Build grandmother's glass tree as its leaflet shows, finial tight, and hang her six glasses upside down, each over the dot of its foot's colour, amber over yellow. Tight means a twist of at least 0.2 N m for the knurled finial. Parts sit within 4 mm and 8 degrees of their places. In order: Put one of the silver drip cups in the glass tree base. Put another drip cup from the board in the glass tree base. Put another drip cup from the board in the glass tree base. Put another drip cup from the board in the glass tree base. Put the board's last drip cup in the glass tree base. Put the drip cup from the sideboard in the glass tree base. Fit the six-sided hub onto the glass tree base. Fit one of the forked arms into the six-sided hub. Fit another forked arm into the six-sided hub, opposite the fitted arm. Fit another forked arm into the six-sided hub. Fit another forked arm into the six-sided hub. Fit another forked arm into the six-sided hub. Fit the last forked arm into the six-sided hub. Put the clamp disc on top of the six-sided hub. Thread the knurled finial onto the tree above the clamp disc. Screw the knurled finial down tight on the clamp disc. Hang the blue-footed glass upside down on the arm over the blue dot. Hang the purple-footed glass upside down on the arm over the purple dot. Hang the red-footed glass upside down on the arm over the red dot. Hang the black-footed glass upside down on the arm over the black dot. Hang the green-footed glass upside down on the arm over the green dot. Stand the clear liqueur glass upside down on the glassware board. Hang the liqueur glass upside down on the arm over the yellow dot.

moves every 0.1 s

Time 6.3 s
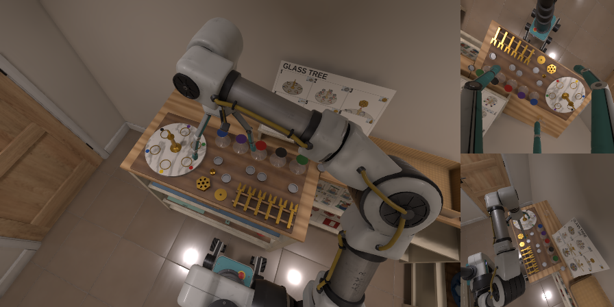C562 R494632335500600500407500536175t500404700i583548700m417548700e561580276

R498499499
R498497499e502503505
R498493498e506508513
R498486498e509509519
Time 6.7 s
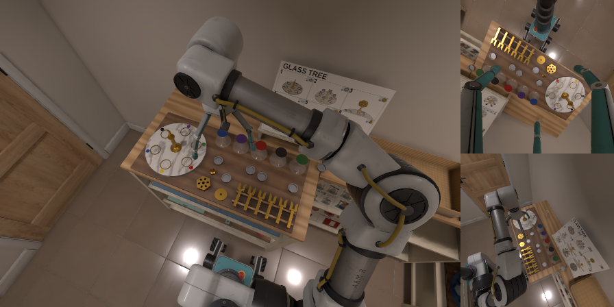C562 R494632335500600500407500536175t500404700i583548700m417548700e562581278

R498479498e508507522
R498472499e505501520
R498467498e501497518
R498465499e498493515
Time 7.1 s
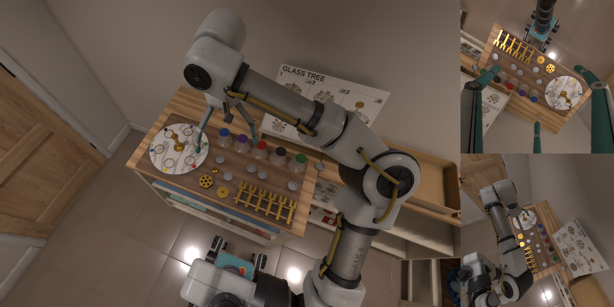C562 R496631340500600500407500536175t500404700i583548700m417548700e566590289

R498467500e498490512
R498468500e497487510
R498470500e498485508
R499470500e498484507
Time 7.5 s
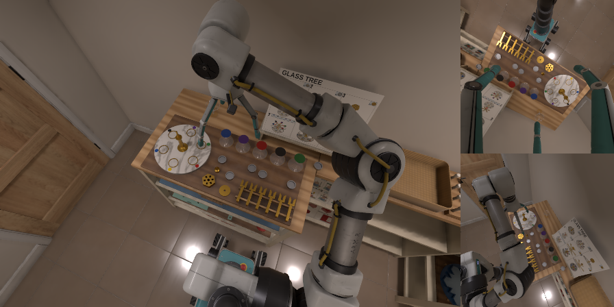C562 R498630345500600500407500536175t500404700i583548700m417548700e567595297

R499471500e498484506
R499473499e498484506
R499473499e498484506
R498474499e499483506
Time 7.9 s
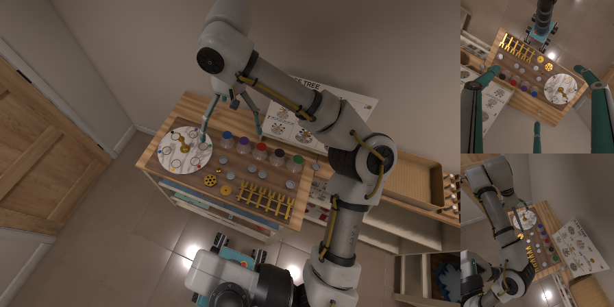C562 R499630348500600500407500536175t500404700i583548700m417548700e568599302

R498472500e498480504
R498473500e499478503
R498471500e499475501
R498471499e500473500
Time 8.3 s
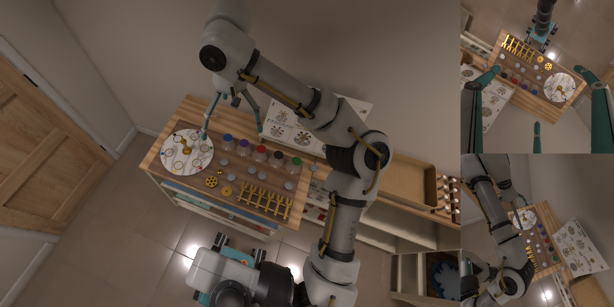C562 R500630350500600500407500536175t500404700i583548700m417548700e568601305

R499471499e500472500
R499473500e501473500
R499478500e503475501
R498484500e502482501
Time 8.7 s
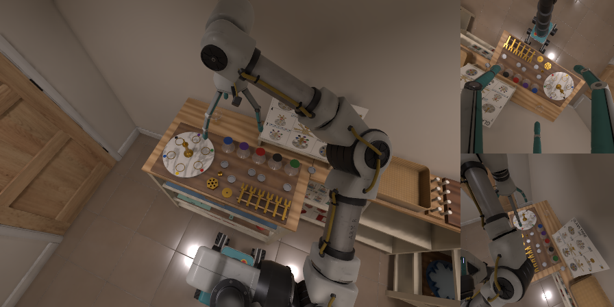C562 R501631351500600500407500536175t500404700i583548700m417548700e568601305

Re502490501
hold
hold
hold
B500501500
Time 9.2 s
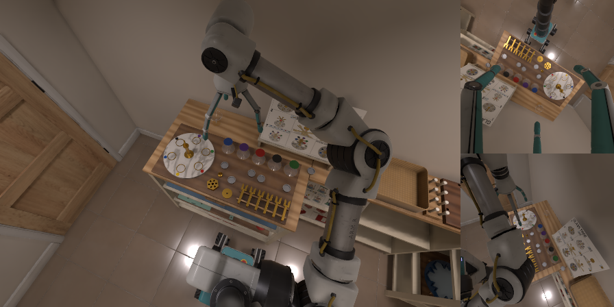C562 R501632351500600500407500536175t500404700i583548700m417548700e569601306

B500506500
B499514499
B498525499
B497535499
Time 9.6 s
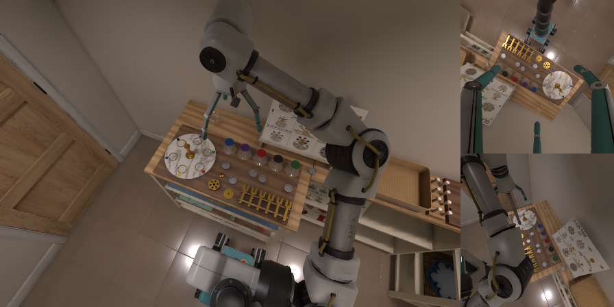C562 R498632352499600500407499536175t500404700i583548700m417548700e564600307

B497544499
B496551498
R495499501 B495557498
B495562498
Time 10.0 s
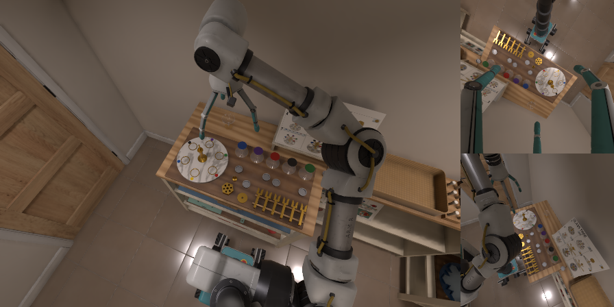C562 R497632352500600500407500536175t500404700i583548700m417548700e563600307

B495566498
B495569498
B495571498
B495571497
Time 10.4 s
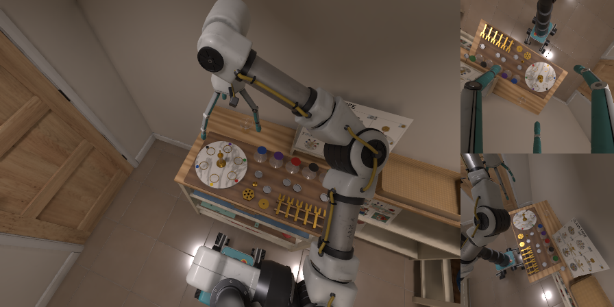C562 R499632352500600500407500536175t500404700i583548700m417548700e566600306

B495569497
B495565498
B495561498
B496555498
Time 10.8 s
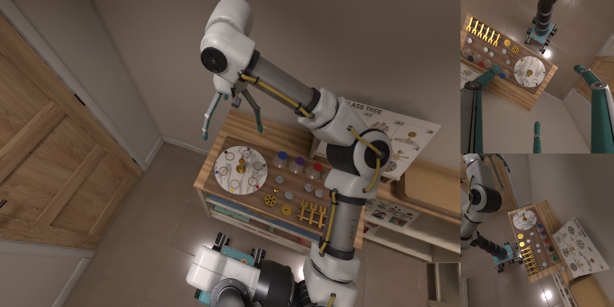C562 R501632351500600500407500536175t500404700i583548700m417548700e570600305

B496548499
B497540499
B497532499
B498522499
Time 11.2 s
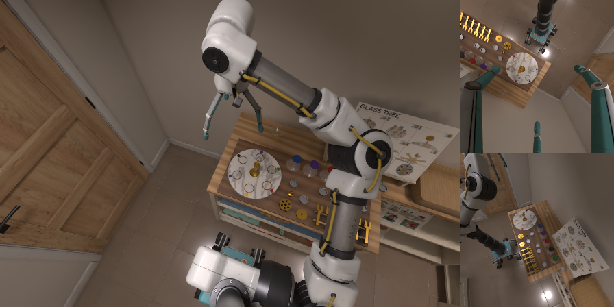C562 R502632351500600500407500536175t500404700i583548700m417548700e572600305

B499512500
hold
hold
hold
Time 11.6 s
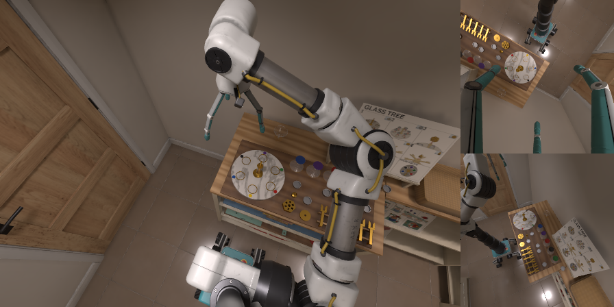C562 R503632351500600500407500536175t500404700i583548700m417548700e572600304

hold
hold
hold
hold
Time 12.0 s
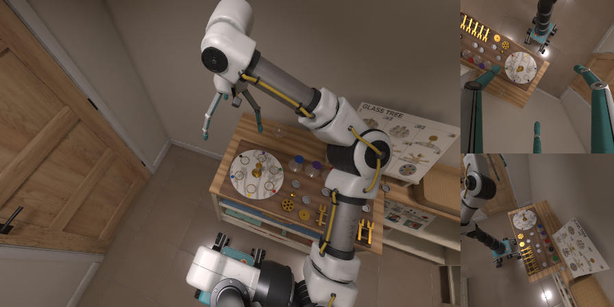C562 R501632351500600500407500536175t500404700i583548700m417548700e569600306

hold
hold
hold
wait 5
R496499498
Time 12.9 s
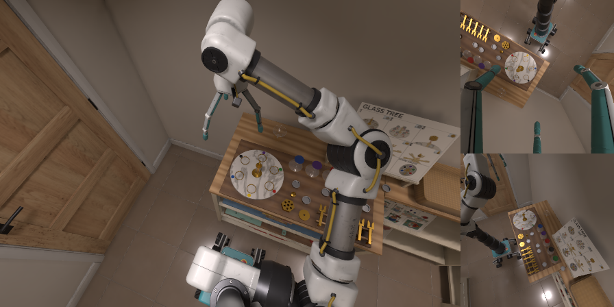C562 R501632351500600500407500536175t500404700i583548700m417548700e569600306

hold
hold
hold
hold
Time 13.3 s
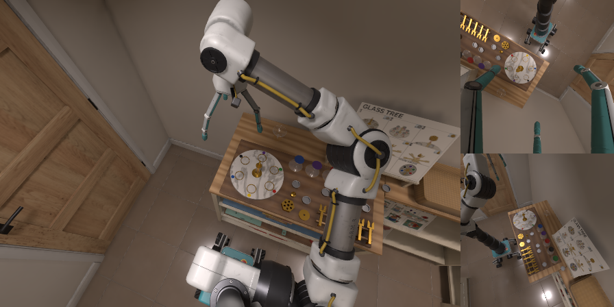C562 R500632351500600500407500536175t500404700i583548700m417548700e568600306

R503506499t500501500i499499500m501499500e508499497
R509515499t500507500i494497500m506497500e517496493
R518528499t500512500i490494500m510494500e529492486
R525538498t500511500i490495500m510495500e536490481
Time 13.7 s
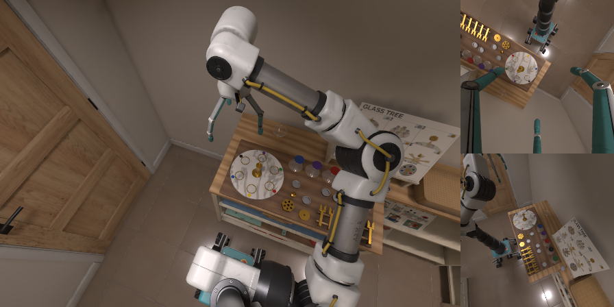C562 R504638351500600500407500536158t500414700i574543700m426543700e573599304

R531546498t500511500i491495500m509495500e541499484
R534551498t500511500i491495500m509495500e544511490
R536555499t500511500i491494500m509494500e545522495
R537556499t500511500i491494500m509494500
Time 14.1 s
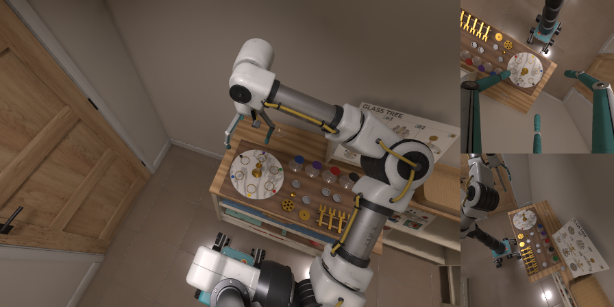C562 R515654351500600500407500536130t500429700i562536700m438536700e586600299

R536556499t500511500i491494500m509494500
R536555498t500511500i490495500m510495500
R536555498t500511500i490495500m510495500e539531494
R536556498t500511500i490495500m510495500e537530492
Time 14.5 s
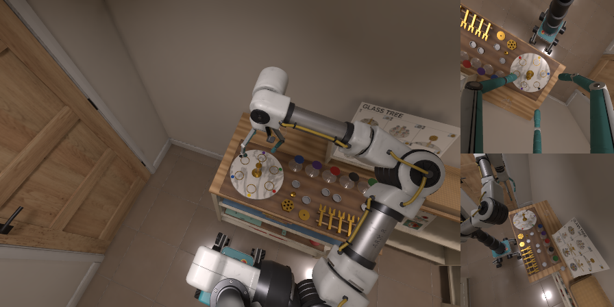C562 R527672351500600500407500536101t500444700i550529700m450529700e599610298

R536556498t500511500i490494500m510494500
R536556498t500512500i490494500m510494500
R536555498t500512500i490494500m510494500
R536555498t500511500i490494500m510494500
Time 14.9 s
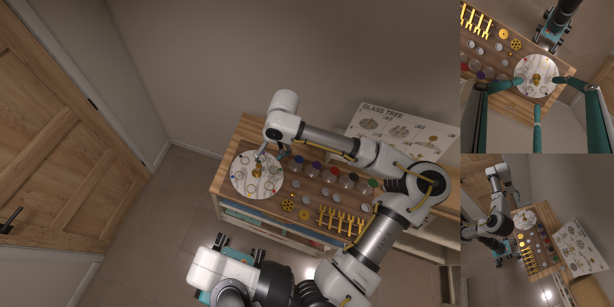C562 R539691351500600500407500536070t500460700i537521700m463521700e610621295

R536555498t500505500i496497500m504497500
R536555498t500503500i495497500m505497500
R536555498t500505499i494497499m506497499
R536556498t500515496i482490495m518490495
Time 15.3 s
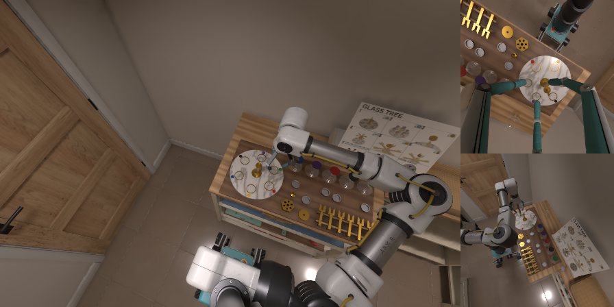C562 R551709350499600500407500536052t500468699i528516699m472516699e619632291

R536555498t500499500i499500500m501500500
R536555499t500494501
R536555499
R536556499
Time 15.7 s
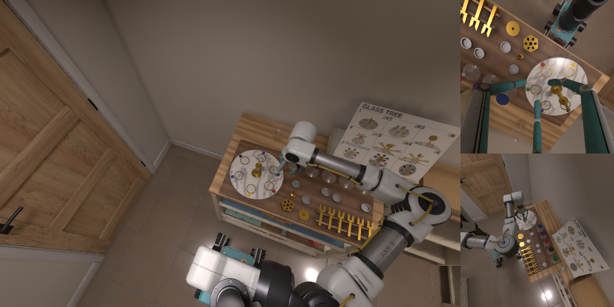C562 R563727350499600499407500536054t500466699i529517699m471517699e626643285

R537556498i501500500m499500500
R537555498i501500500m499500500e514528482
R537555498
R536554498
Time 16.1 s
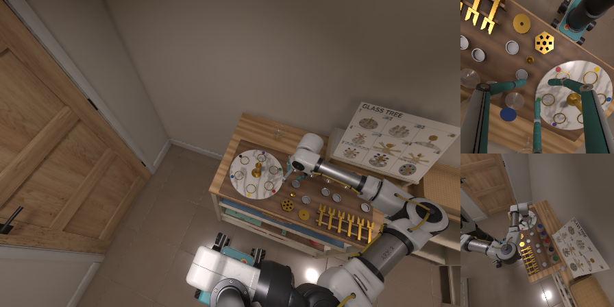C562 R575745350499600499407500536055t500466699i530517699m470517699e630652280

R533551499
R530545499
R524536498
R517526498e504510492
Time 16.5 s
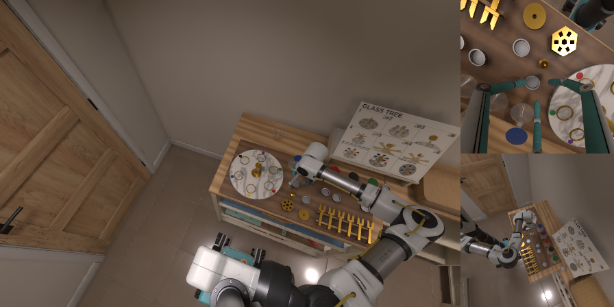C562 R585760350500600499407500536056t500466699i530517699m470517699e632660276

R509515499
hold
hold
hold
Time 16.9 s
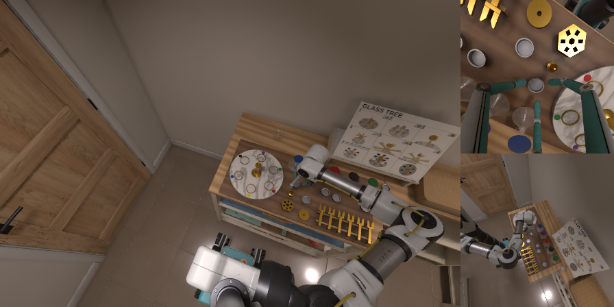C562 R587763350500600500407500536056t500466699i530517699m470517699e633661275

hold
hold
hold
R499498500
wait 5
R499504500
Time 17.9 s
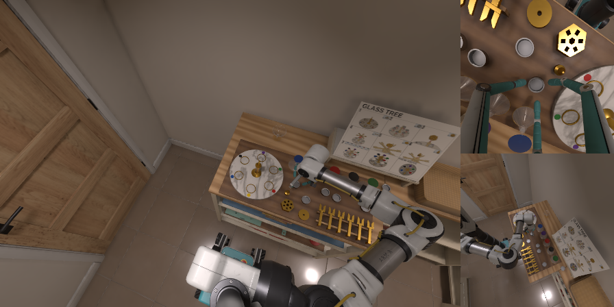C562 R587762350500600500407500536056t500466699i530517699m470517699e632661275

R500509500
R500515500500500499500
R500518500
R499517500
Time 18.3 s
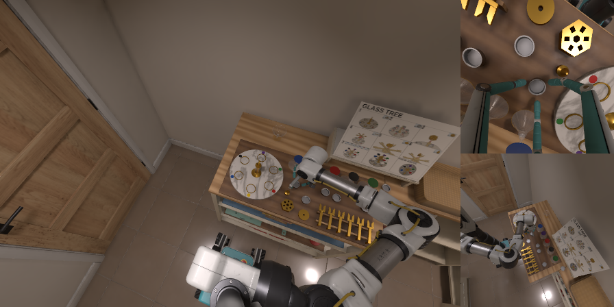C562 R587767350500600500407500536056t500466699i530517699m470517699e632663276

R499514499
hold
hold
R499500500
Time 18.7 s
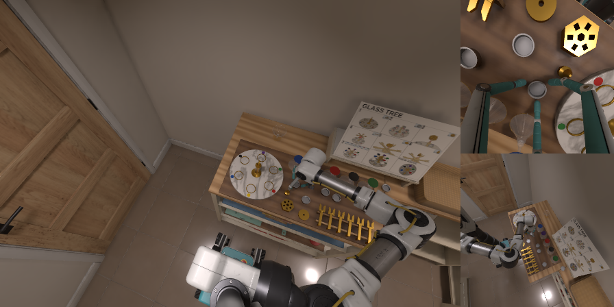C562 R587770350501600500407501536056t500466699i530517699m470517699e631665277

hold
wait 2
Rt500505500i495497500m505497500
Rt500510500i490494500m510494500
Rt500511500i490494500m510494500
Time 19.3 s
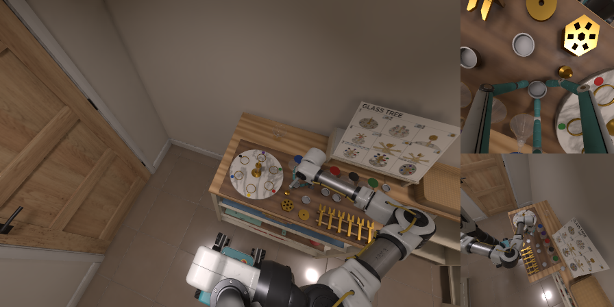C562 R587770350500600500407500536040t500473699i523513700m477513700e631665277

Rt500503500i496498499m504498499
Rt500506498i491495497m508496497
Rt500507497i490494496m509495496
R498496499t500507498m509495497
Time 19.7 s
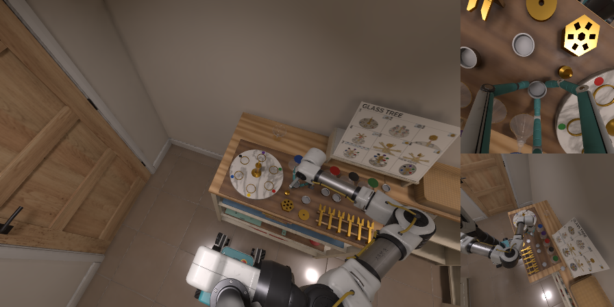C562 R587770350500600500407501536038t500474699i522513699m479512699e631665277

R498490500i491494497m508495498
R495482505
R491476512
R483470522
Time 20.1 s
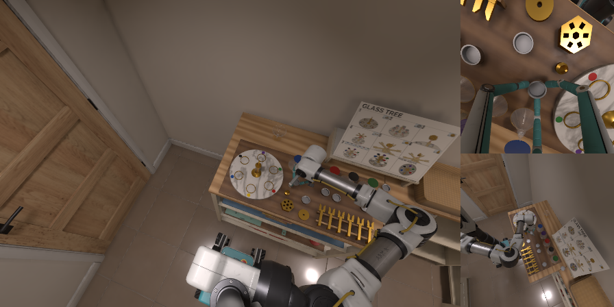C562 R586765352500600500407500536038t500474699i522513699m479512699e631664278

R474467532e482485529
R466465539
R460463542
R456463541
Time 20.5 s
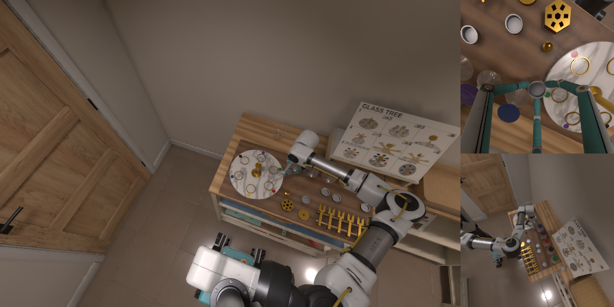C562 R576755365500600500407501536038t500474699i522513699m479512699e624659288

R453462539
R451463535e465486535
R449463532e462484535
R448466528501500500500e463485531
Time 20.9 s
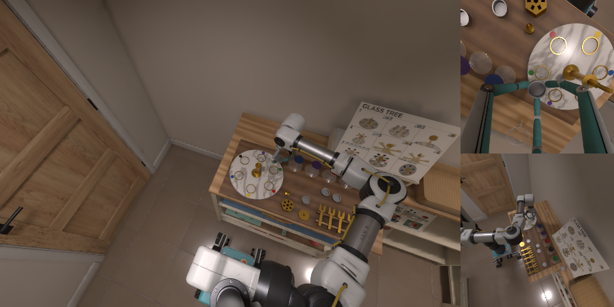C562 R561743376501600500407501536038t500474699i522513699m479512699e613654300

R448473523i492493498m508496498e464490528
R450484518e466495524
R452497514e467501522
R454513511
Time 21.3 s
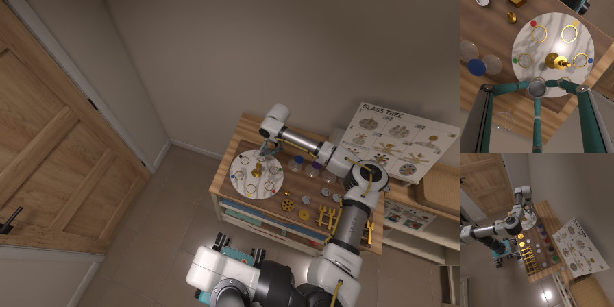C562 R546739382500600500407500536038t500474699i523512699m479513699e601652309

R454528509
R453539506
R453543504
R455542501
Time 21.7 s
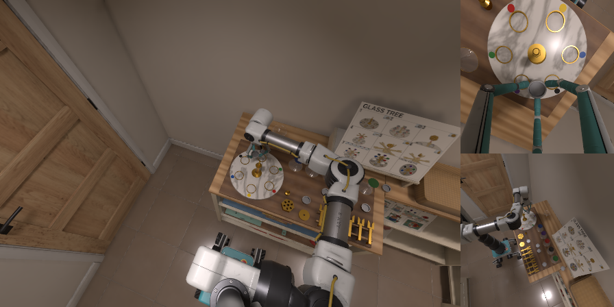C562 R531750385500600500407500536038t500474699i523512699m479513699e590658315

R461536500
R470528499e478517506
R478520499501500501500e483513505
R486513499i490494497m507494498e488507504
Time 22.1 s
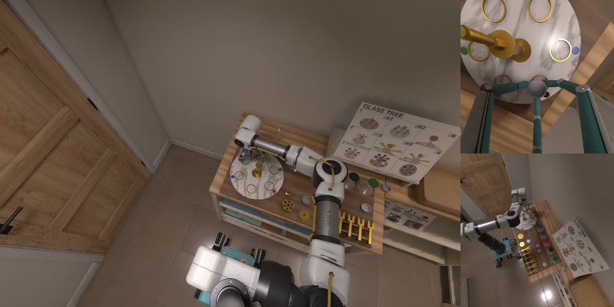C562 R522760385500600500407500536038t500474699i523512699m479513699e582665317

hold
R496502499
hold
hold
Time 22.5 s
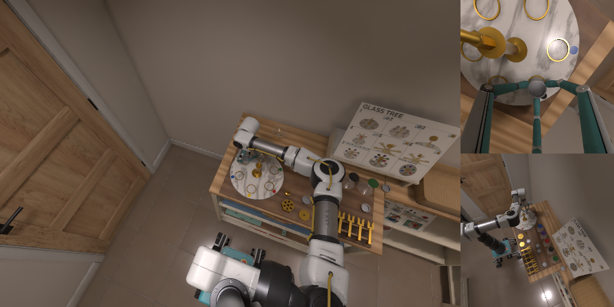C562 R521762384500600500407499536038t500474699i522513699m478512699e581666318

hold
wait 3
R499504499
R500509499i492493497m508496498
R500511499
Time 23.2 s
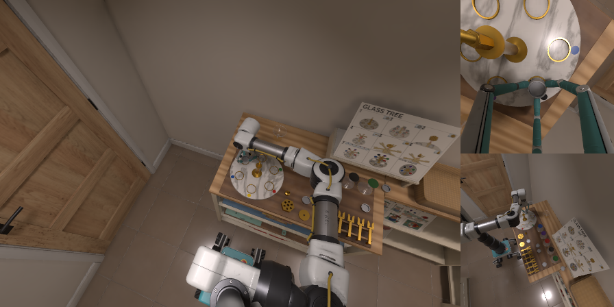C562 R521764384500600501407499536038t500474699i522512699m479512699e581667318

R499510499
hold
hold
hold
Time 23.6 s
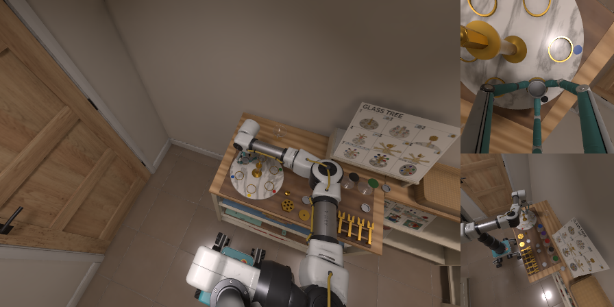C562 R521766384500600501407499536038t500474699i523512699m479512699e580668317

hold
Rt500505499i493496498m505496499
Rt500502500i498498500m502499500
Rt500499500i501500500m500501500
Rt500499500i501500500m499501500
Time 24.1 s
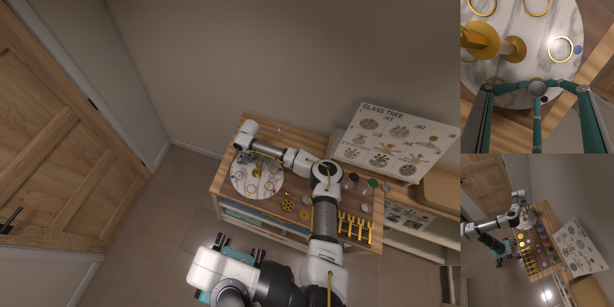C562 R521766384500600501407499536040t500473699i524513700m478513699e580668317

Rt500498500i501501500m498501500
Rt500498500i502501500m498501500
Rt500495500i505503500m494503500
Ri505503500m494503500
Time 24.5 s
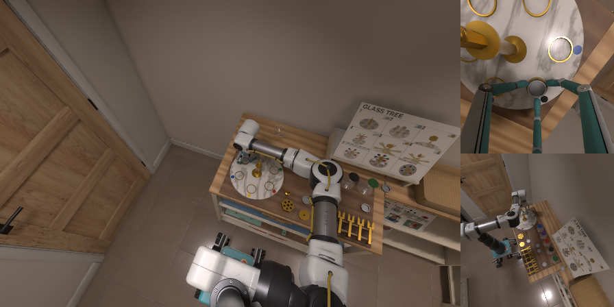C562 R521766384500600501407499536047t500469699i526514700m475515699e580668318

Rt500497500
Ri501501500m498501500
R499498500
R501490500i500501500
R505481500
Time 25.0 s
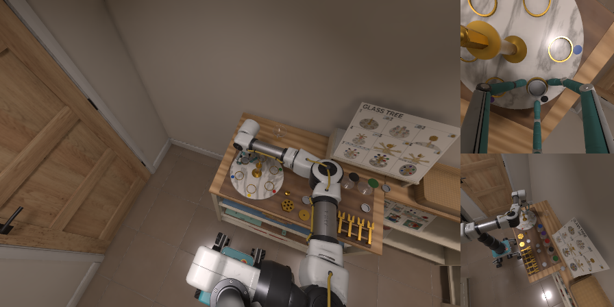C562 R521765384500600501407499536055t500466699i529517700m470517699e580668317

R517473501
R531469501500499500500
R546466502
R555465500499498500500e537477486
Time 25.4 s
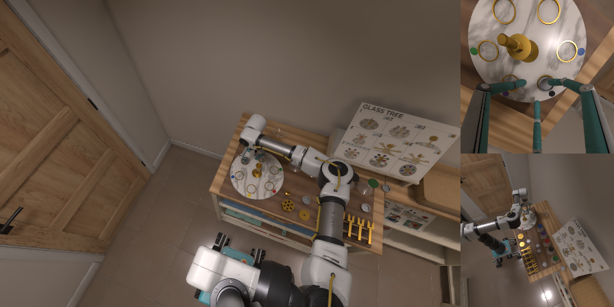C562 R529756385500600501406499535055t500466699i529517700m470517699e588663315

R558466498
R558470495499498499500
R559481490
R561492485500498499500
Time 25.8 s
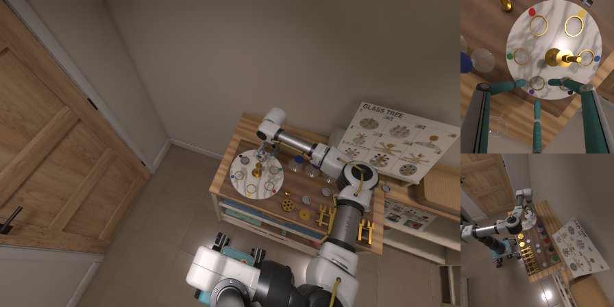C562 R548746384500600500406500533055t500466699i529517700m470517699e600656309

R563501479e543498470
R563506473500498500500e545498465
R561509465
R558510459500498500500
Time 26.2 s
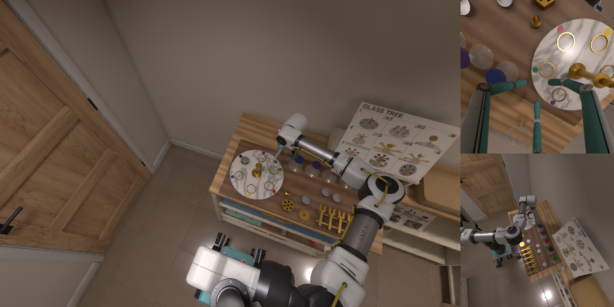C562 R569748376500600501405500532055t500466699i529517700m470517699e615656298

R553510452
R548510446499498499500
R542512442499498499500e539501447
R536514438
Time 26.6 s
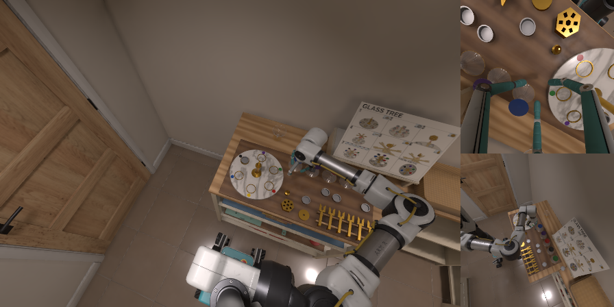C562 R585752360500600500405500530055t500466699i529517700m470517699e629657282

R530516436499498500500
R525517435
R520518439499498500500
R515518447
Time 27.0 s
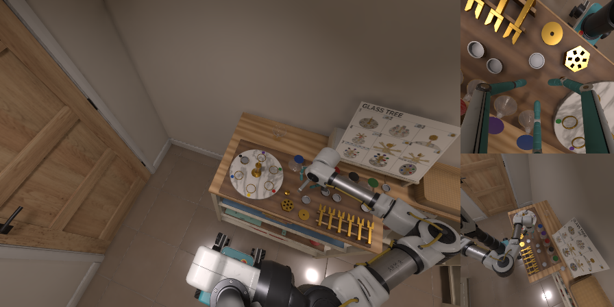C562 R594757340500600500404500528055t500466699i529517700m470517699e638658264

R509516458
R505512470
R502507482
R500503491
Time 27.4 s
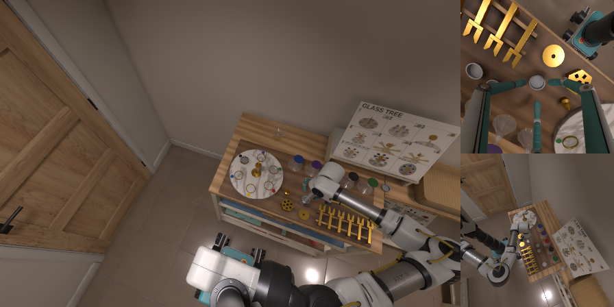C562 R597762329500600500404500527055t500466699i529517700m470517699e641660255

hold
hold
hold
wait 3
R499504499e500498500
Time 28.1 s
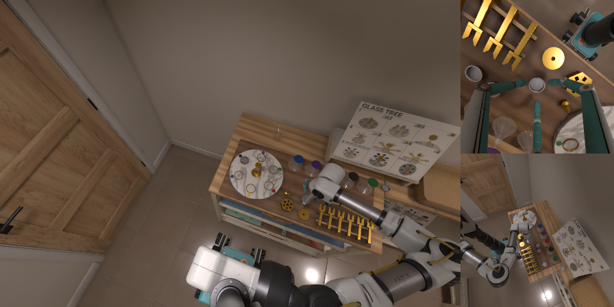C562 R597762329500600500404500527055t500466699i529517700m470517699e641661254

R499509499
R499515499501500500500
R499517499
R499516498
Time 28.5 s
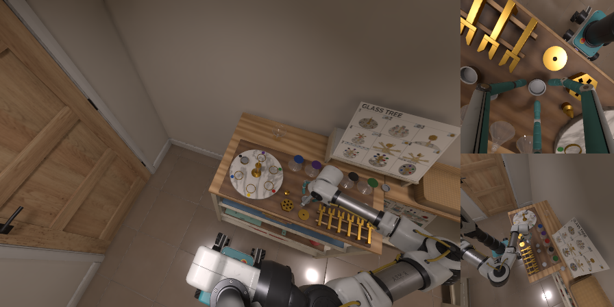C562 R597768329500600500404500527055t500466699i529517700m470517699e641662255

R499512499
hold
R499503499
hold
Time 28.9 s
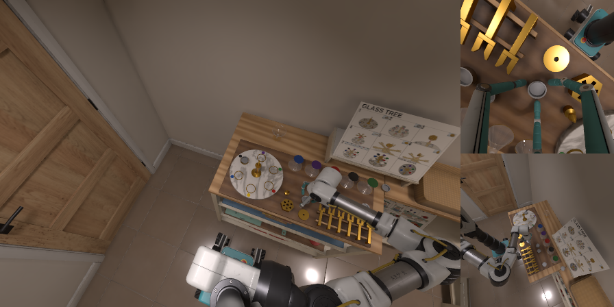C562 R597770328500600500404500527055t500466699i529517700m470517699e641663255

hold
hold
Rt500502500i498498500m502499500
Rt500508500i493496500m507496500
Rt500511500i490494500m510494500
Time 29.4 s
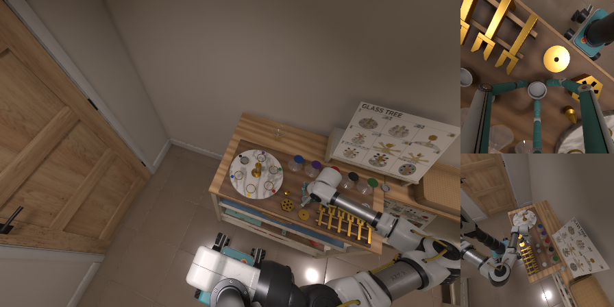C562 R597771328500600500404500527044t500472699i525514700m475514699e641663255

Rt500501500i497498499m503498499
Rt500505499i493496498m508496498
Rt500508498i490494497m511494497
R498498500t500508498
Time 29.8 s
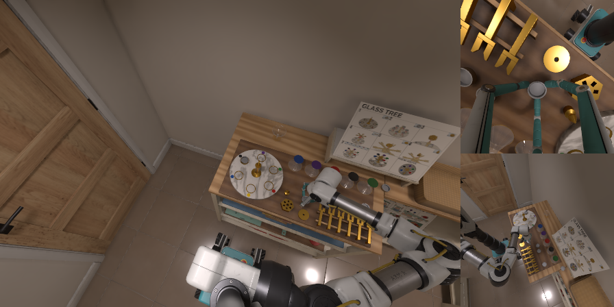C562 R597771328500600500404500527037t500475699i522512699m478513699e641663255

R498492500i490494497
R497485500
R493474499m510494497
R485467498i490495497
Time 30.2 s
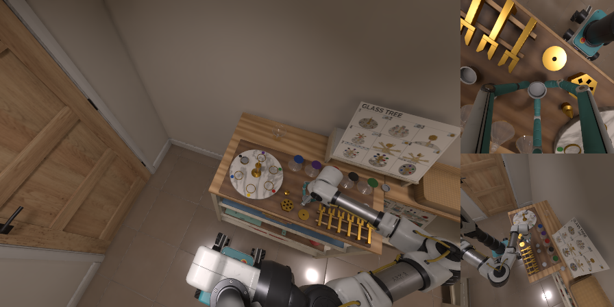C562 R596766328500600500404500527037t500475699i522512699m478513699e641662255

R473466498
R461470499
R447477500499501500500e492493526
R437483502499502500500e486497538
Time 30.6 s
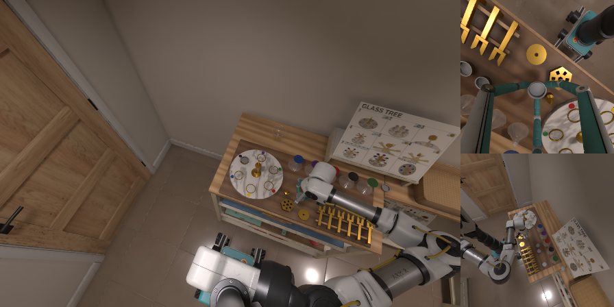C562 R584757328500600500404500528037t500475699i521512699m478513699e640659259

R430487505e482498545
R428489509500502500500e476500551
R428489513500502500500
R429490516500502500500
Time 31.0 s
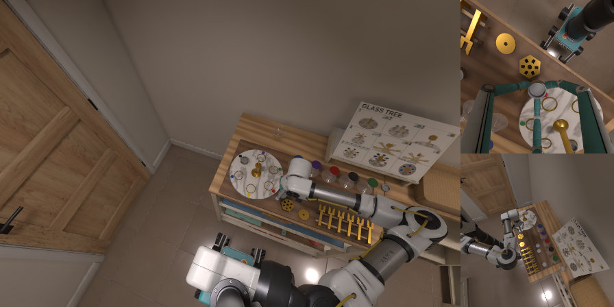C562 R562753331501600500405501530037t500475699i521512699m478513699e633659275

R430489521500502501500
R432490524500502501500
R434490528
R437492531500502500500e454500547
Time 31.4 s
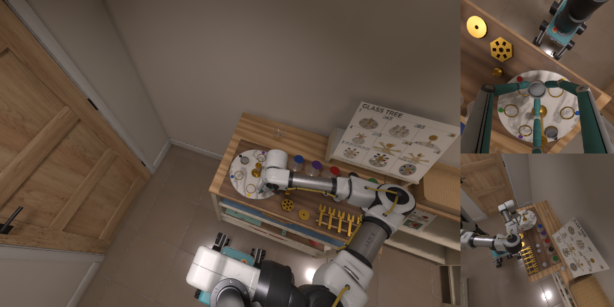C562 R541751339500600500405500532037t500475699i521512699m478512699e620660293

R441500533e451503544
R446509533501502500500
R450518535
R453523536501502501500
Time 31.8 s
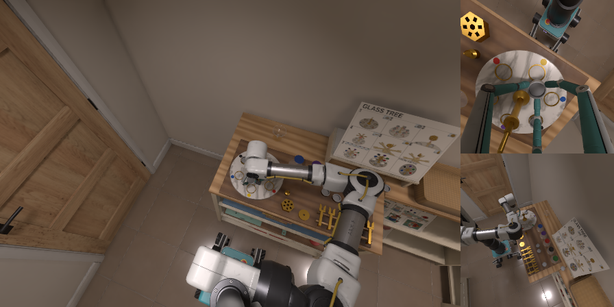C562 R524754350500600500406501534037t500475699i521512699m478512699e604662307

R459523534
R465520530
R475515522501501500500i491494498m511495497
R482510515
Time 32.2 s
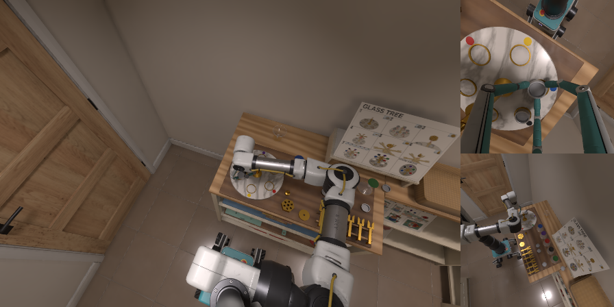C562 R514760360500600499406500535037t500475699i522512699m478513699e591668313

R490506508
hold
R498500501
hold
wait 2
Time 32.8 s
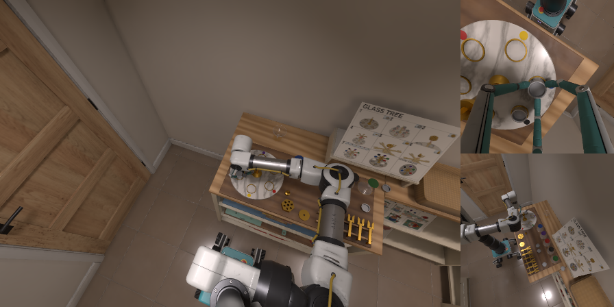C562 R512762361500600500406500535037t500475699i522512699m479513699e589669314

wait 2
R499504500t500506499i489494497
R498509500
R498512499
R498510499e497503501
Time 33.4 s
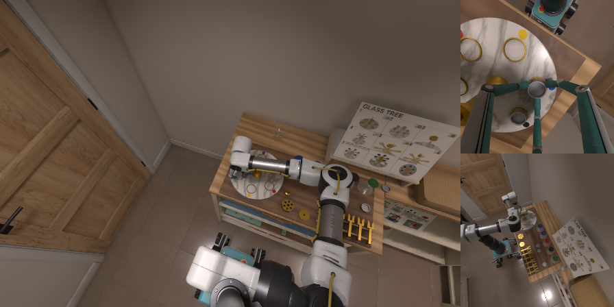C562 R512764361500600500406500535037t500475699i522512699m478513699e588670314

hold
R499502500
hold
hold
hold
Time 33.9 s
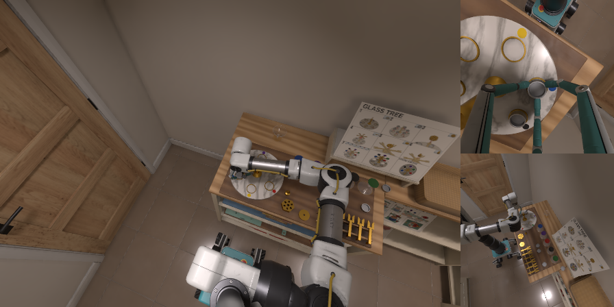C562 R512766362500600500406500535037t500475699i521512699m478513699e588670314

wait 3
R499500499
hold
hold
Rt500503500i495498499m505497499
Rt500501500i501500500m501500500
Rt500499500m499501500
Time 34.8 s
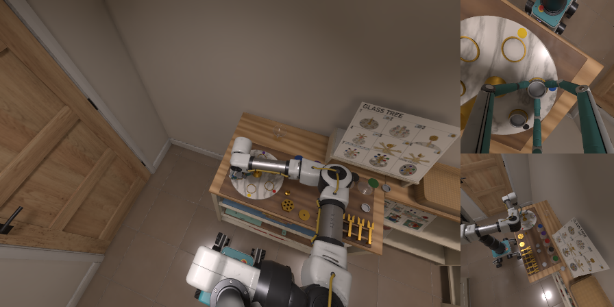C562 R512766362500600500406500535039t500474699i522513699m477513699e588670314

Rt500498500i502501500m499501500
Rt500498500i502501500m499501500
Rt500497500i503501500m498501500
Rt500494500i506504500m495503500
Rm495503500
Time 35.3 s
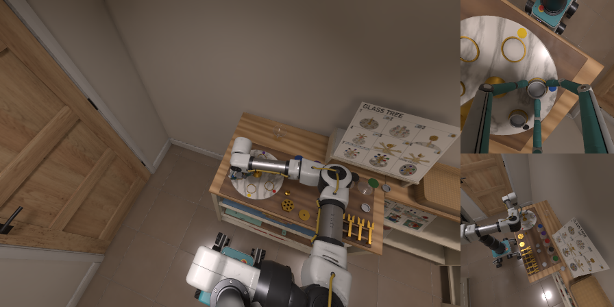C562 R512766362500600500406500535048t500469699i526515699m474515699e588670314

hold
Rm498501500
R500494499i501500500
R501485497
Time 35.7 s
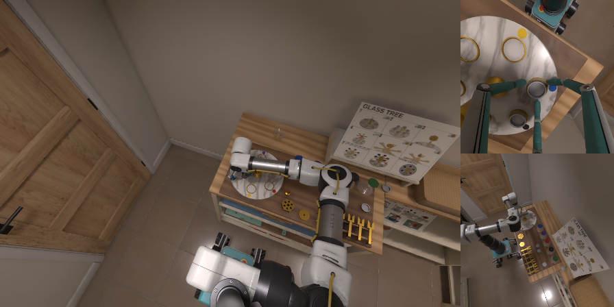C562 R512765361500600500406500535055t500466699i530517699m470517699e588670314

R506478492
R514475483500499499500
R525479472500497499500
R536487462499495500500
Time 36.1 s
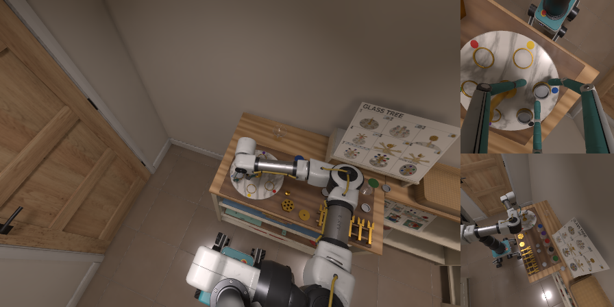C562 R518758356500600501406500533055t500466699i530517699m470517699e594666312

R546493456499494500500
R552497454499493500500e555493463
R556498455500493500500e555492458
R559499457499492499500e554491454
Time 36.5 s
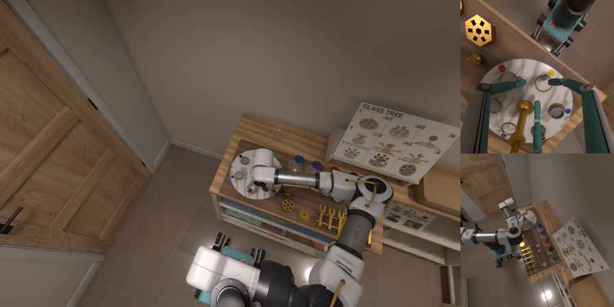C562 R534758342500600501404500526055t500466699i530517699m470517699e611664301

R561499461499492499500e552491450
R564499465499492499500e549491446
R566499471499493500500e547489442
R568499476500493500500
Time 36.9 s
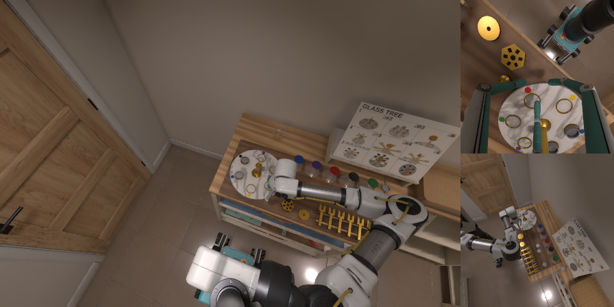C562 R555757331500600500402500518055t500466699i530517699m470517699e627661285

R570499481500493500500
R571498487500493499500
R572498492499492499500
R572499498499492499500e520492452
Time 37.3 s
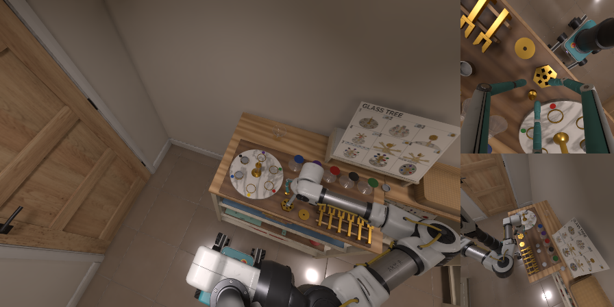C562 R578757327500600500400500509055t500466699i530517699m470517699e638658266

R572501504500492499500e515493459
R571503509500493499500e511494467
R571506514500493499500e507497477
R570508518500493499500e504500486
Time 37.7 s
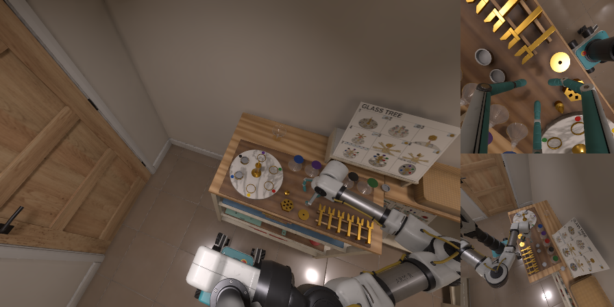C562 R602759331500600500400500501055t500466699i530517699m470517699e642657255

R565509520500493499500e502500493
R558509520501494499500
R547507518501495499500
R535505515
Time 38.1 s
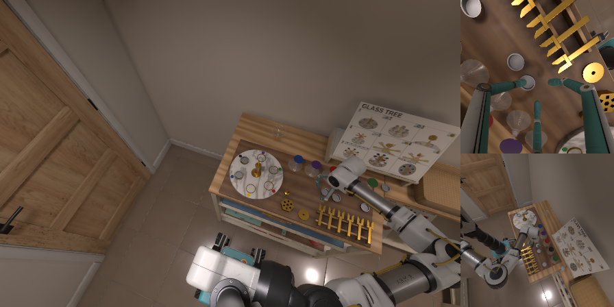C562 R620762337500600500400500494055t500466699i530517699m470517699e642657253

R523503510500498499500
R512500506
hold
hold
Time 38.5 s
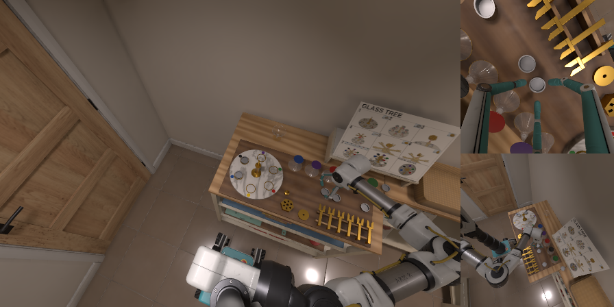C562 R625763339501600500400501493055t500466699i530517699m470517699e641657255

hold
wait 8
R498503499
R498508499500500501500
R498514499
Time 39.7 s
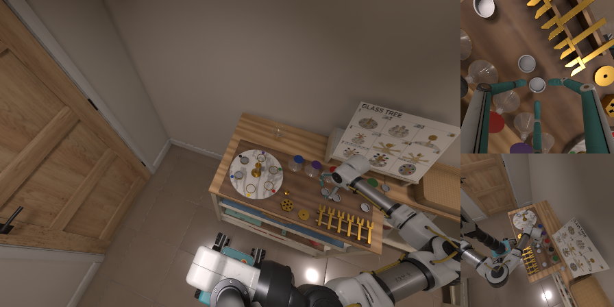C562 R624764339501600500400501493055t500466699i530517699m470517699e641658255

R498517499
R498516499
R499512499
R499507499
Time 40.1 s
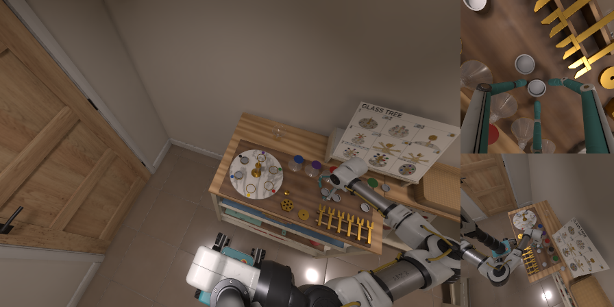C562 R624769339500600500400500493055t500466699i530517699m470517699e641660256

hold
hold
hold
hold
Rt500505500i495498500m505497500
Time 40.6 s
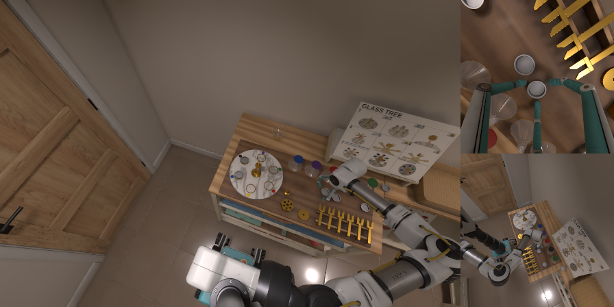C562 R624770339500600500400500493055t500466699i530517699m470517699e641661256

Rt500511500i491495500m510494500
Rt500511500i490494500m510494500
Rt500502499i497498499m503498499
Rt500506498i491495497m509495497
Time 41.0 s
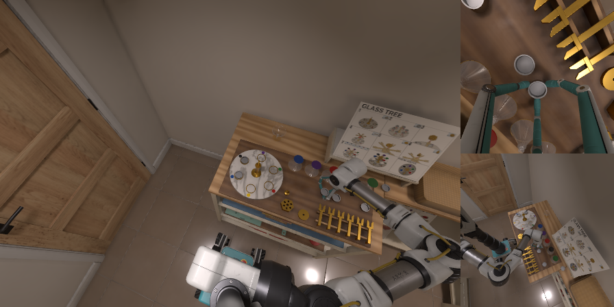C562 R624770339500600500400500493040t500474699i523513699m477513699e641661256

Rt500508498i490494497m510494497
R498495500
R497489500t500507498
R492481503
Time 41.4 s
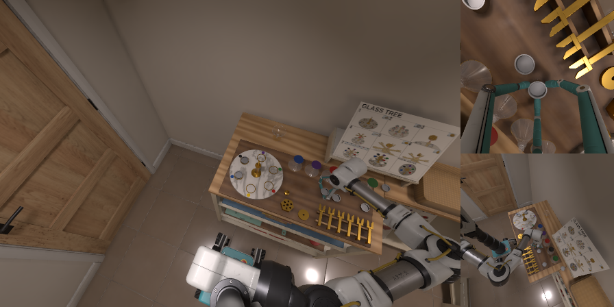C562 R624769339500600500400500493037t500475699i522513699m478513699e641660256

R483475509501501500500e499490505
R470472517500503500500e495489517
R457471526500505500500e491489527
R447473531500507500500e486491538
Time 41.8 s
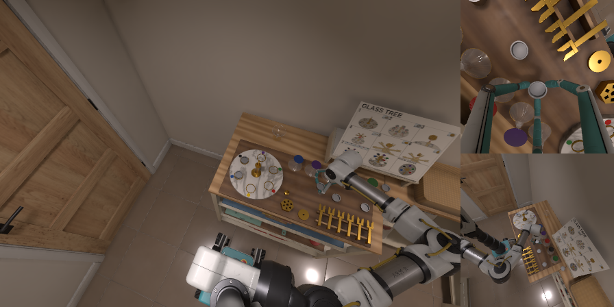C562 R615761345500600500400500497037t500475699i523513699m478513699e639657260

R442473534500509500500
R440473535500510500500
R440473535500510500500
R440478536500509500500e474494545
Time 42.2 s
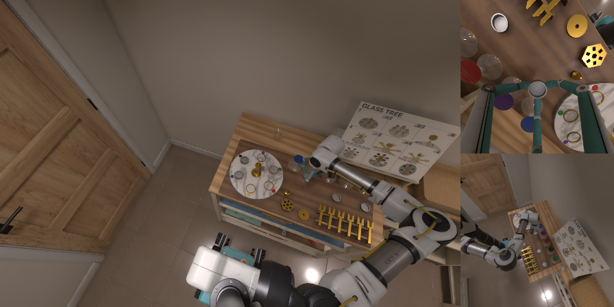C562 R596752356500600500400500508037t500475699i523513699m478513699e633654274

R440488535500509500500e471498545
R439498536500509500500e467503546
R438506536500510500500e463507546
R437511536501510500500e458512548
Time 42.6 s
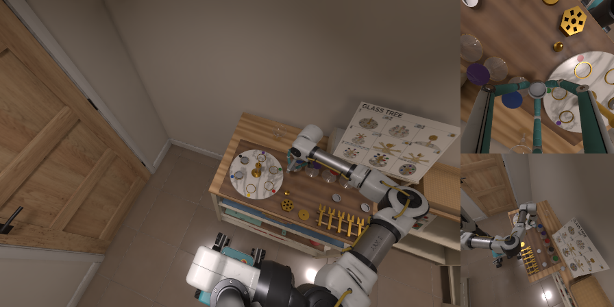C562 R577752368500600500402500518037t500475699i523513699m478513699e623655289

R436512537501510500500e455512545
R436514537501510500500e451516544
R437513537501510500500e448515541
R442513534501509500500e449515536
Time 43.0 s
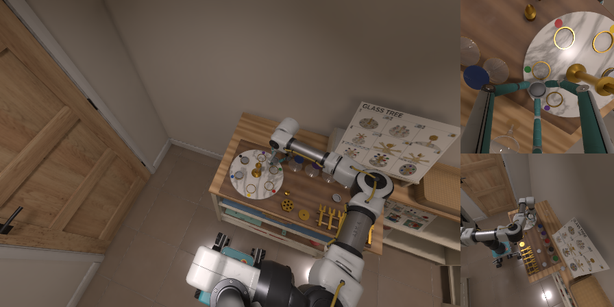C562 R558757380500600500404500529037t500475699i523513699m478513699e608658304

R450513529501508500500e453514530
R461512521501506500500
R472510515
R482507509
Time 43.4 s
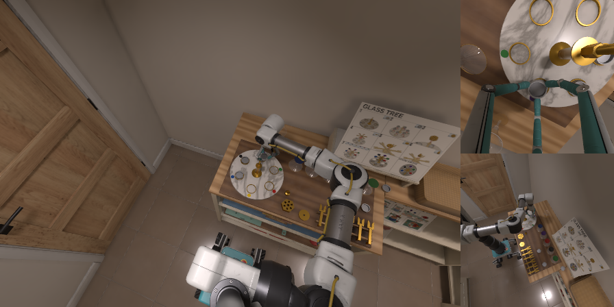C562 R546761387500600500406500535037t500475699i523513699m478513699e595662312

hold
hold
Rt500506499i490495497m509494497
hold
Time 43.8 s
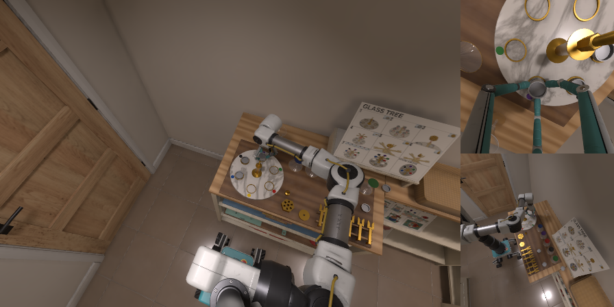C562 R545762388500600501406500535037t500475699i522513699m478513699e593663313

hold
hold
hold
hold
R499499499
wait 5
R500504500
R500508500
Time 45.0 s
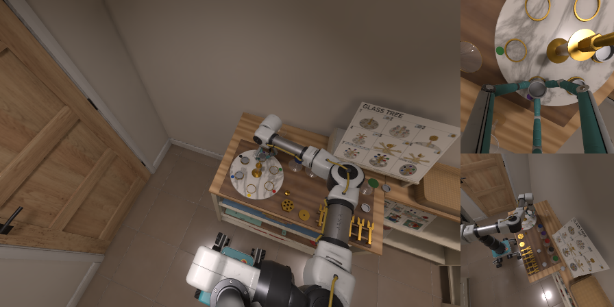C562 R545762388500600501406500535037t500475699i522513699m478512699e593664313

R500511500
R499509499
hold
hold
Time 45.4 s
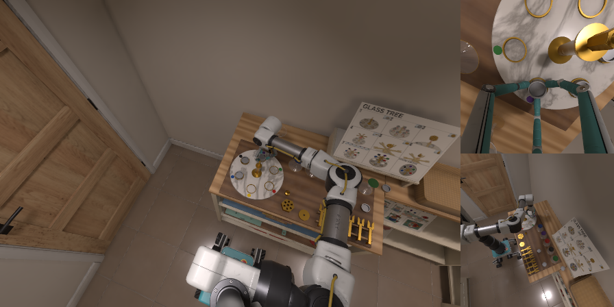C562 R545765388500600501406500535037t500475699i522513699m478512699e592666313

hold
R499499500
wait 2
R498499499t500503499i495498499m504497499
Rt500499500i500500501m500500501
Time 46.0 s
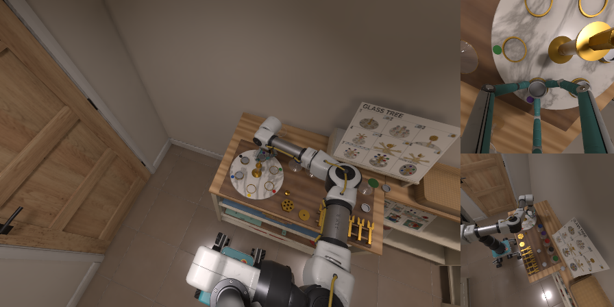C562 R545766388500600501406500535038t500475699i522513699m478512699e592666313

Ri501500500m499501500
Rt500499500i502501500m499501500
Rt500498500i502501499m499501499
Rt500497500i502502500m498501500
Rt500494500i505503500m495503500
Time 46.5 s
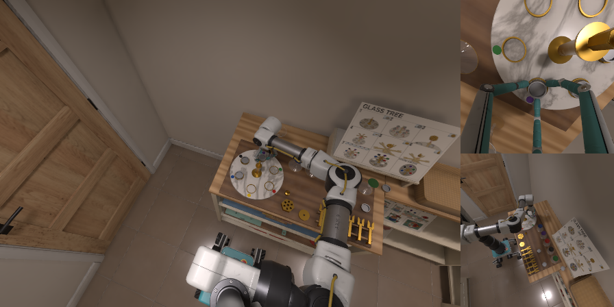C562 R545766388500600501406500535044t500471699i525514699m476514699e592666313

Rt500495500m495503500
Rt500496500
hold
R500494499
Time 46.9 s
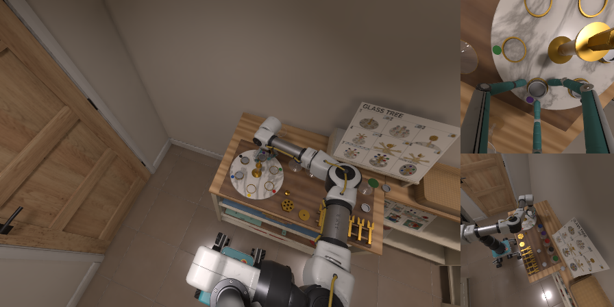C562 R545766388500600501406500535055t500466699i529517699m471517699e592666313

R501485498
R508476494
R517469488
R529470480e534479482
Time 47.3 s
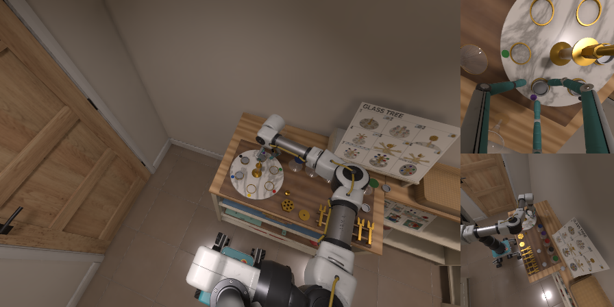C562 R549759386500600501406500535055t500466699i529517699m471517699e596663311

R541474474e542479475
R550480468
R555484464499501500500
R558486462
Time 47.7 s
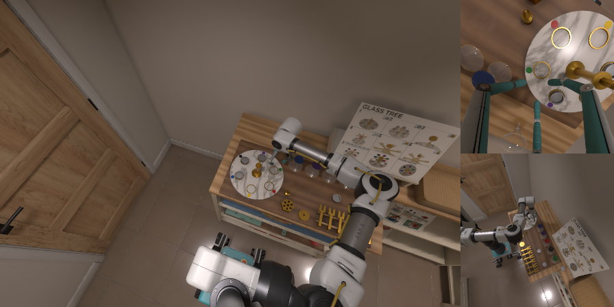C562 R565753376500600501407500536055t500466699i529517699m471517699e611657302

R559486462
R560486461
R560488461e541489453
R560493461e536492453
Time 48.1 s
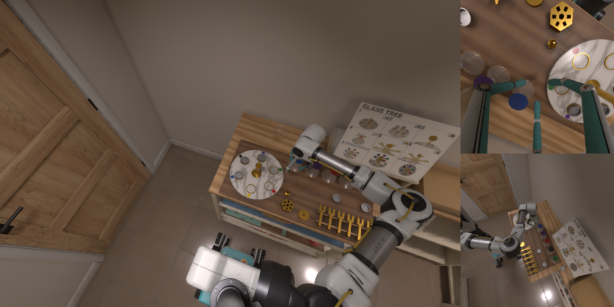C562 R584749364500600501407500536055t500466699i529517699m471517699e625654287

R558501462e532496453
R558508463e529501453
R558514463
R558517462
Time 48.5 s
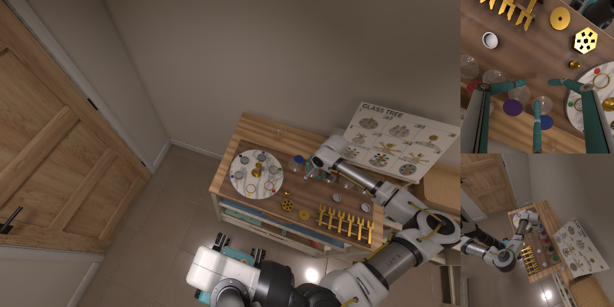C562 R603751352500600501407500536055t500466699i529517699m471517699e635653272

R558518462
R558518462
R558518462e515505456
R555517464
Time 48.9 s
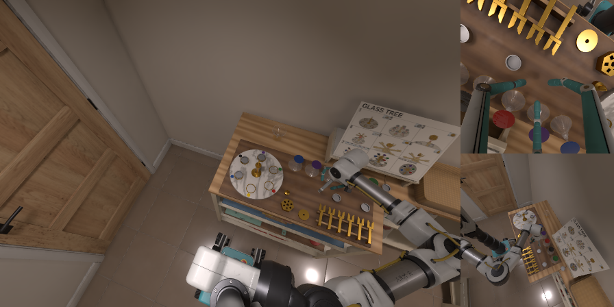C562 R622757341500600500407500536055t500466699i529517699m471517699e641656257

R550515468
R541513473
R531509479
R520506486
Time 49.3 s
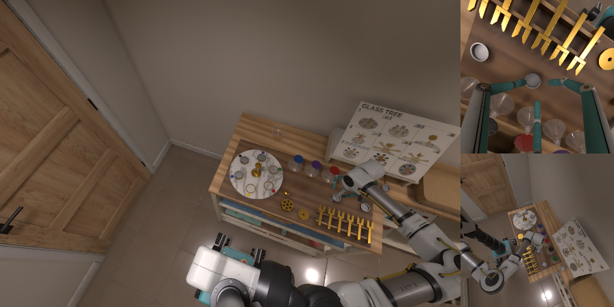C562 R635762332500600500407500536055t500466699i529517699m471517699e643657247

R511502492
hold
hold
hold
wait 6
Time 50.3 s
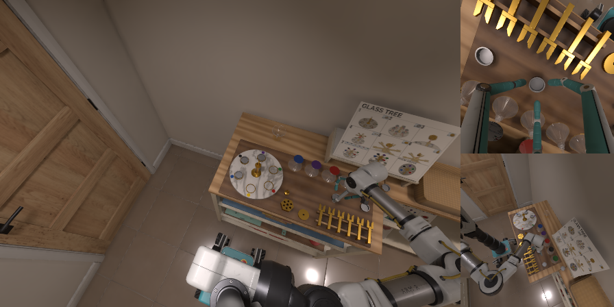C562 R637763331500600500407500536055t500466699i529517699m471517699e643657245

R498498500
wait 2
R498503499
R499509499
R499515498499500500500
R499517499
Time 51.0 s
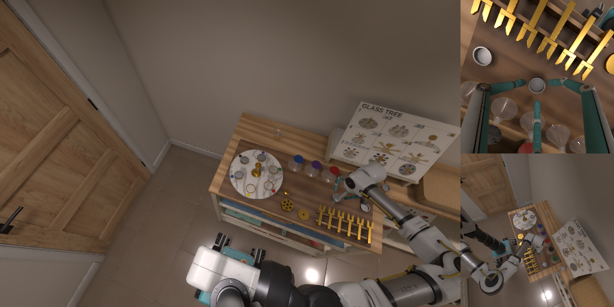C562 R637765331500600500407500536055t500466699i529517699m471517699e643658246

R498516499
R499512500
R499507499
hold
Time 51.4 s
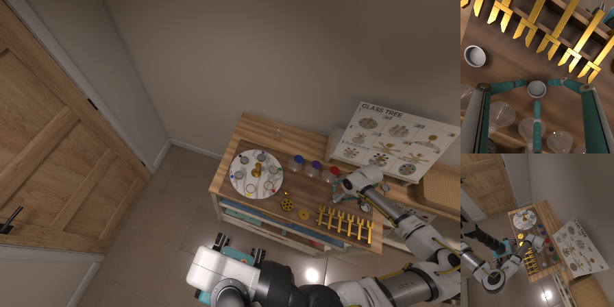C562 R637770331500600499407500536055t500466699i529517699m471517699e643660247

hold
hold
Rt500502500i498499500m502499500
Rt500508500i494496500m507496500
Rt500511500i491494500m510494500
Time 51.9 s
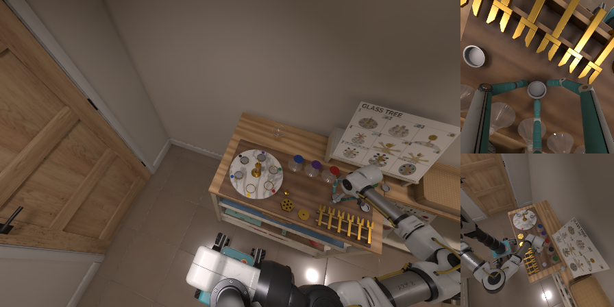C562 R637770331500600499407500536044t500471699i525514699m475514699e643660247

Rt500501500i499499500m502499500
Rt500503499i494497499m506497498
Rt500507498i491495497m509495497
R499498499t500507498
R498492499t500507499i490495498m510494498
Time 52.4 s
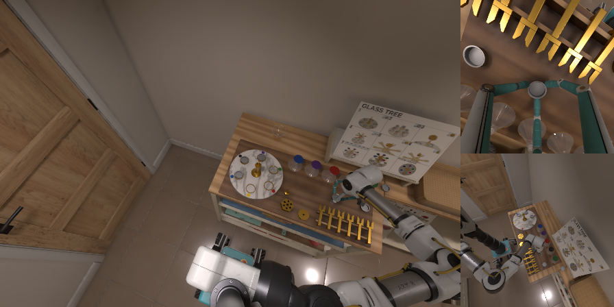C562 R637770331500600499407500536038t500474699i522513699m478513699e643660247

R495486500i491495498e501493497
R487478501e501490497
R477475502t500507498m510495497
R462474503
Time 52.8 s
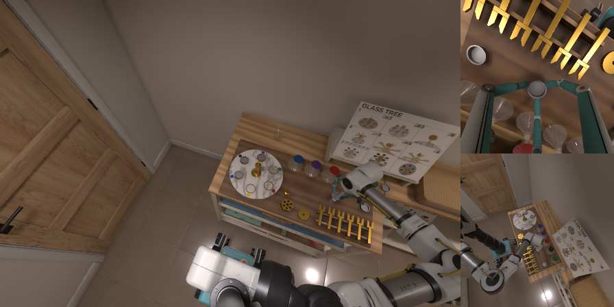C562 R633764332500600500407500536038t500474699i522513699m478513699e643658246

R449477504
R438481506
R433486507e495498521
R430489507e493498527
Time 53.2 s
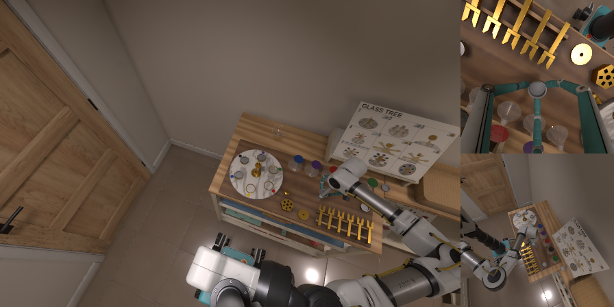C562 R614759334500600500407500536038t500474699i522513699m478513699e642657251

R428491506e492496529
R428491506
R428492506
R428492507
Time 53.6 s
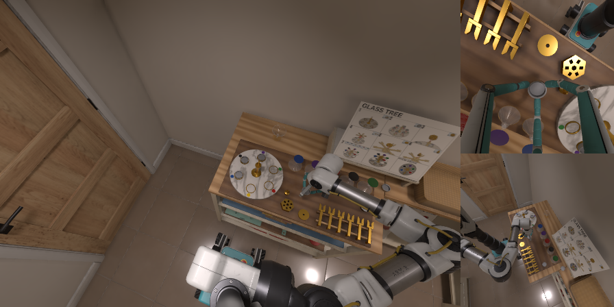C562 R592756336500600500407501536038t500474699i522513699m478513699e639655261

R428494507
R428495507e480503541
R428496506e477504542
R428496506501500501500e473502544
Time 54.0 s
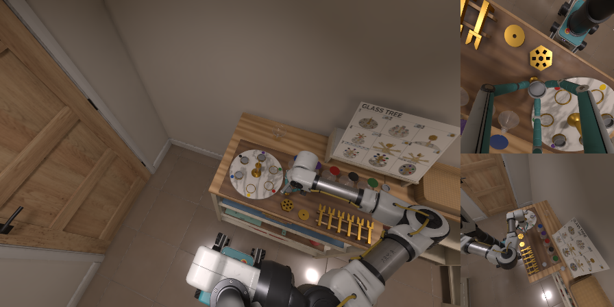C562 R569755338500600499407501536038t500474699i522513699m478513699e633657276

R427496506
R428496507
R429496507
R432500506
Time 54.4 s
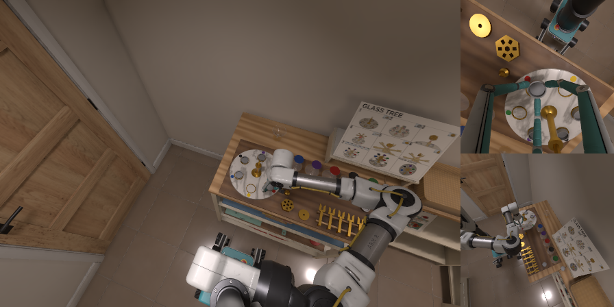C562 R547754341500600500407500536038t500474699i522513699m478513699e622658291

R437505505
R448512504
R459518503e471514523
R471518502
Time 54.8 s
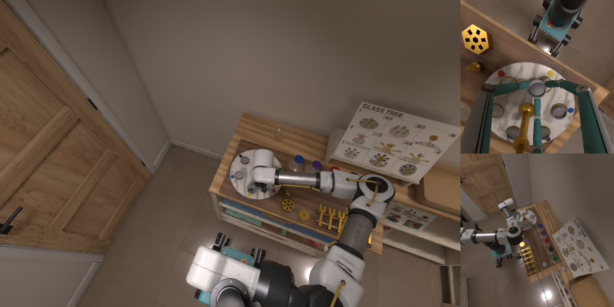C562 R531758342500600500407500536038t500474699i522513699m478513699e611662301

R480515501
R488509500
R494504500
hold
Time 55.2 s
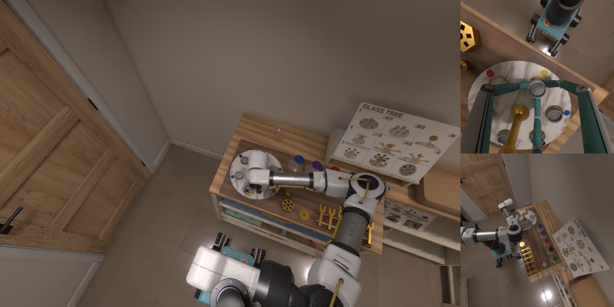C562 R527762343500600500407500536038t500474699i522513699m478513699e607665304

hold
hold
hold
hold
R499499499
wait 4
Rt500506499i490495497m509494497
hold
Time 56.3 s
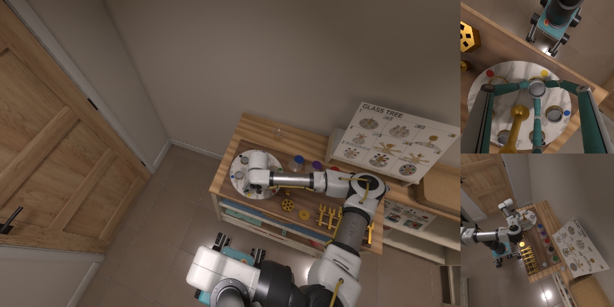C562 R527762343499600500407499536038t500474699i522513699m478512699e607665304

hold
R499504500500500499500
R499508500
R499511500
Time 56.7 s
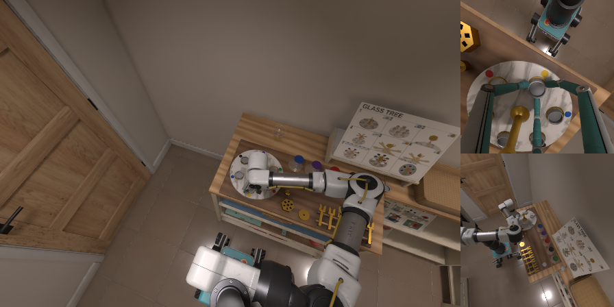C562 R527764343500600500407500536038t500474699i522513699m478512699e607666304

R499509500
hold
R499502499
hold
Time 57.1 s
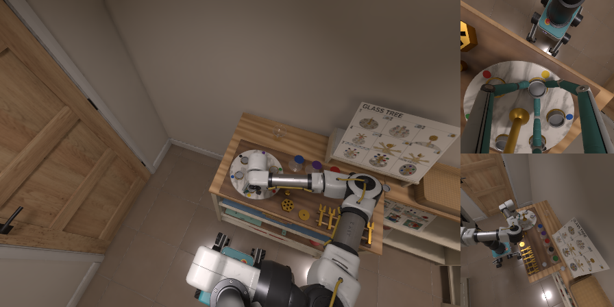C562 R527766343500600500407500536038t500474699i522513699m478512699e606667304

hold
hold
Rt500505499i493496498m508496498
Rt500502499i498499499m503499499
Rt500499500i501500500m499500500
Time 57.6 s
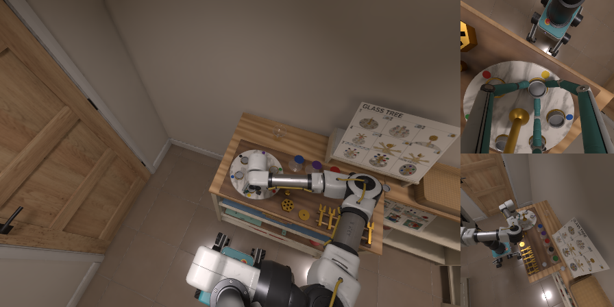C562 R527766343500600500407500536039t500474699i523513699m478513699e606667304

Rt500499500i501501500m499500500
Rt500498500i501501500m498501500
Rt500498500i502501500m498501500
Rt500494500i505503500m495503500
Ri505503500m495503500
hold
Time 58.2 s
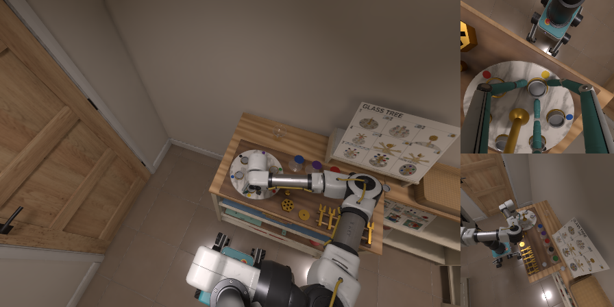C562 R527766343500600500407500536052t500467699i528516699m472516699e606667304

hold
R499498499m499501500
R501491499
R504481499
R514472497
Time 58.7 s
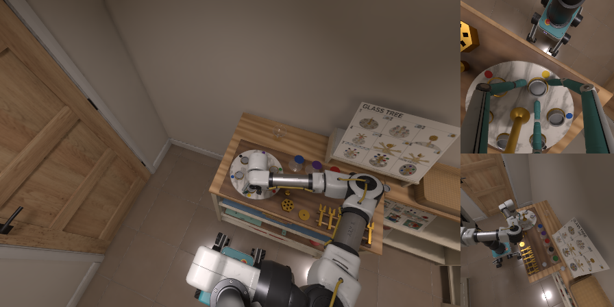C562 R528764343500600500407500536055t500466699i529517699m470517699e607666304

R525469495
R540474492
R551482490e541483464
R561492489e544487457
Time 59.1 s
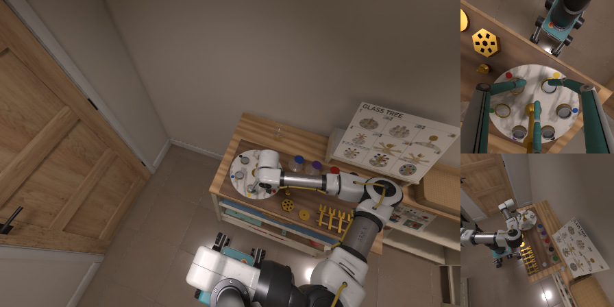C562 R539755341500600501407500536055t500466699i529517699m470517699e617660297

R566498488e543489453
R569501487
R570501487
R570502487
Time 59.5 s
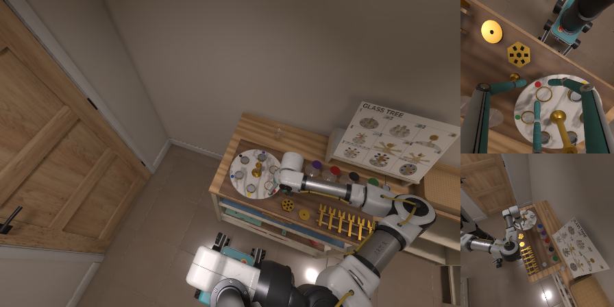C562 R561754337500600500407500536055t500466699i529517699m470517699e629657281

R570502487
R570502487e527497446
R570502487e523496448
R570502487e519496451
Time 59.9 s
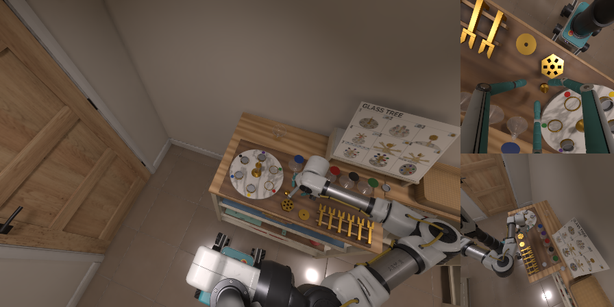C562 R584756333500600500407500536055t500466699i529517699m470517699e638657264

R570503487e516497453
R571502487e513498456
R571502487e511497458
R571502487
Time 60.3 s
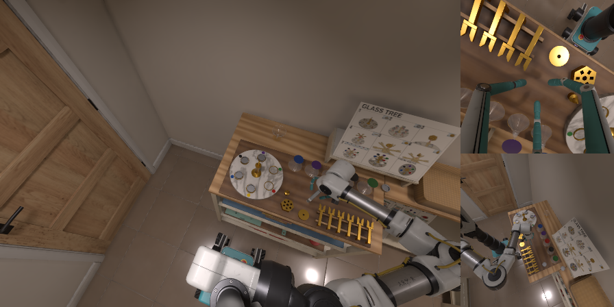C562 R607758329500600500407500536055t500466699i529517699m470517699e643656250

R570502487
R571502487
R571502487
R570502487
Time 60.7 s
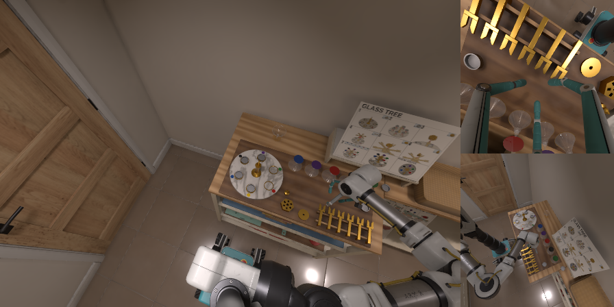C562 R630759326500600500407499536055t500466699i529517699m470517699e644656240

R570501487e502499484
R570502487e501499489
R569503488e501499495
R563505489
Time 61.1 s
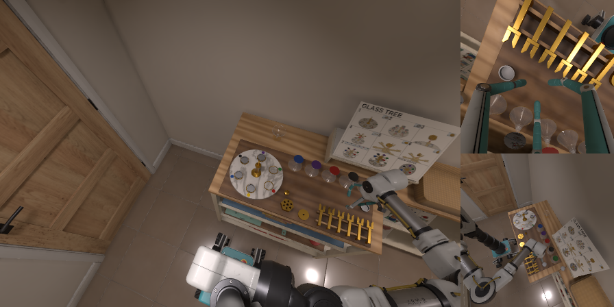C562 R653760322499600500407499536055t500466699i529517699m470517699e645655235

R554507489
R542506492
R530505494
R518502496
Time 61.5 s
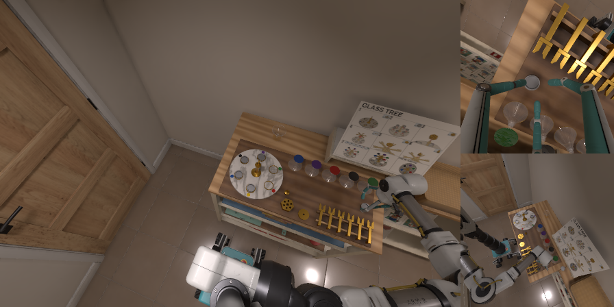C562 R668761319500600500407500536055t500466699i529517699m470517699e644656235

hold
hold
hold
hold
hold
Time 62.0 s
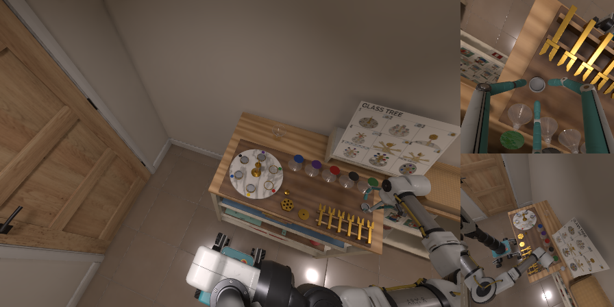C562 R670762318500600500407500536055t500466699i529517699m470517699e644656235

hold
hold
R498498500
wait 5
R498503499
R498508498
R499514498
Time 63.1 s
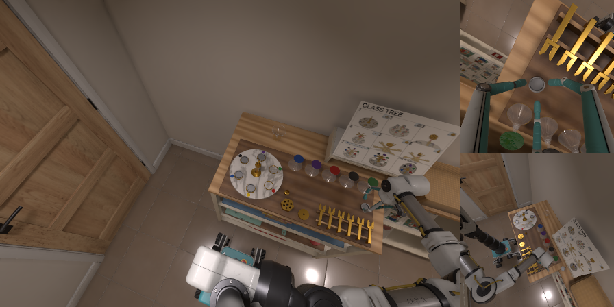C562 R670763319500600500407500536055t500466699i529517699m470517699e644656236

R499517498
R499516499
R498513500
hold
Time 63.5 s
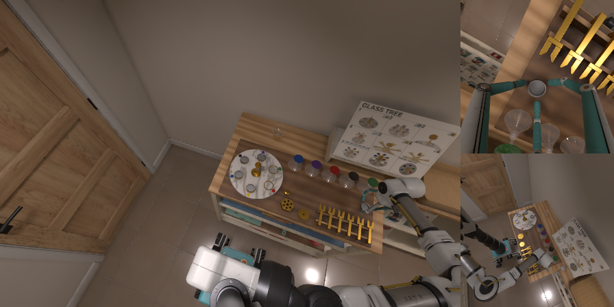C562 R670768318500600500407500536055t500466699i529517699m470517699e644658237

R498503499
hold
hold
hold
Rt500502500i498499500m502499500
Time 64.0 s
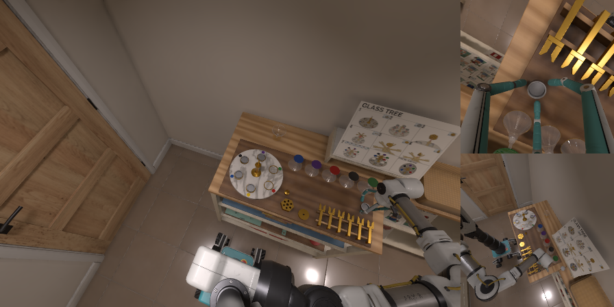C562 R670769318500600500407500536055t500466699i529517699m470517699e644659237

Rt500507500i493496500m507496500
Rt500511500i490494500m510494500
Rt500501500i499499500m502499500
Rt500504499i494496498m507496498
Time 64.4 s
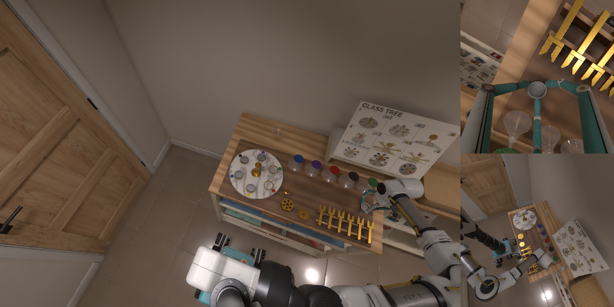C562 R670769318500600500407500536042t500473699i523513699m476514700e644659237

Rt500508498i490494497m510494497
R499497499
R498491500
R495485501m510495498
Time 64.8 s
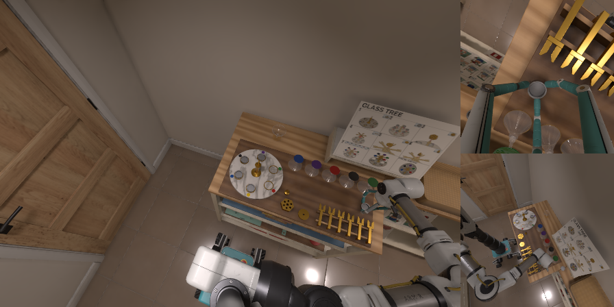C562 R670769318500600500407500536038t500474699i522512699m478513699e644658237

R487478505
R476476509m510494497e500490501
R461479516
R448484522
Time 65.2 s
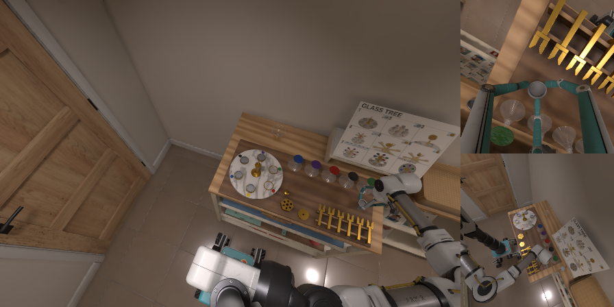C562 R663763322500600500407500536038t500474699i522512699m478513699e644657237

R438489527
R434491530
R431491530499500501500e495498530
R430491530e494499533
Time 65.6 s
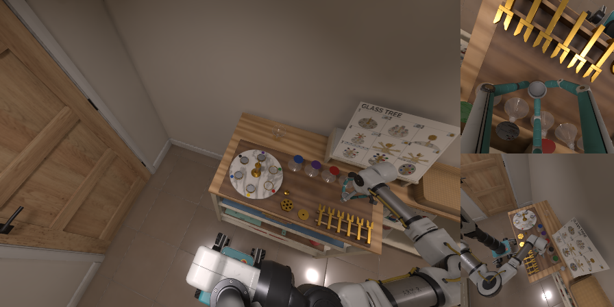C562 R642761332500600500407500536038t500474699i522512699m478513699e643657244

R430491530500500501500e493498534
R430492530e491499537
R431492530e489498539
R430491530
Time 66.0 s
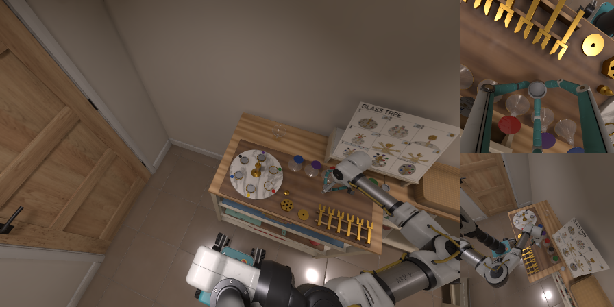C562 R620759342500600500407500536038t500474699i522512699m478513699e641656256

R430492530
R430492530
R431492530e478500548
R430493531e475498548
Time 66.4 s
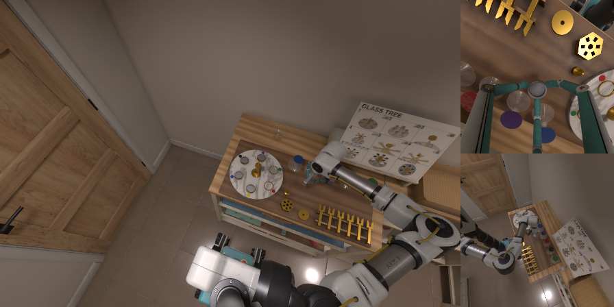C562 R598756352500600500407500536038t500474699i522512699m478513699e635655270

R431497530
R431501530
R433508529
R435512528
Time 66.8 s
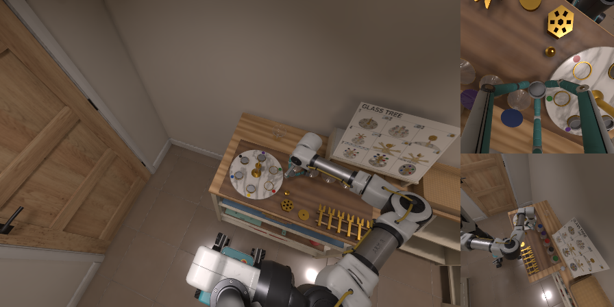C562 R577758361500600499407500536038t500474699i522512699m478513699e626657286

R442513525e464511541
R450510521
R462508515
R473505511
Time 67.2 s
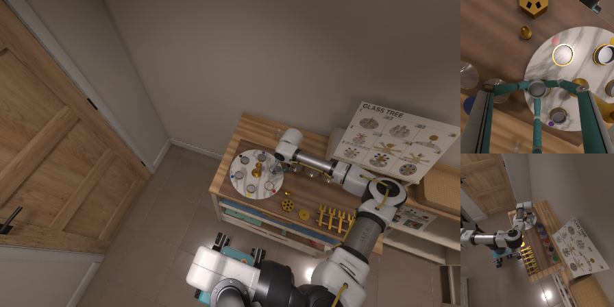C562 R562760368500600499407500536038t500474699i522512699m478513699e616659297

hold
R492500502i490496497m508494497
hold
hold
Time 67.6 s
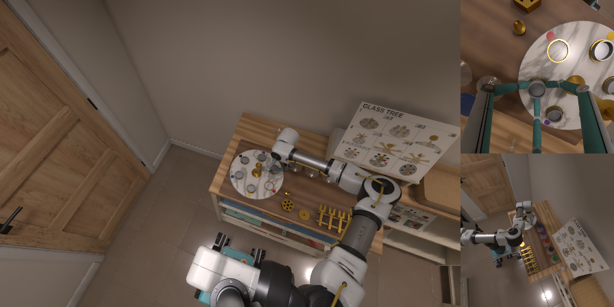C562 R560761369500600500407500536038t500474699i521513698m477512699e613660299

hold
R499499500
Ri492494498m510495497
hold
hold
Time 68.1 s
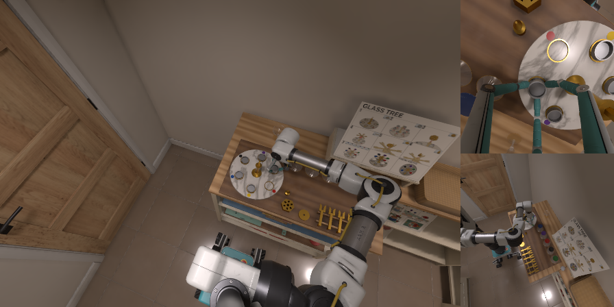C562 R560761369499600500407499536038t500474699i522513699m478513699e613660299

hold
R499504499
R500509500
R500511500
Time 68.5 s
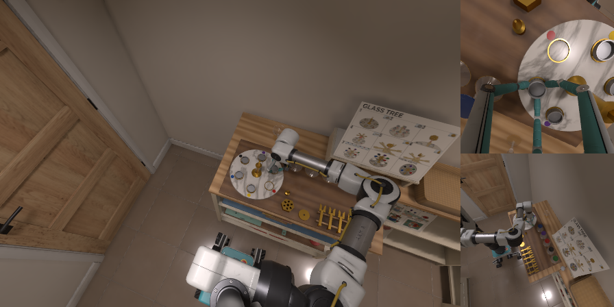C562 R560763369499600500407499536038t500474699i522512699m478513699e613661300

R500510500
R499506499
hold
hold
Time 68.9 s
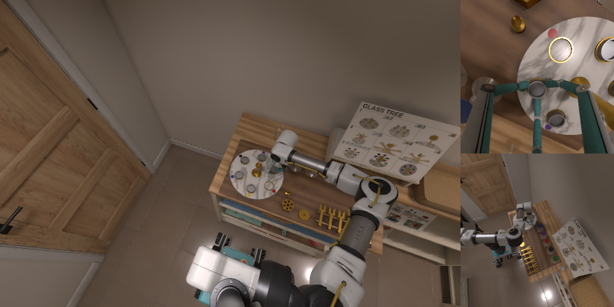C562 R560765369499600500407500536038t500474699i522512699m478513699e613662300

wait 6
R499500499t500503499i495498499m504497499
Rt500499500i500500501m500500501
Ri501500500m499501500
Rt500499500i501501500m498501500
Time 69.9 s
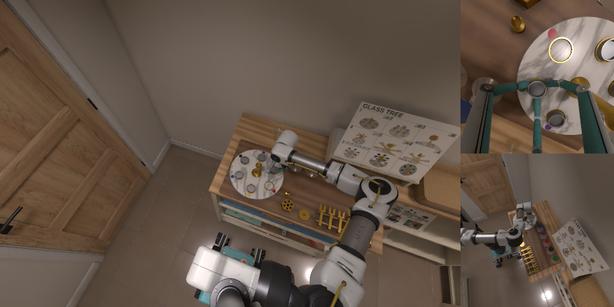C562 R560765369499600500407499536040t500473699i523513700m477513699e613662300

R499500500t500498500i502501499m498501500
Rt500497500m498501500
Rt500495500i505503500m494504500
Rt500495500m494503500
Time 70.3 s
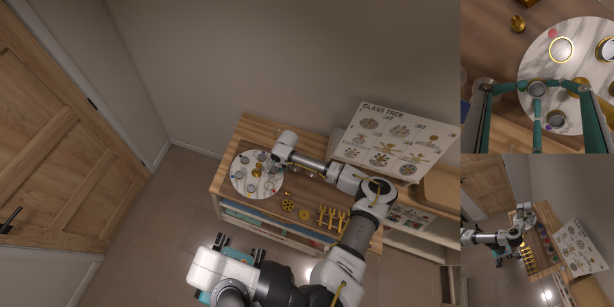C562 R560766369499600500407499536048t500469699i526515699m474515699e613663300

Rm496502500
hold
R499494499
R499487499
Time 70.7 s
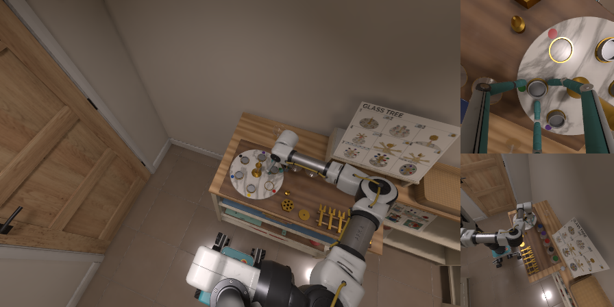C562 R560765369499600500407499536055t500466699i529516699m470517699e613662300

R499480499
R499476499t500500501
R499478499
R498485500
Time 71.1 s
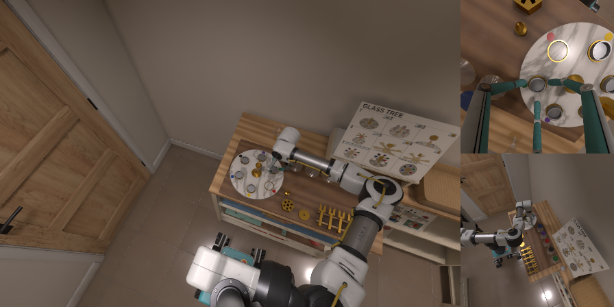C562 R560758369499600500407499536055t500466700i529516699m470517699e614659299

hold
hold
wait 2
R498499500
R496499500 B500498500
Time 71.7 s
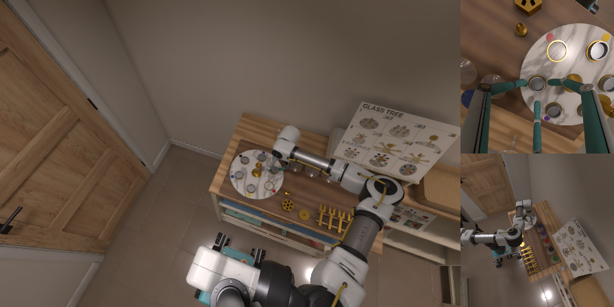C562 R560757369499600500407499536055t500466700i529516699m470517699e614659299

R494499501 B500495500
R492499501 B500493500
R491499502e493498506 B500492500
R488499503 B500490500
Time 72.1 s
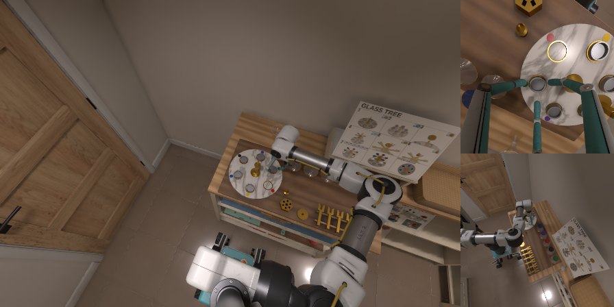C562 R559758370499600500407500536055t500466700i529516699m470517699e613659300

R485499505 B500488500
R484499505 B500487500
R483499505 B500486500
R481499506 B500485500
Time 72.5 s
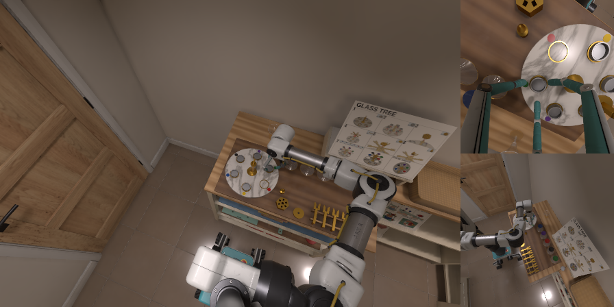C562 R554758372499600500407500536055t500466700i529516699m470517699e610659303

R480499506 B500484500
R478499507 B500484500
R479498507 B500484500
R478498507 B500483500
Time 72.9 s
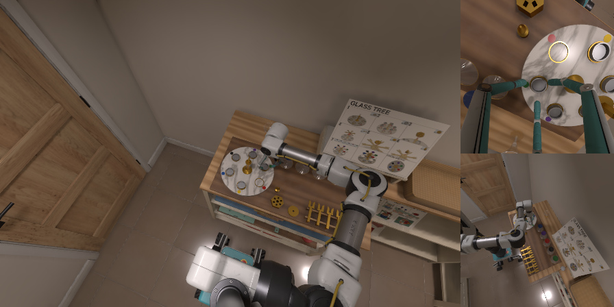C562 R548758374499600500407500536055t500466700i529516699m470517699e605660306

R478498507 B500483500
R478499507 B500484500
R480499506 B500485500
R479499506e483500510 B500485500
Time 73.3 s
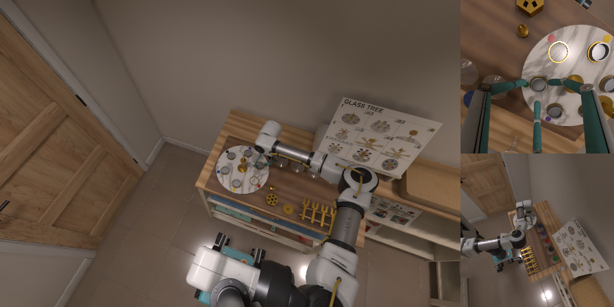C562 R541758376499600500407499536055t500466700i529516699m470517699e600661309

R481499506 B501486500
R482499505 B501487500
R485500505 B500489500
R486499504 B499490500
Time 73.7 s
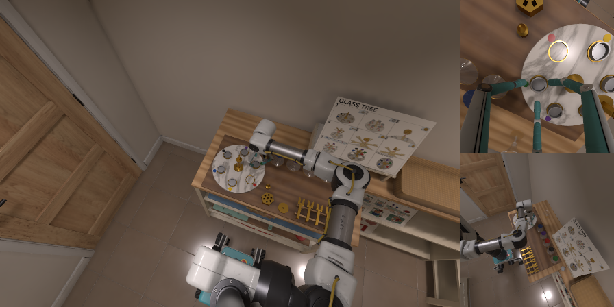C562 R536759378499600500407500536055t500466700i529516699m470517699e595661312

R488499503 B500492500
R490499502 B500494500
R493500502 B500496500
R494499501
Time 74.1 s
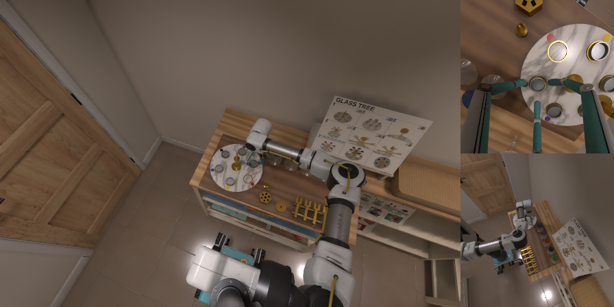C562 R533759380499600500407499536055t500466700i529516699m470517699e592662313

hold
hold
hold
hold
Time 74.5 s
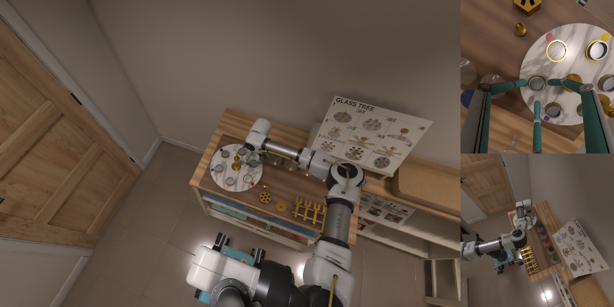C562 R532759380499600500407500536055t500466700i529516699m470517699e592662314

hold
R507496498
R517492496
R531486493500498500500
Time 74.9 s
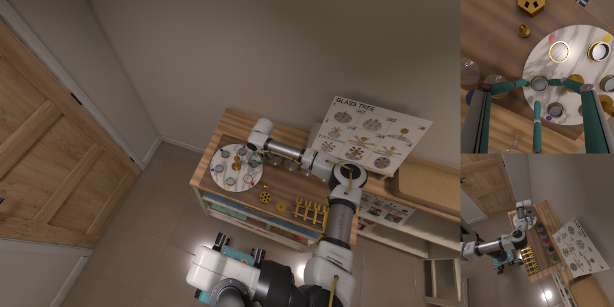C562 R536758379500600500407500536055t500466700i529516699m470517699e594662313

R543481490500496499500
R553477489501494499500e539484477
R559475488501494499500e542482472
R562480487501493499500e542485469
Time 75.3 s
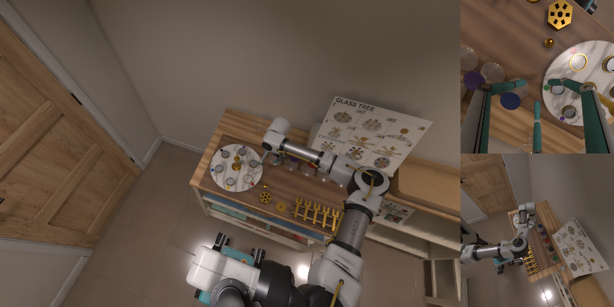C562 R553751376500600501405500530055t500466700i529516699m470517699e606658306

R563486487500493499500e538491470
R565493487500493499500e537494467
R567497486501493498500e536497465
R569497486501493498500e533497466
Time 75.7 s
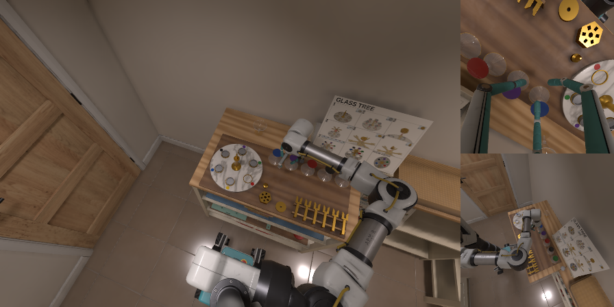C562 R574749372501600502403500522055t500466700i529516699m470517699e618654295

R570499485501492498500e531497465
R570499485501492499500
R570499485501493499500
R570499485501493499500
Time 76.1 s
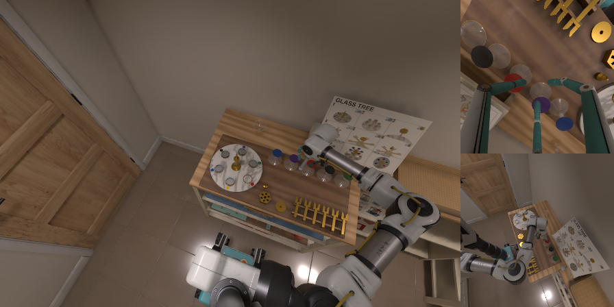C562 R597749368502600503401501514055t500466700i529516699m470517699e628654284

R570499485501493498500
R570498486501492498500e519500468
R570498486501492498500e516499472
R570498485501492499500e514498474
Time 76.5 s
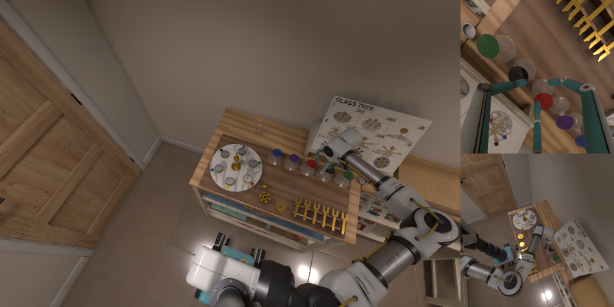C562 R620748364503600505400502505055t500466700i529516699m470517699e634653273

R570498485501493499500
R571499485501493499500
R570499485501493499500
R570499485502492498500
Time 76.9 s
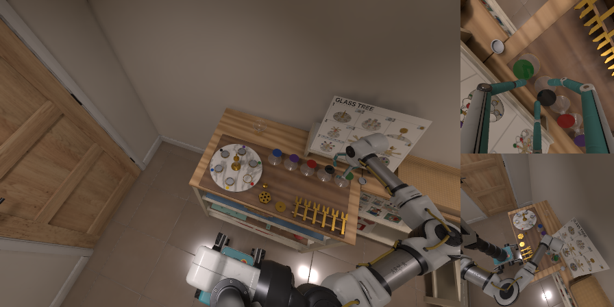C562 R643749359502600506400503497055t500466700i529516699m470517699e638654265

R570499485502492498500e505503487
R568499486502493498500
R563503487501494499500
R554514488501495499500
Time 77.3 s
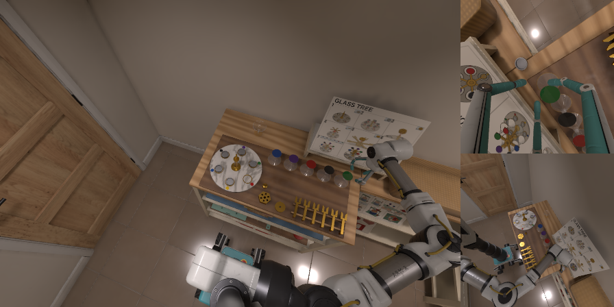C562 R665751355503600508401504489055t500466700i529516699m470517699e639657262

R544525490501495499500
R534535491
R526539494501497499500
R518535495
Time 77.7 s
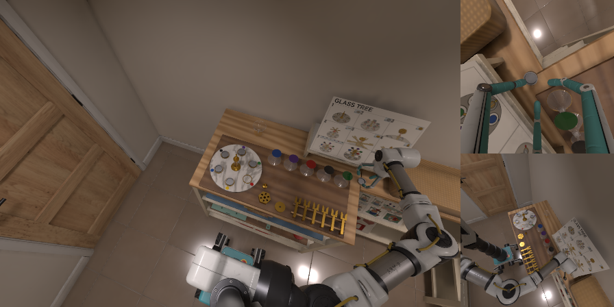C562 R676763353503600509401504485055t500466700i529516699m470517699e637663265

R513527496
R507516497
hold
R500501499500500499500
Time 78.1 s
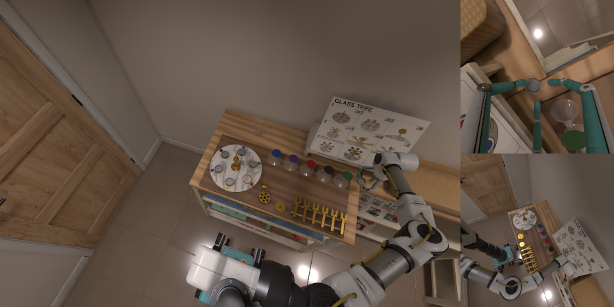C562 R679769352503600509401504485055t500466700i529516699m470517699e635667267

hold
hold
R498498499
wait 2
R497497498
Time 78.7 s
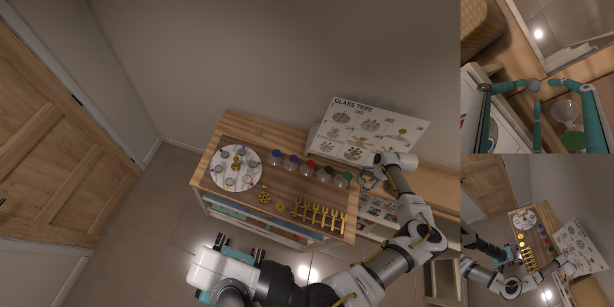C562 R679769352503600509401505485055t500466700i529516699m470517699e635667267

hold
hold
hold
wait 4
R499503499e498509503
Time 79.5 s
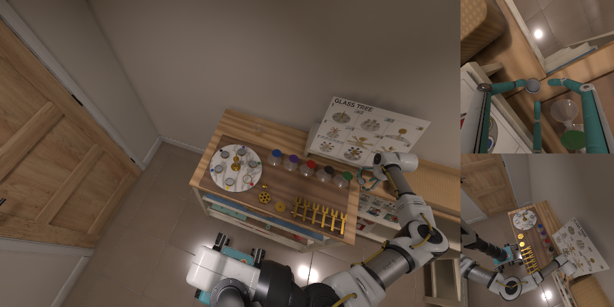C562 R679768352503600509401505485055t500466700i529516699m470517699e636667267

R500508499
R500514500
R500516500
R499515501
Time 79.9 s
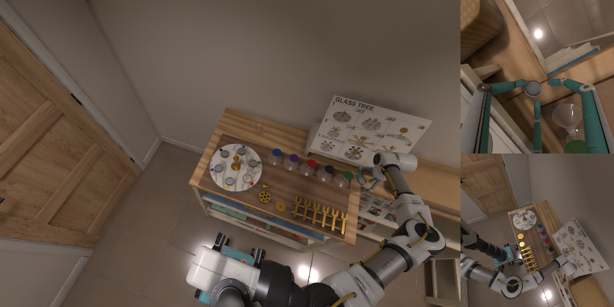C562 R680771352503600509401505485055t500466700i529516699m470517699e635668268

R499512500
hold
R498502499
hold
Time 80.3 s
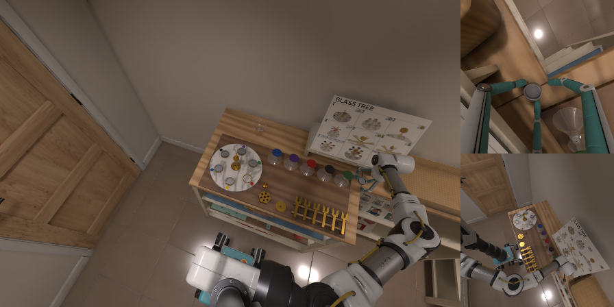C562 R680774352503600509401505485055t500466700i529516699m470517699e634670269

hold
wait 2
Rt500506500i496498501m504498501
Rt500512500i491495501m509495501
Rt500506500i490495500m510494500
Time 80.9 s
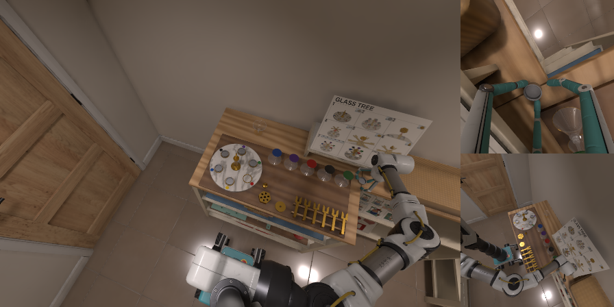C562 R680774352503600509401505485046t500472700i525514700m474516700e634670269

Rt500500499i495497499m500499499
Rt500505498i498499499m504496498
Rt500511497i494496497m508493497
Rt500512498i491495497m512492497
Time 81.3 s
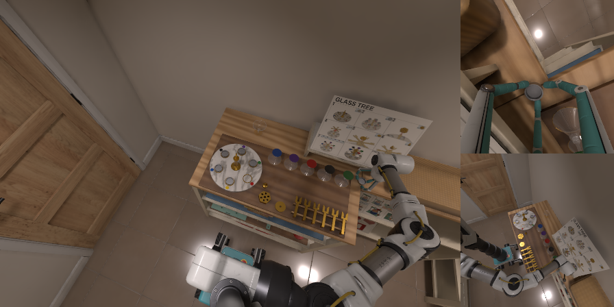C562 R680774352503600509401505485038t500474699i518510698m475516700e634670269

Ri493496498m512490497
Rt500508498
Rt500507499i498499500m509489498
R498494499t500506499i499501500m507490498
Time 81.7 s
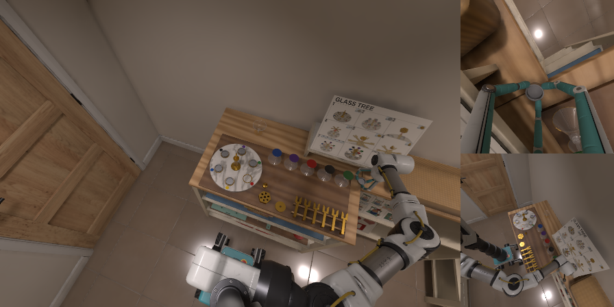C562 R680774352503600509401505485035t500475700i515508698m475517700e634670269

R499488499
R497478499
R494467498
R488456498
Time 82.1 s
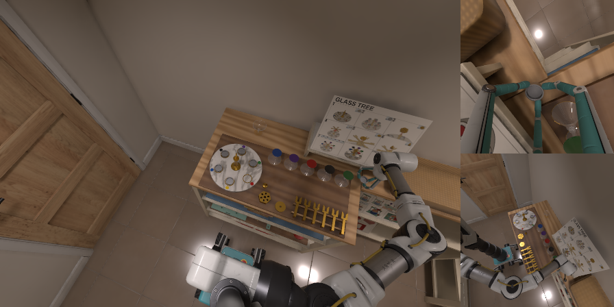C562 R679767352504600509401505485036t500475700i515509698m475517700e635668267

R481447499t500507498i497499499m509490497e510476484
R474445499t500508498i496498499m510489497e510474483
R466450499t500509498m511489497e508475482
R457462499i496498499
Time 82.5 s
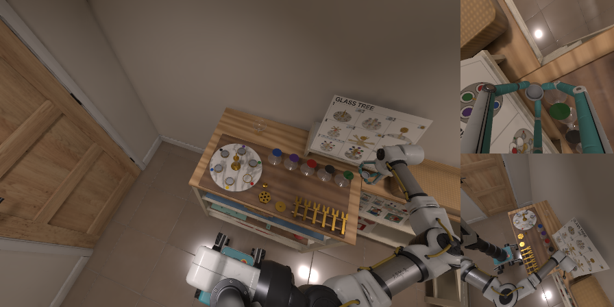C562 R671751353504599509401505485035t500475699i514509698m475516700e639659260

R448476499
R439487500m511488496
R432494500
R428497500e501499497
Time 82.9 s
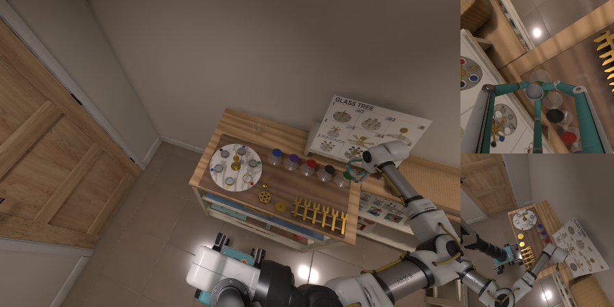C562 R652747353504600509401505485035t500475700i514509697m475516700e640656256

R427498499e500498499
R427498500e499498503
R426498500e497500509
R426500500e496501512
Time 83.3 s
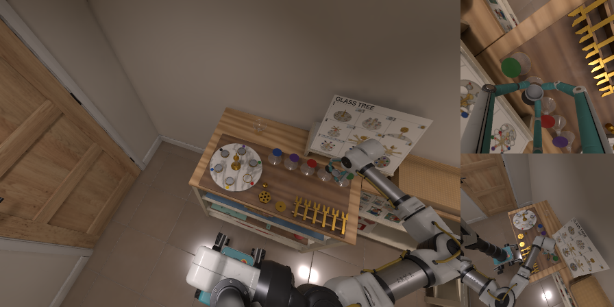C562 R629747353504600509401505485035t500475700i514509697m475516700e640655257

R426502500
R426505500
R427506499
R427507500
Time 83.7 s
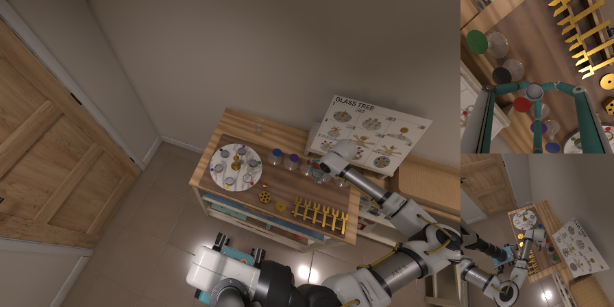C562 R606748353504600509401505485035t500475700i514509697m475516700e638656263

R427507499e487507528
R427508500e484506532
R426508499e482508533
R427508500e480510534
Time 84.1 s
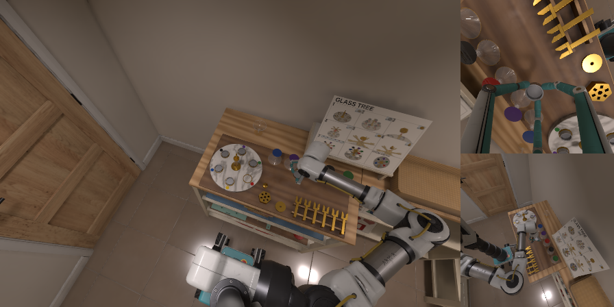C562 R583752354504600509401505485035t500475700i514509697m475516700e633659274

R427508500e477510536
R427508500e474511537
R427508499i497499499e471510538
R427508499
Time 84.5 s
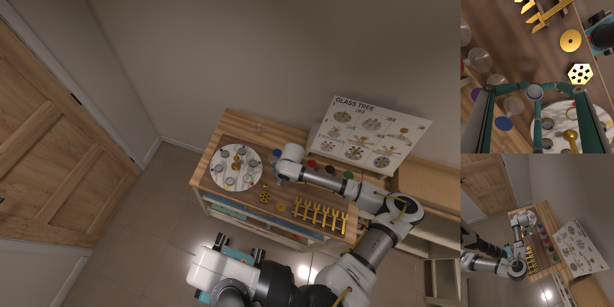C562 R560755354504600509401505485035t500475700i514509697m475516700e625662286

R427509500
R428511500
R430512500
R436512500
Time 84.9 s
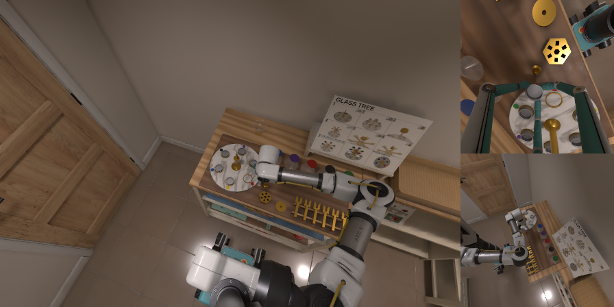C562 R538759354504600509401505485035t500475699i514509697m475516700e613667299

R444511499
R456509499
R468506499e479505513
R480504499501500500500
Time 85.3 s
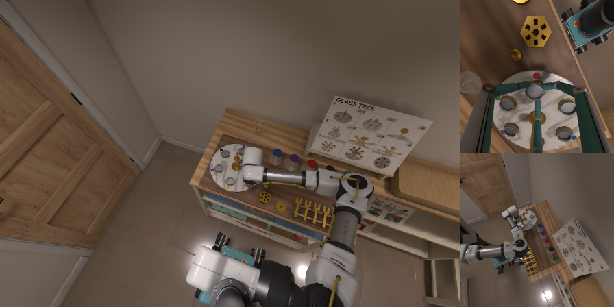C562 R524762354504600509401505485035t500475699i514509697m475516700e602671306

R489501500
hold
hold
hold
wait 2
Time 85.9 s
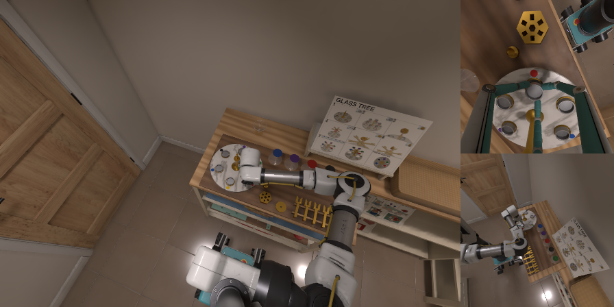C562 R523763354504599509401505485035t500475699i514509697m475516700e600671308

R499500499i497500499m510488497
hold
hold
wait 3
R501503500
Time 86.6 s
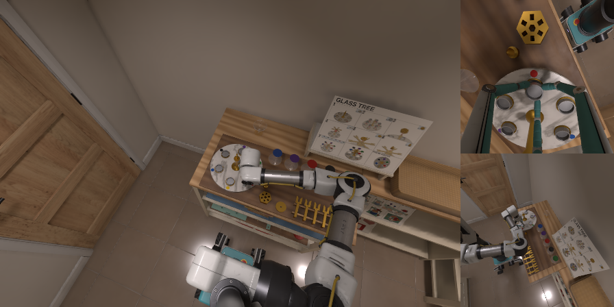C562 R523763354504599509401505485035t500475699i514509697m474516700e600672308

R502508501
R502510501
R501509501
hold
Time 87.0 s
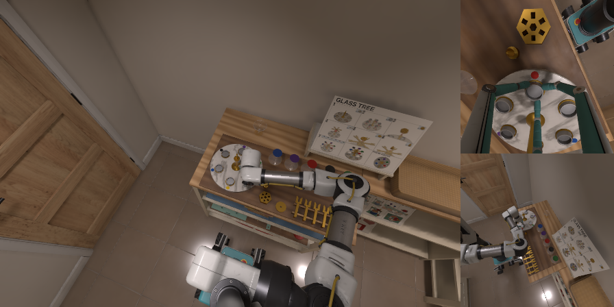C562 R524766354504600509401505485035t500475699i514509697m474516700e601673307

Ri498498499m511489496
hold
hold
Rt500504499i499499499m506494498
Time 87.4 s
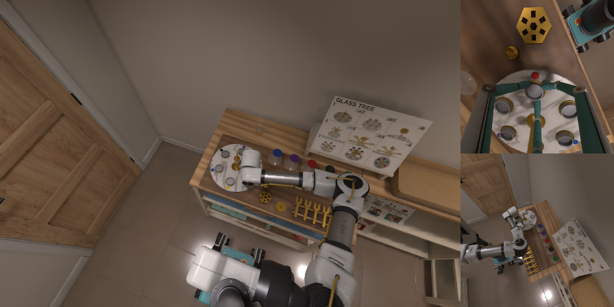C562 R524766355504599509401505485035t500475700i514509697m474516700e601673307

Rt500501500i500501500m500500501
Rt500499500i501501500m499500500
Rt500498500i501501500m499500500
Rt500498500i502501500m499500499
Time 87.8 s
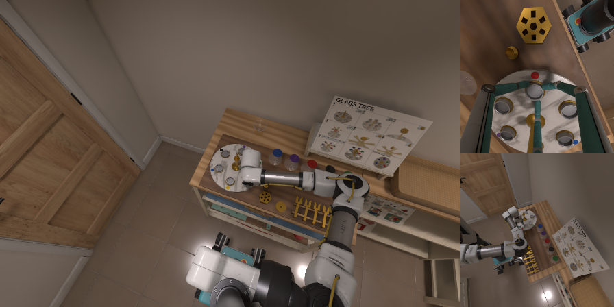C562 R524766355504599509401505485038t500473700i515510697m472517701e601673307

Rt500497500i503502501m498501500
Rt500492500i512507502m494503500
Rt500488500i517509502m490505500
Rt500489500i516508501m491504499
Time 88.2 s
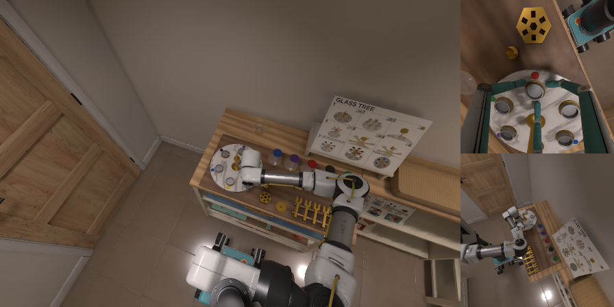C562 R524766355504599509401505485058t500464700i526516699m466520700e601673307

Ri510505500m496502499
Rm501500500
Ri502501500
R499495498m501499500
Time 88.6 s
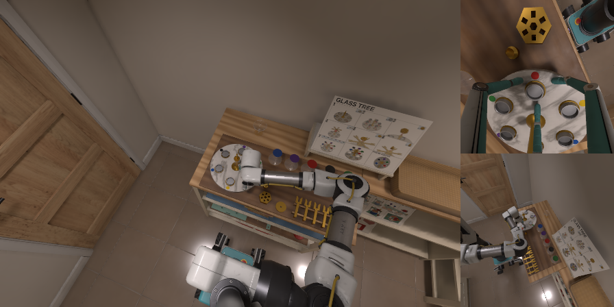C562 R524766355504599509401505485072t500458700i536521699m463522700e601673307

R501486497
R506478491
R515476483499500500500
R525482472497500501500
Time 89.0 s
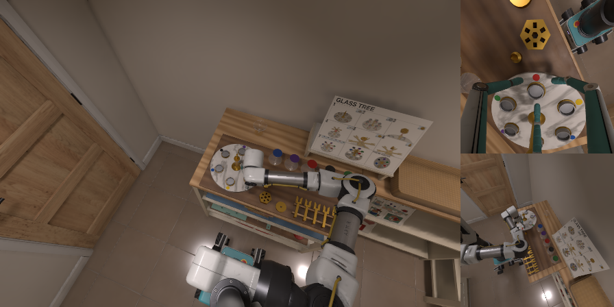C562 R527760351503600509401505485071t500458700i536521699m463521700e604671306

R535493462495500502500
R540502457494501502500
R540507457494501502500
R534507462494501502500e534497467
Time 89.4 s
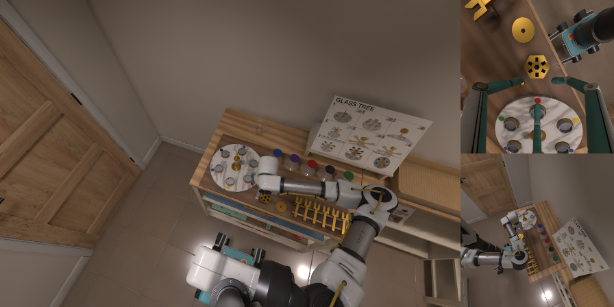C562 R539761338501600504401501485071t500458700i536521699m463521700e616670296

R526506470e526497473
R517503480
R509501489498500500500
hold
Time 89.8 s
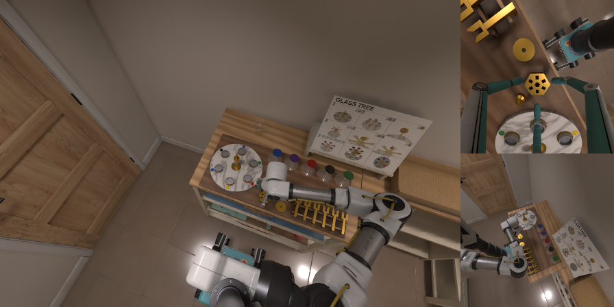C562 R544762332500600500401500485071t500458700i536521699m463521700e622669289

R500500498
hold
hold
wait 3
R499504499
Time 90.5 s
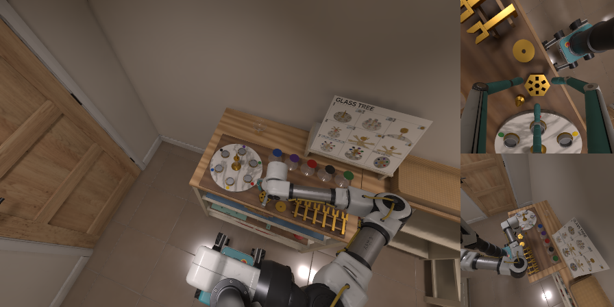C562 R545762332500600500401500485071t500458700i536521699m463521700e623669289

R499510499500499500500
R499516499
R498519499
R498518499
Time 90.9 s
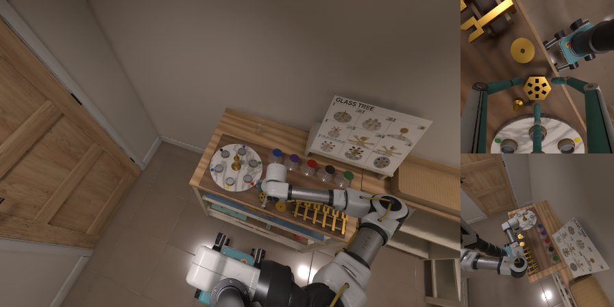C562 R545767331500600500401500484071t500458700i536521699m463521700e622671288

R498514499
R499509499501500499500
hold
hold
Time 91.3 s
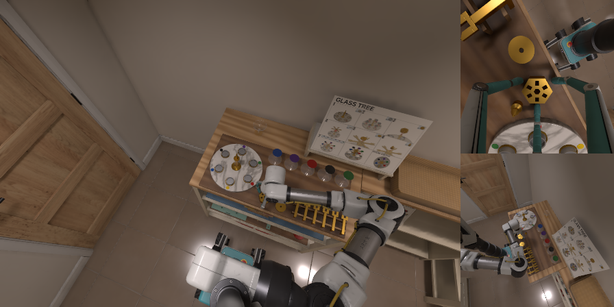C562 R545771331500600500401500484071t500458700i536521699m463521700e622674288

hold
hold
Rt500506500i496497500m505497500
Rt500511500i491494500m510494500
Rt500504499i496497500m505498499
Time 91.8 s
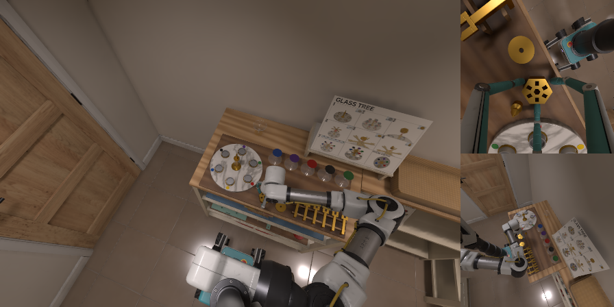C562 R545771331500600500401501484060t500464700i532518699m468518700e622674288

Rt500510498i487493498m513493497
Rt500518495i479488494m522487493
Rt500521495i474485492m527484492
R498495500i475486492
R497488501
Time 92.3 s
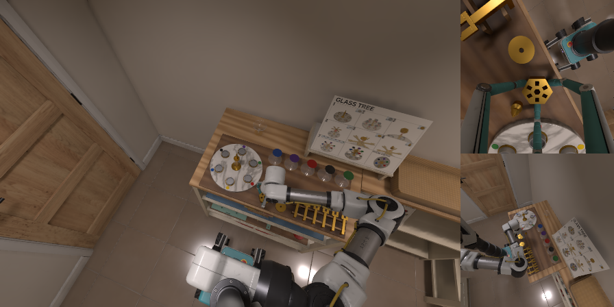C562 R545771331500600500401500484052t500468699i528516699m471517699e622674288

R494479505
R488470512
R480461521
R473453530500499500500
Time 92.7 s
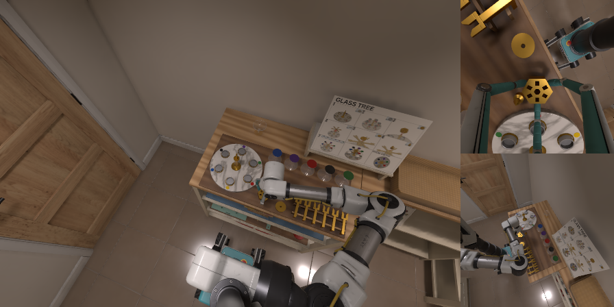C562 R542763335500600500401500484052t500468698i528516699m472517699e620670292

R469447536
R466445539e472468531
R465444539500499500500
R465443539
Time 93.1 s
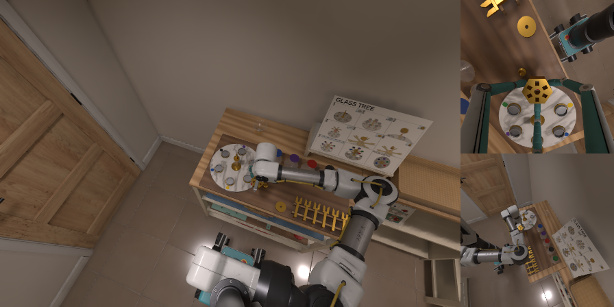C562 R532747346500600500401500483052t500468698i528516699m472517699e611661302

R465444539
R466445539500499501500
R465454539
R465466539
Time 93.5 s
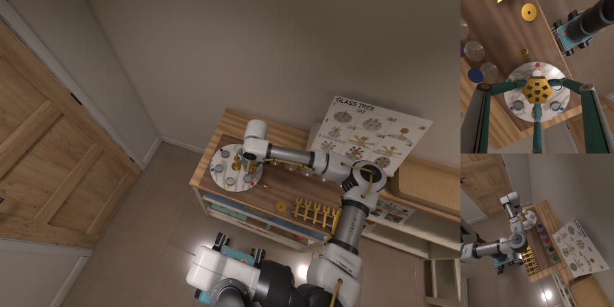C562 R522730359500600500402500483052t500468698i528516699m472517699e599652310

R465480539500499500500
R467492537e457497520
R471499532501499500500e464499515
R477501524
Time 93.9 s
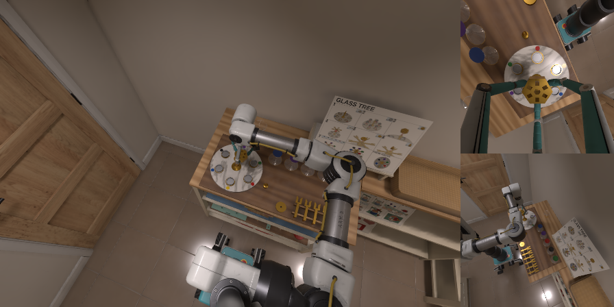C562 R512726371500600499402500482052t500468698i528516699m472517699e586651317

R485501515
hold
hold
R499498500
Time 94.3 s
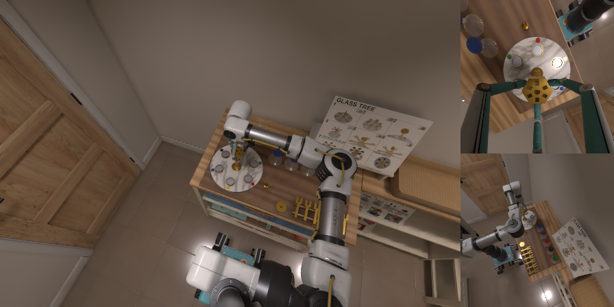C562 R509727375500600500402500481052t500468698i528516699m472517699e581651318

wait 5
R498498499
R498500499
R498502500500500499500
R498504500
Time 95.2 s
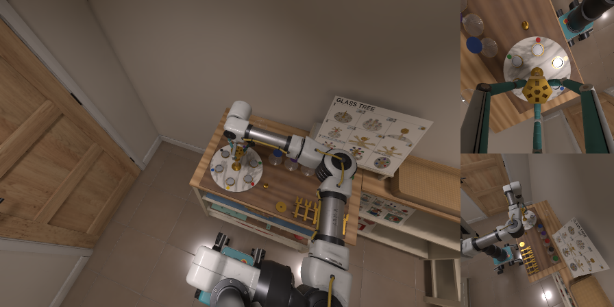C562 R509727376500600500402500481052t500468698i528516699m472517699e581651318

R498504500
R498505499
R499505499
R499505499
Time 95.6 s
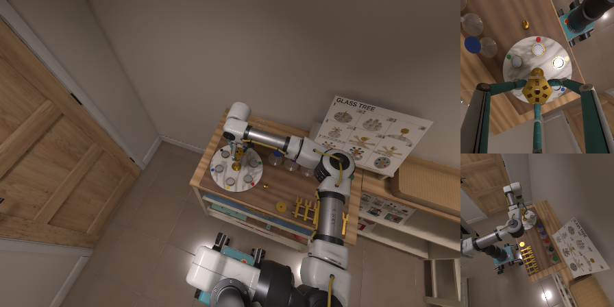C562 R509730376500600500402500481052t500468698i528516699m472517699e581652318

R499504499
R498505499
R498505499
R498505499
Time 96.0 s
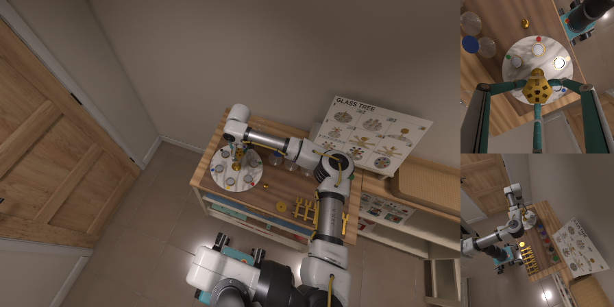C562 R509732376500600500402500481052t500468698i528516699m472517699e581654318

R499505499
R499505499
R499506499
R499505499
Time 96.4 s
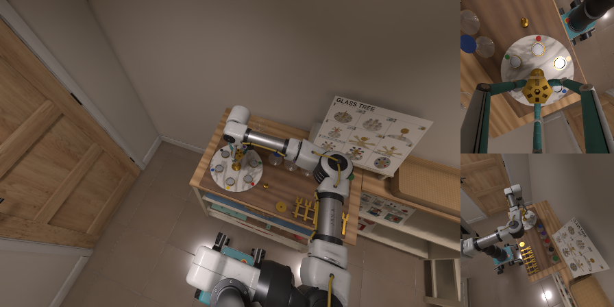C562 R509734376500600500402500481052t500468698i528516699m472517699e581655318

R499505499
R498505499
R498505499
R498505499
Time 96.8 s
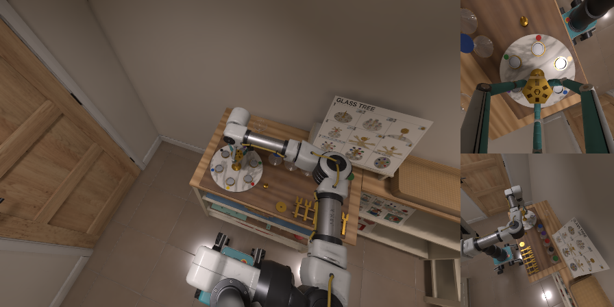C562 R509737376500600500402500481052t500468698i528516699m472517699e580656318

R498505499
R498507499i474487492
R498506500
R498505500
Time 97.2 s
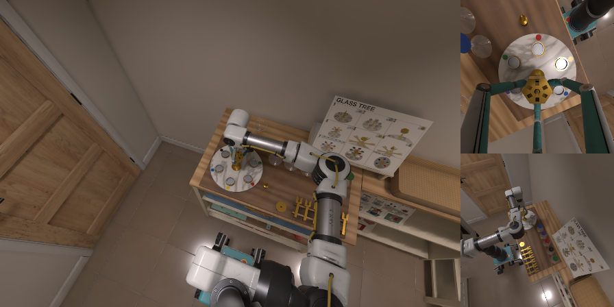C562 R509739376500600500402500481052t500468699i528516699m472517699e580658318

R498505500500500500500
R498505500
R498504500
hold
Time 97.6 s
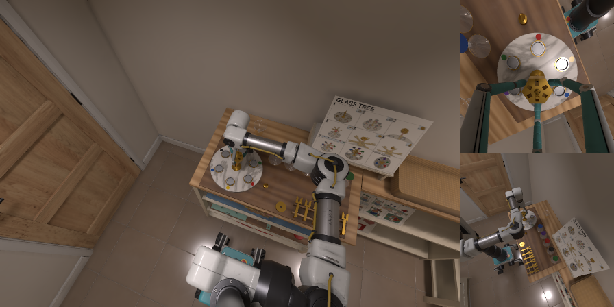C562 R509741376500600500402500481052t500468699i528516699m472517699e580659319

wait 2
R498500499t500514497i480490495m519489495
Rt500505499i493497499m507496499
Rt500499500i501500500m499500500
Rt500499500i501501500m499501500
Rt500499500i501501500m499501500
Rt500498500i501501500m498501500
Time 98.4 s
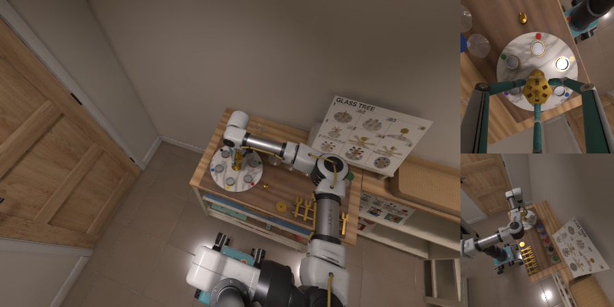C562 R508742376500600500402500481057t500465699i531517699m470518699e580659319

Rt500497500i503502500m497502500
hold
Rm498501500
Ri501501500
R499498500t500499500m499500500
R499490500
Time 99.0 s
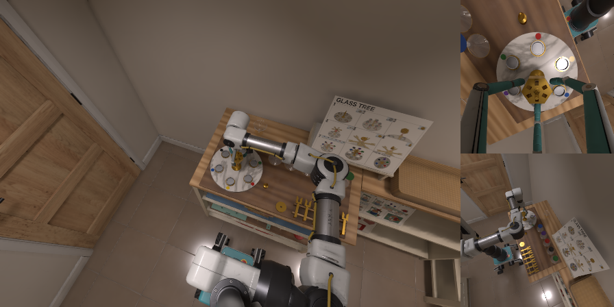C562 R508742376500600500402500481064t500462699i533519699m467519699e580660319

R500480499t500499501e502487500
R502469496
R507463492500501500500
R518466483500503500500
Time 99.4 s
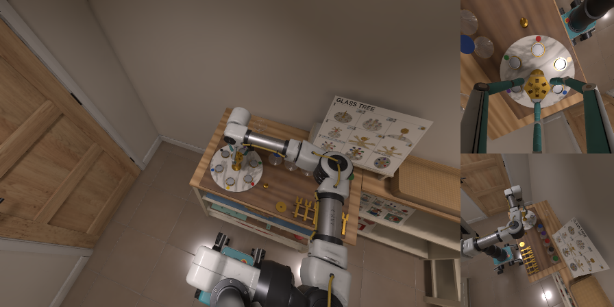C562 R509734375500600500402500482064t500461700i533519699m467519699e582655318

R530473476500505500500
R537485469499507500500
R541495466499509500500e548496476
R544508463499510500500e548502474
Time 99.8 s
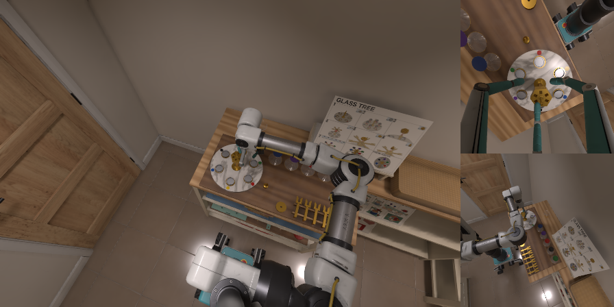C562 R520728367500600500401500488064t500461700i533519699m467519699e595651313

R546518461500511500500
R548525459500511500500
R549528457499511500500
R550528457499512499500
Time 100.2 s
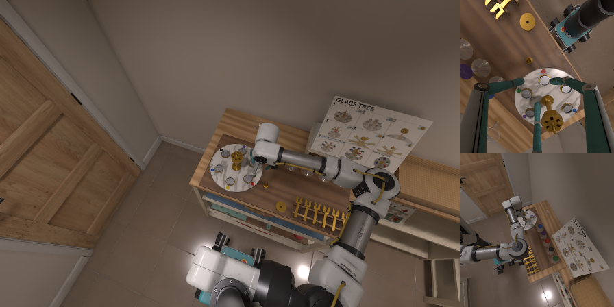C562 R536735354500600501400500501064t500461700i533519699m467519699e611655302

R549528457499512500500e545513456
R549528458499512500500
R549528458500512500500
R550528458500512500500
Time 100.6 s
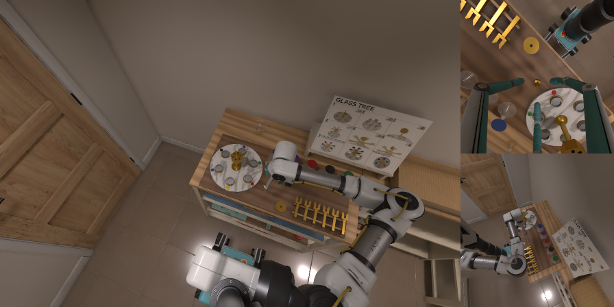C562 R552744341500600500401500514064t500461700i533519699m467519699e625659287

R550527458500511499500
R550528457499511499500
R548527459500511499500e530508440
R544525462500511500500
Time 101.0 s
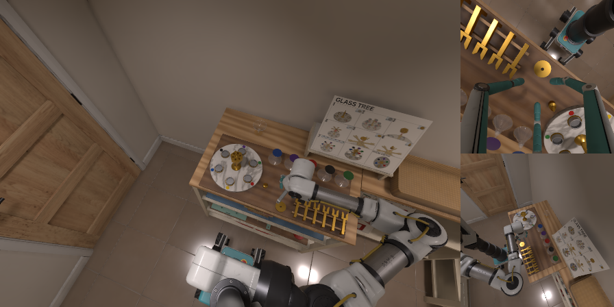C562 R568754328500600500404500526064t500461700i533519699m467519699e636664269

R539521467500509500500
R530516473500507500500
R522512480
R512507488
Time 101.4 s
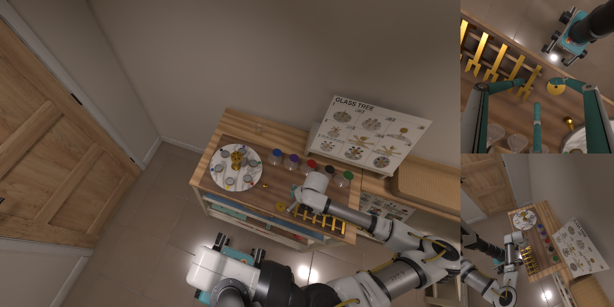C562 R579760319499600500406499535064t500461700i533519699m467519699e641665255

hold
hold
hold
hold
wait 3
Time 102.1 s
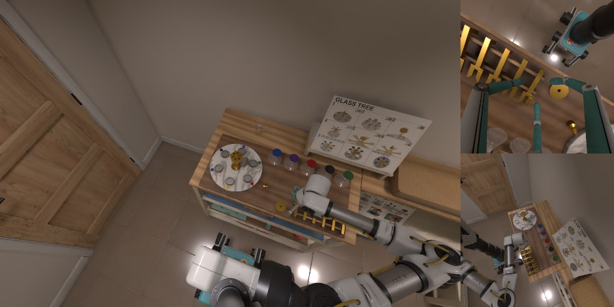C562 R581761317500600500406500535064t500461700i533519699m467519699e641665253

Rt500509500i494497502m505497502
hold
Rt500509500i493496501m506496501
Rt500507500i491495500m508495500
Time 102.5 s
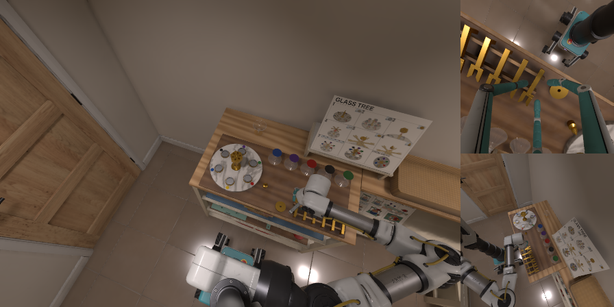C562 R581761317500600500406500535047t500472700i526515701m473516701e641665253

Ri491495500m509495500
Ri491495499m509495499
Ri491495499m509495499
Ri493496499m508495499
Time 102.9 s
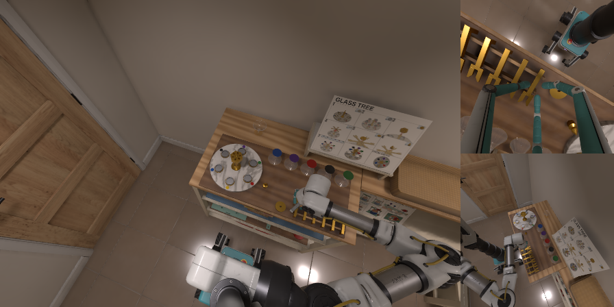C562 R581761317500600500406500535026t500475700i514508700m485509700e641665253

hold
hold
hold
R499503499
R500507499
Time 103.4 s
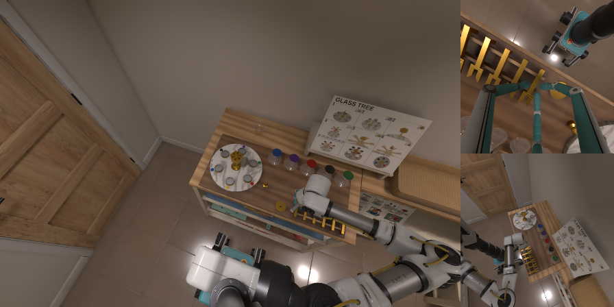C562 R581761317500600500406500535022t500475700i512507700m488506700e641665253

R500512499499500499500
R500514499
R499513499
R499511499
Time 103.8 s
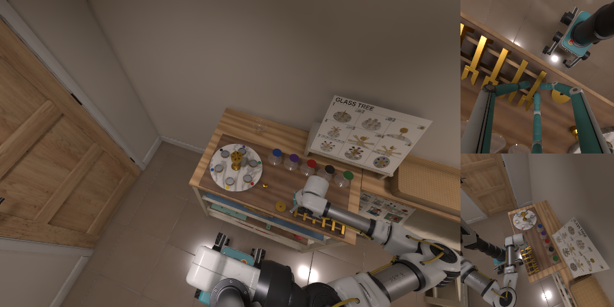C562 R581766317500600499406501535021t500475700i512507700m488506700e641667254

hold
hold
hold
hold
Rt500517499
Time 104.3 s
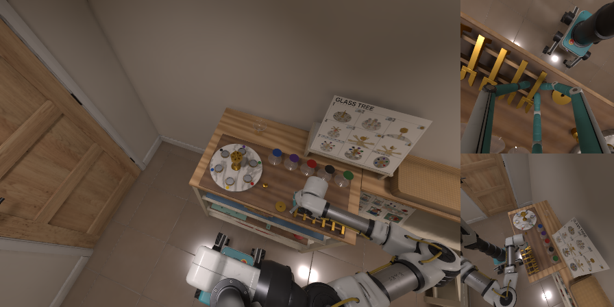C562 R581767317500600499406501535021t500476700i512507700m488506700e641668254

hold
Rt500517498
Rt500520495i500498499
Rt500519494i500495499m501496499
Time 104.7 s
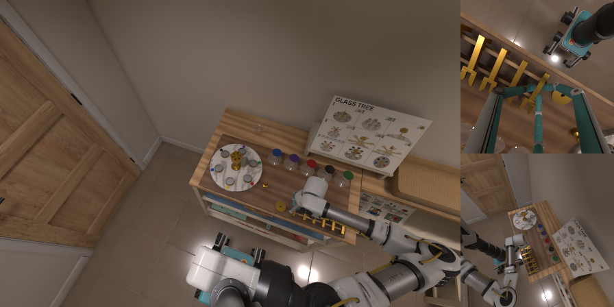C562 R581767317500600499406501535015t500492700i512512700m488512700e641668254

Ri500490499m501491499
Rt500515495i499484498m501485498
Ri499479497m501481496
Ri498477496m502477495
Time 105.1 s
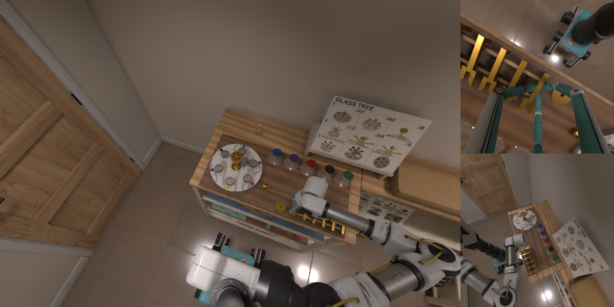C562 R581767317500600500406501535014t500489701i512508700m488508700e641668254

hold
R499500499
hold
hold
Re501496499
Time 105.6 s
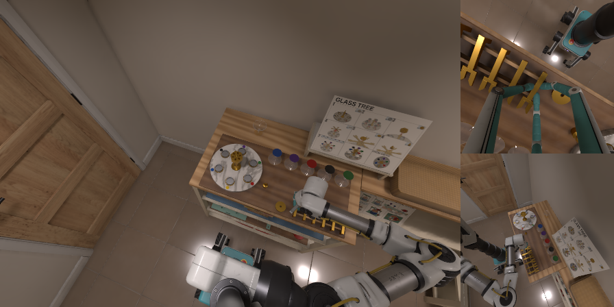C562 R581767317501600500406501535013t500486702i511505700m488505699e641668254

Re501491501
Re501487503
Re501484504
R499495499
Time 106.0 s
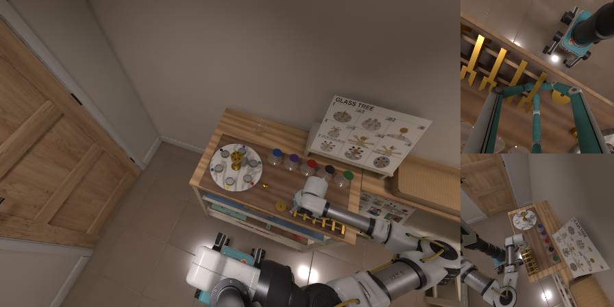C562 R581767317501600500406501535013t500486702i511505700m488505699e641665255

R499488499
R494478502500501500500
R488470505500502500500
R479470510500511500500e496487515
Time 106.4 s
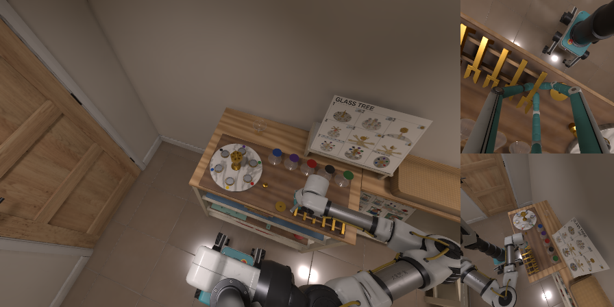C562 R580762318500600500407501536013t500485702i512504700m488504699e641661256

R471475514500523500500e491490526
R465480517499535499500
R461482519499542499500
R459482521499546499500
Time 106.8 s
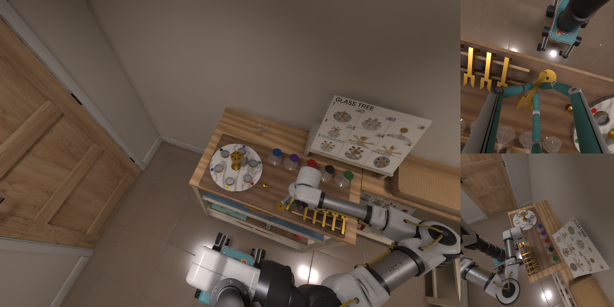C562 R570754323501600499423501563013t500485702i512504700m488504699e637658267

R458483520499548499500
R458483520499549500500
R459483521500549500500e478500535
R459483521500549500500e477498534
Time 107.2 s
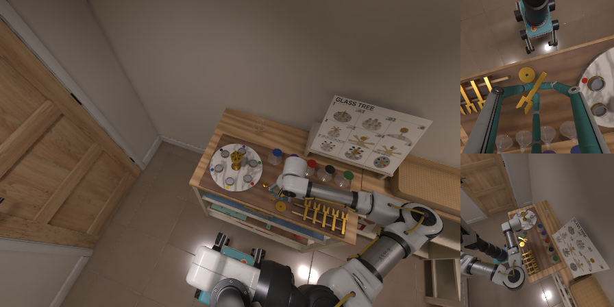C562 R558749329500600497466503594013t500485702i512504700m488504699e630659279

R459483521500549500500e475496534
R458483520499549500500
R458483520499549500500
R459483520499550500500
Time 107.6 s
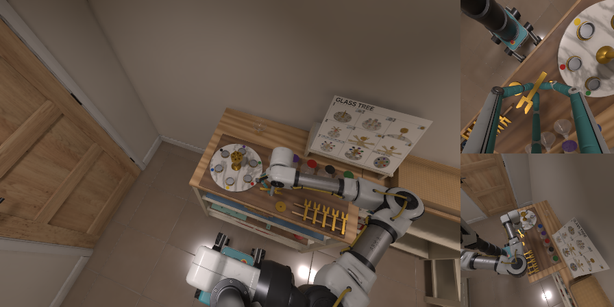C562 R545745336499600497520504598013t500485702i512504700m488504699e622658291

R459483520499549501500
R459483520499549501500
R459483520500549501500e472497525
R459483520500549501500e472493524
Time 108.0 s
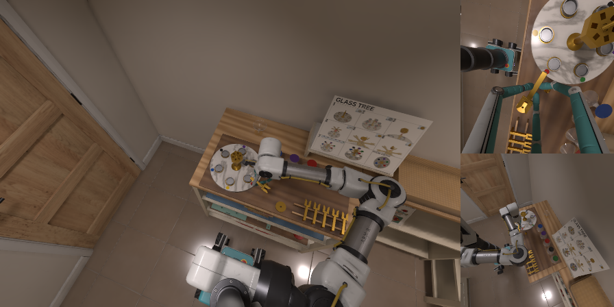C562 R532739343497600496568505573013t500485702i512504700m488504699e613658300

R459482520500549501500e471494523
R459482520500549501500e472495521
R459483520500549501500e471496520
R467487515500539501500
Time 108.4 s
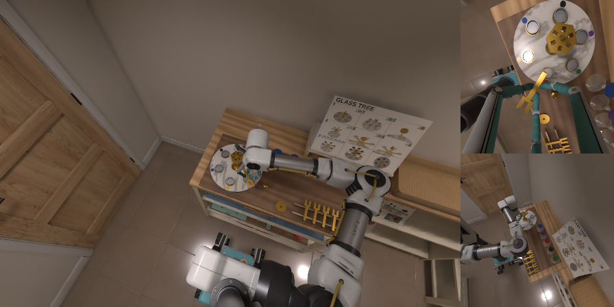C562 R519734350495600499596506528013t500485702i512504700m488504699e604656307

R477491510500527501500
R486494505500516501500
R491496503500511500500e494495504
R492497503500509500500e494491504
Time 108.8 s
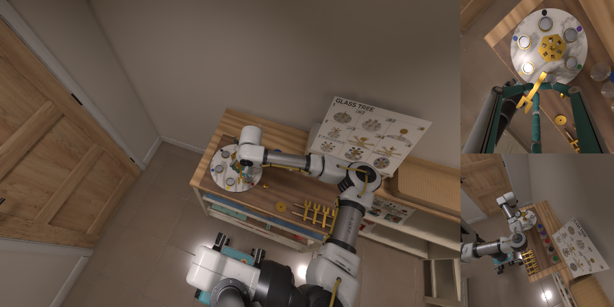C562 R514733352493600500600507502013t500485702i512504700m488504699e599656310

R487497501500507500500e489475506
R481496498499505501500e479437506
R486497500500507500500e465397501
R494497503500510500500e455386494
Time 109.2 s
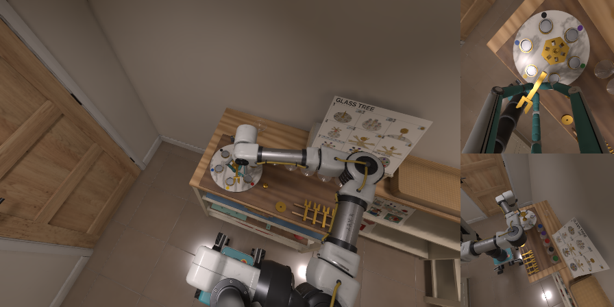C562 R508732352493600499600507495013t500485702i512504700m488504699e593639312

R499495506501511500500e451400489
R499494507501511500500e449421487
R492496508500515500500e433431487
R486498510500521500500e416438485
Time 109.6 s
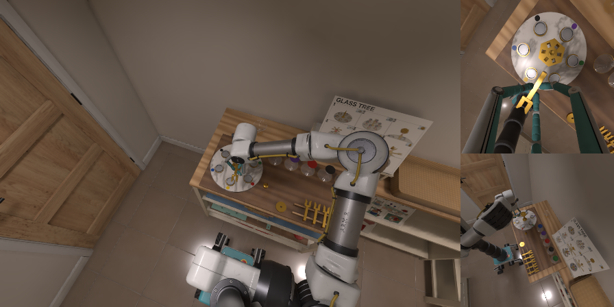C562 R508731354493600500598507483013t500485702i512504700m488504699e576609309

R482498511501520500500e422455487
R482499510501515500500e443476492
R487499507501508500500e469491497
hold
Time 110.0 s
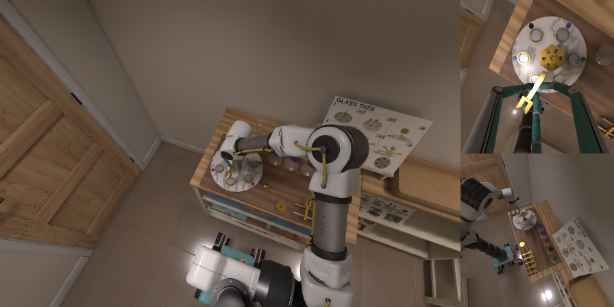C562 R504731358494600502593507465013t500485702i512504700m488504699e556598306

hold
hold
hold
hold
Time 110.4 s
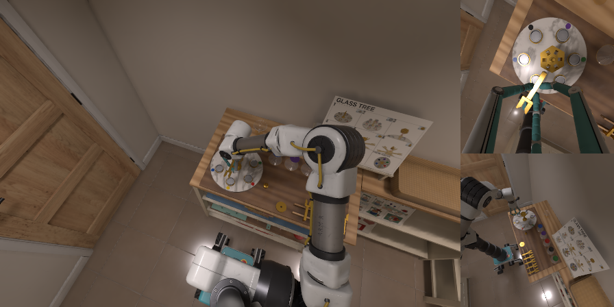C562 R503731358493600502593507464013t500485702i512504700m488504699e554597305

hold
hold
R502499502500499503500
R505500505500499506500
R508501507501498508500
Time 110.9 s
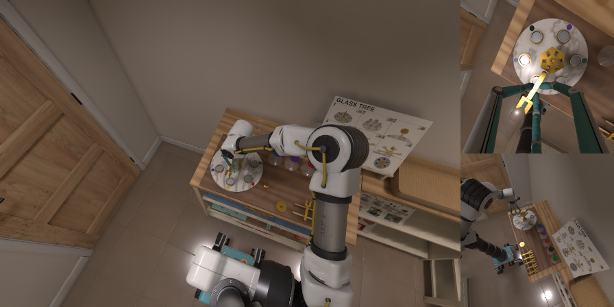C562 R504731359490599502593510465013t500485702i512504700m488504699e557598306

R510501508501497509500
R508501507501497508500
R506500505501498506500
R503501503
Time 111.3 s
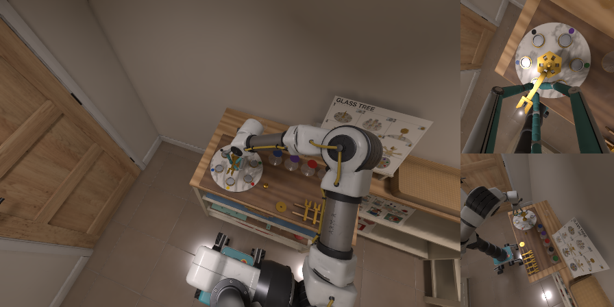C562 R506732362481598503593519468013t500485702i512504700m488504699e565601307

R500503501
R498504500500500501500
R498505500
R499505500
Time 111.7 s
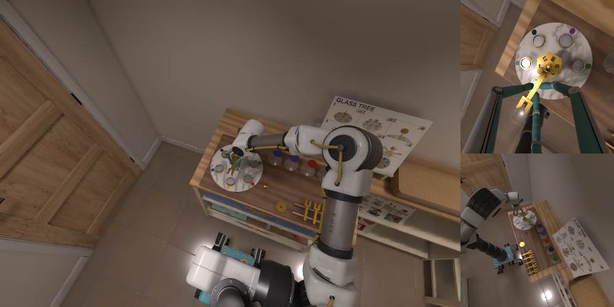C562 R506733362480598503593520468013t500485702i512504700m488504699e567602307

R499505499
hold
hold
R499500499
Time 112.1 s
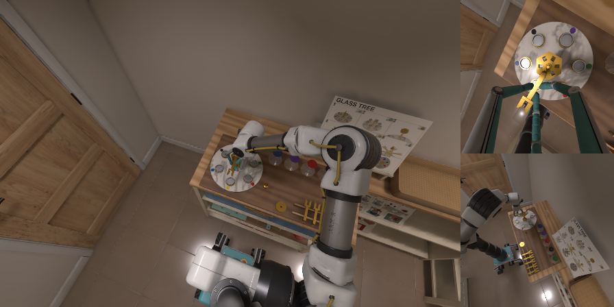C562 R506735362480598503593520468013t500485702i512504700m488504699e567603308

hold
hold
hold
R499500500
R499501500
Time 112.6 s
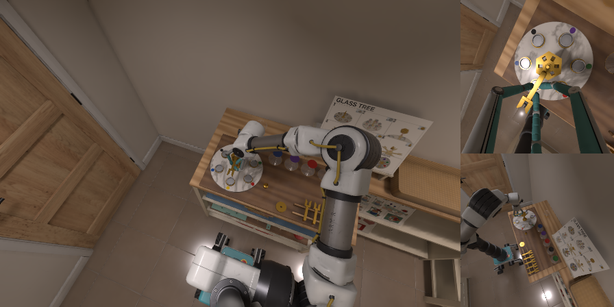C562 R506735362480598503593520468013t500485702i512504700m488504699e567603308

R498502500500499499500
R498503500
R498504500
R499505500499500500500
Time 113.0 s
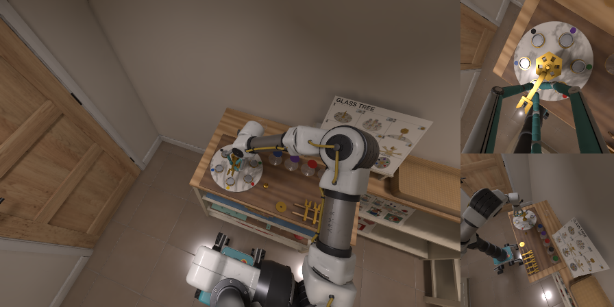C562 R506736362481598503593519468013t500485702i512504700m488504699e566604309

R499506500
R499506500
R499505500
hold
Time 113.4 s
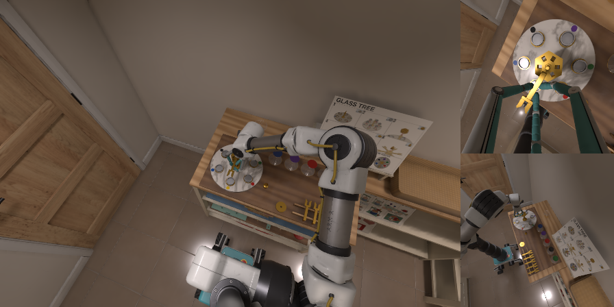C562 R506738362480598502593519468013t500485702i511504699m488504699e566606310

hold
hold
Rt500493499i500504500m501504500
Rt500488498i501507500m502507500
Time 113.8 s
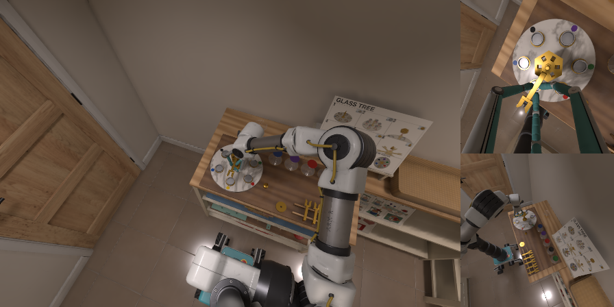C562 R506739362481598502593519468014t500483702i511504699m488504699e566606310

Rt500489498i501509501m502510501
Rt500488499i501503500m500504500
R498500498t500498500i500497500m499497500
Rt500503500m499495500
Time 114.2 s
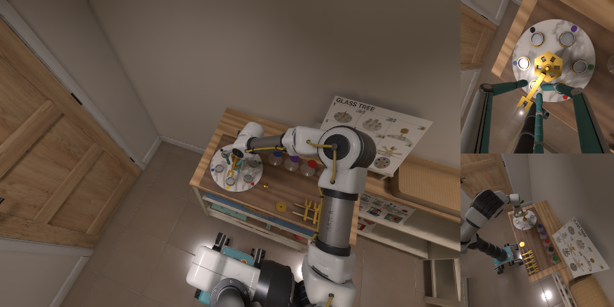C562 R506739362480598502593519468028t500469700i512510700m489510699e566606310

Rt500506500i500497500
Rm500498500
Ri500499500
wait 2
R500498499
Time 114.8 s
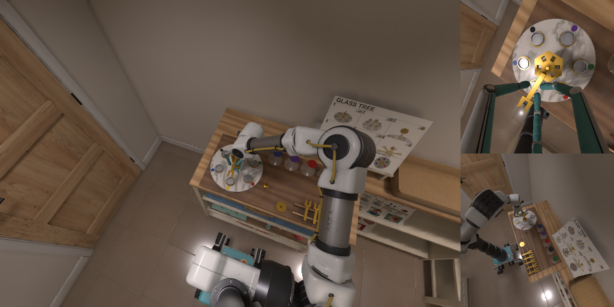C562 R506739362480598502593519468021t500475700i512507700m489507700e566606310

R502496498
R502491498
R501485498
R502478498
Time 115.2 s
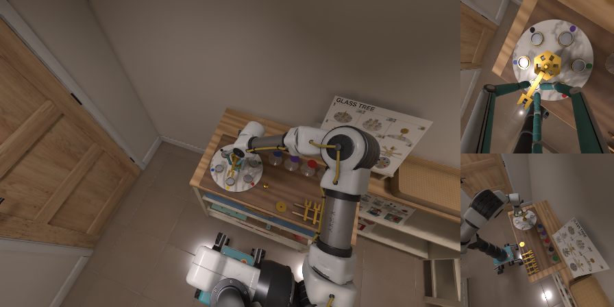C562 R507736362480598502593519468021t500475700i512507700m489507700e567605309

R505474496500499500500
R513475492500493499500e520490488
R522479487500485499500e529494488
R530490482500473498500e537504491
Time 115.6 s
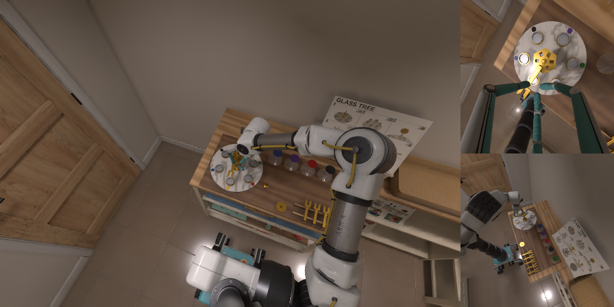C562 R512728359481598500596519477021t500475700i512507700m489506700e573601305

R537502479500463498500e543514494
R540512476500456497500
R542516476501452497500
R541518475501451497500
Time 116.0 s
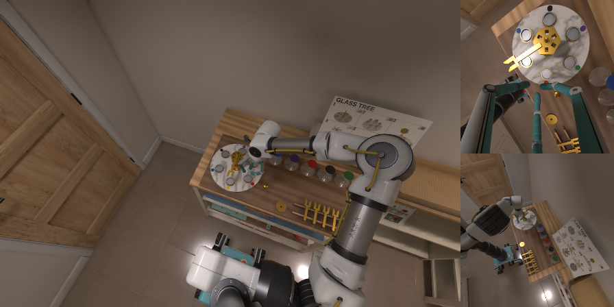C562 R525732351485599493596516524021t500475700i512507700m489506700e586605303

R541518475502451497500e535519493
R541518474502451497500e532516491
R541518474502451497500e530513489
R541518473502451498500e531513487
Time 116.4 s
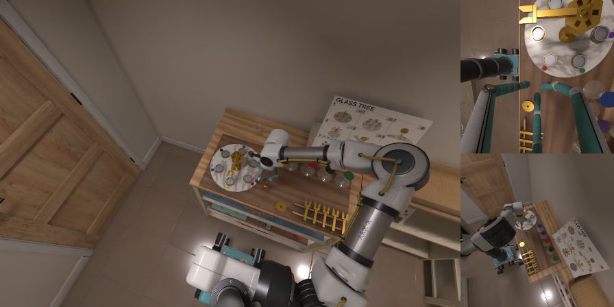C562 R539738343493599490570512571021t500475700i512507700m489506700e596611300

R542518473503451498500e538519483
R542518473503451499500e546527479
R542518473503451500500e554539474
R542518473503451500500e557546468
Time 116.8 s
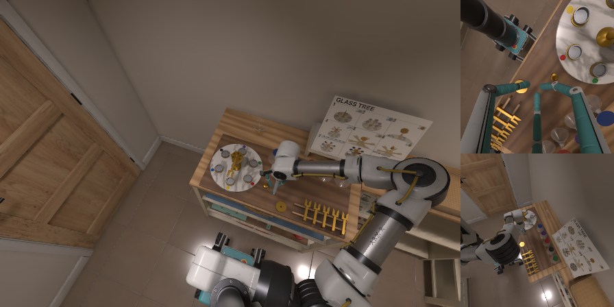C562 R554744335499600491522509597021t500475700i512507700m489506700e610618294

R542518473503451500500e557550462
R542518473503451500500e553547457
R543518473503451501500e548545452
R543518473503451501500e544543447
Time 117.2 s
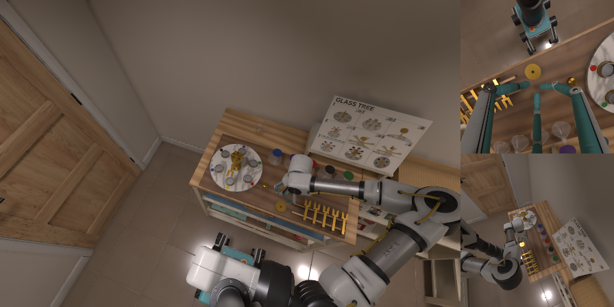C562 R567750327502600495468505595021t500475700i512507700m489506700e627633281

R543518473503451501500e541541441
R542518473503451502500e535540439
R542518474502452502500e529533440
R539516476501455502500e524529442
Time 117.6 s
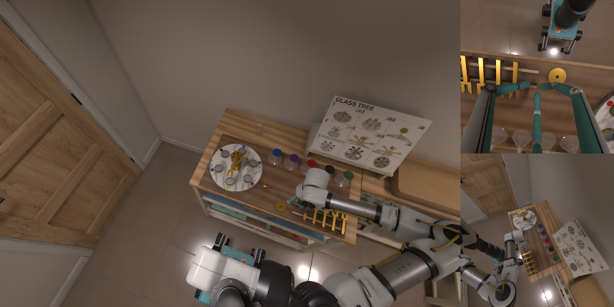C562 R581756319501600499424502565021t500475700i512507700m489506700e639646263

R535515479501461501500e518522449
R528511483501471501500
R521508487501481500500
R512505491500490500500
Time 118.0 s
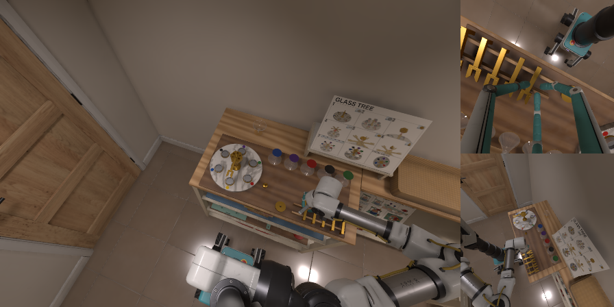C562 R590760314500600500407500538021t500475700i512507700m489506700e643652249

R505502495
hold
hold
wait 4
R499503500
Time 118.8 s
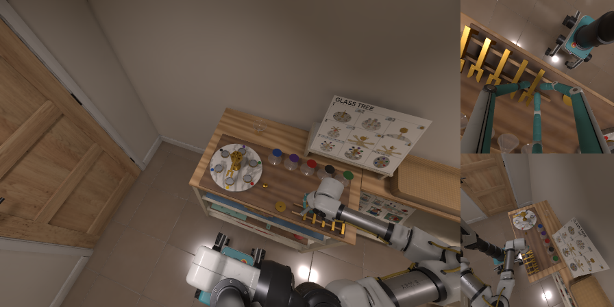C562 R591761313500600499407500536021t500475700i512507700m489506700e643652248

R499508500501500500500
R500512499
R500514499
R499513499
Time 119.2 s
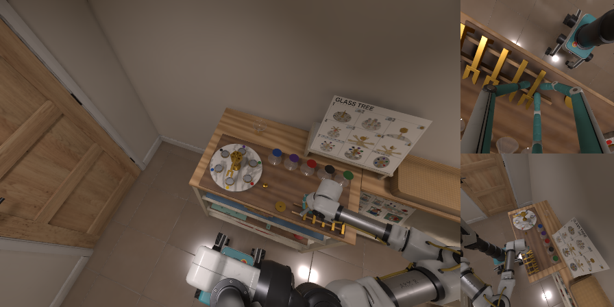C562 R592765313500600500407500536021t500475700i512507700m489506700e643654248

R499510500e501515494
R499506500
hold
R499500499
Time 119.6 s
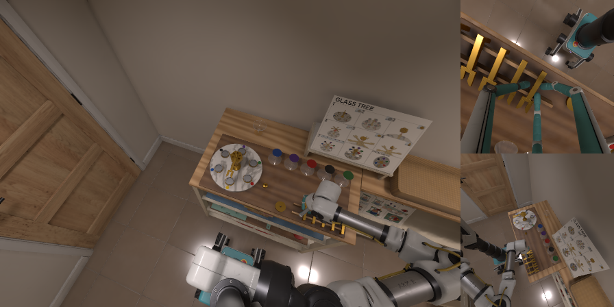C562 R592767313500600500407500536021t500475700i512507700m489506700e643657247

hold
hold
Rt500517498
hold
Rt500517498
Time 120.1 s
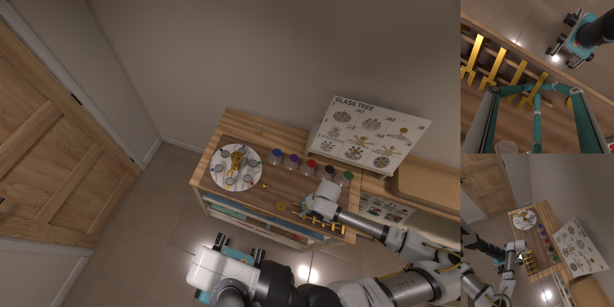C562 R592767313500600500407500536015t500486699i512508700m489508700e643658247

Rt500518497
Rt500517496i499495499m499496499
Ri499491499m499492499
Ri499486498m499486498
Ri498482497m499482498
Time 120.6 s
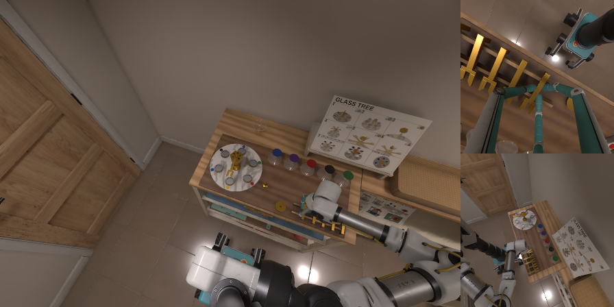C562 R592767313500600500407500536014t500491700i512511700m488511700e643658247

Ri498478496m499479497
hold
hold
R499493499
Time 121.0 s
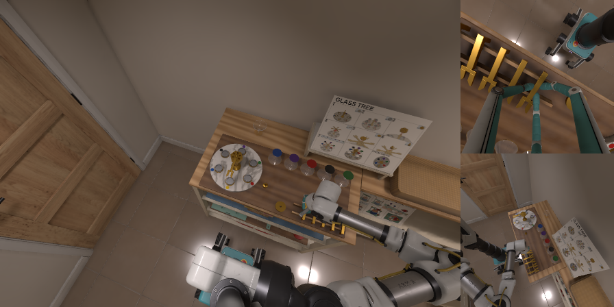C562 R592767313500600500407500536014t500486702i511505700m488504700e643657247

R498486500
R494476504
R488470511
R476469522500500499500
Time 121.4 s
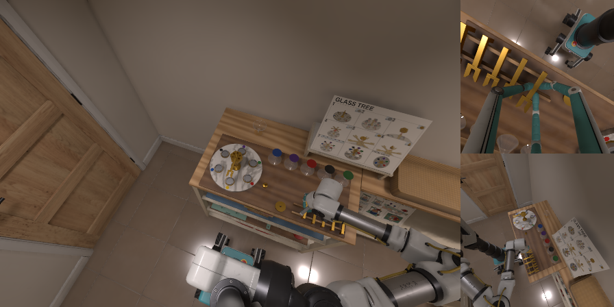C562 R590761315500600501407500536014t500485702i511504700m487503700e643655248

R466473534499500498500
R456476543e480485561
R451477548499500497500
R448476550499500497500
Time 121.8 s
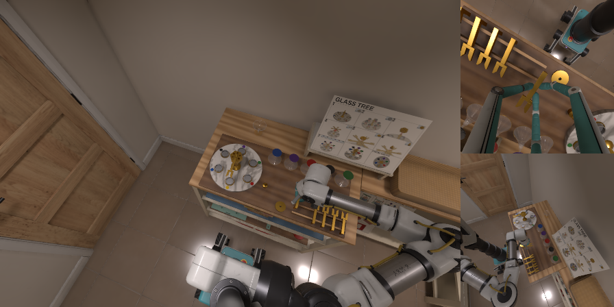C562 R579753327502600500407502536014t500485702i511504700m487503700e637651265

R448476550499500497500
R448477550499500498500
R448477550499500498500e457488558
R448477550500500498500e453487555
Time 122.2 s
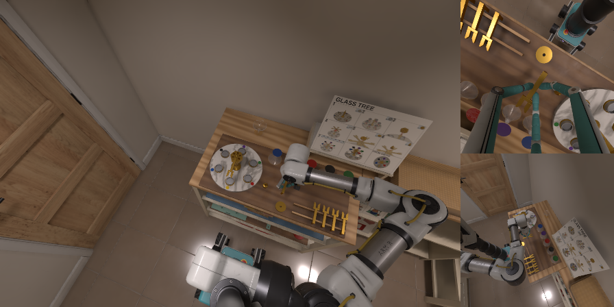C562 R563746343505600498407505536014t500485702i511504700m487503700e625647286

R448477551500500498500
R448478550500500498500
R448477550500500498500
R448477550500500497500
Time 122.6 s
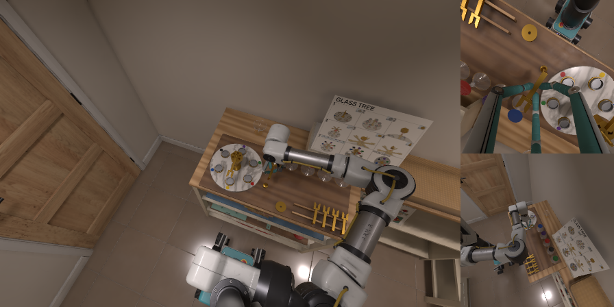C562 R548739359507600497407508536014t500485702i511504700m487503700e609644303

R448477550500500497500
R448477550500500497500e435495536
R448478550e431495533
R450482548500500498500
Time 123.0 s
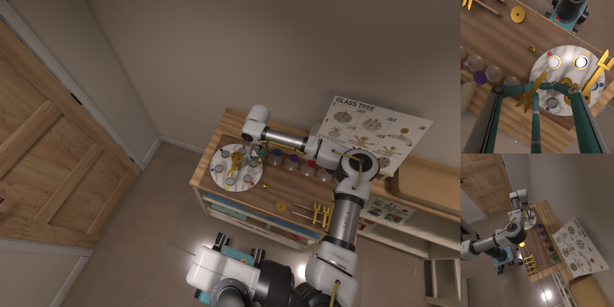C562 R532732375510599496407511536014t500485702i511504700m487503700e588642315

R453487544500500498500
R459494539500500498500
R465499533500500498500
R473502526
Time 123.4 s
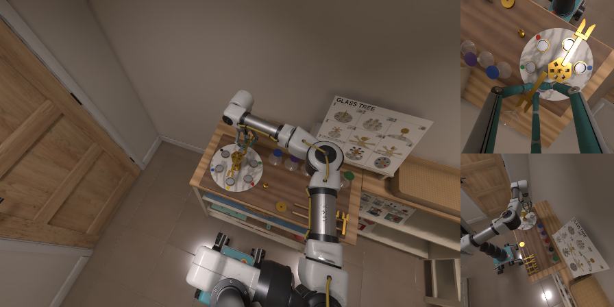C562 R519730389512599495407513535014t500485702i511504700m487503700e568645321

R480502518
R488501510
R494500504
hold
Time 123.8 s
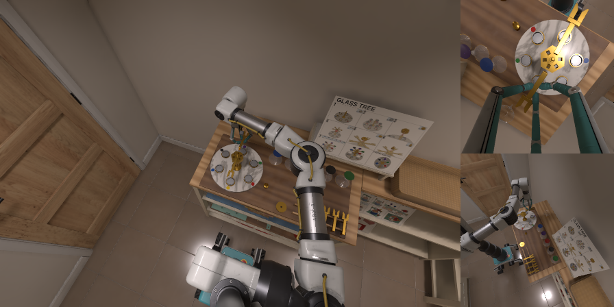C562 R515731394513599495408514535014t500485702i511504700m487503700e559647323

hold
hold
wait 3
R500498498
hold
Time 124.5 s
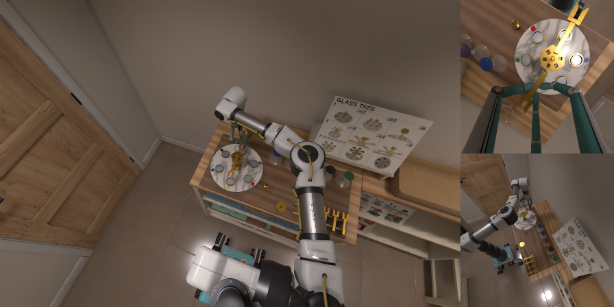C562 R515731394513599495408514536014t500485702i511504700m487503700e559647323

hold
hold
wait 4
R497499496501498498500
R494500492501496497500
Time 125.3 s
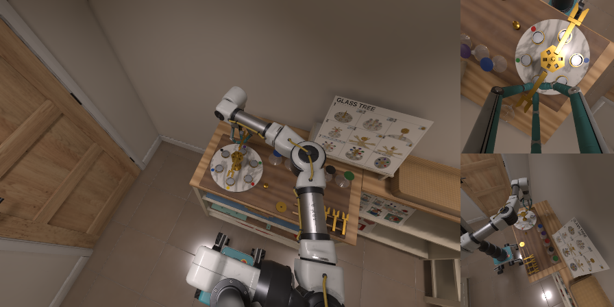C562 R515730394513599495407514535014t500485702i511504700m487503700e559647323

R492501489502495496500
R492501487503495496500e502494500
R493501489503495497500e502494500
R494500491502496498500
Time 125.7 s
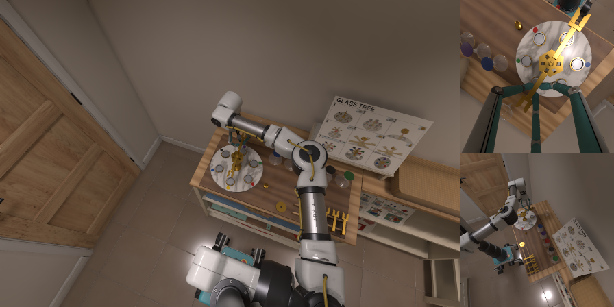C562 R513731391518598499406517530014t500485702i511504700m487503700e560645322

R496502494
R497502496500499499500
R499504498
R499505499
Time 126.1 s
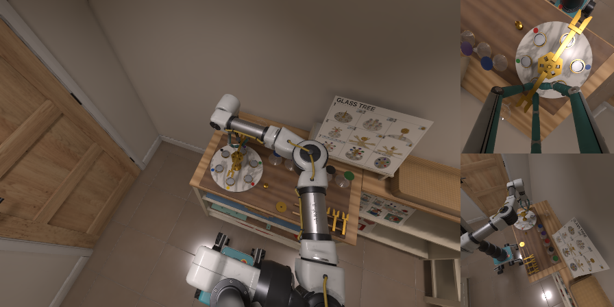C562 R512732389519598500406518529014t500485702i511504700m487503700e560645322

R499505499
R499505499
hold
hold
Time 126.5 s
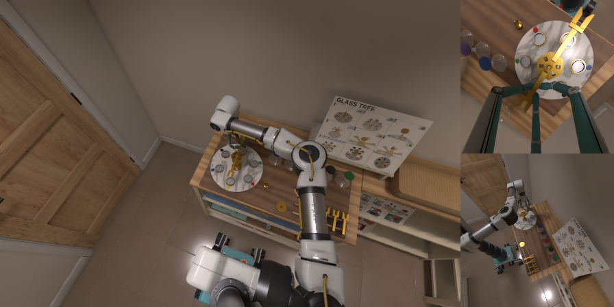C562 R512734389519598500406518529014t500485702i511504700m487503700e560646323

hold
hold
R499500499
R499500499501500500500
R499501499
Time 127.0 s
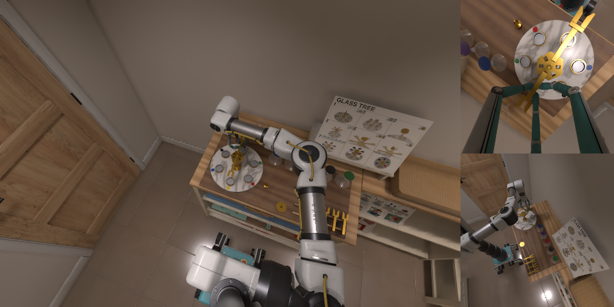C562 R512735389519598500406518529014t500485702i511504700m487503700e560646323

R499501498
R499502498
R499504498
R499505499
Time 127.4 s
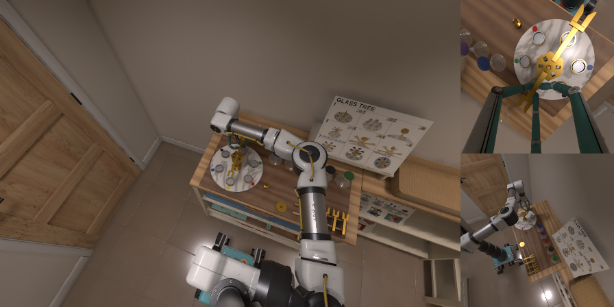C562 R512736389519598501406518529014t500485702i511504700m487503700e560647323

R499506499
R499505499501500500500
R499504498
R499502498
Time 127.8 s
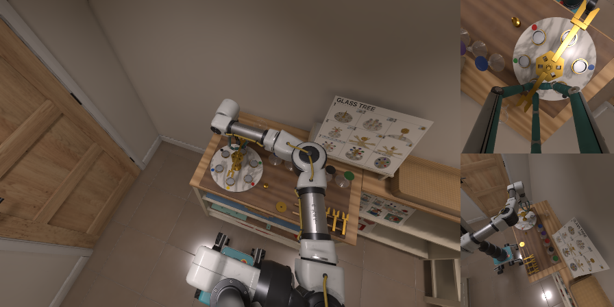C562 R512738389519598501406518529014t500485702i511504699m487503700e561648323

hold
hold
hold
Rt500491499i503502500m502505500
Rt500488498i505503500m504509499
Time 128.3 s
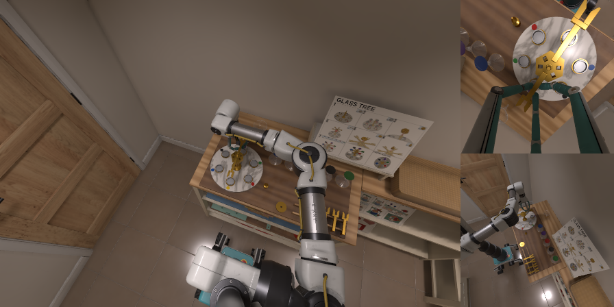C562 R512738389519598501406517529015t500483702i511504699m487503700e561648323

Rt500489498i506504500m505512499
R499499499t500488500i503502500m501503500
Rt500498500i498500500m498496500
Rt500504500i496499501m497494501
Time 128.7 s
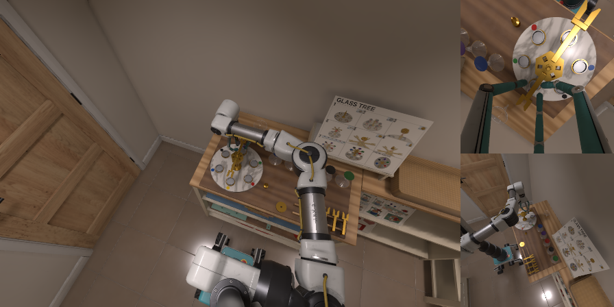C562 R512738389519598501406517529029t500468701i515507699m490510699e561648323

Ri496499500
Rt500504499
Rm500499500
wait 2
R497498500
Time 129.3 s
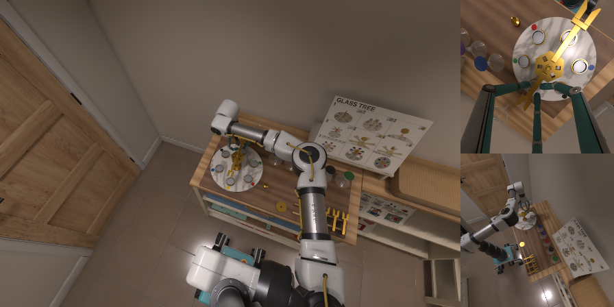C562 R512738389519598501406517529021t500475699i512506699m488507700e561648323

R496497500
R496491500
R497485499
R500478498
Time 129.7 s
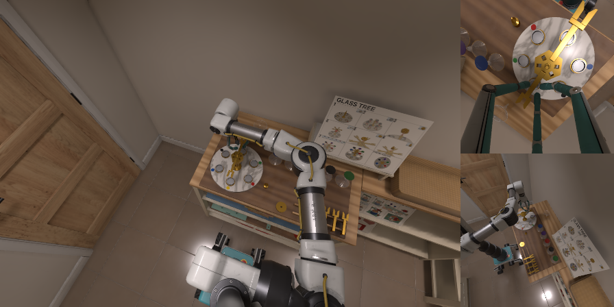C562 R511736390519598501406517529021t500475699i512506699m488507700e560647323

R504475495e506483498
R512475488e519482496
R522479480500500501500e534481493
R533491469
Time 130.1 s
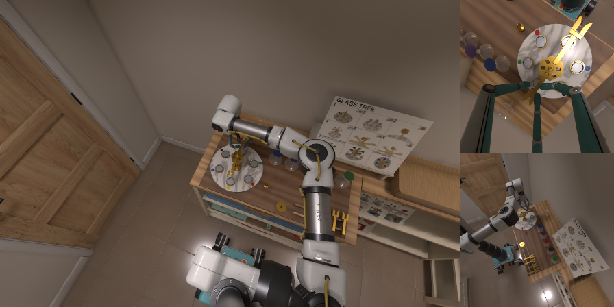C562 R514729387519598502406517529021t500475699i511506699m488507700e566642321

R542503462499501502500
R549513456499501503500
R552517454499502503500e569503475
R554519452499502504500e569503470
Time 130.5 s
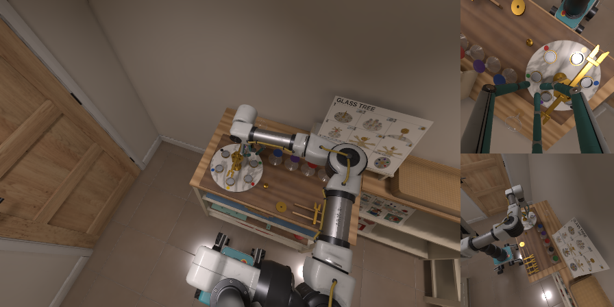C562 R529731374516599502406515530021t500475699i511506699m488507700e587640315

R554520451e566503466
R554520451499501503500e563506463
R553520451499501503500e561508459
R553520452499501503500e559510455
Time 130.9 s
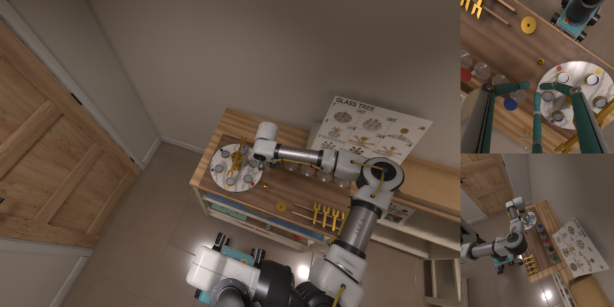C562 R546738359512599501406511531021t500475699i511506699m488507700e607642304

R552520452499501503500e555509452
R553520452499501503500e552510448
R553520452499502503500e550512444
R553519452499502503500e548512439
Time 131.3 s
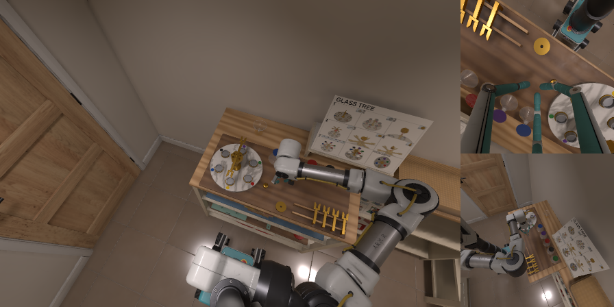C562 R563744344508600501406508532021t500475699i511506699m488507700e624644288

R553520451499501503500e544511436
R552520452500501503500
R553520452500501503500
R553520452500501503500
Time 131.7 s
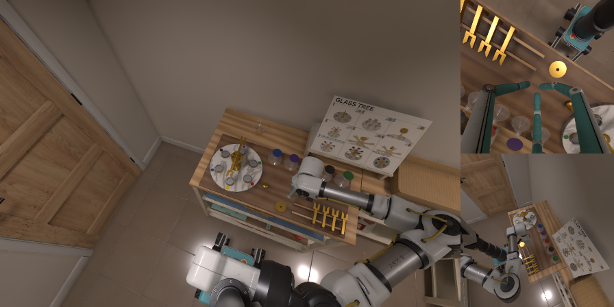C562 R580752329504600500406504533021t500475699i511506699m488507700e637649267

R552519452499501503500
R548518456500501503500
R542515461500501502500
R533512469
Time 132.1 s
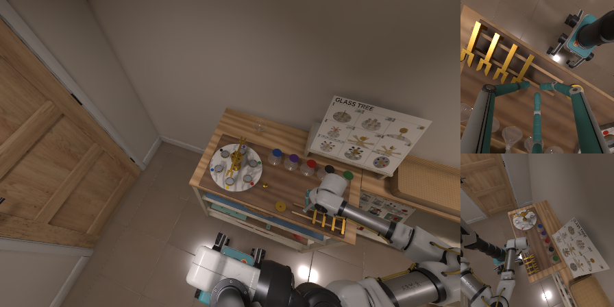C562 R596758315501600500406500535021t500475699i511506699m488507700e644653245

R524508478
R513505487
R506502493
hold
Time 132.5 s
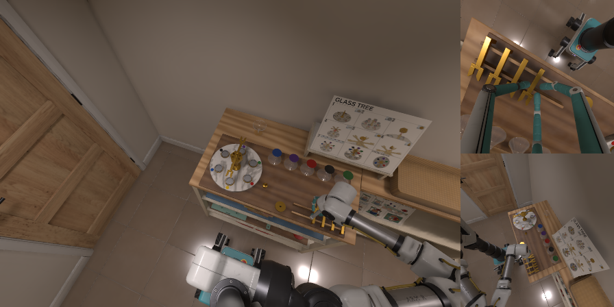C562 R602761310500600500406500535021t500475699i511506699m488507700e645655236

R499499499
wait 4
R498499500
hold
hold
hold
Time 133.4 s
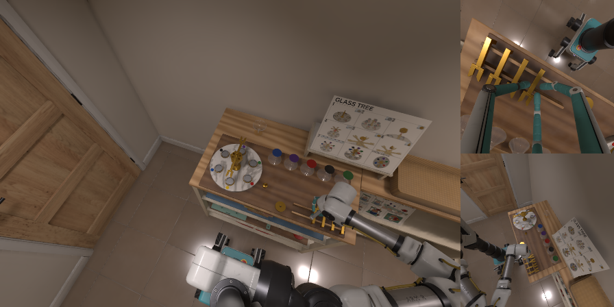C562 R602761309501600500406500535021t500475699i511506699m488507700e645655236

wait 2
R499503500500501501500
R499507499e500500501
R500512499
R500514499500501500500
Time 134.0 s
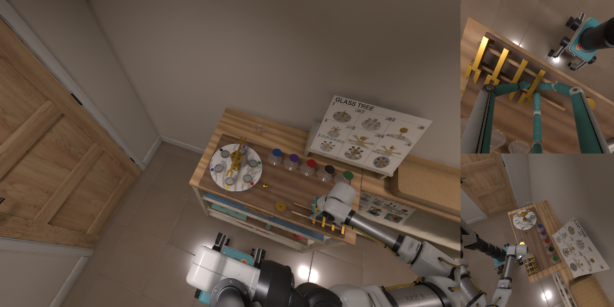C562 R602763309500600500407500536021t500475699i511506699m488507700e645655237

R499513499
R498510499
R499506499
hold
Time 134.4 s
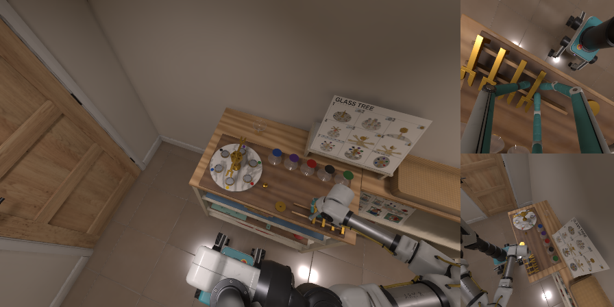C562 R602767309500600500407500536021t500475699i511506699m488507700e645656238

hold
hold
hold
R498499500t500516499
hold
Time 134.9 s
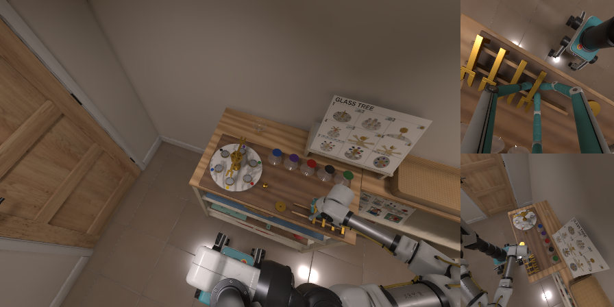C562 R602767309500600500407500536015t500484699i511507699m489507700e645656238

Rt500517498
Rt500518496i500499500
Rt500517496i500497500m500496499
Rt500515496i500492499m500492498
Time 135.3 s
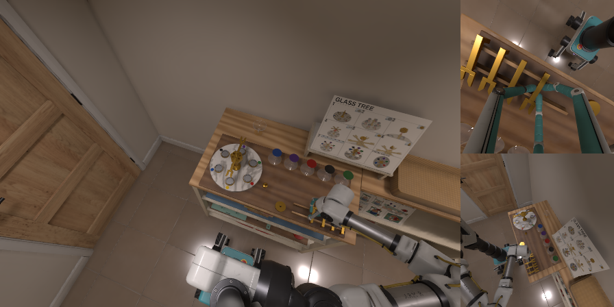C562 R602767309500600500407500536014t500491700i512511700m488511700e645656238

Ri500487499m500487498
Ri499483498m500483497
Ri499480497m500479496
hold
hold
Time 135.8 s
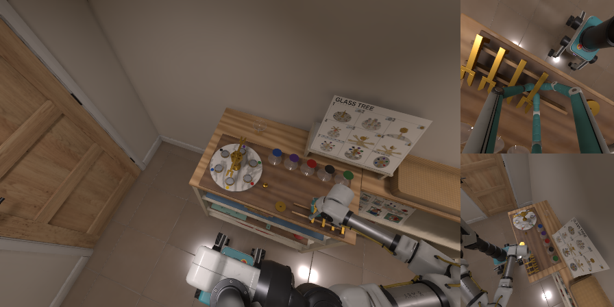C562 R602767309500600500407500536014t500486702i511506700m487505699e645656238

R499493499
R499486500
R494477502
R487470507500502500500
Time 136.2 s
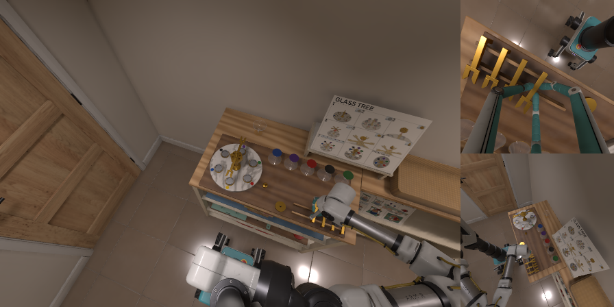C562 R601763310500600500407500536014t500485702i511505700m487504699e645655237

R474470515499511499500
R462473524499522499500e494490538
R452477530498532498500e489488556
R445479535498539498500
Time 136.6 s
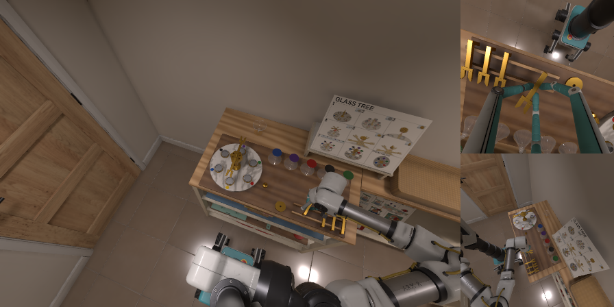C562 R590754317501600499418501558014t500485702i511505700m487503699e643652248

R442479537498543498500
R440480537498544498500
R440479537498545498500e471491564
R440479537498545499500e467490561
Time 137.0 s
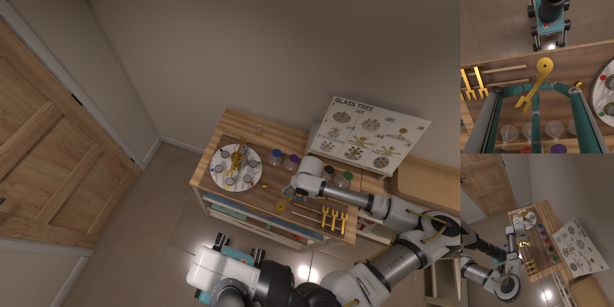C562 R572749329502600495455505589014t500485702i511505700m487503699e635650270

R441479538498545499500
R441479537497545500500
R441478538497545500500
R441479537497545500500e459493546
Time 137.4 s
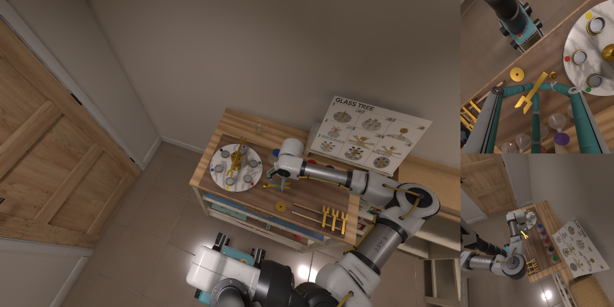C562 R554742341499600492504508600014t500485702i511505700m487503699e624647289

R441479537497544501500e460493541
R442479537498544501500e458492538
R443479536498544502500e459493534
R446481534498542502500
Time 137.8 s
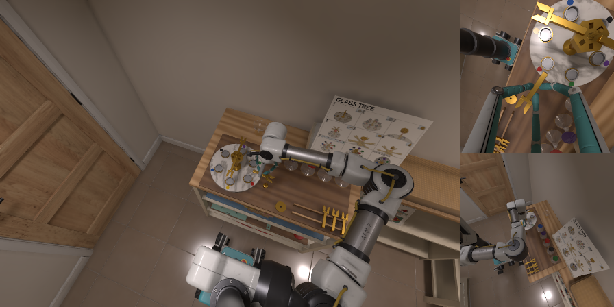C562 R535736353494599490550512586014t500485702i511505700m487503699e610643302

R452482530498537502500
R460485524499530501500
R470488518499521501500
R479492512500513501500
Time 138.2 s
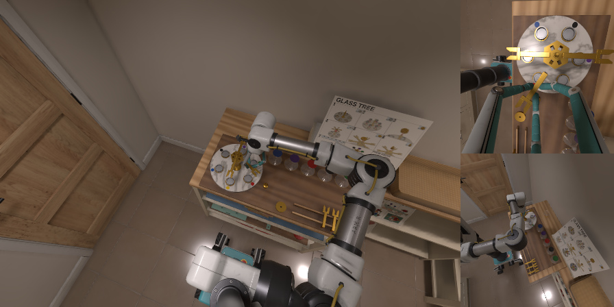C562 R523731361490599491575514565014t500485702i511505700m487503699e600642309

R487495507
hold
hold
hold
hold
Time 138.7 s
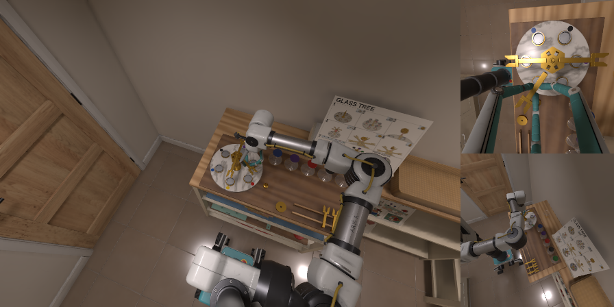C562 R521731362488599491577514562014t500485702i511505700m487503699e598642310

hold
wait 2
R496499503502497499500
R494500507504494498500
R492501509505493498500
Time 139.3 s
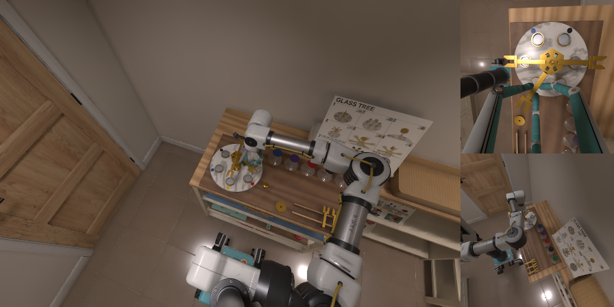C562 R520731364490599493575512566014t500485702i511505700m487503699e597642310

R493501509505494498500
R495502505
R497503502
R498505500501499500500
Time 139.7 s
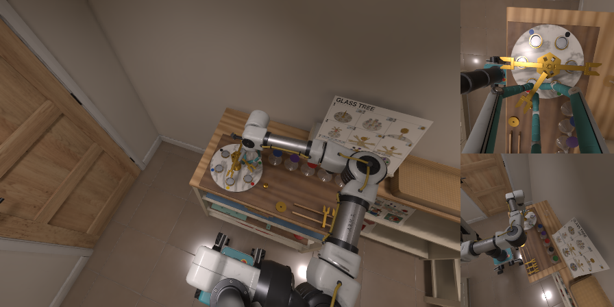C562 R519732366491600496572509569014t500485702i511505700m487503699e595642311

R498505500
R498506499
R499505499
hold
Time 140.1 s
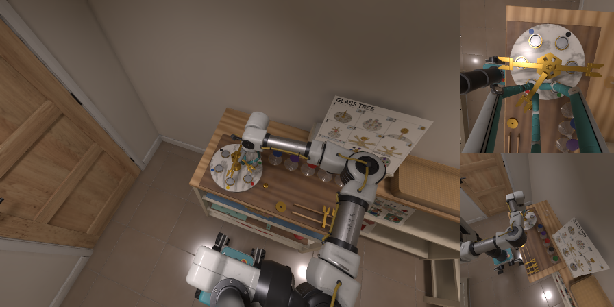C562 R519734366491600497572509569014t500485702i510505699m487503699e595644312

hold
hold
hold
R498496499
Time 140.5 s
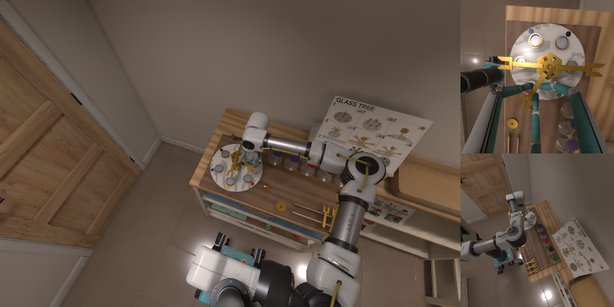C562 R519734366491600497572509569014t500485702i510504699m487503699e596644312

R498492499
R500489497
R503488494
R506491490
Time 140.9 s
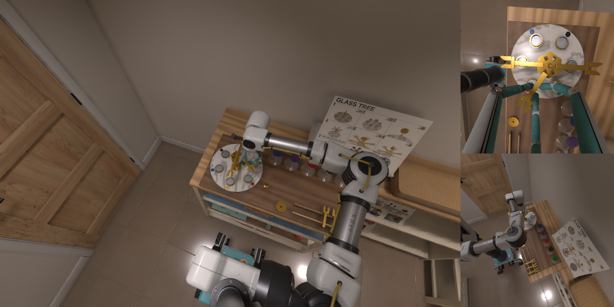C562 R520731365491600497572509569014t500485702i511505700m487503699e596642311

R507494489e509493494
R505497491
hold
hold
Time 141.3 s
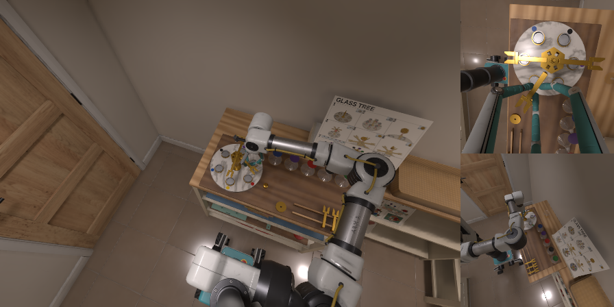C562 R522731363491600497572509569014t500485702i511505700m487503699e599640309

hold
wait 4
R497499503497500500500
R495500506495500501500
R493501509493500501500
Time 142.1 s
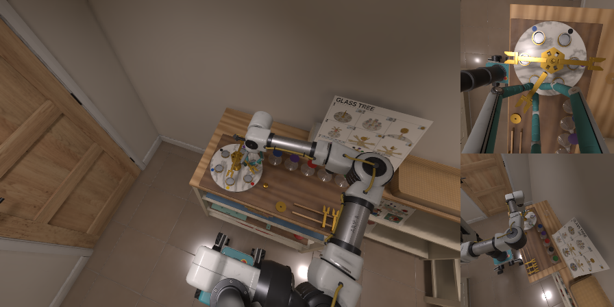C562 R521731363491599494572511569014t500485702i511505700m487503699e597641310

R492502510492500501500
R492501509493500501500
R493501506495500501500
R495501503497500501500
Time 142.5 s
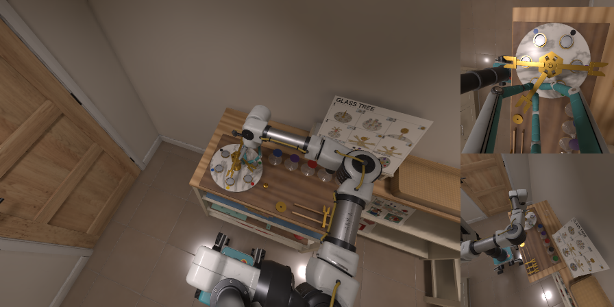C562 R519731366489598486571517568014t500485702i511505700m487503699e593643313

R497502501
R499504500
R499505500
R499506499
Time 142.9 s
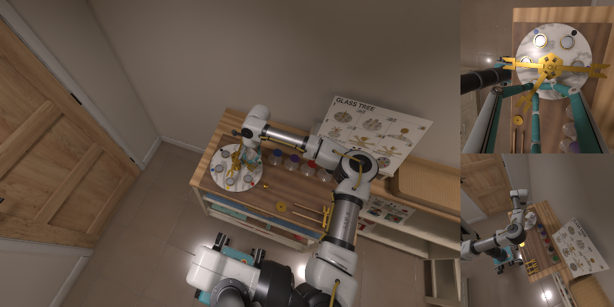C562 R519733366489598485571518568014t500485702i511505700m487503699e592645314

R499505499
hold
R499501499
hold
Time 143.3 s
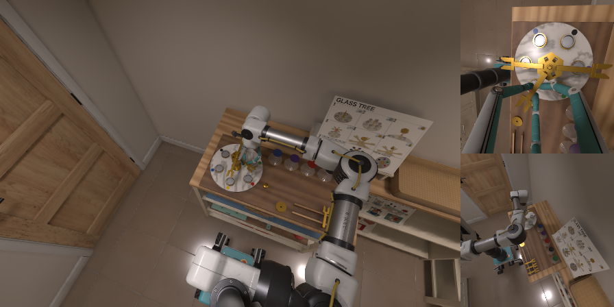C562 R519734366489598485571518568014t500485702i511505700m487503699e592646314

hold
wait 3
R499499498
hold
hold
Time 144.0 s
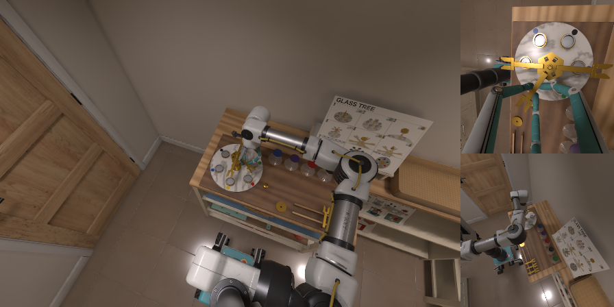C562 R519734366489598485571518568014t500485702i511505700m487503699e592646313

R499499499
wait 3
R498500499
R498501500
R498502500
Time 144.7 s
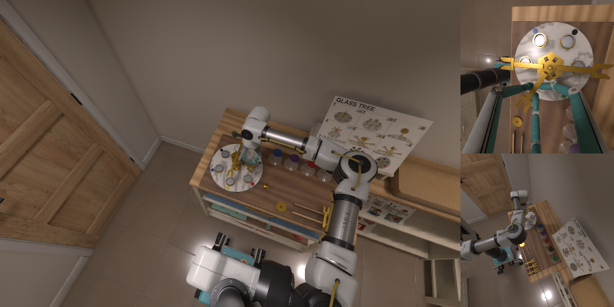C562 R519735366489598485571518568014t500485702i511505700m487503699e592646314

R498503500
R498504500
R498505500
R498505500499500500500
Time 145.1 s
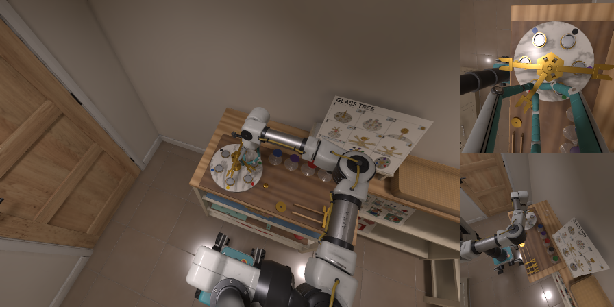C562 R519737366489598485571518568014t500485702i511505700m487503699e592647314

R498505500
R498504500
hold
R498501499
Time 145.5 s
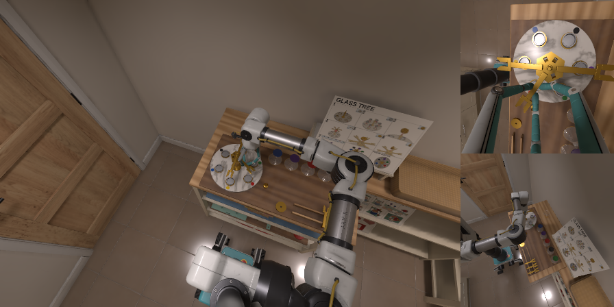C562 R519738366489598484571519568014t500485702i510504699m487503699e591648314

hold
hold
hold
Rt500486499i502504500m503507501
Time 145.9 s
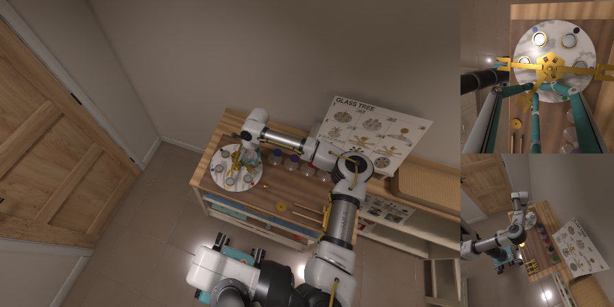C562 R519738366489598484571519568014t500484702i510505699m487503699e591648314

Rt500489498i503506500m505510501
Rt500489497i504507500m506513501
Rt500492499i501502500m501502500
Rt500499500i499498500m497495500
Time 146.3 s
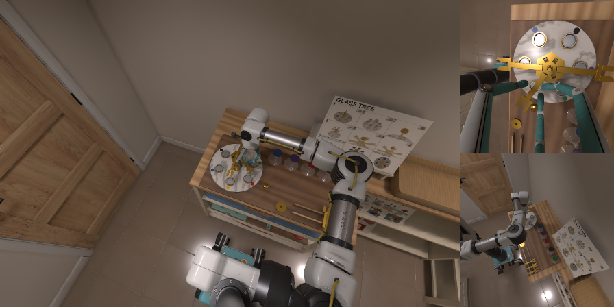C562 R519738366489598484571519568029t500470699i513510699m491512700e591648314

Rt500503501i498496500m497493500
Rt500505500
Rt500503500
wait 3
R500498501
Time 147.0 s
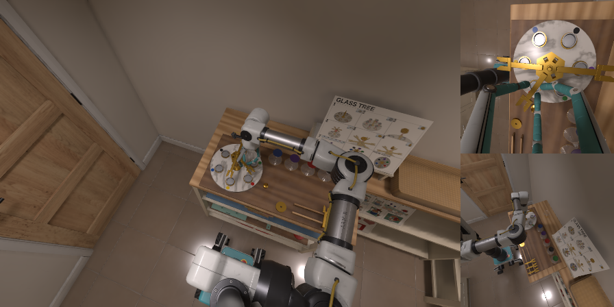C562 R519738366489598484571519568022t500475700i512507699m489507700e591648314

R501496502
R501491502
R501485500
R501479499
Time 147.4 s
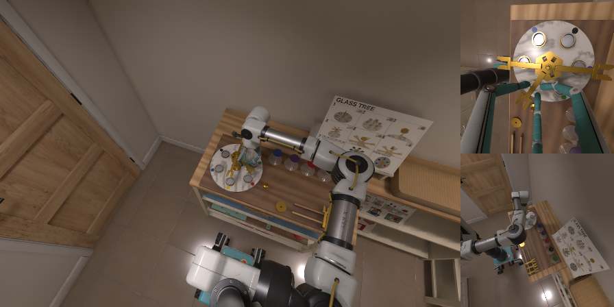C562 R519736367489598484571519568021t500475700i512507699m489507700e591647314

R503476496
R511475491501497499500e513485492
R521478485501492499500e520485488
R532488478501484499500e528489483
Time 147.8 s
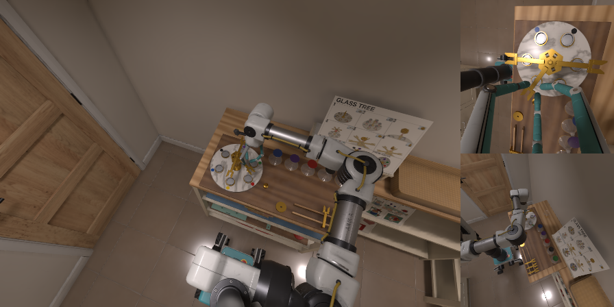C562 R523729365490598485569518570021t500475700i512507699m489507700e595643312

R539501472502477499500
R546512467502471499500
R550517464503467499500
R552520462503465499500
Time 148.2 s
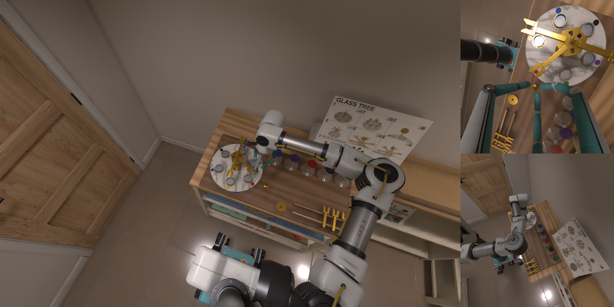C562 R537731355495599485547515587021t500475700i512507699m489507700e607643304

R553520461503464499500e542507465
R553521461503464499500
R553520462503464499500
R553520461503464500500
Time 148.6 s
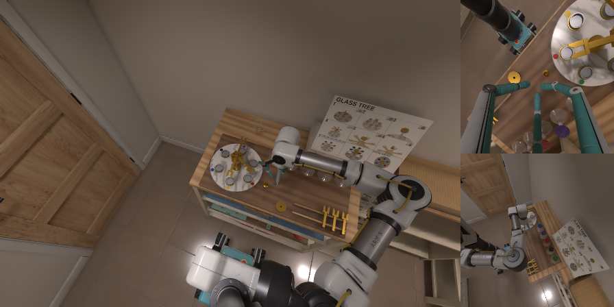C562 R555737344501599489509511599021t500475700i512507699m489507700e621645292

R553520461503464500500
R554521461503464501500e538510445
R554520461503464501500
R554520461502464501500
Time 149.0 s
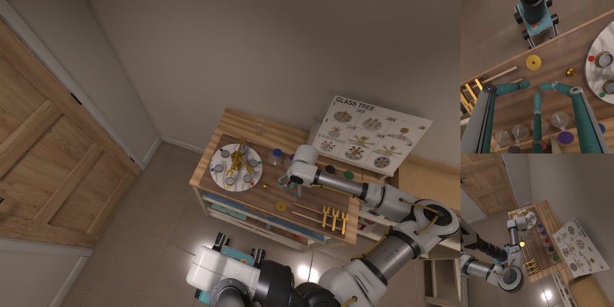C562 R573745332503600493469507595021t500475700i512507699m489507700e633648275

R554520461502464501500
R554520461502464502500
R554520462502464502500e522508428
R554520462502464502500
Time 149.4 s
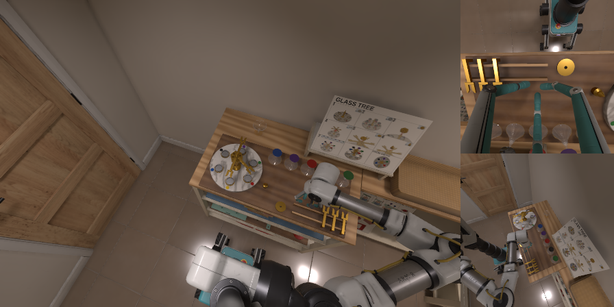C562 R590752320503600497434504575021t500475700i512507699m489507700e642652253

R553519463502464502500
R548518466502467502500
R542515470501472502500
R533512477501480501500
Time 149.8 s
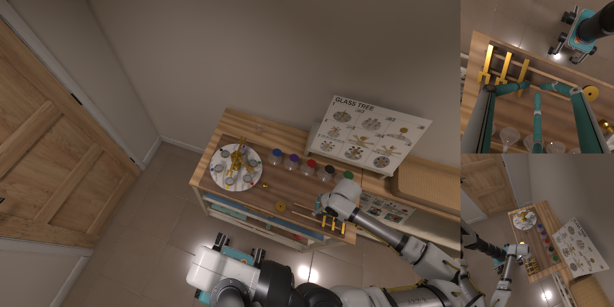C562 R606758310500600500411500546021t500475700i512507699m489507700e645655233

R524508483500487501500
R514505490
hold
hold
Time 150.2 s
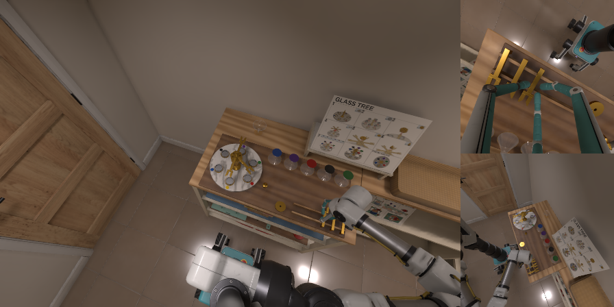C562 R613761306499600500407499536021t500475700i512507699m489507700e645656226

hold
hold
hold
hold
R498498500
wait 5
R499503499
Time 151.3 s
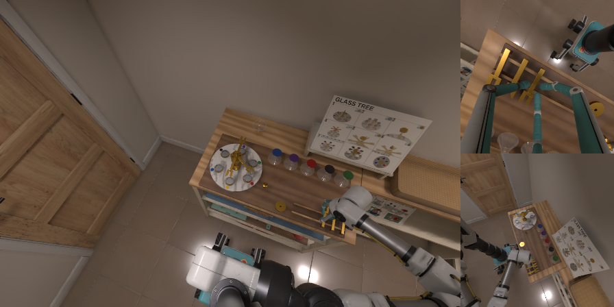C562 R613760306499600500407499536021t500475700i512507699m489507700e645656226

R499508499500499499500
R499513498
R498514498
R498513498
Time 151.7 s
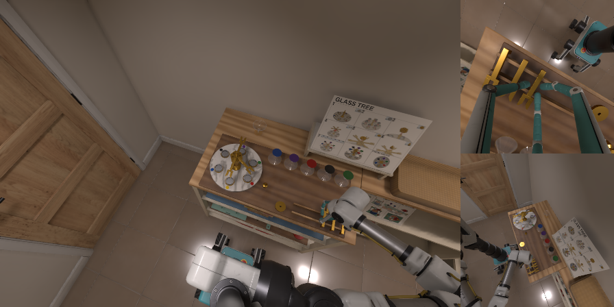C562 R613765305500600500406500535021t500475700i512507699m489507700e645657227

R499511499
hold
hold
hold
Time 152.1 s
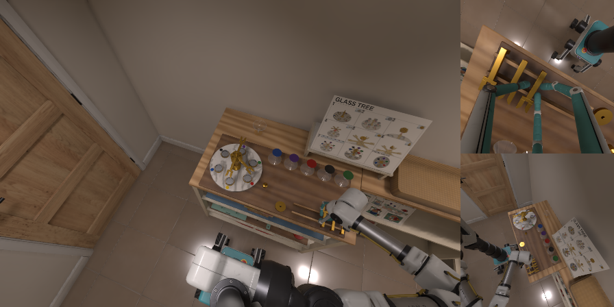C562 R613767305500600500406500535021t500475700i512507699m489507700e645658228

R498499499
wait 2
Rt500517498
hold
Rt500517498
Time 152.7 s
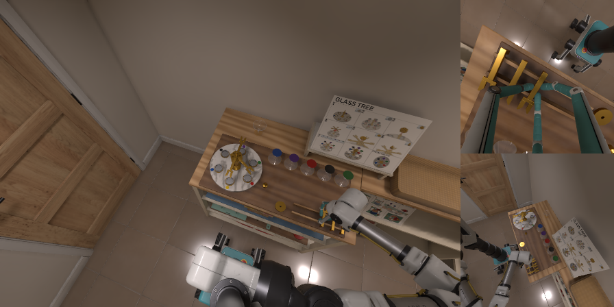C562 R613767305500600500406500535015t500486699i511508699m489508700e645658228

Rt500517497i500498500m499498499
Rt500518496i500495500m499495498
Ri500491500m499490498
Ri500486498m499485497
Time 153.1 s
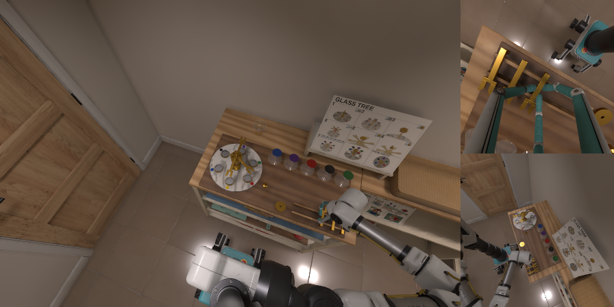C562 R613767305500600500406500535014t500492700i511511700m488512700e645658228

Ri500482497m500481496
Ri500478496m501478496
hold
hold
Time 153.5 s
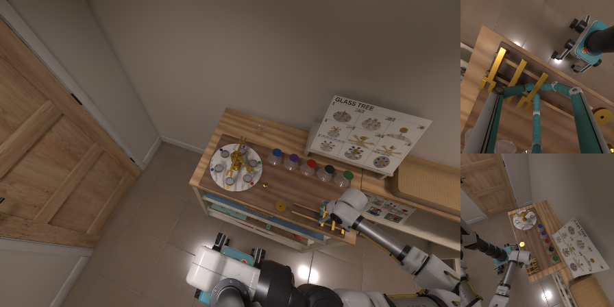C562 R613767305500600500406500535013t500486702i511506699m487505699e645658228

hold
R500494499
R499486500
R494476504e501490498
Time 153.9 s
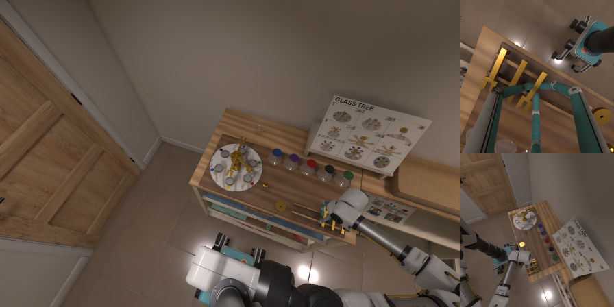C562 R613766305500600500406500535014t500485703i511504699m488503699e645657227

R485469509
R472468518500496499500
R459472527500492499500
R449475535499488498500
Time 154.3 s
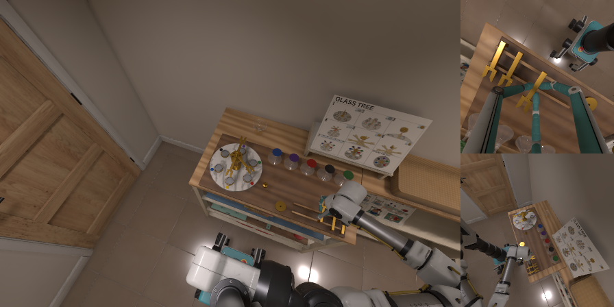C562 R606756310500600500405500532014t500485703i511504699m488503699e645653233

R443476539499486498500
R440476541499485498500
R440476541500485498500e482487567
R439476541500485498500e477485568
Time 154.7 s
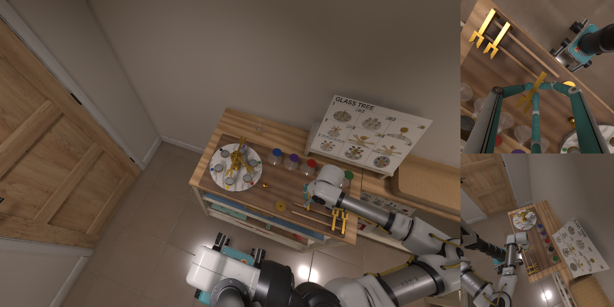C562 R588749323503600499401503517014t500485703i511504699m488503699e641650255

R440476540500485498500e474483564
R439476541500485499500e469485563
R440476540501484499500e464484560
R440476541501484499500e461485557
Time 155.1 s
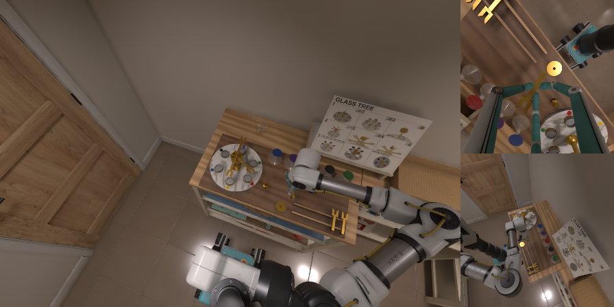C562 R570742336505600500400505500014t500485703i511504699m488503699e631645277

R440476541501484498500e459487554
R440476541501485498500e455489552
R439476541501485498500e452489549
R439476540501485498500
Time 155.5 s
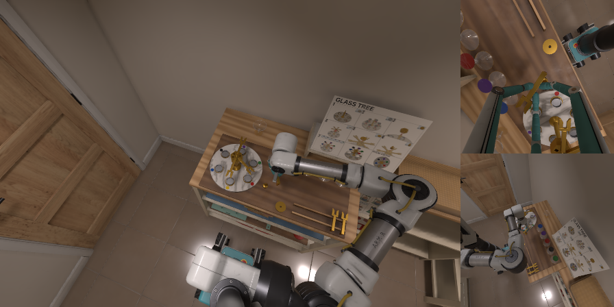C562 R552735350507600501402507483014t500485703i511504699m488503699e617640295

R439476540501485498500
R439477540501485498500
R440479540502485498500
R439481541502485499500e441495533
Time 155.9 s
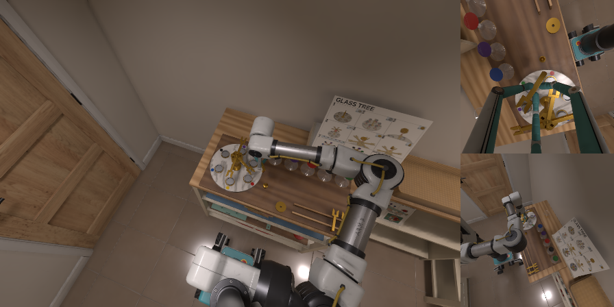C562 R533728363509600503406510466014t500485703i511504699m488503699e600638308

R439484541502484499500
R439485541502484498500
R439487540502484498500
R441493539502485498500
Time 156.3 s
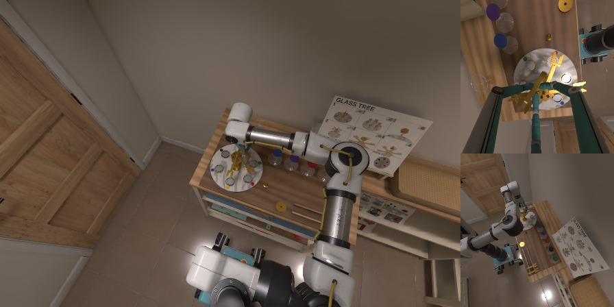C562 R514723377510599506414512451014t500485703i511504699m488503699e579637318

R444501537502486499500e434511518
R453511531502489499500e443514513
R463518524502492499500
R476520515502495500500
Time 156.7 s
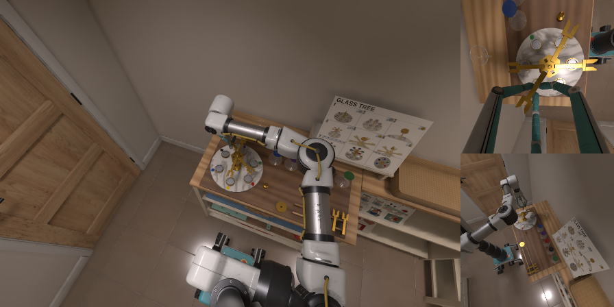C562 R499726388511599508421514440014t500485703i511504699m488503699e561641322

R487518508
R495512503
hold
hold
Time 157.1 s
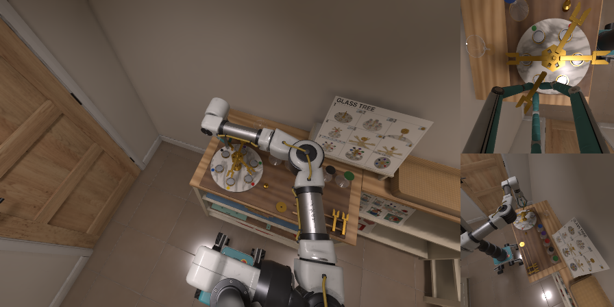C562 R496731390510599509423514438014t500485703i511504699m488503699e557645323

hold
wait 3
R500499498500500499500
hold
R500499498
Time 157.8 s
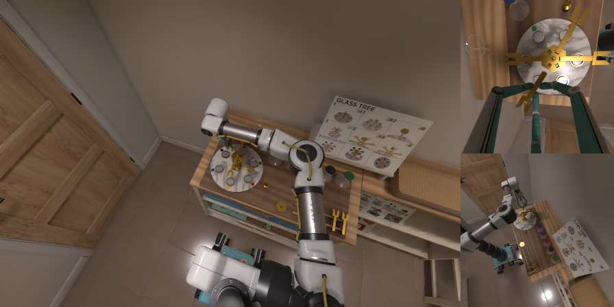C562 R496731390511599510423514438014t500485703i511504699m488503699e557645323

hold
hold
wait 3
R501499495501499499500
R503500491503499499500
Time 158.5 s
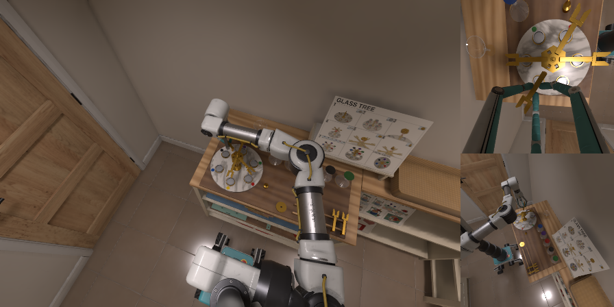C562 R497731389511599510423515438014t500485703i511504699m488503699e558645323

R505501488505498498500
R506501487506498498500
R504502487505498498500
R503502490504498498500
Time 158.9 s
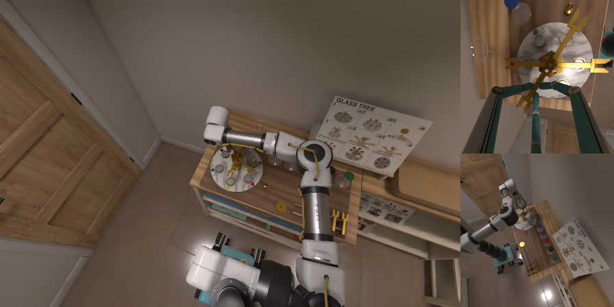C562 R498732386513598516425520437014t500485703i511504699m488503699e563643322

R501502493
R500503496
R500504498
R499505499
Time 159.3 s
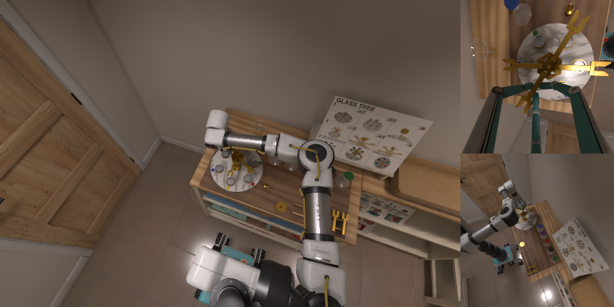C562 R499733385514597518426522437014t500485703i511504699m488503699e564643322

R499505499
R499505499
Re499500500
hold
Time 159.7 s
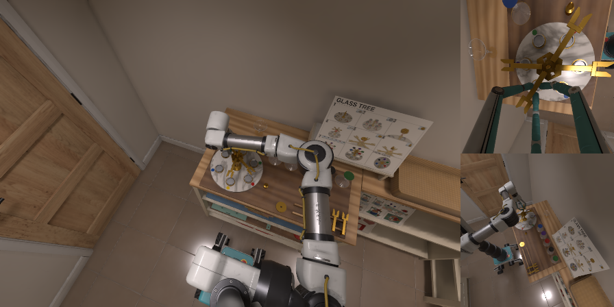C562 R499735385514597518426522437014t500485703i511504699m488503699e564645322

hold
hold
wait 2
R498499499
hold
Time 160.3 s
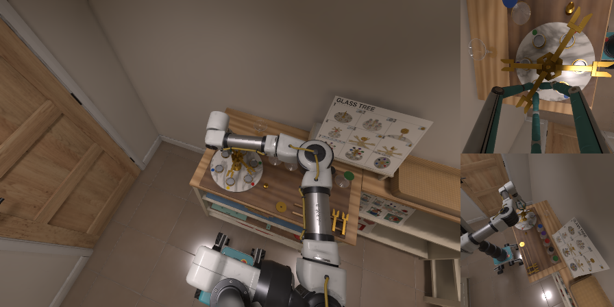C562 R499735385514597518426522437014t500484703i512504699m488503699e564644322

hold
R498500499
R499501499
R499502499
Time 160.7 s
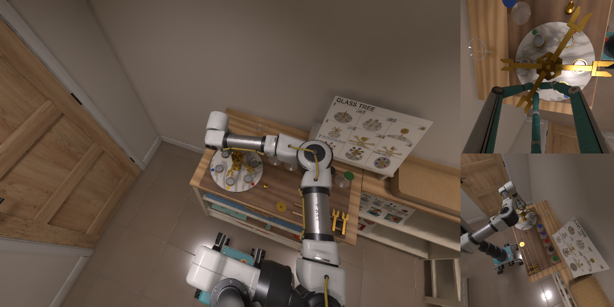C562 R499735385514597518426522437014t500484703i512503699m488503699e563644322

R499502499
R499502499
R499503499501501500500
R499505499
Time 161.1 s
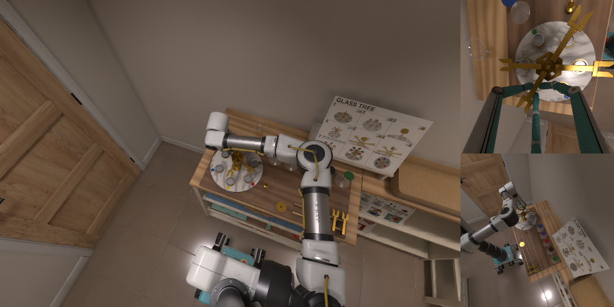C562 R499736385514597518426522437014t500484703i512503699m488503699e563645322

R499506499
R499505499
R499504499
R499503499
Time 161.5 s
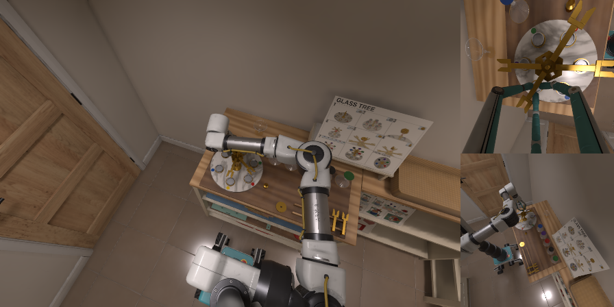C562 R499738385514597518425522437014t500484703i511503699m488503699e563646322

hold
hold
hold
Rt500487499i500507501m502507501
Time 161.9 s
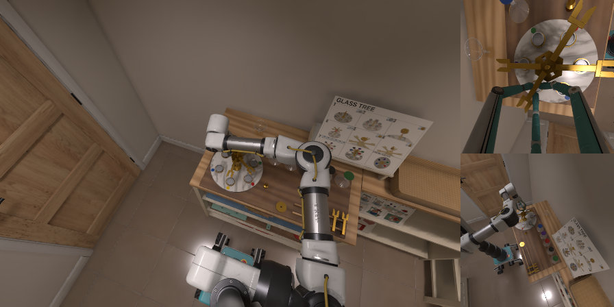C562 R499739385514597518425522437014t500484703i511503699m488503699e563646322

Rt500491497i501510501m502510501
Rt500492496i501512501m503513501
Rt500491498i501502500m500502500
Rt500497501i500495500m498495500
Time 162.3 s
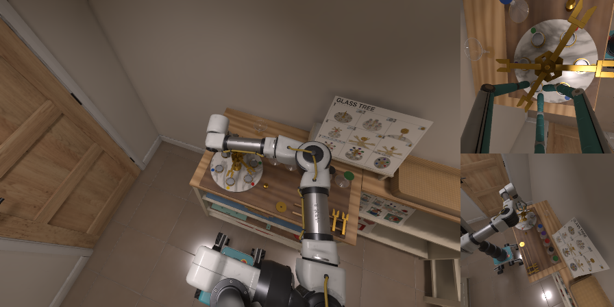C562 R499739385514597518425522437028t500472699i512514700m491514700e563646322

R499499499t500501502i500494500m498493500
Rt500505501i499496500
hold
Rt500502499
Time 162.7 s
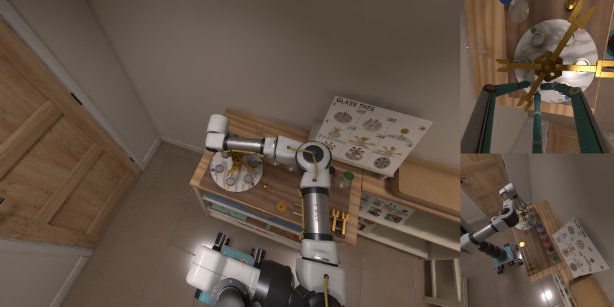C562 R499739385514597518425522437021t500475700i511507700m489507700e563646322

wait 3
R498498498
R497496497
R496491497
R497485497
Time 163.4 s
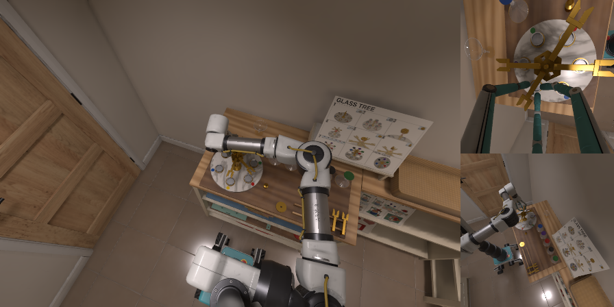C562 R498738385514597518425522437021t500476699i511507700m489507700e563646322

R499479497
R504475496
R513474491500501500500
R524477484499503500500e528481492
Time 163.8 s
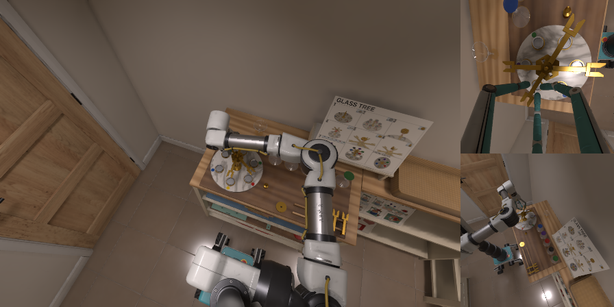C562 R501730383514597518425522438021t500476699i511507700m489507700e566642322

R537482475499507501500
R547489468498511502500
R554496464498513502500
R557501462497514502500e556495479
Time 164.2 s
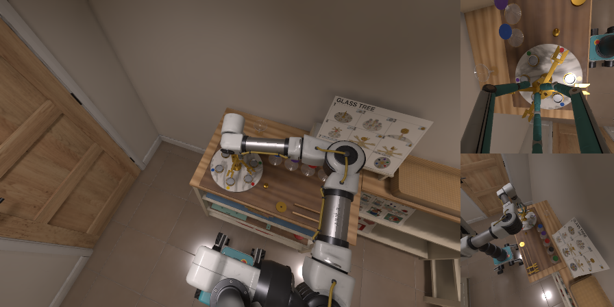C562 R515727373514598516418520446021t500476699i511507700m489507700e581637317

R557507462497515502500e556498476
R557511461497515502500e555500473
R557515461497515502500
R557516462497514502500
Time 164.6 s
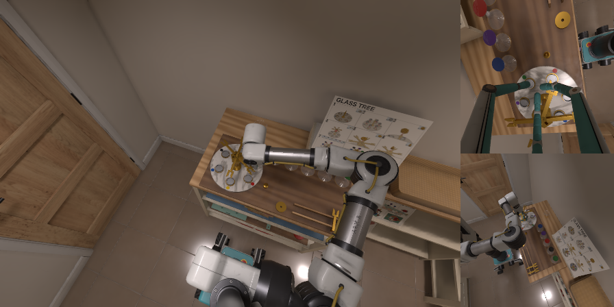C562 R534731361513599511410516460021t500476699i511507700m489507700e599636309

R556517462497514502500
R556517462497514502500
R556518461498515502500e549509458
R556518462498515502500e547509455
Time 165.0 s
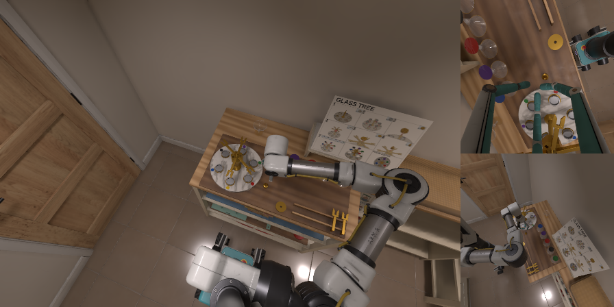C562 R552737349512599507404513475021t500476699i511507700m489507700e615640297

R556518461498515502500e547511450
R556518462498514503500e545512446
R556518462499514503500e542512442
R557518462499514503500
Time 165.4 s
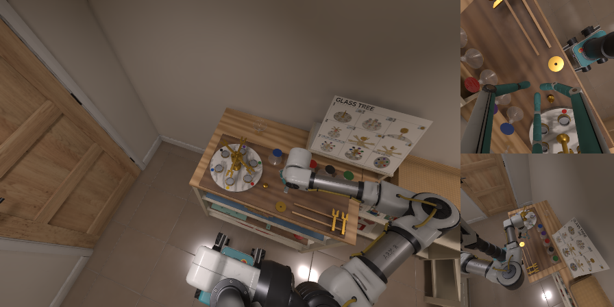C562 R570743337509600504401509490021t500476699i511507700m489507700e629643280

R557517461499514502500
R557517461499514502500
R556517462499514502500
R556518462499515503500e523513431
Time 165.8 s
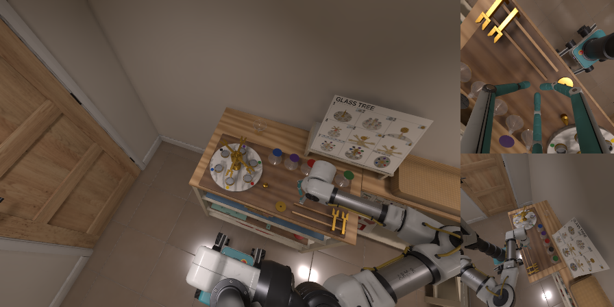C562 R589748324506600502400506506021t500476699i511507700m489507700e640647260

R556518462499515503500e518510432
R557518461499515503500
R557518461500514502500
R556518462500514502500
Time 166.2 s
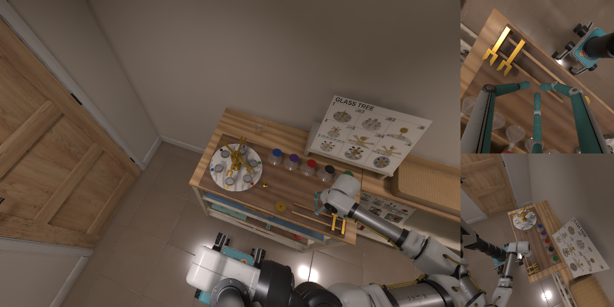C562 R607755312502600500403502522021t500476699i511507700m489507700e645651238

R551516465500513502500
R544513470500511502500
R534510476500508501500
R524507482500505500500
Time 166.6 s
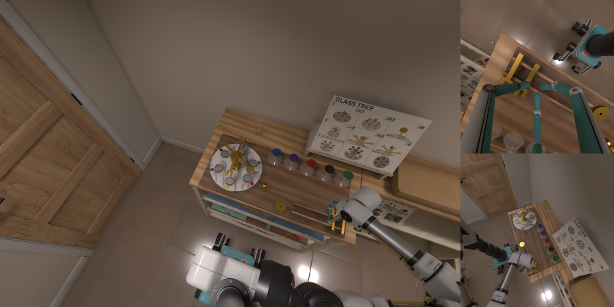C562 R621760303500600500406500534021t500476699i511507700m489507700e645655222

R514504490
R506501495
hold
hold
hold
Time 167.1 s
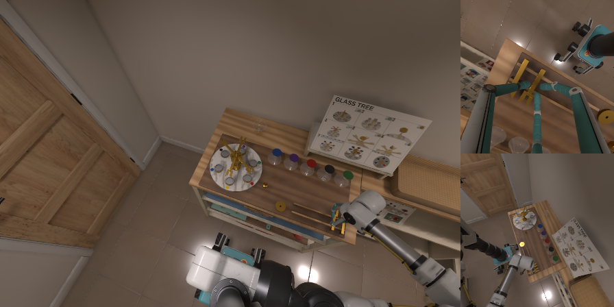C562 R624761301500600500406500535021t500476699i511507700m489507700e644655218

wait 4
R498503499
R499508499500501500500
R499513498
R499515498
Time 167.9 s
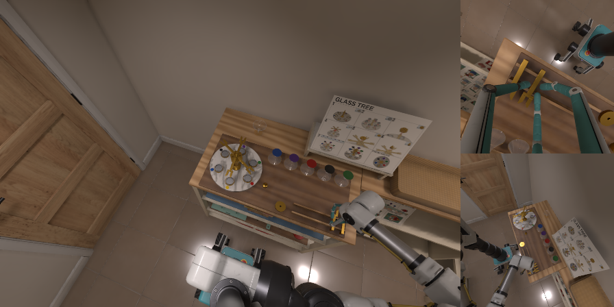C562 R623763301500600500407500536021t500476699i511507700m489507700e644656219

R499513499
R498510499
R498506499
hold
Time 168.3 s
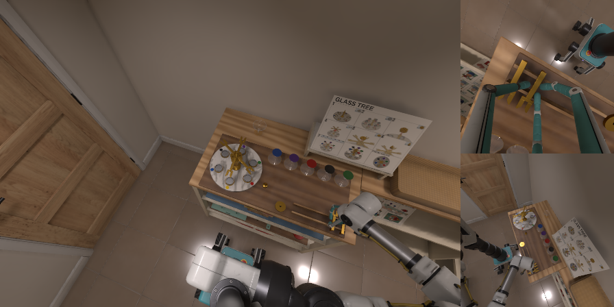C562 R623767301500600500407500536021t500476699i511507700m489507700e645657220

R499500500
Ri501500500
Ri502500500
Ri503500500
Rt500516499
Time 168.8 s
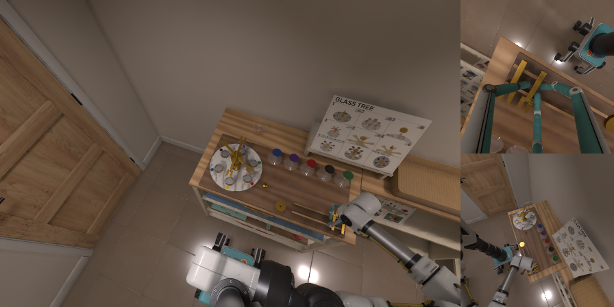C562 R624767301500600500407500536020t500476699i511506699m489507700e645657220

Ri503500500m499499499
Rt500517498
Rt500518496
Rt500518496i502497501m499495499
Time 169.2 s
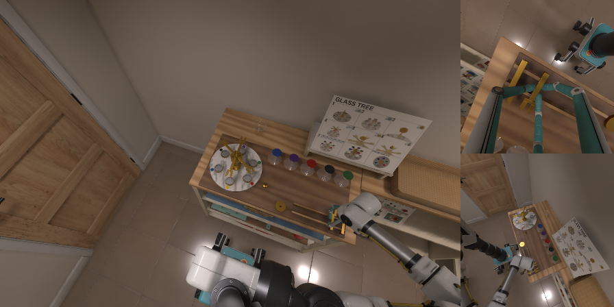C562 R624767301500600500407500536015t500491700i512511699m488511699e645657220

Ri501493501m499491499
Ri501489501m500486499
Ri500485500m500482499
Ri500481499m501479498
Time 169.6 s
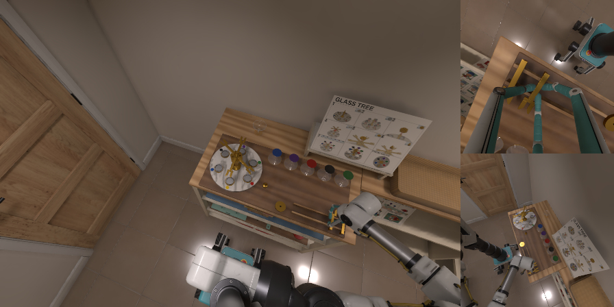C562 R624767301500600500407500536013t500489701i511509701m488508701e645657220

hold
Ri501497497m501498498
Ri503499496m502500496
Ri505499496m502500495
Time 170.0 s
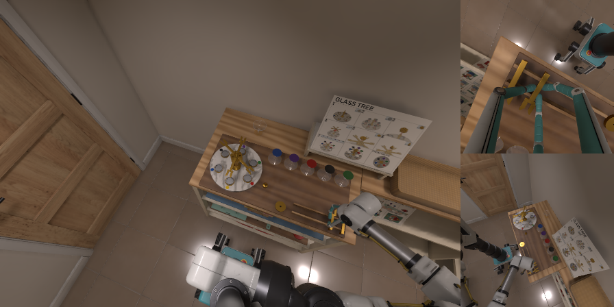C562 R624767301500600500407500536015t500492700i512512699m489512699e645657220

Ri503492496m502493495
Ri501487498m501487497
Ri498482500m500480500
hold
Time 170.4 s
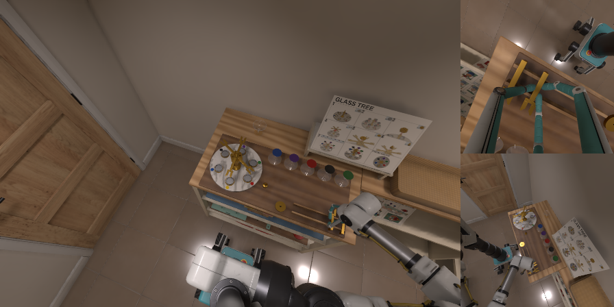C562 R624767301500600500407500536014t500489701i513508699m489509699e645657220

hold
Ri498499501m499497501
Ri497499501m499497501
Ri496497500m499495500
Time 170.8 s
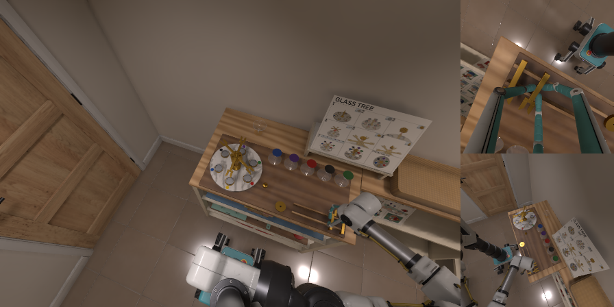C562 R624767301500600500407500536014t500491701i511511701m488511701e645657220

R498495499i497491499m500490499
R498489499i498486497m500486497
R495479502i499482495m501482496
R489471505e501492499
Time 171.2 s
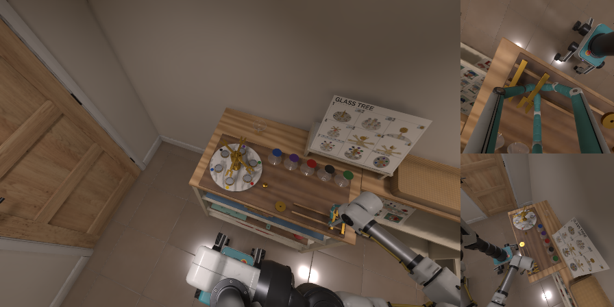C562 R623763301500600500407500536014t500488702i510508699m487506700e644656219

R475468512500495500500e501490511
R461471519499487499500e502489526
R448474526499479499500e501489542
R440476530499474498500e500487552
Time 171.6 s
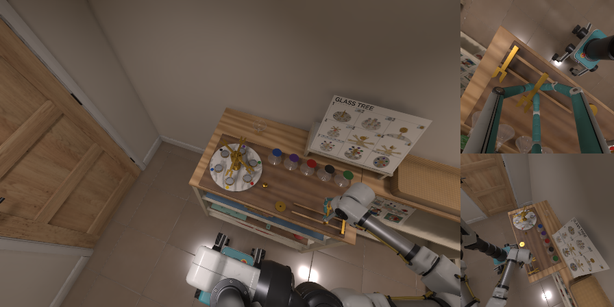C562 R611755308501600500402501522013t500487702i510507699m487505700e645653226

R436476532500472498500
R434476532500471498500
R434476533500470499500
R434476533500470499500e483484566
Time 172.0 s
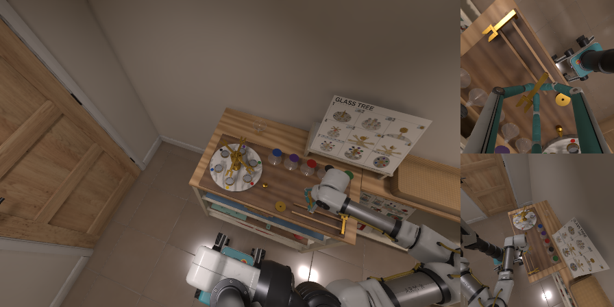C562 R591747318503600500401503489013t500487702i510507699m487505700e643649247

R435477532500470499500e479482565
R435477532501471498500e475481564
R435477532501471499500e471483561
R434477532501471499500e467483559
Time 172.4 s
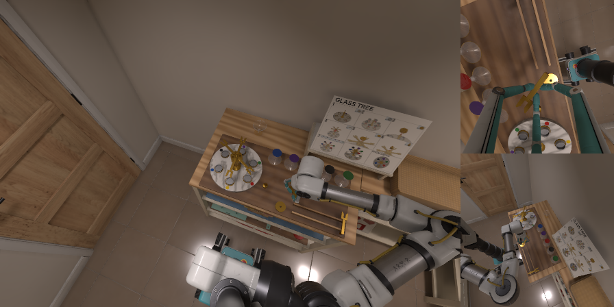C562 R571741329505600502409505458013t500487702i510507699m487505700e635643269

R434476532501471499500
R434476532502471499500
R434477532502470499500
R434479532502470499500
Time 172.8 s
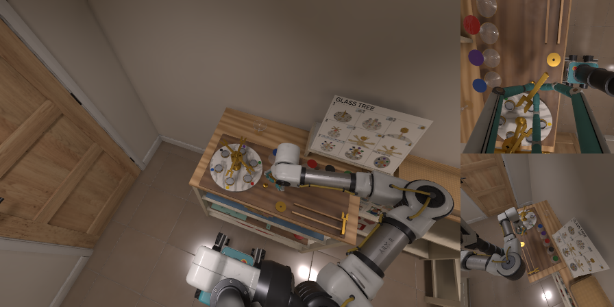C562 R550733340505600505428507431013t500487702i510507699m487505700e623637288

R434481532502470499500e454490545
R434483532502470499500e452491542
R433485533502470499500e451494539
R433488533502470499500e450498536
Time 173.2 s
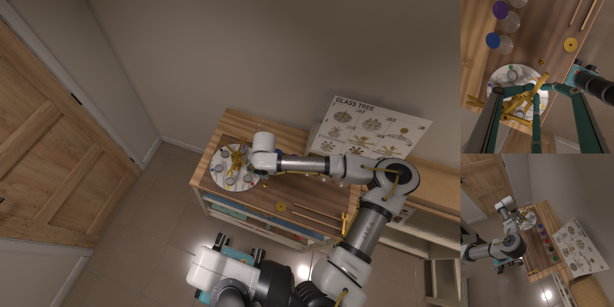C562 R530728351505600508455509411013t500487702i510507699m487505700e607634302

R433491533502470500500e450502533
R433495533502469500500e448505531
R433498533503469500500e448508528
R434501533503470500500e448511525
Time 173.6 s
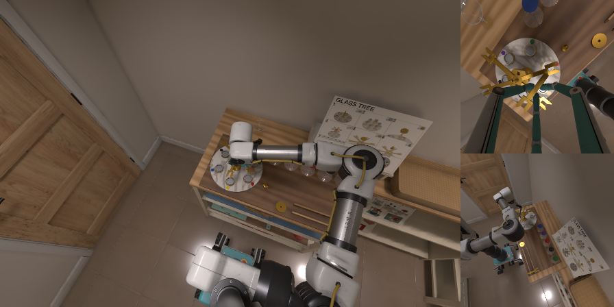C562 R509727362502599511488511401013t500487702i510507699m487505700e590635313

R439503530503473501500e451512521
R448505526502477501500
R460508519502483501500
R472508513502489500500
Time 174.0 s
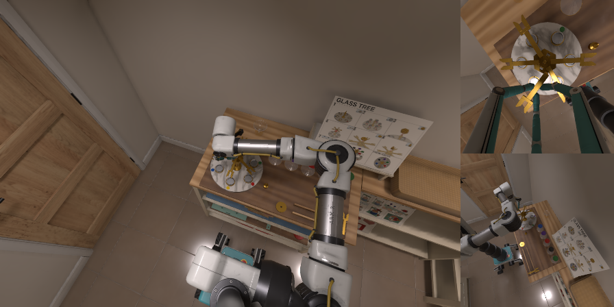C562 R493729370499599512512513402013t500487702i510507699m487505700e576639319

R483507507
R491504503
R496501501
hold
hold
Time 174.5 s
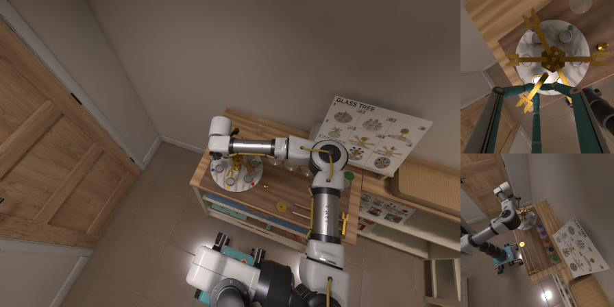C562 R490731372498599514515514402013t500487702i510507699m487505700e572641320

hold
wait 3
R503500499501498502500
R507501499502496504500
R512501500503494505500
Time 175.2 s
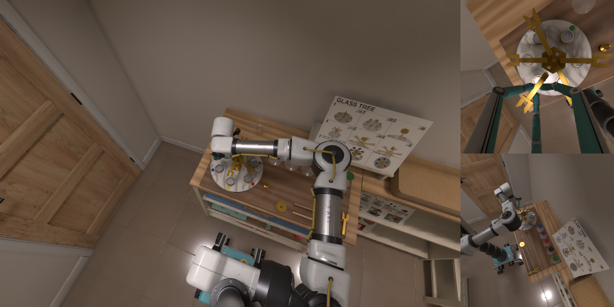C562 R492731372495599515517515403013t500487702i510507699m487505700e574641320

R514501499503494505500
R512501500502494505500
R508501499
R504502499501497502500
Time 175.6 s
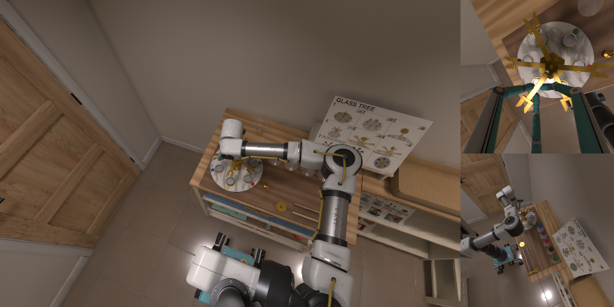C562 R495732372490598516522518404013t500487702i510507699m487505700e581643318

R501503499
R499505499
R499505499
R499506499
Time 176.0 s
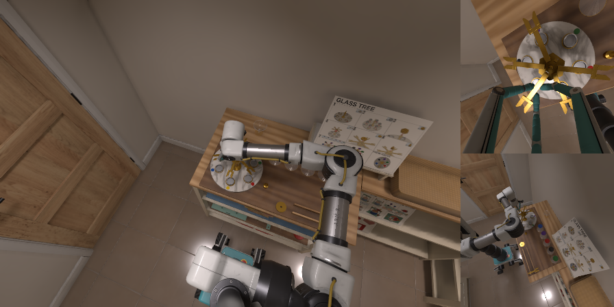C562 R495733372489598517523519405013t500487702i510507699m487505700e583644318

R499505499
hold
R498501500
hold
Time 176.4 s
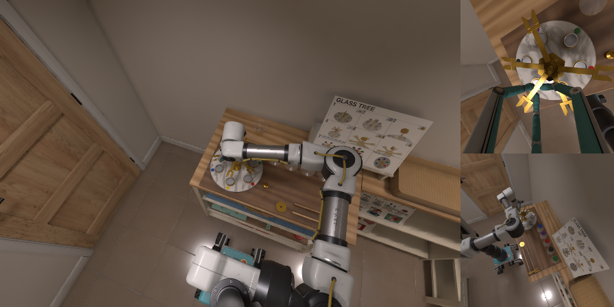C562 R495735372489598517523519405013t500487702i510507699m487505700e583645318

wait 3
R499500499
R499501499
R499502499
R499503499
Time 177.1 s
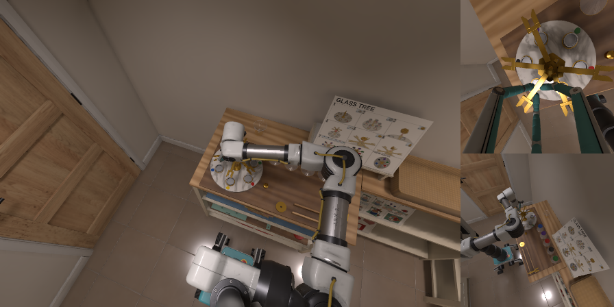C562 R495735372489598517523519405013t500487702i510507699m487505700e582646318

R499504499
R499505499
R499506499500500501500
R499506499
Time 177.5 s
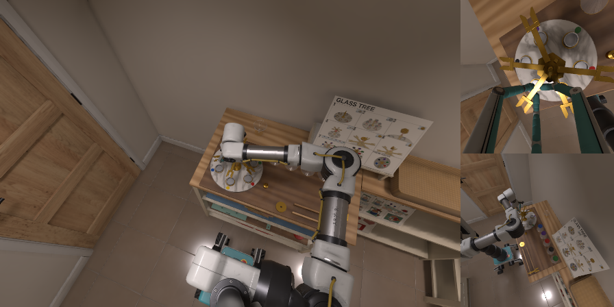C562 R495737372489598517523519405013t500487702i510507699m487505700e583647318

R499505499
hold
hold
hold
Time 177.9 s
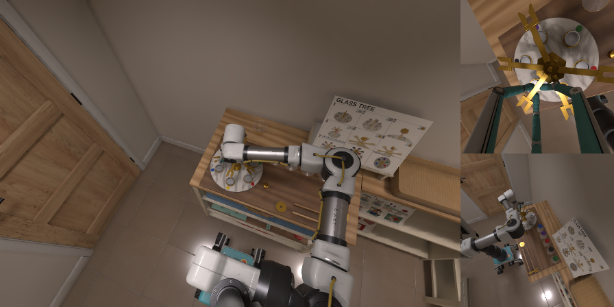C562 R495739372488598517523519405013t500487702i510506698m487505700e583648318

Rt500490500i502500502m502502500
Rt500489498i503500502m504504500
Rt500492497i504501503m505505500
Rt500487499m501502500
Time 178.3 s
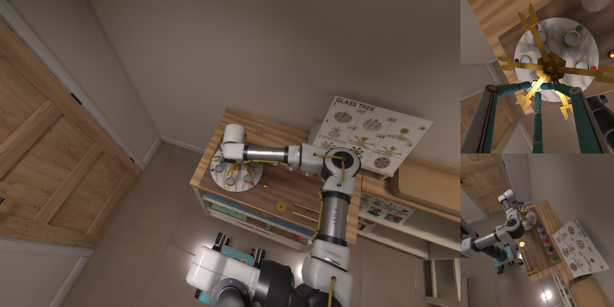C562 R495739372488598517523519405021t500477700i513507701m491509700e583648318

Rt500492501i501499500m498498500
Rt500497502i498499498
Ri496498497
Ri495498496
Ri495498496
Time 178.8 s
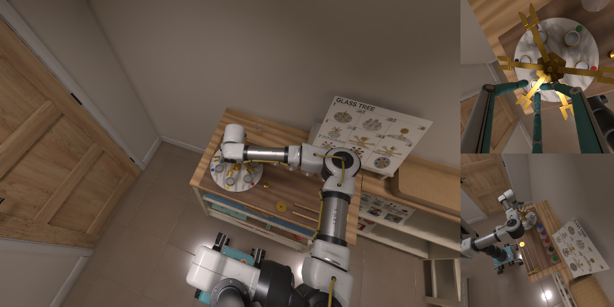C562 R495739372488598517523519405023t500470702i510506698m489507700e583648318

Ri498498498
Ri501499502
Ri506501505
Ri506501505
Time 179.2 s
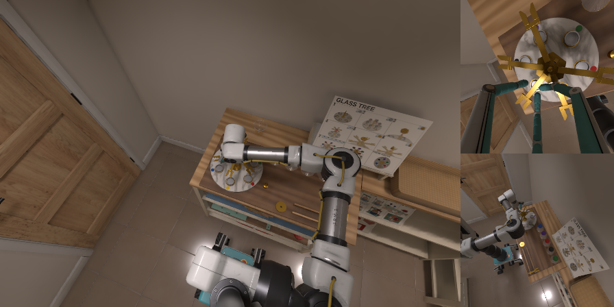C562 R495738372488598517523519405023t500470702i510506699m489507700e583648318

Ri507502504
Ri504501502
R499498497i500500499
R499494496i495499496
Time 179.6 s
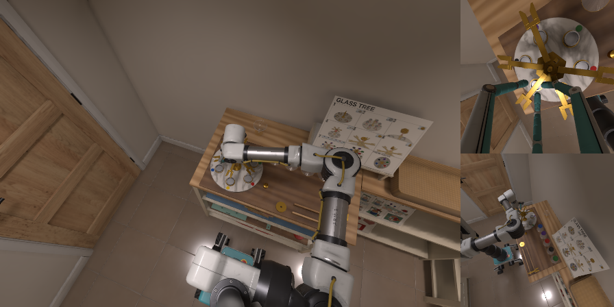C562 R495738372488598517523519405027t500470702i515507702m489507700e583648318

R499489496t500501500i494498495e501491499
R500482497t500503499i497499498
R502477497t500504499i500500501
R509475494500502500500t500503498i501501501
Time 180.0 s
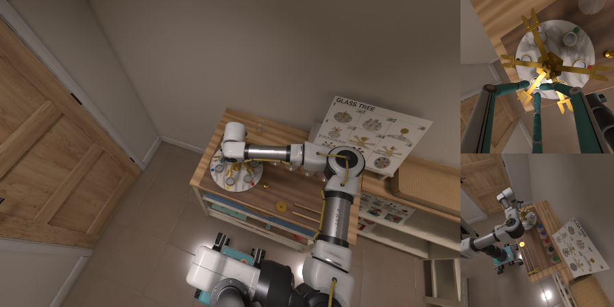C562 R496733371488598517523519405021t500474701i511506699m489507700e584644317

R520476489499506499500t500502499
R532482481499512499500
R544491474498518499500
R553500469498524499500e543491476
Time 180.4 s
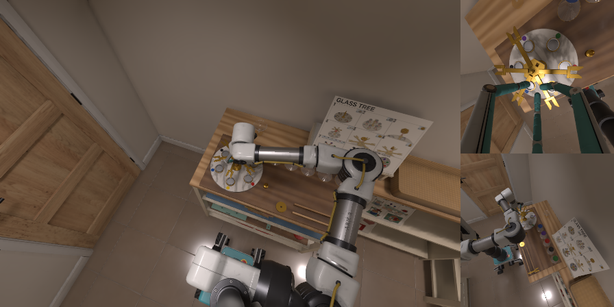C562 R507728365491598518510518402021t500475700i511507699m489507700e593640313

R559506467497527499500
R561507465497529499500
R562507465496530499500
R562508465496530499500
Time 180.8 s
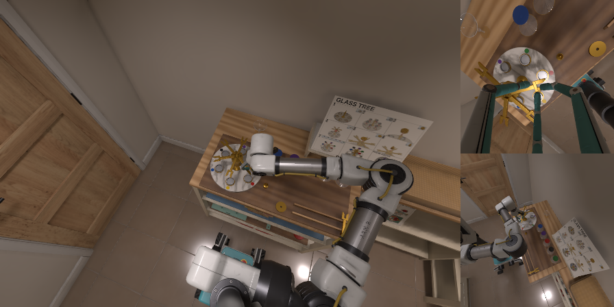C562 R527730354497599517478515404021t500475700i511507699m489507700e607639303

R562510465496530499500
R561513466497530499500e542503460
R561515466497529499500
R560517466497529500500
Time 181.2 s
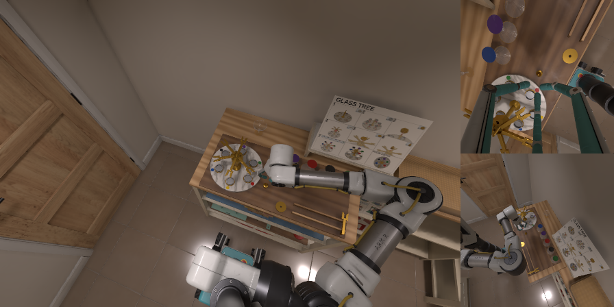C562 R548734344502599513448513416021t500475700i511507699m489507700e621640291

R560517466496529500500
R561518466497529500500
R561518466497529500500
R562517467497529501500e533512440
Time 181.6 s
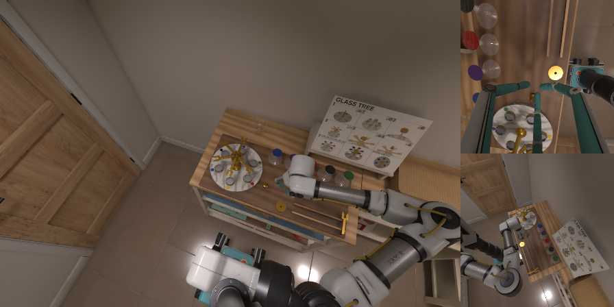C562 R568740333505599509423509436021t500475700i511507699m489507700e633644275

R561517466497529501500e529511439
R561517467497529501500e526512437
R561518466497529501500e522513436
R562518466498529501500e519513433
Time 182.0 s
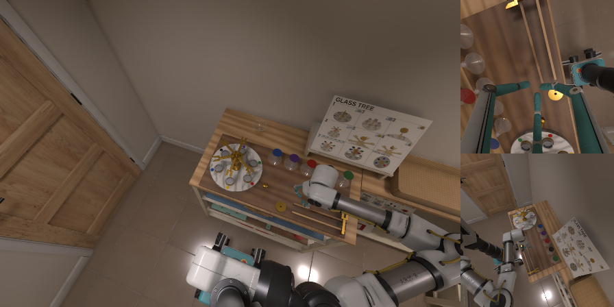C562 R588746322505600504407506464021t500475700i511507699m489507700e641648255

R562518466498530502500e514512434
R562518466498529502500
R562518466498529502500
R562518466499529502500
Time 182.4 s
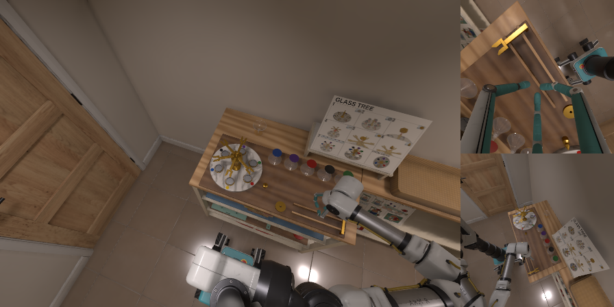C562 R608753311503600501400503496021t500475700i511507699m489507700e645652235

R562517466499529502500
R559516468499528501500
R553514471499525501500
R544512476500520501500
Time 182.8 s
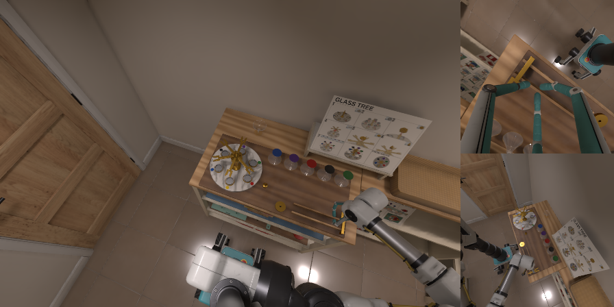C562 R627759301500600499403500526021t500475700i511507699m489507700e644655219

R533509481500514501500
R522505487500508500500
hold
hold
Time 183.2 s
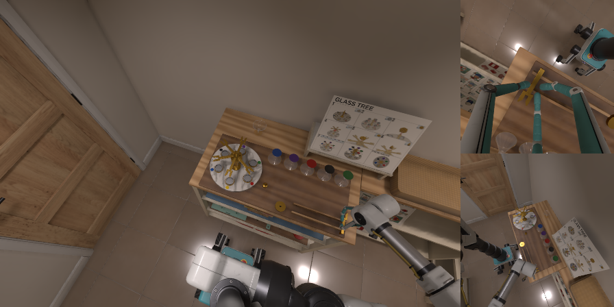C562 R634761298499600500406500535021t500475700i511507699m489507700e643656212

R500499499
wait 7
R498498500
hold
hold
R499503499
R499508499500501500500
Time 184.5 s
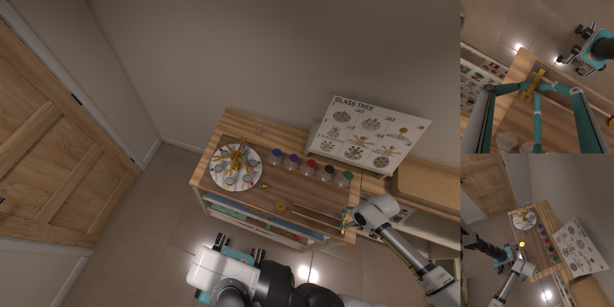C562 R634761297500600499406500535021t500475700i511507699m489507700e643656212

R499513498
R499514499
R498513499
R498510499
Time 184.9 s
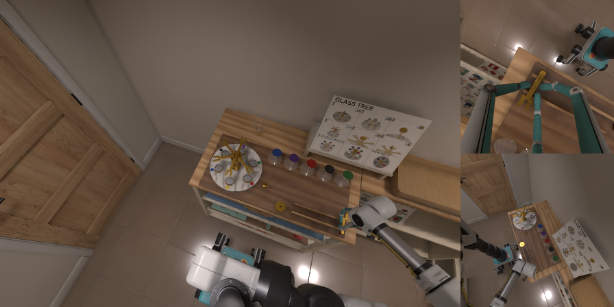C562 R634766297500600499407500536021t500475700i511507699m489507700e644657213

R498506499501500500500
hold
R499500499
hold
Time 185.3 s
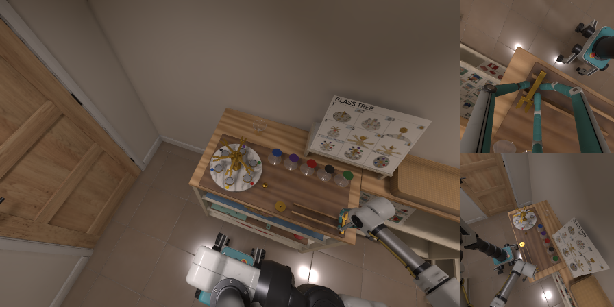C562 R634767297499600500407500536021t500475700i511507699m489507700e644657214

hold
Rt500517498
hold
Rt500517498
Rt500517497i501498500m500498500
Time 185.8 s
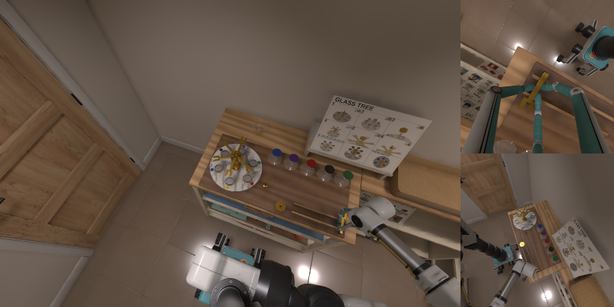C562 R634767297499600500407500536014t500488699i511509699m489509700e644657214

Rt500518496i501495500m499495499
Ri501490500m499490499
Ri501485499m499485498
Rt500515495i500481498m500481497
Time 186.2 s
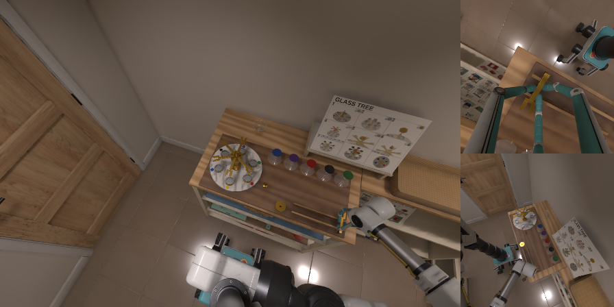C562 R634767297499600500407499536014t500491700i512511701m488511700e644657214

Ri500478496m500478496
hold
hold
hold
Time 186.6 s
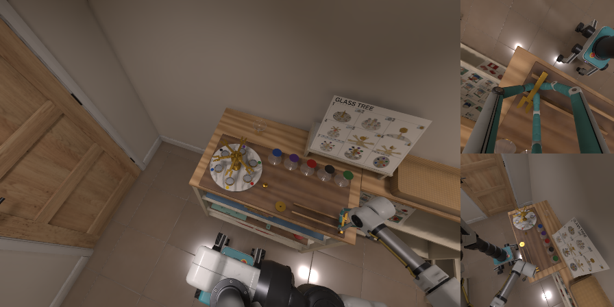C562 R634767297500600500407500536013t500486702i511505700m488505700e644657214

hold
hold
hold
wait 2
R499494499
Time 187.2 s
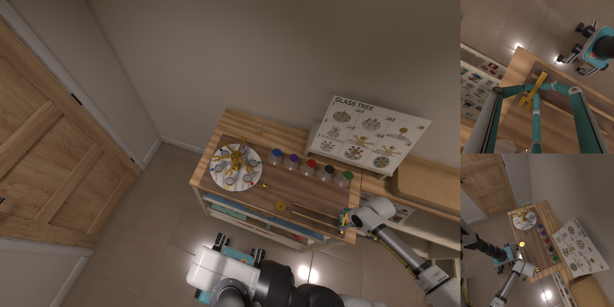C562 R634767297500600500407500536013t500486702i511505700m488505699e644657214

R498486499
R494477503
R487470508
R475470518500504499500e503492515
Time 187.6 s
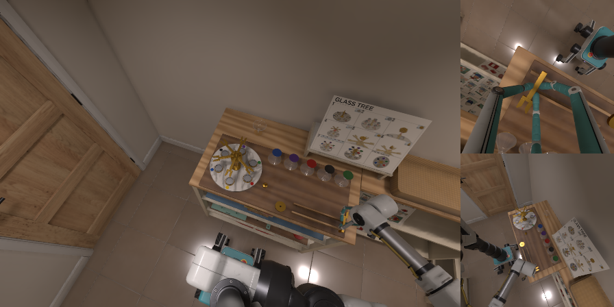C562 R632760299500600500407499536014t500485702i512504700m488504699e643657213

R463475528499508498500e505491532
R452480535499512498500e505490546
R446483541499515498500e503492557
R442484542499516498500e500491561
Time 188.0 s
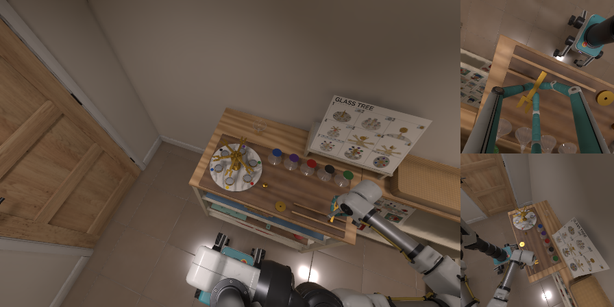C562 R618754310502600499412502548014t500485702i512504700m488504699e645654226

R441484543499516498500e496492566
R440485543499516499500e492491567
R441484543499516499500e486490570
R441484543499517499500
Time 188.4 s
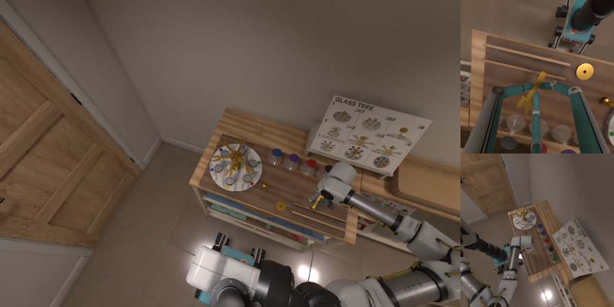C562 R600749324503600497423504563014t500485702i512504700m488504699e643650248

R441484544499517499500
R441484544499516499500
R441484543499516499500
R441484543499516499500e466492562
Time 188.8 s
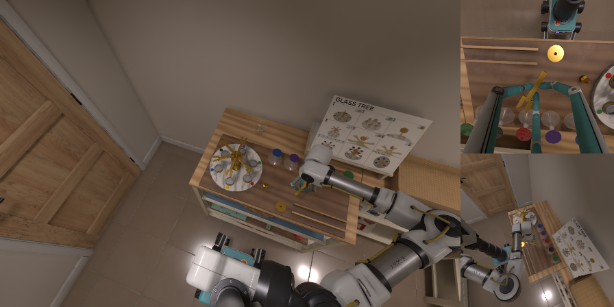C562 R581745338504600495436507576014t500485702i512504700m488504699e635648270

R441484543499516499500e462491560
R442484543498516498500
R442484544498516499500
R442484544498516499500
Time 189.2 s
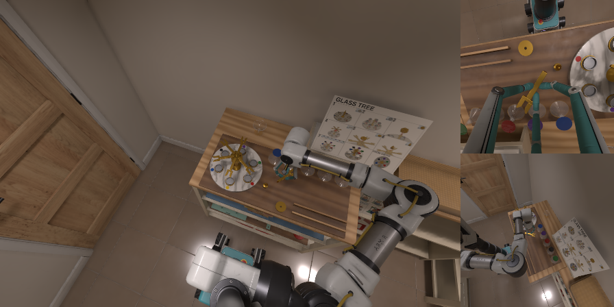C562 R564740352505600491451510586014t500485702i512504700m488504699e622645290

R441485544499516499500
R441485543499516499500e446497546
R441485543499516499500e443497543
R443484542499516499500e441496539
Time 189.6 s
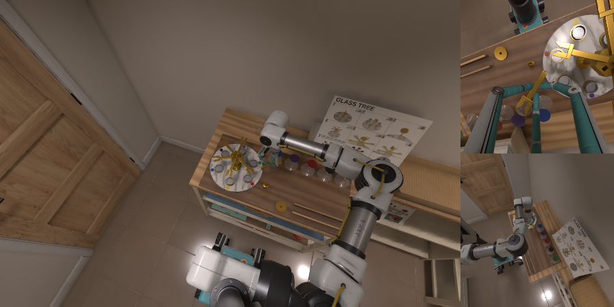C562 R546736366504599489467512594014t500485703i512504700m488504699e605644306

R445485541499516500500
R451487536499514500500
R459488529499511500500
R469491521500508500500
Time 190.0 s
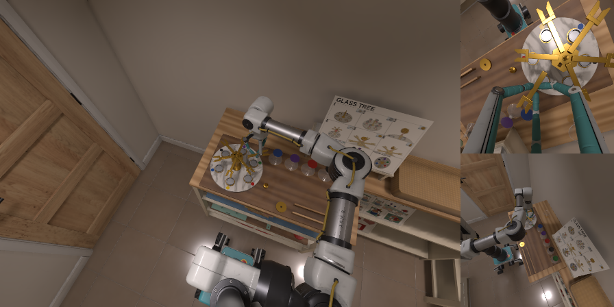C562 R531732377502599486481514597014t500485703i512504700m488504699e588644315

R479493514
R487495508
hold
R497498501
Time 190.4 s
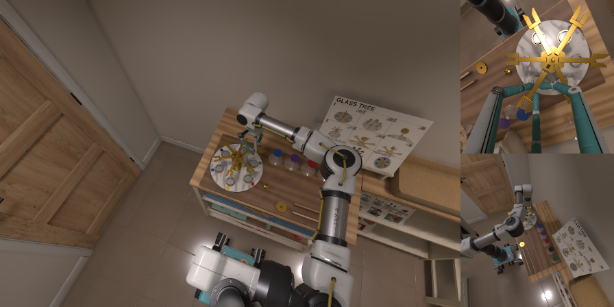C562 R527730380502599486484514598014t500485703i512504700m488504699e582645318

hold
R499499500500500499500
hold
hold
hold
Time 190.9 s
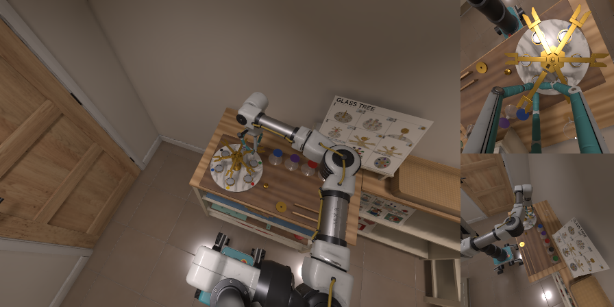C562 R527730380502599486484514598014t500485703i512504700m488504699e581645318

hold
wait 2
R495499499498501499500
R491500498497501498500
R488500498496501497500
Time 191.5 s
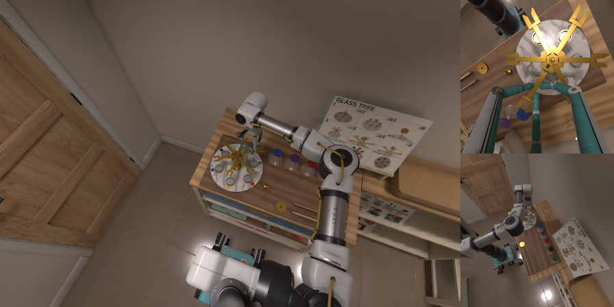C562 R526730380503599485485516598014t500485703i512504700m488504699e579645319

R486501498497501496500
R488501498497501497500
R490501498498500497500
R494501499
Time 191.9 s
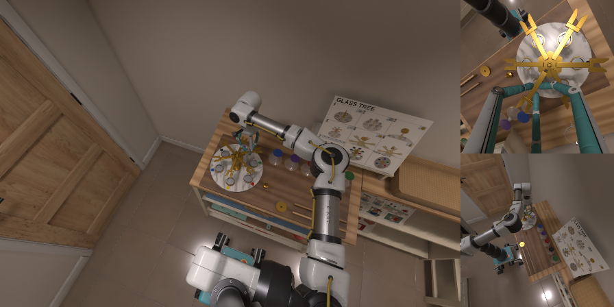C562 R523731379506598481487519597014t500485703i512504700m488504699e574646320

R496503499499500499500
R499504499
R499505499e497503501
R499505499e498501500
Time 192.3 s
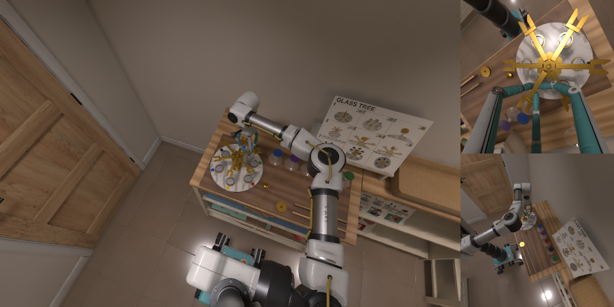C562 R523733379507598480487520597014t500485703i512504700m488504699e572647321

R499505499
hold
hold
hold
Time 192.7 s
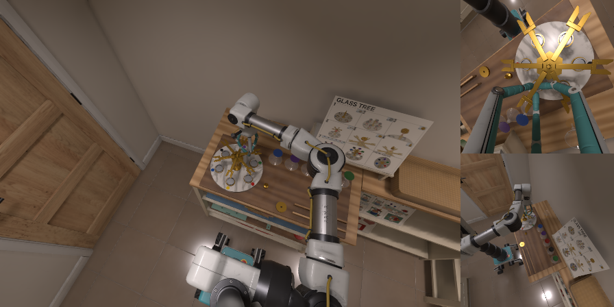C562 R523734379507598480487520597014t500485703i512504700m488504699e572647321

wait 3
R499499499
hold
hold
R499500499
R498501499
hold
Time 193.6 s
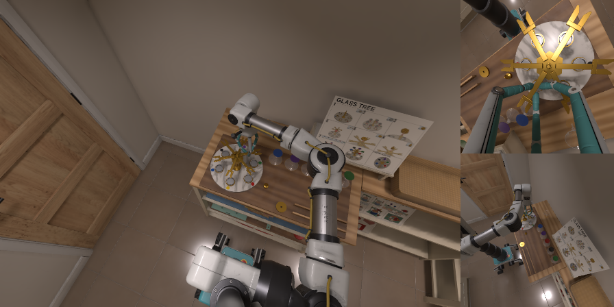C562 R523735379507598480487520597014t500485703i512504699m488504699e572647321

R498501499501499499500
R498502499
R498504498
R498505499
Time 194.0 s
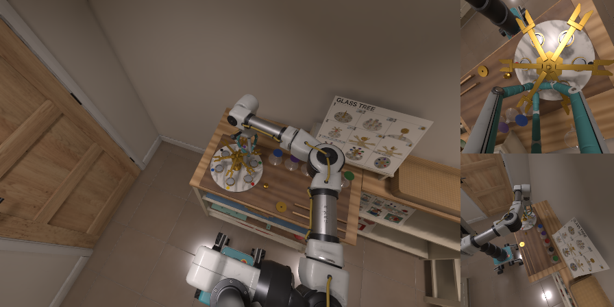C562 R523736379508598481486520597014t500485703i511504700m488504699e572647321

R498506499
R498505499
R498504499
hold
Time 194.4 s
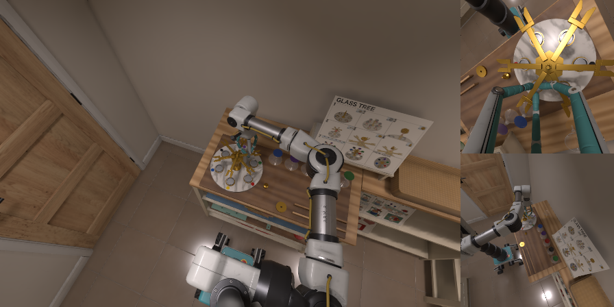C562 R523738379508598481486520597014t500485703i511504699m488503699e572648321

R498501499
hold
hold
hold
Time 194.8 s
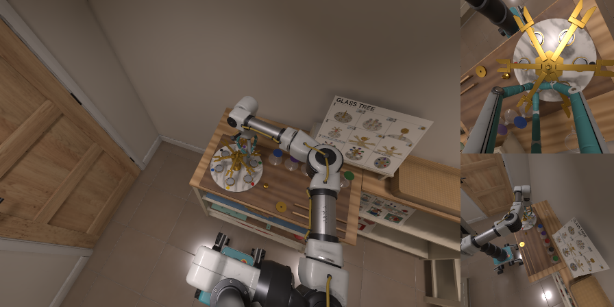C562 R523738379508598481486520597013t500485703i511504699m488503699e572649321

Rt500487498i500506500m501506500
Rt500491497i501508500m502509500
Rt500491497i501510501m503511501
R499499499t500491499i501502500m500502500
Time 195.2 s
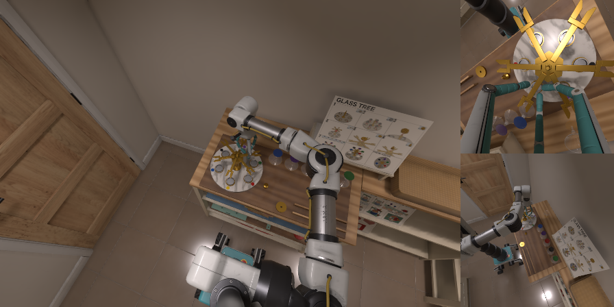C562 R522738379508598481486520597027t500474699i512512700m490513700e572649321

Rt500497501i500496500m499496500
Rt500502501i500495500m499494500
hold
Rt500503500
Ri500499500
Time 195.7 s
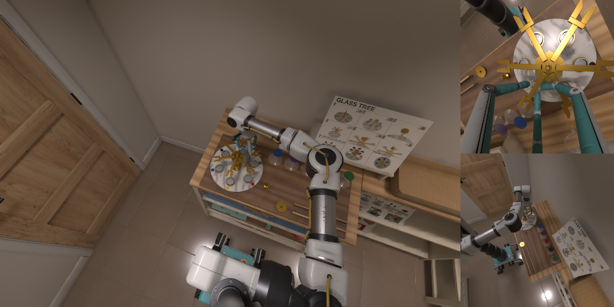C562 R522738379508598481486520597021t500475700i512507700m489507700e572649321

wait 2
R498499501
R498499502
R498499503
R498499504
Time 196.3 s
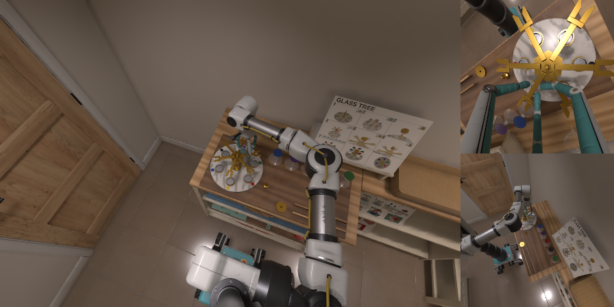C562 R522738380508598481486520597021t500475700i512507700m489507700e571649321

R498499504
R498499504
R498499503
R498499503t500501499
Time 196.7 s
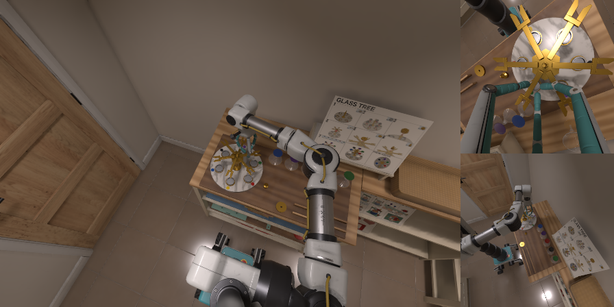C562 R522738381508598481486520597022t500475700i512507700m489507700e570650321

hold
Rt500503498
Rt500504498
Rt500504499
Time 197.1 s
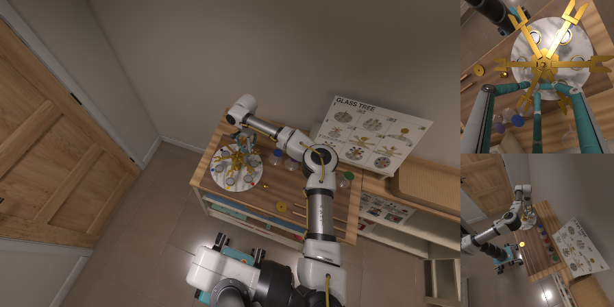C562 R522738382508598481486520597021t500476698i512507700m489507700e569650322

Rt500503500
Rt500502501
Rt500501502
Rt500500502
Rt500500501
Rt500500499
Rt500500497
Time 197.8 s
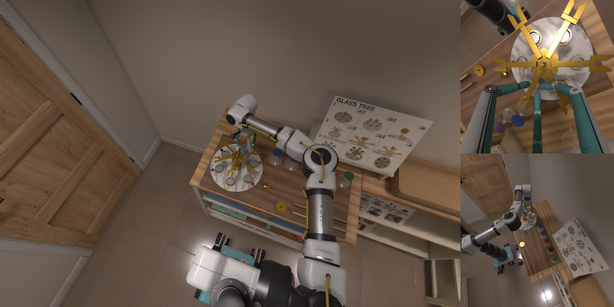C562 R522738382508598481486520597021t500475701i512507700m489507700e569650322

Rt500501496
Rt500501497
hold
Rt500501502
R499498497t500501504
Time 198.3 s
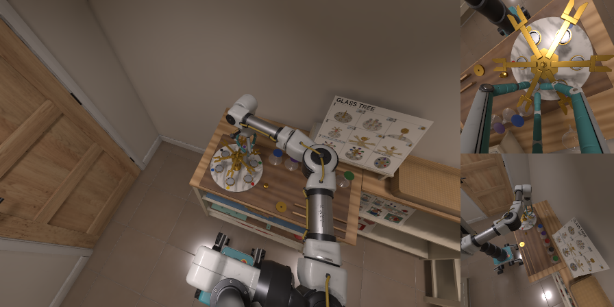C562 R522738382508598481486520597021t500476698i512507700m489507700e569650322

R499497496t500503504
R499491496t500501504
R499485497t500499500
R500479497t500498498
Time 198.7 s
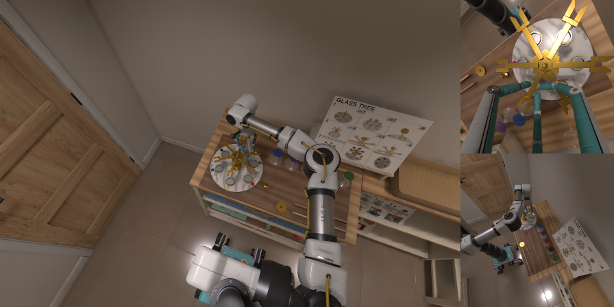C562 R522736381508598481486520597020t500477702i512507700m489507700e570649321

R502475494t500499497
R508475486e519482493
R515478475501501500500e533479489
R523489464502501501500
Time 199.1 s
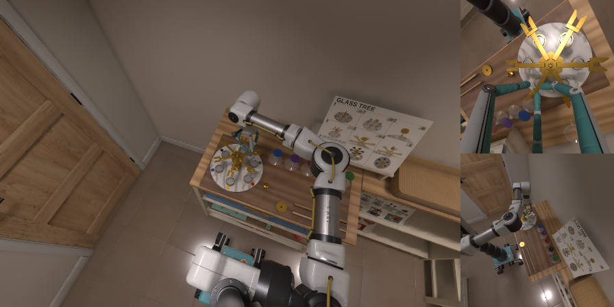C562 R525729378508598482486519597021t500476700i512507700m489507700e576643319

R530500455504500502500
R535510448504500502500
R538514444505500502500
R536517444504500502500e563500463
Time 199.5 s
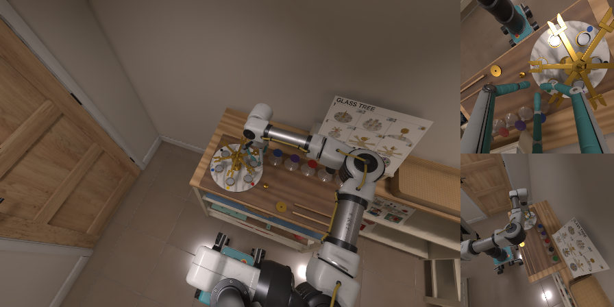C562 R535731363506599487486514598021t500476700i512507700m489507700e596640311

R534519446504500502500e556502463
R532526448503500502500e551508463
R531532450504500502500e548514462
R531538451504500502500e545519461
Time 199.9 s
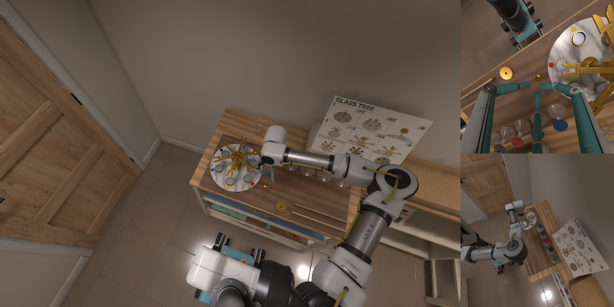C562 R546739347504600492486508599021t500476700i512507700m489507700e613642299

R532541451504500502500
R532541451504500502500
R531540451504500502500
R528537455503500502500
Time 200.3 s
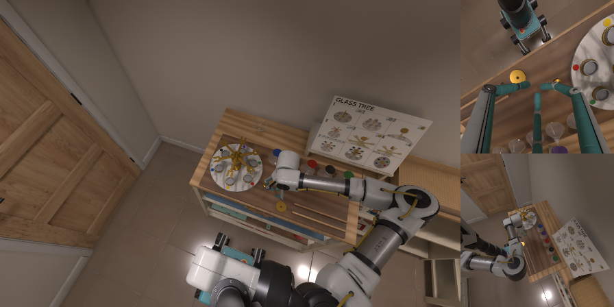C562 R556752332502600497486503599021t500476700i512507700m489507700e626649285

R524532461503500501500
R518525470502500501500
R513518478
R507511486
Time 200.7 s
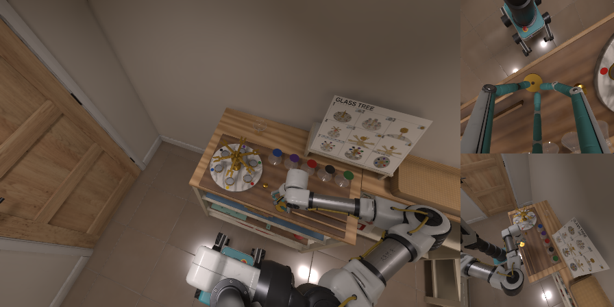C562 R563761322500600500486500599021t500476700i512507700m489507700e633656275

hold
hold
hold
hold
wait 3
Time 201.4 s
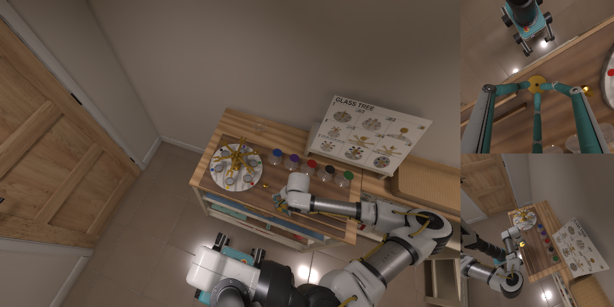C562 R564763320500600500486500599021t500476700i512507700m489507700e634657273

R499502500i509505500m490505500
R500506500501500500500t500495500i514508500m485508500e501500498
R500513499t500489500i517510500m483510500e501504498
R500517499t500486500i514508500m486508500e500508499
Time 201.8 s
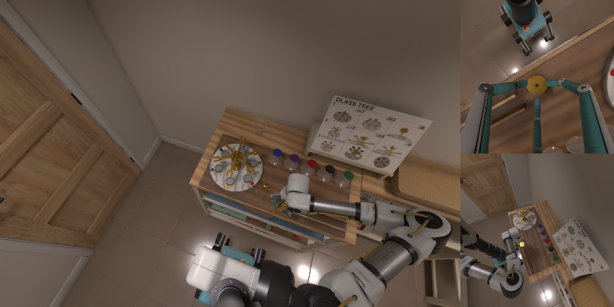C562 R564765320500600500486500599052t500467700i528516700m472516700e634657273

R500518499t500491500
R499517499
R499513500
R499509499
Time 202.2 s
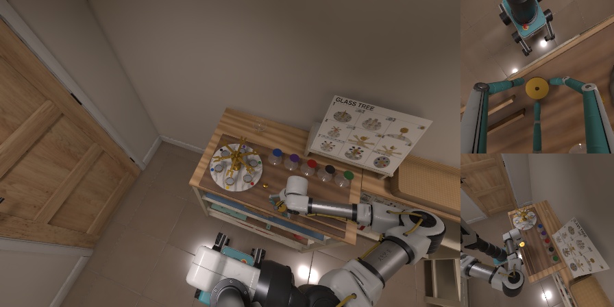C562 R564771320500600500486500599065t500461700i534519700m467519700e634660274

R499505499
hold
hold
hold
Rt500505500i495498500m504497500
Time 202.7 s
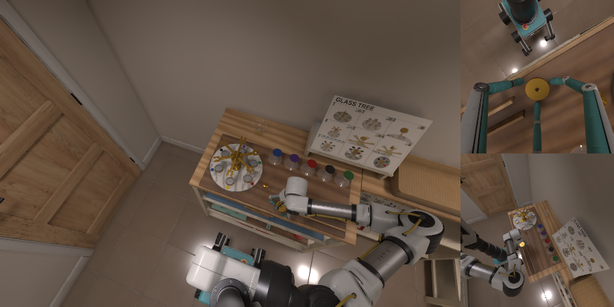C562 R565772320500600501486499599064t500461700i534519700m467519700e634661274

hold
Rt500505500i495498500m505497500
Rt500505500i496497500m505498500
Rt500501500i499499500m501500500
Rt500505499i493496499m507496499
Rt500510498i487492497m513492497
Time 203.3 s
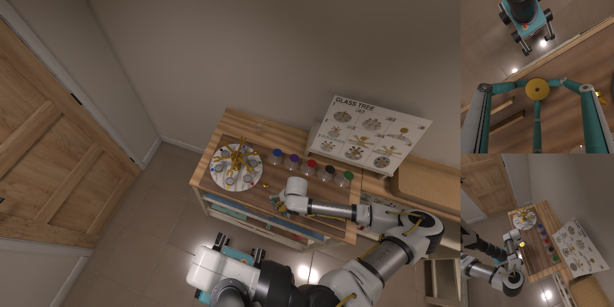C562 R565772320500600501486499599052t500468700i528517700m472516700e634661274

Rt500515496i482489495m517490495
R498496499
R498490500t500513497i483489495
R495480503t500512497
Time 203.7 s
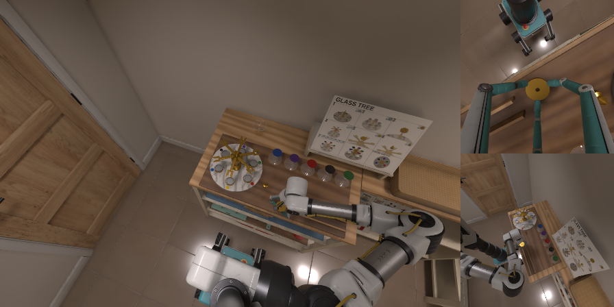C562 R564771320500600500486500599048t500470699i527516699m474516699e634661274

R490471509
R482461516
R474454524
R468447530
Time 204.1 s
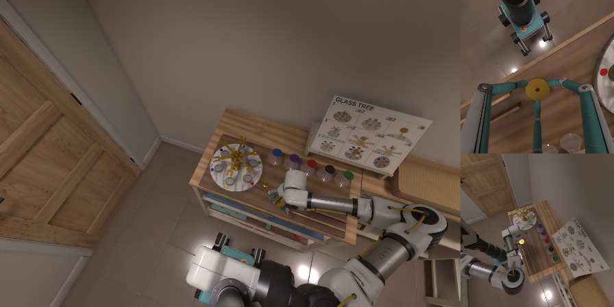C562 R560761324500600501486499599048t500470699i527516699m474516699e632656278

R464445533e478466532
R463443533e473463533
R463443533
R463448533
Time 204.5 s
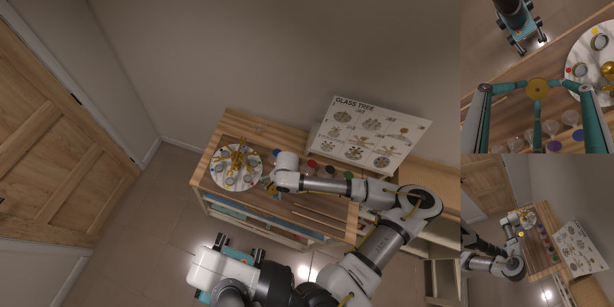C562 R549743335500600500486500599048t500470699i527516699m474516699e624645288

R464456534
R461467536500499500500
R456477541
R451483545i482490495m515489496
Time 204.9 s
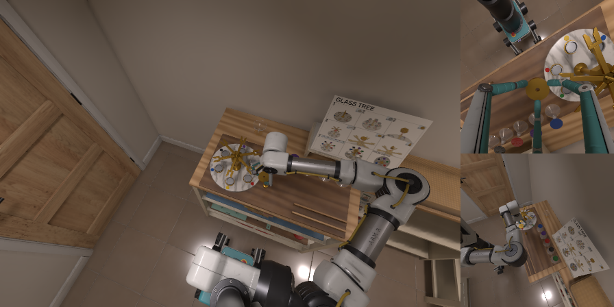C562 R538731347500600500485500599048t500470699i527516699m474516699e613638299

R448486549e448496538
R447488550
R447490549
R451494545
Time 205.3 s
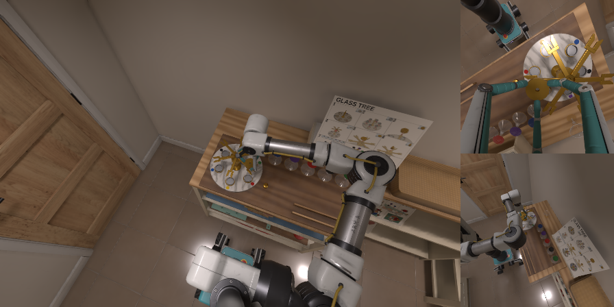C562 R522728363500600500485500599048t500470699i526516699m473515699e595638311

R458498539
R467501531
R476501522
R484501514501499500500i483488495m516490495
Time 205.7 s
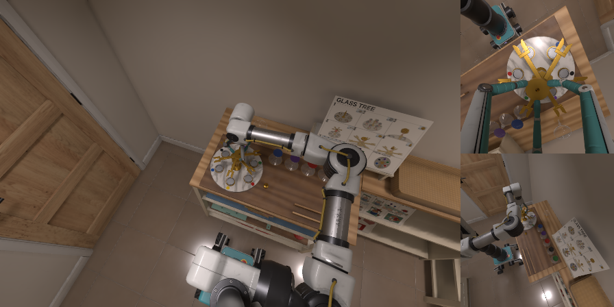C562 R511728374500600500485500599048t500470699i526516699m473515699e582641317

hold
hold
hold
hold
hold
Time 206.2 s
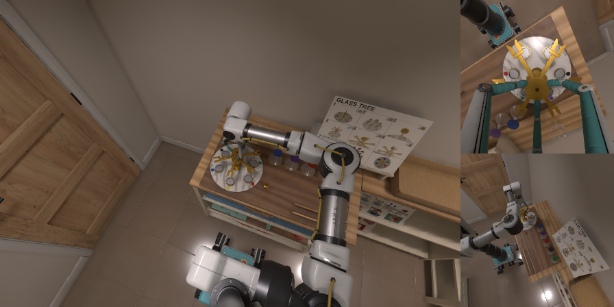C562 R509728376500600500484500599048t500470699i527515699m474515699e579642318

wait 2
R498499499
R499501498501500501500e503499499
R499502498
R500504498
R499505498
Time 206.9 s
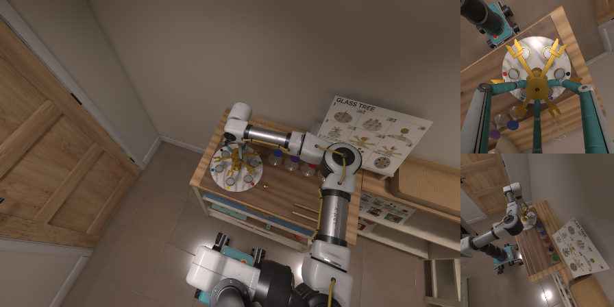C562 R509729376499600501484499599048t500470699i527515699m474515699e580641318

R498506499
R498505499
R498505499
R499505499
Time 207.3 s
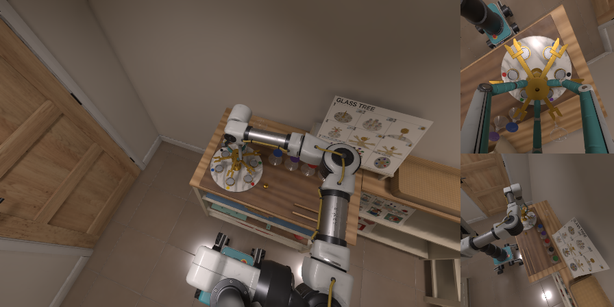C562 R509731376499600501484499599048t500470699i527515699m474515699e580643318

R499506499
R499506499
R499506499
R498505499
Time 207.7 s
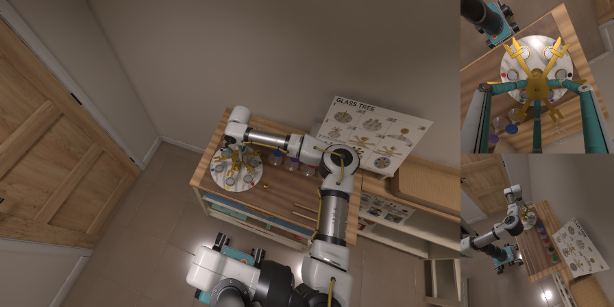C562 R509734376499600501484499599048t500470699i527515699m474515699e580644318

R498505499
R498504499
hold
hold
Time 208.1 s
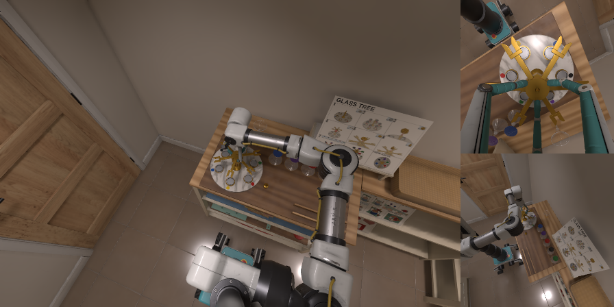C562 R509735376499600501484499599048t500470699i527515699m474515699e580645318

hold
Rt500506499i491495498m507495498
Rt500499500i500500501m500500501
Ri501500500m499500500
Rt500499500i501501500m499501500
Rt500498500i502501499m499501499
Rt500497500m498501500
Rt500497500i503501500m497501500
Ri503501500m497502500
Rt500498500i502501500
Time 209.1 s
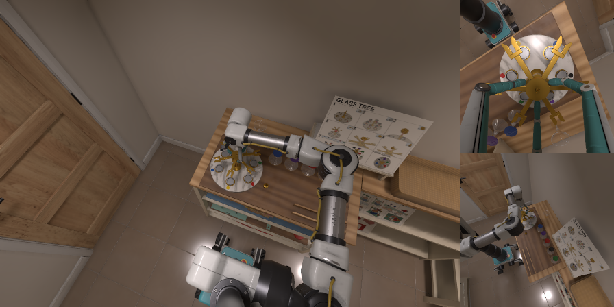C562 R509735376499600501484499599059t500464699i532518699m469518699e580645318

hold
R499495499t500499501m499500500
R501486498
R506479495501497500500
R513476491501492500500
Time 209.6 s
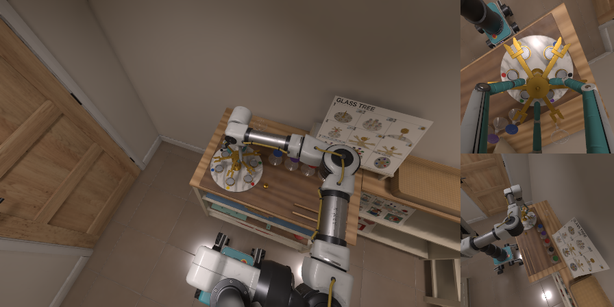C562 R509732375499600501484498599061t500463700i532518699m468518699e581643318

R520480486500483500500e523488490
R525487483500471499500e527491488
R527494482500462499500e529497487
R528500480500456499500e532502485
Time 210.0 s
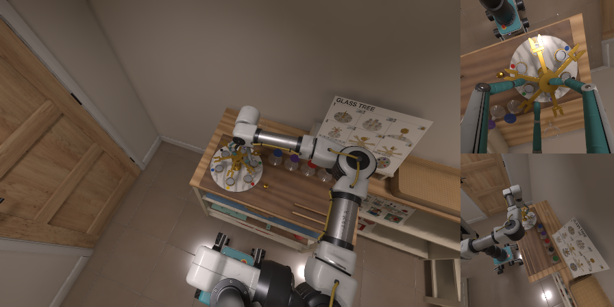C562 R517728371499600502458498591061t500463700i532518699m468518699e590640314

R529503480499453499500e531505485
R530504479499452499500e531506484
R530505479499452499500e530504483
R529506479499452500500
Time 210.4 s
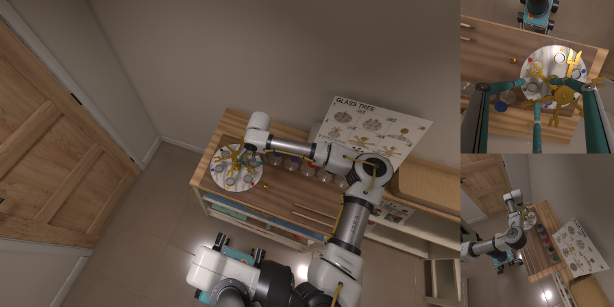C562 R527729364499600501418499558061t500463700i532518699m468518699e600641309

R529506479500452500500
R529505480500452499500
R529507480500452499500
R528510480500453499500e526507480
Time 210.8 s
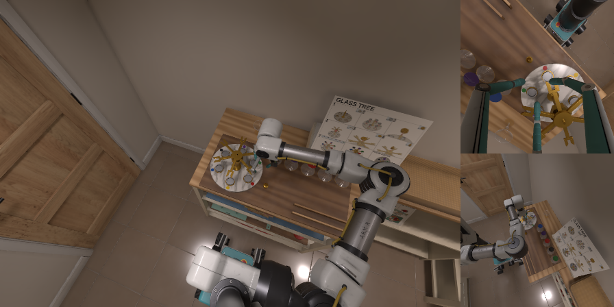C562 R536731358499600501400499508061t500463700i532518699m468518699e609643303

R528519480500453499500e525510480
R529529480500453499500e524514480
R529537480500454499500e523519480
R528541480500455500500e523522479
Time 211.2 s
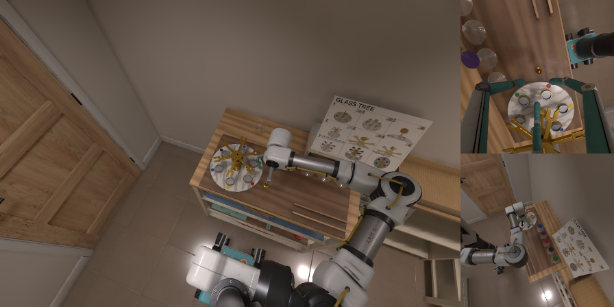C562 R546739352499600500410499457061t500463700i532518699m468518699e617647296

R524543482500462500500e519521482
R520544485500473500500
R513541490500485500500
R506534494
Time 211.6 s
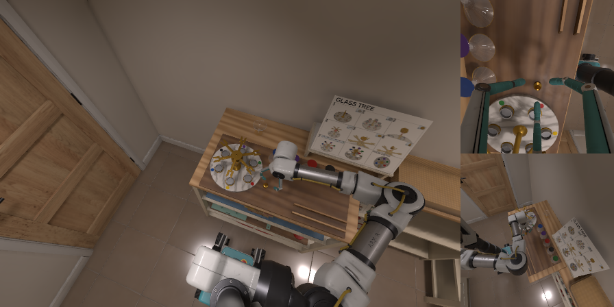C562 R553753347499600499430499429061t500463700i532518699m468518699e621654292

R502524497
R499513499
hold
hold
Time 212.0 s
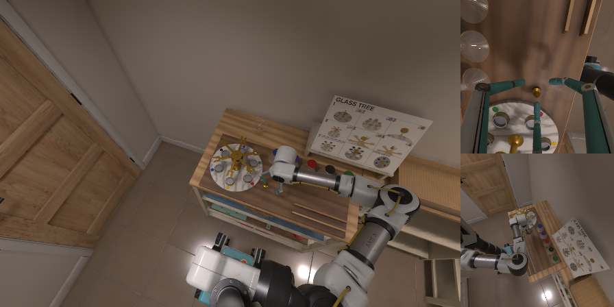C562 R554759346499600499431499427061t500463700i532518699m468518699e621658292

hold
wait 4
R494499500501495499500
R489499502501490499500
R485499503501481499500
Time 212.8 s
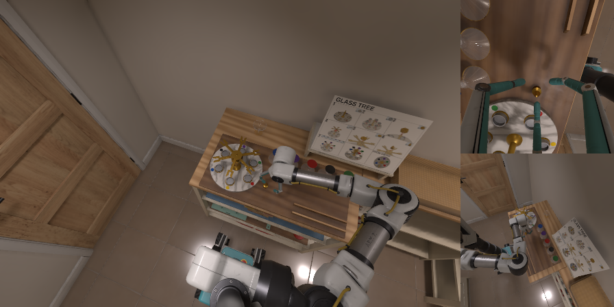C562 R553760347500600500434500425061t500463700i532518699m468518699e621658292

R484498504500475499500
R485498503500476499500
R487498502500480500500
R490499501
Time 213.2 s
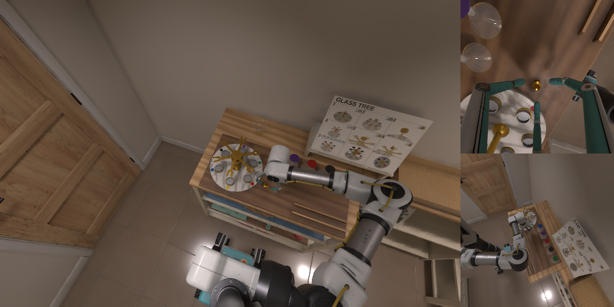C562 R548759348500600500455500411061t500463700i532518699m468518699e617657296

hold
hold
hold
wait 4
R499504499t500506500i495498500m505498500
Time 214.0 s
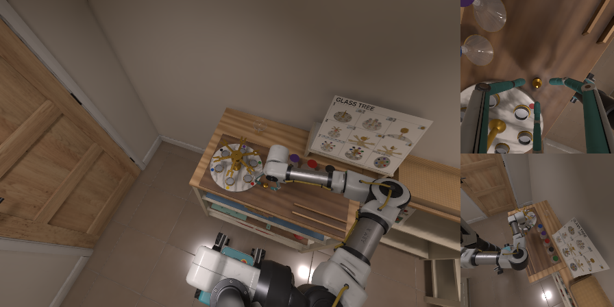C562 R547759348500600500459500409061t500463700i532518699m468518699e617658296

R499510499t500512500i490495500m509495500
R499517499t500512500i490494500m510494500
R499520500t500506500i496497500m504498500e497509502
R499519500t500503500i496498500m504498500e497508502
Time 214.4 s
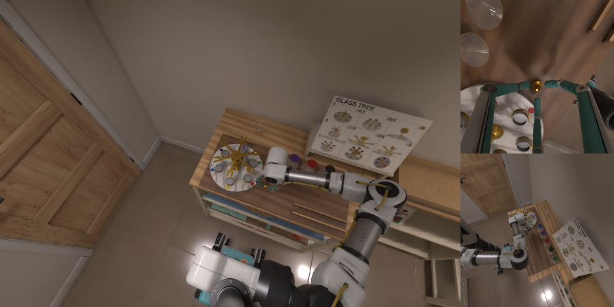C562 R547765348500600500459500409038t500476700i522513699m477513699e616660297

R499514500t500503499i497498499e498507501
R498508499t500508498i491495498m508495498
Rt500501500i500500501m500500501
Rt500497501i501501501m499500501
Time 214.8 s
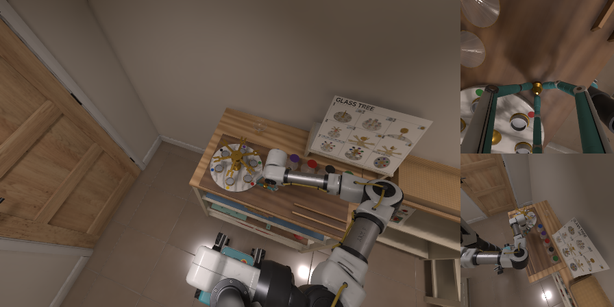C562 R547768348500600500459500409028t500480699i518510699m481511699e616662297

Rt500496501m498501501
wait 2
Rt500506500i495497500m505497500
Rt500511500i491494500m510494500
Rt500511500i490494500m510494500
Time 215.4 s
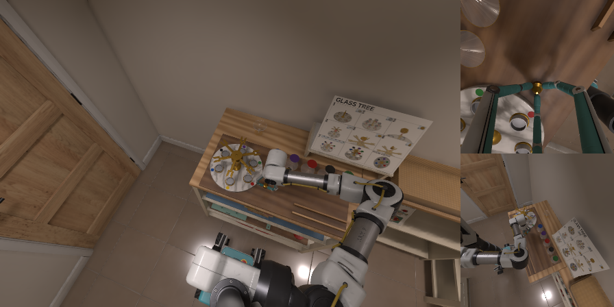C562 R547768348500600500459500409019t500484700i514508699m486508700e616662297

Rt500504499i495497498m506497498
Rt500507497i490495496m510495496
Rt500510496i487493494m513493494
R499496500
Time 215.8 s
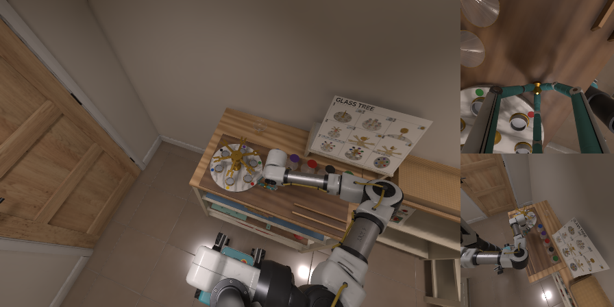C562 R547768348500600500459500409011t500488699i511506699m490506699e616662297

R499489500t500510497i487492495m513492495
R499478500
R499465499
R499452499
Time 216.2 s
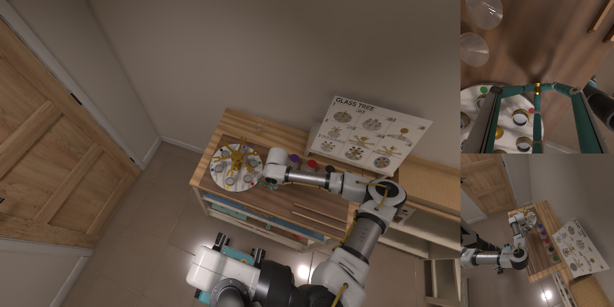C562 R547763348500600500459500409010t500489699i510506699m490506699e617659296

R499441499
R495436502500499499500e501462498
R488436507500497499500
R479440512500492499500
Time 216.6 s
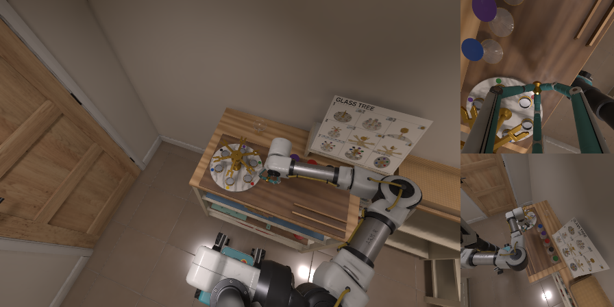C562 R546744349500600501460501408010t500488699i510506699m490506699e617648296

R474445517499486500500
R468454521499477500500
R460464526499467500500
R452472531500459500500e459491530
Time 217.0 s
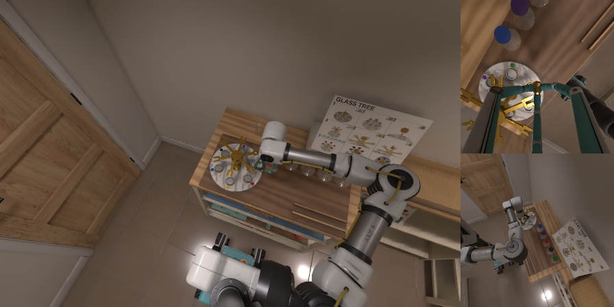C562 R537728355500600500481500402011t500488699i510506699m490506699e609640302

R447476536500454500500e452492532
R445478537501452500500
R446479537501453500500
R450486532501457500500
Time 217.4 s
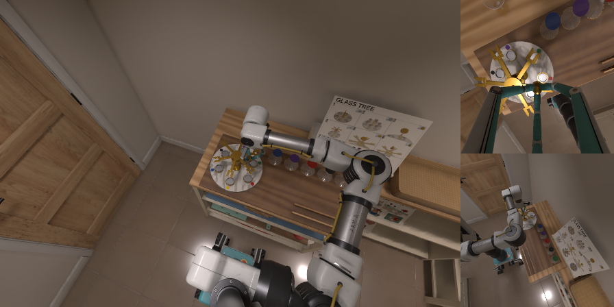C562 R521721367500600500532500405011t500488699i510506699m490506699e593639312

R458498528501464500500
R468509520501474500500
R479514513
R488512507e488506505
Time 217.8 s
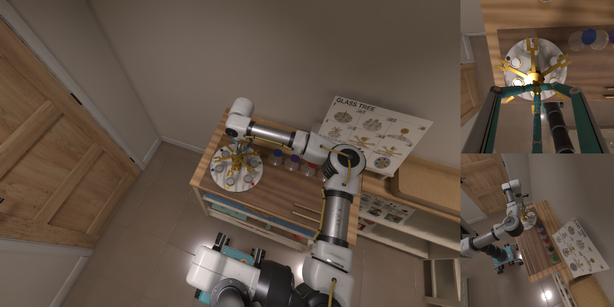C562 R510722375500600500561500421011t500488699i510506699m490506699e582642317

R494508502
R498503500
hold
hold
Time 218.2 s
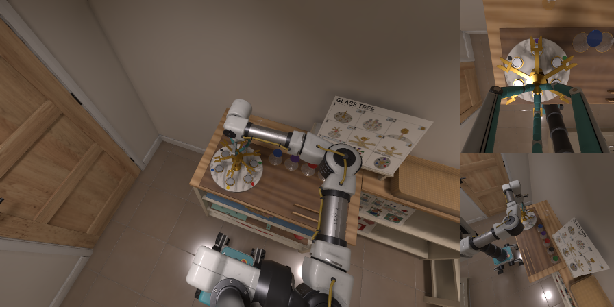C562 R509725376500600501562501422011t500488699i510506699m490506699e581643318

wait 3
R498500499
R497501499
R497503499
R497503499
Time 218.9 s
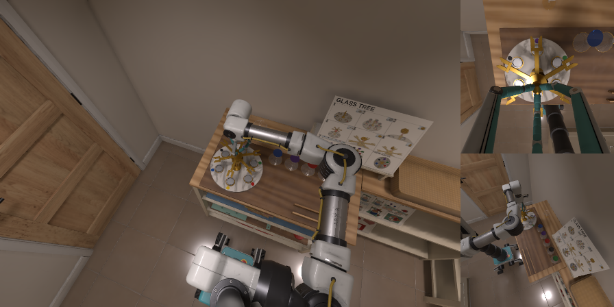C562 R509725376500600501562501422011t500488699i510506699m490506699e580643318

R498504499
R499504499
R499504499
R499503499
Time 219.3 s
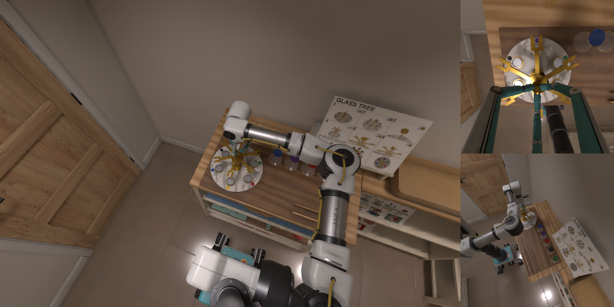C562 R509727376500600501562501422011t500488699i510506699m490506699e580644318

R498503499
R498504499
R498503499
R498502499i488491495m512492495
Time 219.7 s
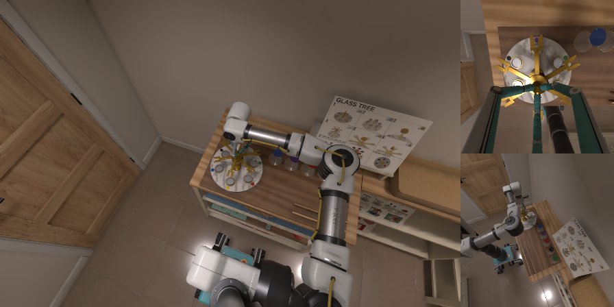C562 R509728376500600501562501422011t500488699i511506699m490506699e580645318

hold
hold
R498500499500503500500
R497500500500509500500
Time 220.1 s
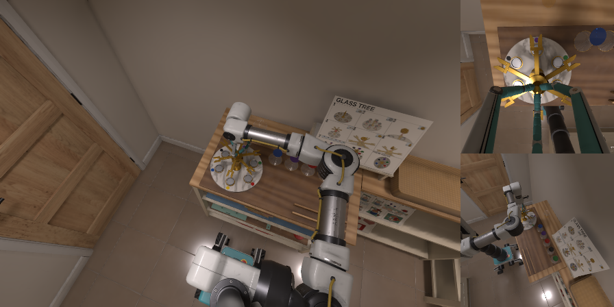C562 R509728376500600501561500421010t500488699i511506699m490506699e580645318

R497500500500524500500
R497500500500542500500e498497500
R497500500500557500500i487493495m510491495
R498500500500565500500
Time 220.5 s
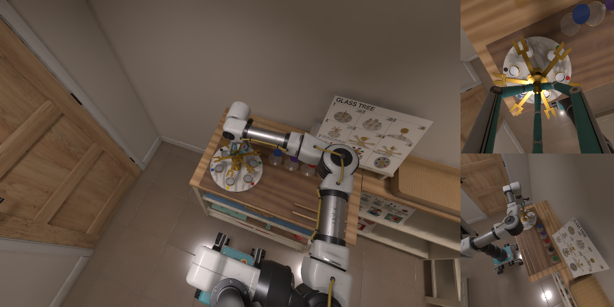C562 R508728376500600500521500402011t500488699i512505699m491506699e579644319

R498500500500568500500e498495500
R498500500501569500500
R498500499501570500500i486494495m509490496
R498500499500570500500e498494500
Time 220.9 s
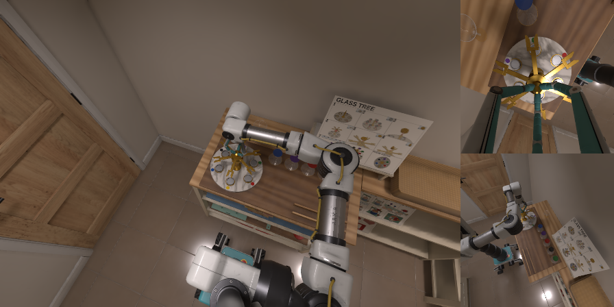C562 R508728376501600500447501415010t500488699i511505699m491506699e579642319

R498500499500570500500
R498500500500570500500
R498500499500570500500e497492500
R498500499500569500500
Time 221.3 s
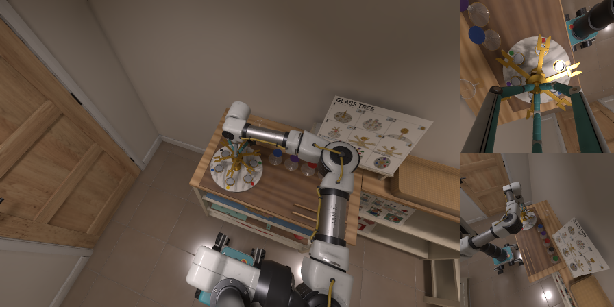C562 R508728376500600500403500477010t500487699i511505699m490505699e578640319

R498500499500569500500
R498500499500569500500e497493500
R498500499500570500500t500511496i488495496m510492496
R498500499500570500500e496489499
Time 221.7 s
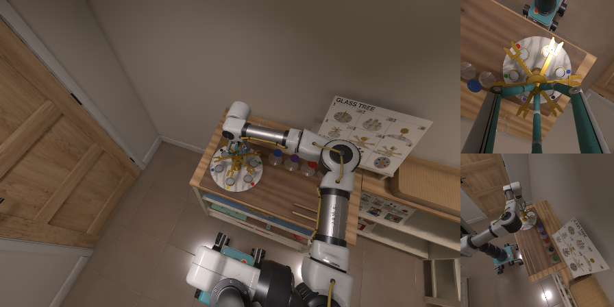C562 R508729376500600500414500551010t500487699i510505699m490505699e577637318

R498499498499570500500
R498499498499569500500
R498500498500569500500e496489499
R498500498500569500500
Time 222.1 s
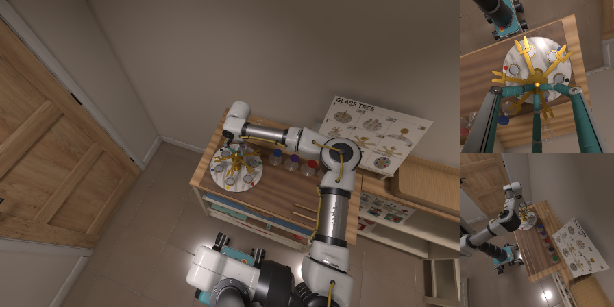C562 R508729376500600500474500596011t500488699i510506699m489505699e576634318

R498499498500570500500e494487499
R498499498500570500500
R497499499500570500500e493487498
R497499499500569500500i489492495
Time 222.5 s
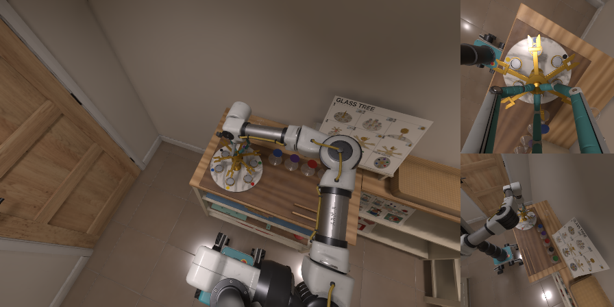C562 R508729376500600500549500587011t500488699i510506699m489506699e574629317

R497499499500569501500e491485498
R497499499500569501500
R497499498500570501500e489482497
R497499499500570500500
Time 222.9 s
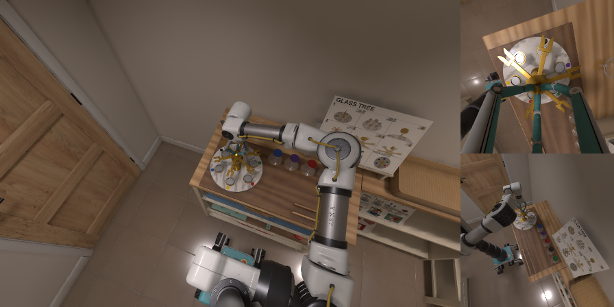C562 R508729376499600500596500529011t500488699i510506699m490506699e571624316

R497499499500558500500
R497499499500537500500
hold
hold
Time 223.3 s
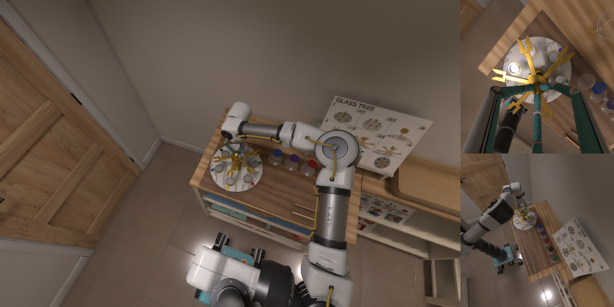C562 R508729376500600500599500487011t500488699i510506699m490506699e568620316

hold
Rm510489495
Rt500508498i491494497m507492497
Rt500503499i497498499m502497499
Rt500499500i501500500m500501500
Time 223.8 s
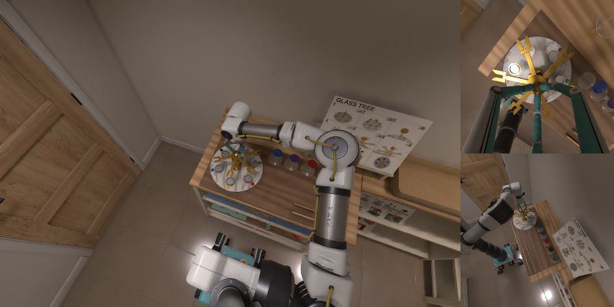C562 R508729376500600500599500486012t500488699i511506699m490506699e568620316

Ri501501500m499501500
R498499499500498500500t500498500i501500500m498501500
R498499500500497500500t500497500i502500500m498501500
R498499500500494500500t500494500i505502500m495502500
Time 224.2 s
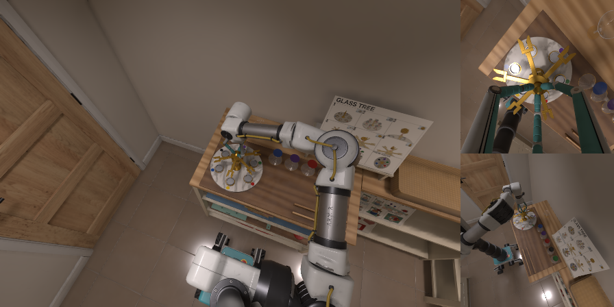C562 R508729376500600500599500488018t500485699i514508699m487508699e569620316

R499500500500486500500t500491500i508504500m492504500
R499500499500474500500i506504500e505508502
R499500499500457500500
R499501499500441500500e509515503
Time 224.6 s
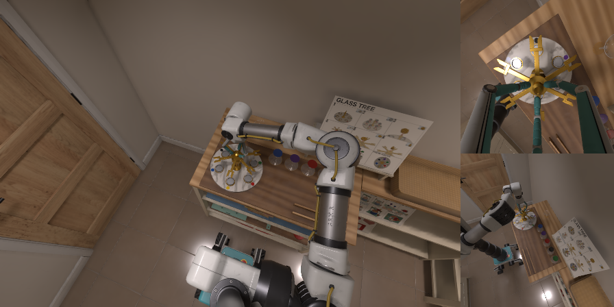C562 R508729376499600500598501520034t500477699i521512699m480512699e570622316

R499501499500431500500
R499501500500427500500
R499501499500426500500e510520503
R499501499500425500500
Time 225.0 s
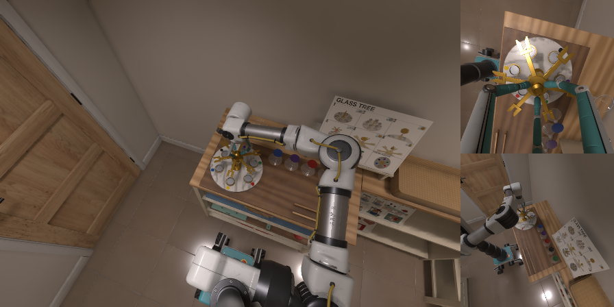C562 R508729376499600500554501584034t500477699i521512699m480512699e574628317

R499500499501424500500t500499500e506516503
R498501499500424500500
R499500500500425500500e504514502
R498501500500425500500
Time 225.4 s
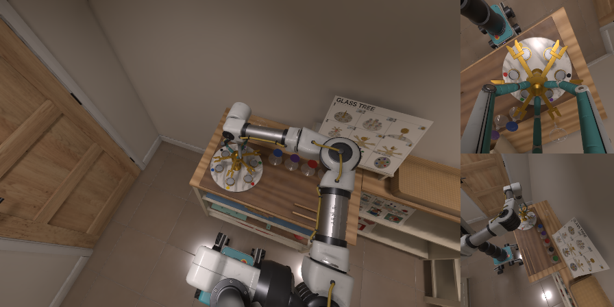C562 R508730376500600499473501596035t500476699i521512699m480512699e576633318

R498501499500425500500
R498501499501424500500e503512502
R499501499501424500500
R499500499501425500500
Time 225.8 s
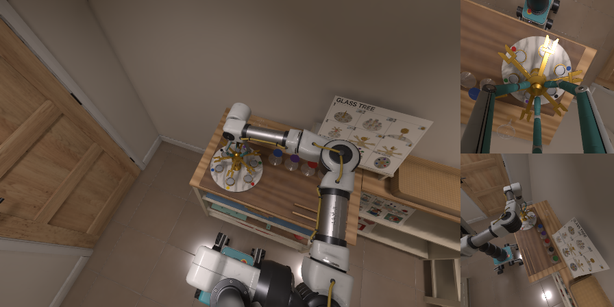C562 R508730376500600500410500544035t500476699i521512699m480512699e577637318

R499501499500425499500e502511501
R499501499500425499500
R499501500500425499500
R498501499500425500500e502511501
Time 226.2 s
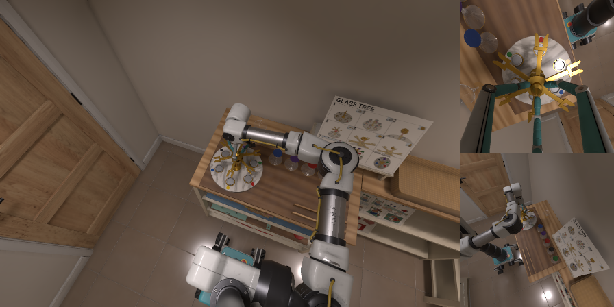C562 R508731376500600500407500463035t500476699i521512699m480512699e578641319

R498500499500424500500
R499500499500424500500e502507500
R498501499500424500500
R498501499500425500500e501505500
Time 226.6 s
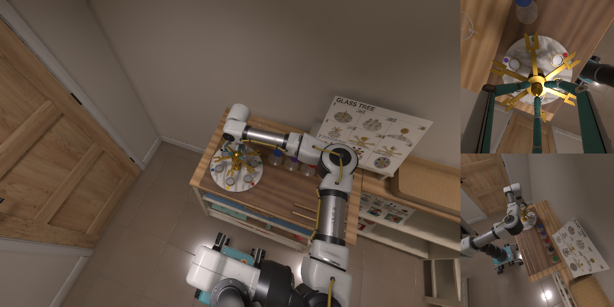C562 R508731376500600500466500406035t500476699i521512699m480512699e579644319

R499501500500425500500
R499500500501425500500
R499501499501424500500e501507501
R499501499500428500500
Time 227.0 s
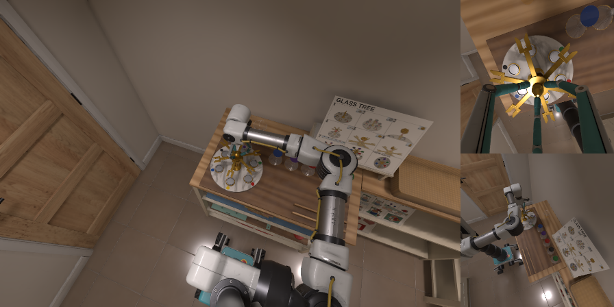C562 R508732376500600500547500412035t500476699i521512699m480512699e580646319

R498500499500448500500
R498500499500471500500
hold
hold
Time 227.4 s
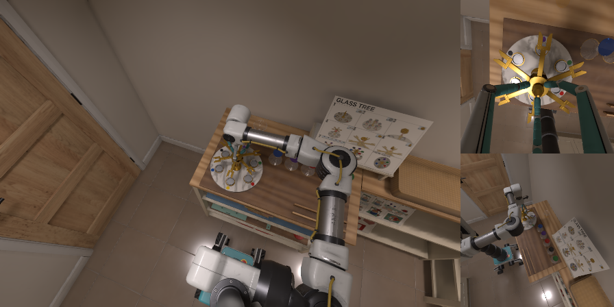C562 R508732376500600500574500433035t500476699i521512699m480512699e580647319

R499499500500499500500
hold
hold
hold
Rt500504500i496498500m503498500
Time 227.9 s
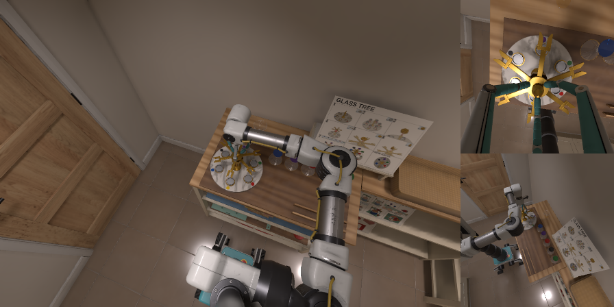C562 R508732376500600500575500434035t500476699i521512699m480512699e580647319

R499499499
R500499500500501500500t500504500i496498500m503498500
R500499500500502500500t500504500i496498500m503498500
R499499500500504500500t500504500i496497500m503498500
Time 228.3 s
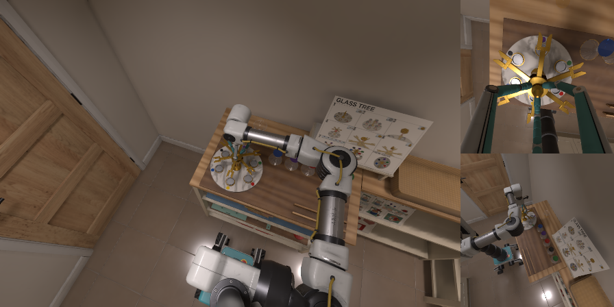C562 R509732376500600500574500433025t500481699i516510699m483510699e580647319

R498499499500507500500t500500501i500499500m500500501
R498499499500515500500t500506498i491495497m509495497
R498499499500526500500t500513495i482490493m518490493e499497500
R499499499500541500500m516490493
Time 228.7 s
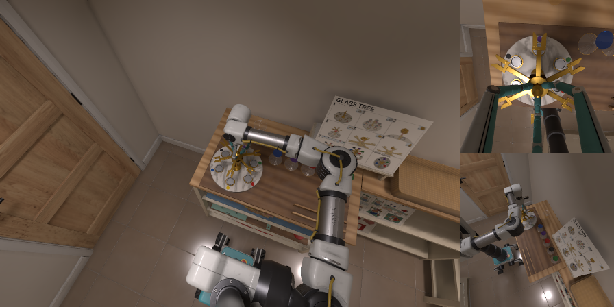C562 R509732376499600500564500423021t500484699i516508699m486509699e580647319

R499499499500555499500t500511496m514490494
R499499499500566499500i482491493m515490494e498496500
R498499499500571499500m515489494
R498498499500573500500t500512496i481491493e498493500
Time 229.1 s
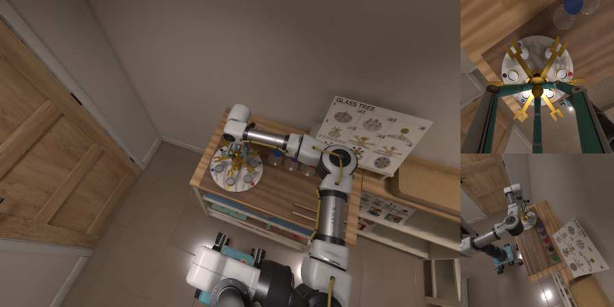C562 R509732376500600500503500400021t500484698i515508699m486509699e579645319

R498498499500574500500t500514495i479490491m518488492
R498498499500574500500i478490491e497491500
R498498499500575500500t500515495i477489491m520487492
R498498499500575500500t500517494i476488490m521486491
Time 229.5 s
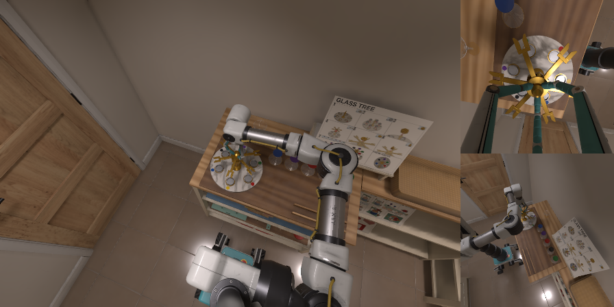C562 R509732376500600500429500429020t500484698i515508699m486509699e579643318

R498498499500575500500e496494501
R498498499500574500500
R498498499500574500500e496490500
R498498499500574500500
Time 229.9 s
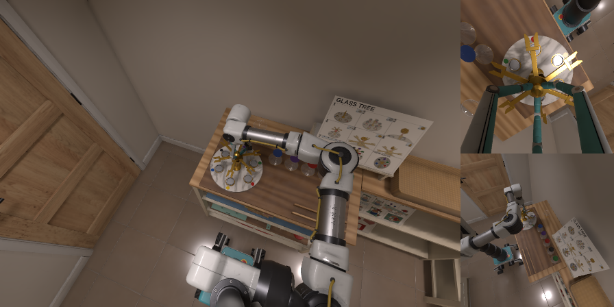C562 R509732376500600500400500504020t500483698i515507699m486508699e578641318

R498498500500574500500
R498498500500575500500e496492500
R498498500500575500500
R498498499500575500500e496488499
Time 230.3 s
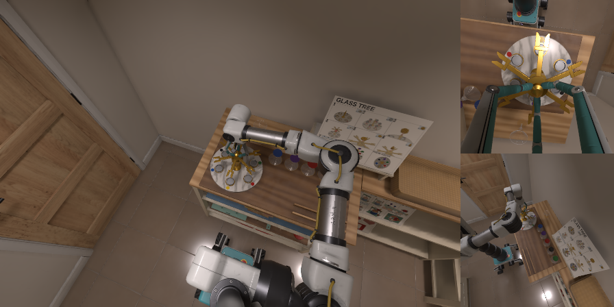C562 R508732376500600500436500577020t500483698i515507699m486508699e577638318

R498498499500574500500
R498498500500574500500e495488499
R498498500500574500500
R498498500500575500500e493487499
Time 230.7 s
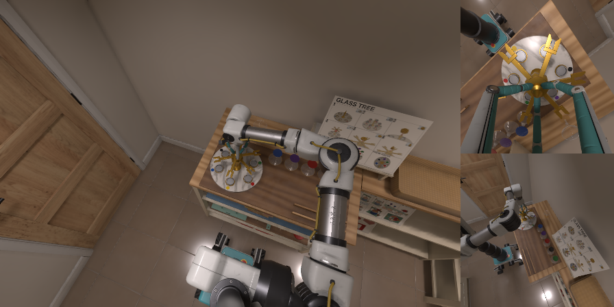C562 R508732376500600500512500599020t500483698i515508699m485508699e575634318

R499498499500575500500
R499498499500575500500e493485498
R499498499500574500500
R499498499500574500500e490483498
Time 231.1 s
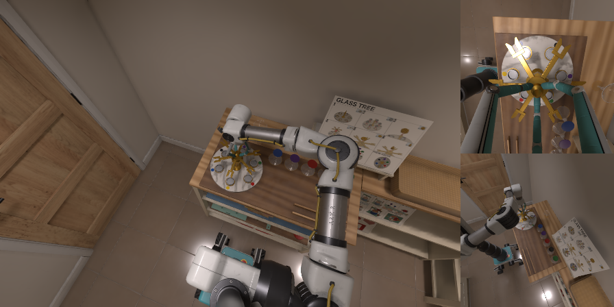C562 R509732376500600500582500558020t500484698i514508699m485508699e573629317

R498498499500574500500
R498497499500562500500
R498498499500540500500
hold
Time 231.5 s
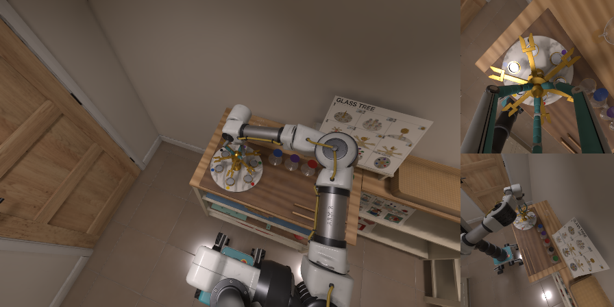C562 R509732376500600500600500491020t500484698i515508699m485509699e571625317

R499498499500507500500
hold
hold
Rt500516495i476488490
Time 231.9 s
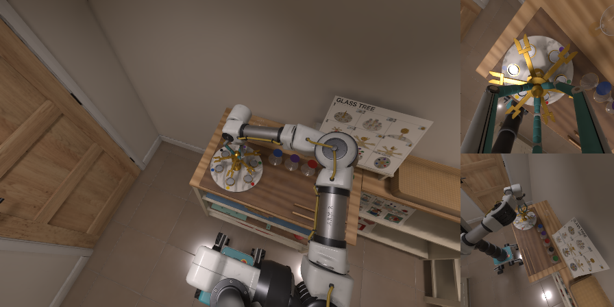C562 R509732376499600500599501485020t500484698i514508699m485508699e570624317

hold
hold
R498497499
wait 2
Rt500508498i487494496m511493496
Rt500499500i500500501m501500500
R498497499500499500500i501500500m499500500
R499497499500498500500t500499500i501500500m499500500
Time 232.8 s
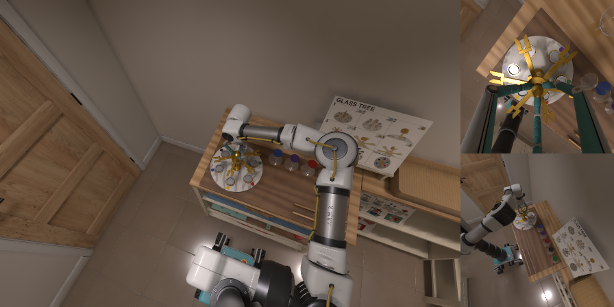C562 R509732376499600500599501486024t500482699i517509700m483510700e571624317

R499498499500497499500t500498500i501501499m499500500
R499499499500494499500t500497500i501501499m498501499
R498500499500486499500i502501499
R498500499500474500500t500498500i503502500m497502500e503506501
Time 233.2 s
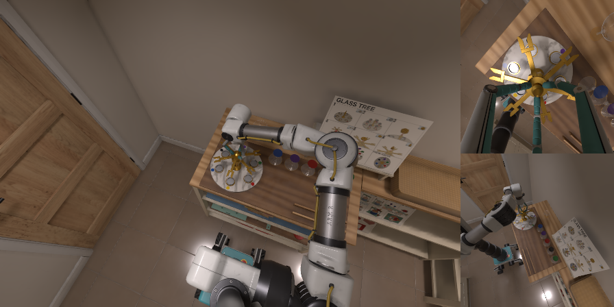C562 R509732376500600500600500495029t500479699i518510699m481510699e571625317

R499500499500457500500t500498501
R499499499500441500500t500498501
R499499499500431500500e510516502
R499499500500426500500t500499500
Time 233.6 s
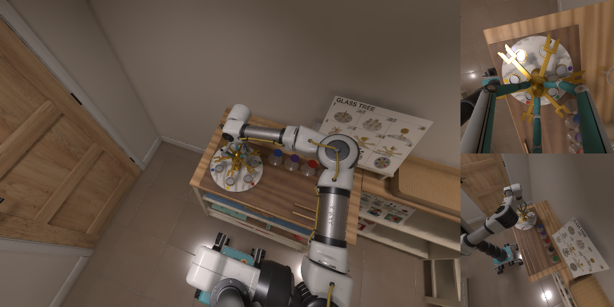C562 R509732376500600500583500555033t500477700i520511699m480511699e573628317

R499499500501425500500e508515502
R498500499500424500500
R499500499500424500500e506515502
R499499500500424500500
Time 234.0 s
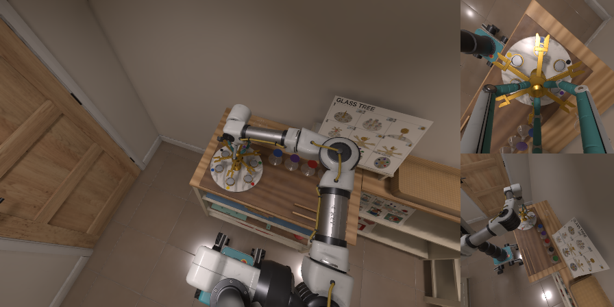C562 R509732376500600500514500599034t500476700i520511699m480511699e576633318

R499499500500425500500
R498499500500425500500e504513501
R499500499500424500500
R498499499500424500500e502510501
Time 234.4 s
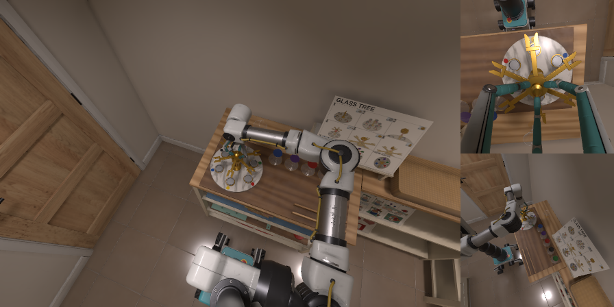C562 R509732376499600500436500577034t500476700i520511699m480511699e577637318

R499499499500424500500
R499499499500424500500e502511501
R499499500501424500500
R498500499501424500500e501509501
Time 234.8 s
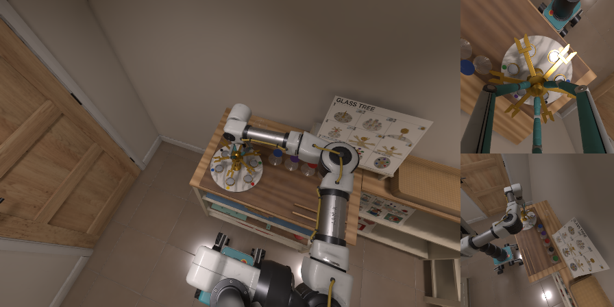C562 R509732376499600500400499503034t500476700i520511699m480511699e579641318

R498500499500424500500
R498499499500424500500e500508501
R498499499500424500500
R499499499501424500500e499506502
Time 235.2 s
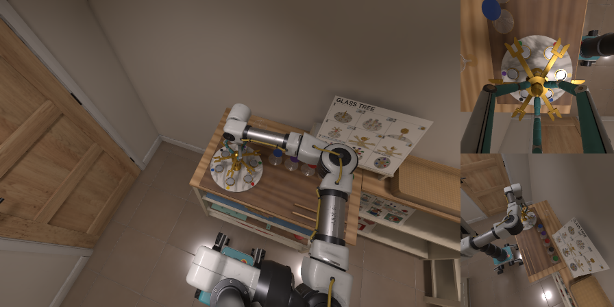C562 R509732376500600499431499427034t500476700i520511699m480511699e579644319

R499500499501424500500
R499499499501424500500
R498499499500424500500e499505501
R499499499500424499500
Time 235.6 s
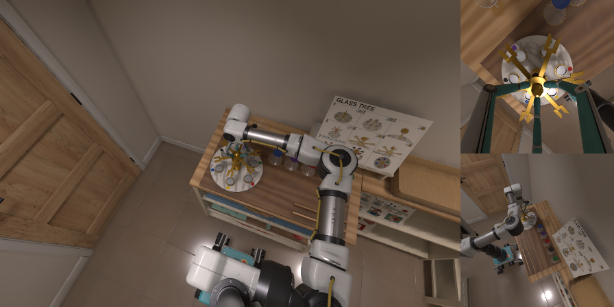C562 R509732376500600500509500400034t500476700i520511699m480511699e579646319

R498500499500425499500
R498500499500428500500e501507500
R498500499500448500500
R499499500500470500500
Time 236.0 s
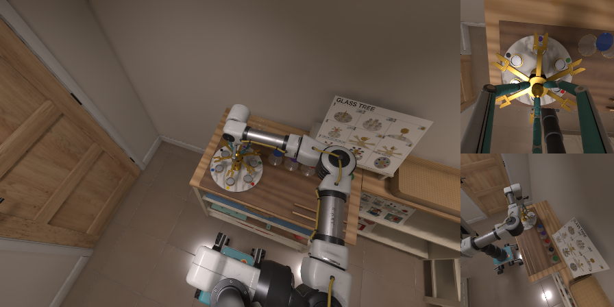C562 R509732376500600500572499431034t500476700i520511699m480511699e579647319

hold
hold
hold
hold
Rt500505500i496498500m504498500
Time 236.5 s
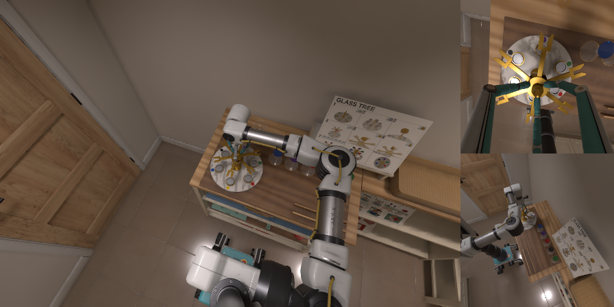C562 R509732376501600500576499435033t500476700i520511699m480511699e579647319

hold
R498499499501501500500t500505500i496498500m504498500
R499499499501502500500t500505500i496498500m504498500
R499499499500504500500t500502499i498499499m502499499
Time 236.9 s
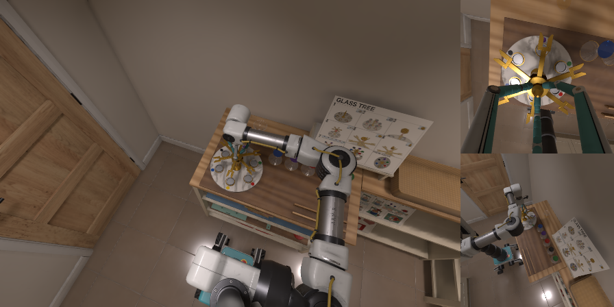C562 R509732376500600500576500434024t500483700i516509700m484509699e580647319

R499499499500507500500t500507497i490494496m509495496
R498499499500515500500t500513495i483491494m516491494
R498498499500526500500e499497500
R499498499500540500500i484492494m514490495
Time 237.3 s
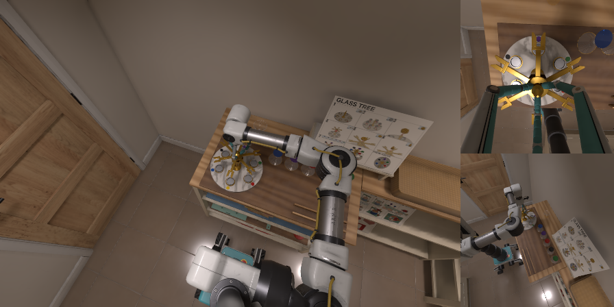C562 R509732376500600500562500421021t500484698i516508699m486509698e580647319

R499498499500553500500
R499498499500562500500e499496500
R499498499500567500500
R498498499500569500500e498494500
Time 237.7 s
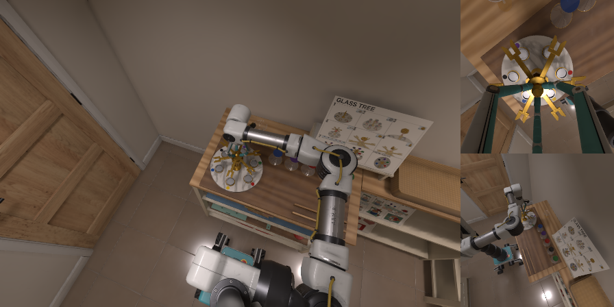C562 R509732376500600500499500400021t500484699i515508699m486509699e580646318

R498498499500569500500
R498498499500569500500e498494500
R498498499500569500500
R498498499500570500500e498494500
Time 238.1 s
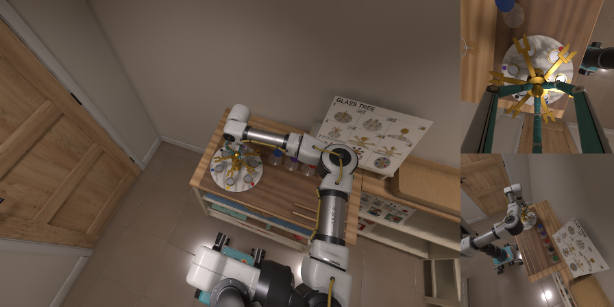C562 R509732376500600500430500429021t500483699i516508699m486509699e579644318

R498498499500570500500
R498498499500570500500e497492500
R498498499500569500500
R498498499500569500500t500514496i481492493m516489494e497492500
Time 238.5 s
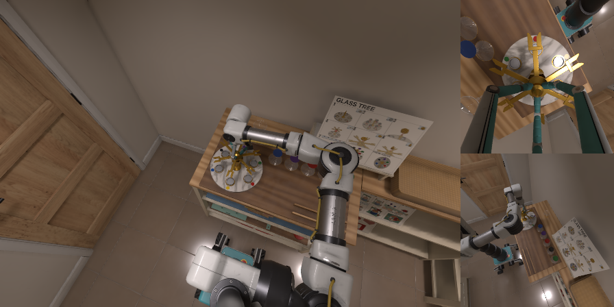C562 R509732376500600500400500498021t500483699i515508699m486508699e578642318

R498498499500569500500t500513496i482492494m515490494
R498498499500569500500t500515495i480491493m517489493e496491500
R498498499500570500500t500517494i478490491m520488491
R498498499500570500500t500512496i485493494m514491494e497490499
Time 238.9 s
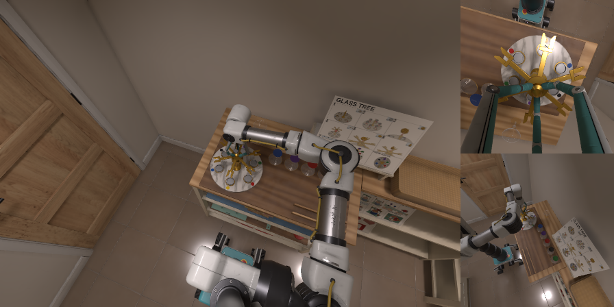C562 R508732376500600500427500568020t500483699i514508699m485508699e578639318

R498498499500570500500
R498498499500569500500t500514495i483491493m517490493e496489499
R498498499500569500500t500512496i485493494m515491494
R498498499500569500500e495488499
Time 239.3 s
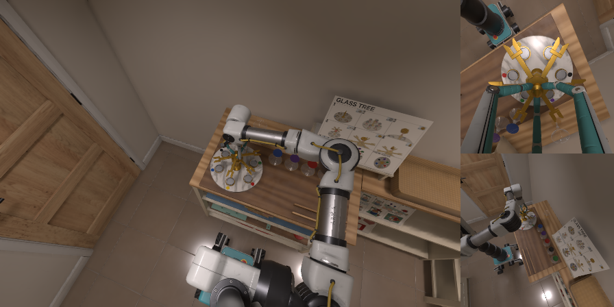C562 R508732376500600500495500600021t500483699i514509699m485508699e576636318

R498498499500569500500t500513496i484492494m517491493
R498498499500570500500t500511497i485492495m516491494e494488499
R498498499500570500500
R498498499500570500500t500513496i483490493m518489493e493487498
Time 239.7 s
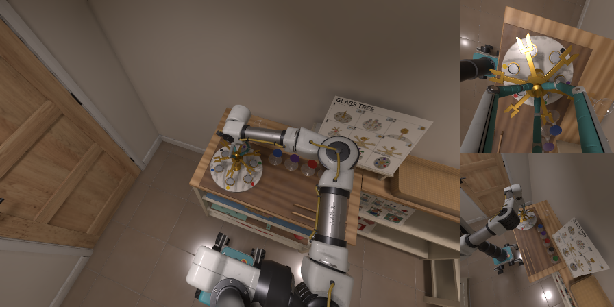C562 R508733376500600500566500575021t500484699i515509699m485509699e574632318

R498498500500569500500t500511497i485491494m515490494
R498498500500569500500t500512496i484490493m517489493e491486498
R498498500500569500500t500511497i484491494m515490494
R499498499500558500500t500512496m517489493
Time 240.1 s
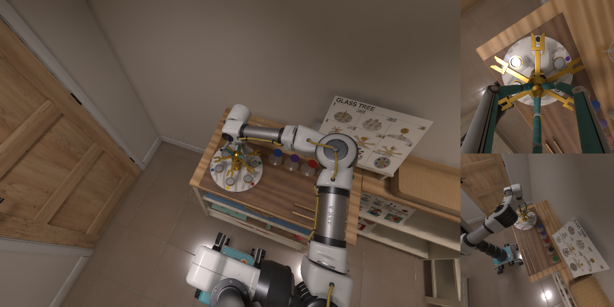C562 R508732376500600500600500509021t500484699i515509699m485509699e572627317

R498498499500538500500t500511497m515490494
Rt500512496i483490493m517489493
Rt500511497i484491494m515490494
hold
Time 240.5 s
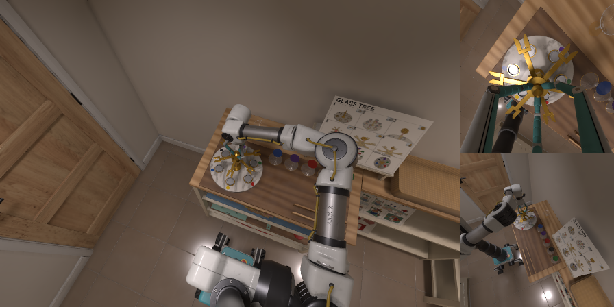C562 R508732376500600500599500485021t500484699i515509699m485509699e571625317

hold
Rt500508498i488493496m512492496
R499498499500499499500t500503499i496498499m504497499
Rt500499500i501500500m499500500
R499498499500498500500t500499500i501500500m499501500
R499498499501497500500t500498500i501501500m498501500
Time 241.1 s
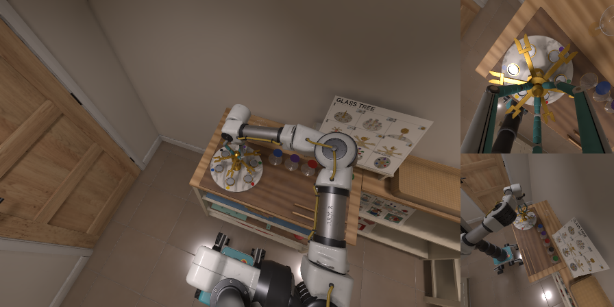C562 R509732376500600500599500486025t500482699i517510700m484510699e571625317

R499499499501494500500t500498500i501501500
R499499499500486499500t500497500i503502500m497501500e499502501
R498499499500474500500t500497500
R498499499500457500500t500497500m498501500
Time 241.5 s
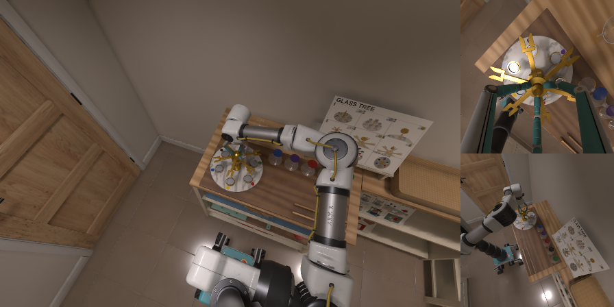C562 R509732376500600500600500499031t500479699i519511700m481511699e571626317

R499500499500441500500t500498500m499501500e509514502
R500500499500431500500
R499500500500426500500t500499500i501500500e508516502
R499500500500425500500
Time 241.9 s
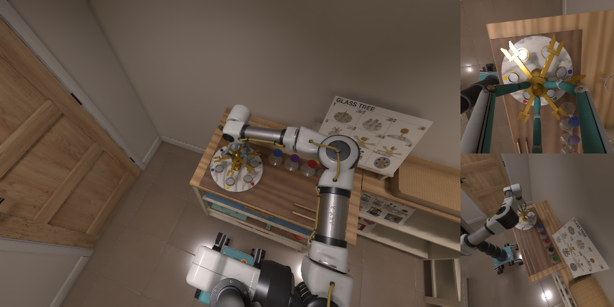C562 R509732376500600500577500563034t500477699i520512700m480512699e574630318

R498499499500424500500
R499499499500424500500e507515501
R499499499500424500500
R499499500501424500500e505512501
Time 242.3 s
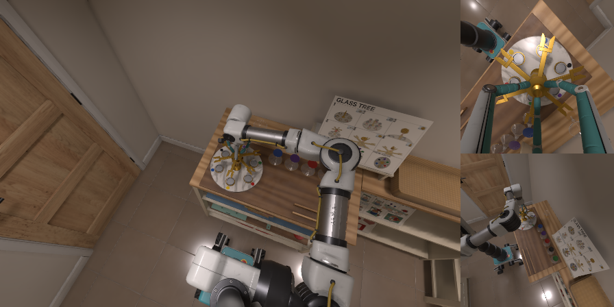C562 R509732376499600500504500600034t500476699i521512700m480512699e577635318

R498500500500424500500
R499500499500424500500e503511501
R499500500500424500500
R499499499500424500500
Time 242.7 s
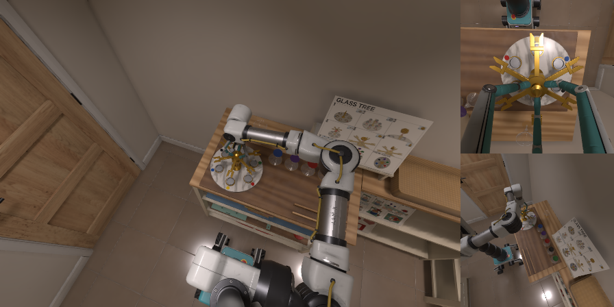C562 R509732376499600500428499569034t500476699i521512700m480512699e578639318

R499499499500424500500e501509501
R498499499501424500500
R498499499501424500500
R498500499501424500500e501509501
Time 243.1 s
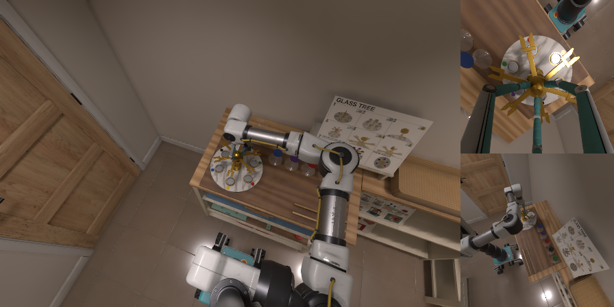C562 R509732376499600499400499492034t500476699i521512700m480512699e579642318

R498499500500424499500
R499499500500424499500
R498500499500424499500e499508501
R498500499500424500500
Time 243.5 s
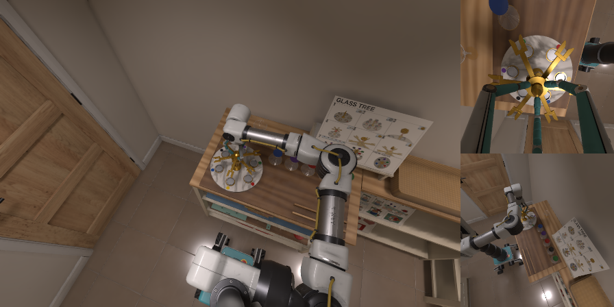C562 R509733376500600499440499420034t500476699i521512700m480512699e579645319

R499499499500424500500e501506500
R499499499500424500500
R499499499500424500500e501505500
R498499499500424500500
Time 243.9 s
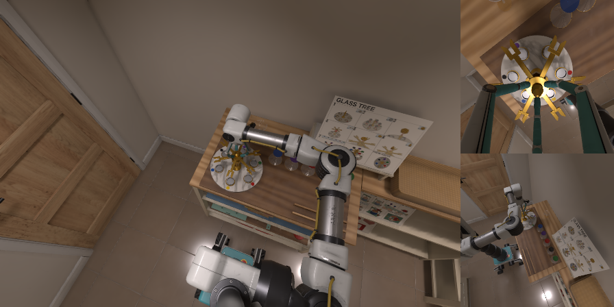C562 R509732376501600499520499402034t500476699i521512700m480512699e579647319

R498499499500428500500e502503499
R498499499500447500500
hold
hold
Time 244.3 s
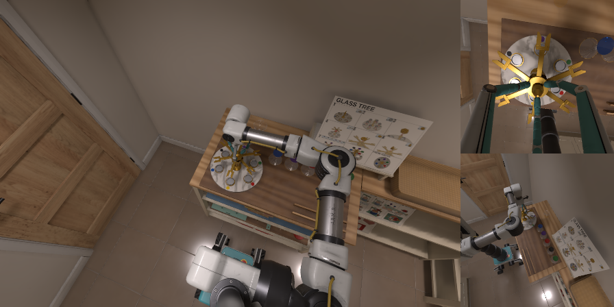C562 R509733376501600500575499434034t500476699i521512700m480512699e579647319

hold
hold
hold
Rt500504500i495497500m504498500
hold
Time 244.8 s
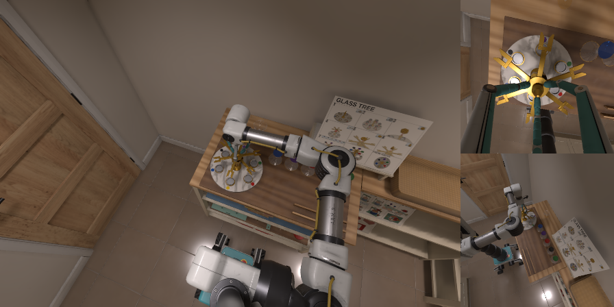C562 R509733376501600500577499436032t500477699i520511700m481511699e579648319

R499499499500501500500t500504500i495497500m504498500
R499499499500502500500t500504500i499500500m504497500
R499499499500504500500t500504500
R499500499500507500500t500503499i493496498m505497498
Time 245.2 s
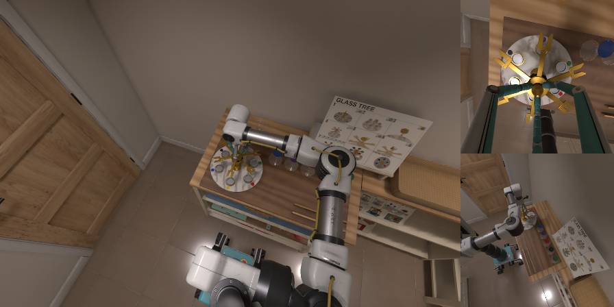C562 R509733376501600500575499434024t500482700i517510700m485509700e579648319

R499500499500514500500t500508497i485492495m511493495
R499500499500526500500t500512495i481489492m516490493
R498499499501540500500i482491493e498497501
R498499499500553500500t500512496i482491493
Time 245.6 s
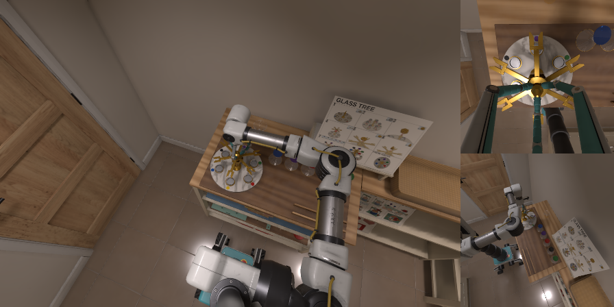C562 R509733376500600500557499418021t500483698i515508699m486508699e580648319

R498498499500562500500m516491494
R498499499500567500500i481491493m516490494e498494500
R499499499500569500500t500513496
R499498499500569499500i480490492m517490493
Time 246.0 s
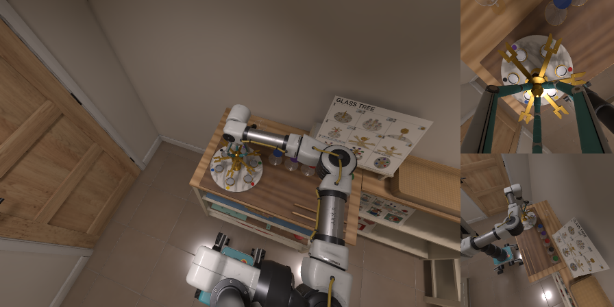C562 R509733376500600500490500400021t500483698i515508699m486508699e579646319

R499499499500569500500t500514496m518489493e499495500
R499499499500569500500i479490492
R499498499500569500500t500515495m519489492
R499498499500569500500e498493500
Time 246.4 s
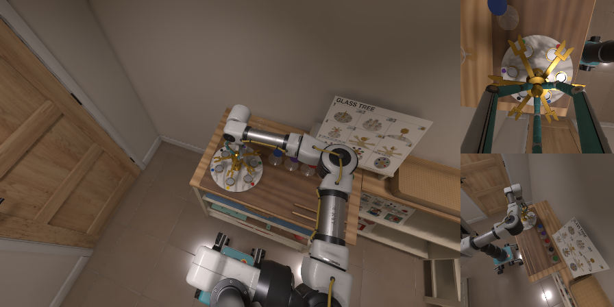C562 R509733376500600500424499435021t500483698i515508699m486508699e579644318

R498498499500570500500i479489491m520489492
R498498499500570500500t500516495i478488491
R498498499500570500500m521488492e497492500
R498498499500569500500i477488491m521488491
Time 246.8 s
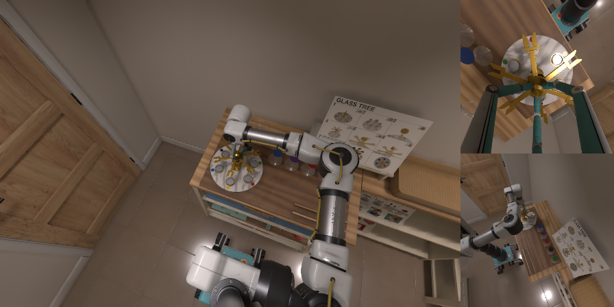C562 R509733376499600500400499507020t500483698i515508699m486508699e579642318

R498498499500569500500t500517494i477488490
R498498499500569500500i476488490m522487490e498492499
R498498499500569500500
R498498499500570500500e496489499
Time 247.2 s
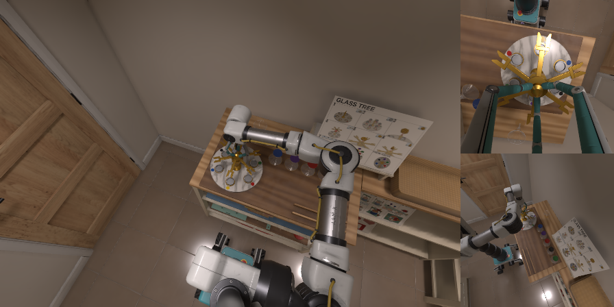C562 R508733376499600500433499574020t500483698i514508699m485508699e578639318

R498498499500570500500
R498498499500570500500
R498498499500569500500e496490499
R498498499500569500500
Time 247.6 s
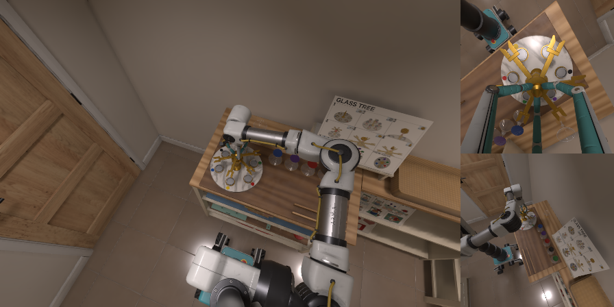C562 R508733376500600500504500600020t500483698i514508699m485508699e576636318

R498498499500569500500i477486490m523487490e494488499
R498498499500570500500
R498498499500570500500e491486499
R498498499500569500500
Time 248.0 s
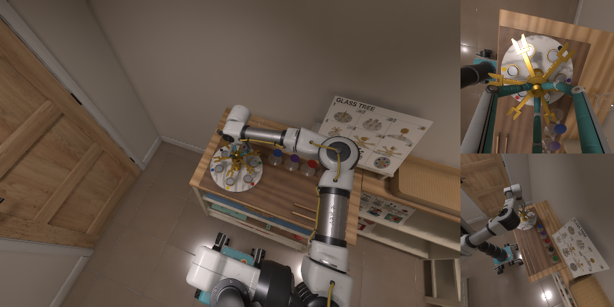C562 R508733376500600500572500569020t500483698i515508699m486508699e574632318

R498498499500569500500
R498498499500569500500e491486498
R498498499500558500500
R498498499500538500500
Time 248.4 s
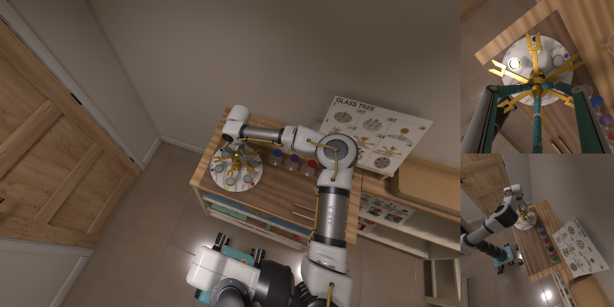C562 R508733376500600500600500502020t500483698i515508699m486508699e571627317

R498498499
hold
hold
hold
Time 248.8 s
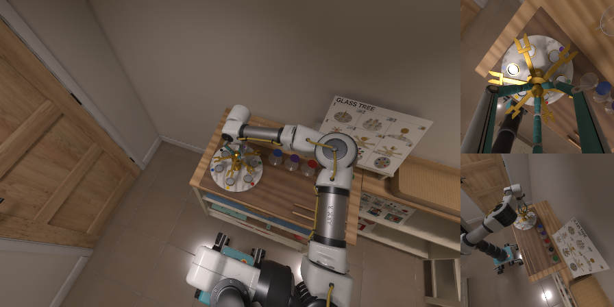C562 R509733376500600500599500486021t500483698i515508699m486509699e571626317

Rt500512496i481490493m517489493
Rt500504499i493497498m506496498
R498498499500499500500t500499500i501500500m499500500
R498498499500498500500t500499500i501500500m499501500
R499498499500497500500t500498500i501500500m499501500
R499499499500494500500t500498500i501500500m499501500
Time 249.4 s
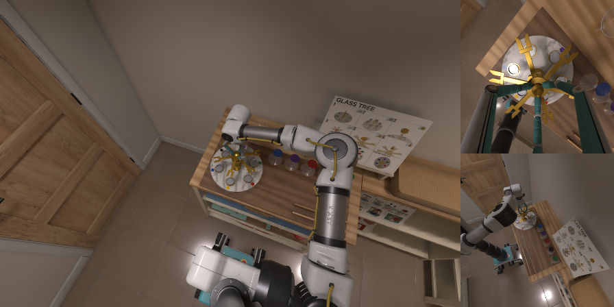C562 R508732376500600500599500488026t500481698i518509700m484511699e571626317

R499499499500486500500t500497500i502501500m498501500
R499500499500474500500t500499500
R499500499500457500500t500499500i502502499m498501500e506509501
R499500499501441500500t500498501m498501500
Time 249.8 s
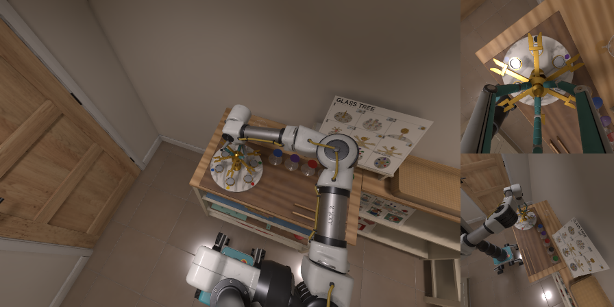C562 R509732376500600500598500520031t500479698i520511699m482512699e573628317

R499499500501431500500i501501500m498500500
R499499499500426500500t500498501e508516502
R499500500500425500500m499500500
R499499500500424500500
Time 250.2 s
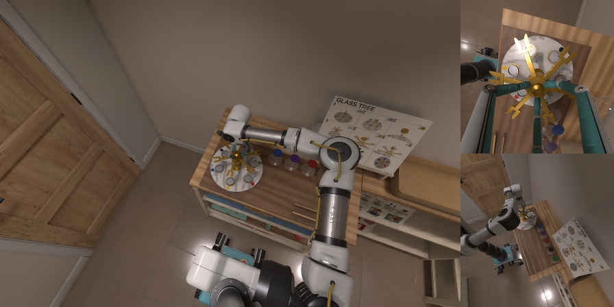C562 R509732376499600500553500585034t500477700i521511700m480512699e575632318

R499499500500424500500e505515502
R499499499500424500500
R498499499500424500500e503511501
R498500499500424500500
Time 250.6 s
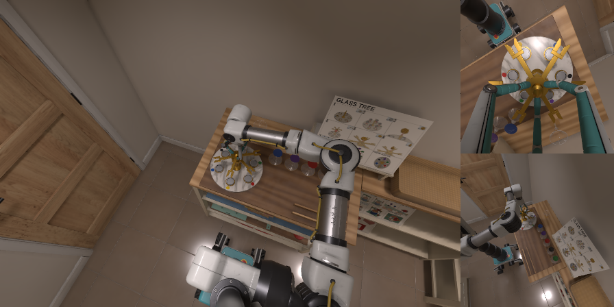C562 R509732376499600500472500596034t500477700i521511700m480512699e577637318

R499499500501424500500
R499500500501424500500e503511501
R499500499500424500500
R498499499500424499500
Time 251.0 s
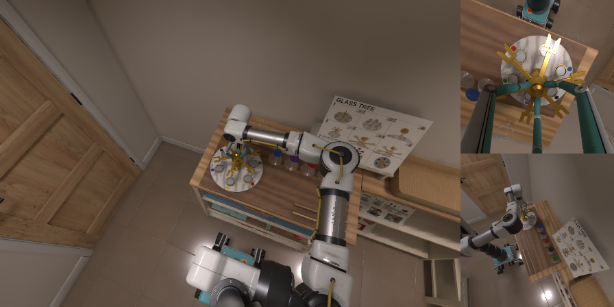C562 R509733376499600500410499543034t500477700i521511700m480512699e578640318

R498499499500424499500e500509501
R498499499500424500500
R499499500500424500500e500508501
R499499499500424500500
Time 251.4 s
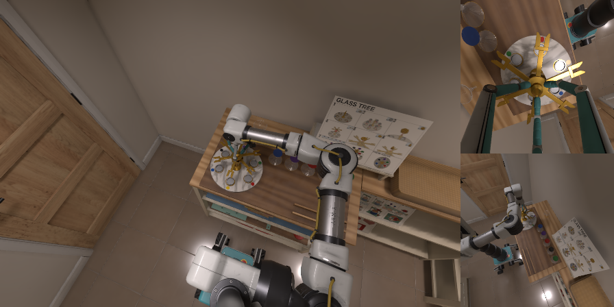C562 R509733376500600499408499461034t500477700i521511700m480512699e579643319

R499500499500424500500e501506500
R498500499500424500500
R498499499501424500500
R498499499501424500500e500506501
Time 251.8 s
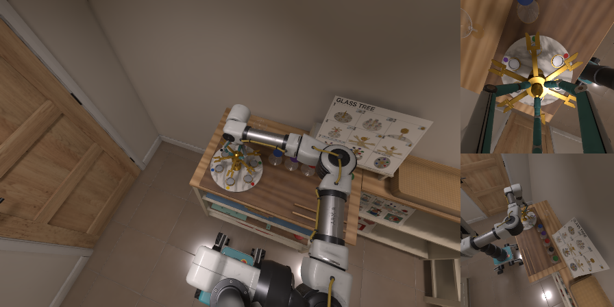C562 R509733376500600500468500405034t500477700i521511700m480512699e579645319

R499499499501424500500
R499500499500424500500e501505500
R499500499500424500500
R498499499500428500500e501505500
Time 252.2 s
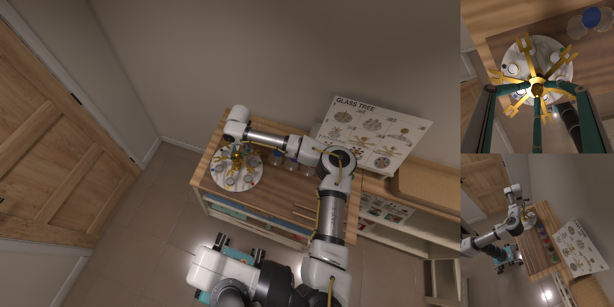C562 R509733376500600500550500413034t500477700i521511700m480512699e580647319

R498499500500448500500
R498499499500470500500
hold
R499499499
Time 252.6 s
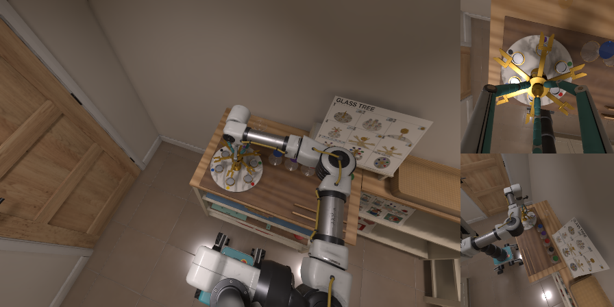C562 R509733376500600500577500436034t500477700i521511700m480512699e580648319

hold
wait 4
R498500500
hold
hold
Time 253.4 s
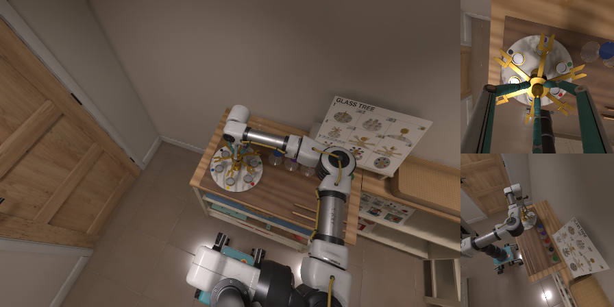C562 R509733376500600500577500436034t500477700i521511700m480512699e580648319

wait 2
Rt500505500i495498500m504498500
hold
Rt500505500i495498500m504498500
Rt500505500i499500500m504497500
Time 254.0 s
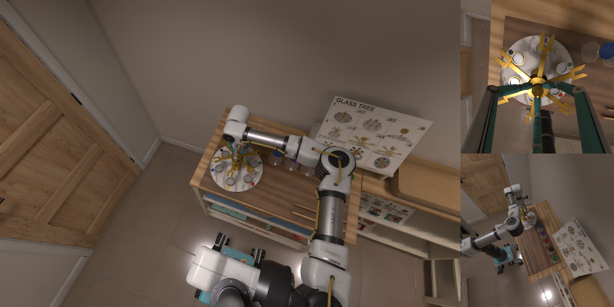C562 R509733376500600500577500436025t500482700i517510700m483510699e580648319

R498500500500501500500t500505500m504497500
Rt500508497i489493496m509494496
R498500499500503500500t500523490i469482485m528483486
R499499499500506499500t500530486i459476478m539477479
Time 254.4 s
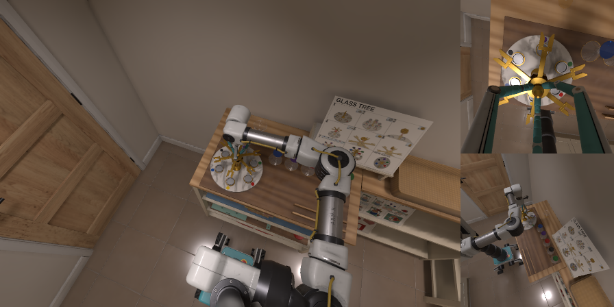C562 R508733376500600500576500435020t500485698i515509699m486509699e579649319

R499499499501514499500i460477479
R499498499500524499500t500533485i456475475m541474476e500497499
R499498499500537500500t500534484i453475473m543473474
R499498499500551500500t500535483i451475472m543472473e499497500
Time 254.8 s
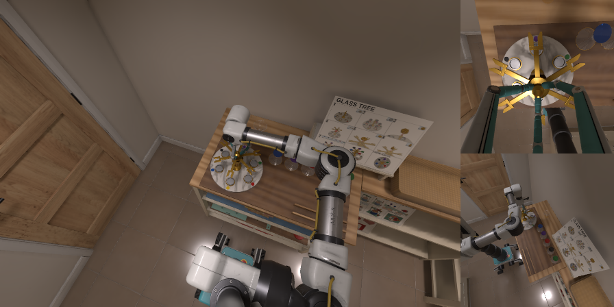C562 R508733376501600500555499416019t500486698i516508699m487510698e579648319

R499498499500561500500t500539481i447473468m547469469
R499498499500567500500t500540480i446472466m549468468e498493500
R499498499500569500500
R498498498500570500500
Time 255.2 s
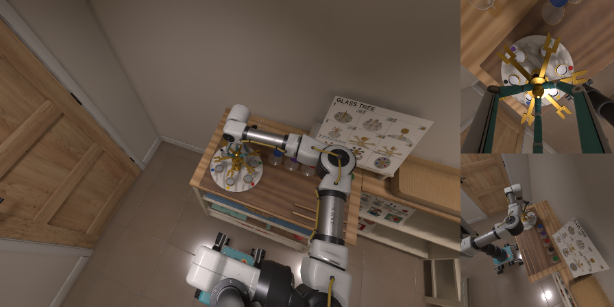C562 R509733376500600499485499401019t500486698i516508699m487510698e579646318

R498498498500570500500
R498498498500571500500e499496500
R498498498500570500500i445473466m548468468
R497498498500570499500e497493500
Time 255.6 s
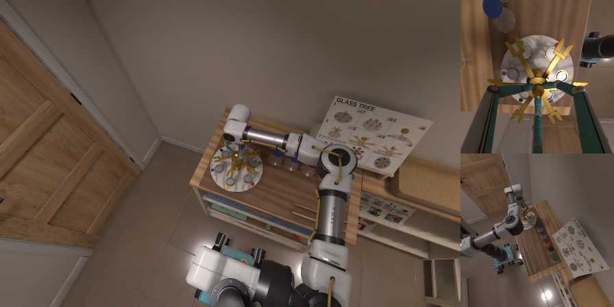C562 R509733376500600499420499440019t500486698i515508699m487509698e579645318

R497498498500570499500
R496498498500570500500e497492500
R496498499500570500500e497493500
R496498499500570500500e496491500
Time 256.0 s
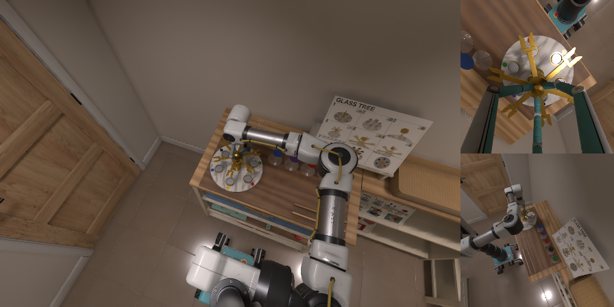C562 R509733376500600499401500514019t500485698i515508699m486509698e578642319

R496498499500564500500
R496498499500552500500
R496498500501541500500
R496498500500534500500i446474467
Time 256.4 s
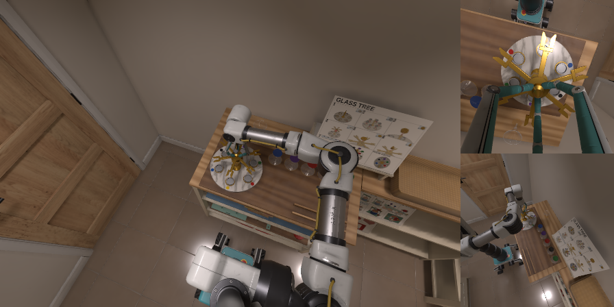C562 R508733376500600499425500566019t500485698i515508699m487509698e577640319

R496498500500532500500
R496498500500531500500e498496500
R496498500501531500500i445475466m548467468e498494500
R495497500501531500500e497493500
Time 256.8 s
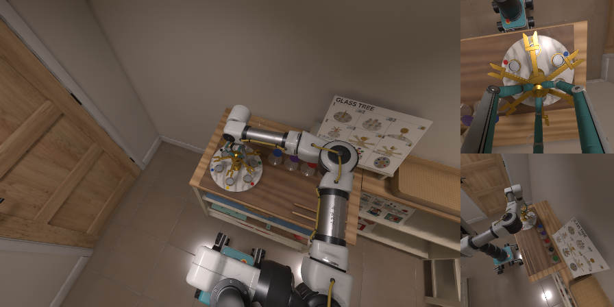C562 R508733376500600500452500587019t500485698i517506699m488511698e577639319

R495497500501527500500t501540481i443478467m546465468
R495497500500521500500
R495498500500516500500t501540481i442480466m544464468
R495498500500512501500
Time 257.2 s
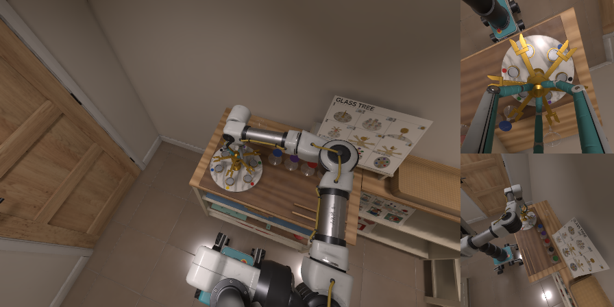C562 R508733376500600500473500596019t500485698i517506699m489511698e576638319

R498499499500498500500
Rt501540481i441481466m543462468
hold
hold
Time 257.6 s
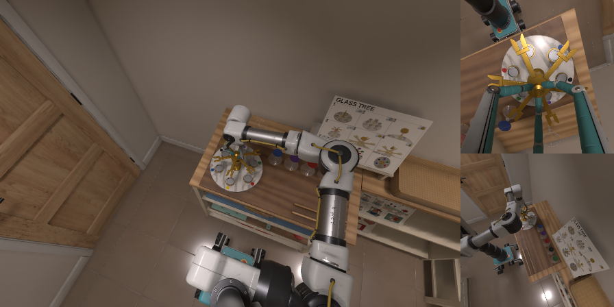C562 R509733376500600500470500595019t500486698i516507699m488511698e577638318

Rt501540481i441481466m544461468
R498499500500499500500t501529488i456484479m534474480
R498499500500494500500t500509497i486496496m510491496
R498499500500490500500t500499500i501500500m499500500
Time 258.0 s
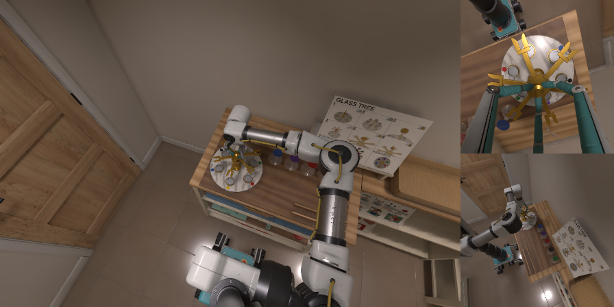C562 R509733376500600500466500594021t500484698i517507699m487511699e577638319

Rt500499500m499501500
R498499499500495499500t500499500i501501500m499501500
Rt500499500i501501500m499501500
R499499499t500496500i503503500m496502500
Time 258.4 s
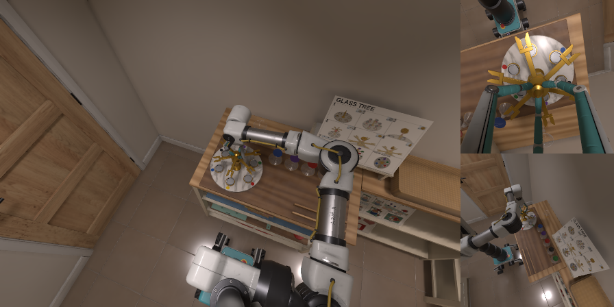C562 R509733376500600500460500592026t500482698i519509699m485512699e577639318

Rt500494500m495501500
Rt500495501i502503500
Rm497499500
R499497500t500495500i503503500m495501500
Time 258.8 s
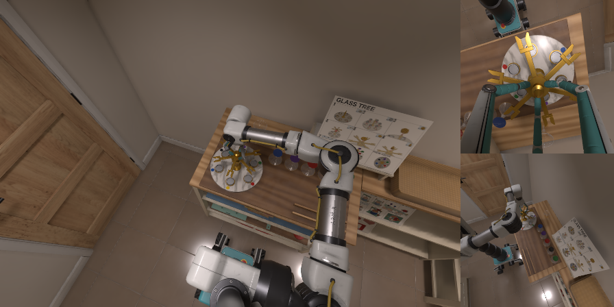C562 R509733376500600500460500592036t500476699i522512699m479513699e577639318

R499490501t500490500i508505500m491504500
R502482503t500489500i509506500m490505500
R508477510500499500500e501490498
R516478518500498500500e502493498
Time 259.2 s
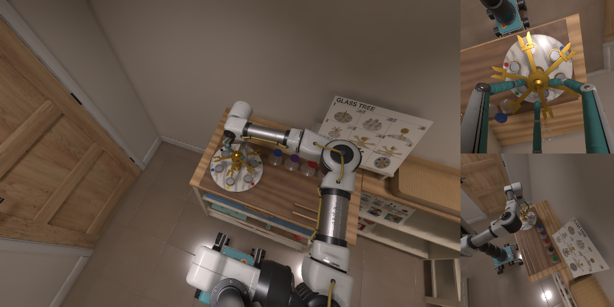C562 R511728378500600500460500592059t500464699i531518699m469518699e578637318

R526487527500496500500e503500499
R535498533500494500500e505510500
R545507534500492500500e509513499
R552512532500492500500
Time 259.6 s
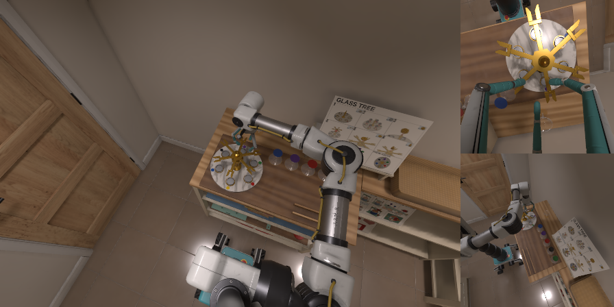C562 R523728388500600499454500589059t500464699i531518699m469518699e580638318

R557513526501491500500
R558515519501491500500
R557521511501492500500
R554527504501492499500e526517491
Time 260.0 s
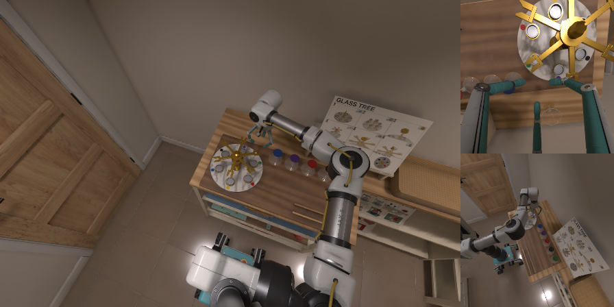C562 R541733394499600500446500584059t500464699i531518699m469518699e586643316

R552533497500493499500e528518488
R550535492500493499500e528518488
R546533489500494500500e529518486
R539530488500494500500e525516487
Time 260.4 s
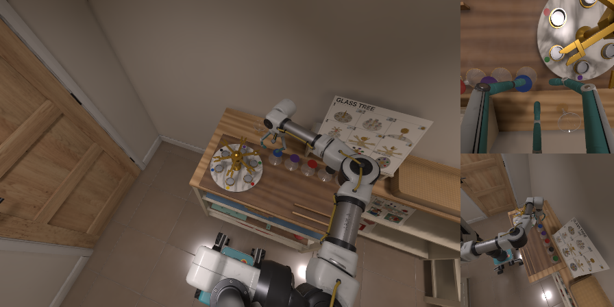C562 R557745392500600500439500580059t500464699i531518699m469518699e595648312

R530522489e520512490
R520516491e515508493
R511509494
hold
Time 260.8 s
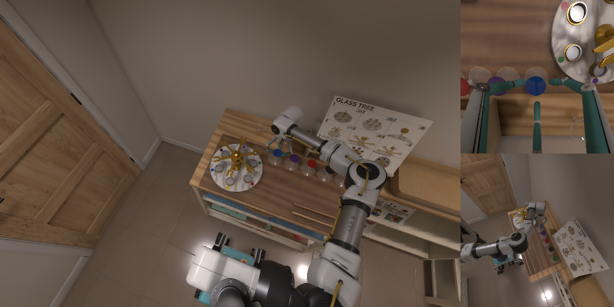C562 R564750389500600500437500578059t500464699i531518699m469518699e601651309

hold
hold
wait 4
R499504498
R499510497
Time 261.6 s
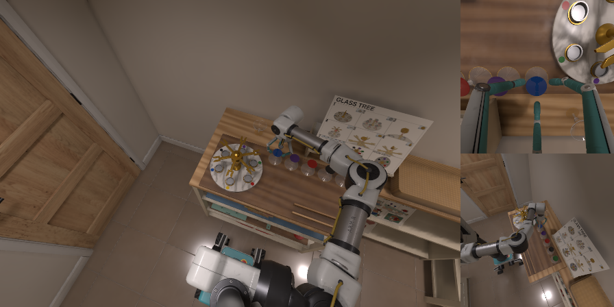C562 R564751389500600500437500578059t500464699i531518699m469518699e601651309

R499519497
R499524498501500500500
R499527498
R499526498
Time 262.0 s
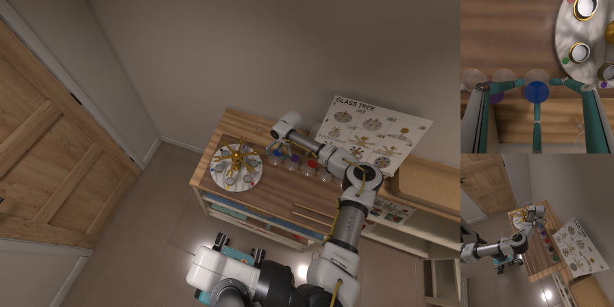C562 R564758389500600500437500578059t500464699i531518699m469518699e601655309

R499520499
R499515499
R499508499
hold
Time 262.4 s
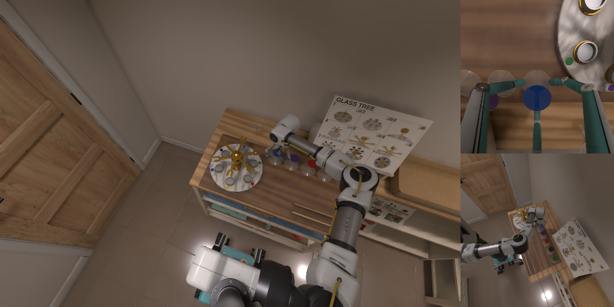C562 R565763389500600500437499578059t500464699i531518699m469518699e600659309

hold
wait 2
Rt500505500i496497500m504498500
Rt500511500i491494500m509495500
Rt500511500i490494500m510495500
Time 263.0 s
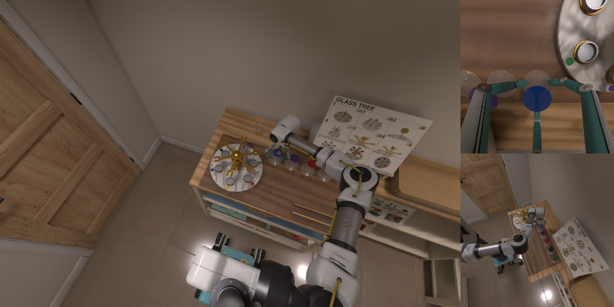C562 R564764389500600501437499578049t500470699i527515699m473516699e600659309

Rt500511500i490494500m510495500
Rt500511500i490494500m509495500
Rt500511500i490494500m509494500
Rt500501500i498499500m501499500
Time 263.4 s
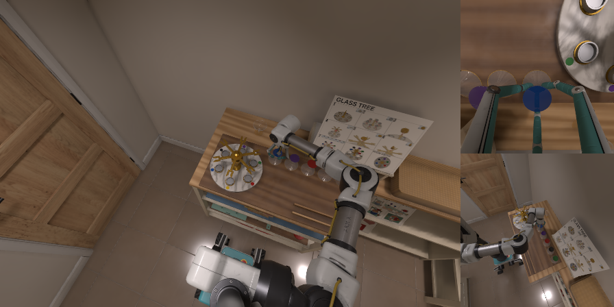C562 R564764389500600501437499578019t500485699i514508699m485509699e600659309

Rt500504499i494497498m506496498
Rt500508496i489494495m511493495
Rt500510497i487493495m513492496
Rm513493495
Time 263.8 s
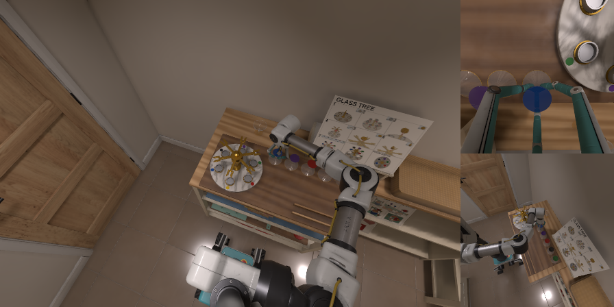C562 R565764389500600501437499578016t500486698i512506699m486508699e600659309

Ri489494496
R498495500
R498489500e499493501
R494480502
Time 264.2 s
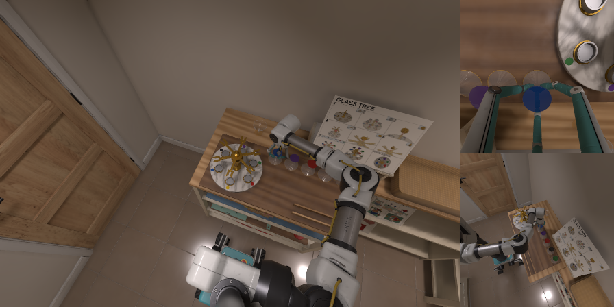C562 R564763389499600501437499578016t500486699i512506699m486508699e600659309

R488472505
R479463509t500505499i493497498m508495498
R471455514
R463448517t500505498e473478514
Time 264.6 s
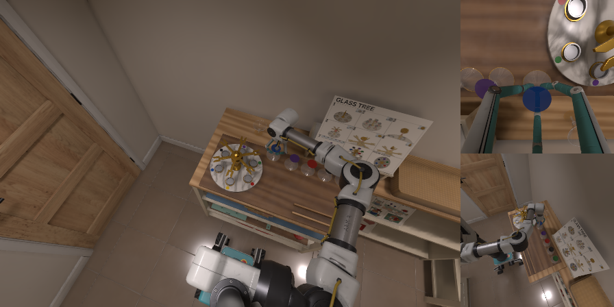C562 R559753391499600501437499578017t500486699i512507699m486508699e597654311

R459444518m508494497e467476517
R457444516e465475516
R456443515e464476514
R457448513e463480514
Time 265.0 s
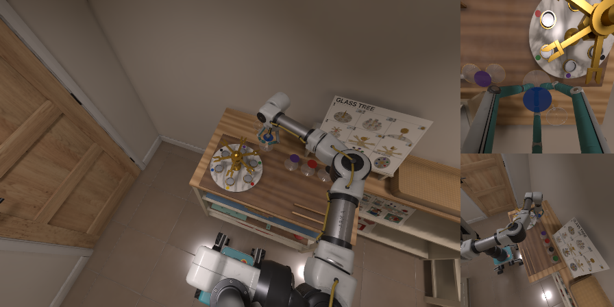C562 R547736397500600500437499578017t500486698i512507699m486508699e587646315

R458456511e463482512
R455468509i492496497m510495496
R448480508500500499500
R439489505t500506498i491496497m510494496
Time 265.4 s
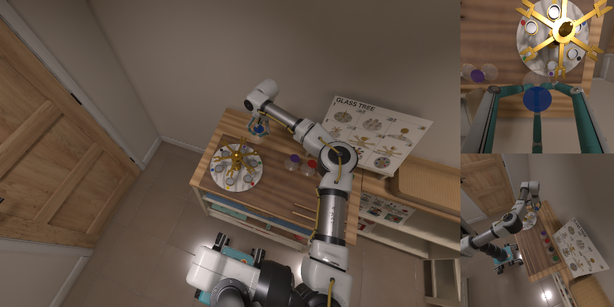C562 R533724401500600500437499578016t500486698i512507699m486508699e575641319

R432495501
R429497495e450504509
R428497489e453499505
R430497482
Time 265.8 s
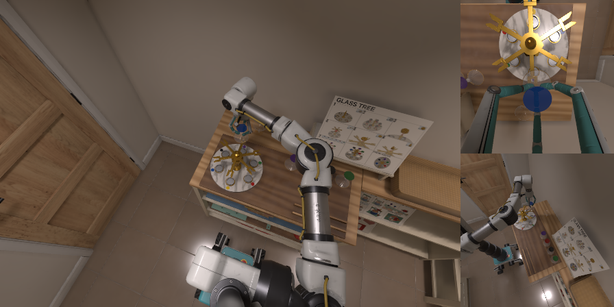C562 R511723400500600500437500578016t500486698i512507699m486508699e560641322

R432497475
R435497469t500507498i490496496m511493496
R437497464
R440497459e479493499
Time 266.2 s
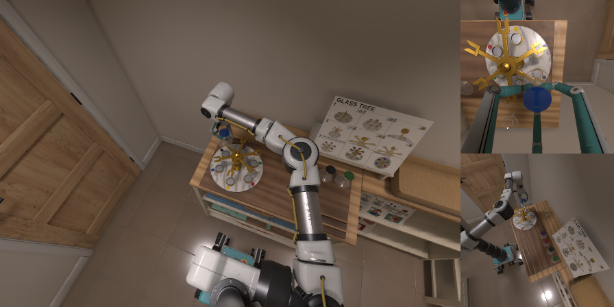C562 R491722392501600500437500578016t500486698i512507698m486508699e551640322

R443497454e482489498
R448498452
R455500452
R463507458499499501500
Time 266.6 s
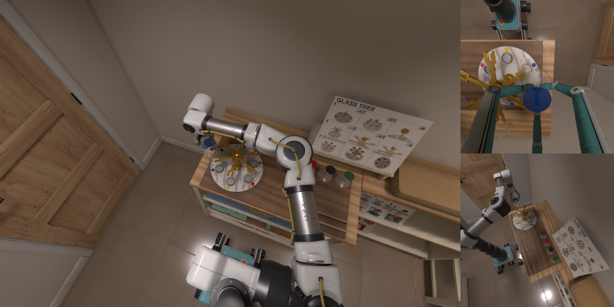C562 R473722378501600501437500578016t500486698i511507698m486508699e546636322

R473518467
R484532478e493513502
R496543488
R507546496
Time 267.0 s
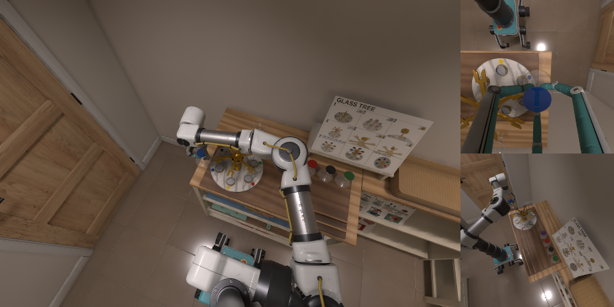C562 R467730370500600500437500577016t500486698i511507698m486508699e544639322

R517542500
R522532502
R520522502
R514513500i491495497m512493495
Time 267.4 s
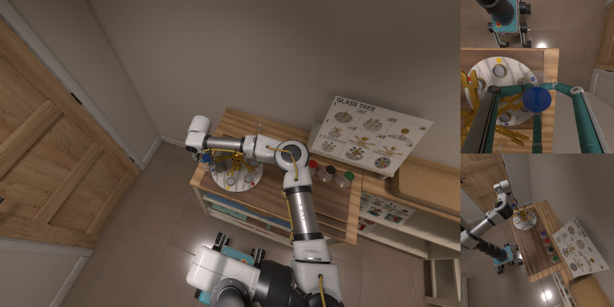C562 R472742370500600500437500577016t500486698i511507698m486508699e548645323

R507506500
hold
hold
hold
hold
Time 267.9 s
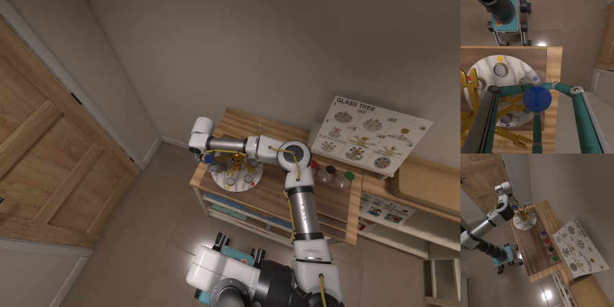C562 R474744370500600500436500577016t500486698i512506699m486508699e550646323

hold
hold
R501499499
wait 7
R504499498
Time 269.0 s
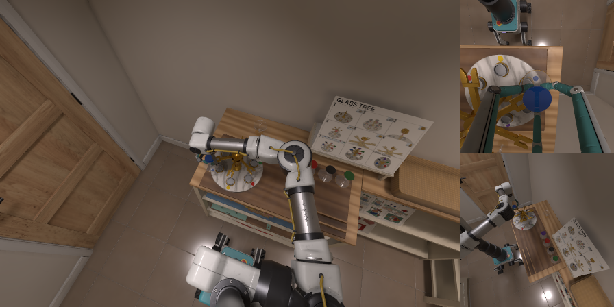C562 R475744370500600500436500577016t500486698i512506699m486508699e550646323

R510500498
R518500499
R522500500i490496496m511492495e517497500
R523500502e518496499
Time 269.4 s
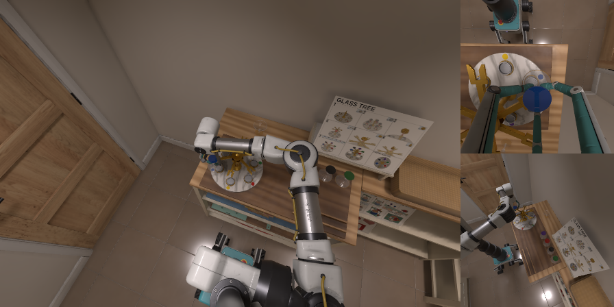C562 R480744370500600500437500577016t500486698i512506698m486508698e554646323

R520501502
R514502502i490496497m513493495
R508504500500500499500
Rt500508498m513492495
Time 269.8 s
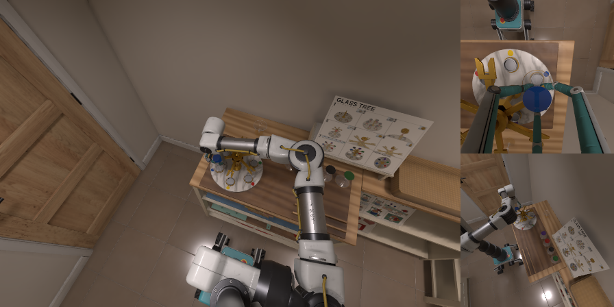C562 R485745371500600500437500577016t500486698i512507699m486508698e558645323

hold
hold
hold
Rt500504499i495497498m507496498
Rt500499500i499500500m500500501
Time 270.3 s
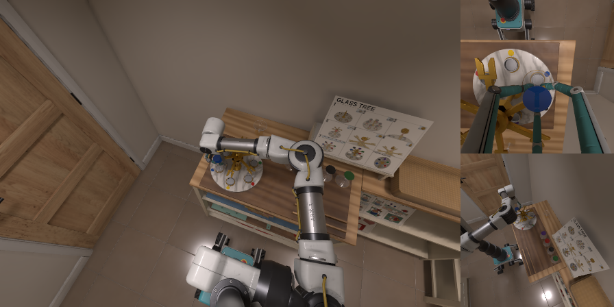C562 R485746371501600500437501577016t500486699i512507699m486508699e558645323

Ri501501500m499500500
Rt500499500i501501500m499501500
Rt500498500i502501500m499501499
Rt500497500i502501500m498501500
Rt500491500i508505500m492504500
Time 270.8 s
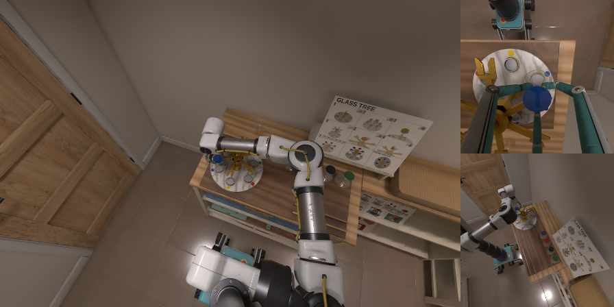C562 R485746371501600500437501577024t500481699i515509699m483510699e558645323

Rt500486500i513508500m488507500
Rt500485500i515509500m487508500
hold
Rt500495501
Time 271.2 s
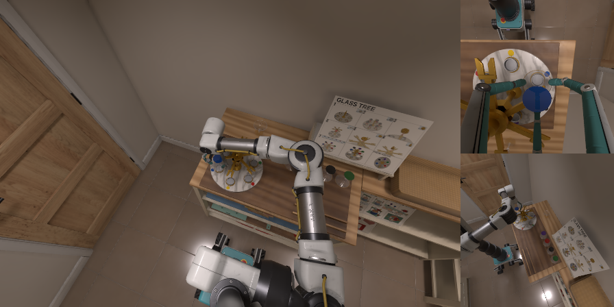C562 R485746371501600500437501577058t500465699i531518699m469518699e558645323

Rm499500501
R499495499
R499486499
R499474499
R499461499
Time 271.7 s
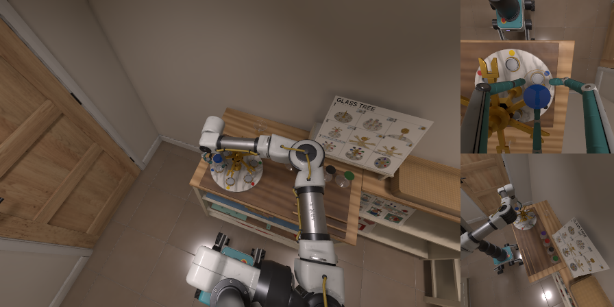C562 R485742371501600500437501577060t500463700i532518699m468518700e558644323

R504454500e507475496
R512453501
R522456501
R532460502
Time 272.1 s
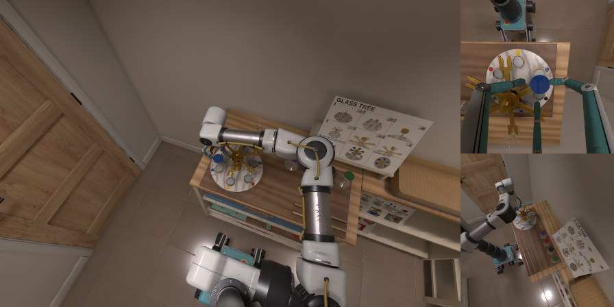C562 R488728372501600500437500577060t500463700i532518699m468518700e562636321

R542467503
R550477504e539487489
R557487505e544492487
R563494505e546497486
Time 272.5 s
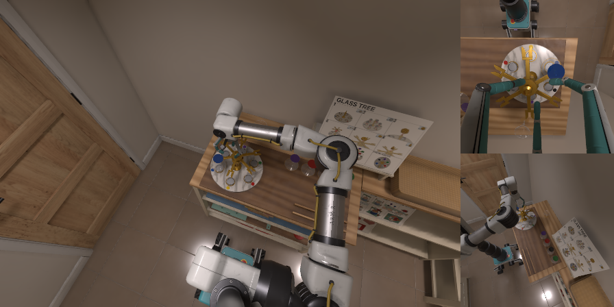C562 R503720373500600500436500577060t500463700i532518699m468518700e575631318

R565499505500501500500e547499484
R565501505e545501483
R563506505e542505483
R562513505e539510484
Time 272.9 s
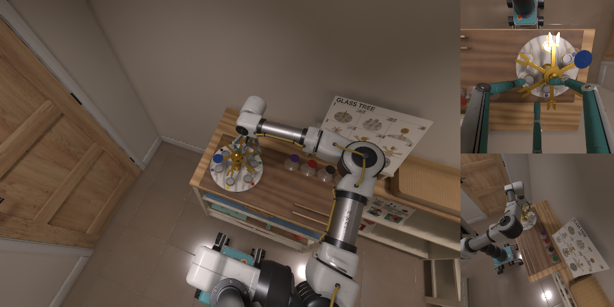C562 R524720375500600500437500578060t500463700i532518699m468518700e589630312

R562520505e537513484
R562523505
R563525505
R564525505500500500500
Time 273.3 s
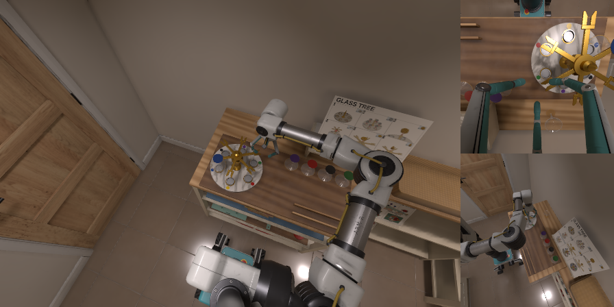C562 R544727377500600500437500578060t500463700i532518699m468518700e601635307

R563528505e529519484
R562531505e525520486
R560532506e522519486
R559534505e520522487
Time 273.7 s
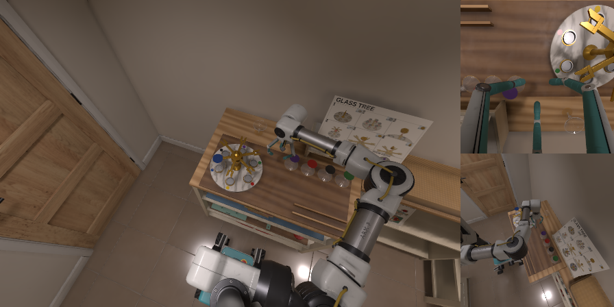C562 R564737379499600500437500578060t500463700i532518699m468518700e610641302

R555532505e517520488
R550529503
R541523503
R530518502
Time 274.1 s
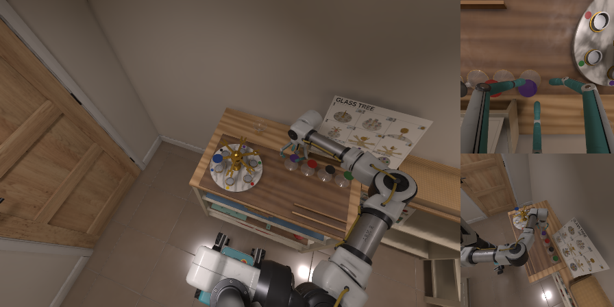C562 R581747380499600500437500578060t500463700i532518699m468518700e614647298

R520512501
R510506500
hold
hold
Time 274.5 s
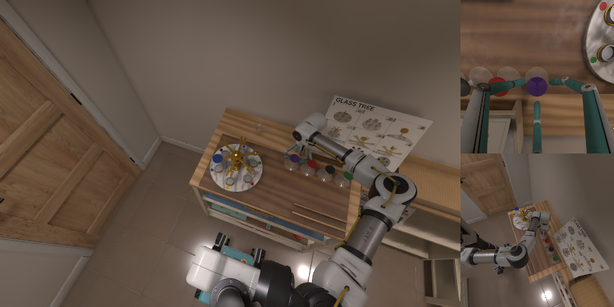C562 R586750381500600500437500578060t500463700i532518699m468518700e615649297

hold
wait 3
R497498500
hold
hold
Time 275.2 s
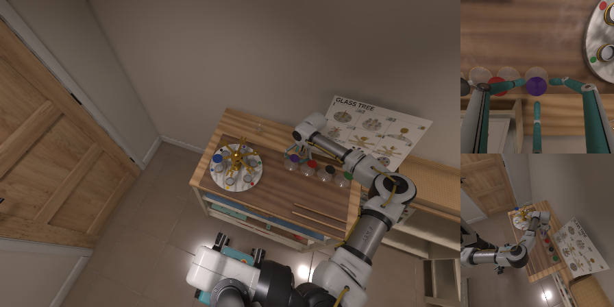C562 R586750381500600500437500578060t500463700i532518699m468518700e615649298

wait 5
R500499499
R501499498 B500502500
R504499497 B500505500
R505499496 B500507500
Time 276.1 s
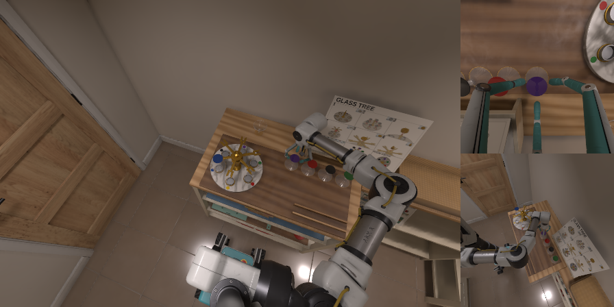C562 R586750381500600500437500578060t500463700i532518699m468518700e615649298

R507498496 B500509500
R509498495 B500511500
R513498494 B500513500
R514499493 B500514500
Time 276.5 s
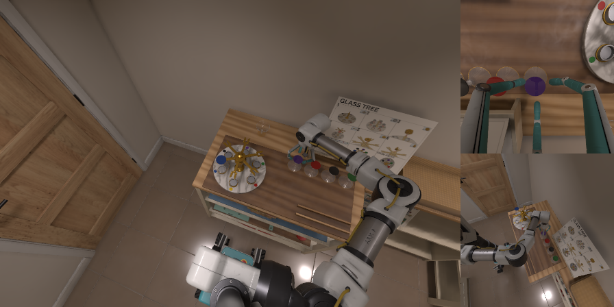C562 R590750379500600500437500578060t500463700i532518699m468518700e617649296

R516499493 B500515500
R517499492e509498490 B500515500
R518499492 B500516500
R519498492 B500516500
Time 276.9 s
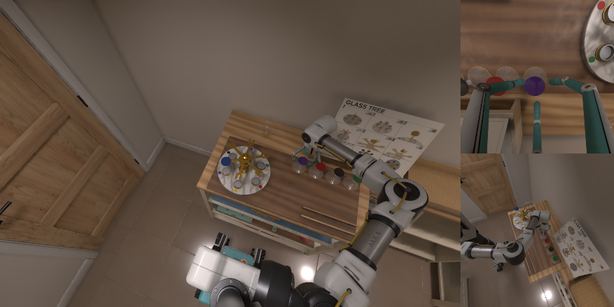C562 R596750377500600500437500578060t500463700i532518699m468518700e620649292

R518499492 B500516500
R517499493 B500515500
R516499493 B500514500
R514499493 B499513500
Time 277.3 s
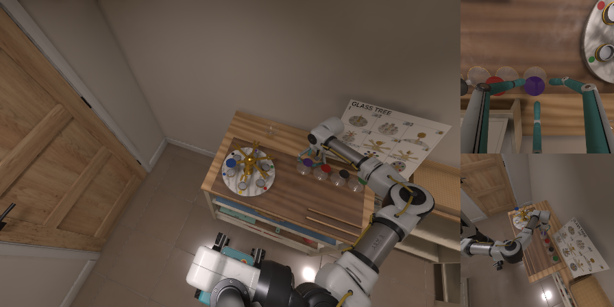C562 R603750375500600500437500578060t500463700i532518699m468518700e623649289

R513499493 B499511500
R511499494 B500509500
R508498496 B501507500
R506499497 B500505500
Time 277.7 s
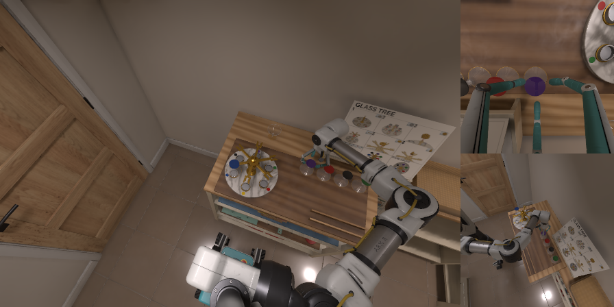C562 R607750373500600500437500578060t500463700i532518699m468518700e625649287

R503499498
hold
hold
hold
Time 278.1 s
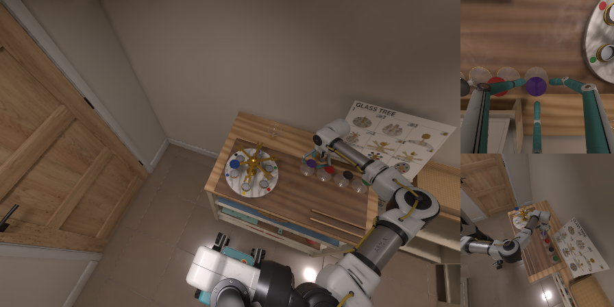C562 R607750373500600500437500578060t500463700i532518699m468518700e625649287

hold
hold
hold
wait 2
R499504499
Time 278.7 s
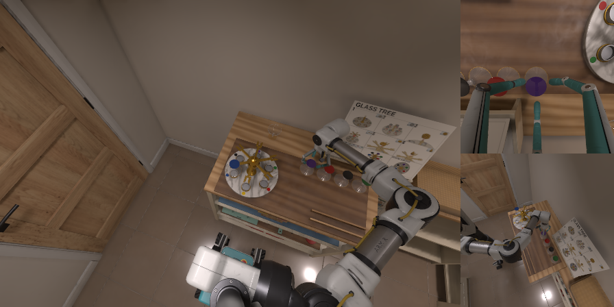C562 R607750373500600500437500578060t500463700i532518699m468518700e625649287

R500510498
R500518498
R500524498
R499526499
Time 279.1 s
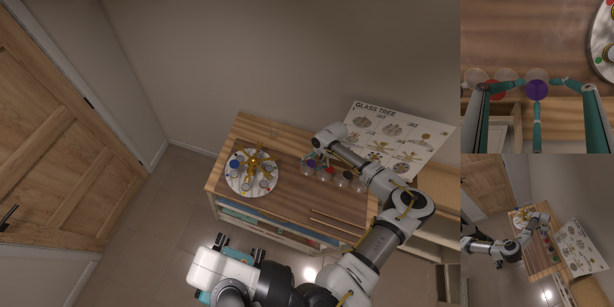C562 R607756373500600500437500578060t500463700i532518699m468518700e625652287

R499525498
R499519499
R499514499
R498508499
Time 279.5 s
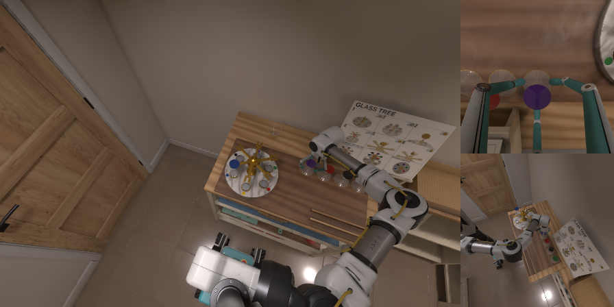C562 R607763373500600500437500578060t500463700i532518699m468518700e624656288

hold
hold
hold
hold
Rt500506500i496497501m505497500
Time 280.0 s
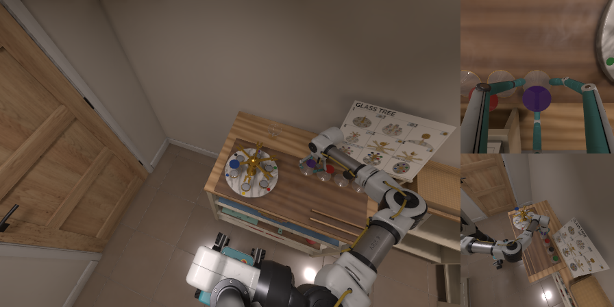C562 R607764373500600500437500578060t500464700i531518699m469518700e624657288

Rt500512500i491495501m510494500
Rt500513499i490494500m511494499
Rt500513500i489494500m511494500
R499498500t500512500i489494500m511494500
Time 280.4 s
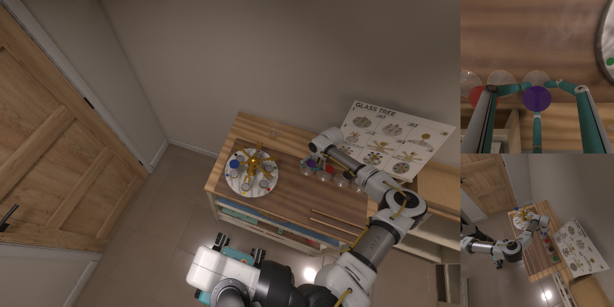C562 R607764373500600500437500578027t500481700i519511700m482510700e624657288

Rt500506500i490494500m509495500
Rt500505498i494496498m506497498
Rt500508497i492495496m509494496
Ri493496496
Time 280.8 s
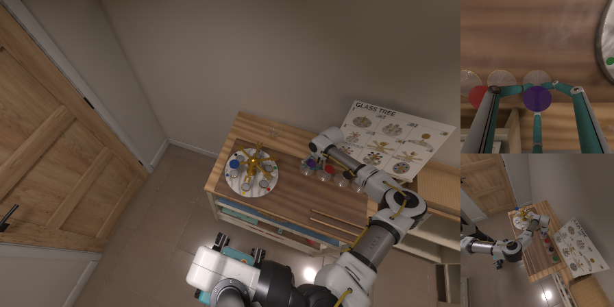C562 R607764373500600500437500578017t500485699i513507699m487508699e624657288

hold
Ri493497498
hold
R498495499m508493497
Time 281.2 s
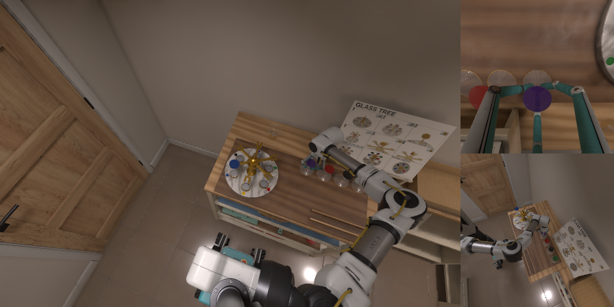C562 R607764373500600500437500578017t500486699i513507699m487508699e624657288

R498489499e500495501
R496481504e498490502
R492474511e493489509
R484472523e484490519
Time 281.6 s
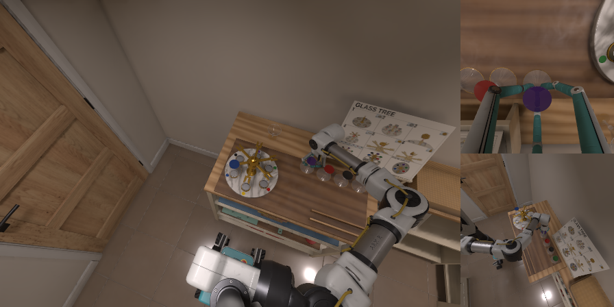C562 R606759375500600500437500578017t500486699i513507699m486508699e623654289

R474475535
R465478545
R457478550
R451479549e447501544
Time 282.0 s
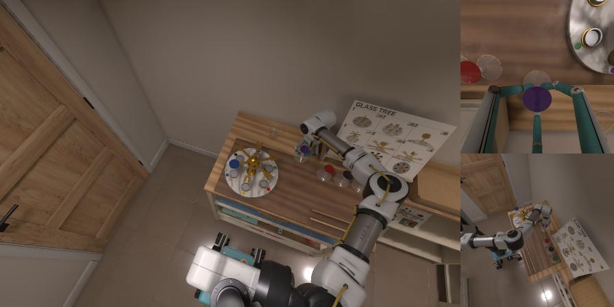C562 R595751389500600500437500578017t500486699i513507699m486508699e613652299

R446479545
R442479540
R438480535
R435480528
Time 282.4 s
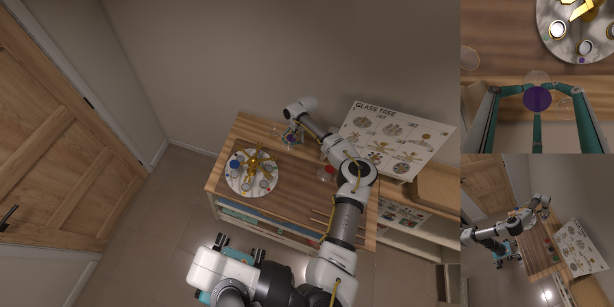C562 R578745402500600500437500578017t500486699i513507699m486508699e596653312

R433480523e446497525
R432480517
R432480512
R437484504
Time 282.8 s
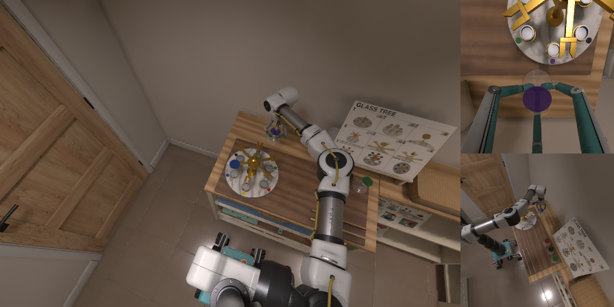C562 R557739408500600500437500578017t500486699i513507699m486508699e580651318

R446490497
R459499489
R472510482e504498499
R482516479t500506498i493497498m509492496
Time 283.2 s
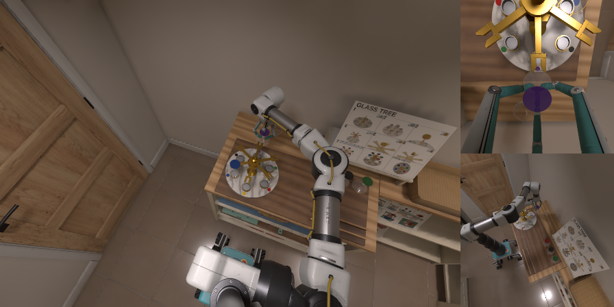C562 R545740405500600500437500578017t500486699i513507699m486508699e577650320

R489517480
R492512485
R496507490
hold
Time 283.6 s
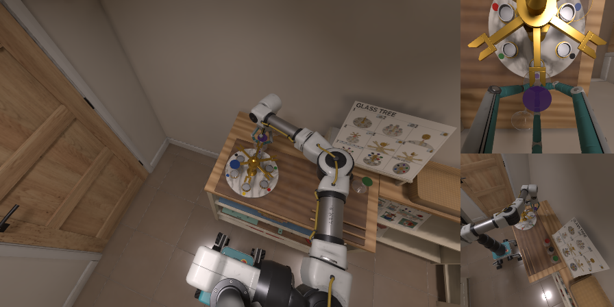C562 R542744400500600500437500578017t500485699i513507699m486507699e580650318

hold
hold
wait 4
R496499495
R494499490
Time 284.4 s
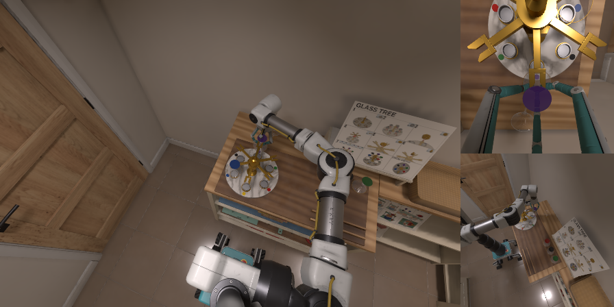C562 R542744400500600500437500578017t500485699i513507699m486507699e581651318

R491499483
R491499478
R490500477
R491501478
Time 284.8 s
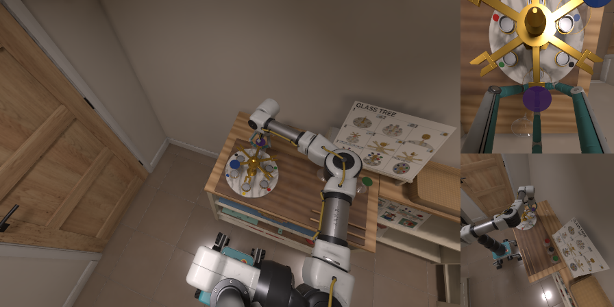C562 R539745394500600500437500578017t500485699i513507699m486507699e585649317

R493503485499500500500
R496504491
hold
Ri494496498m509494496
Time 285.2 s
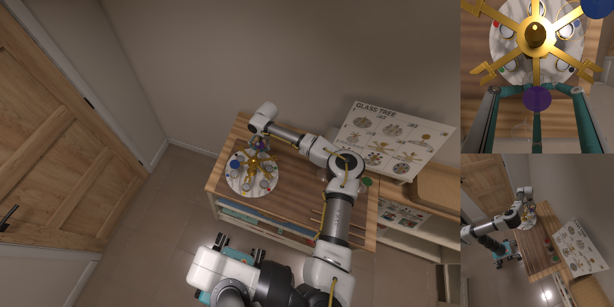C562 R538746391500600500437500578017t500485699i513507699m486507699e587649316

hold
hold
R498499499t500505498i495498498m507495497
Rt500502499i498499499m502498499
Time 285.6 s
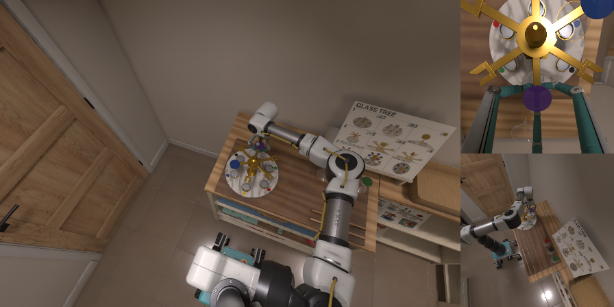C562 R538746391500600499437500578017t500485699i513507699m486508699e587649316

Rt500499500i500501500m499500500
Rt500499500i501501500m499500500
Rt500498500i502501500m499501500
Rt500498500i502501500m498501500
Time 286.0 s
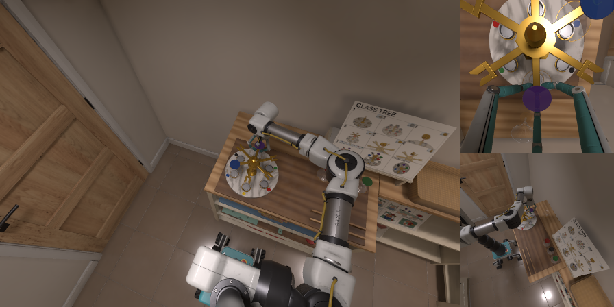C562 R538746391500600499437500578022t500483699i515508699m485509699e587649316

Rt500494500i505503500m495503500
Rt500489500i510506500m491505500
Rt500485500i513508500m487507500
Rt500487500i511507500m489506500
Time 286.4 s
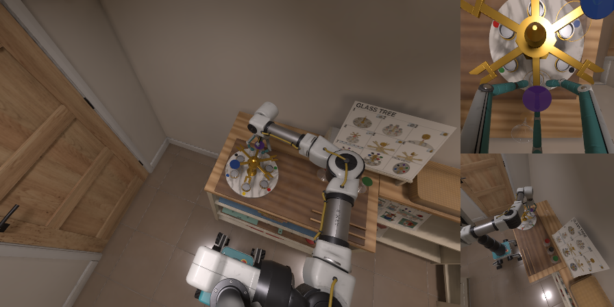C562 R538746391500600499437500578050t500468699i527516699m473515699e587649316

hold
hold
R499498500
R499490500e499492499
R499479499
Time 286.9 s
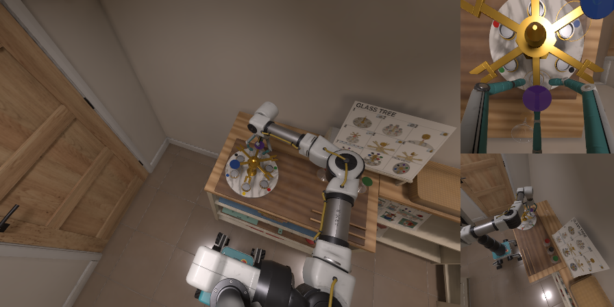C562 R538746391500600499437500578059t500464699i531518699m469518699e586649316

R499465499
R501456498
R510455496500501500500
R520462493500502500500
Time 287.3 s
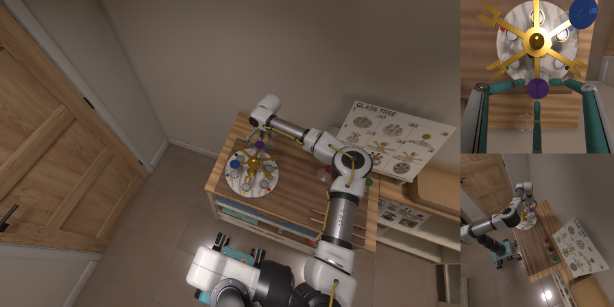C562 R539733391500600500437500578059t500464699i531518699m469518699e588642315

R535478489500505499500e527485484
R546493486500508500500e534492481
R556506483500511500500e539498478
R562513481500512500500e542503475
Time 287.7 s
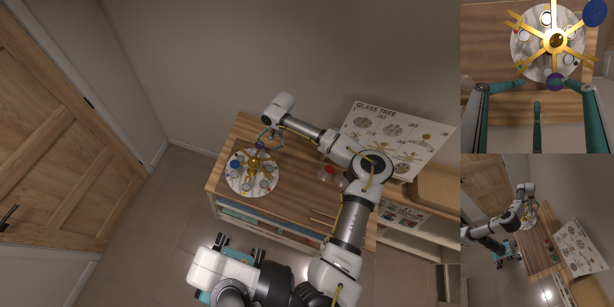C562 R552729387500600500443500582059t500464699i531518699m469518699e599638309

R566516480500513500500e542506473
R567517479500514500500e541507471
R567518479500514500500
R566518479500514499500
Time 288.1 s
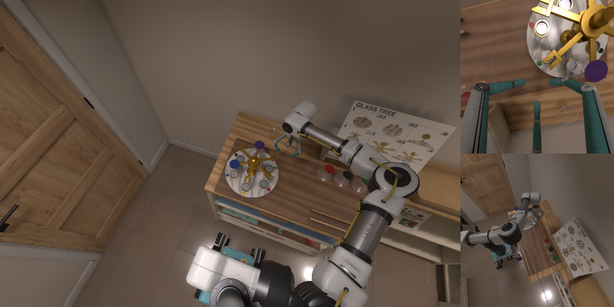C562 R574735381500600500456499590059t500464699i531518699m469518699e612639299

R566518480500514499500
R566518480500514499500e530509470
R567517480500514500500e528509470
R568517479500514500500e525508472
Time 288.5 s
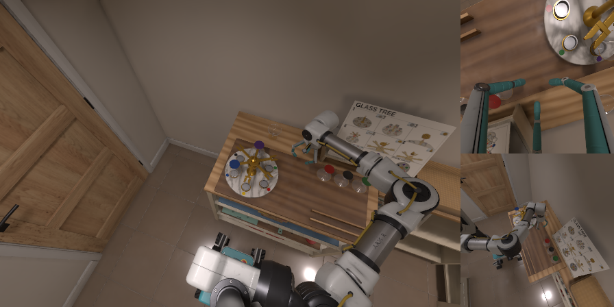C562 R595741374500600500471500596059t500464699i531518699m469518699e622642290

R567517480500513500500
R566517480500513499500
R560516481500512499500
R553514483500511499500
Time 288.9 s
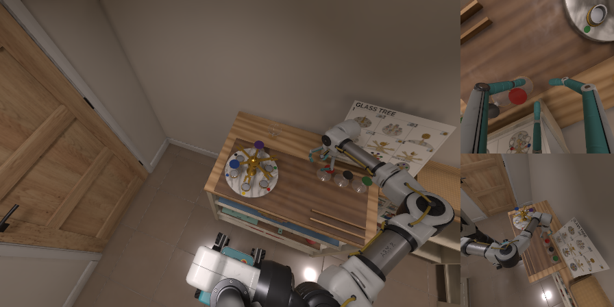C562 R617747368500600500485500599059t500464699i531518699m469518699e629646281

R541510487500508499500
R530507491500505499500e505504492
R517504494e502501497
Re501501498
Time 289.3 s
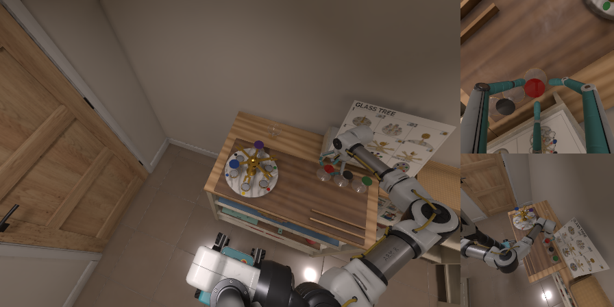C562 R628750365500600500492500600059t500464699i531518699m469518699e631647277

R502499498500501500500
hold
hold
R498499499
hold
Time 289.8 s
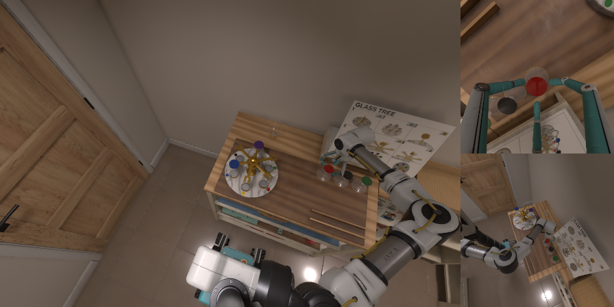C562 R629751365500600500493500600059t500464699i531518699m469518699e631648277

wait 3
R498503499
R498509498
R498518498
R499524498
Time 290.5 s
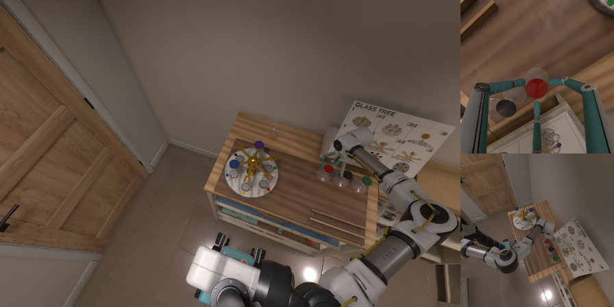C562 R629753365500600500493500600059t500464699i531518699m469518699e631649277

R499526499
R499525499
R499519499
R498514499
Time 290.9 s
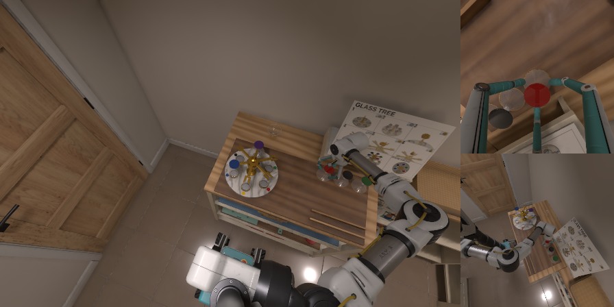C562 R629762364500600500493500600059t500464699i531518699m469518699e631654278

R498507499
R498503499
hold
hold
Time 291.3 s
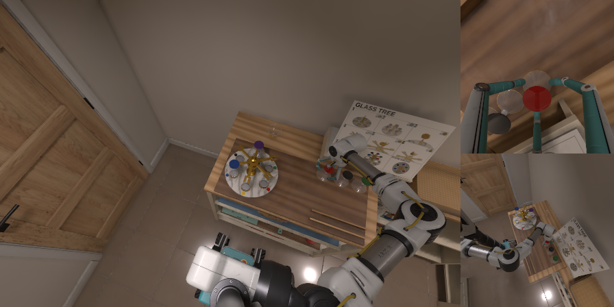C562 R629764364500600500493500600059t500464699i531518699m469518699e630655279

hold
Rt500502500i498499500m502499500
Rt500507500i493496500m507496500
Rt500511500i490494500m510494500
Rt500511500i490494500m510494500
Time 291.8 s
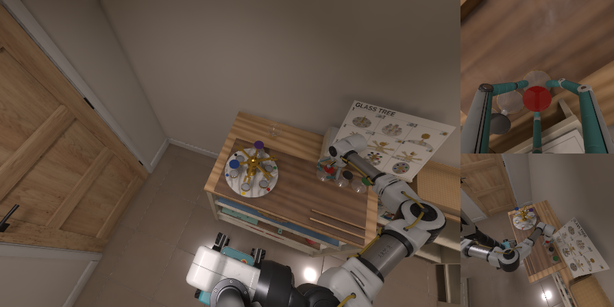C562 R629764364500600500493500600040t500473699i523513699m477513699e630655279

Rt500511500i491494500m510495500
Rt500511500i491494500m510495500
Rt500510500i492495500m509495500
Rt500502500i496498499m504497499
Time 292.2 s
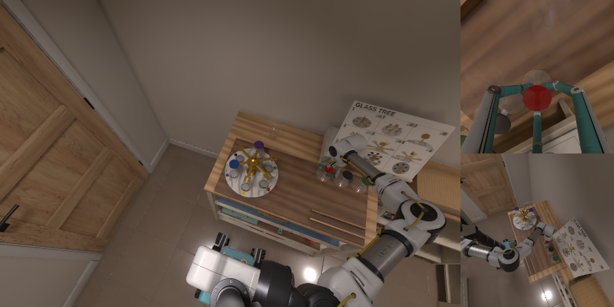C562 R629764364500600500493500600018t500485699i514507700m486508700e630655279

Rt500505498i491495497m509494496
Rt500509496i487493494m513492494
Ri488494495m512493495
hold
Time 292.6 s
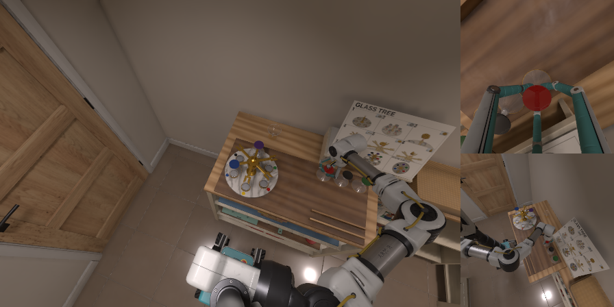C562 R629764364500600500493500600016t500485698i512507699m488507699e630655279

R499497499
R498492499i489494496
R497485499e501491500
R489477496500499500500
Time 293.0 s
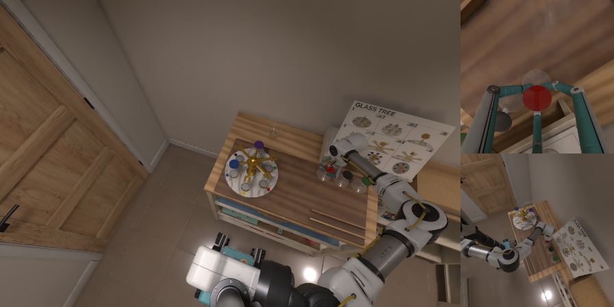C562 R629762364500600500493500600016t500485698i512507699m488507699e631654278

R480472491500498500500
R464472485499494500500
R451475479499489500500
R440479475499486500500
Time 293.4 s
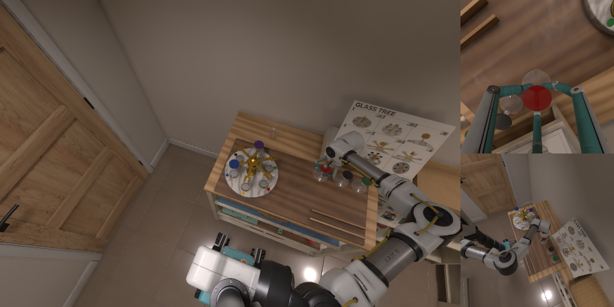C562 R618753360500600500485500599016t500485698i512507699m488507699e632648275

R435480474500484500500e504485490
R433480472500483500500
R432480472500483500500
R432480471499483501500
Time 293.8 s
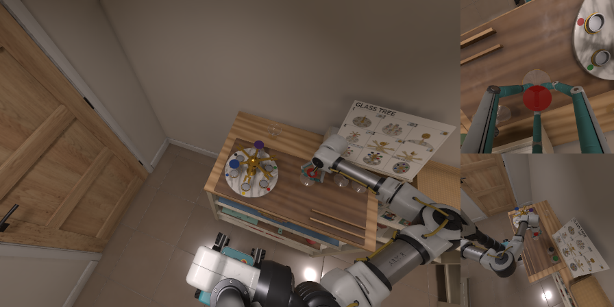C562 R597747351501600501467500595016t500485698i512507699m488507699e633643273

R432480472499483501500
R432480472499483501500e494488508
R432480472499483500500e491488513
R434481472499483500500e489486515
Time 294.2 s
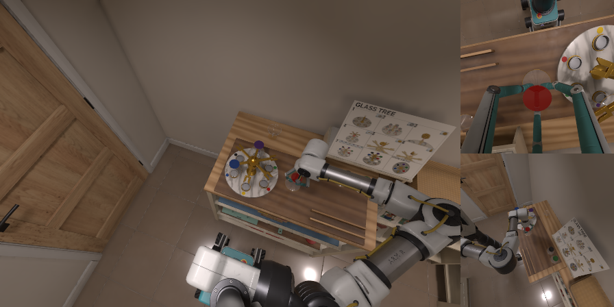C562 R575741343501600500450500587016t500485698i512507699m488507699e631640276

R436482474499484500500e488489517
R444487480500487501500e486491518
R451494487500490501500
R462506499
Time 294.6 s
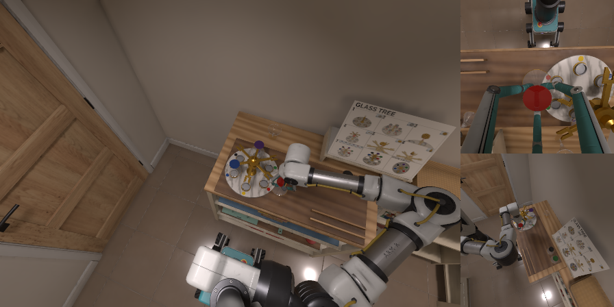C562 R558738337500600500438500579016t500485698i512507699m488507699e627636283

R470515509
R479518514
R486515513
R491509507
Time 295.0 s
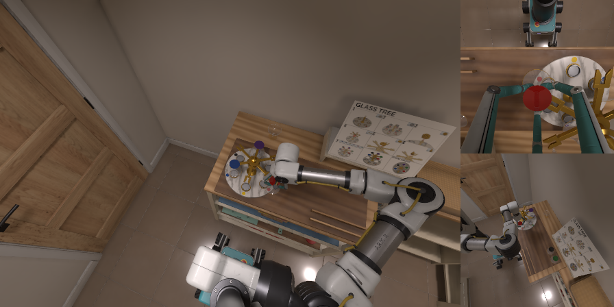C562 R552743340500600500437500578016t500485698i512507699m488507699e622639290

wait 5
R499499500
hold
R500499500
hold
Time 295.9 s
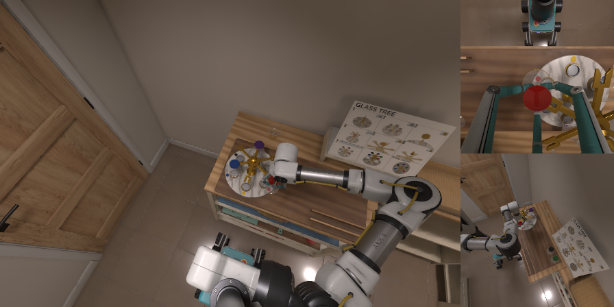C562 R551744341500600500437500578016t500485698i512507699m488507699e621640291

R499499499
hold
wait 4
R496499504
R492500508
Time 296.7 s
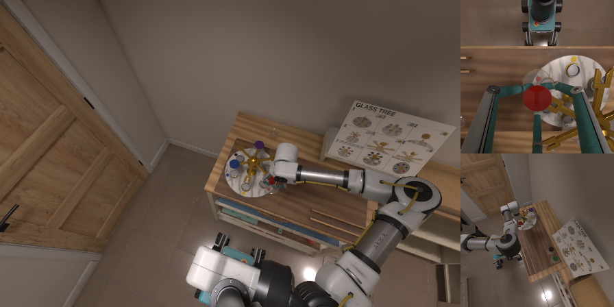C562 R551744341500600500437500578016t500485698i512507699m488507699e621640291

R488500514
R484500517
R483500518t500507498i489493496m511492495
R484501516
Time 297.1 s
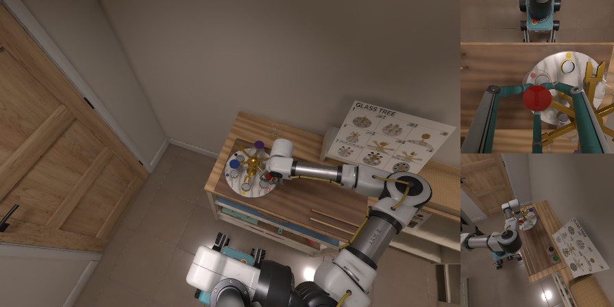C562 R547745346500600500437500578016t500485698i513506699m488507699e617641296

R489502511e489500510
R493504505e495501505
hold
hold
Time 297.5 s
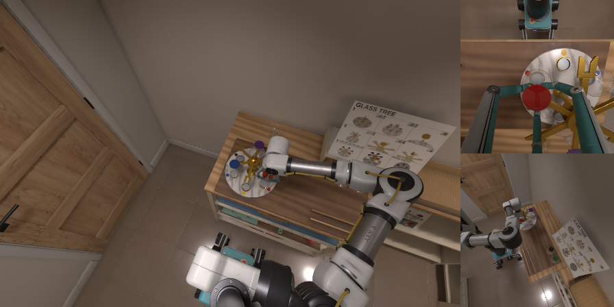C562 R545746349500600500437500578016t500485698i513506699m488507699e614641298

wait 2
R499500500t500504499i494497498m505496498
Rt500499500i500500501m500500501
Ri501500500m499500500
Rt500499500i501501500m499501500
Rt500498500i502501499m498501499
Rt500497500i502501500m498501500
Rt500491500i508505500m492505500
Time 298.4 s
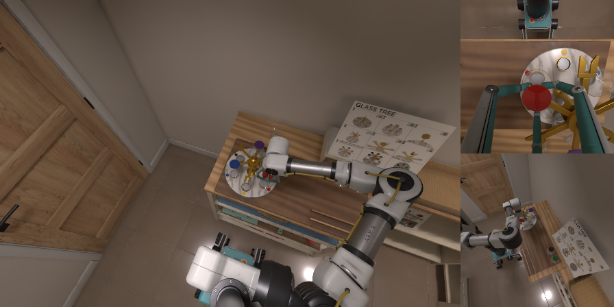C562 R545746349500600500437500578023t500481699i516507699m485508699e614642298

Rt500486501i512508501m487508501
Rt500486501i514509501m486508501
hold
Rm496503500
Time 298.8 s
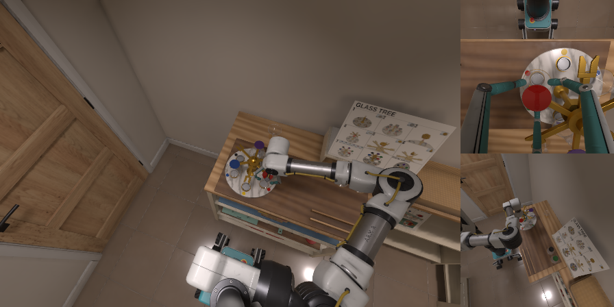C562 R545746349500600500437500578056t500465700i530517700m470517700e614642298

Rt500499500
R499494499
R499485499
R499472499
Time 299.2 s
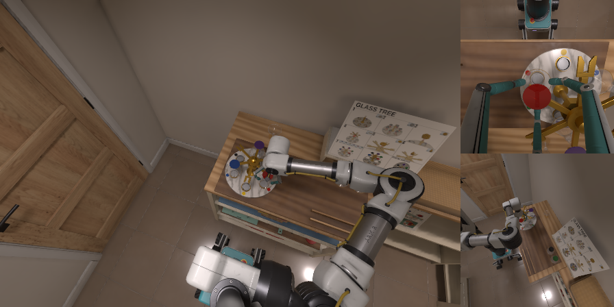C562 R545744349500600500437500578059t500464700i531517700m469518700e614641298

R499460499
R505455499
R515457501500501499500e510477484
R528470502500505500500e516485479
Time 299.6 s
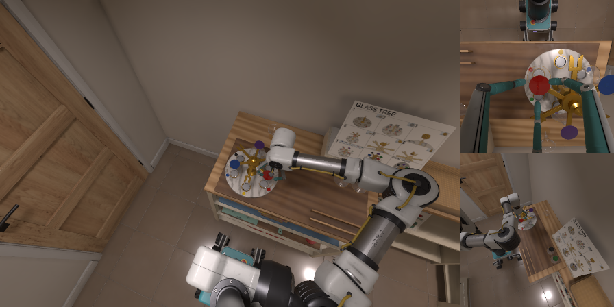C562 R548731349500600500438500578059t500464700i531518700m469518700e616635295

R541485503500510500500e521493475
R553500503499514500500e526502471
R562508503499518500500
R567513504500520499500
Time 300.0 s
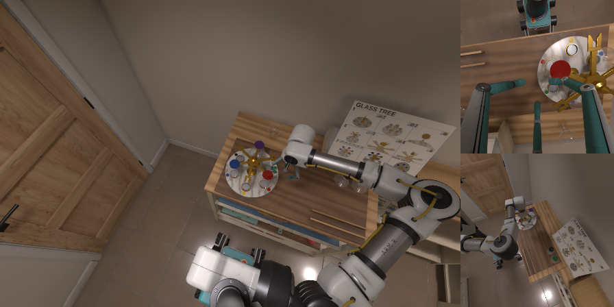C562 R565730351499600500451500587059t500464700i531518700m469518700e623633286

R569515503500521499500
R570516504500521499500e523512470
R570515504500521499500e520511472
R570515504500521499500e517511475
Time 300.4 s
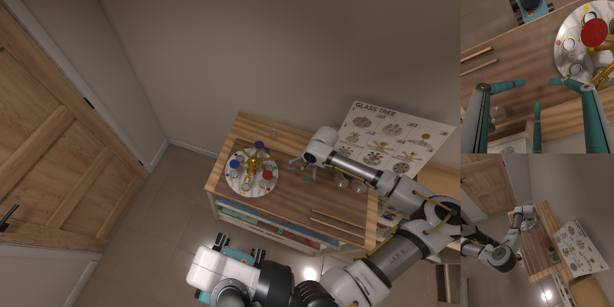C562 R587735352500600500472500596059t500464700i531518700m469518700e631637277

R570515504500521499500e515512477
R570516504500521499500e513512479
R570515504500521499500e511513482
R570515504500521499500e508512487
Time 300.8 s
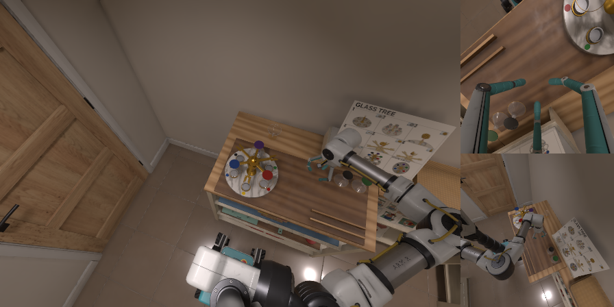C562 R610741354500600499496501600059t500464700i531518700m469518700e635641270

R570515504500521499500e506513491
R570516503500521499500e504513495
R570515504501521499500e503514497
R566514504501519499500e501514501
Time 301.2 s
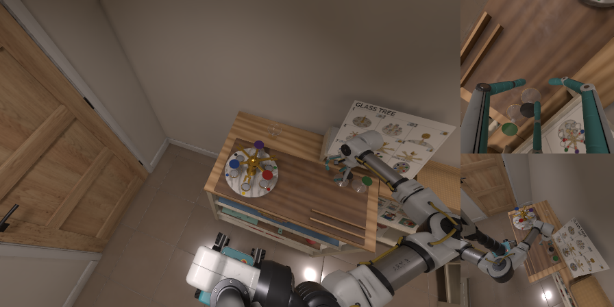C562 R633746355500600499519501598059t500464700i531518700m469518700e636644268

R559512503501518499500e499512506
R548509502500514499500
R537507502500510499500
R524504501
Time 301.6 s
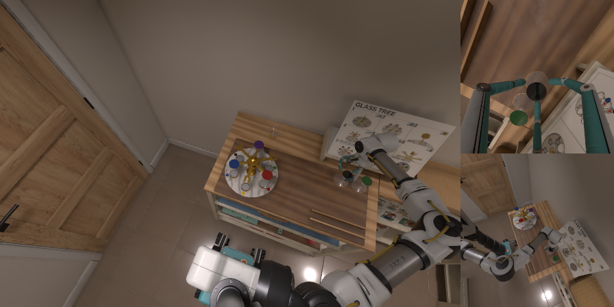C562 R649750356500600499534501594059t500464700i531518700m469518700e635648269

R513501500
hold
hold
hold
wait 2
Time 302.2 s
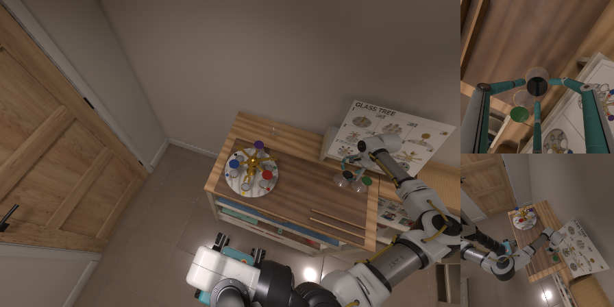C562 R651750356500600499535501594059t500464700i531518700m469518700e635649270

hold
R497498499
hold
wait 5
R499504499501501500500
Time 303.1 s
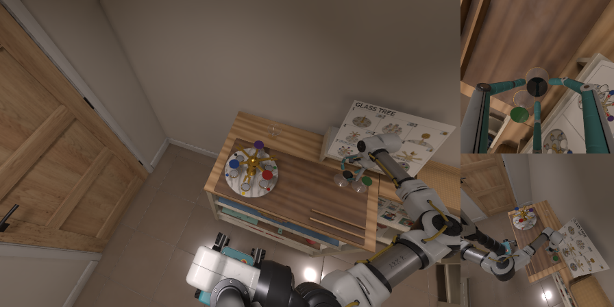C562 R651750356500600499535501594059t500464700i531518700m469518700e635648270

R499510499
R499518498
R499524499501500500500
R498526499
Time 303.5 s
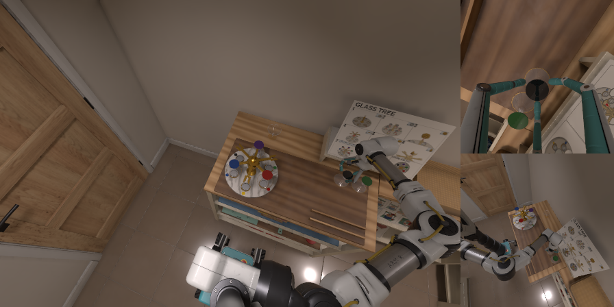C562 R651756356500600500536500593059t500464700i531518700m469518700e635651270

R498525499
R498519499
R498514499
hold
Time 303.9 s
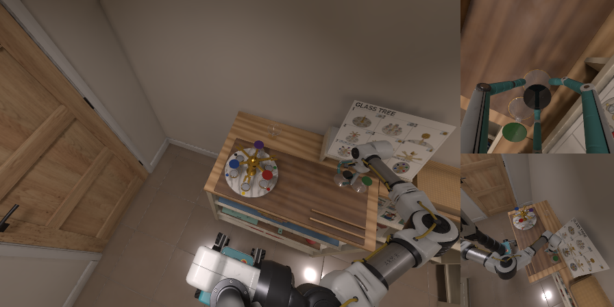C562 R651763356500600500535500594059t500464700i531518700m469518700e635655271

R498503499
hold
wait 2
Rt500506500i494497500m505497500
Rt500512500i490495500m510494500
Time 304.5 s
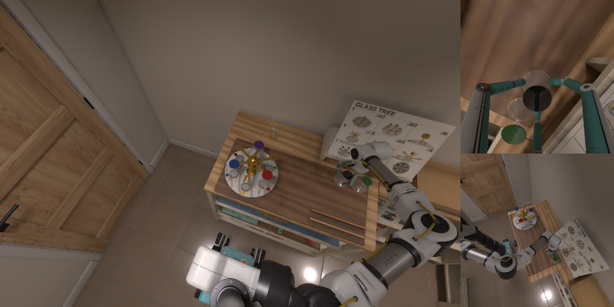C562 R651764356500600501535500594056t500466700i530517700m470518700e635656271

Rt500512500i489494500m510494500
Rt500512500i489494500m510494500
Rt500512500i489494500m510494500
Rt500501500i498499500m502499500
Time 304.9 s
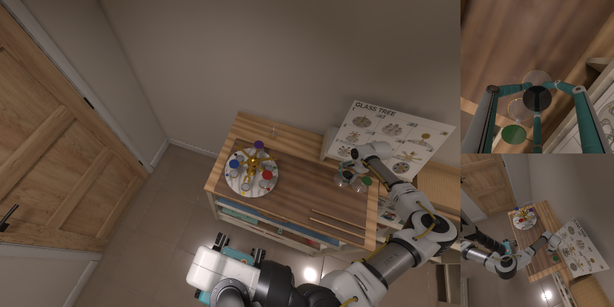C562 R651764356500600501535500594022t500483700i515509700m484510700e635655271

Rt500506498i493496497m507496497
Rt500509497i488493496m511493496
Rt500513496i485492495m514491495
Rt500510497m514492495
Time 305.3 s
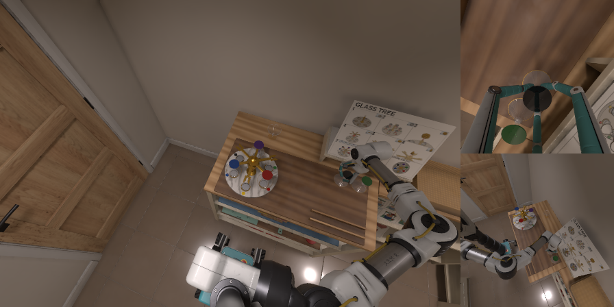C562 R651764356500600501535500594016t500486699i512507699m486508699e635655271

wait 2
R498495499
R498488500t500506498i492495497m510494497
R493480501e500491502
R484473504i491496497e499486500
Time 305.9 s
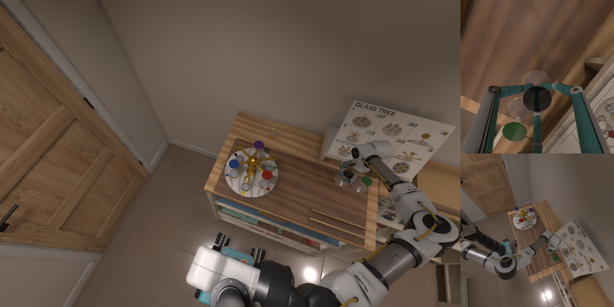C562 R651761356500600501535500594016t500486699i512507699m486508699e635654271

R470470508e498485505
R455469513e496485506
R443470516e493484511
R436470518e490483516
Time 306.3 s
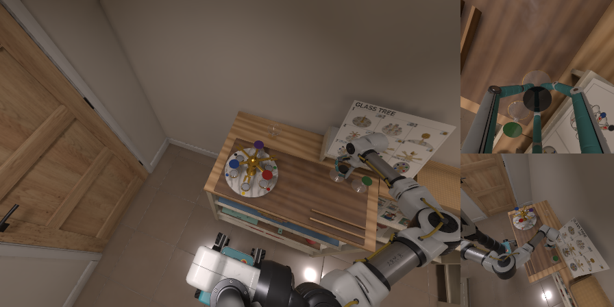C562 R639752360500600501535499594016t500486699i512507699m486508699e634648272

R434469518
R433469518
R433469518
R432469519e482485525
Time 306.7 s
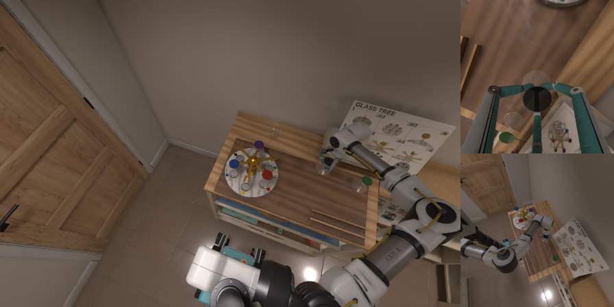C562 R618743366500600501535499594016t500486699i512507699m486508699e630643278

R432470519e479484527
R432470519e476484530
R432470519e475487529
R433470518e473487529
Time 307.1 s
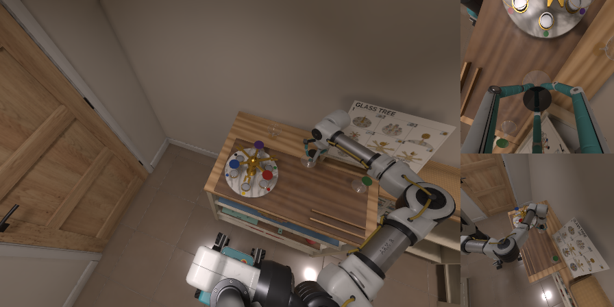C562 R597734373500600500535500594016t500486699i512507699m486508699e623637287

R434470519e471488529
R434470518e468485529
R434475518
R433482519
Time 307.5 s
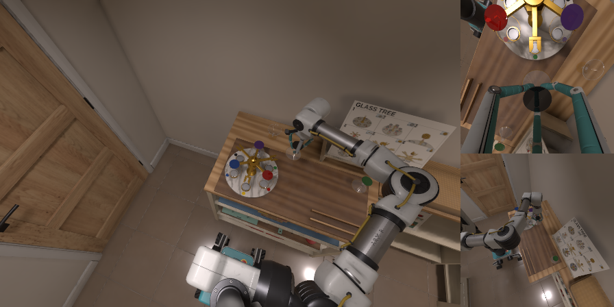C562 R577725379500600500535500594016t500486699i512507699m486508699e613633296

R431489519
R430493520m511495496e455499533
R428495520
R427496520
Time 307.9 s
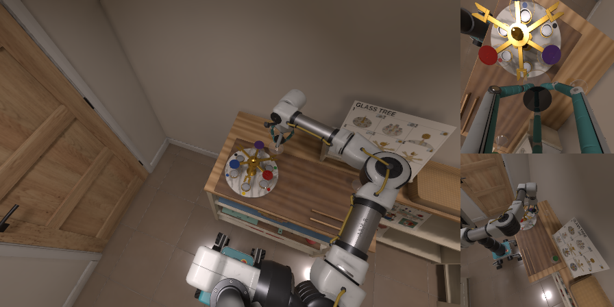C562 R555722385500600500535500594016t500486699i512507699m486508699e599632307

R427497520
R427498521e442507528
R427499521e437509527
R427498521e434509523
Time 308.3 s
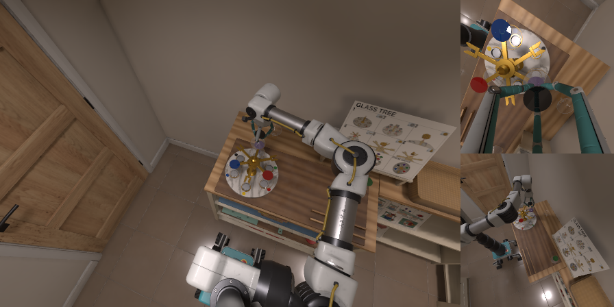C562 R532722392500600500535500594016t500486699i512507699m486508699e581634316

R428499519e431512521
R431499519
R440506516
R451515513
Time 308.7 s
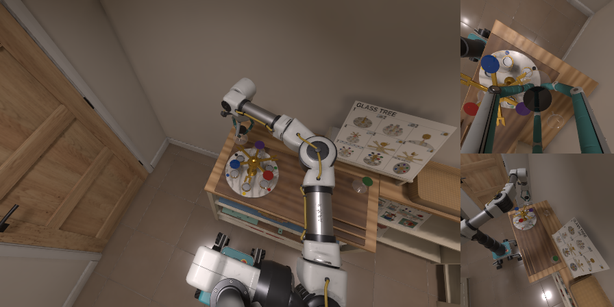C562 R511722399500600500535500594016t500486699i512507699m486508699e560638322

R467529507
R484542501
R499547493e500524502
R510543485e519516502
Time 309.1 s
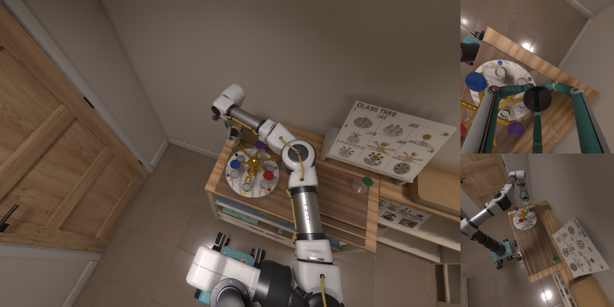C562 R504733400500600500535500594016t500486699i512507699m486508699e553646323

R514533481e525507501
R513522482m512494496
R509515486
R505508491
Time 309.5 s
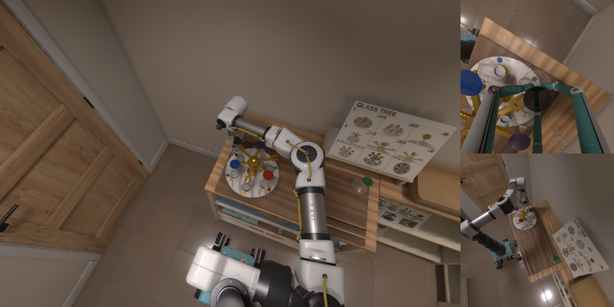C562 R507743395500600501535499594016t500486699i512507699m486508699e560647323

R501502496499500500500
R500500498
hold
hold
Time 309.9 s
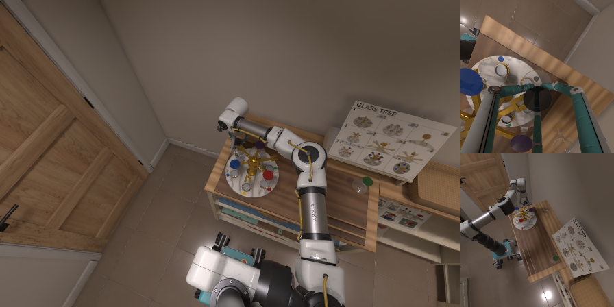C562 R508744395500600500535500594016t500486699i512507699m487508699e561647323

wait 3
R499499500
hold
hold
R499499499
hold
hold
Rt499505499m511493496
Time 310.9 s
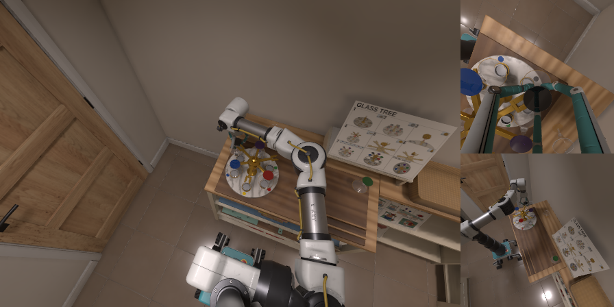C562 R508744395500600500535500594016t500486699i512507699m487508699e561648323

hold
hold
R502499495
R505499490
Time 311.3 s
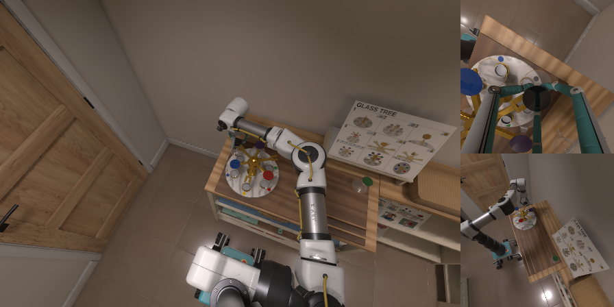C562 R508744395500600500535500594017t500485699i512507699m486508699e561648323

R509499484t499507498
R513499480
R514500479m512494496
R513501481i490495496m512494495
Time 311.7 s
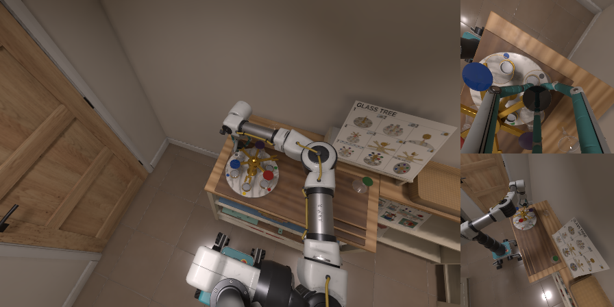C562 R512744389500600500535500594016t500485699i512507699m486508699e569645321

R509503487t499508498
R504504492t499508498m513493495
Ri489494496
hold
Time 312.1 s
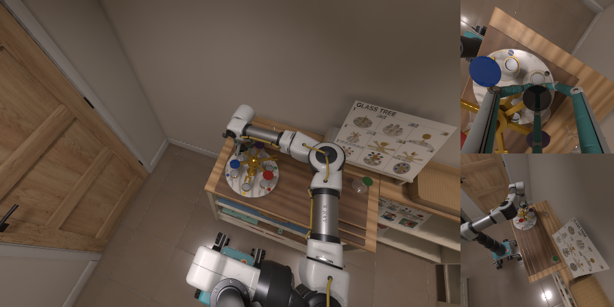C562 R514745386500600500535500594016t500486699i512507699m487508699e572645320

Rt499508497
Rt499508497
hold
hold
Rt500504499i494497498m507496498
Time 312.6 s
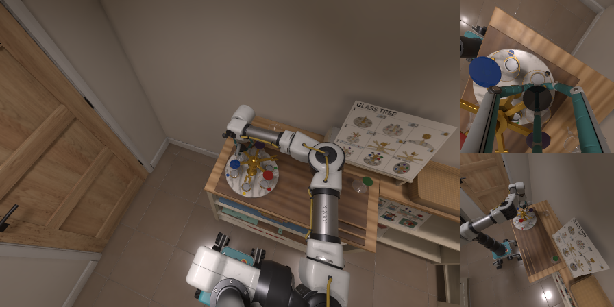C562 R514745386500600500535500594018t500485699i513507700m486508699e572645320

Rt500500501i500500501m500500501
Rt500499500i501500500m499500500
Rt500499500i501501500m499501500
Rt500498499i502501499m499501499
Rt500497500m498501500
Rt500491500i508504500m493504500
Rt500486500i512507500m488507500
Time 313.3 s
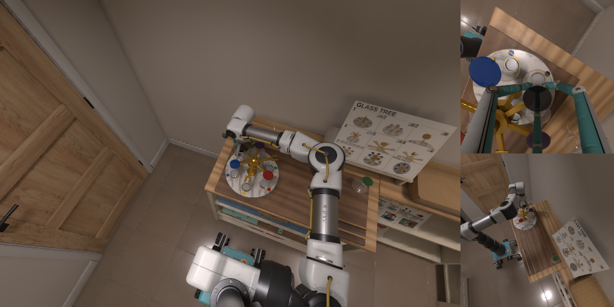C562 R514745386500600500535500594027t500480699i517509699m482511699e572645320

Rt500484500i514509500m486508500
Rm491505500
Ri505503500
hold
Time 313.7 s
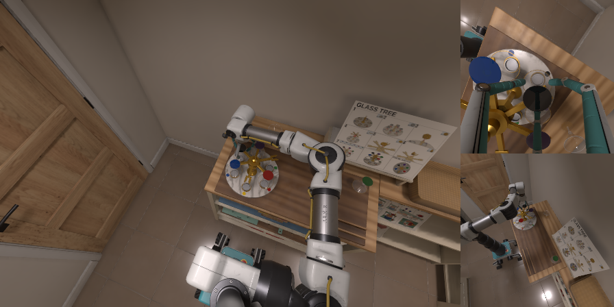C562 R514745386500600500535500594059t500464699i531518699m469518699e572645320

R499494499
R499485499
R499472499e501484498
R500460499e502478497
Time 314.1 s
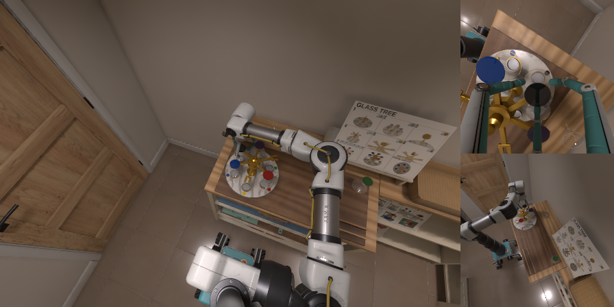C562 R514740386500600500535500594059t500464699i531518699m469518699e573643320

R507454500e507476495
R517456500e515478492
R532461500e523481490
R544466499e531482486
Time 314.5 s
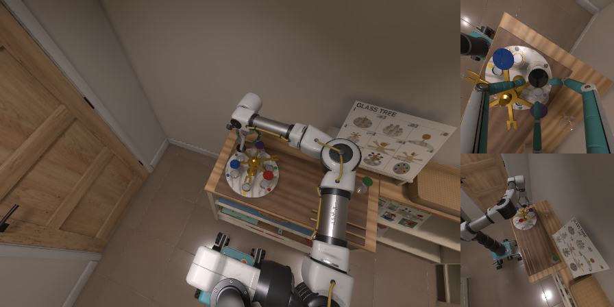C562 R521727386500600500535500594059t500464699i531518699m469518699e578635318

R553474499e536487484
R559485498e538492483
R563497497
R566505496
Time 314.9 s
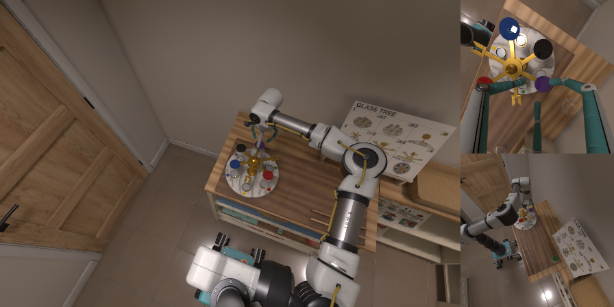C562 R540723386500600500535500594059t500464699i531518699m469518699e590631312

R568510494
R570512493e541509478
R571514491e539508477
R571513490e537508476
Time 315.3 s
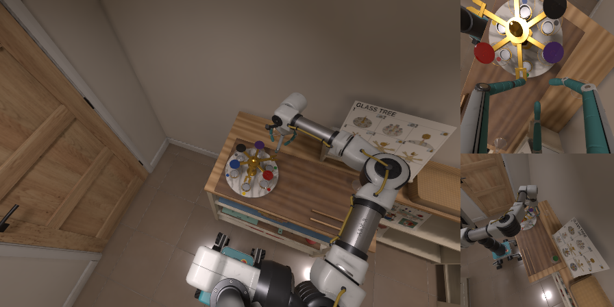C562 R563727384500600500535500594059t500464699i531518699m469518699e603634305

R570513489e536509474
R570513488e534510474
R570513486e533511473
R570513485e531512473
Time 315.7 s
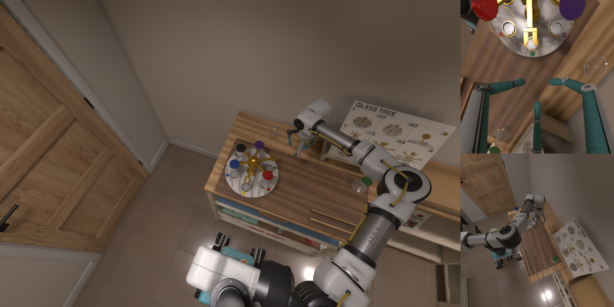C562 R585731380500600500535500594059t500464699i531518699m469518699e614636297

R570513483e529511473
R569514482e527511472
R569513481e525512473
R568513480e523512473
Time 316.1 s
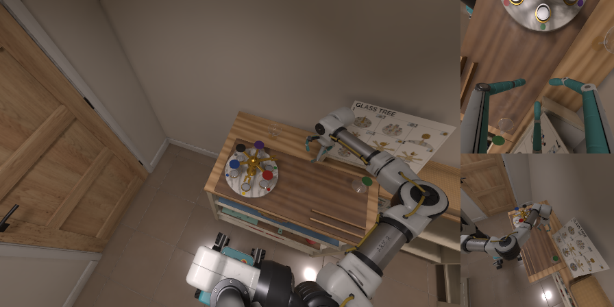C562 R608736375500600500535500594059t500464699i531518699m469518699e623640288

R568513478e521511474
R568513477501501500500e520510475
R567513475
R567512474
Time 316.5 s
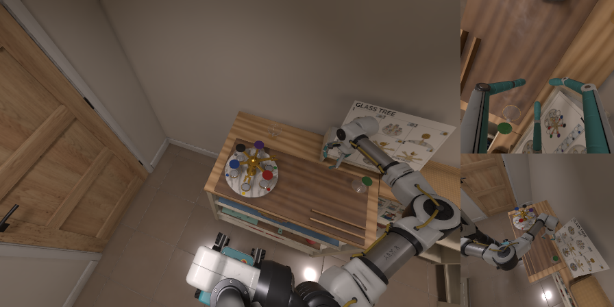C562 R630741368499600500536500593059t500464699i531518699m469518699e630643279

R566513472500500499500
R566512472
R565513470e511513482
R564513469e509511484
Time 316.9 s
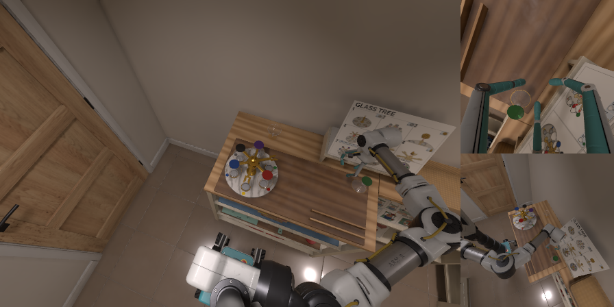C562 R651746359499600500536500593059t500464699i531518699m469518699e634647272

R561512469e507510486
R554510472
R544508476
R533506481
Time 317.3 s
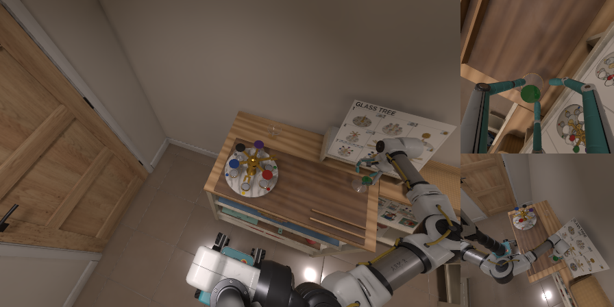C562 R669749351499600500536500593059t500464699i531518699m469518699e636649267

R522503487
R511501492
hold
hold
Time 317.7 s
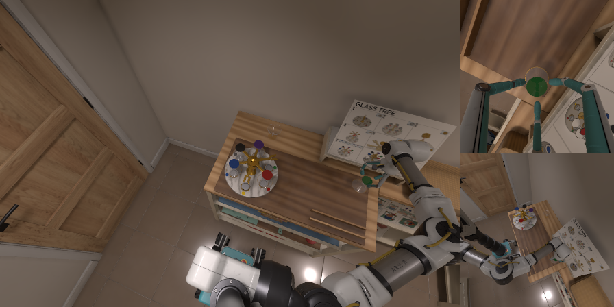C562 R673750348500600500536500593059t500464699i531518699m469518699e637651266

hold
hold
hold
hold
R497497499
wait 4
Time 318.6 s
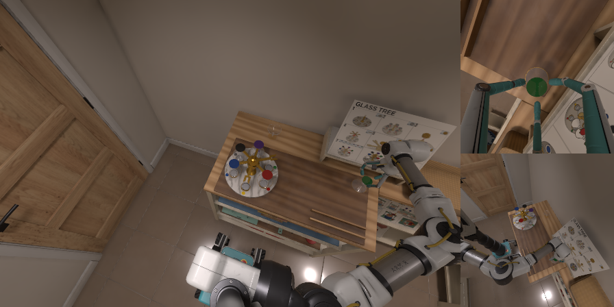C562 R673749348500600500536500593059t500464699i531518699m469518699e637650266

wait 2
R499504498
R499510498
R499519498
R499524498
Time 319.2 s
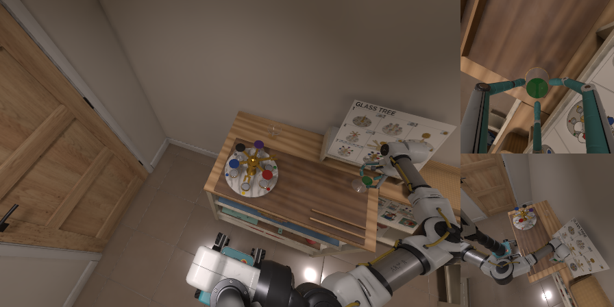C562 R673752348500600500536500593059t500464699i531518699m469518699e637652266

R498526499
R498524499e495513512
R498519499
R498514499
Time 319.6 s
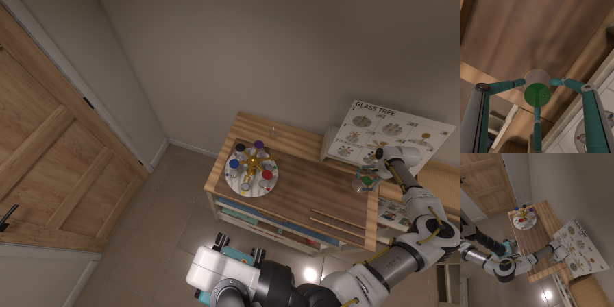C562 R673761348500600500536500593059t500464699i531518699m469518699e636656268

hold
hold
hold
R498499499
hold
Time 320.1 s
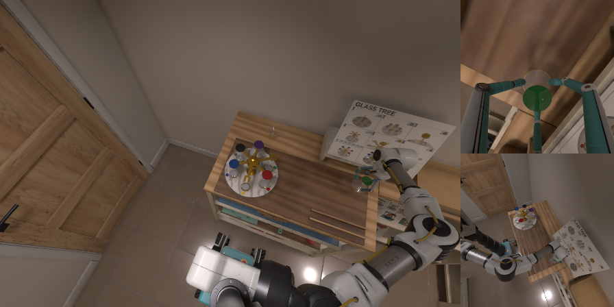C562 R673764348500600500536500593059t500464699i531518699m469518699e635657269

hold
Rt500505500i496497500m504497500
Rt500511500i491495500m509494500
Rt500512500i490494500m510494500
Rt500511500i490494500m510495500
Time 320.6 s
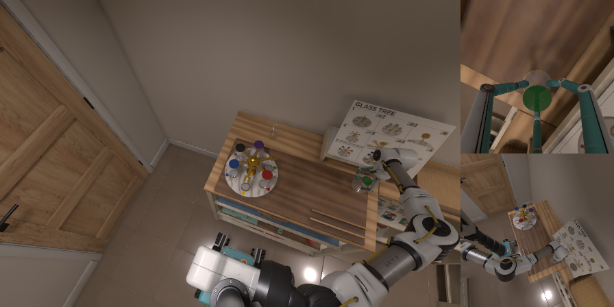C562 R673764348500600500536500593039t500474699i523513699m477513699e635657269

Rt500511500i490494500m510495500
Rt500511500i490494500m510494500
Rt500502499i497498499m503498499
Rt500506498i493496497m508495497
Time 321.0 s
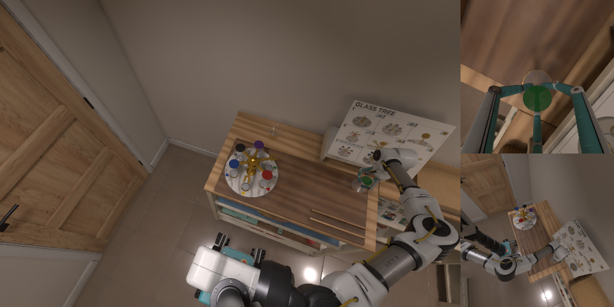C562 R673764348500600500536500593019t500485699i514508699m486508700e635657269

Rt500509497i489494496m511493496
hold
Rm511493496
hold
R498494499t500508497i490494496
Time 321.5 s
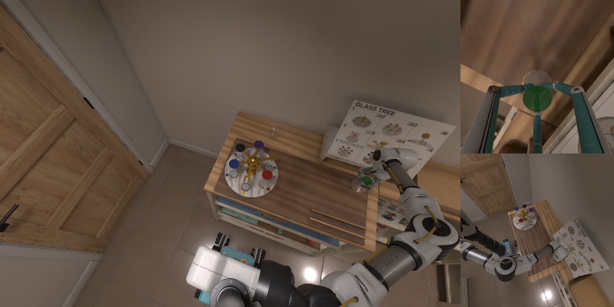C562 R673764348500600500536500593017t500486699i513507699m487508699e635657269

R498488499i489494496m512493495
R493480500
R485474502
R471472506
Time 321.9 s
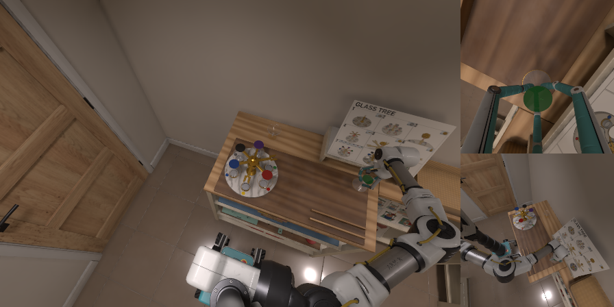C562 R672759348500600501536500593016t500486698i513507699m487508699e636655267

R455476510499500500500
R442480514e498486501
R433483516e497488505
R429484517e495487510
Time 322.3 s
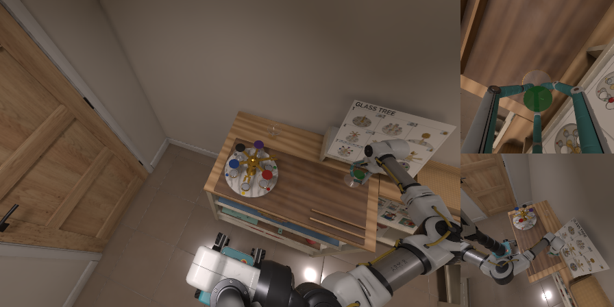C562 R656753352500600500536500593016t500486698i513507699m487508699e636650267

R428484517e494489511
R428485517e492490515
R428485518e490491517
R428484518e488491521
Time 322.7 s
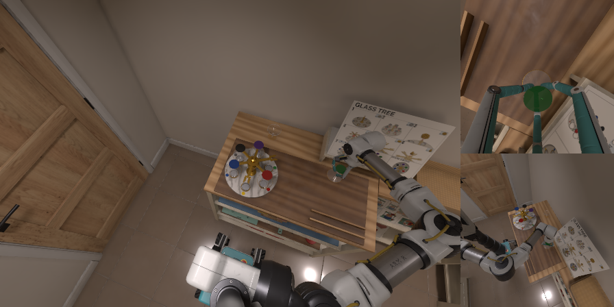C562 R634749358500600500536500593016t500486698i513507699m487508699e634646271

R428484518e486491523
R428484518e484492526
R428484518e481491529
R428485517e479491530
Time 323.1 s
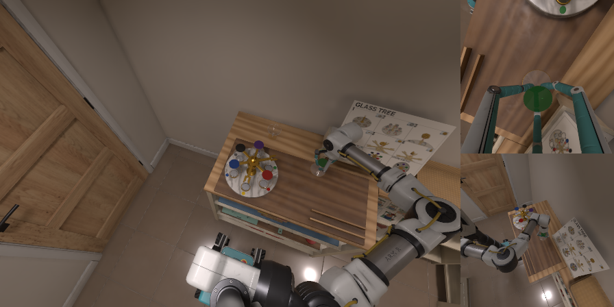C562 R611744365500600500536500593016t500486698i513507699m487508699e630642279

R428485517i488495495m512492495e477493531
R428485517e475493531
R428484517e473493531
R430487517e471494531
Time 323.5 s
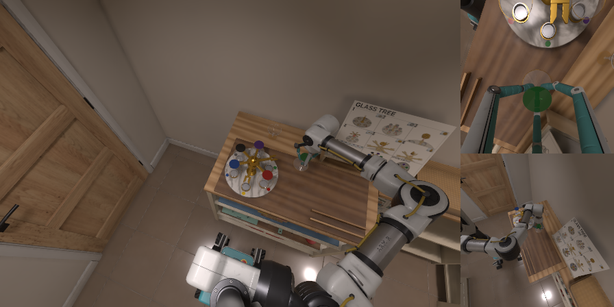C562 R589739370500600499536500593016t500486698i512508698m486507699e622639289

R435491514i490494496m513493495e472497529
R443500509e475501525
R453511503
R464517499i491493496m514494495
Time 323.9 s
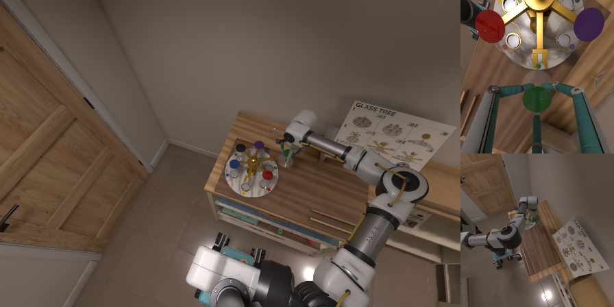C562 R570739374500600499536500593016t500486698i512508698m486507699e613639298

R475517497
R484512497
R491506497
R495502498
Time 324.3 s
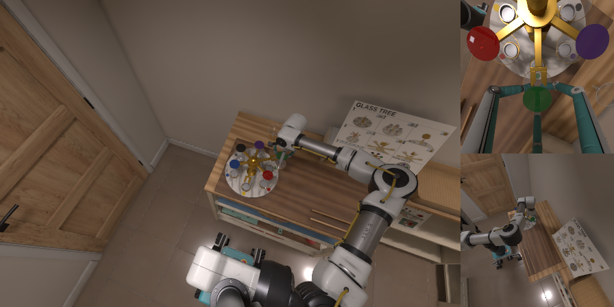C562 R564744373500600499536500593016t500486698i512507698m487508699e611641300

hold
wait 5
R499499500
hold
hold
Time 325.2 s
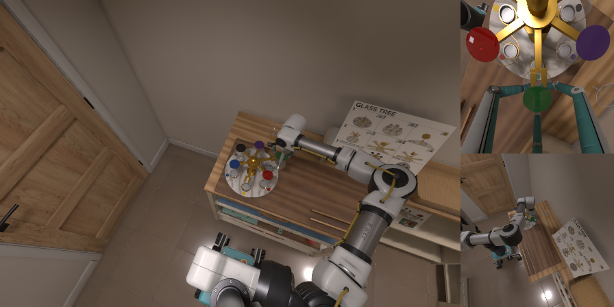C562 R564744373500600500536500593016t500486698i513507698m487508699e611641300

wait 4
R493499499m513492495
R488499498
R480499497
R476499496
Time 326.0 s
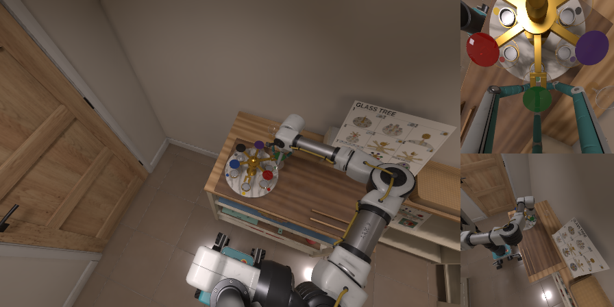C562 R561744373500600500536500593016t500486698i513507698m487508699e610641301

R475500496
R477501496e491500507
R483503497e493499505
R490504498e496501503
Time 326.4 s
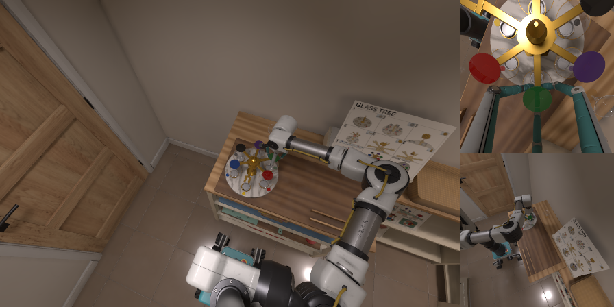C562 R554745372500600500536500593016t500486698i513507698m487508699e607641304

hold
hold
hold
hold
Rt500504499i495497498m507496497
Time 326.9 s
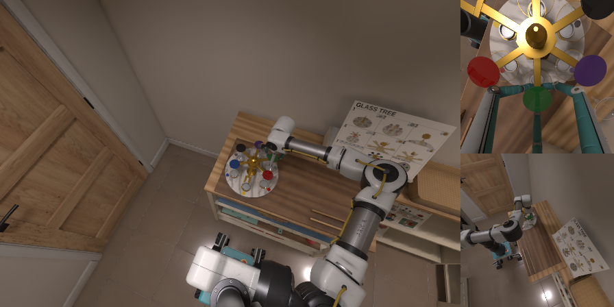C562 R553746372500600500536500593016t500486698i513507698m487508699e607641304

Rt500501500i500500501m500500501
Rt500499500i501500500m499500500
Rt500498500i501501500m499501500
Rt500498499i501501499m499501499
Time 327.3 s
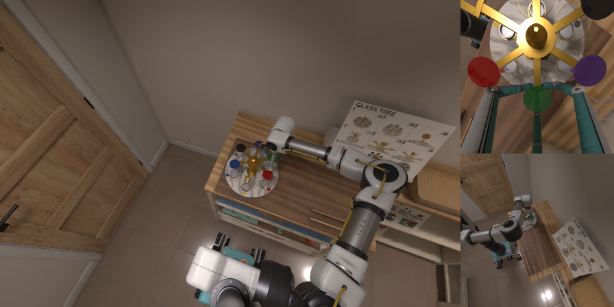C562 R553746372500600500536500593020t500484699i514508699m485509699e607641304

Rt500497500i502501500m498501500
Rt500491500i508504500m492504500
Rt500486501i513507501m488507501
Rt500485501i514508501m487508500
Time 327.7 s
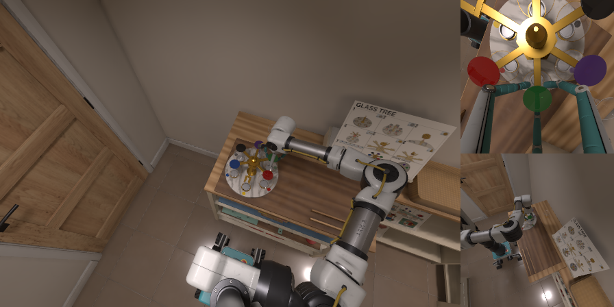C562 R553746372500600500536500593039t500474699i522513699m477513699e607641304

hold
hold
hold
R498495499t500499500m499500500
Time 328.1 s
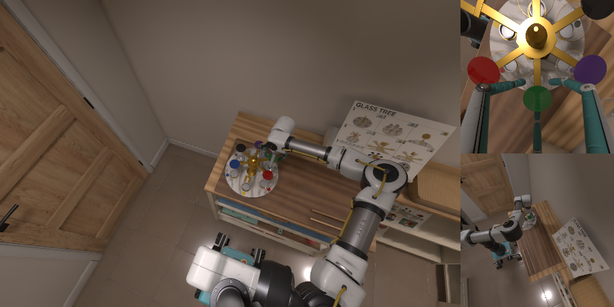C562 R553746372500600500536500593058t500464699i531518700m469518699e607641304

R498486499
R499474500
R500462501
R502459505500498499500
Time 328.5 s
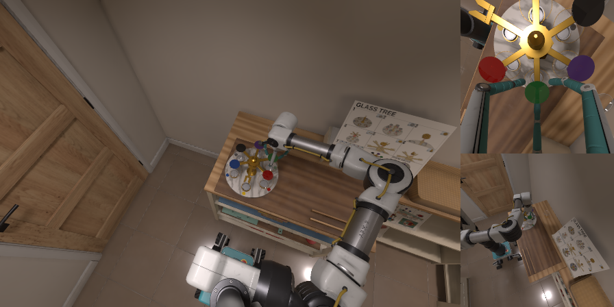C562 R553738372500600500536500593059t500464699i531518700m469518699e607638303

R505463511500494497500
R508473517501486494500e490486504
R509485520503476490500e486490508
R510493522506467486500e488494507
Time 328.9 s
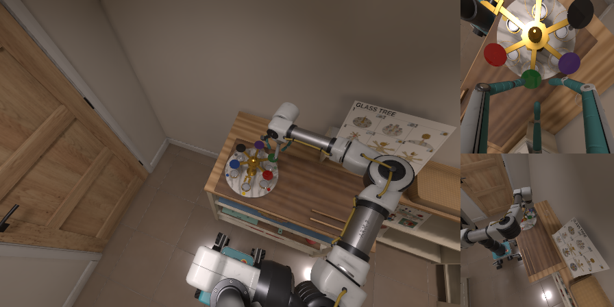C562 R556730378506600502519497598059t500464699i531518700m469518699e605634304

R510499521508461484500e492498505
R511502521510459484500e499498500
R512504521512458485500e507500495
R513508521513457487500e515503490
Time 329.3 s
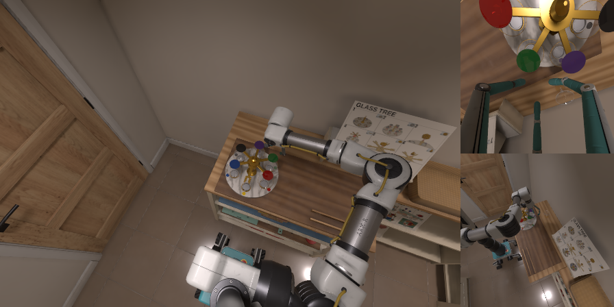C562 R562730386519596519473486595059t500464699i531518700m469518699e603633305

R514515520515457489500e522509486
R515522520516457491500
R516527520518457493500
R516529520518457495500
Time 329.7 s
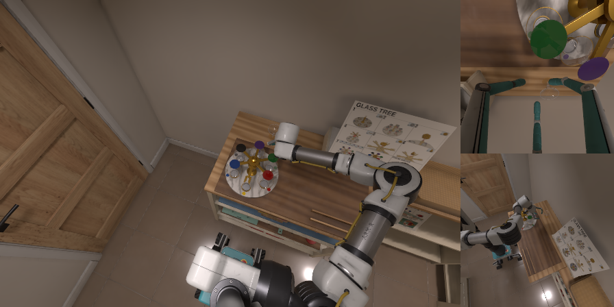C562 R567737395513589544431477568059t500464699i531518700m468518699e611636300

R517530520519456497500
R517530521519457499500e538539467
R519531521519457501500e531539470
R519531520517462503500
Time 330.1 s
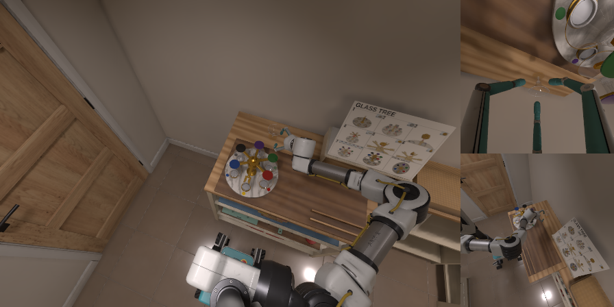C562 R571747404489578561408469523059t500464699i531518700m468518699e622648291

R517530519514469503500
R513527515510478503500
R507524510
R502519505
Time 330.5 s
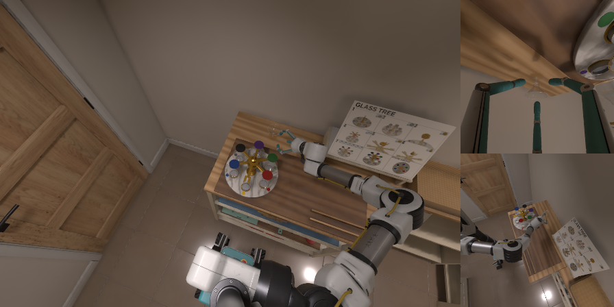C562 R573755408471571564406465497059t500464699i531518700m468518699e624656288

hold
hold
hold
hold
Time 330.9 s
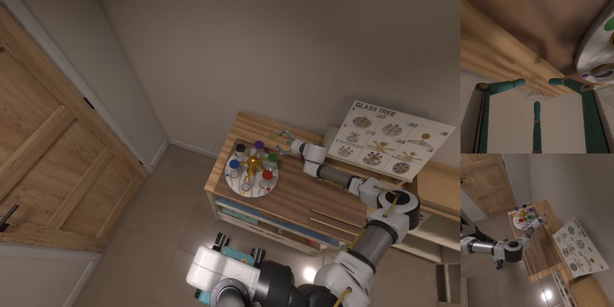C562 R573757409471571564406465497059t500464699i531518700m468518699e623659288

Rt500505500i495497500m493504501
hold
Rt500505500i495498500m493504500
Rt500505500i495498500m493505500
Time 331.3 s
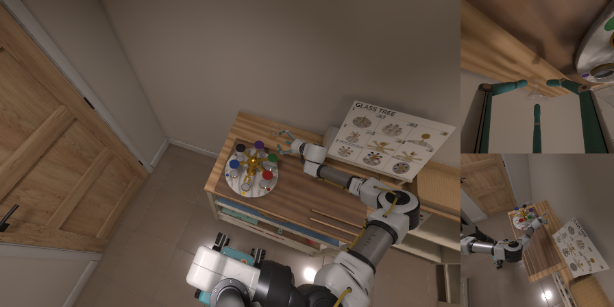C562 R574757409471571564407465497057t500470699i526515700m461523700e624660288

Rt500505500i495498500m493505500
Rt500505500i496497500m492504500
Rt500505500i496497500m492504500
Rm492504500
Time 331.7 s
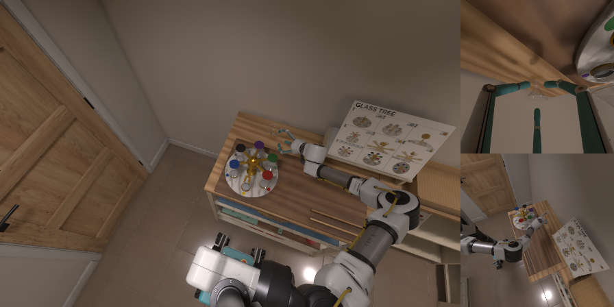C562 R574757409471571564407465497056t500477699i520511699m450529700e624660288

Rm492505500
Rm492505499
Rm492505499
Rm494504499
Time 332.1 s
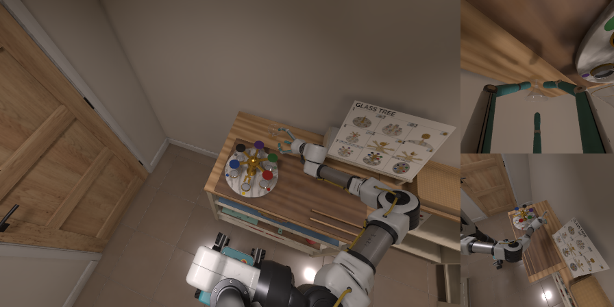C562 R574757409471571564407465497063t500478699i519511699m440535699e624660288

Rm496502500
Rm497502500
R497502503m498501500
R495506510m498501500
R491512519
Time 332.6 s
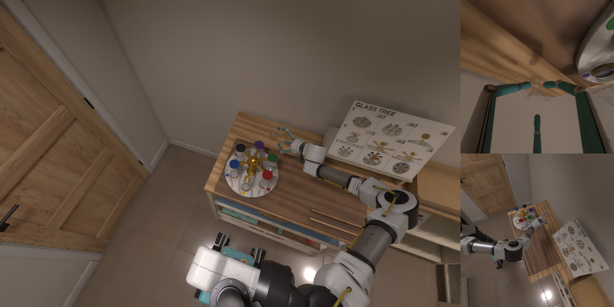C562 R573758410471571564407465497066t500478699i519511699m436537699e623660290

R489516527501500500500m498501500
R486518532
R484518535
R483514534
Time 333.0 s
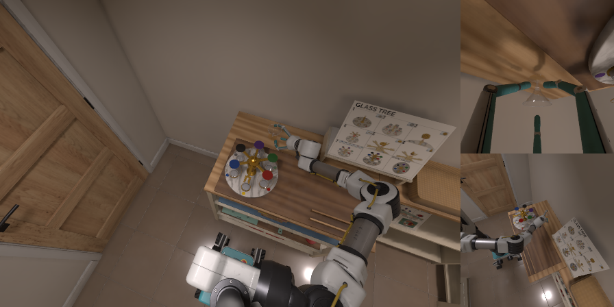C562 R570764420470570565407464496067t500478699i519511699m435538699e614664298

R484512531
R487508525
R490504518
R494501511
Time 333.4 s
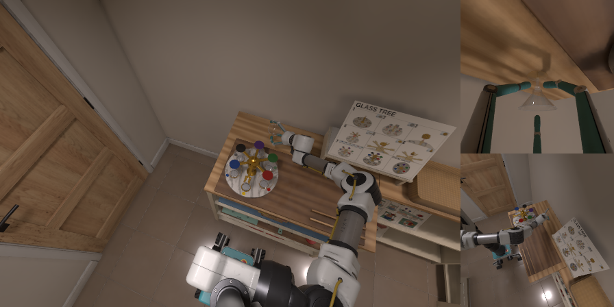C562 R566768428470570565407464496067t500478699i519511699m435538699e604666306

hold
R498499501
hold
hold
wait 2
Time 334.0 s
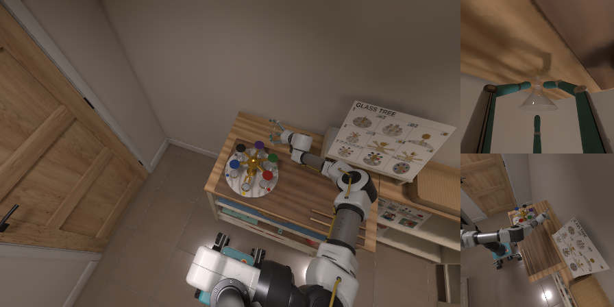C562 R565768430471570565407465496067t500478699i519511699m435538699e602666307

R499500498
hold
hold
R498499498
hold
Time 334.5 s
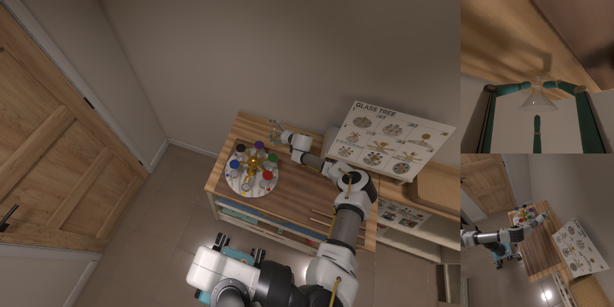C562 R565768430471570565407464496067t500478699i519511699m435538699e602666307

hold
hold
Rt500502501i498499501
hold
Ri498499501
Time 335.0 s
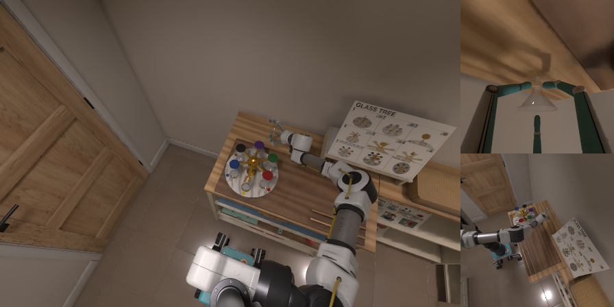C562 R565768430471570565407464496064t500479700i517510700m435538699e602666307

Rt500502500i497499500
Rt500503500i497498500
Ri497498500
Rt500503500i497498500
Rt500503500i496498499
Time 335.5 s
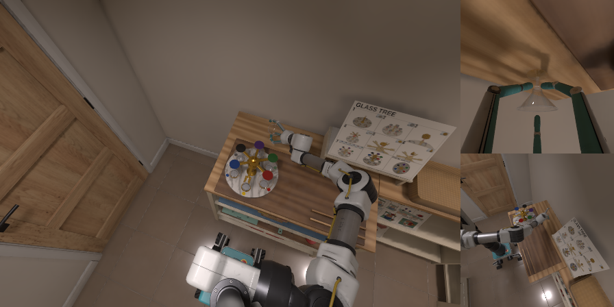C562 R565768430471570565407464496059t500483700i513508701m435538699e602666307

Rt500503500i496498499
Rt500504499i496498499
hold
Rt500504500i497497500
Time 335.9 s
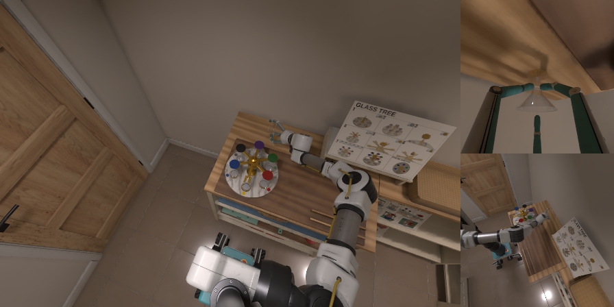C562 R565768430471570565407465496056t500486700i511507700m435538699e602666307

Rt500503500i498496500
Rt500503500i498495499
Rt500505499i497494498
Rt500506498
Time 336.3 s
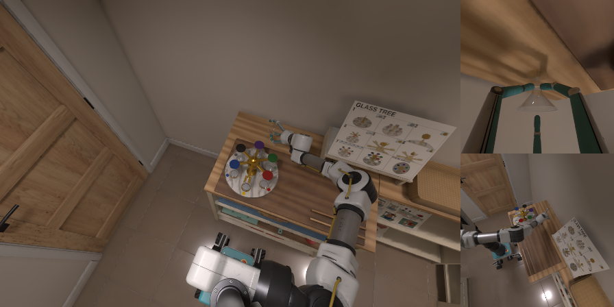C562 R565768430471570565407464496055t500486701i511507701m435538699e602666307

hold
hold
Re499502500
Re503507497
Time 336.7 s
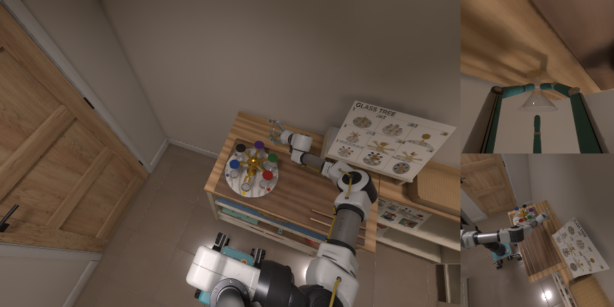C562 R565768430471570565407464496055t500488700i511507701m435538699e602666307

Re506513494
Re508518491
Re508522490
Re507524489
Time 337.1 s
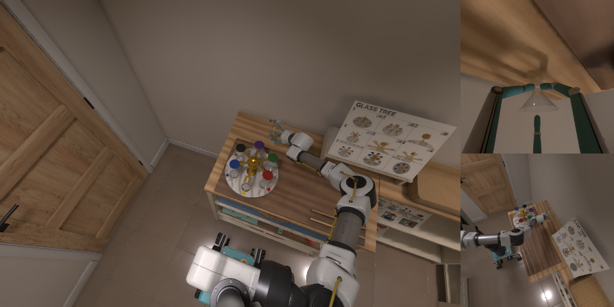C562 R565768430471570565407464496055t500488700i511507701m435538699e605671304

Re506527488
Re504530488
R499497498e503528488
R499491499e503517492
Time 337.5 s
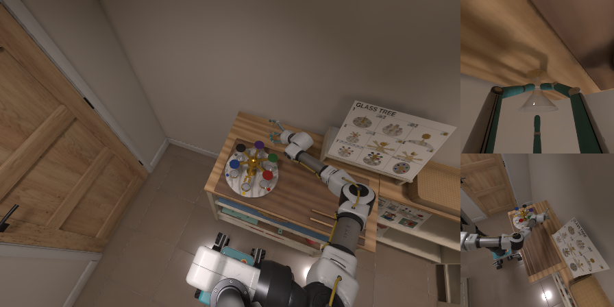C562 R565768430471570565407464496055t500488700i511507701m435538699e607680300

R500482498
R499470498
R501462494499500499500
R505463484494499497500
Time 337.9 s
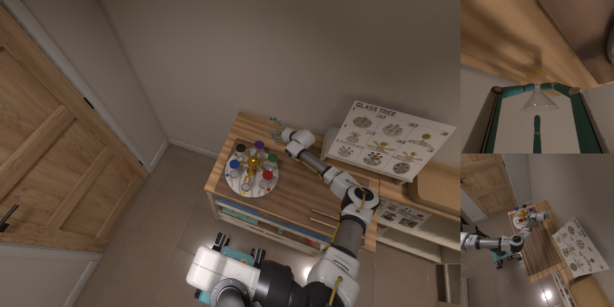C562 R566761429471571565406465497055t500488700i512507701m435538699e610679298

R510469473488497494500
R515480459480496491500
R519488448474494488500
R522494441471494485500
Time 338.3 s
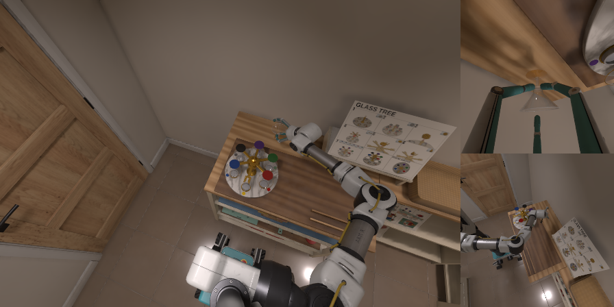C562 R571754418475583551404472499055t500488700i512507701m434538699e615667297

R523496438469493484500e498466507
R523498436468493483500e493468509
R524498436468493482500
R523499436469493481500
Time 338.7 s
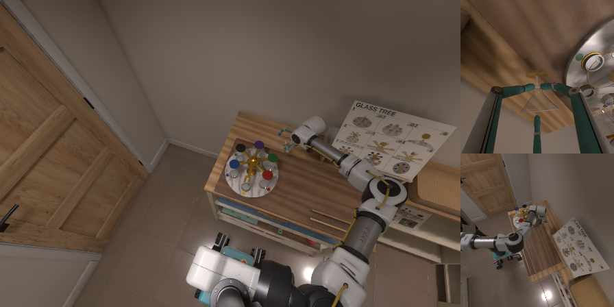C562 R579755396489598519401489498055t500488700i512507701m434538699e615657298

R523500437469494481500
R523502436469494480500
R523502437470494480500e482493516
R523503436470494479500e482497515
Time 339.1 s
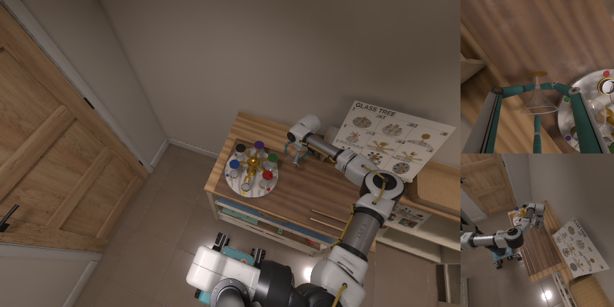C562 R589756374510599486401508492055t500488700i512507701m434538699e611653301

R522503439472494480500e483499514
R519503445476495481500
R515503455480495484500
R511502466485497488500
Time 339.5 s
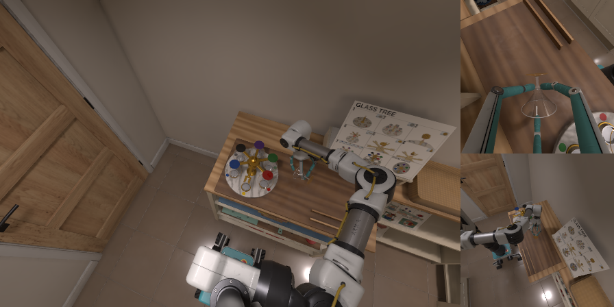C562 R597756354530587462405525481055t500488700i512507701m434538699e607652305

R508501477490498492500
R504500487494499495500
hold
hold
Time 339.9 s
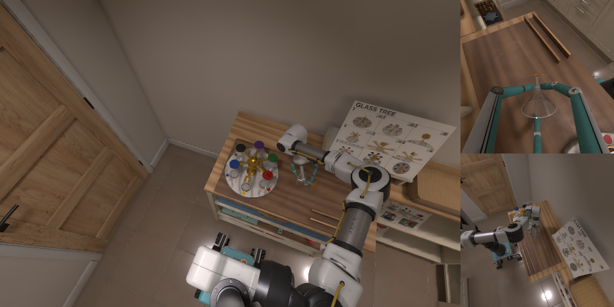C562 R600756348537581455407529477055t500488700i512507701m434538699e605653306

hold
hold
hold
hold
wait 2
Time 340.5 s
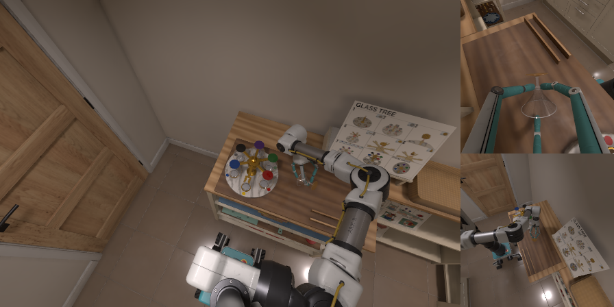C562 R600757347537581454407530477055t500488700i512507701m434538699e605653306

Rt500503500i496498499
Ri497498499
Rt500502499
Rt500502499i499496499
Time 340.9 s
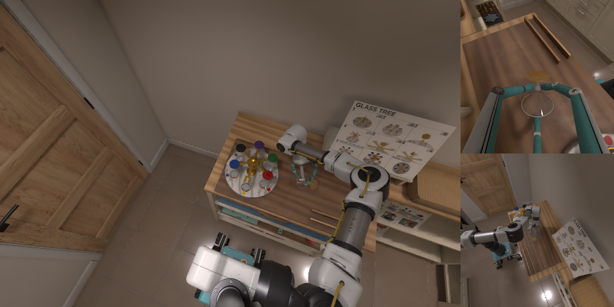C562 R600757348537581454407530477055t500488701i511508701m434538699e605653306

hold
hold
hold
hold
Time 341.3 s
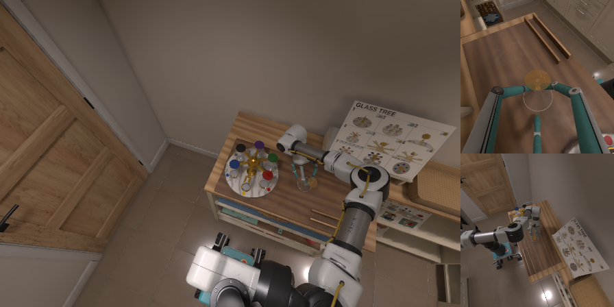C562 R600757348537581454407530477055t500488700i512508701m434538699e605653306

hold
R498502500
R498506500
R498507499
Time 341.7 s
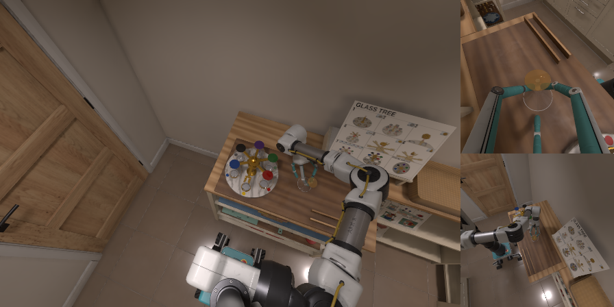C562 R600757348537581454407530477055t500488700i512508701m434538699e605654306

R499506499
hold
hold
hold
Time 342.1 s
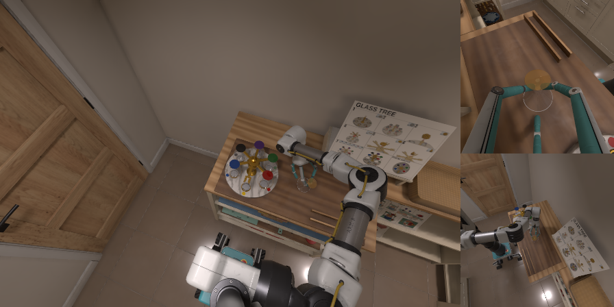C562 R600759348537581454407530477055t500488700i512508701m434538699e604655306

hold
Rt500501499i499498499
Rt500499500i500500501
Ri501500500m499501500
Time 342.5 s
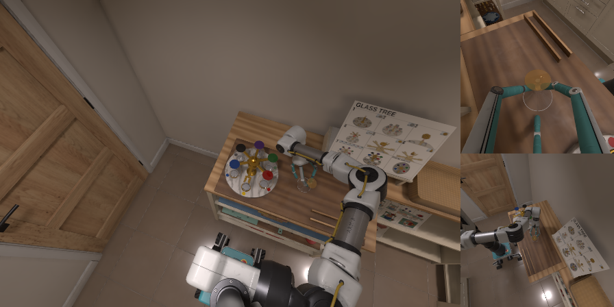C562 R600759348537581454407530477056t500487700i513508701m434538699e604655306

Rt500498500i501501500m498501500
R498500499501500501500t500498500i502501499m497501500
R498500500502500502500t500497500i503501500m497502500
R498501499504500503500t500489500i510505499m493504500
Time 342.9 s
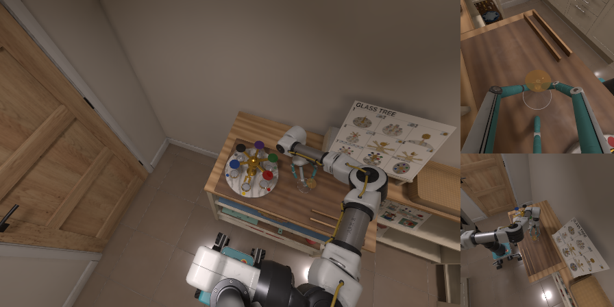C562 R600759348537581455407529477061t500485700i515509701m432539699e605655306

R499500499506500505500t500484499i513507499m496503500
R500500498509500508500t500483499i515508499m499500500
R500500498512500510500i509505499m502498500e530490476
R500501497515500512500t500495500m507496500
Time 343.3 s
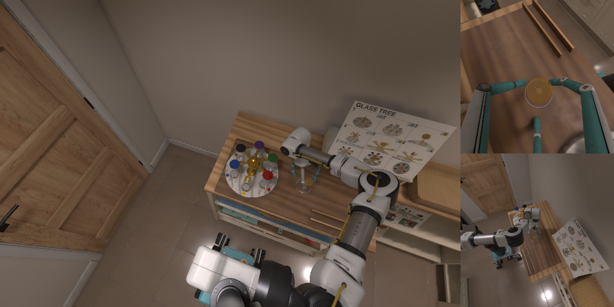C562 R599761348531587462405524479089t500465699i531518700m428541699e611653301

R500501497516500513500i501500500m511494500
R500501497516500514500m511494500
R500501497516500514500m511494500
R500501497516500514500m511494500
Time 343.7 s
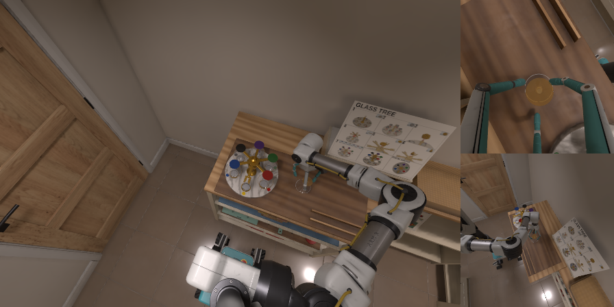C562 R599762349517596479403513482080t500464699i532518700m442533699e623651290

R499502497516500513500m511494500
R499502497514500511500m511494500
R499501498512500509500m511494500
R499500499509500507500m510494500
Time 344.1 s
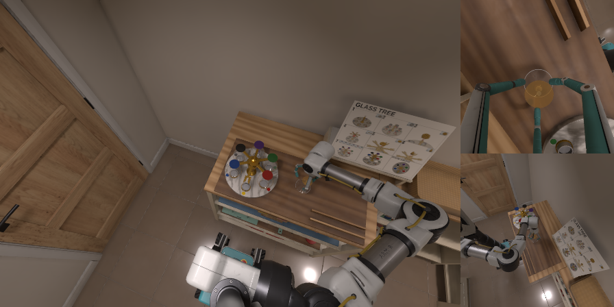C562 R598763349505600495401504483069t500464699i532518700m457525699e631653278

R499500499506500505500m510494500
Rt500502500i498499499m501499500
Rt500506499i492496498m505497499
R498499500501500501500t500499500i500501500m504498500
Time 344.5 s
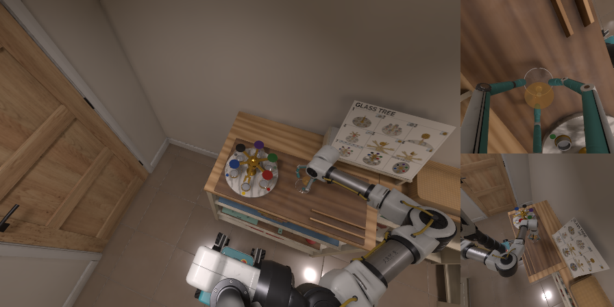C562 R597764350500600500401500484059t500466699i529517699m464521699e634654274

Ri503502501
Rm502499501
hold
hold
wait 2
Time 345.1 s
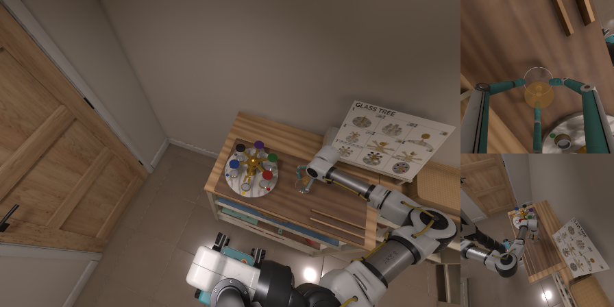C562 R597764350499600500401499484060t500463699i531518700m468518700e634654273

hold
R499498497
R499498496
R499498495e502497497
R500499495
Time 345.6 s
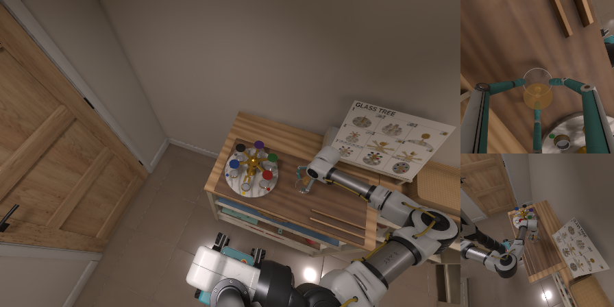C562 R597763349499600500401500484060t500463699i531518700m468518700e634653273

hold
R499499497
hold
hold
hold
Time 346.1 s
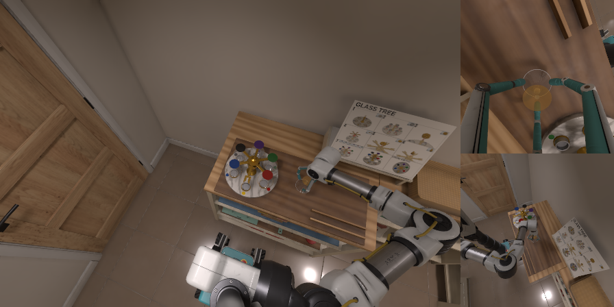C562 R598763348499600500401500484060t500463699i531518700m468518700e635652272

Rt500503500i498498500m503498500
Rt500508500i493495500m508495500
Rt500512500i489494500m511494500
Rt500512500i489494500m511494500
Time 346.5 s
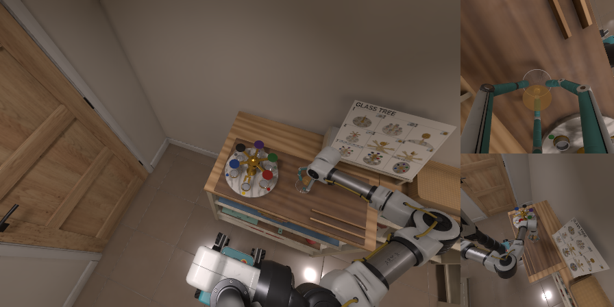C562 R598763348499600500401499484038t500474699i522513700m478513700e634652272

Rt500512500i489494500m511494500
Rt500512500i489494500m510494500
Rt500503499i496497498m504497498
Rt500506497i492495496m509495496
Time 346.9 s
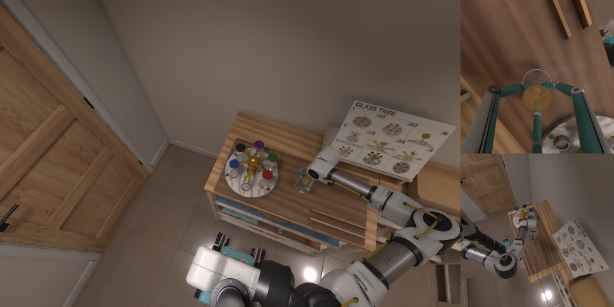C562 R598763348499600500401499484019t500483699i514508699m487508699e634652272

Rt500510496i487492494m514492494
hold
R499499499i488493496m512493496
hold
R499498499m511494496
R499493499
R498486498
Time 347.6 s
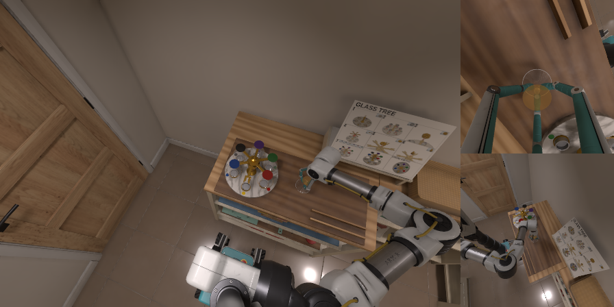C562 R598763348499600500401499484015t500486698i512507698m489507698e635652272

R494478492t500507498i492494497m509495497
R488474483t500504499i494496498m505497498
R479474470t500505499i493495497m506496498
R470479458t500506498i491494496m507496497e510490477
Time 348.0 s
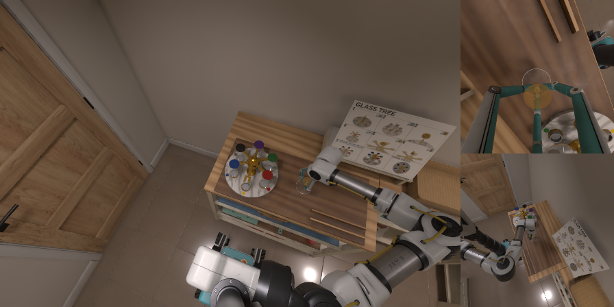C562 R595756343499600501401500484010t500488698i510506698m491505698e636649268

R461482452m508495497e508492480
R454484449e506494484
R448485451e503497491
R444485454499501500500e500497500
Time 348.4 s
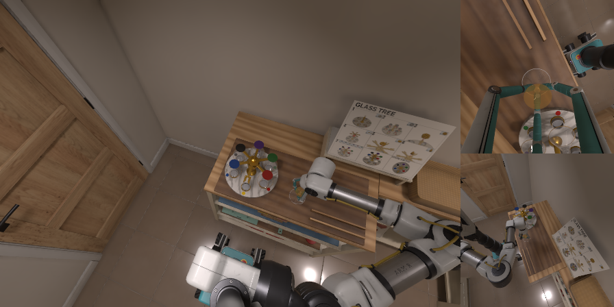C562 R582751328500600501401500484010t500488698i510506698m491505698e638647263

R440485460e494495513
R439485468e489495523
R451489478
R468493488
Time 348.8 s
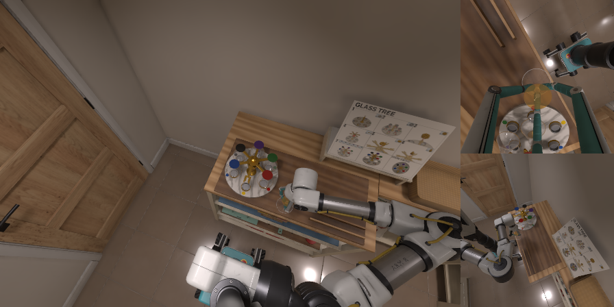C562 R563747318500600501401500484010t500488698i510506698m491505698e636646270

R482495494
R488496497
R489497498
R490497498
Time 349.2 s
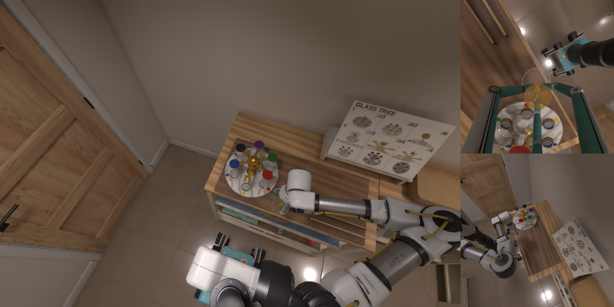C562 R559745316500600500401500484010t500488698i510506698m491505698e634645273

R490497498
R490497498
R489497498i491493496
R489497499
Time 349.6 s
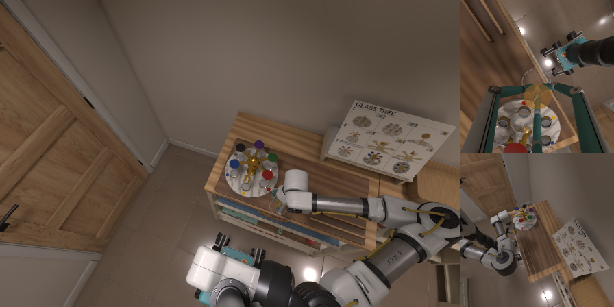C562 R556745316500600500401500484010t500488698i510506698m491505698e633645275

R489497499
R486498499500498500500e498515505
R480498499500497500500e500547503
R480498499e500579497
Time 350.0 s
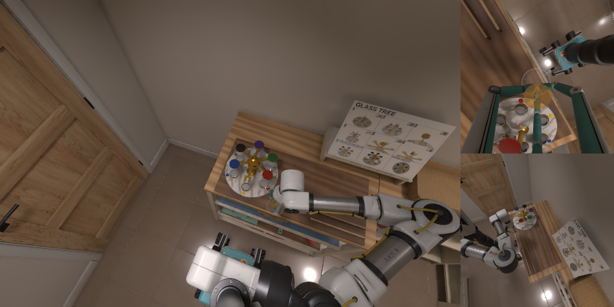C562 R552744315500600500401500483010t500488698i511505698m491505698e632649278

R489497499500500500500e499599485
R488495499500503500500e491587490
R471492502e477560513
R450488507
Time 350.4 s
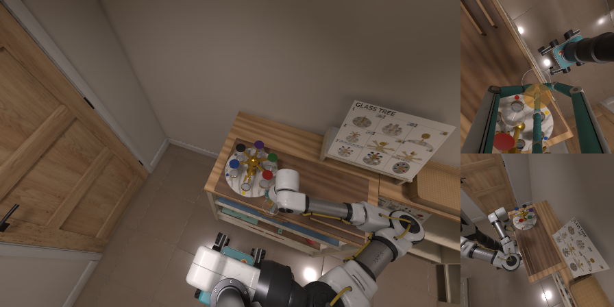C562 R546743316499600500401499484010t500488698i511505698m491505698e629677277

R435486515
R431485521500500499500
R433485524m506496497e448490556
R442488525e453487546
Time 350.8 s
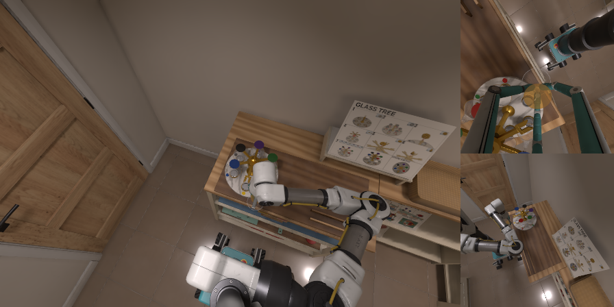C562 R526739321500600499401500484010t500488698i511505698m491505698e612679296

R455494526
R472503527
R488512527
R499517524
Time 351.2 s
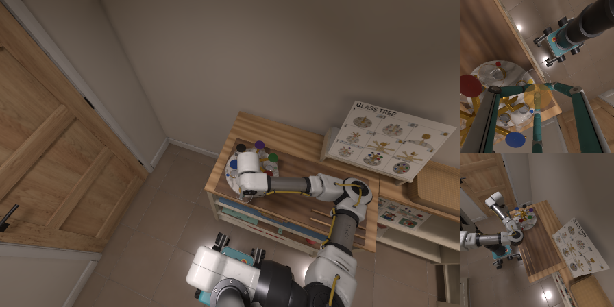C562 R516739330500600499401500484010t500488698i511505698m491505697e603677305

R503517519
R504512513
hold
hold
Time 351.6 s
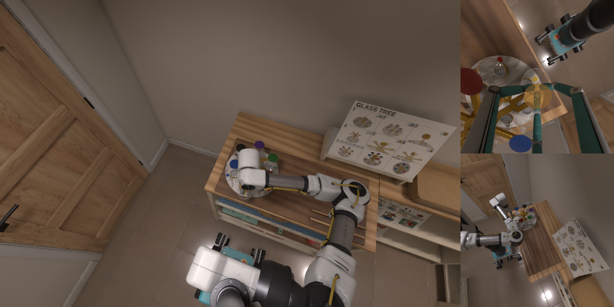C562 R517744335500600499401500484010t500488698i511505698m491505697e603679304

hold
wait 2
Rt501507498i490493496m506495498
hold
hold
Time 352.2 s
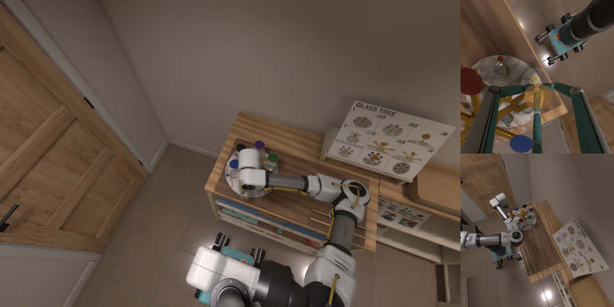C562 R517744335500600500401500484010t500488698i510505698m491505698e602679304

R500498504
R502497510
R505497517
R507497522
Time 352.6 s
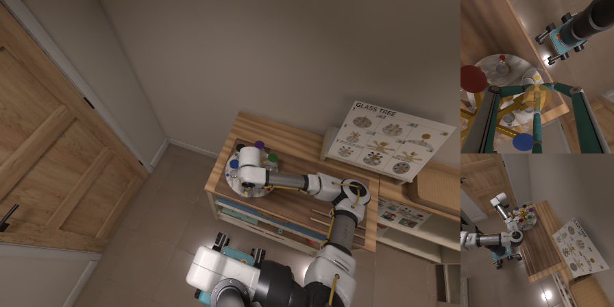C562 R518744338500600500401500484010t500488698i510505698m491505698e602679304

R507498523
R506500521
R504502514
R501503508
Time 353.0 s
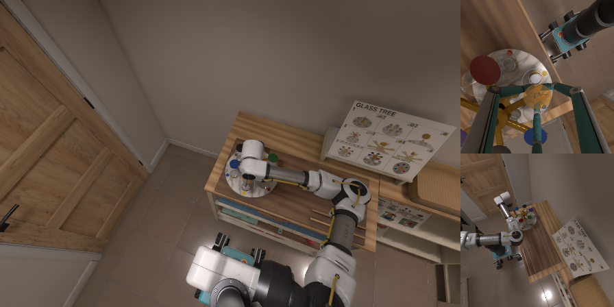C562 R520744345500600499401500484010t500488698i510505698m491505698e602678305

hold
R499501500
hold
R499500499
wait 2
Rt500504499i495496498m503498499
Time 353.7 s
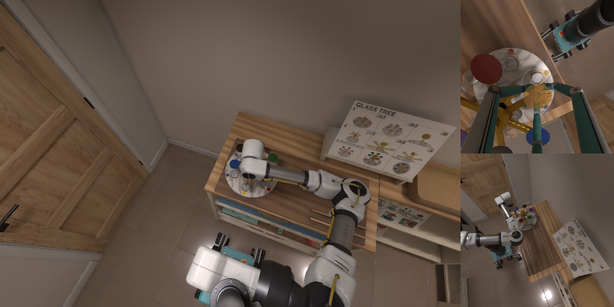C562 R521745346500600500401500484010t500488698i510505698m491505698e602678305

Rt500501500i500500501m501500500
Rt500499500i501500500m499500500
Rt500498500i501501500m498501500
Rt500498500i502501500m498501500
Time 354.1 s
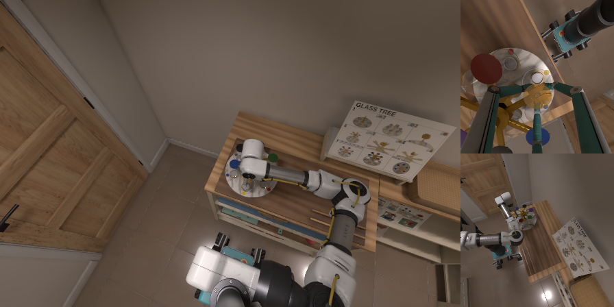C562 R521745346500600500401500484013t500486698i512506698m490506698e602678305

Rt500497500i503501500m497501500
Rt500490501i509505501m490505501
Rt500484501i513508501m486509501
Rt500482501i515509501m484510501
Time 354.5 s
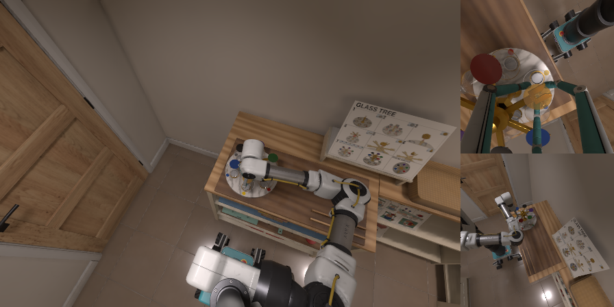C562 R521745346500600500401500484035t500475699i521511699m480511699e602678305

Rt500489500i511507500
Rt500496500m494503500
hold
R498494500m499501500
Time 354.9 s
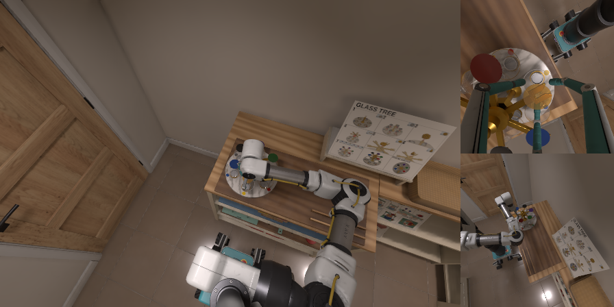C562 R521745346500600500401500484059t500464699i531518699m469518699e602678305

R498485500
R498472500
R499458499
R501446499e504468505
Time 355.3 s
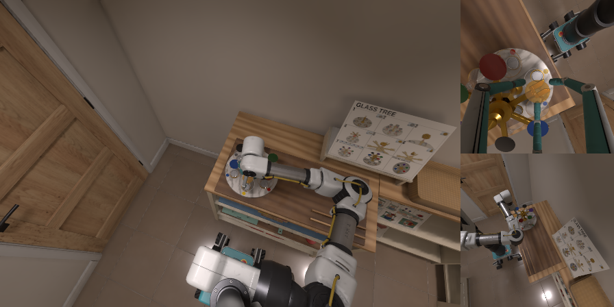C562 R521738346500600500401500484059t500464699i532518699m469518699e602675306

R504438498e506451505
R513439497e514449498
R525447496e524457488
R540462494
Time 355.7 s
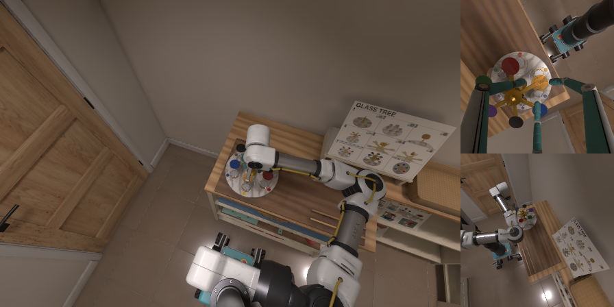C562 R525719345500600500401500484059t500464699i532518699m469518699e606661306

R555478493
R565489492
R570496490
R571498490
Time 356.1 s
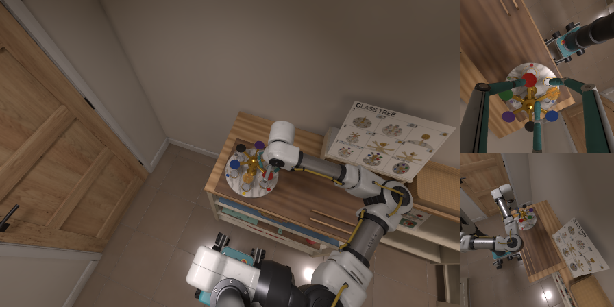C562 R544714343499600500401500484059t500464699i532518699m469518699e620658294

R571499490
R569499491
R565499492
R556499492
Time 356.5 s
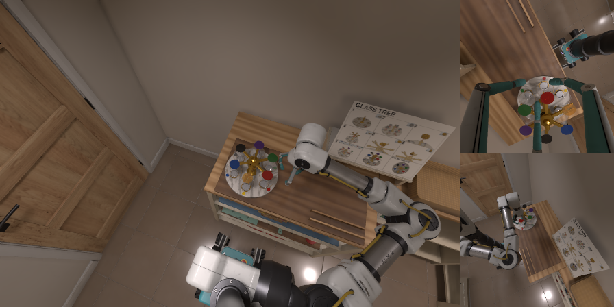C562 R566714340499600500401499484059t500464699i532518699m469518699e631659278

R544499494
R529499496
R515498498
R505498499
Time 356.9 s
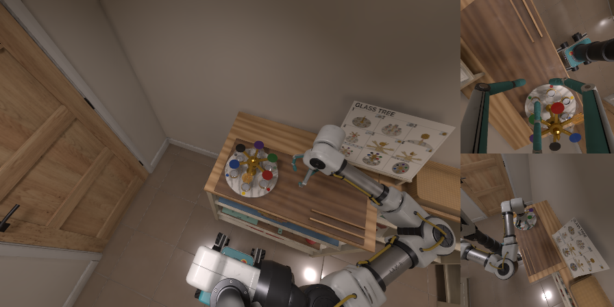C562 R578714339499600500401499484059t500464699i532518699m469518699e635659270

hold
R499499499
hold
hold
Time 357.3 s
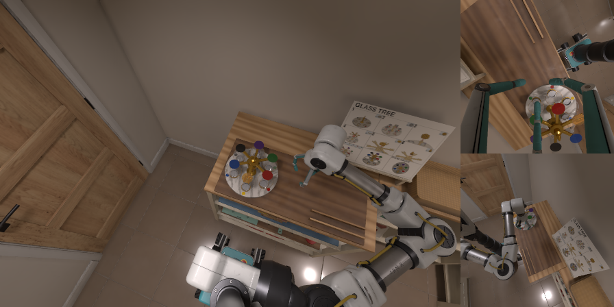C562 R579714339500600500401500484059t500464699i532518699m469518699e636659270

hold
hold
hold
hold
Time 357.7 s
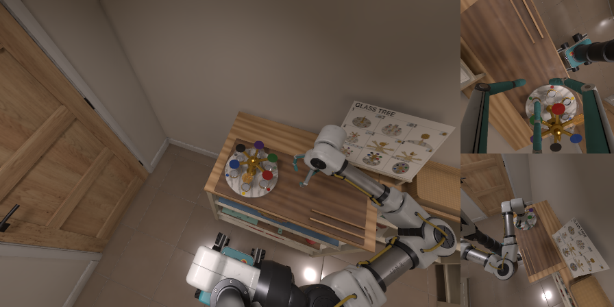C562 R579714339500600500401500484059t500464699i532518699m469518699e636659270

done
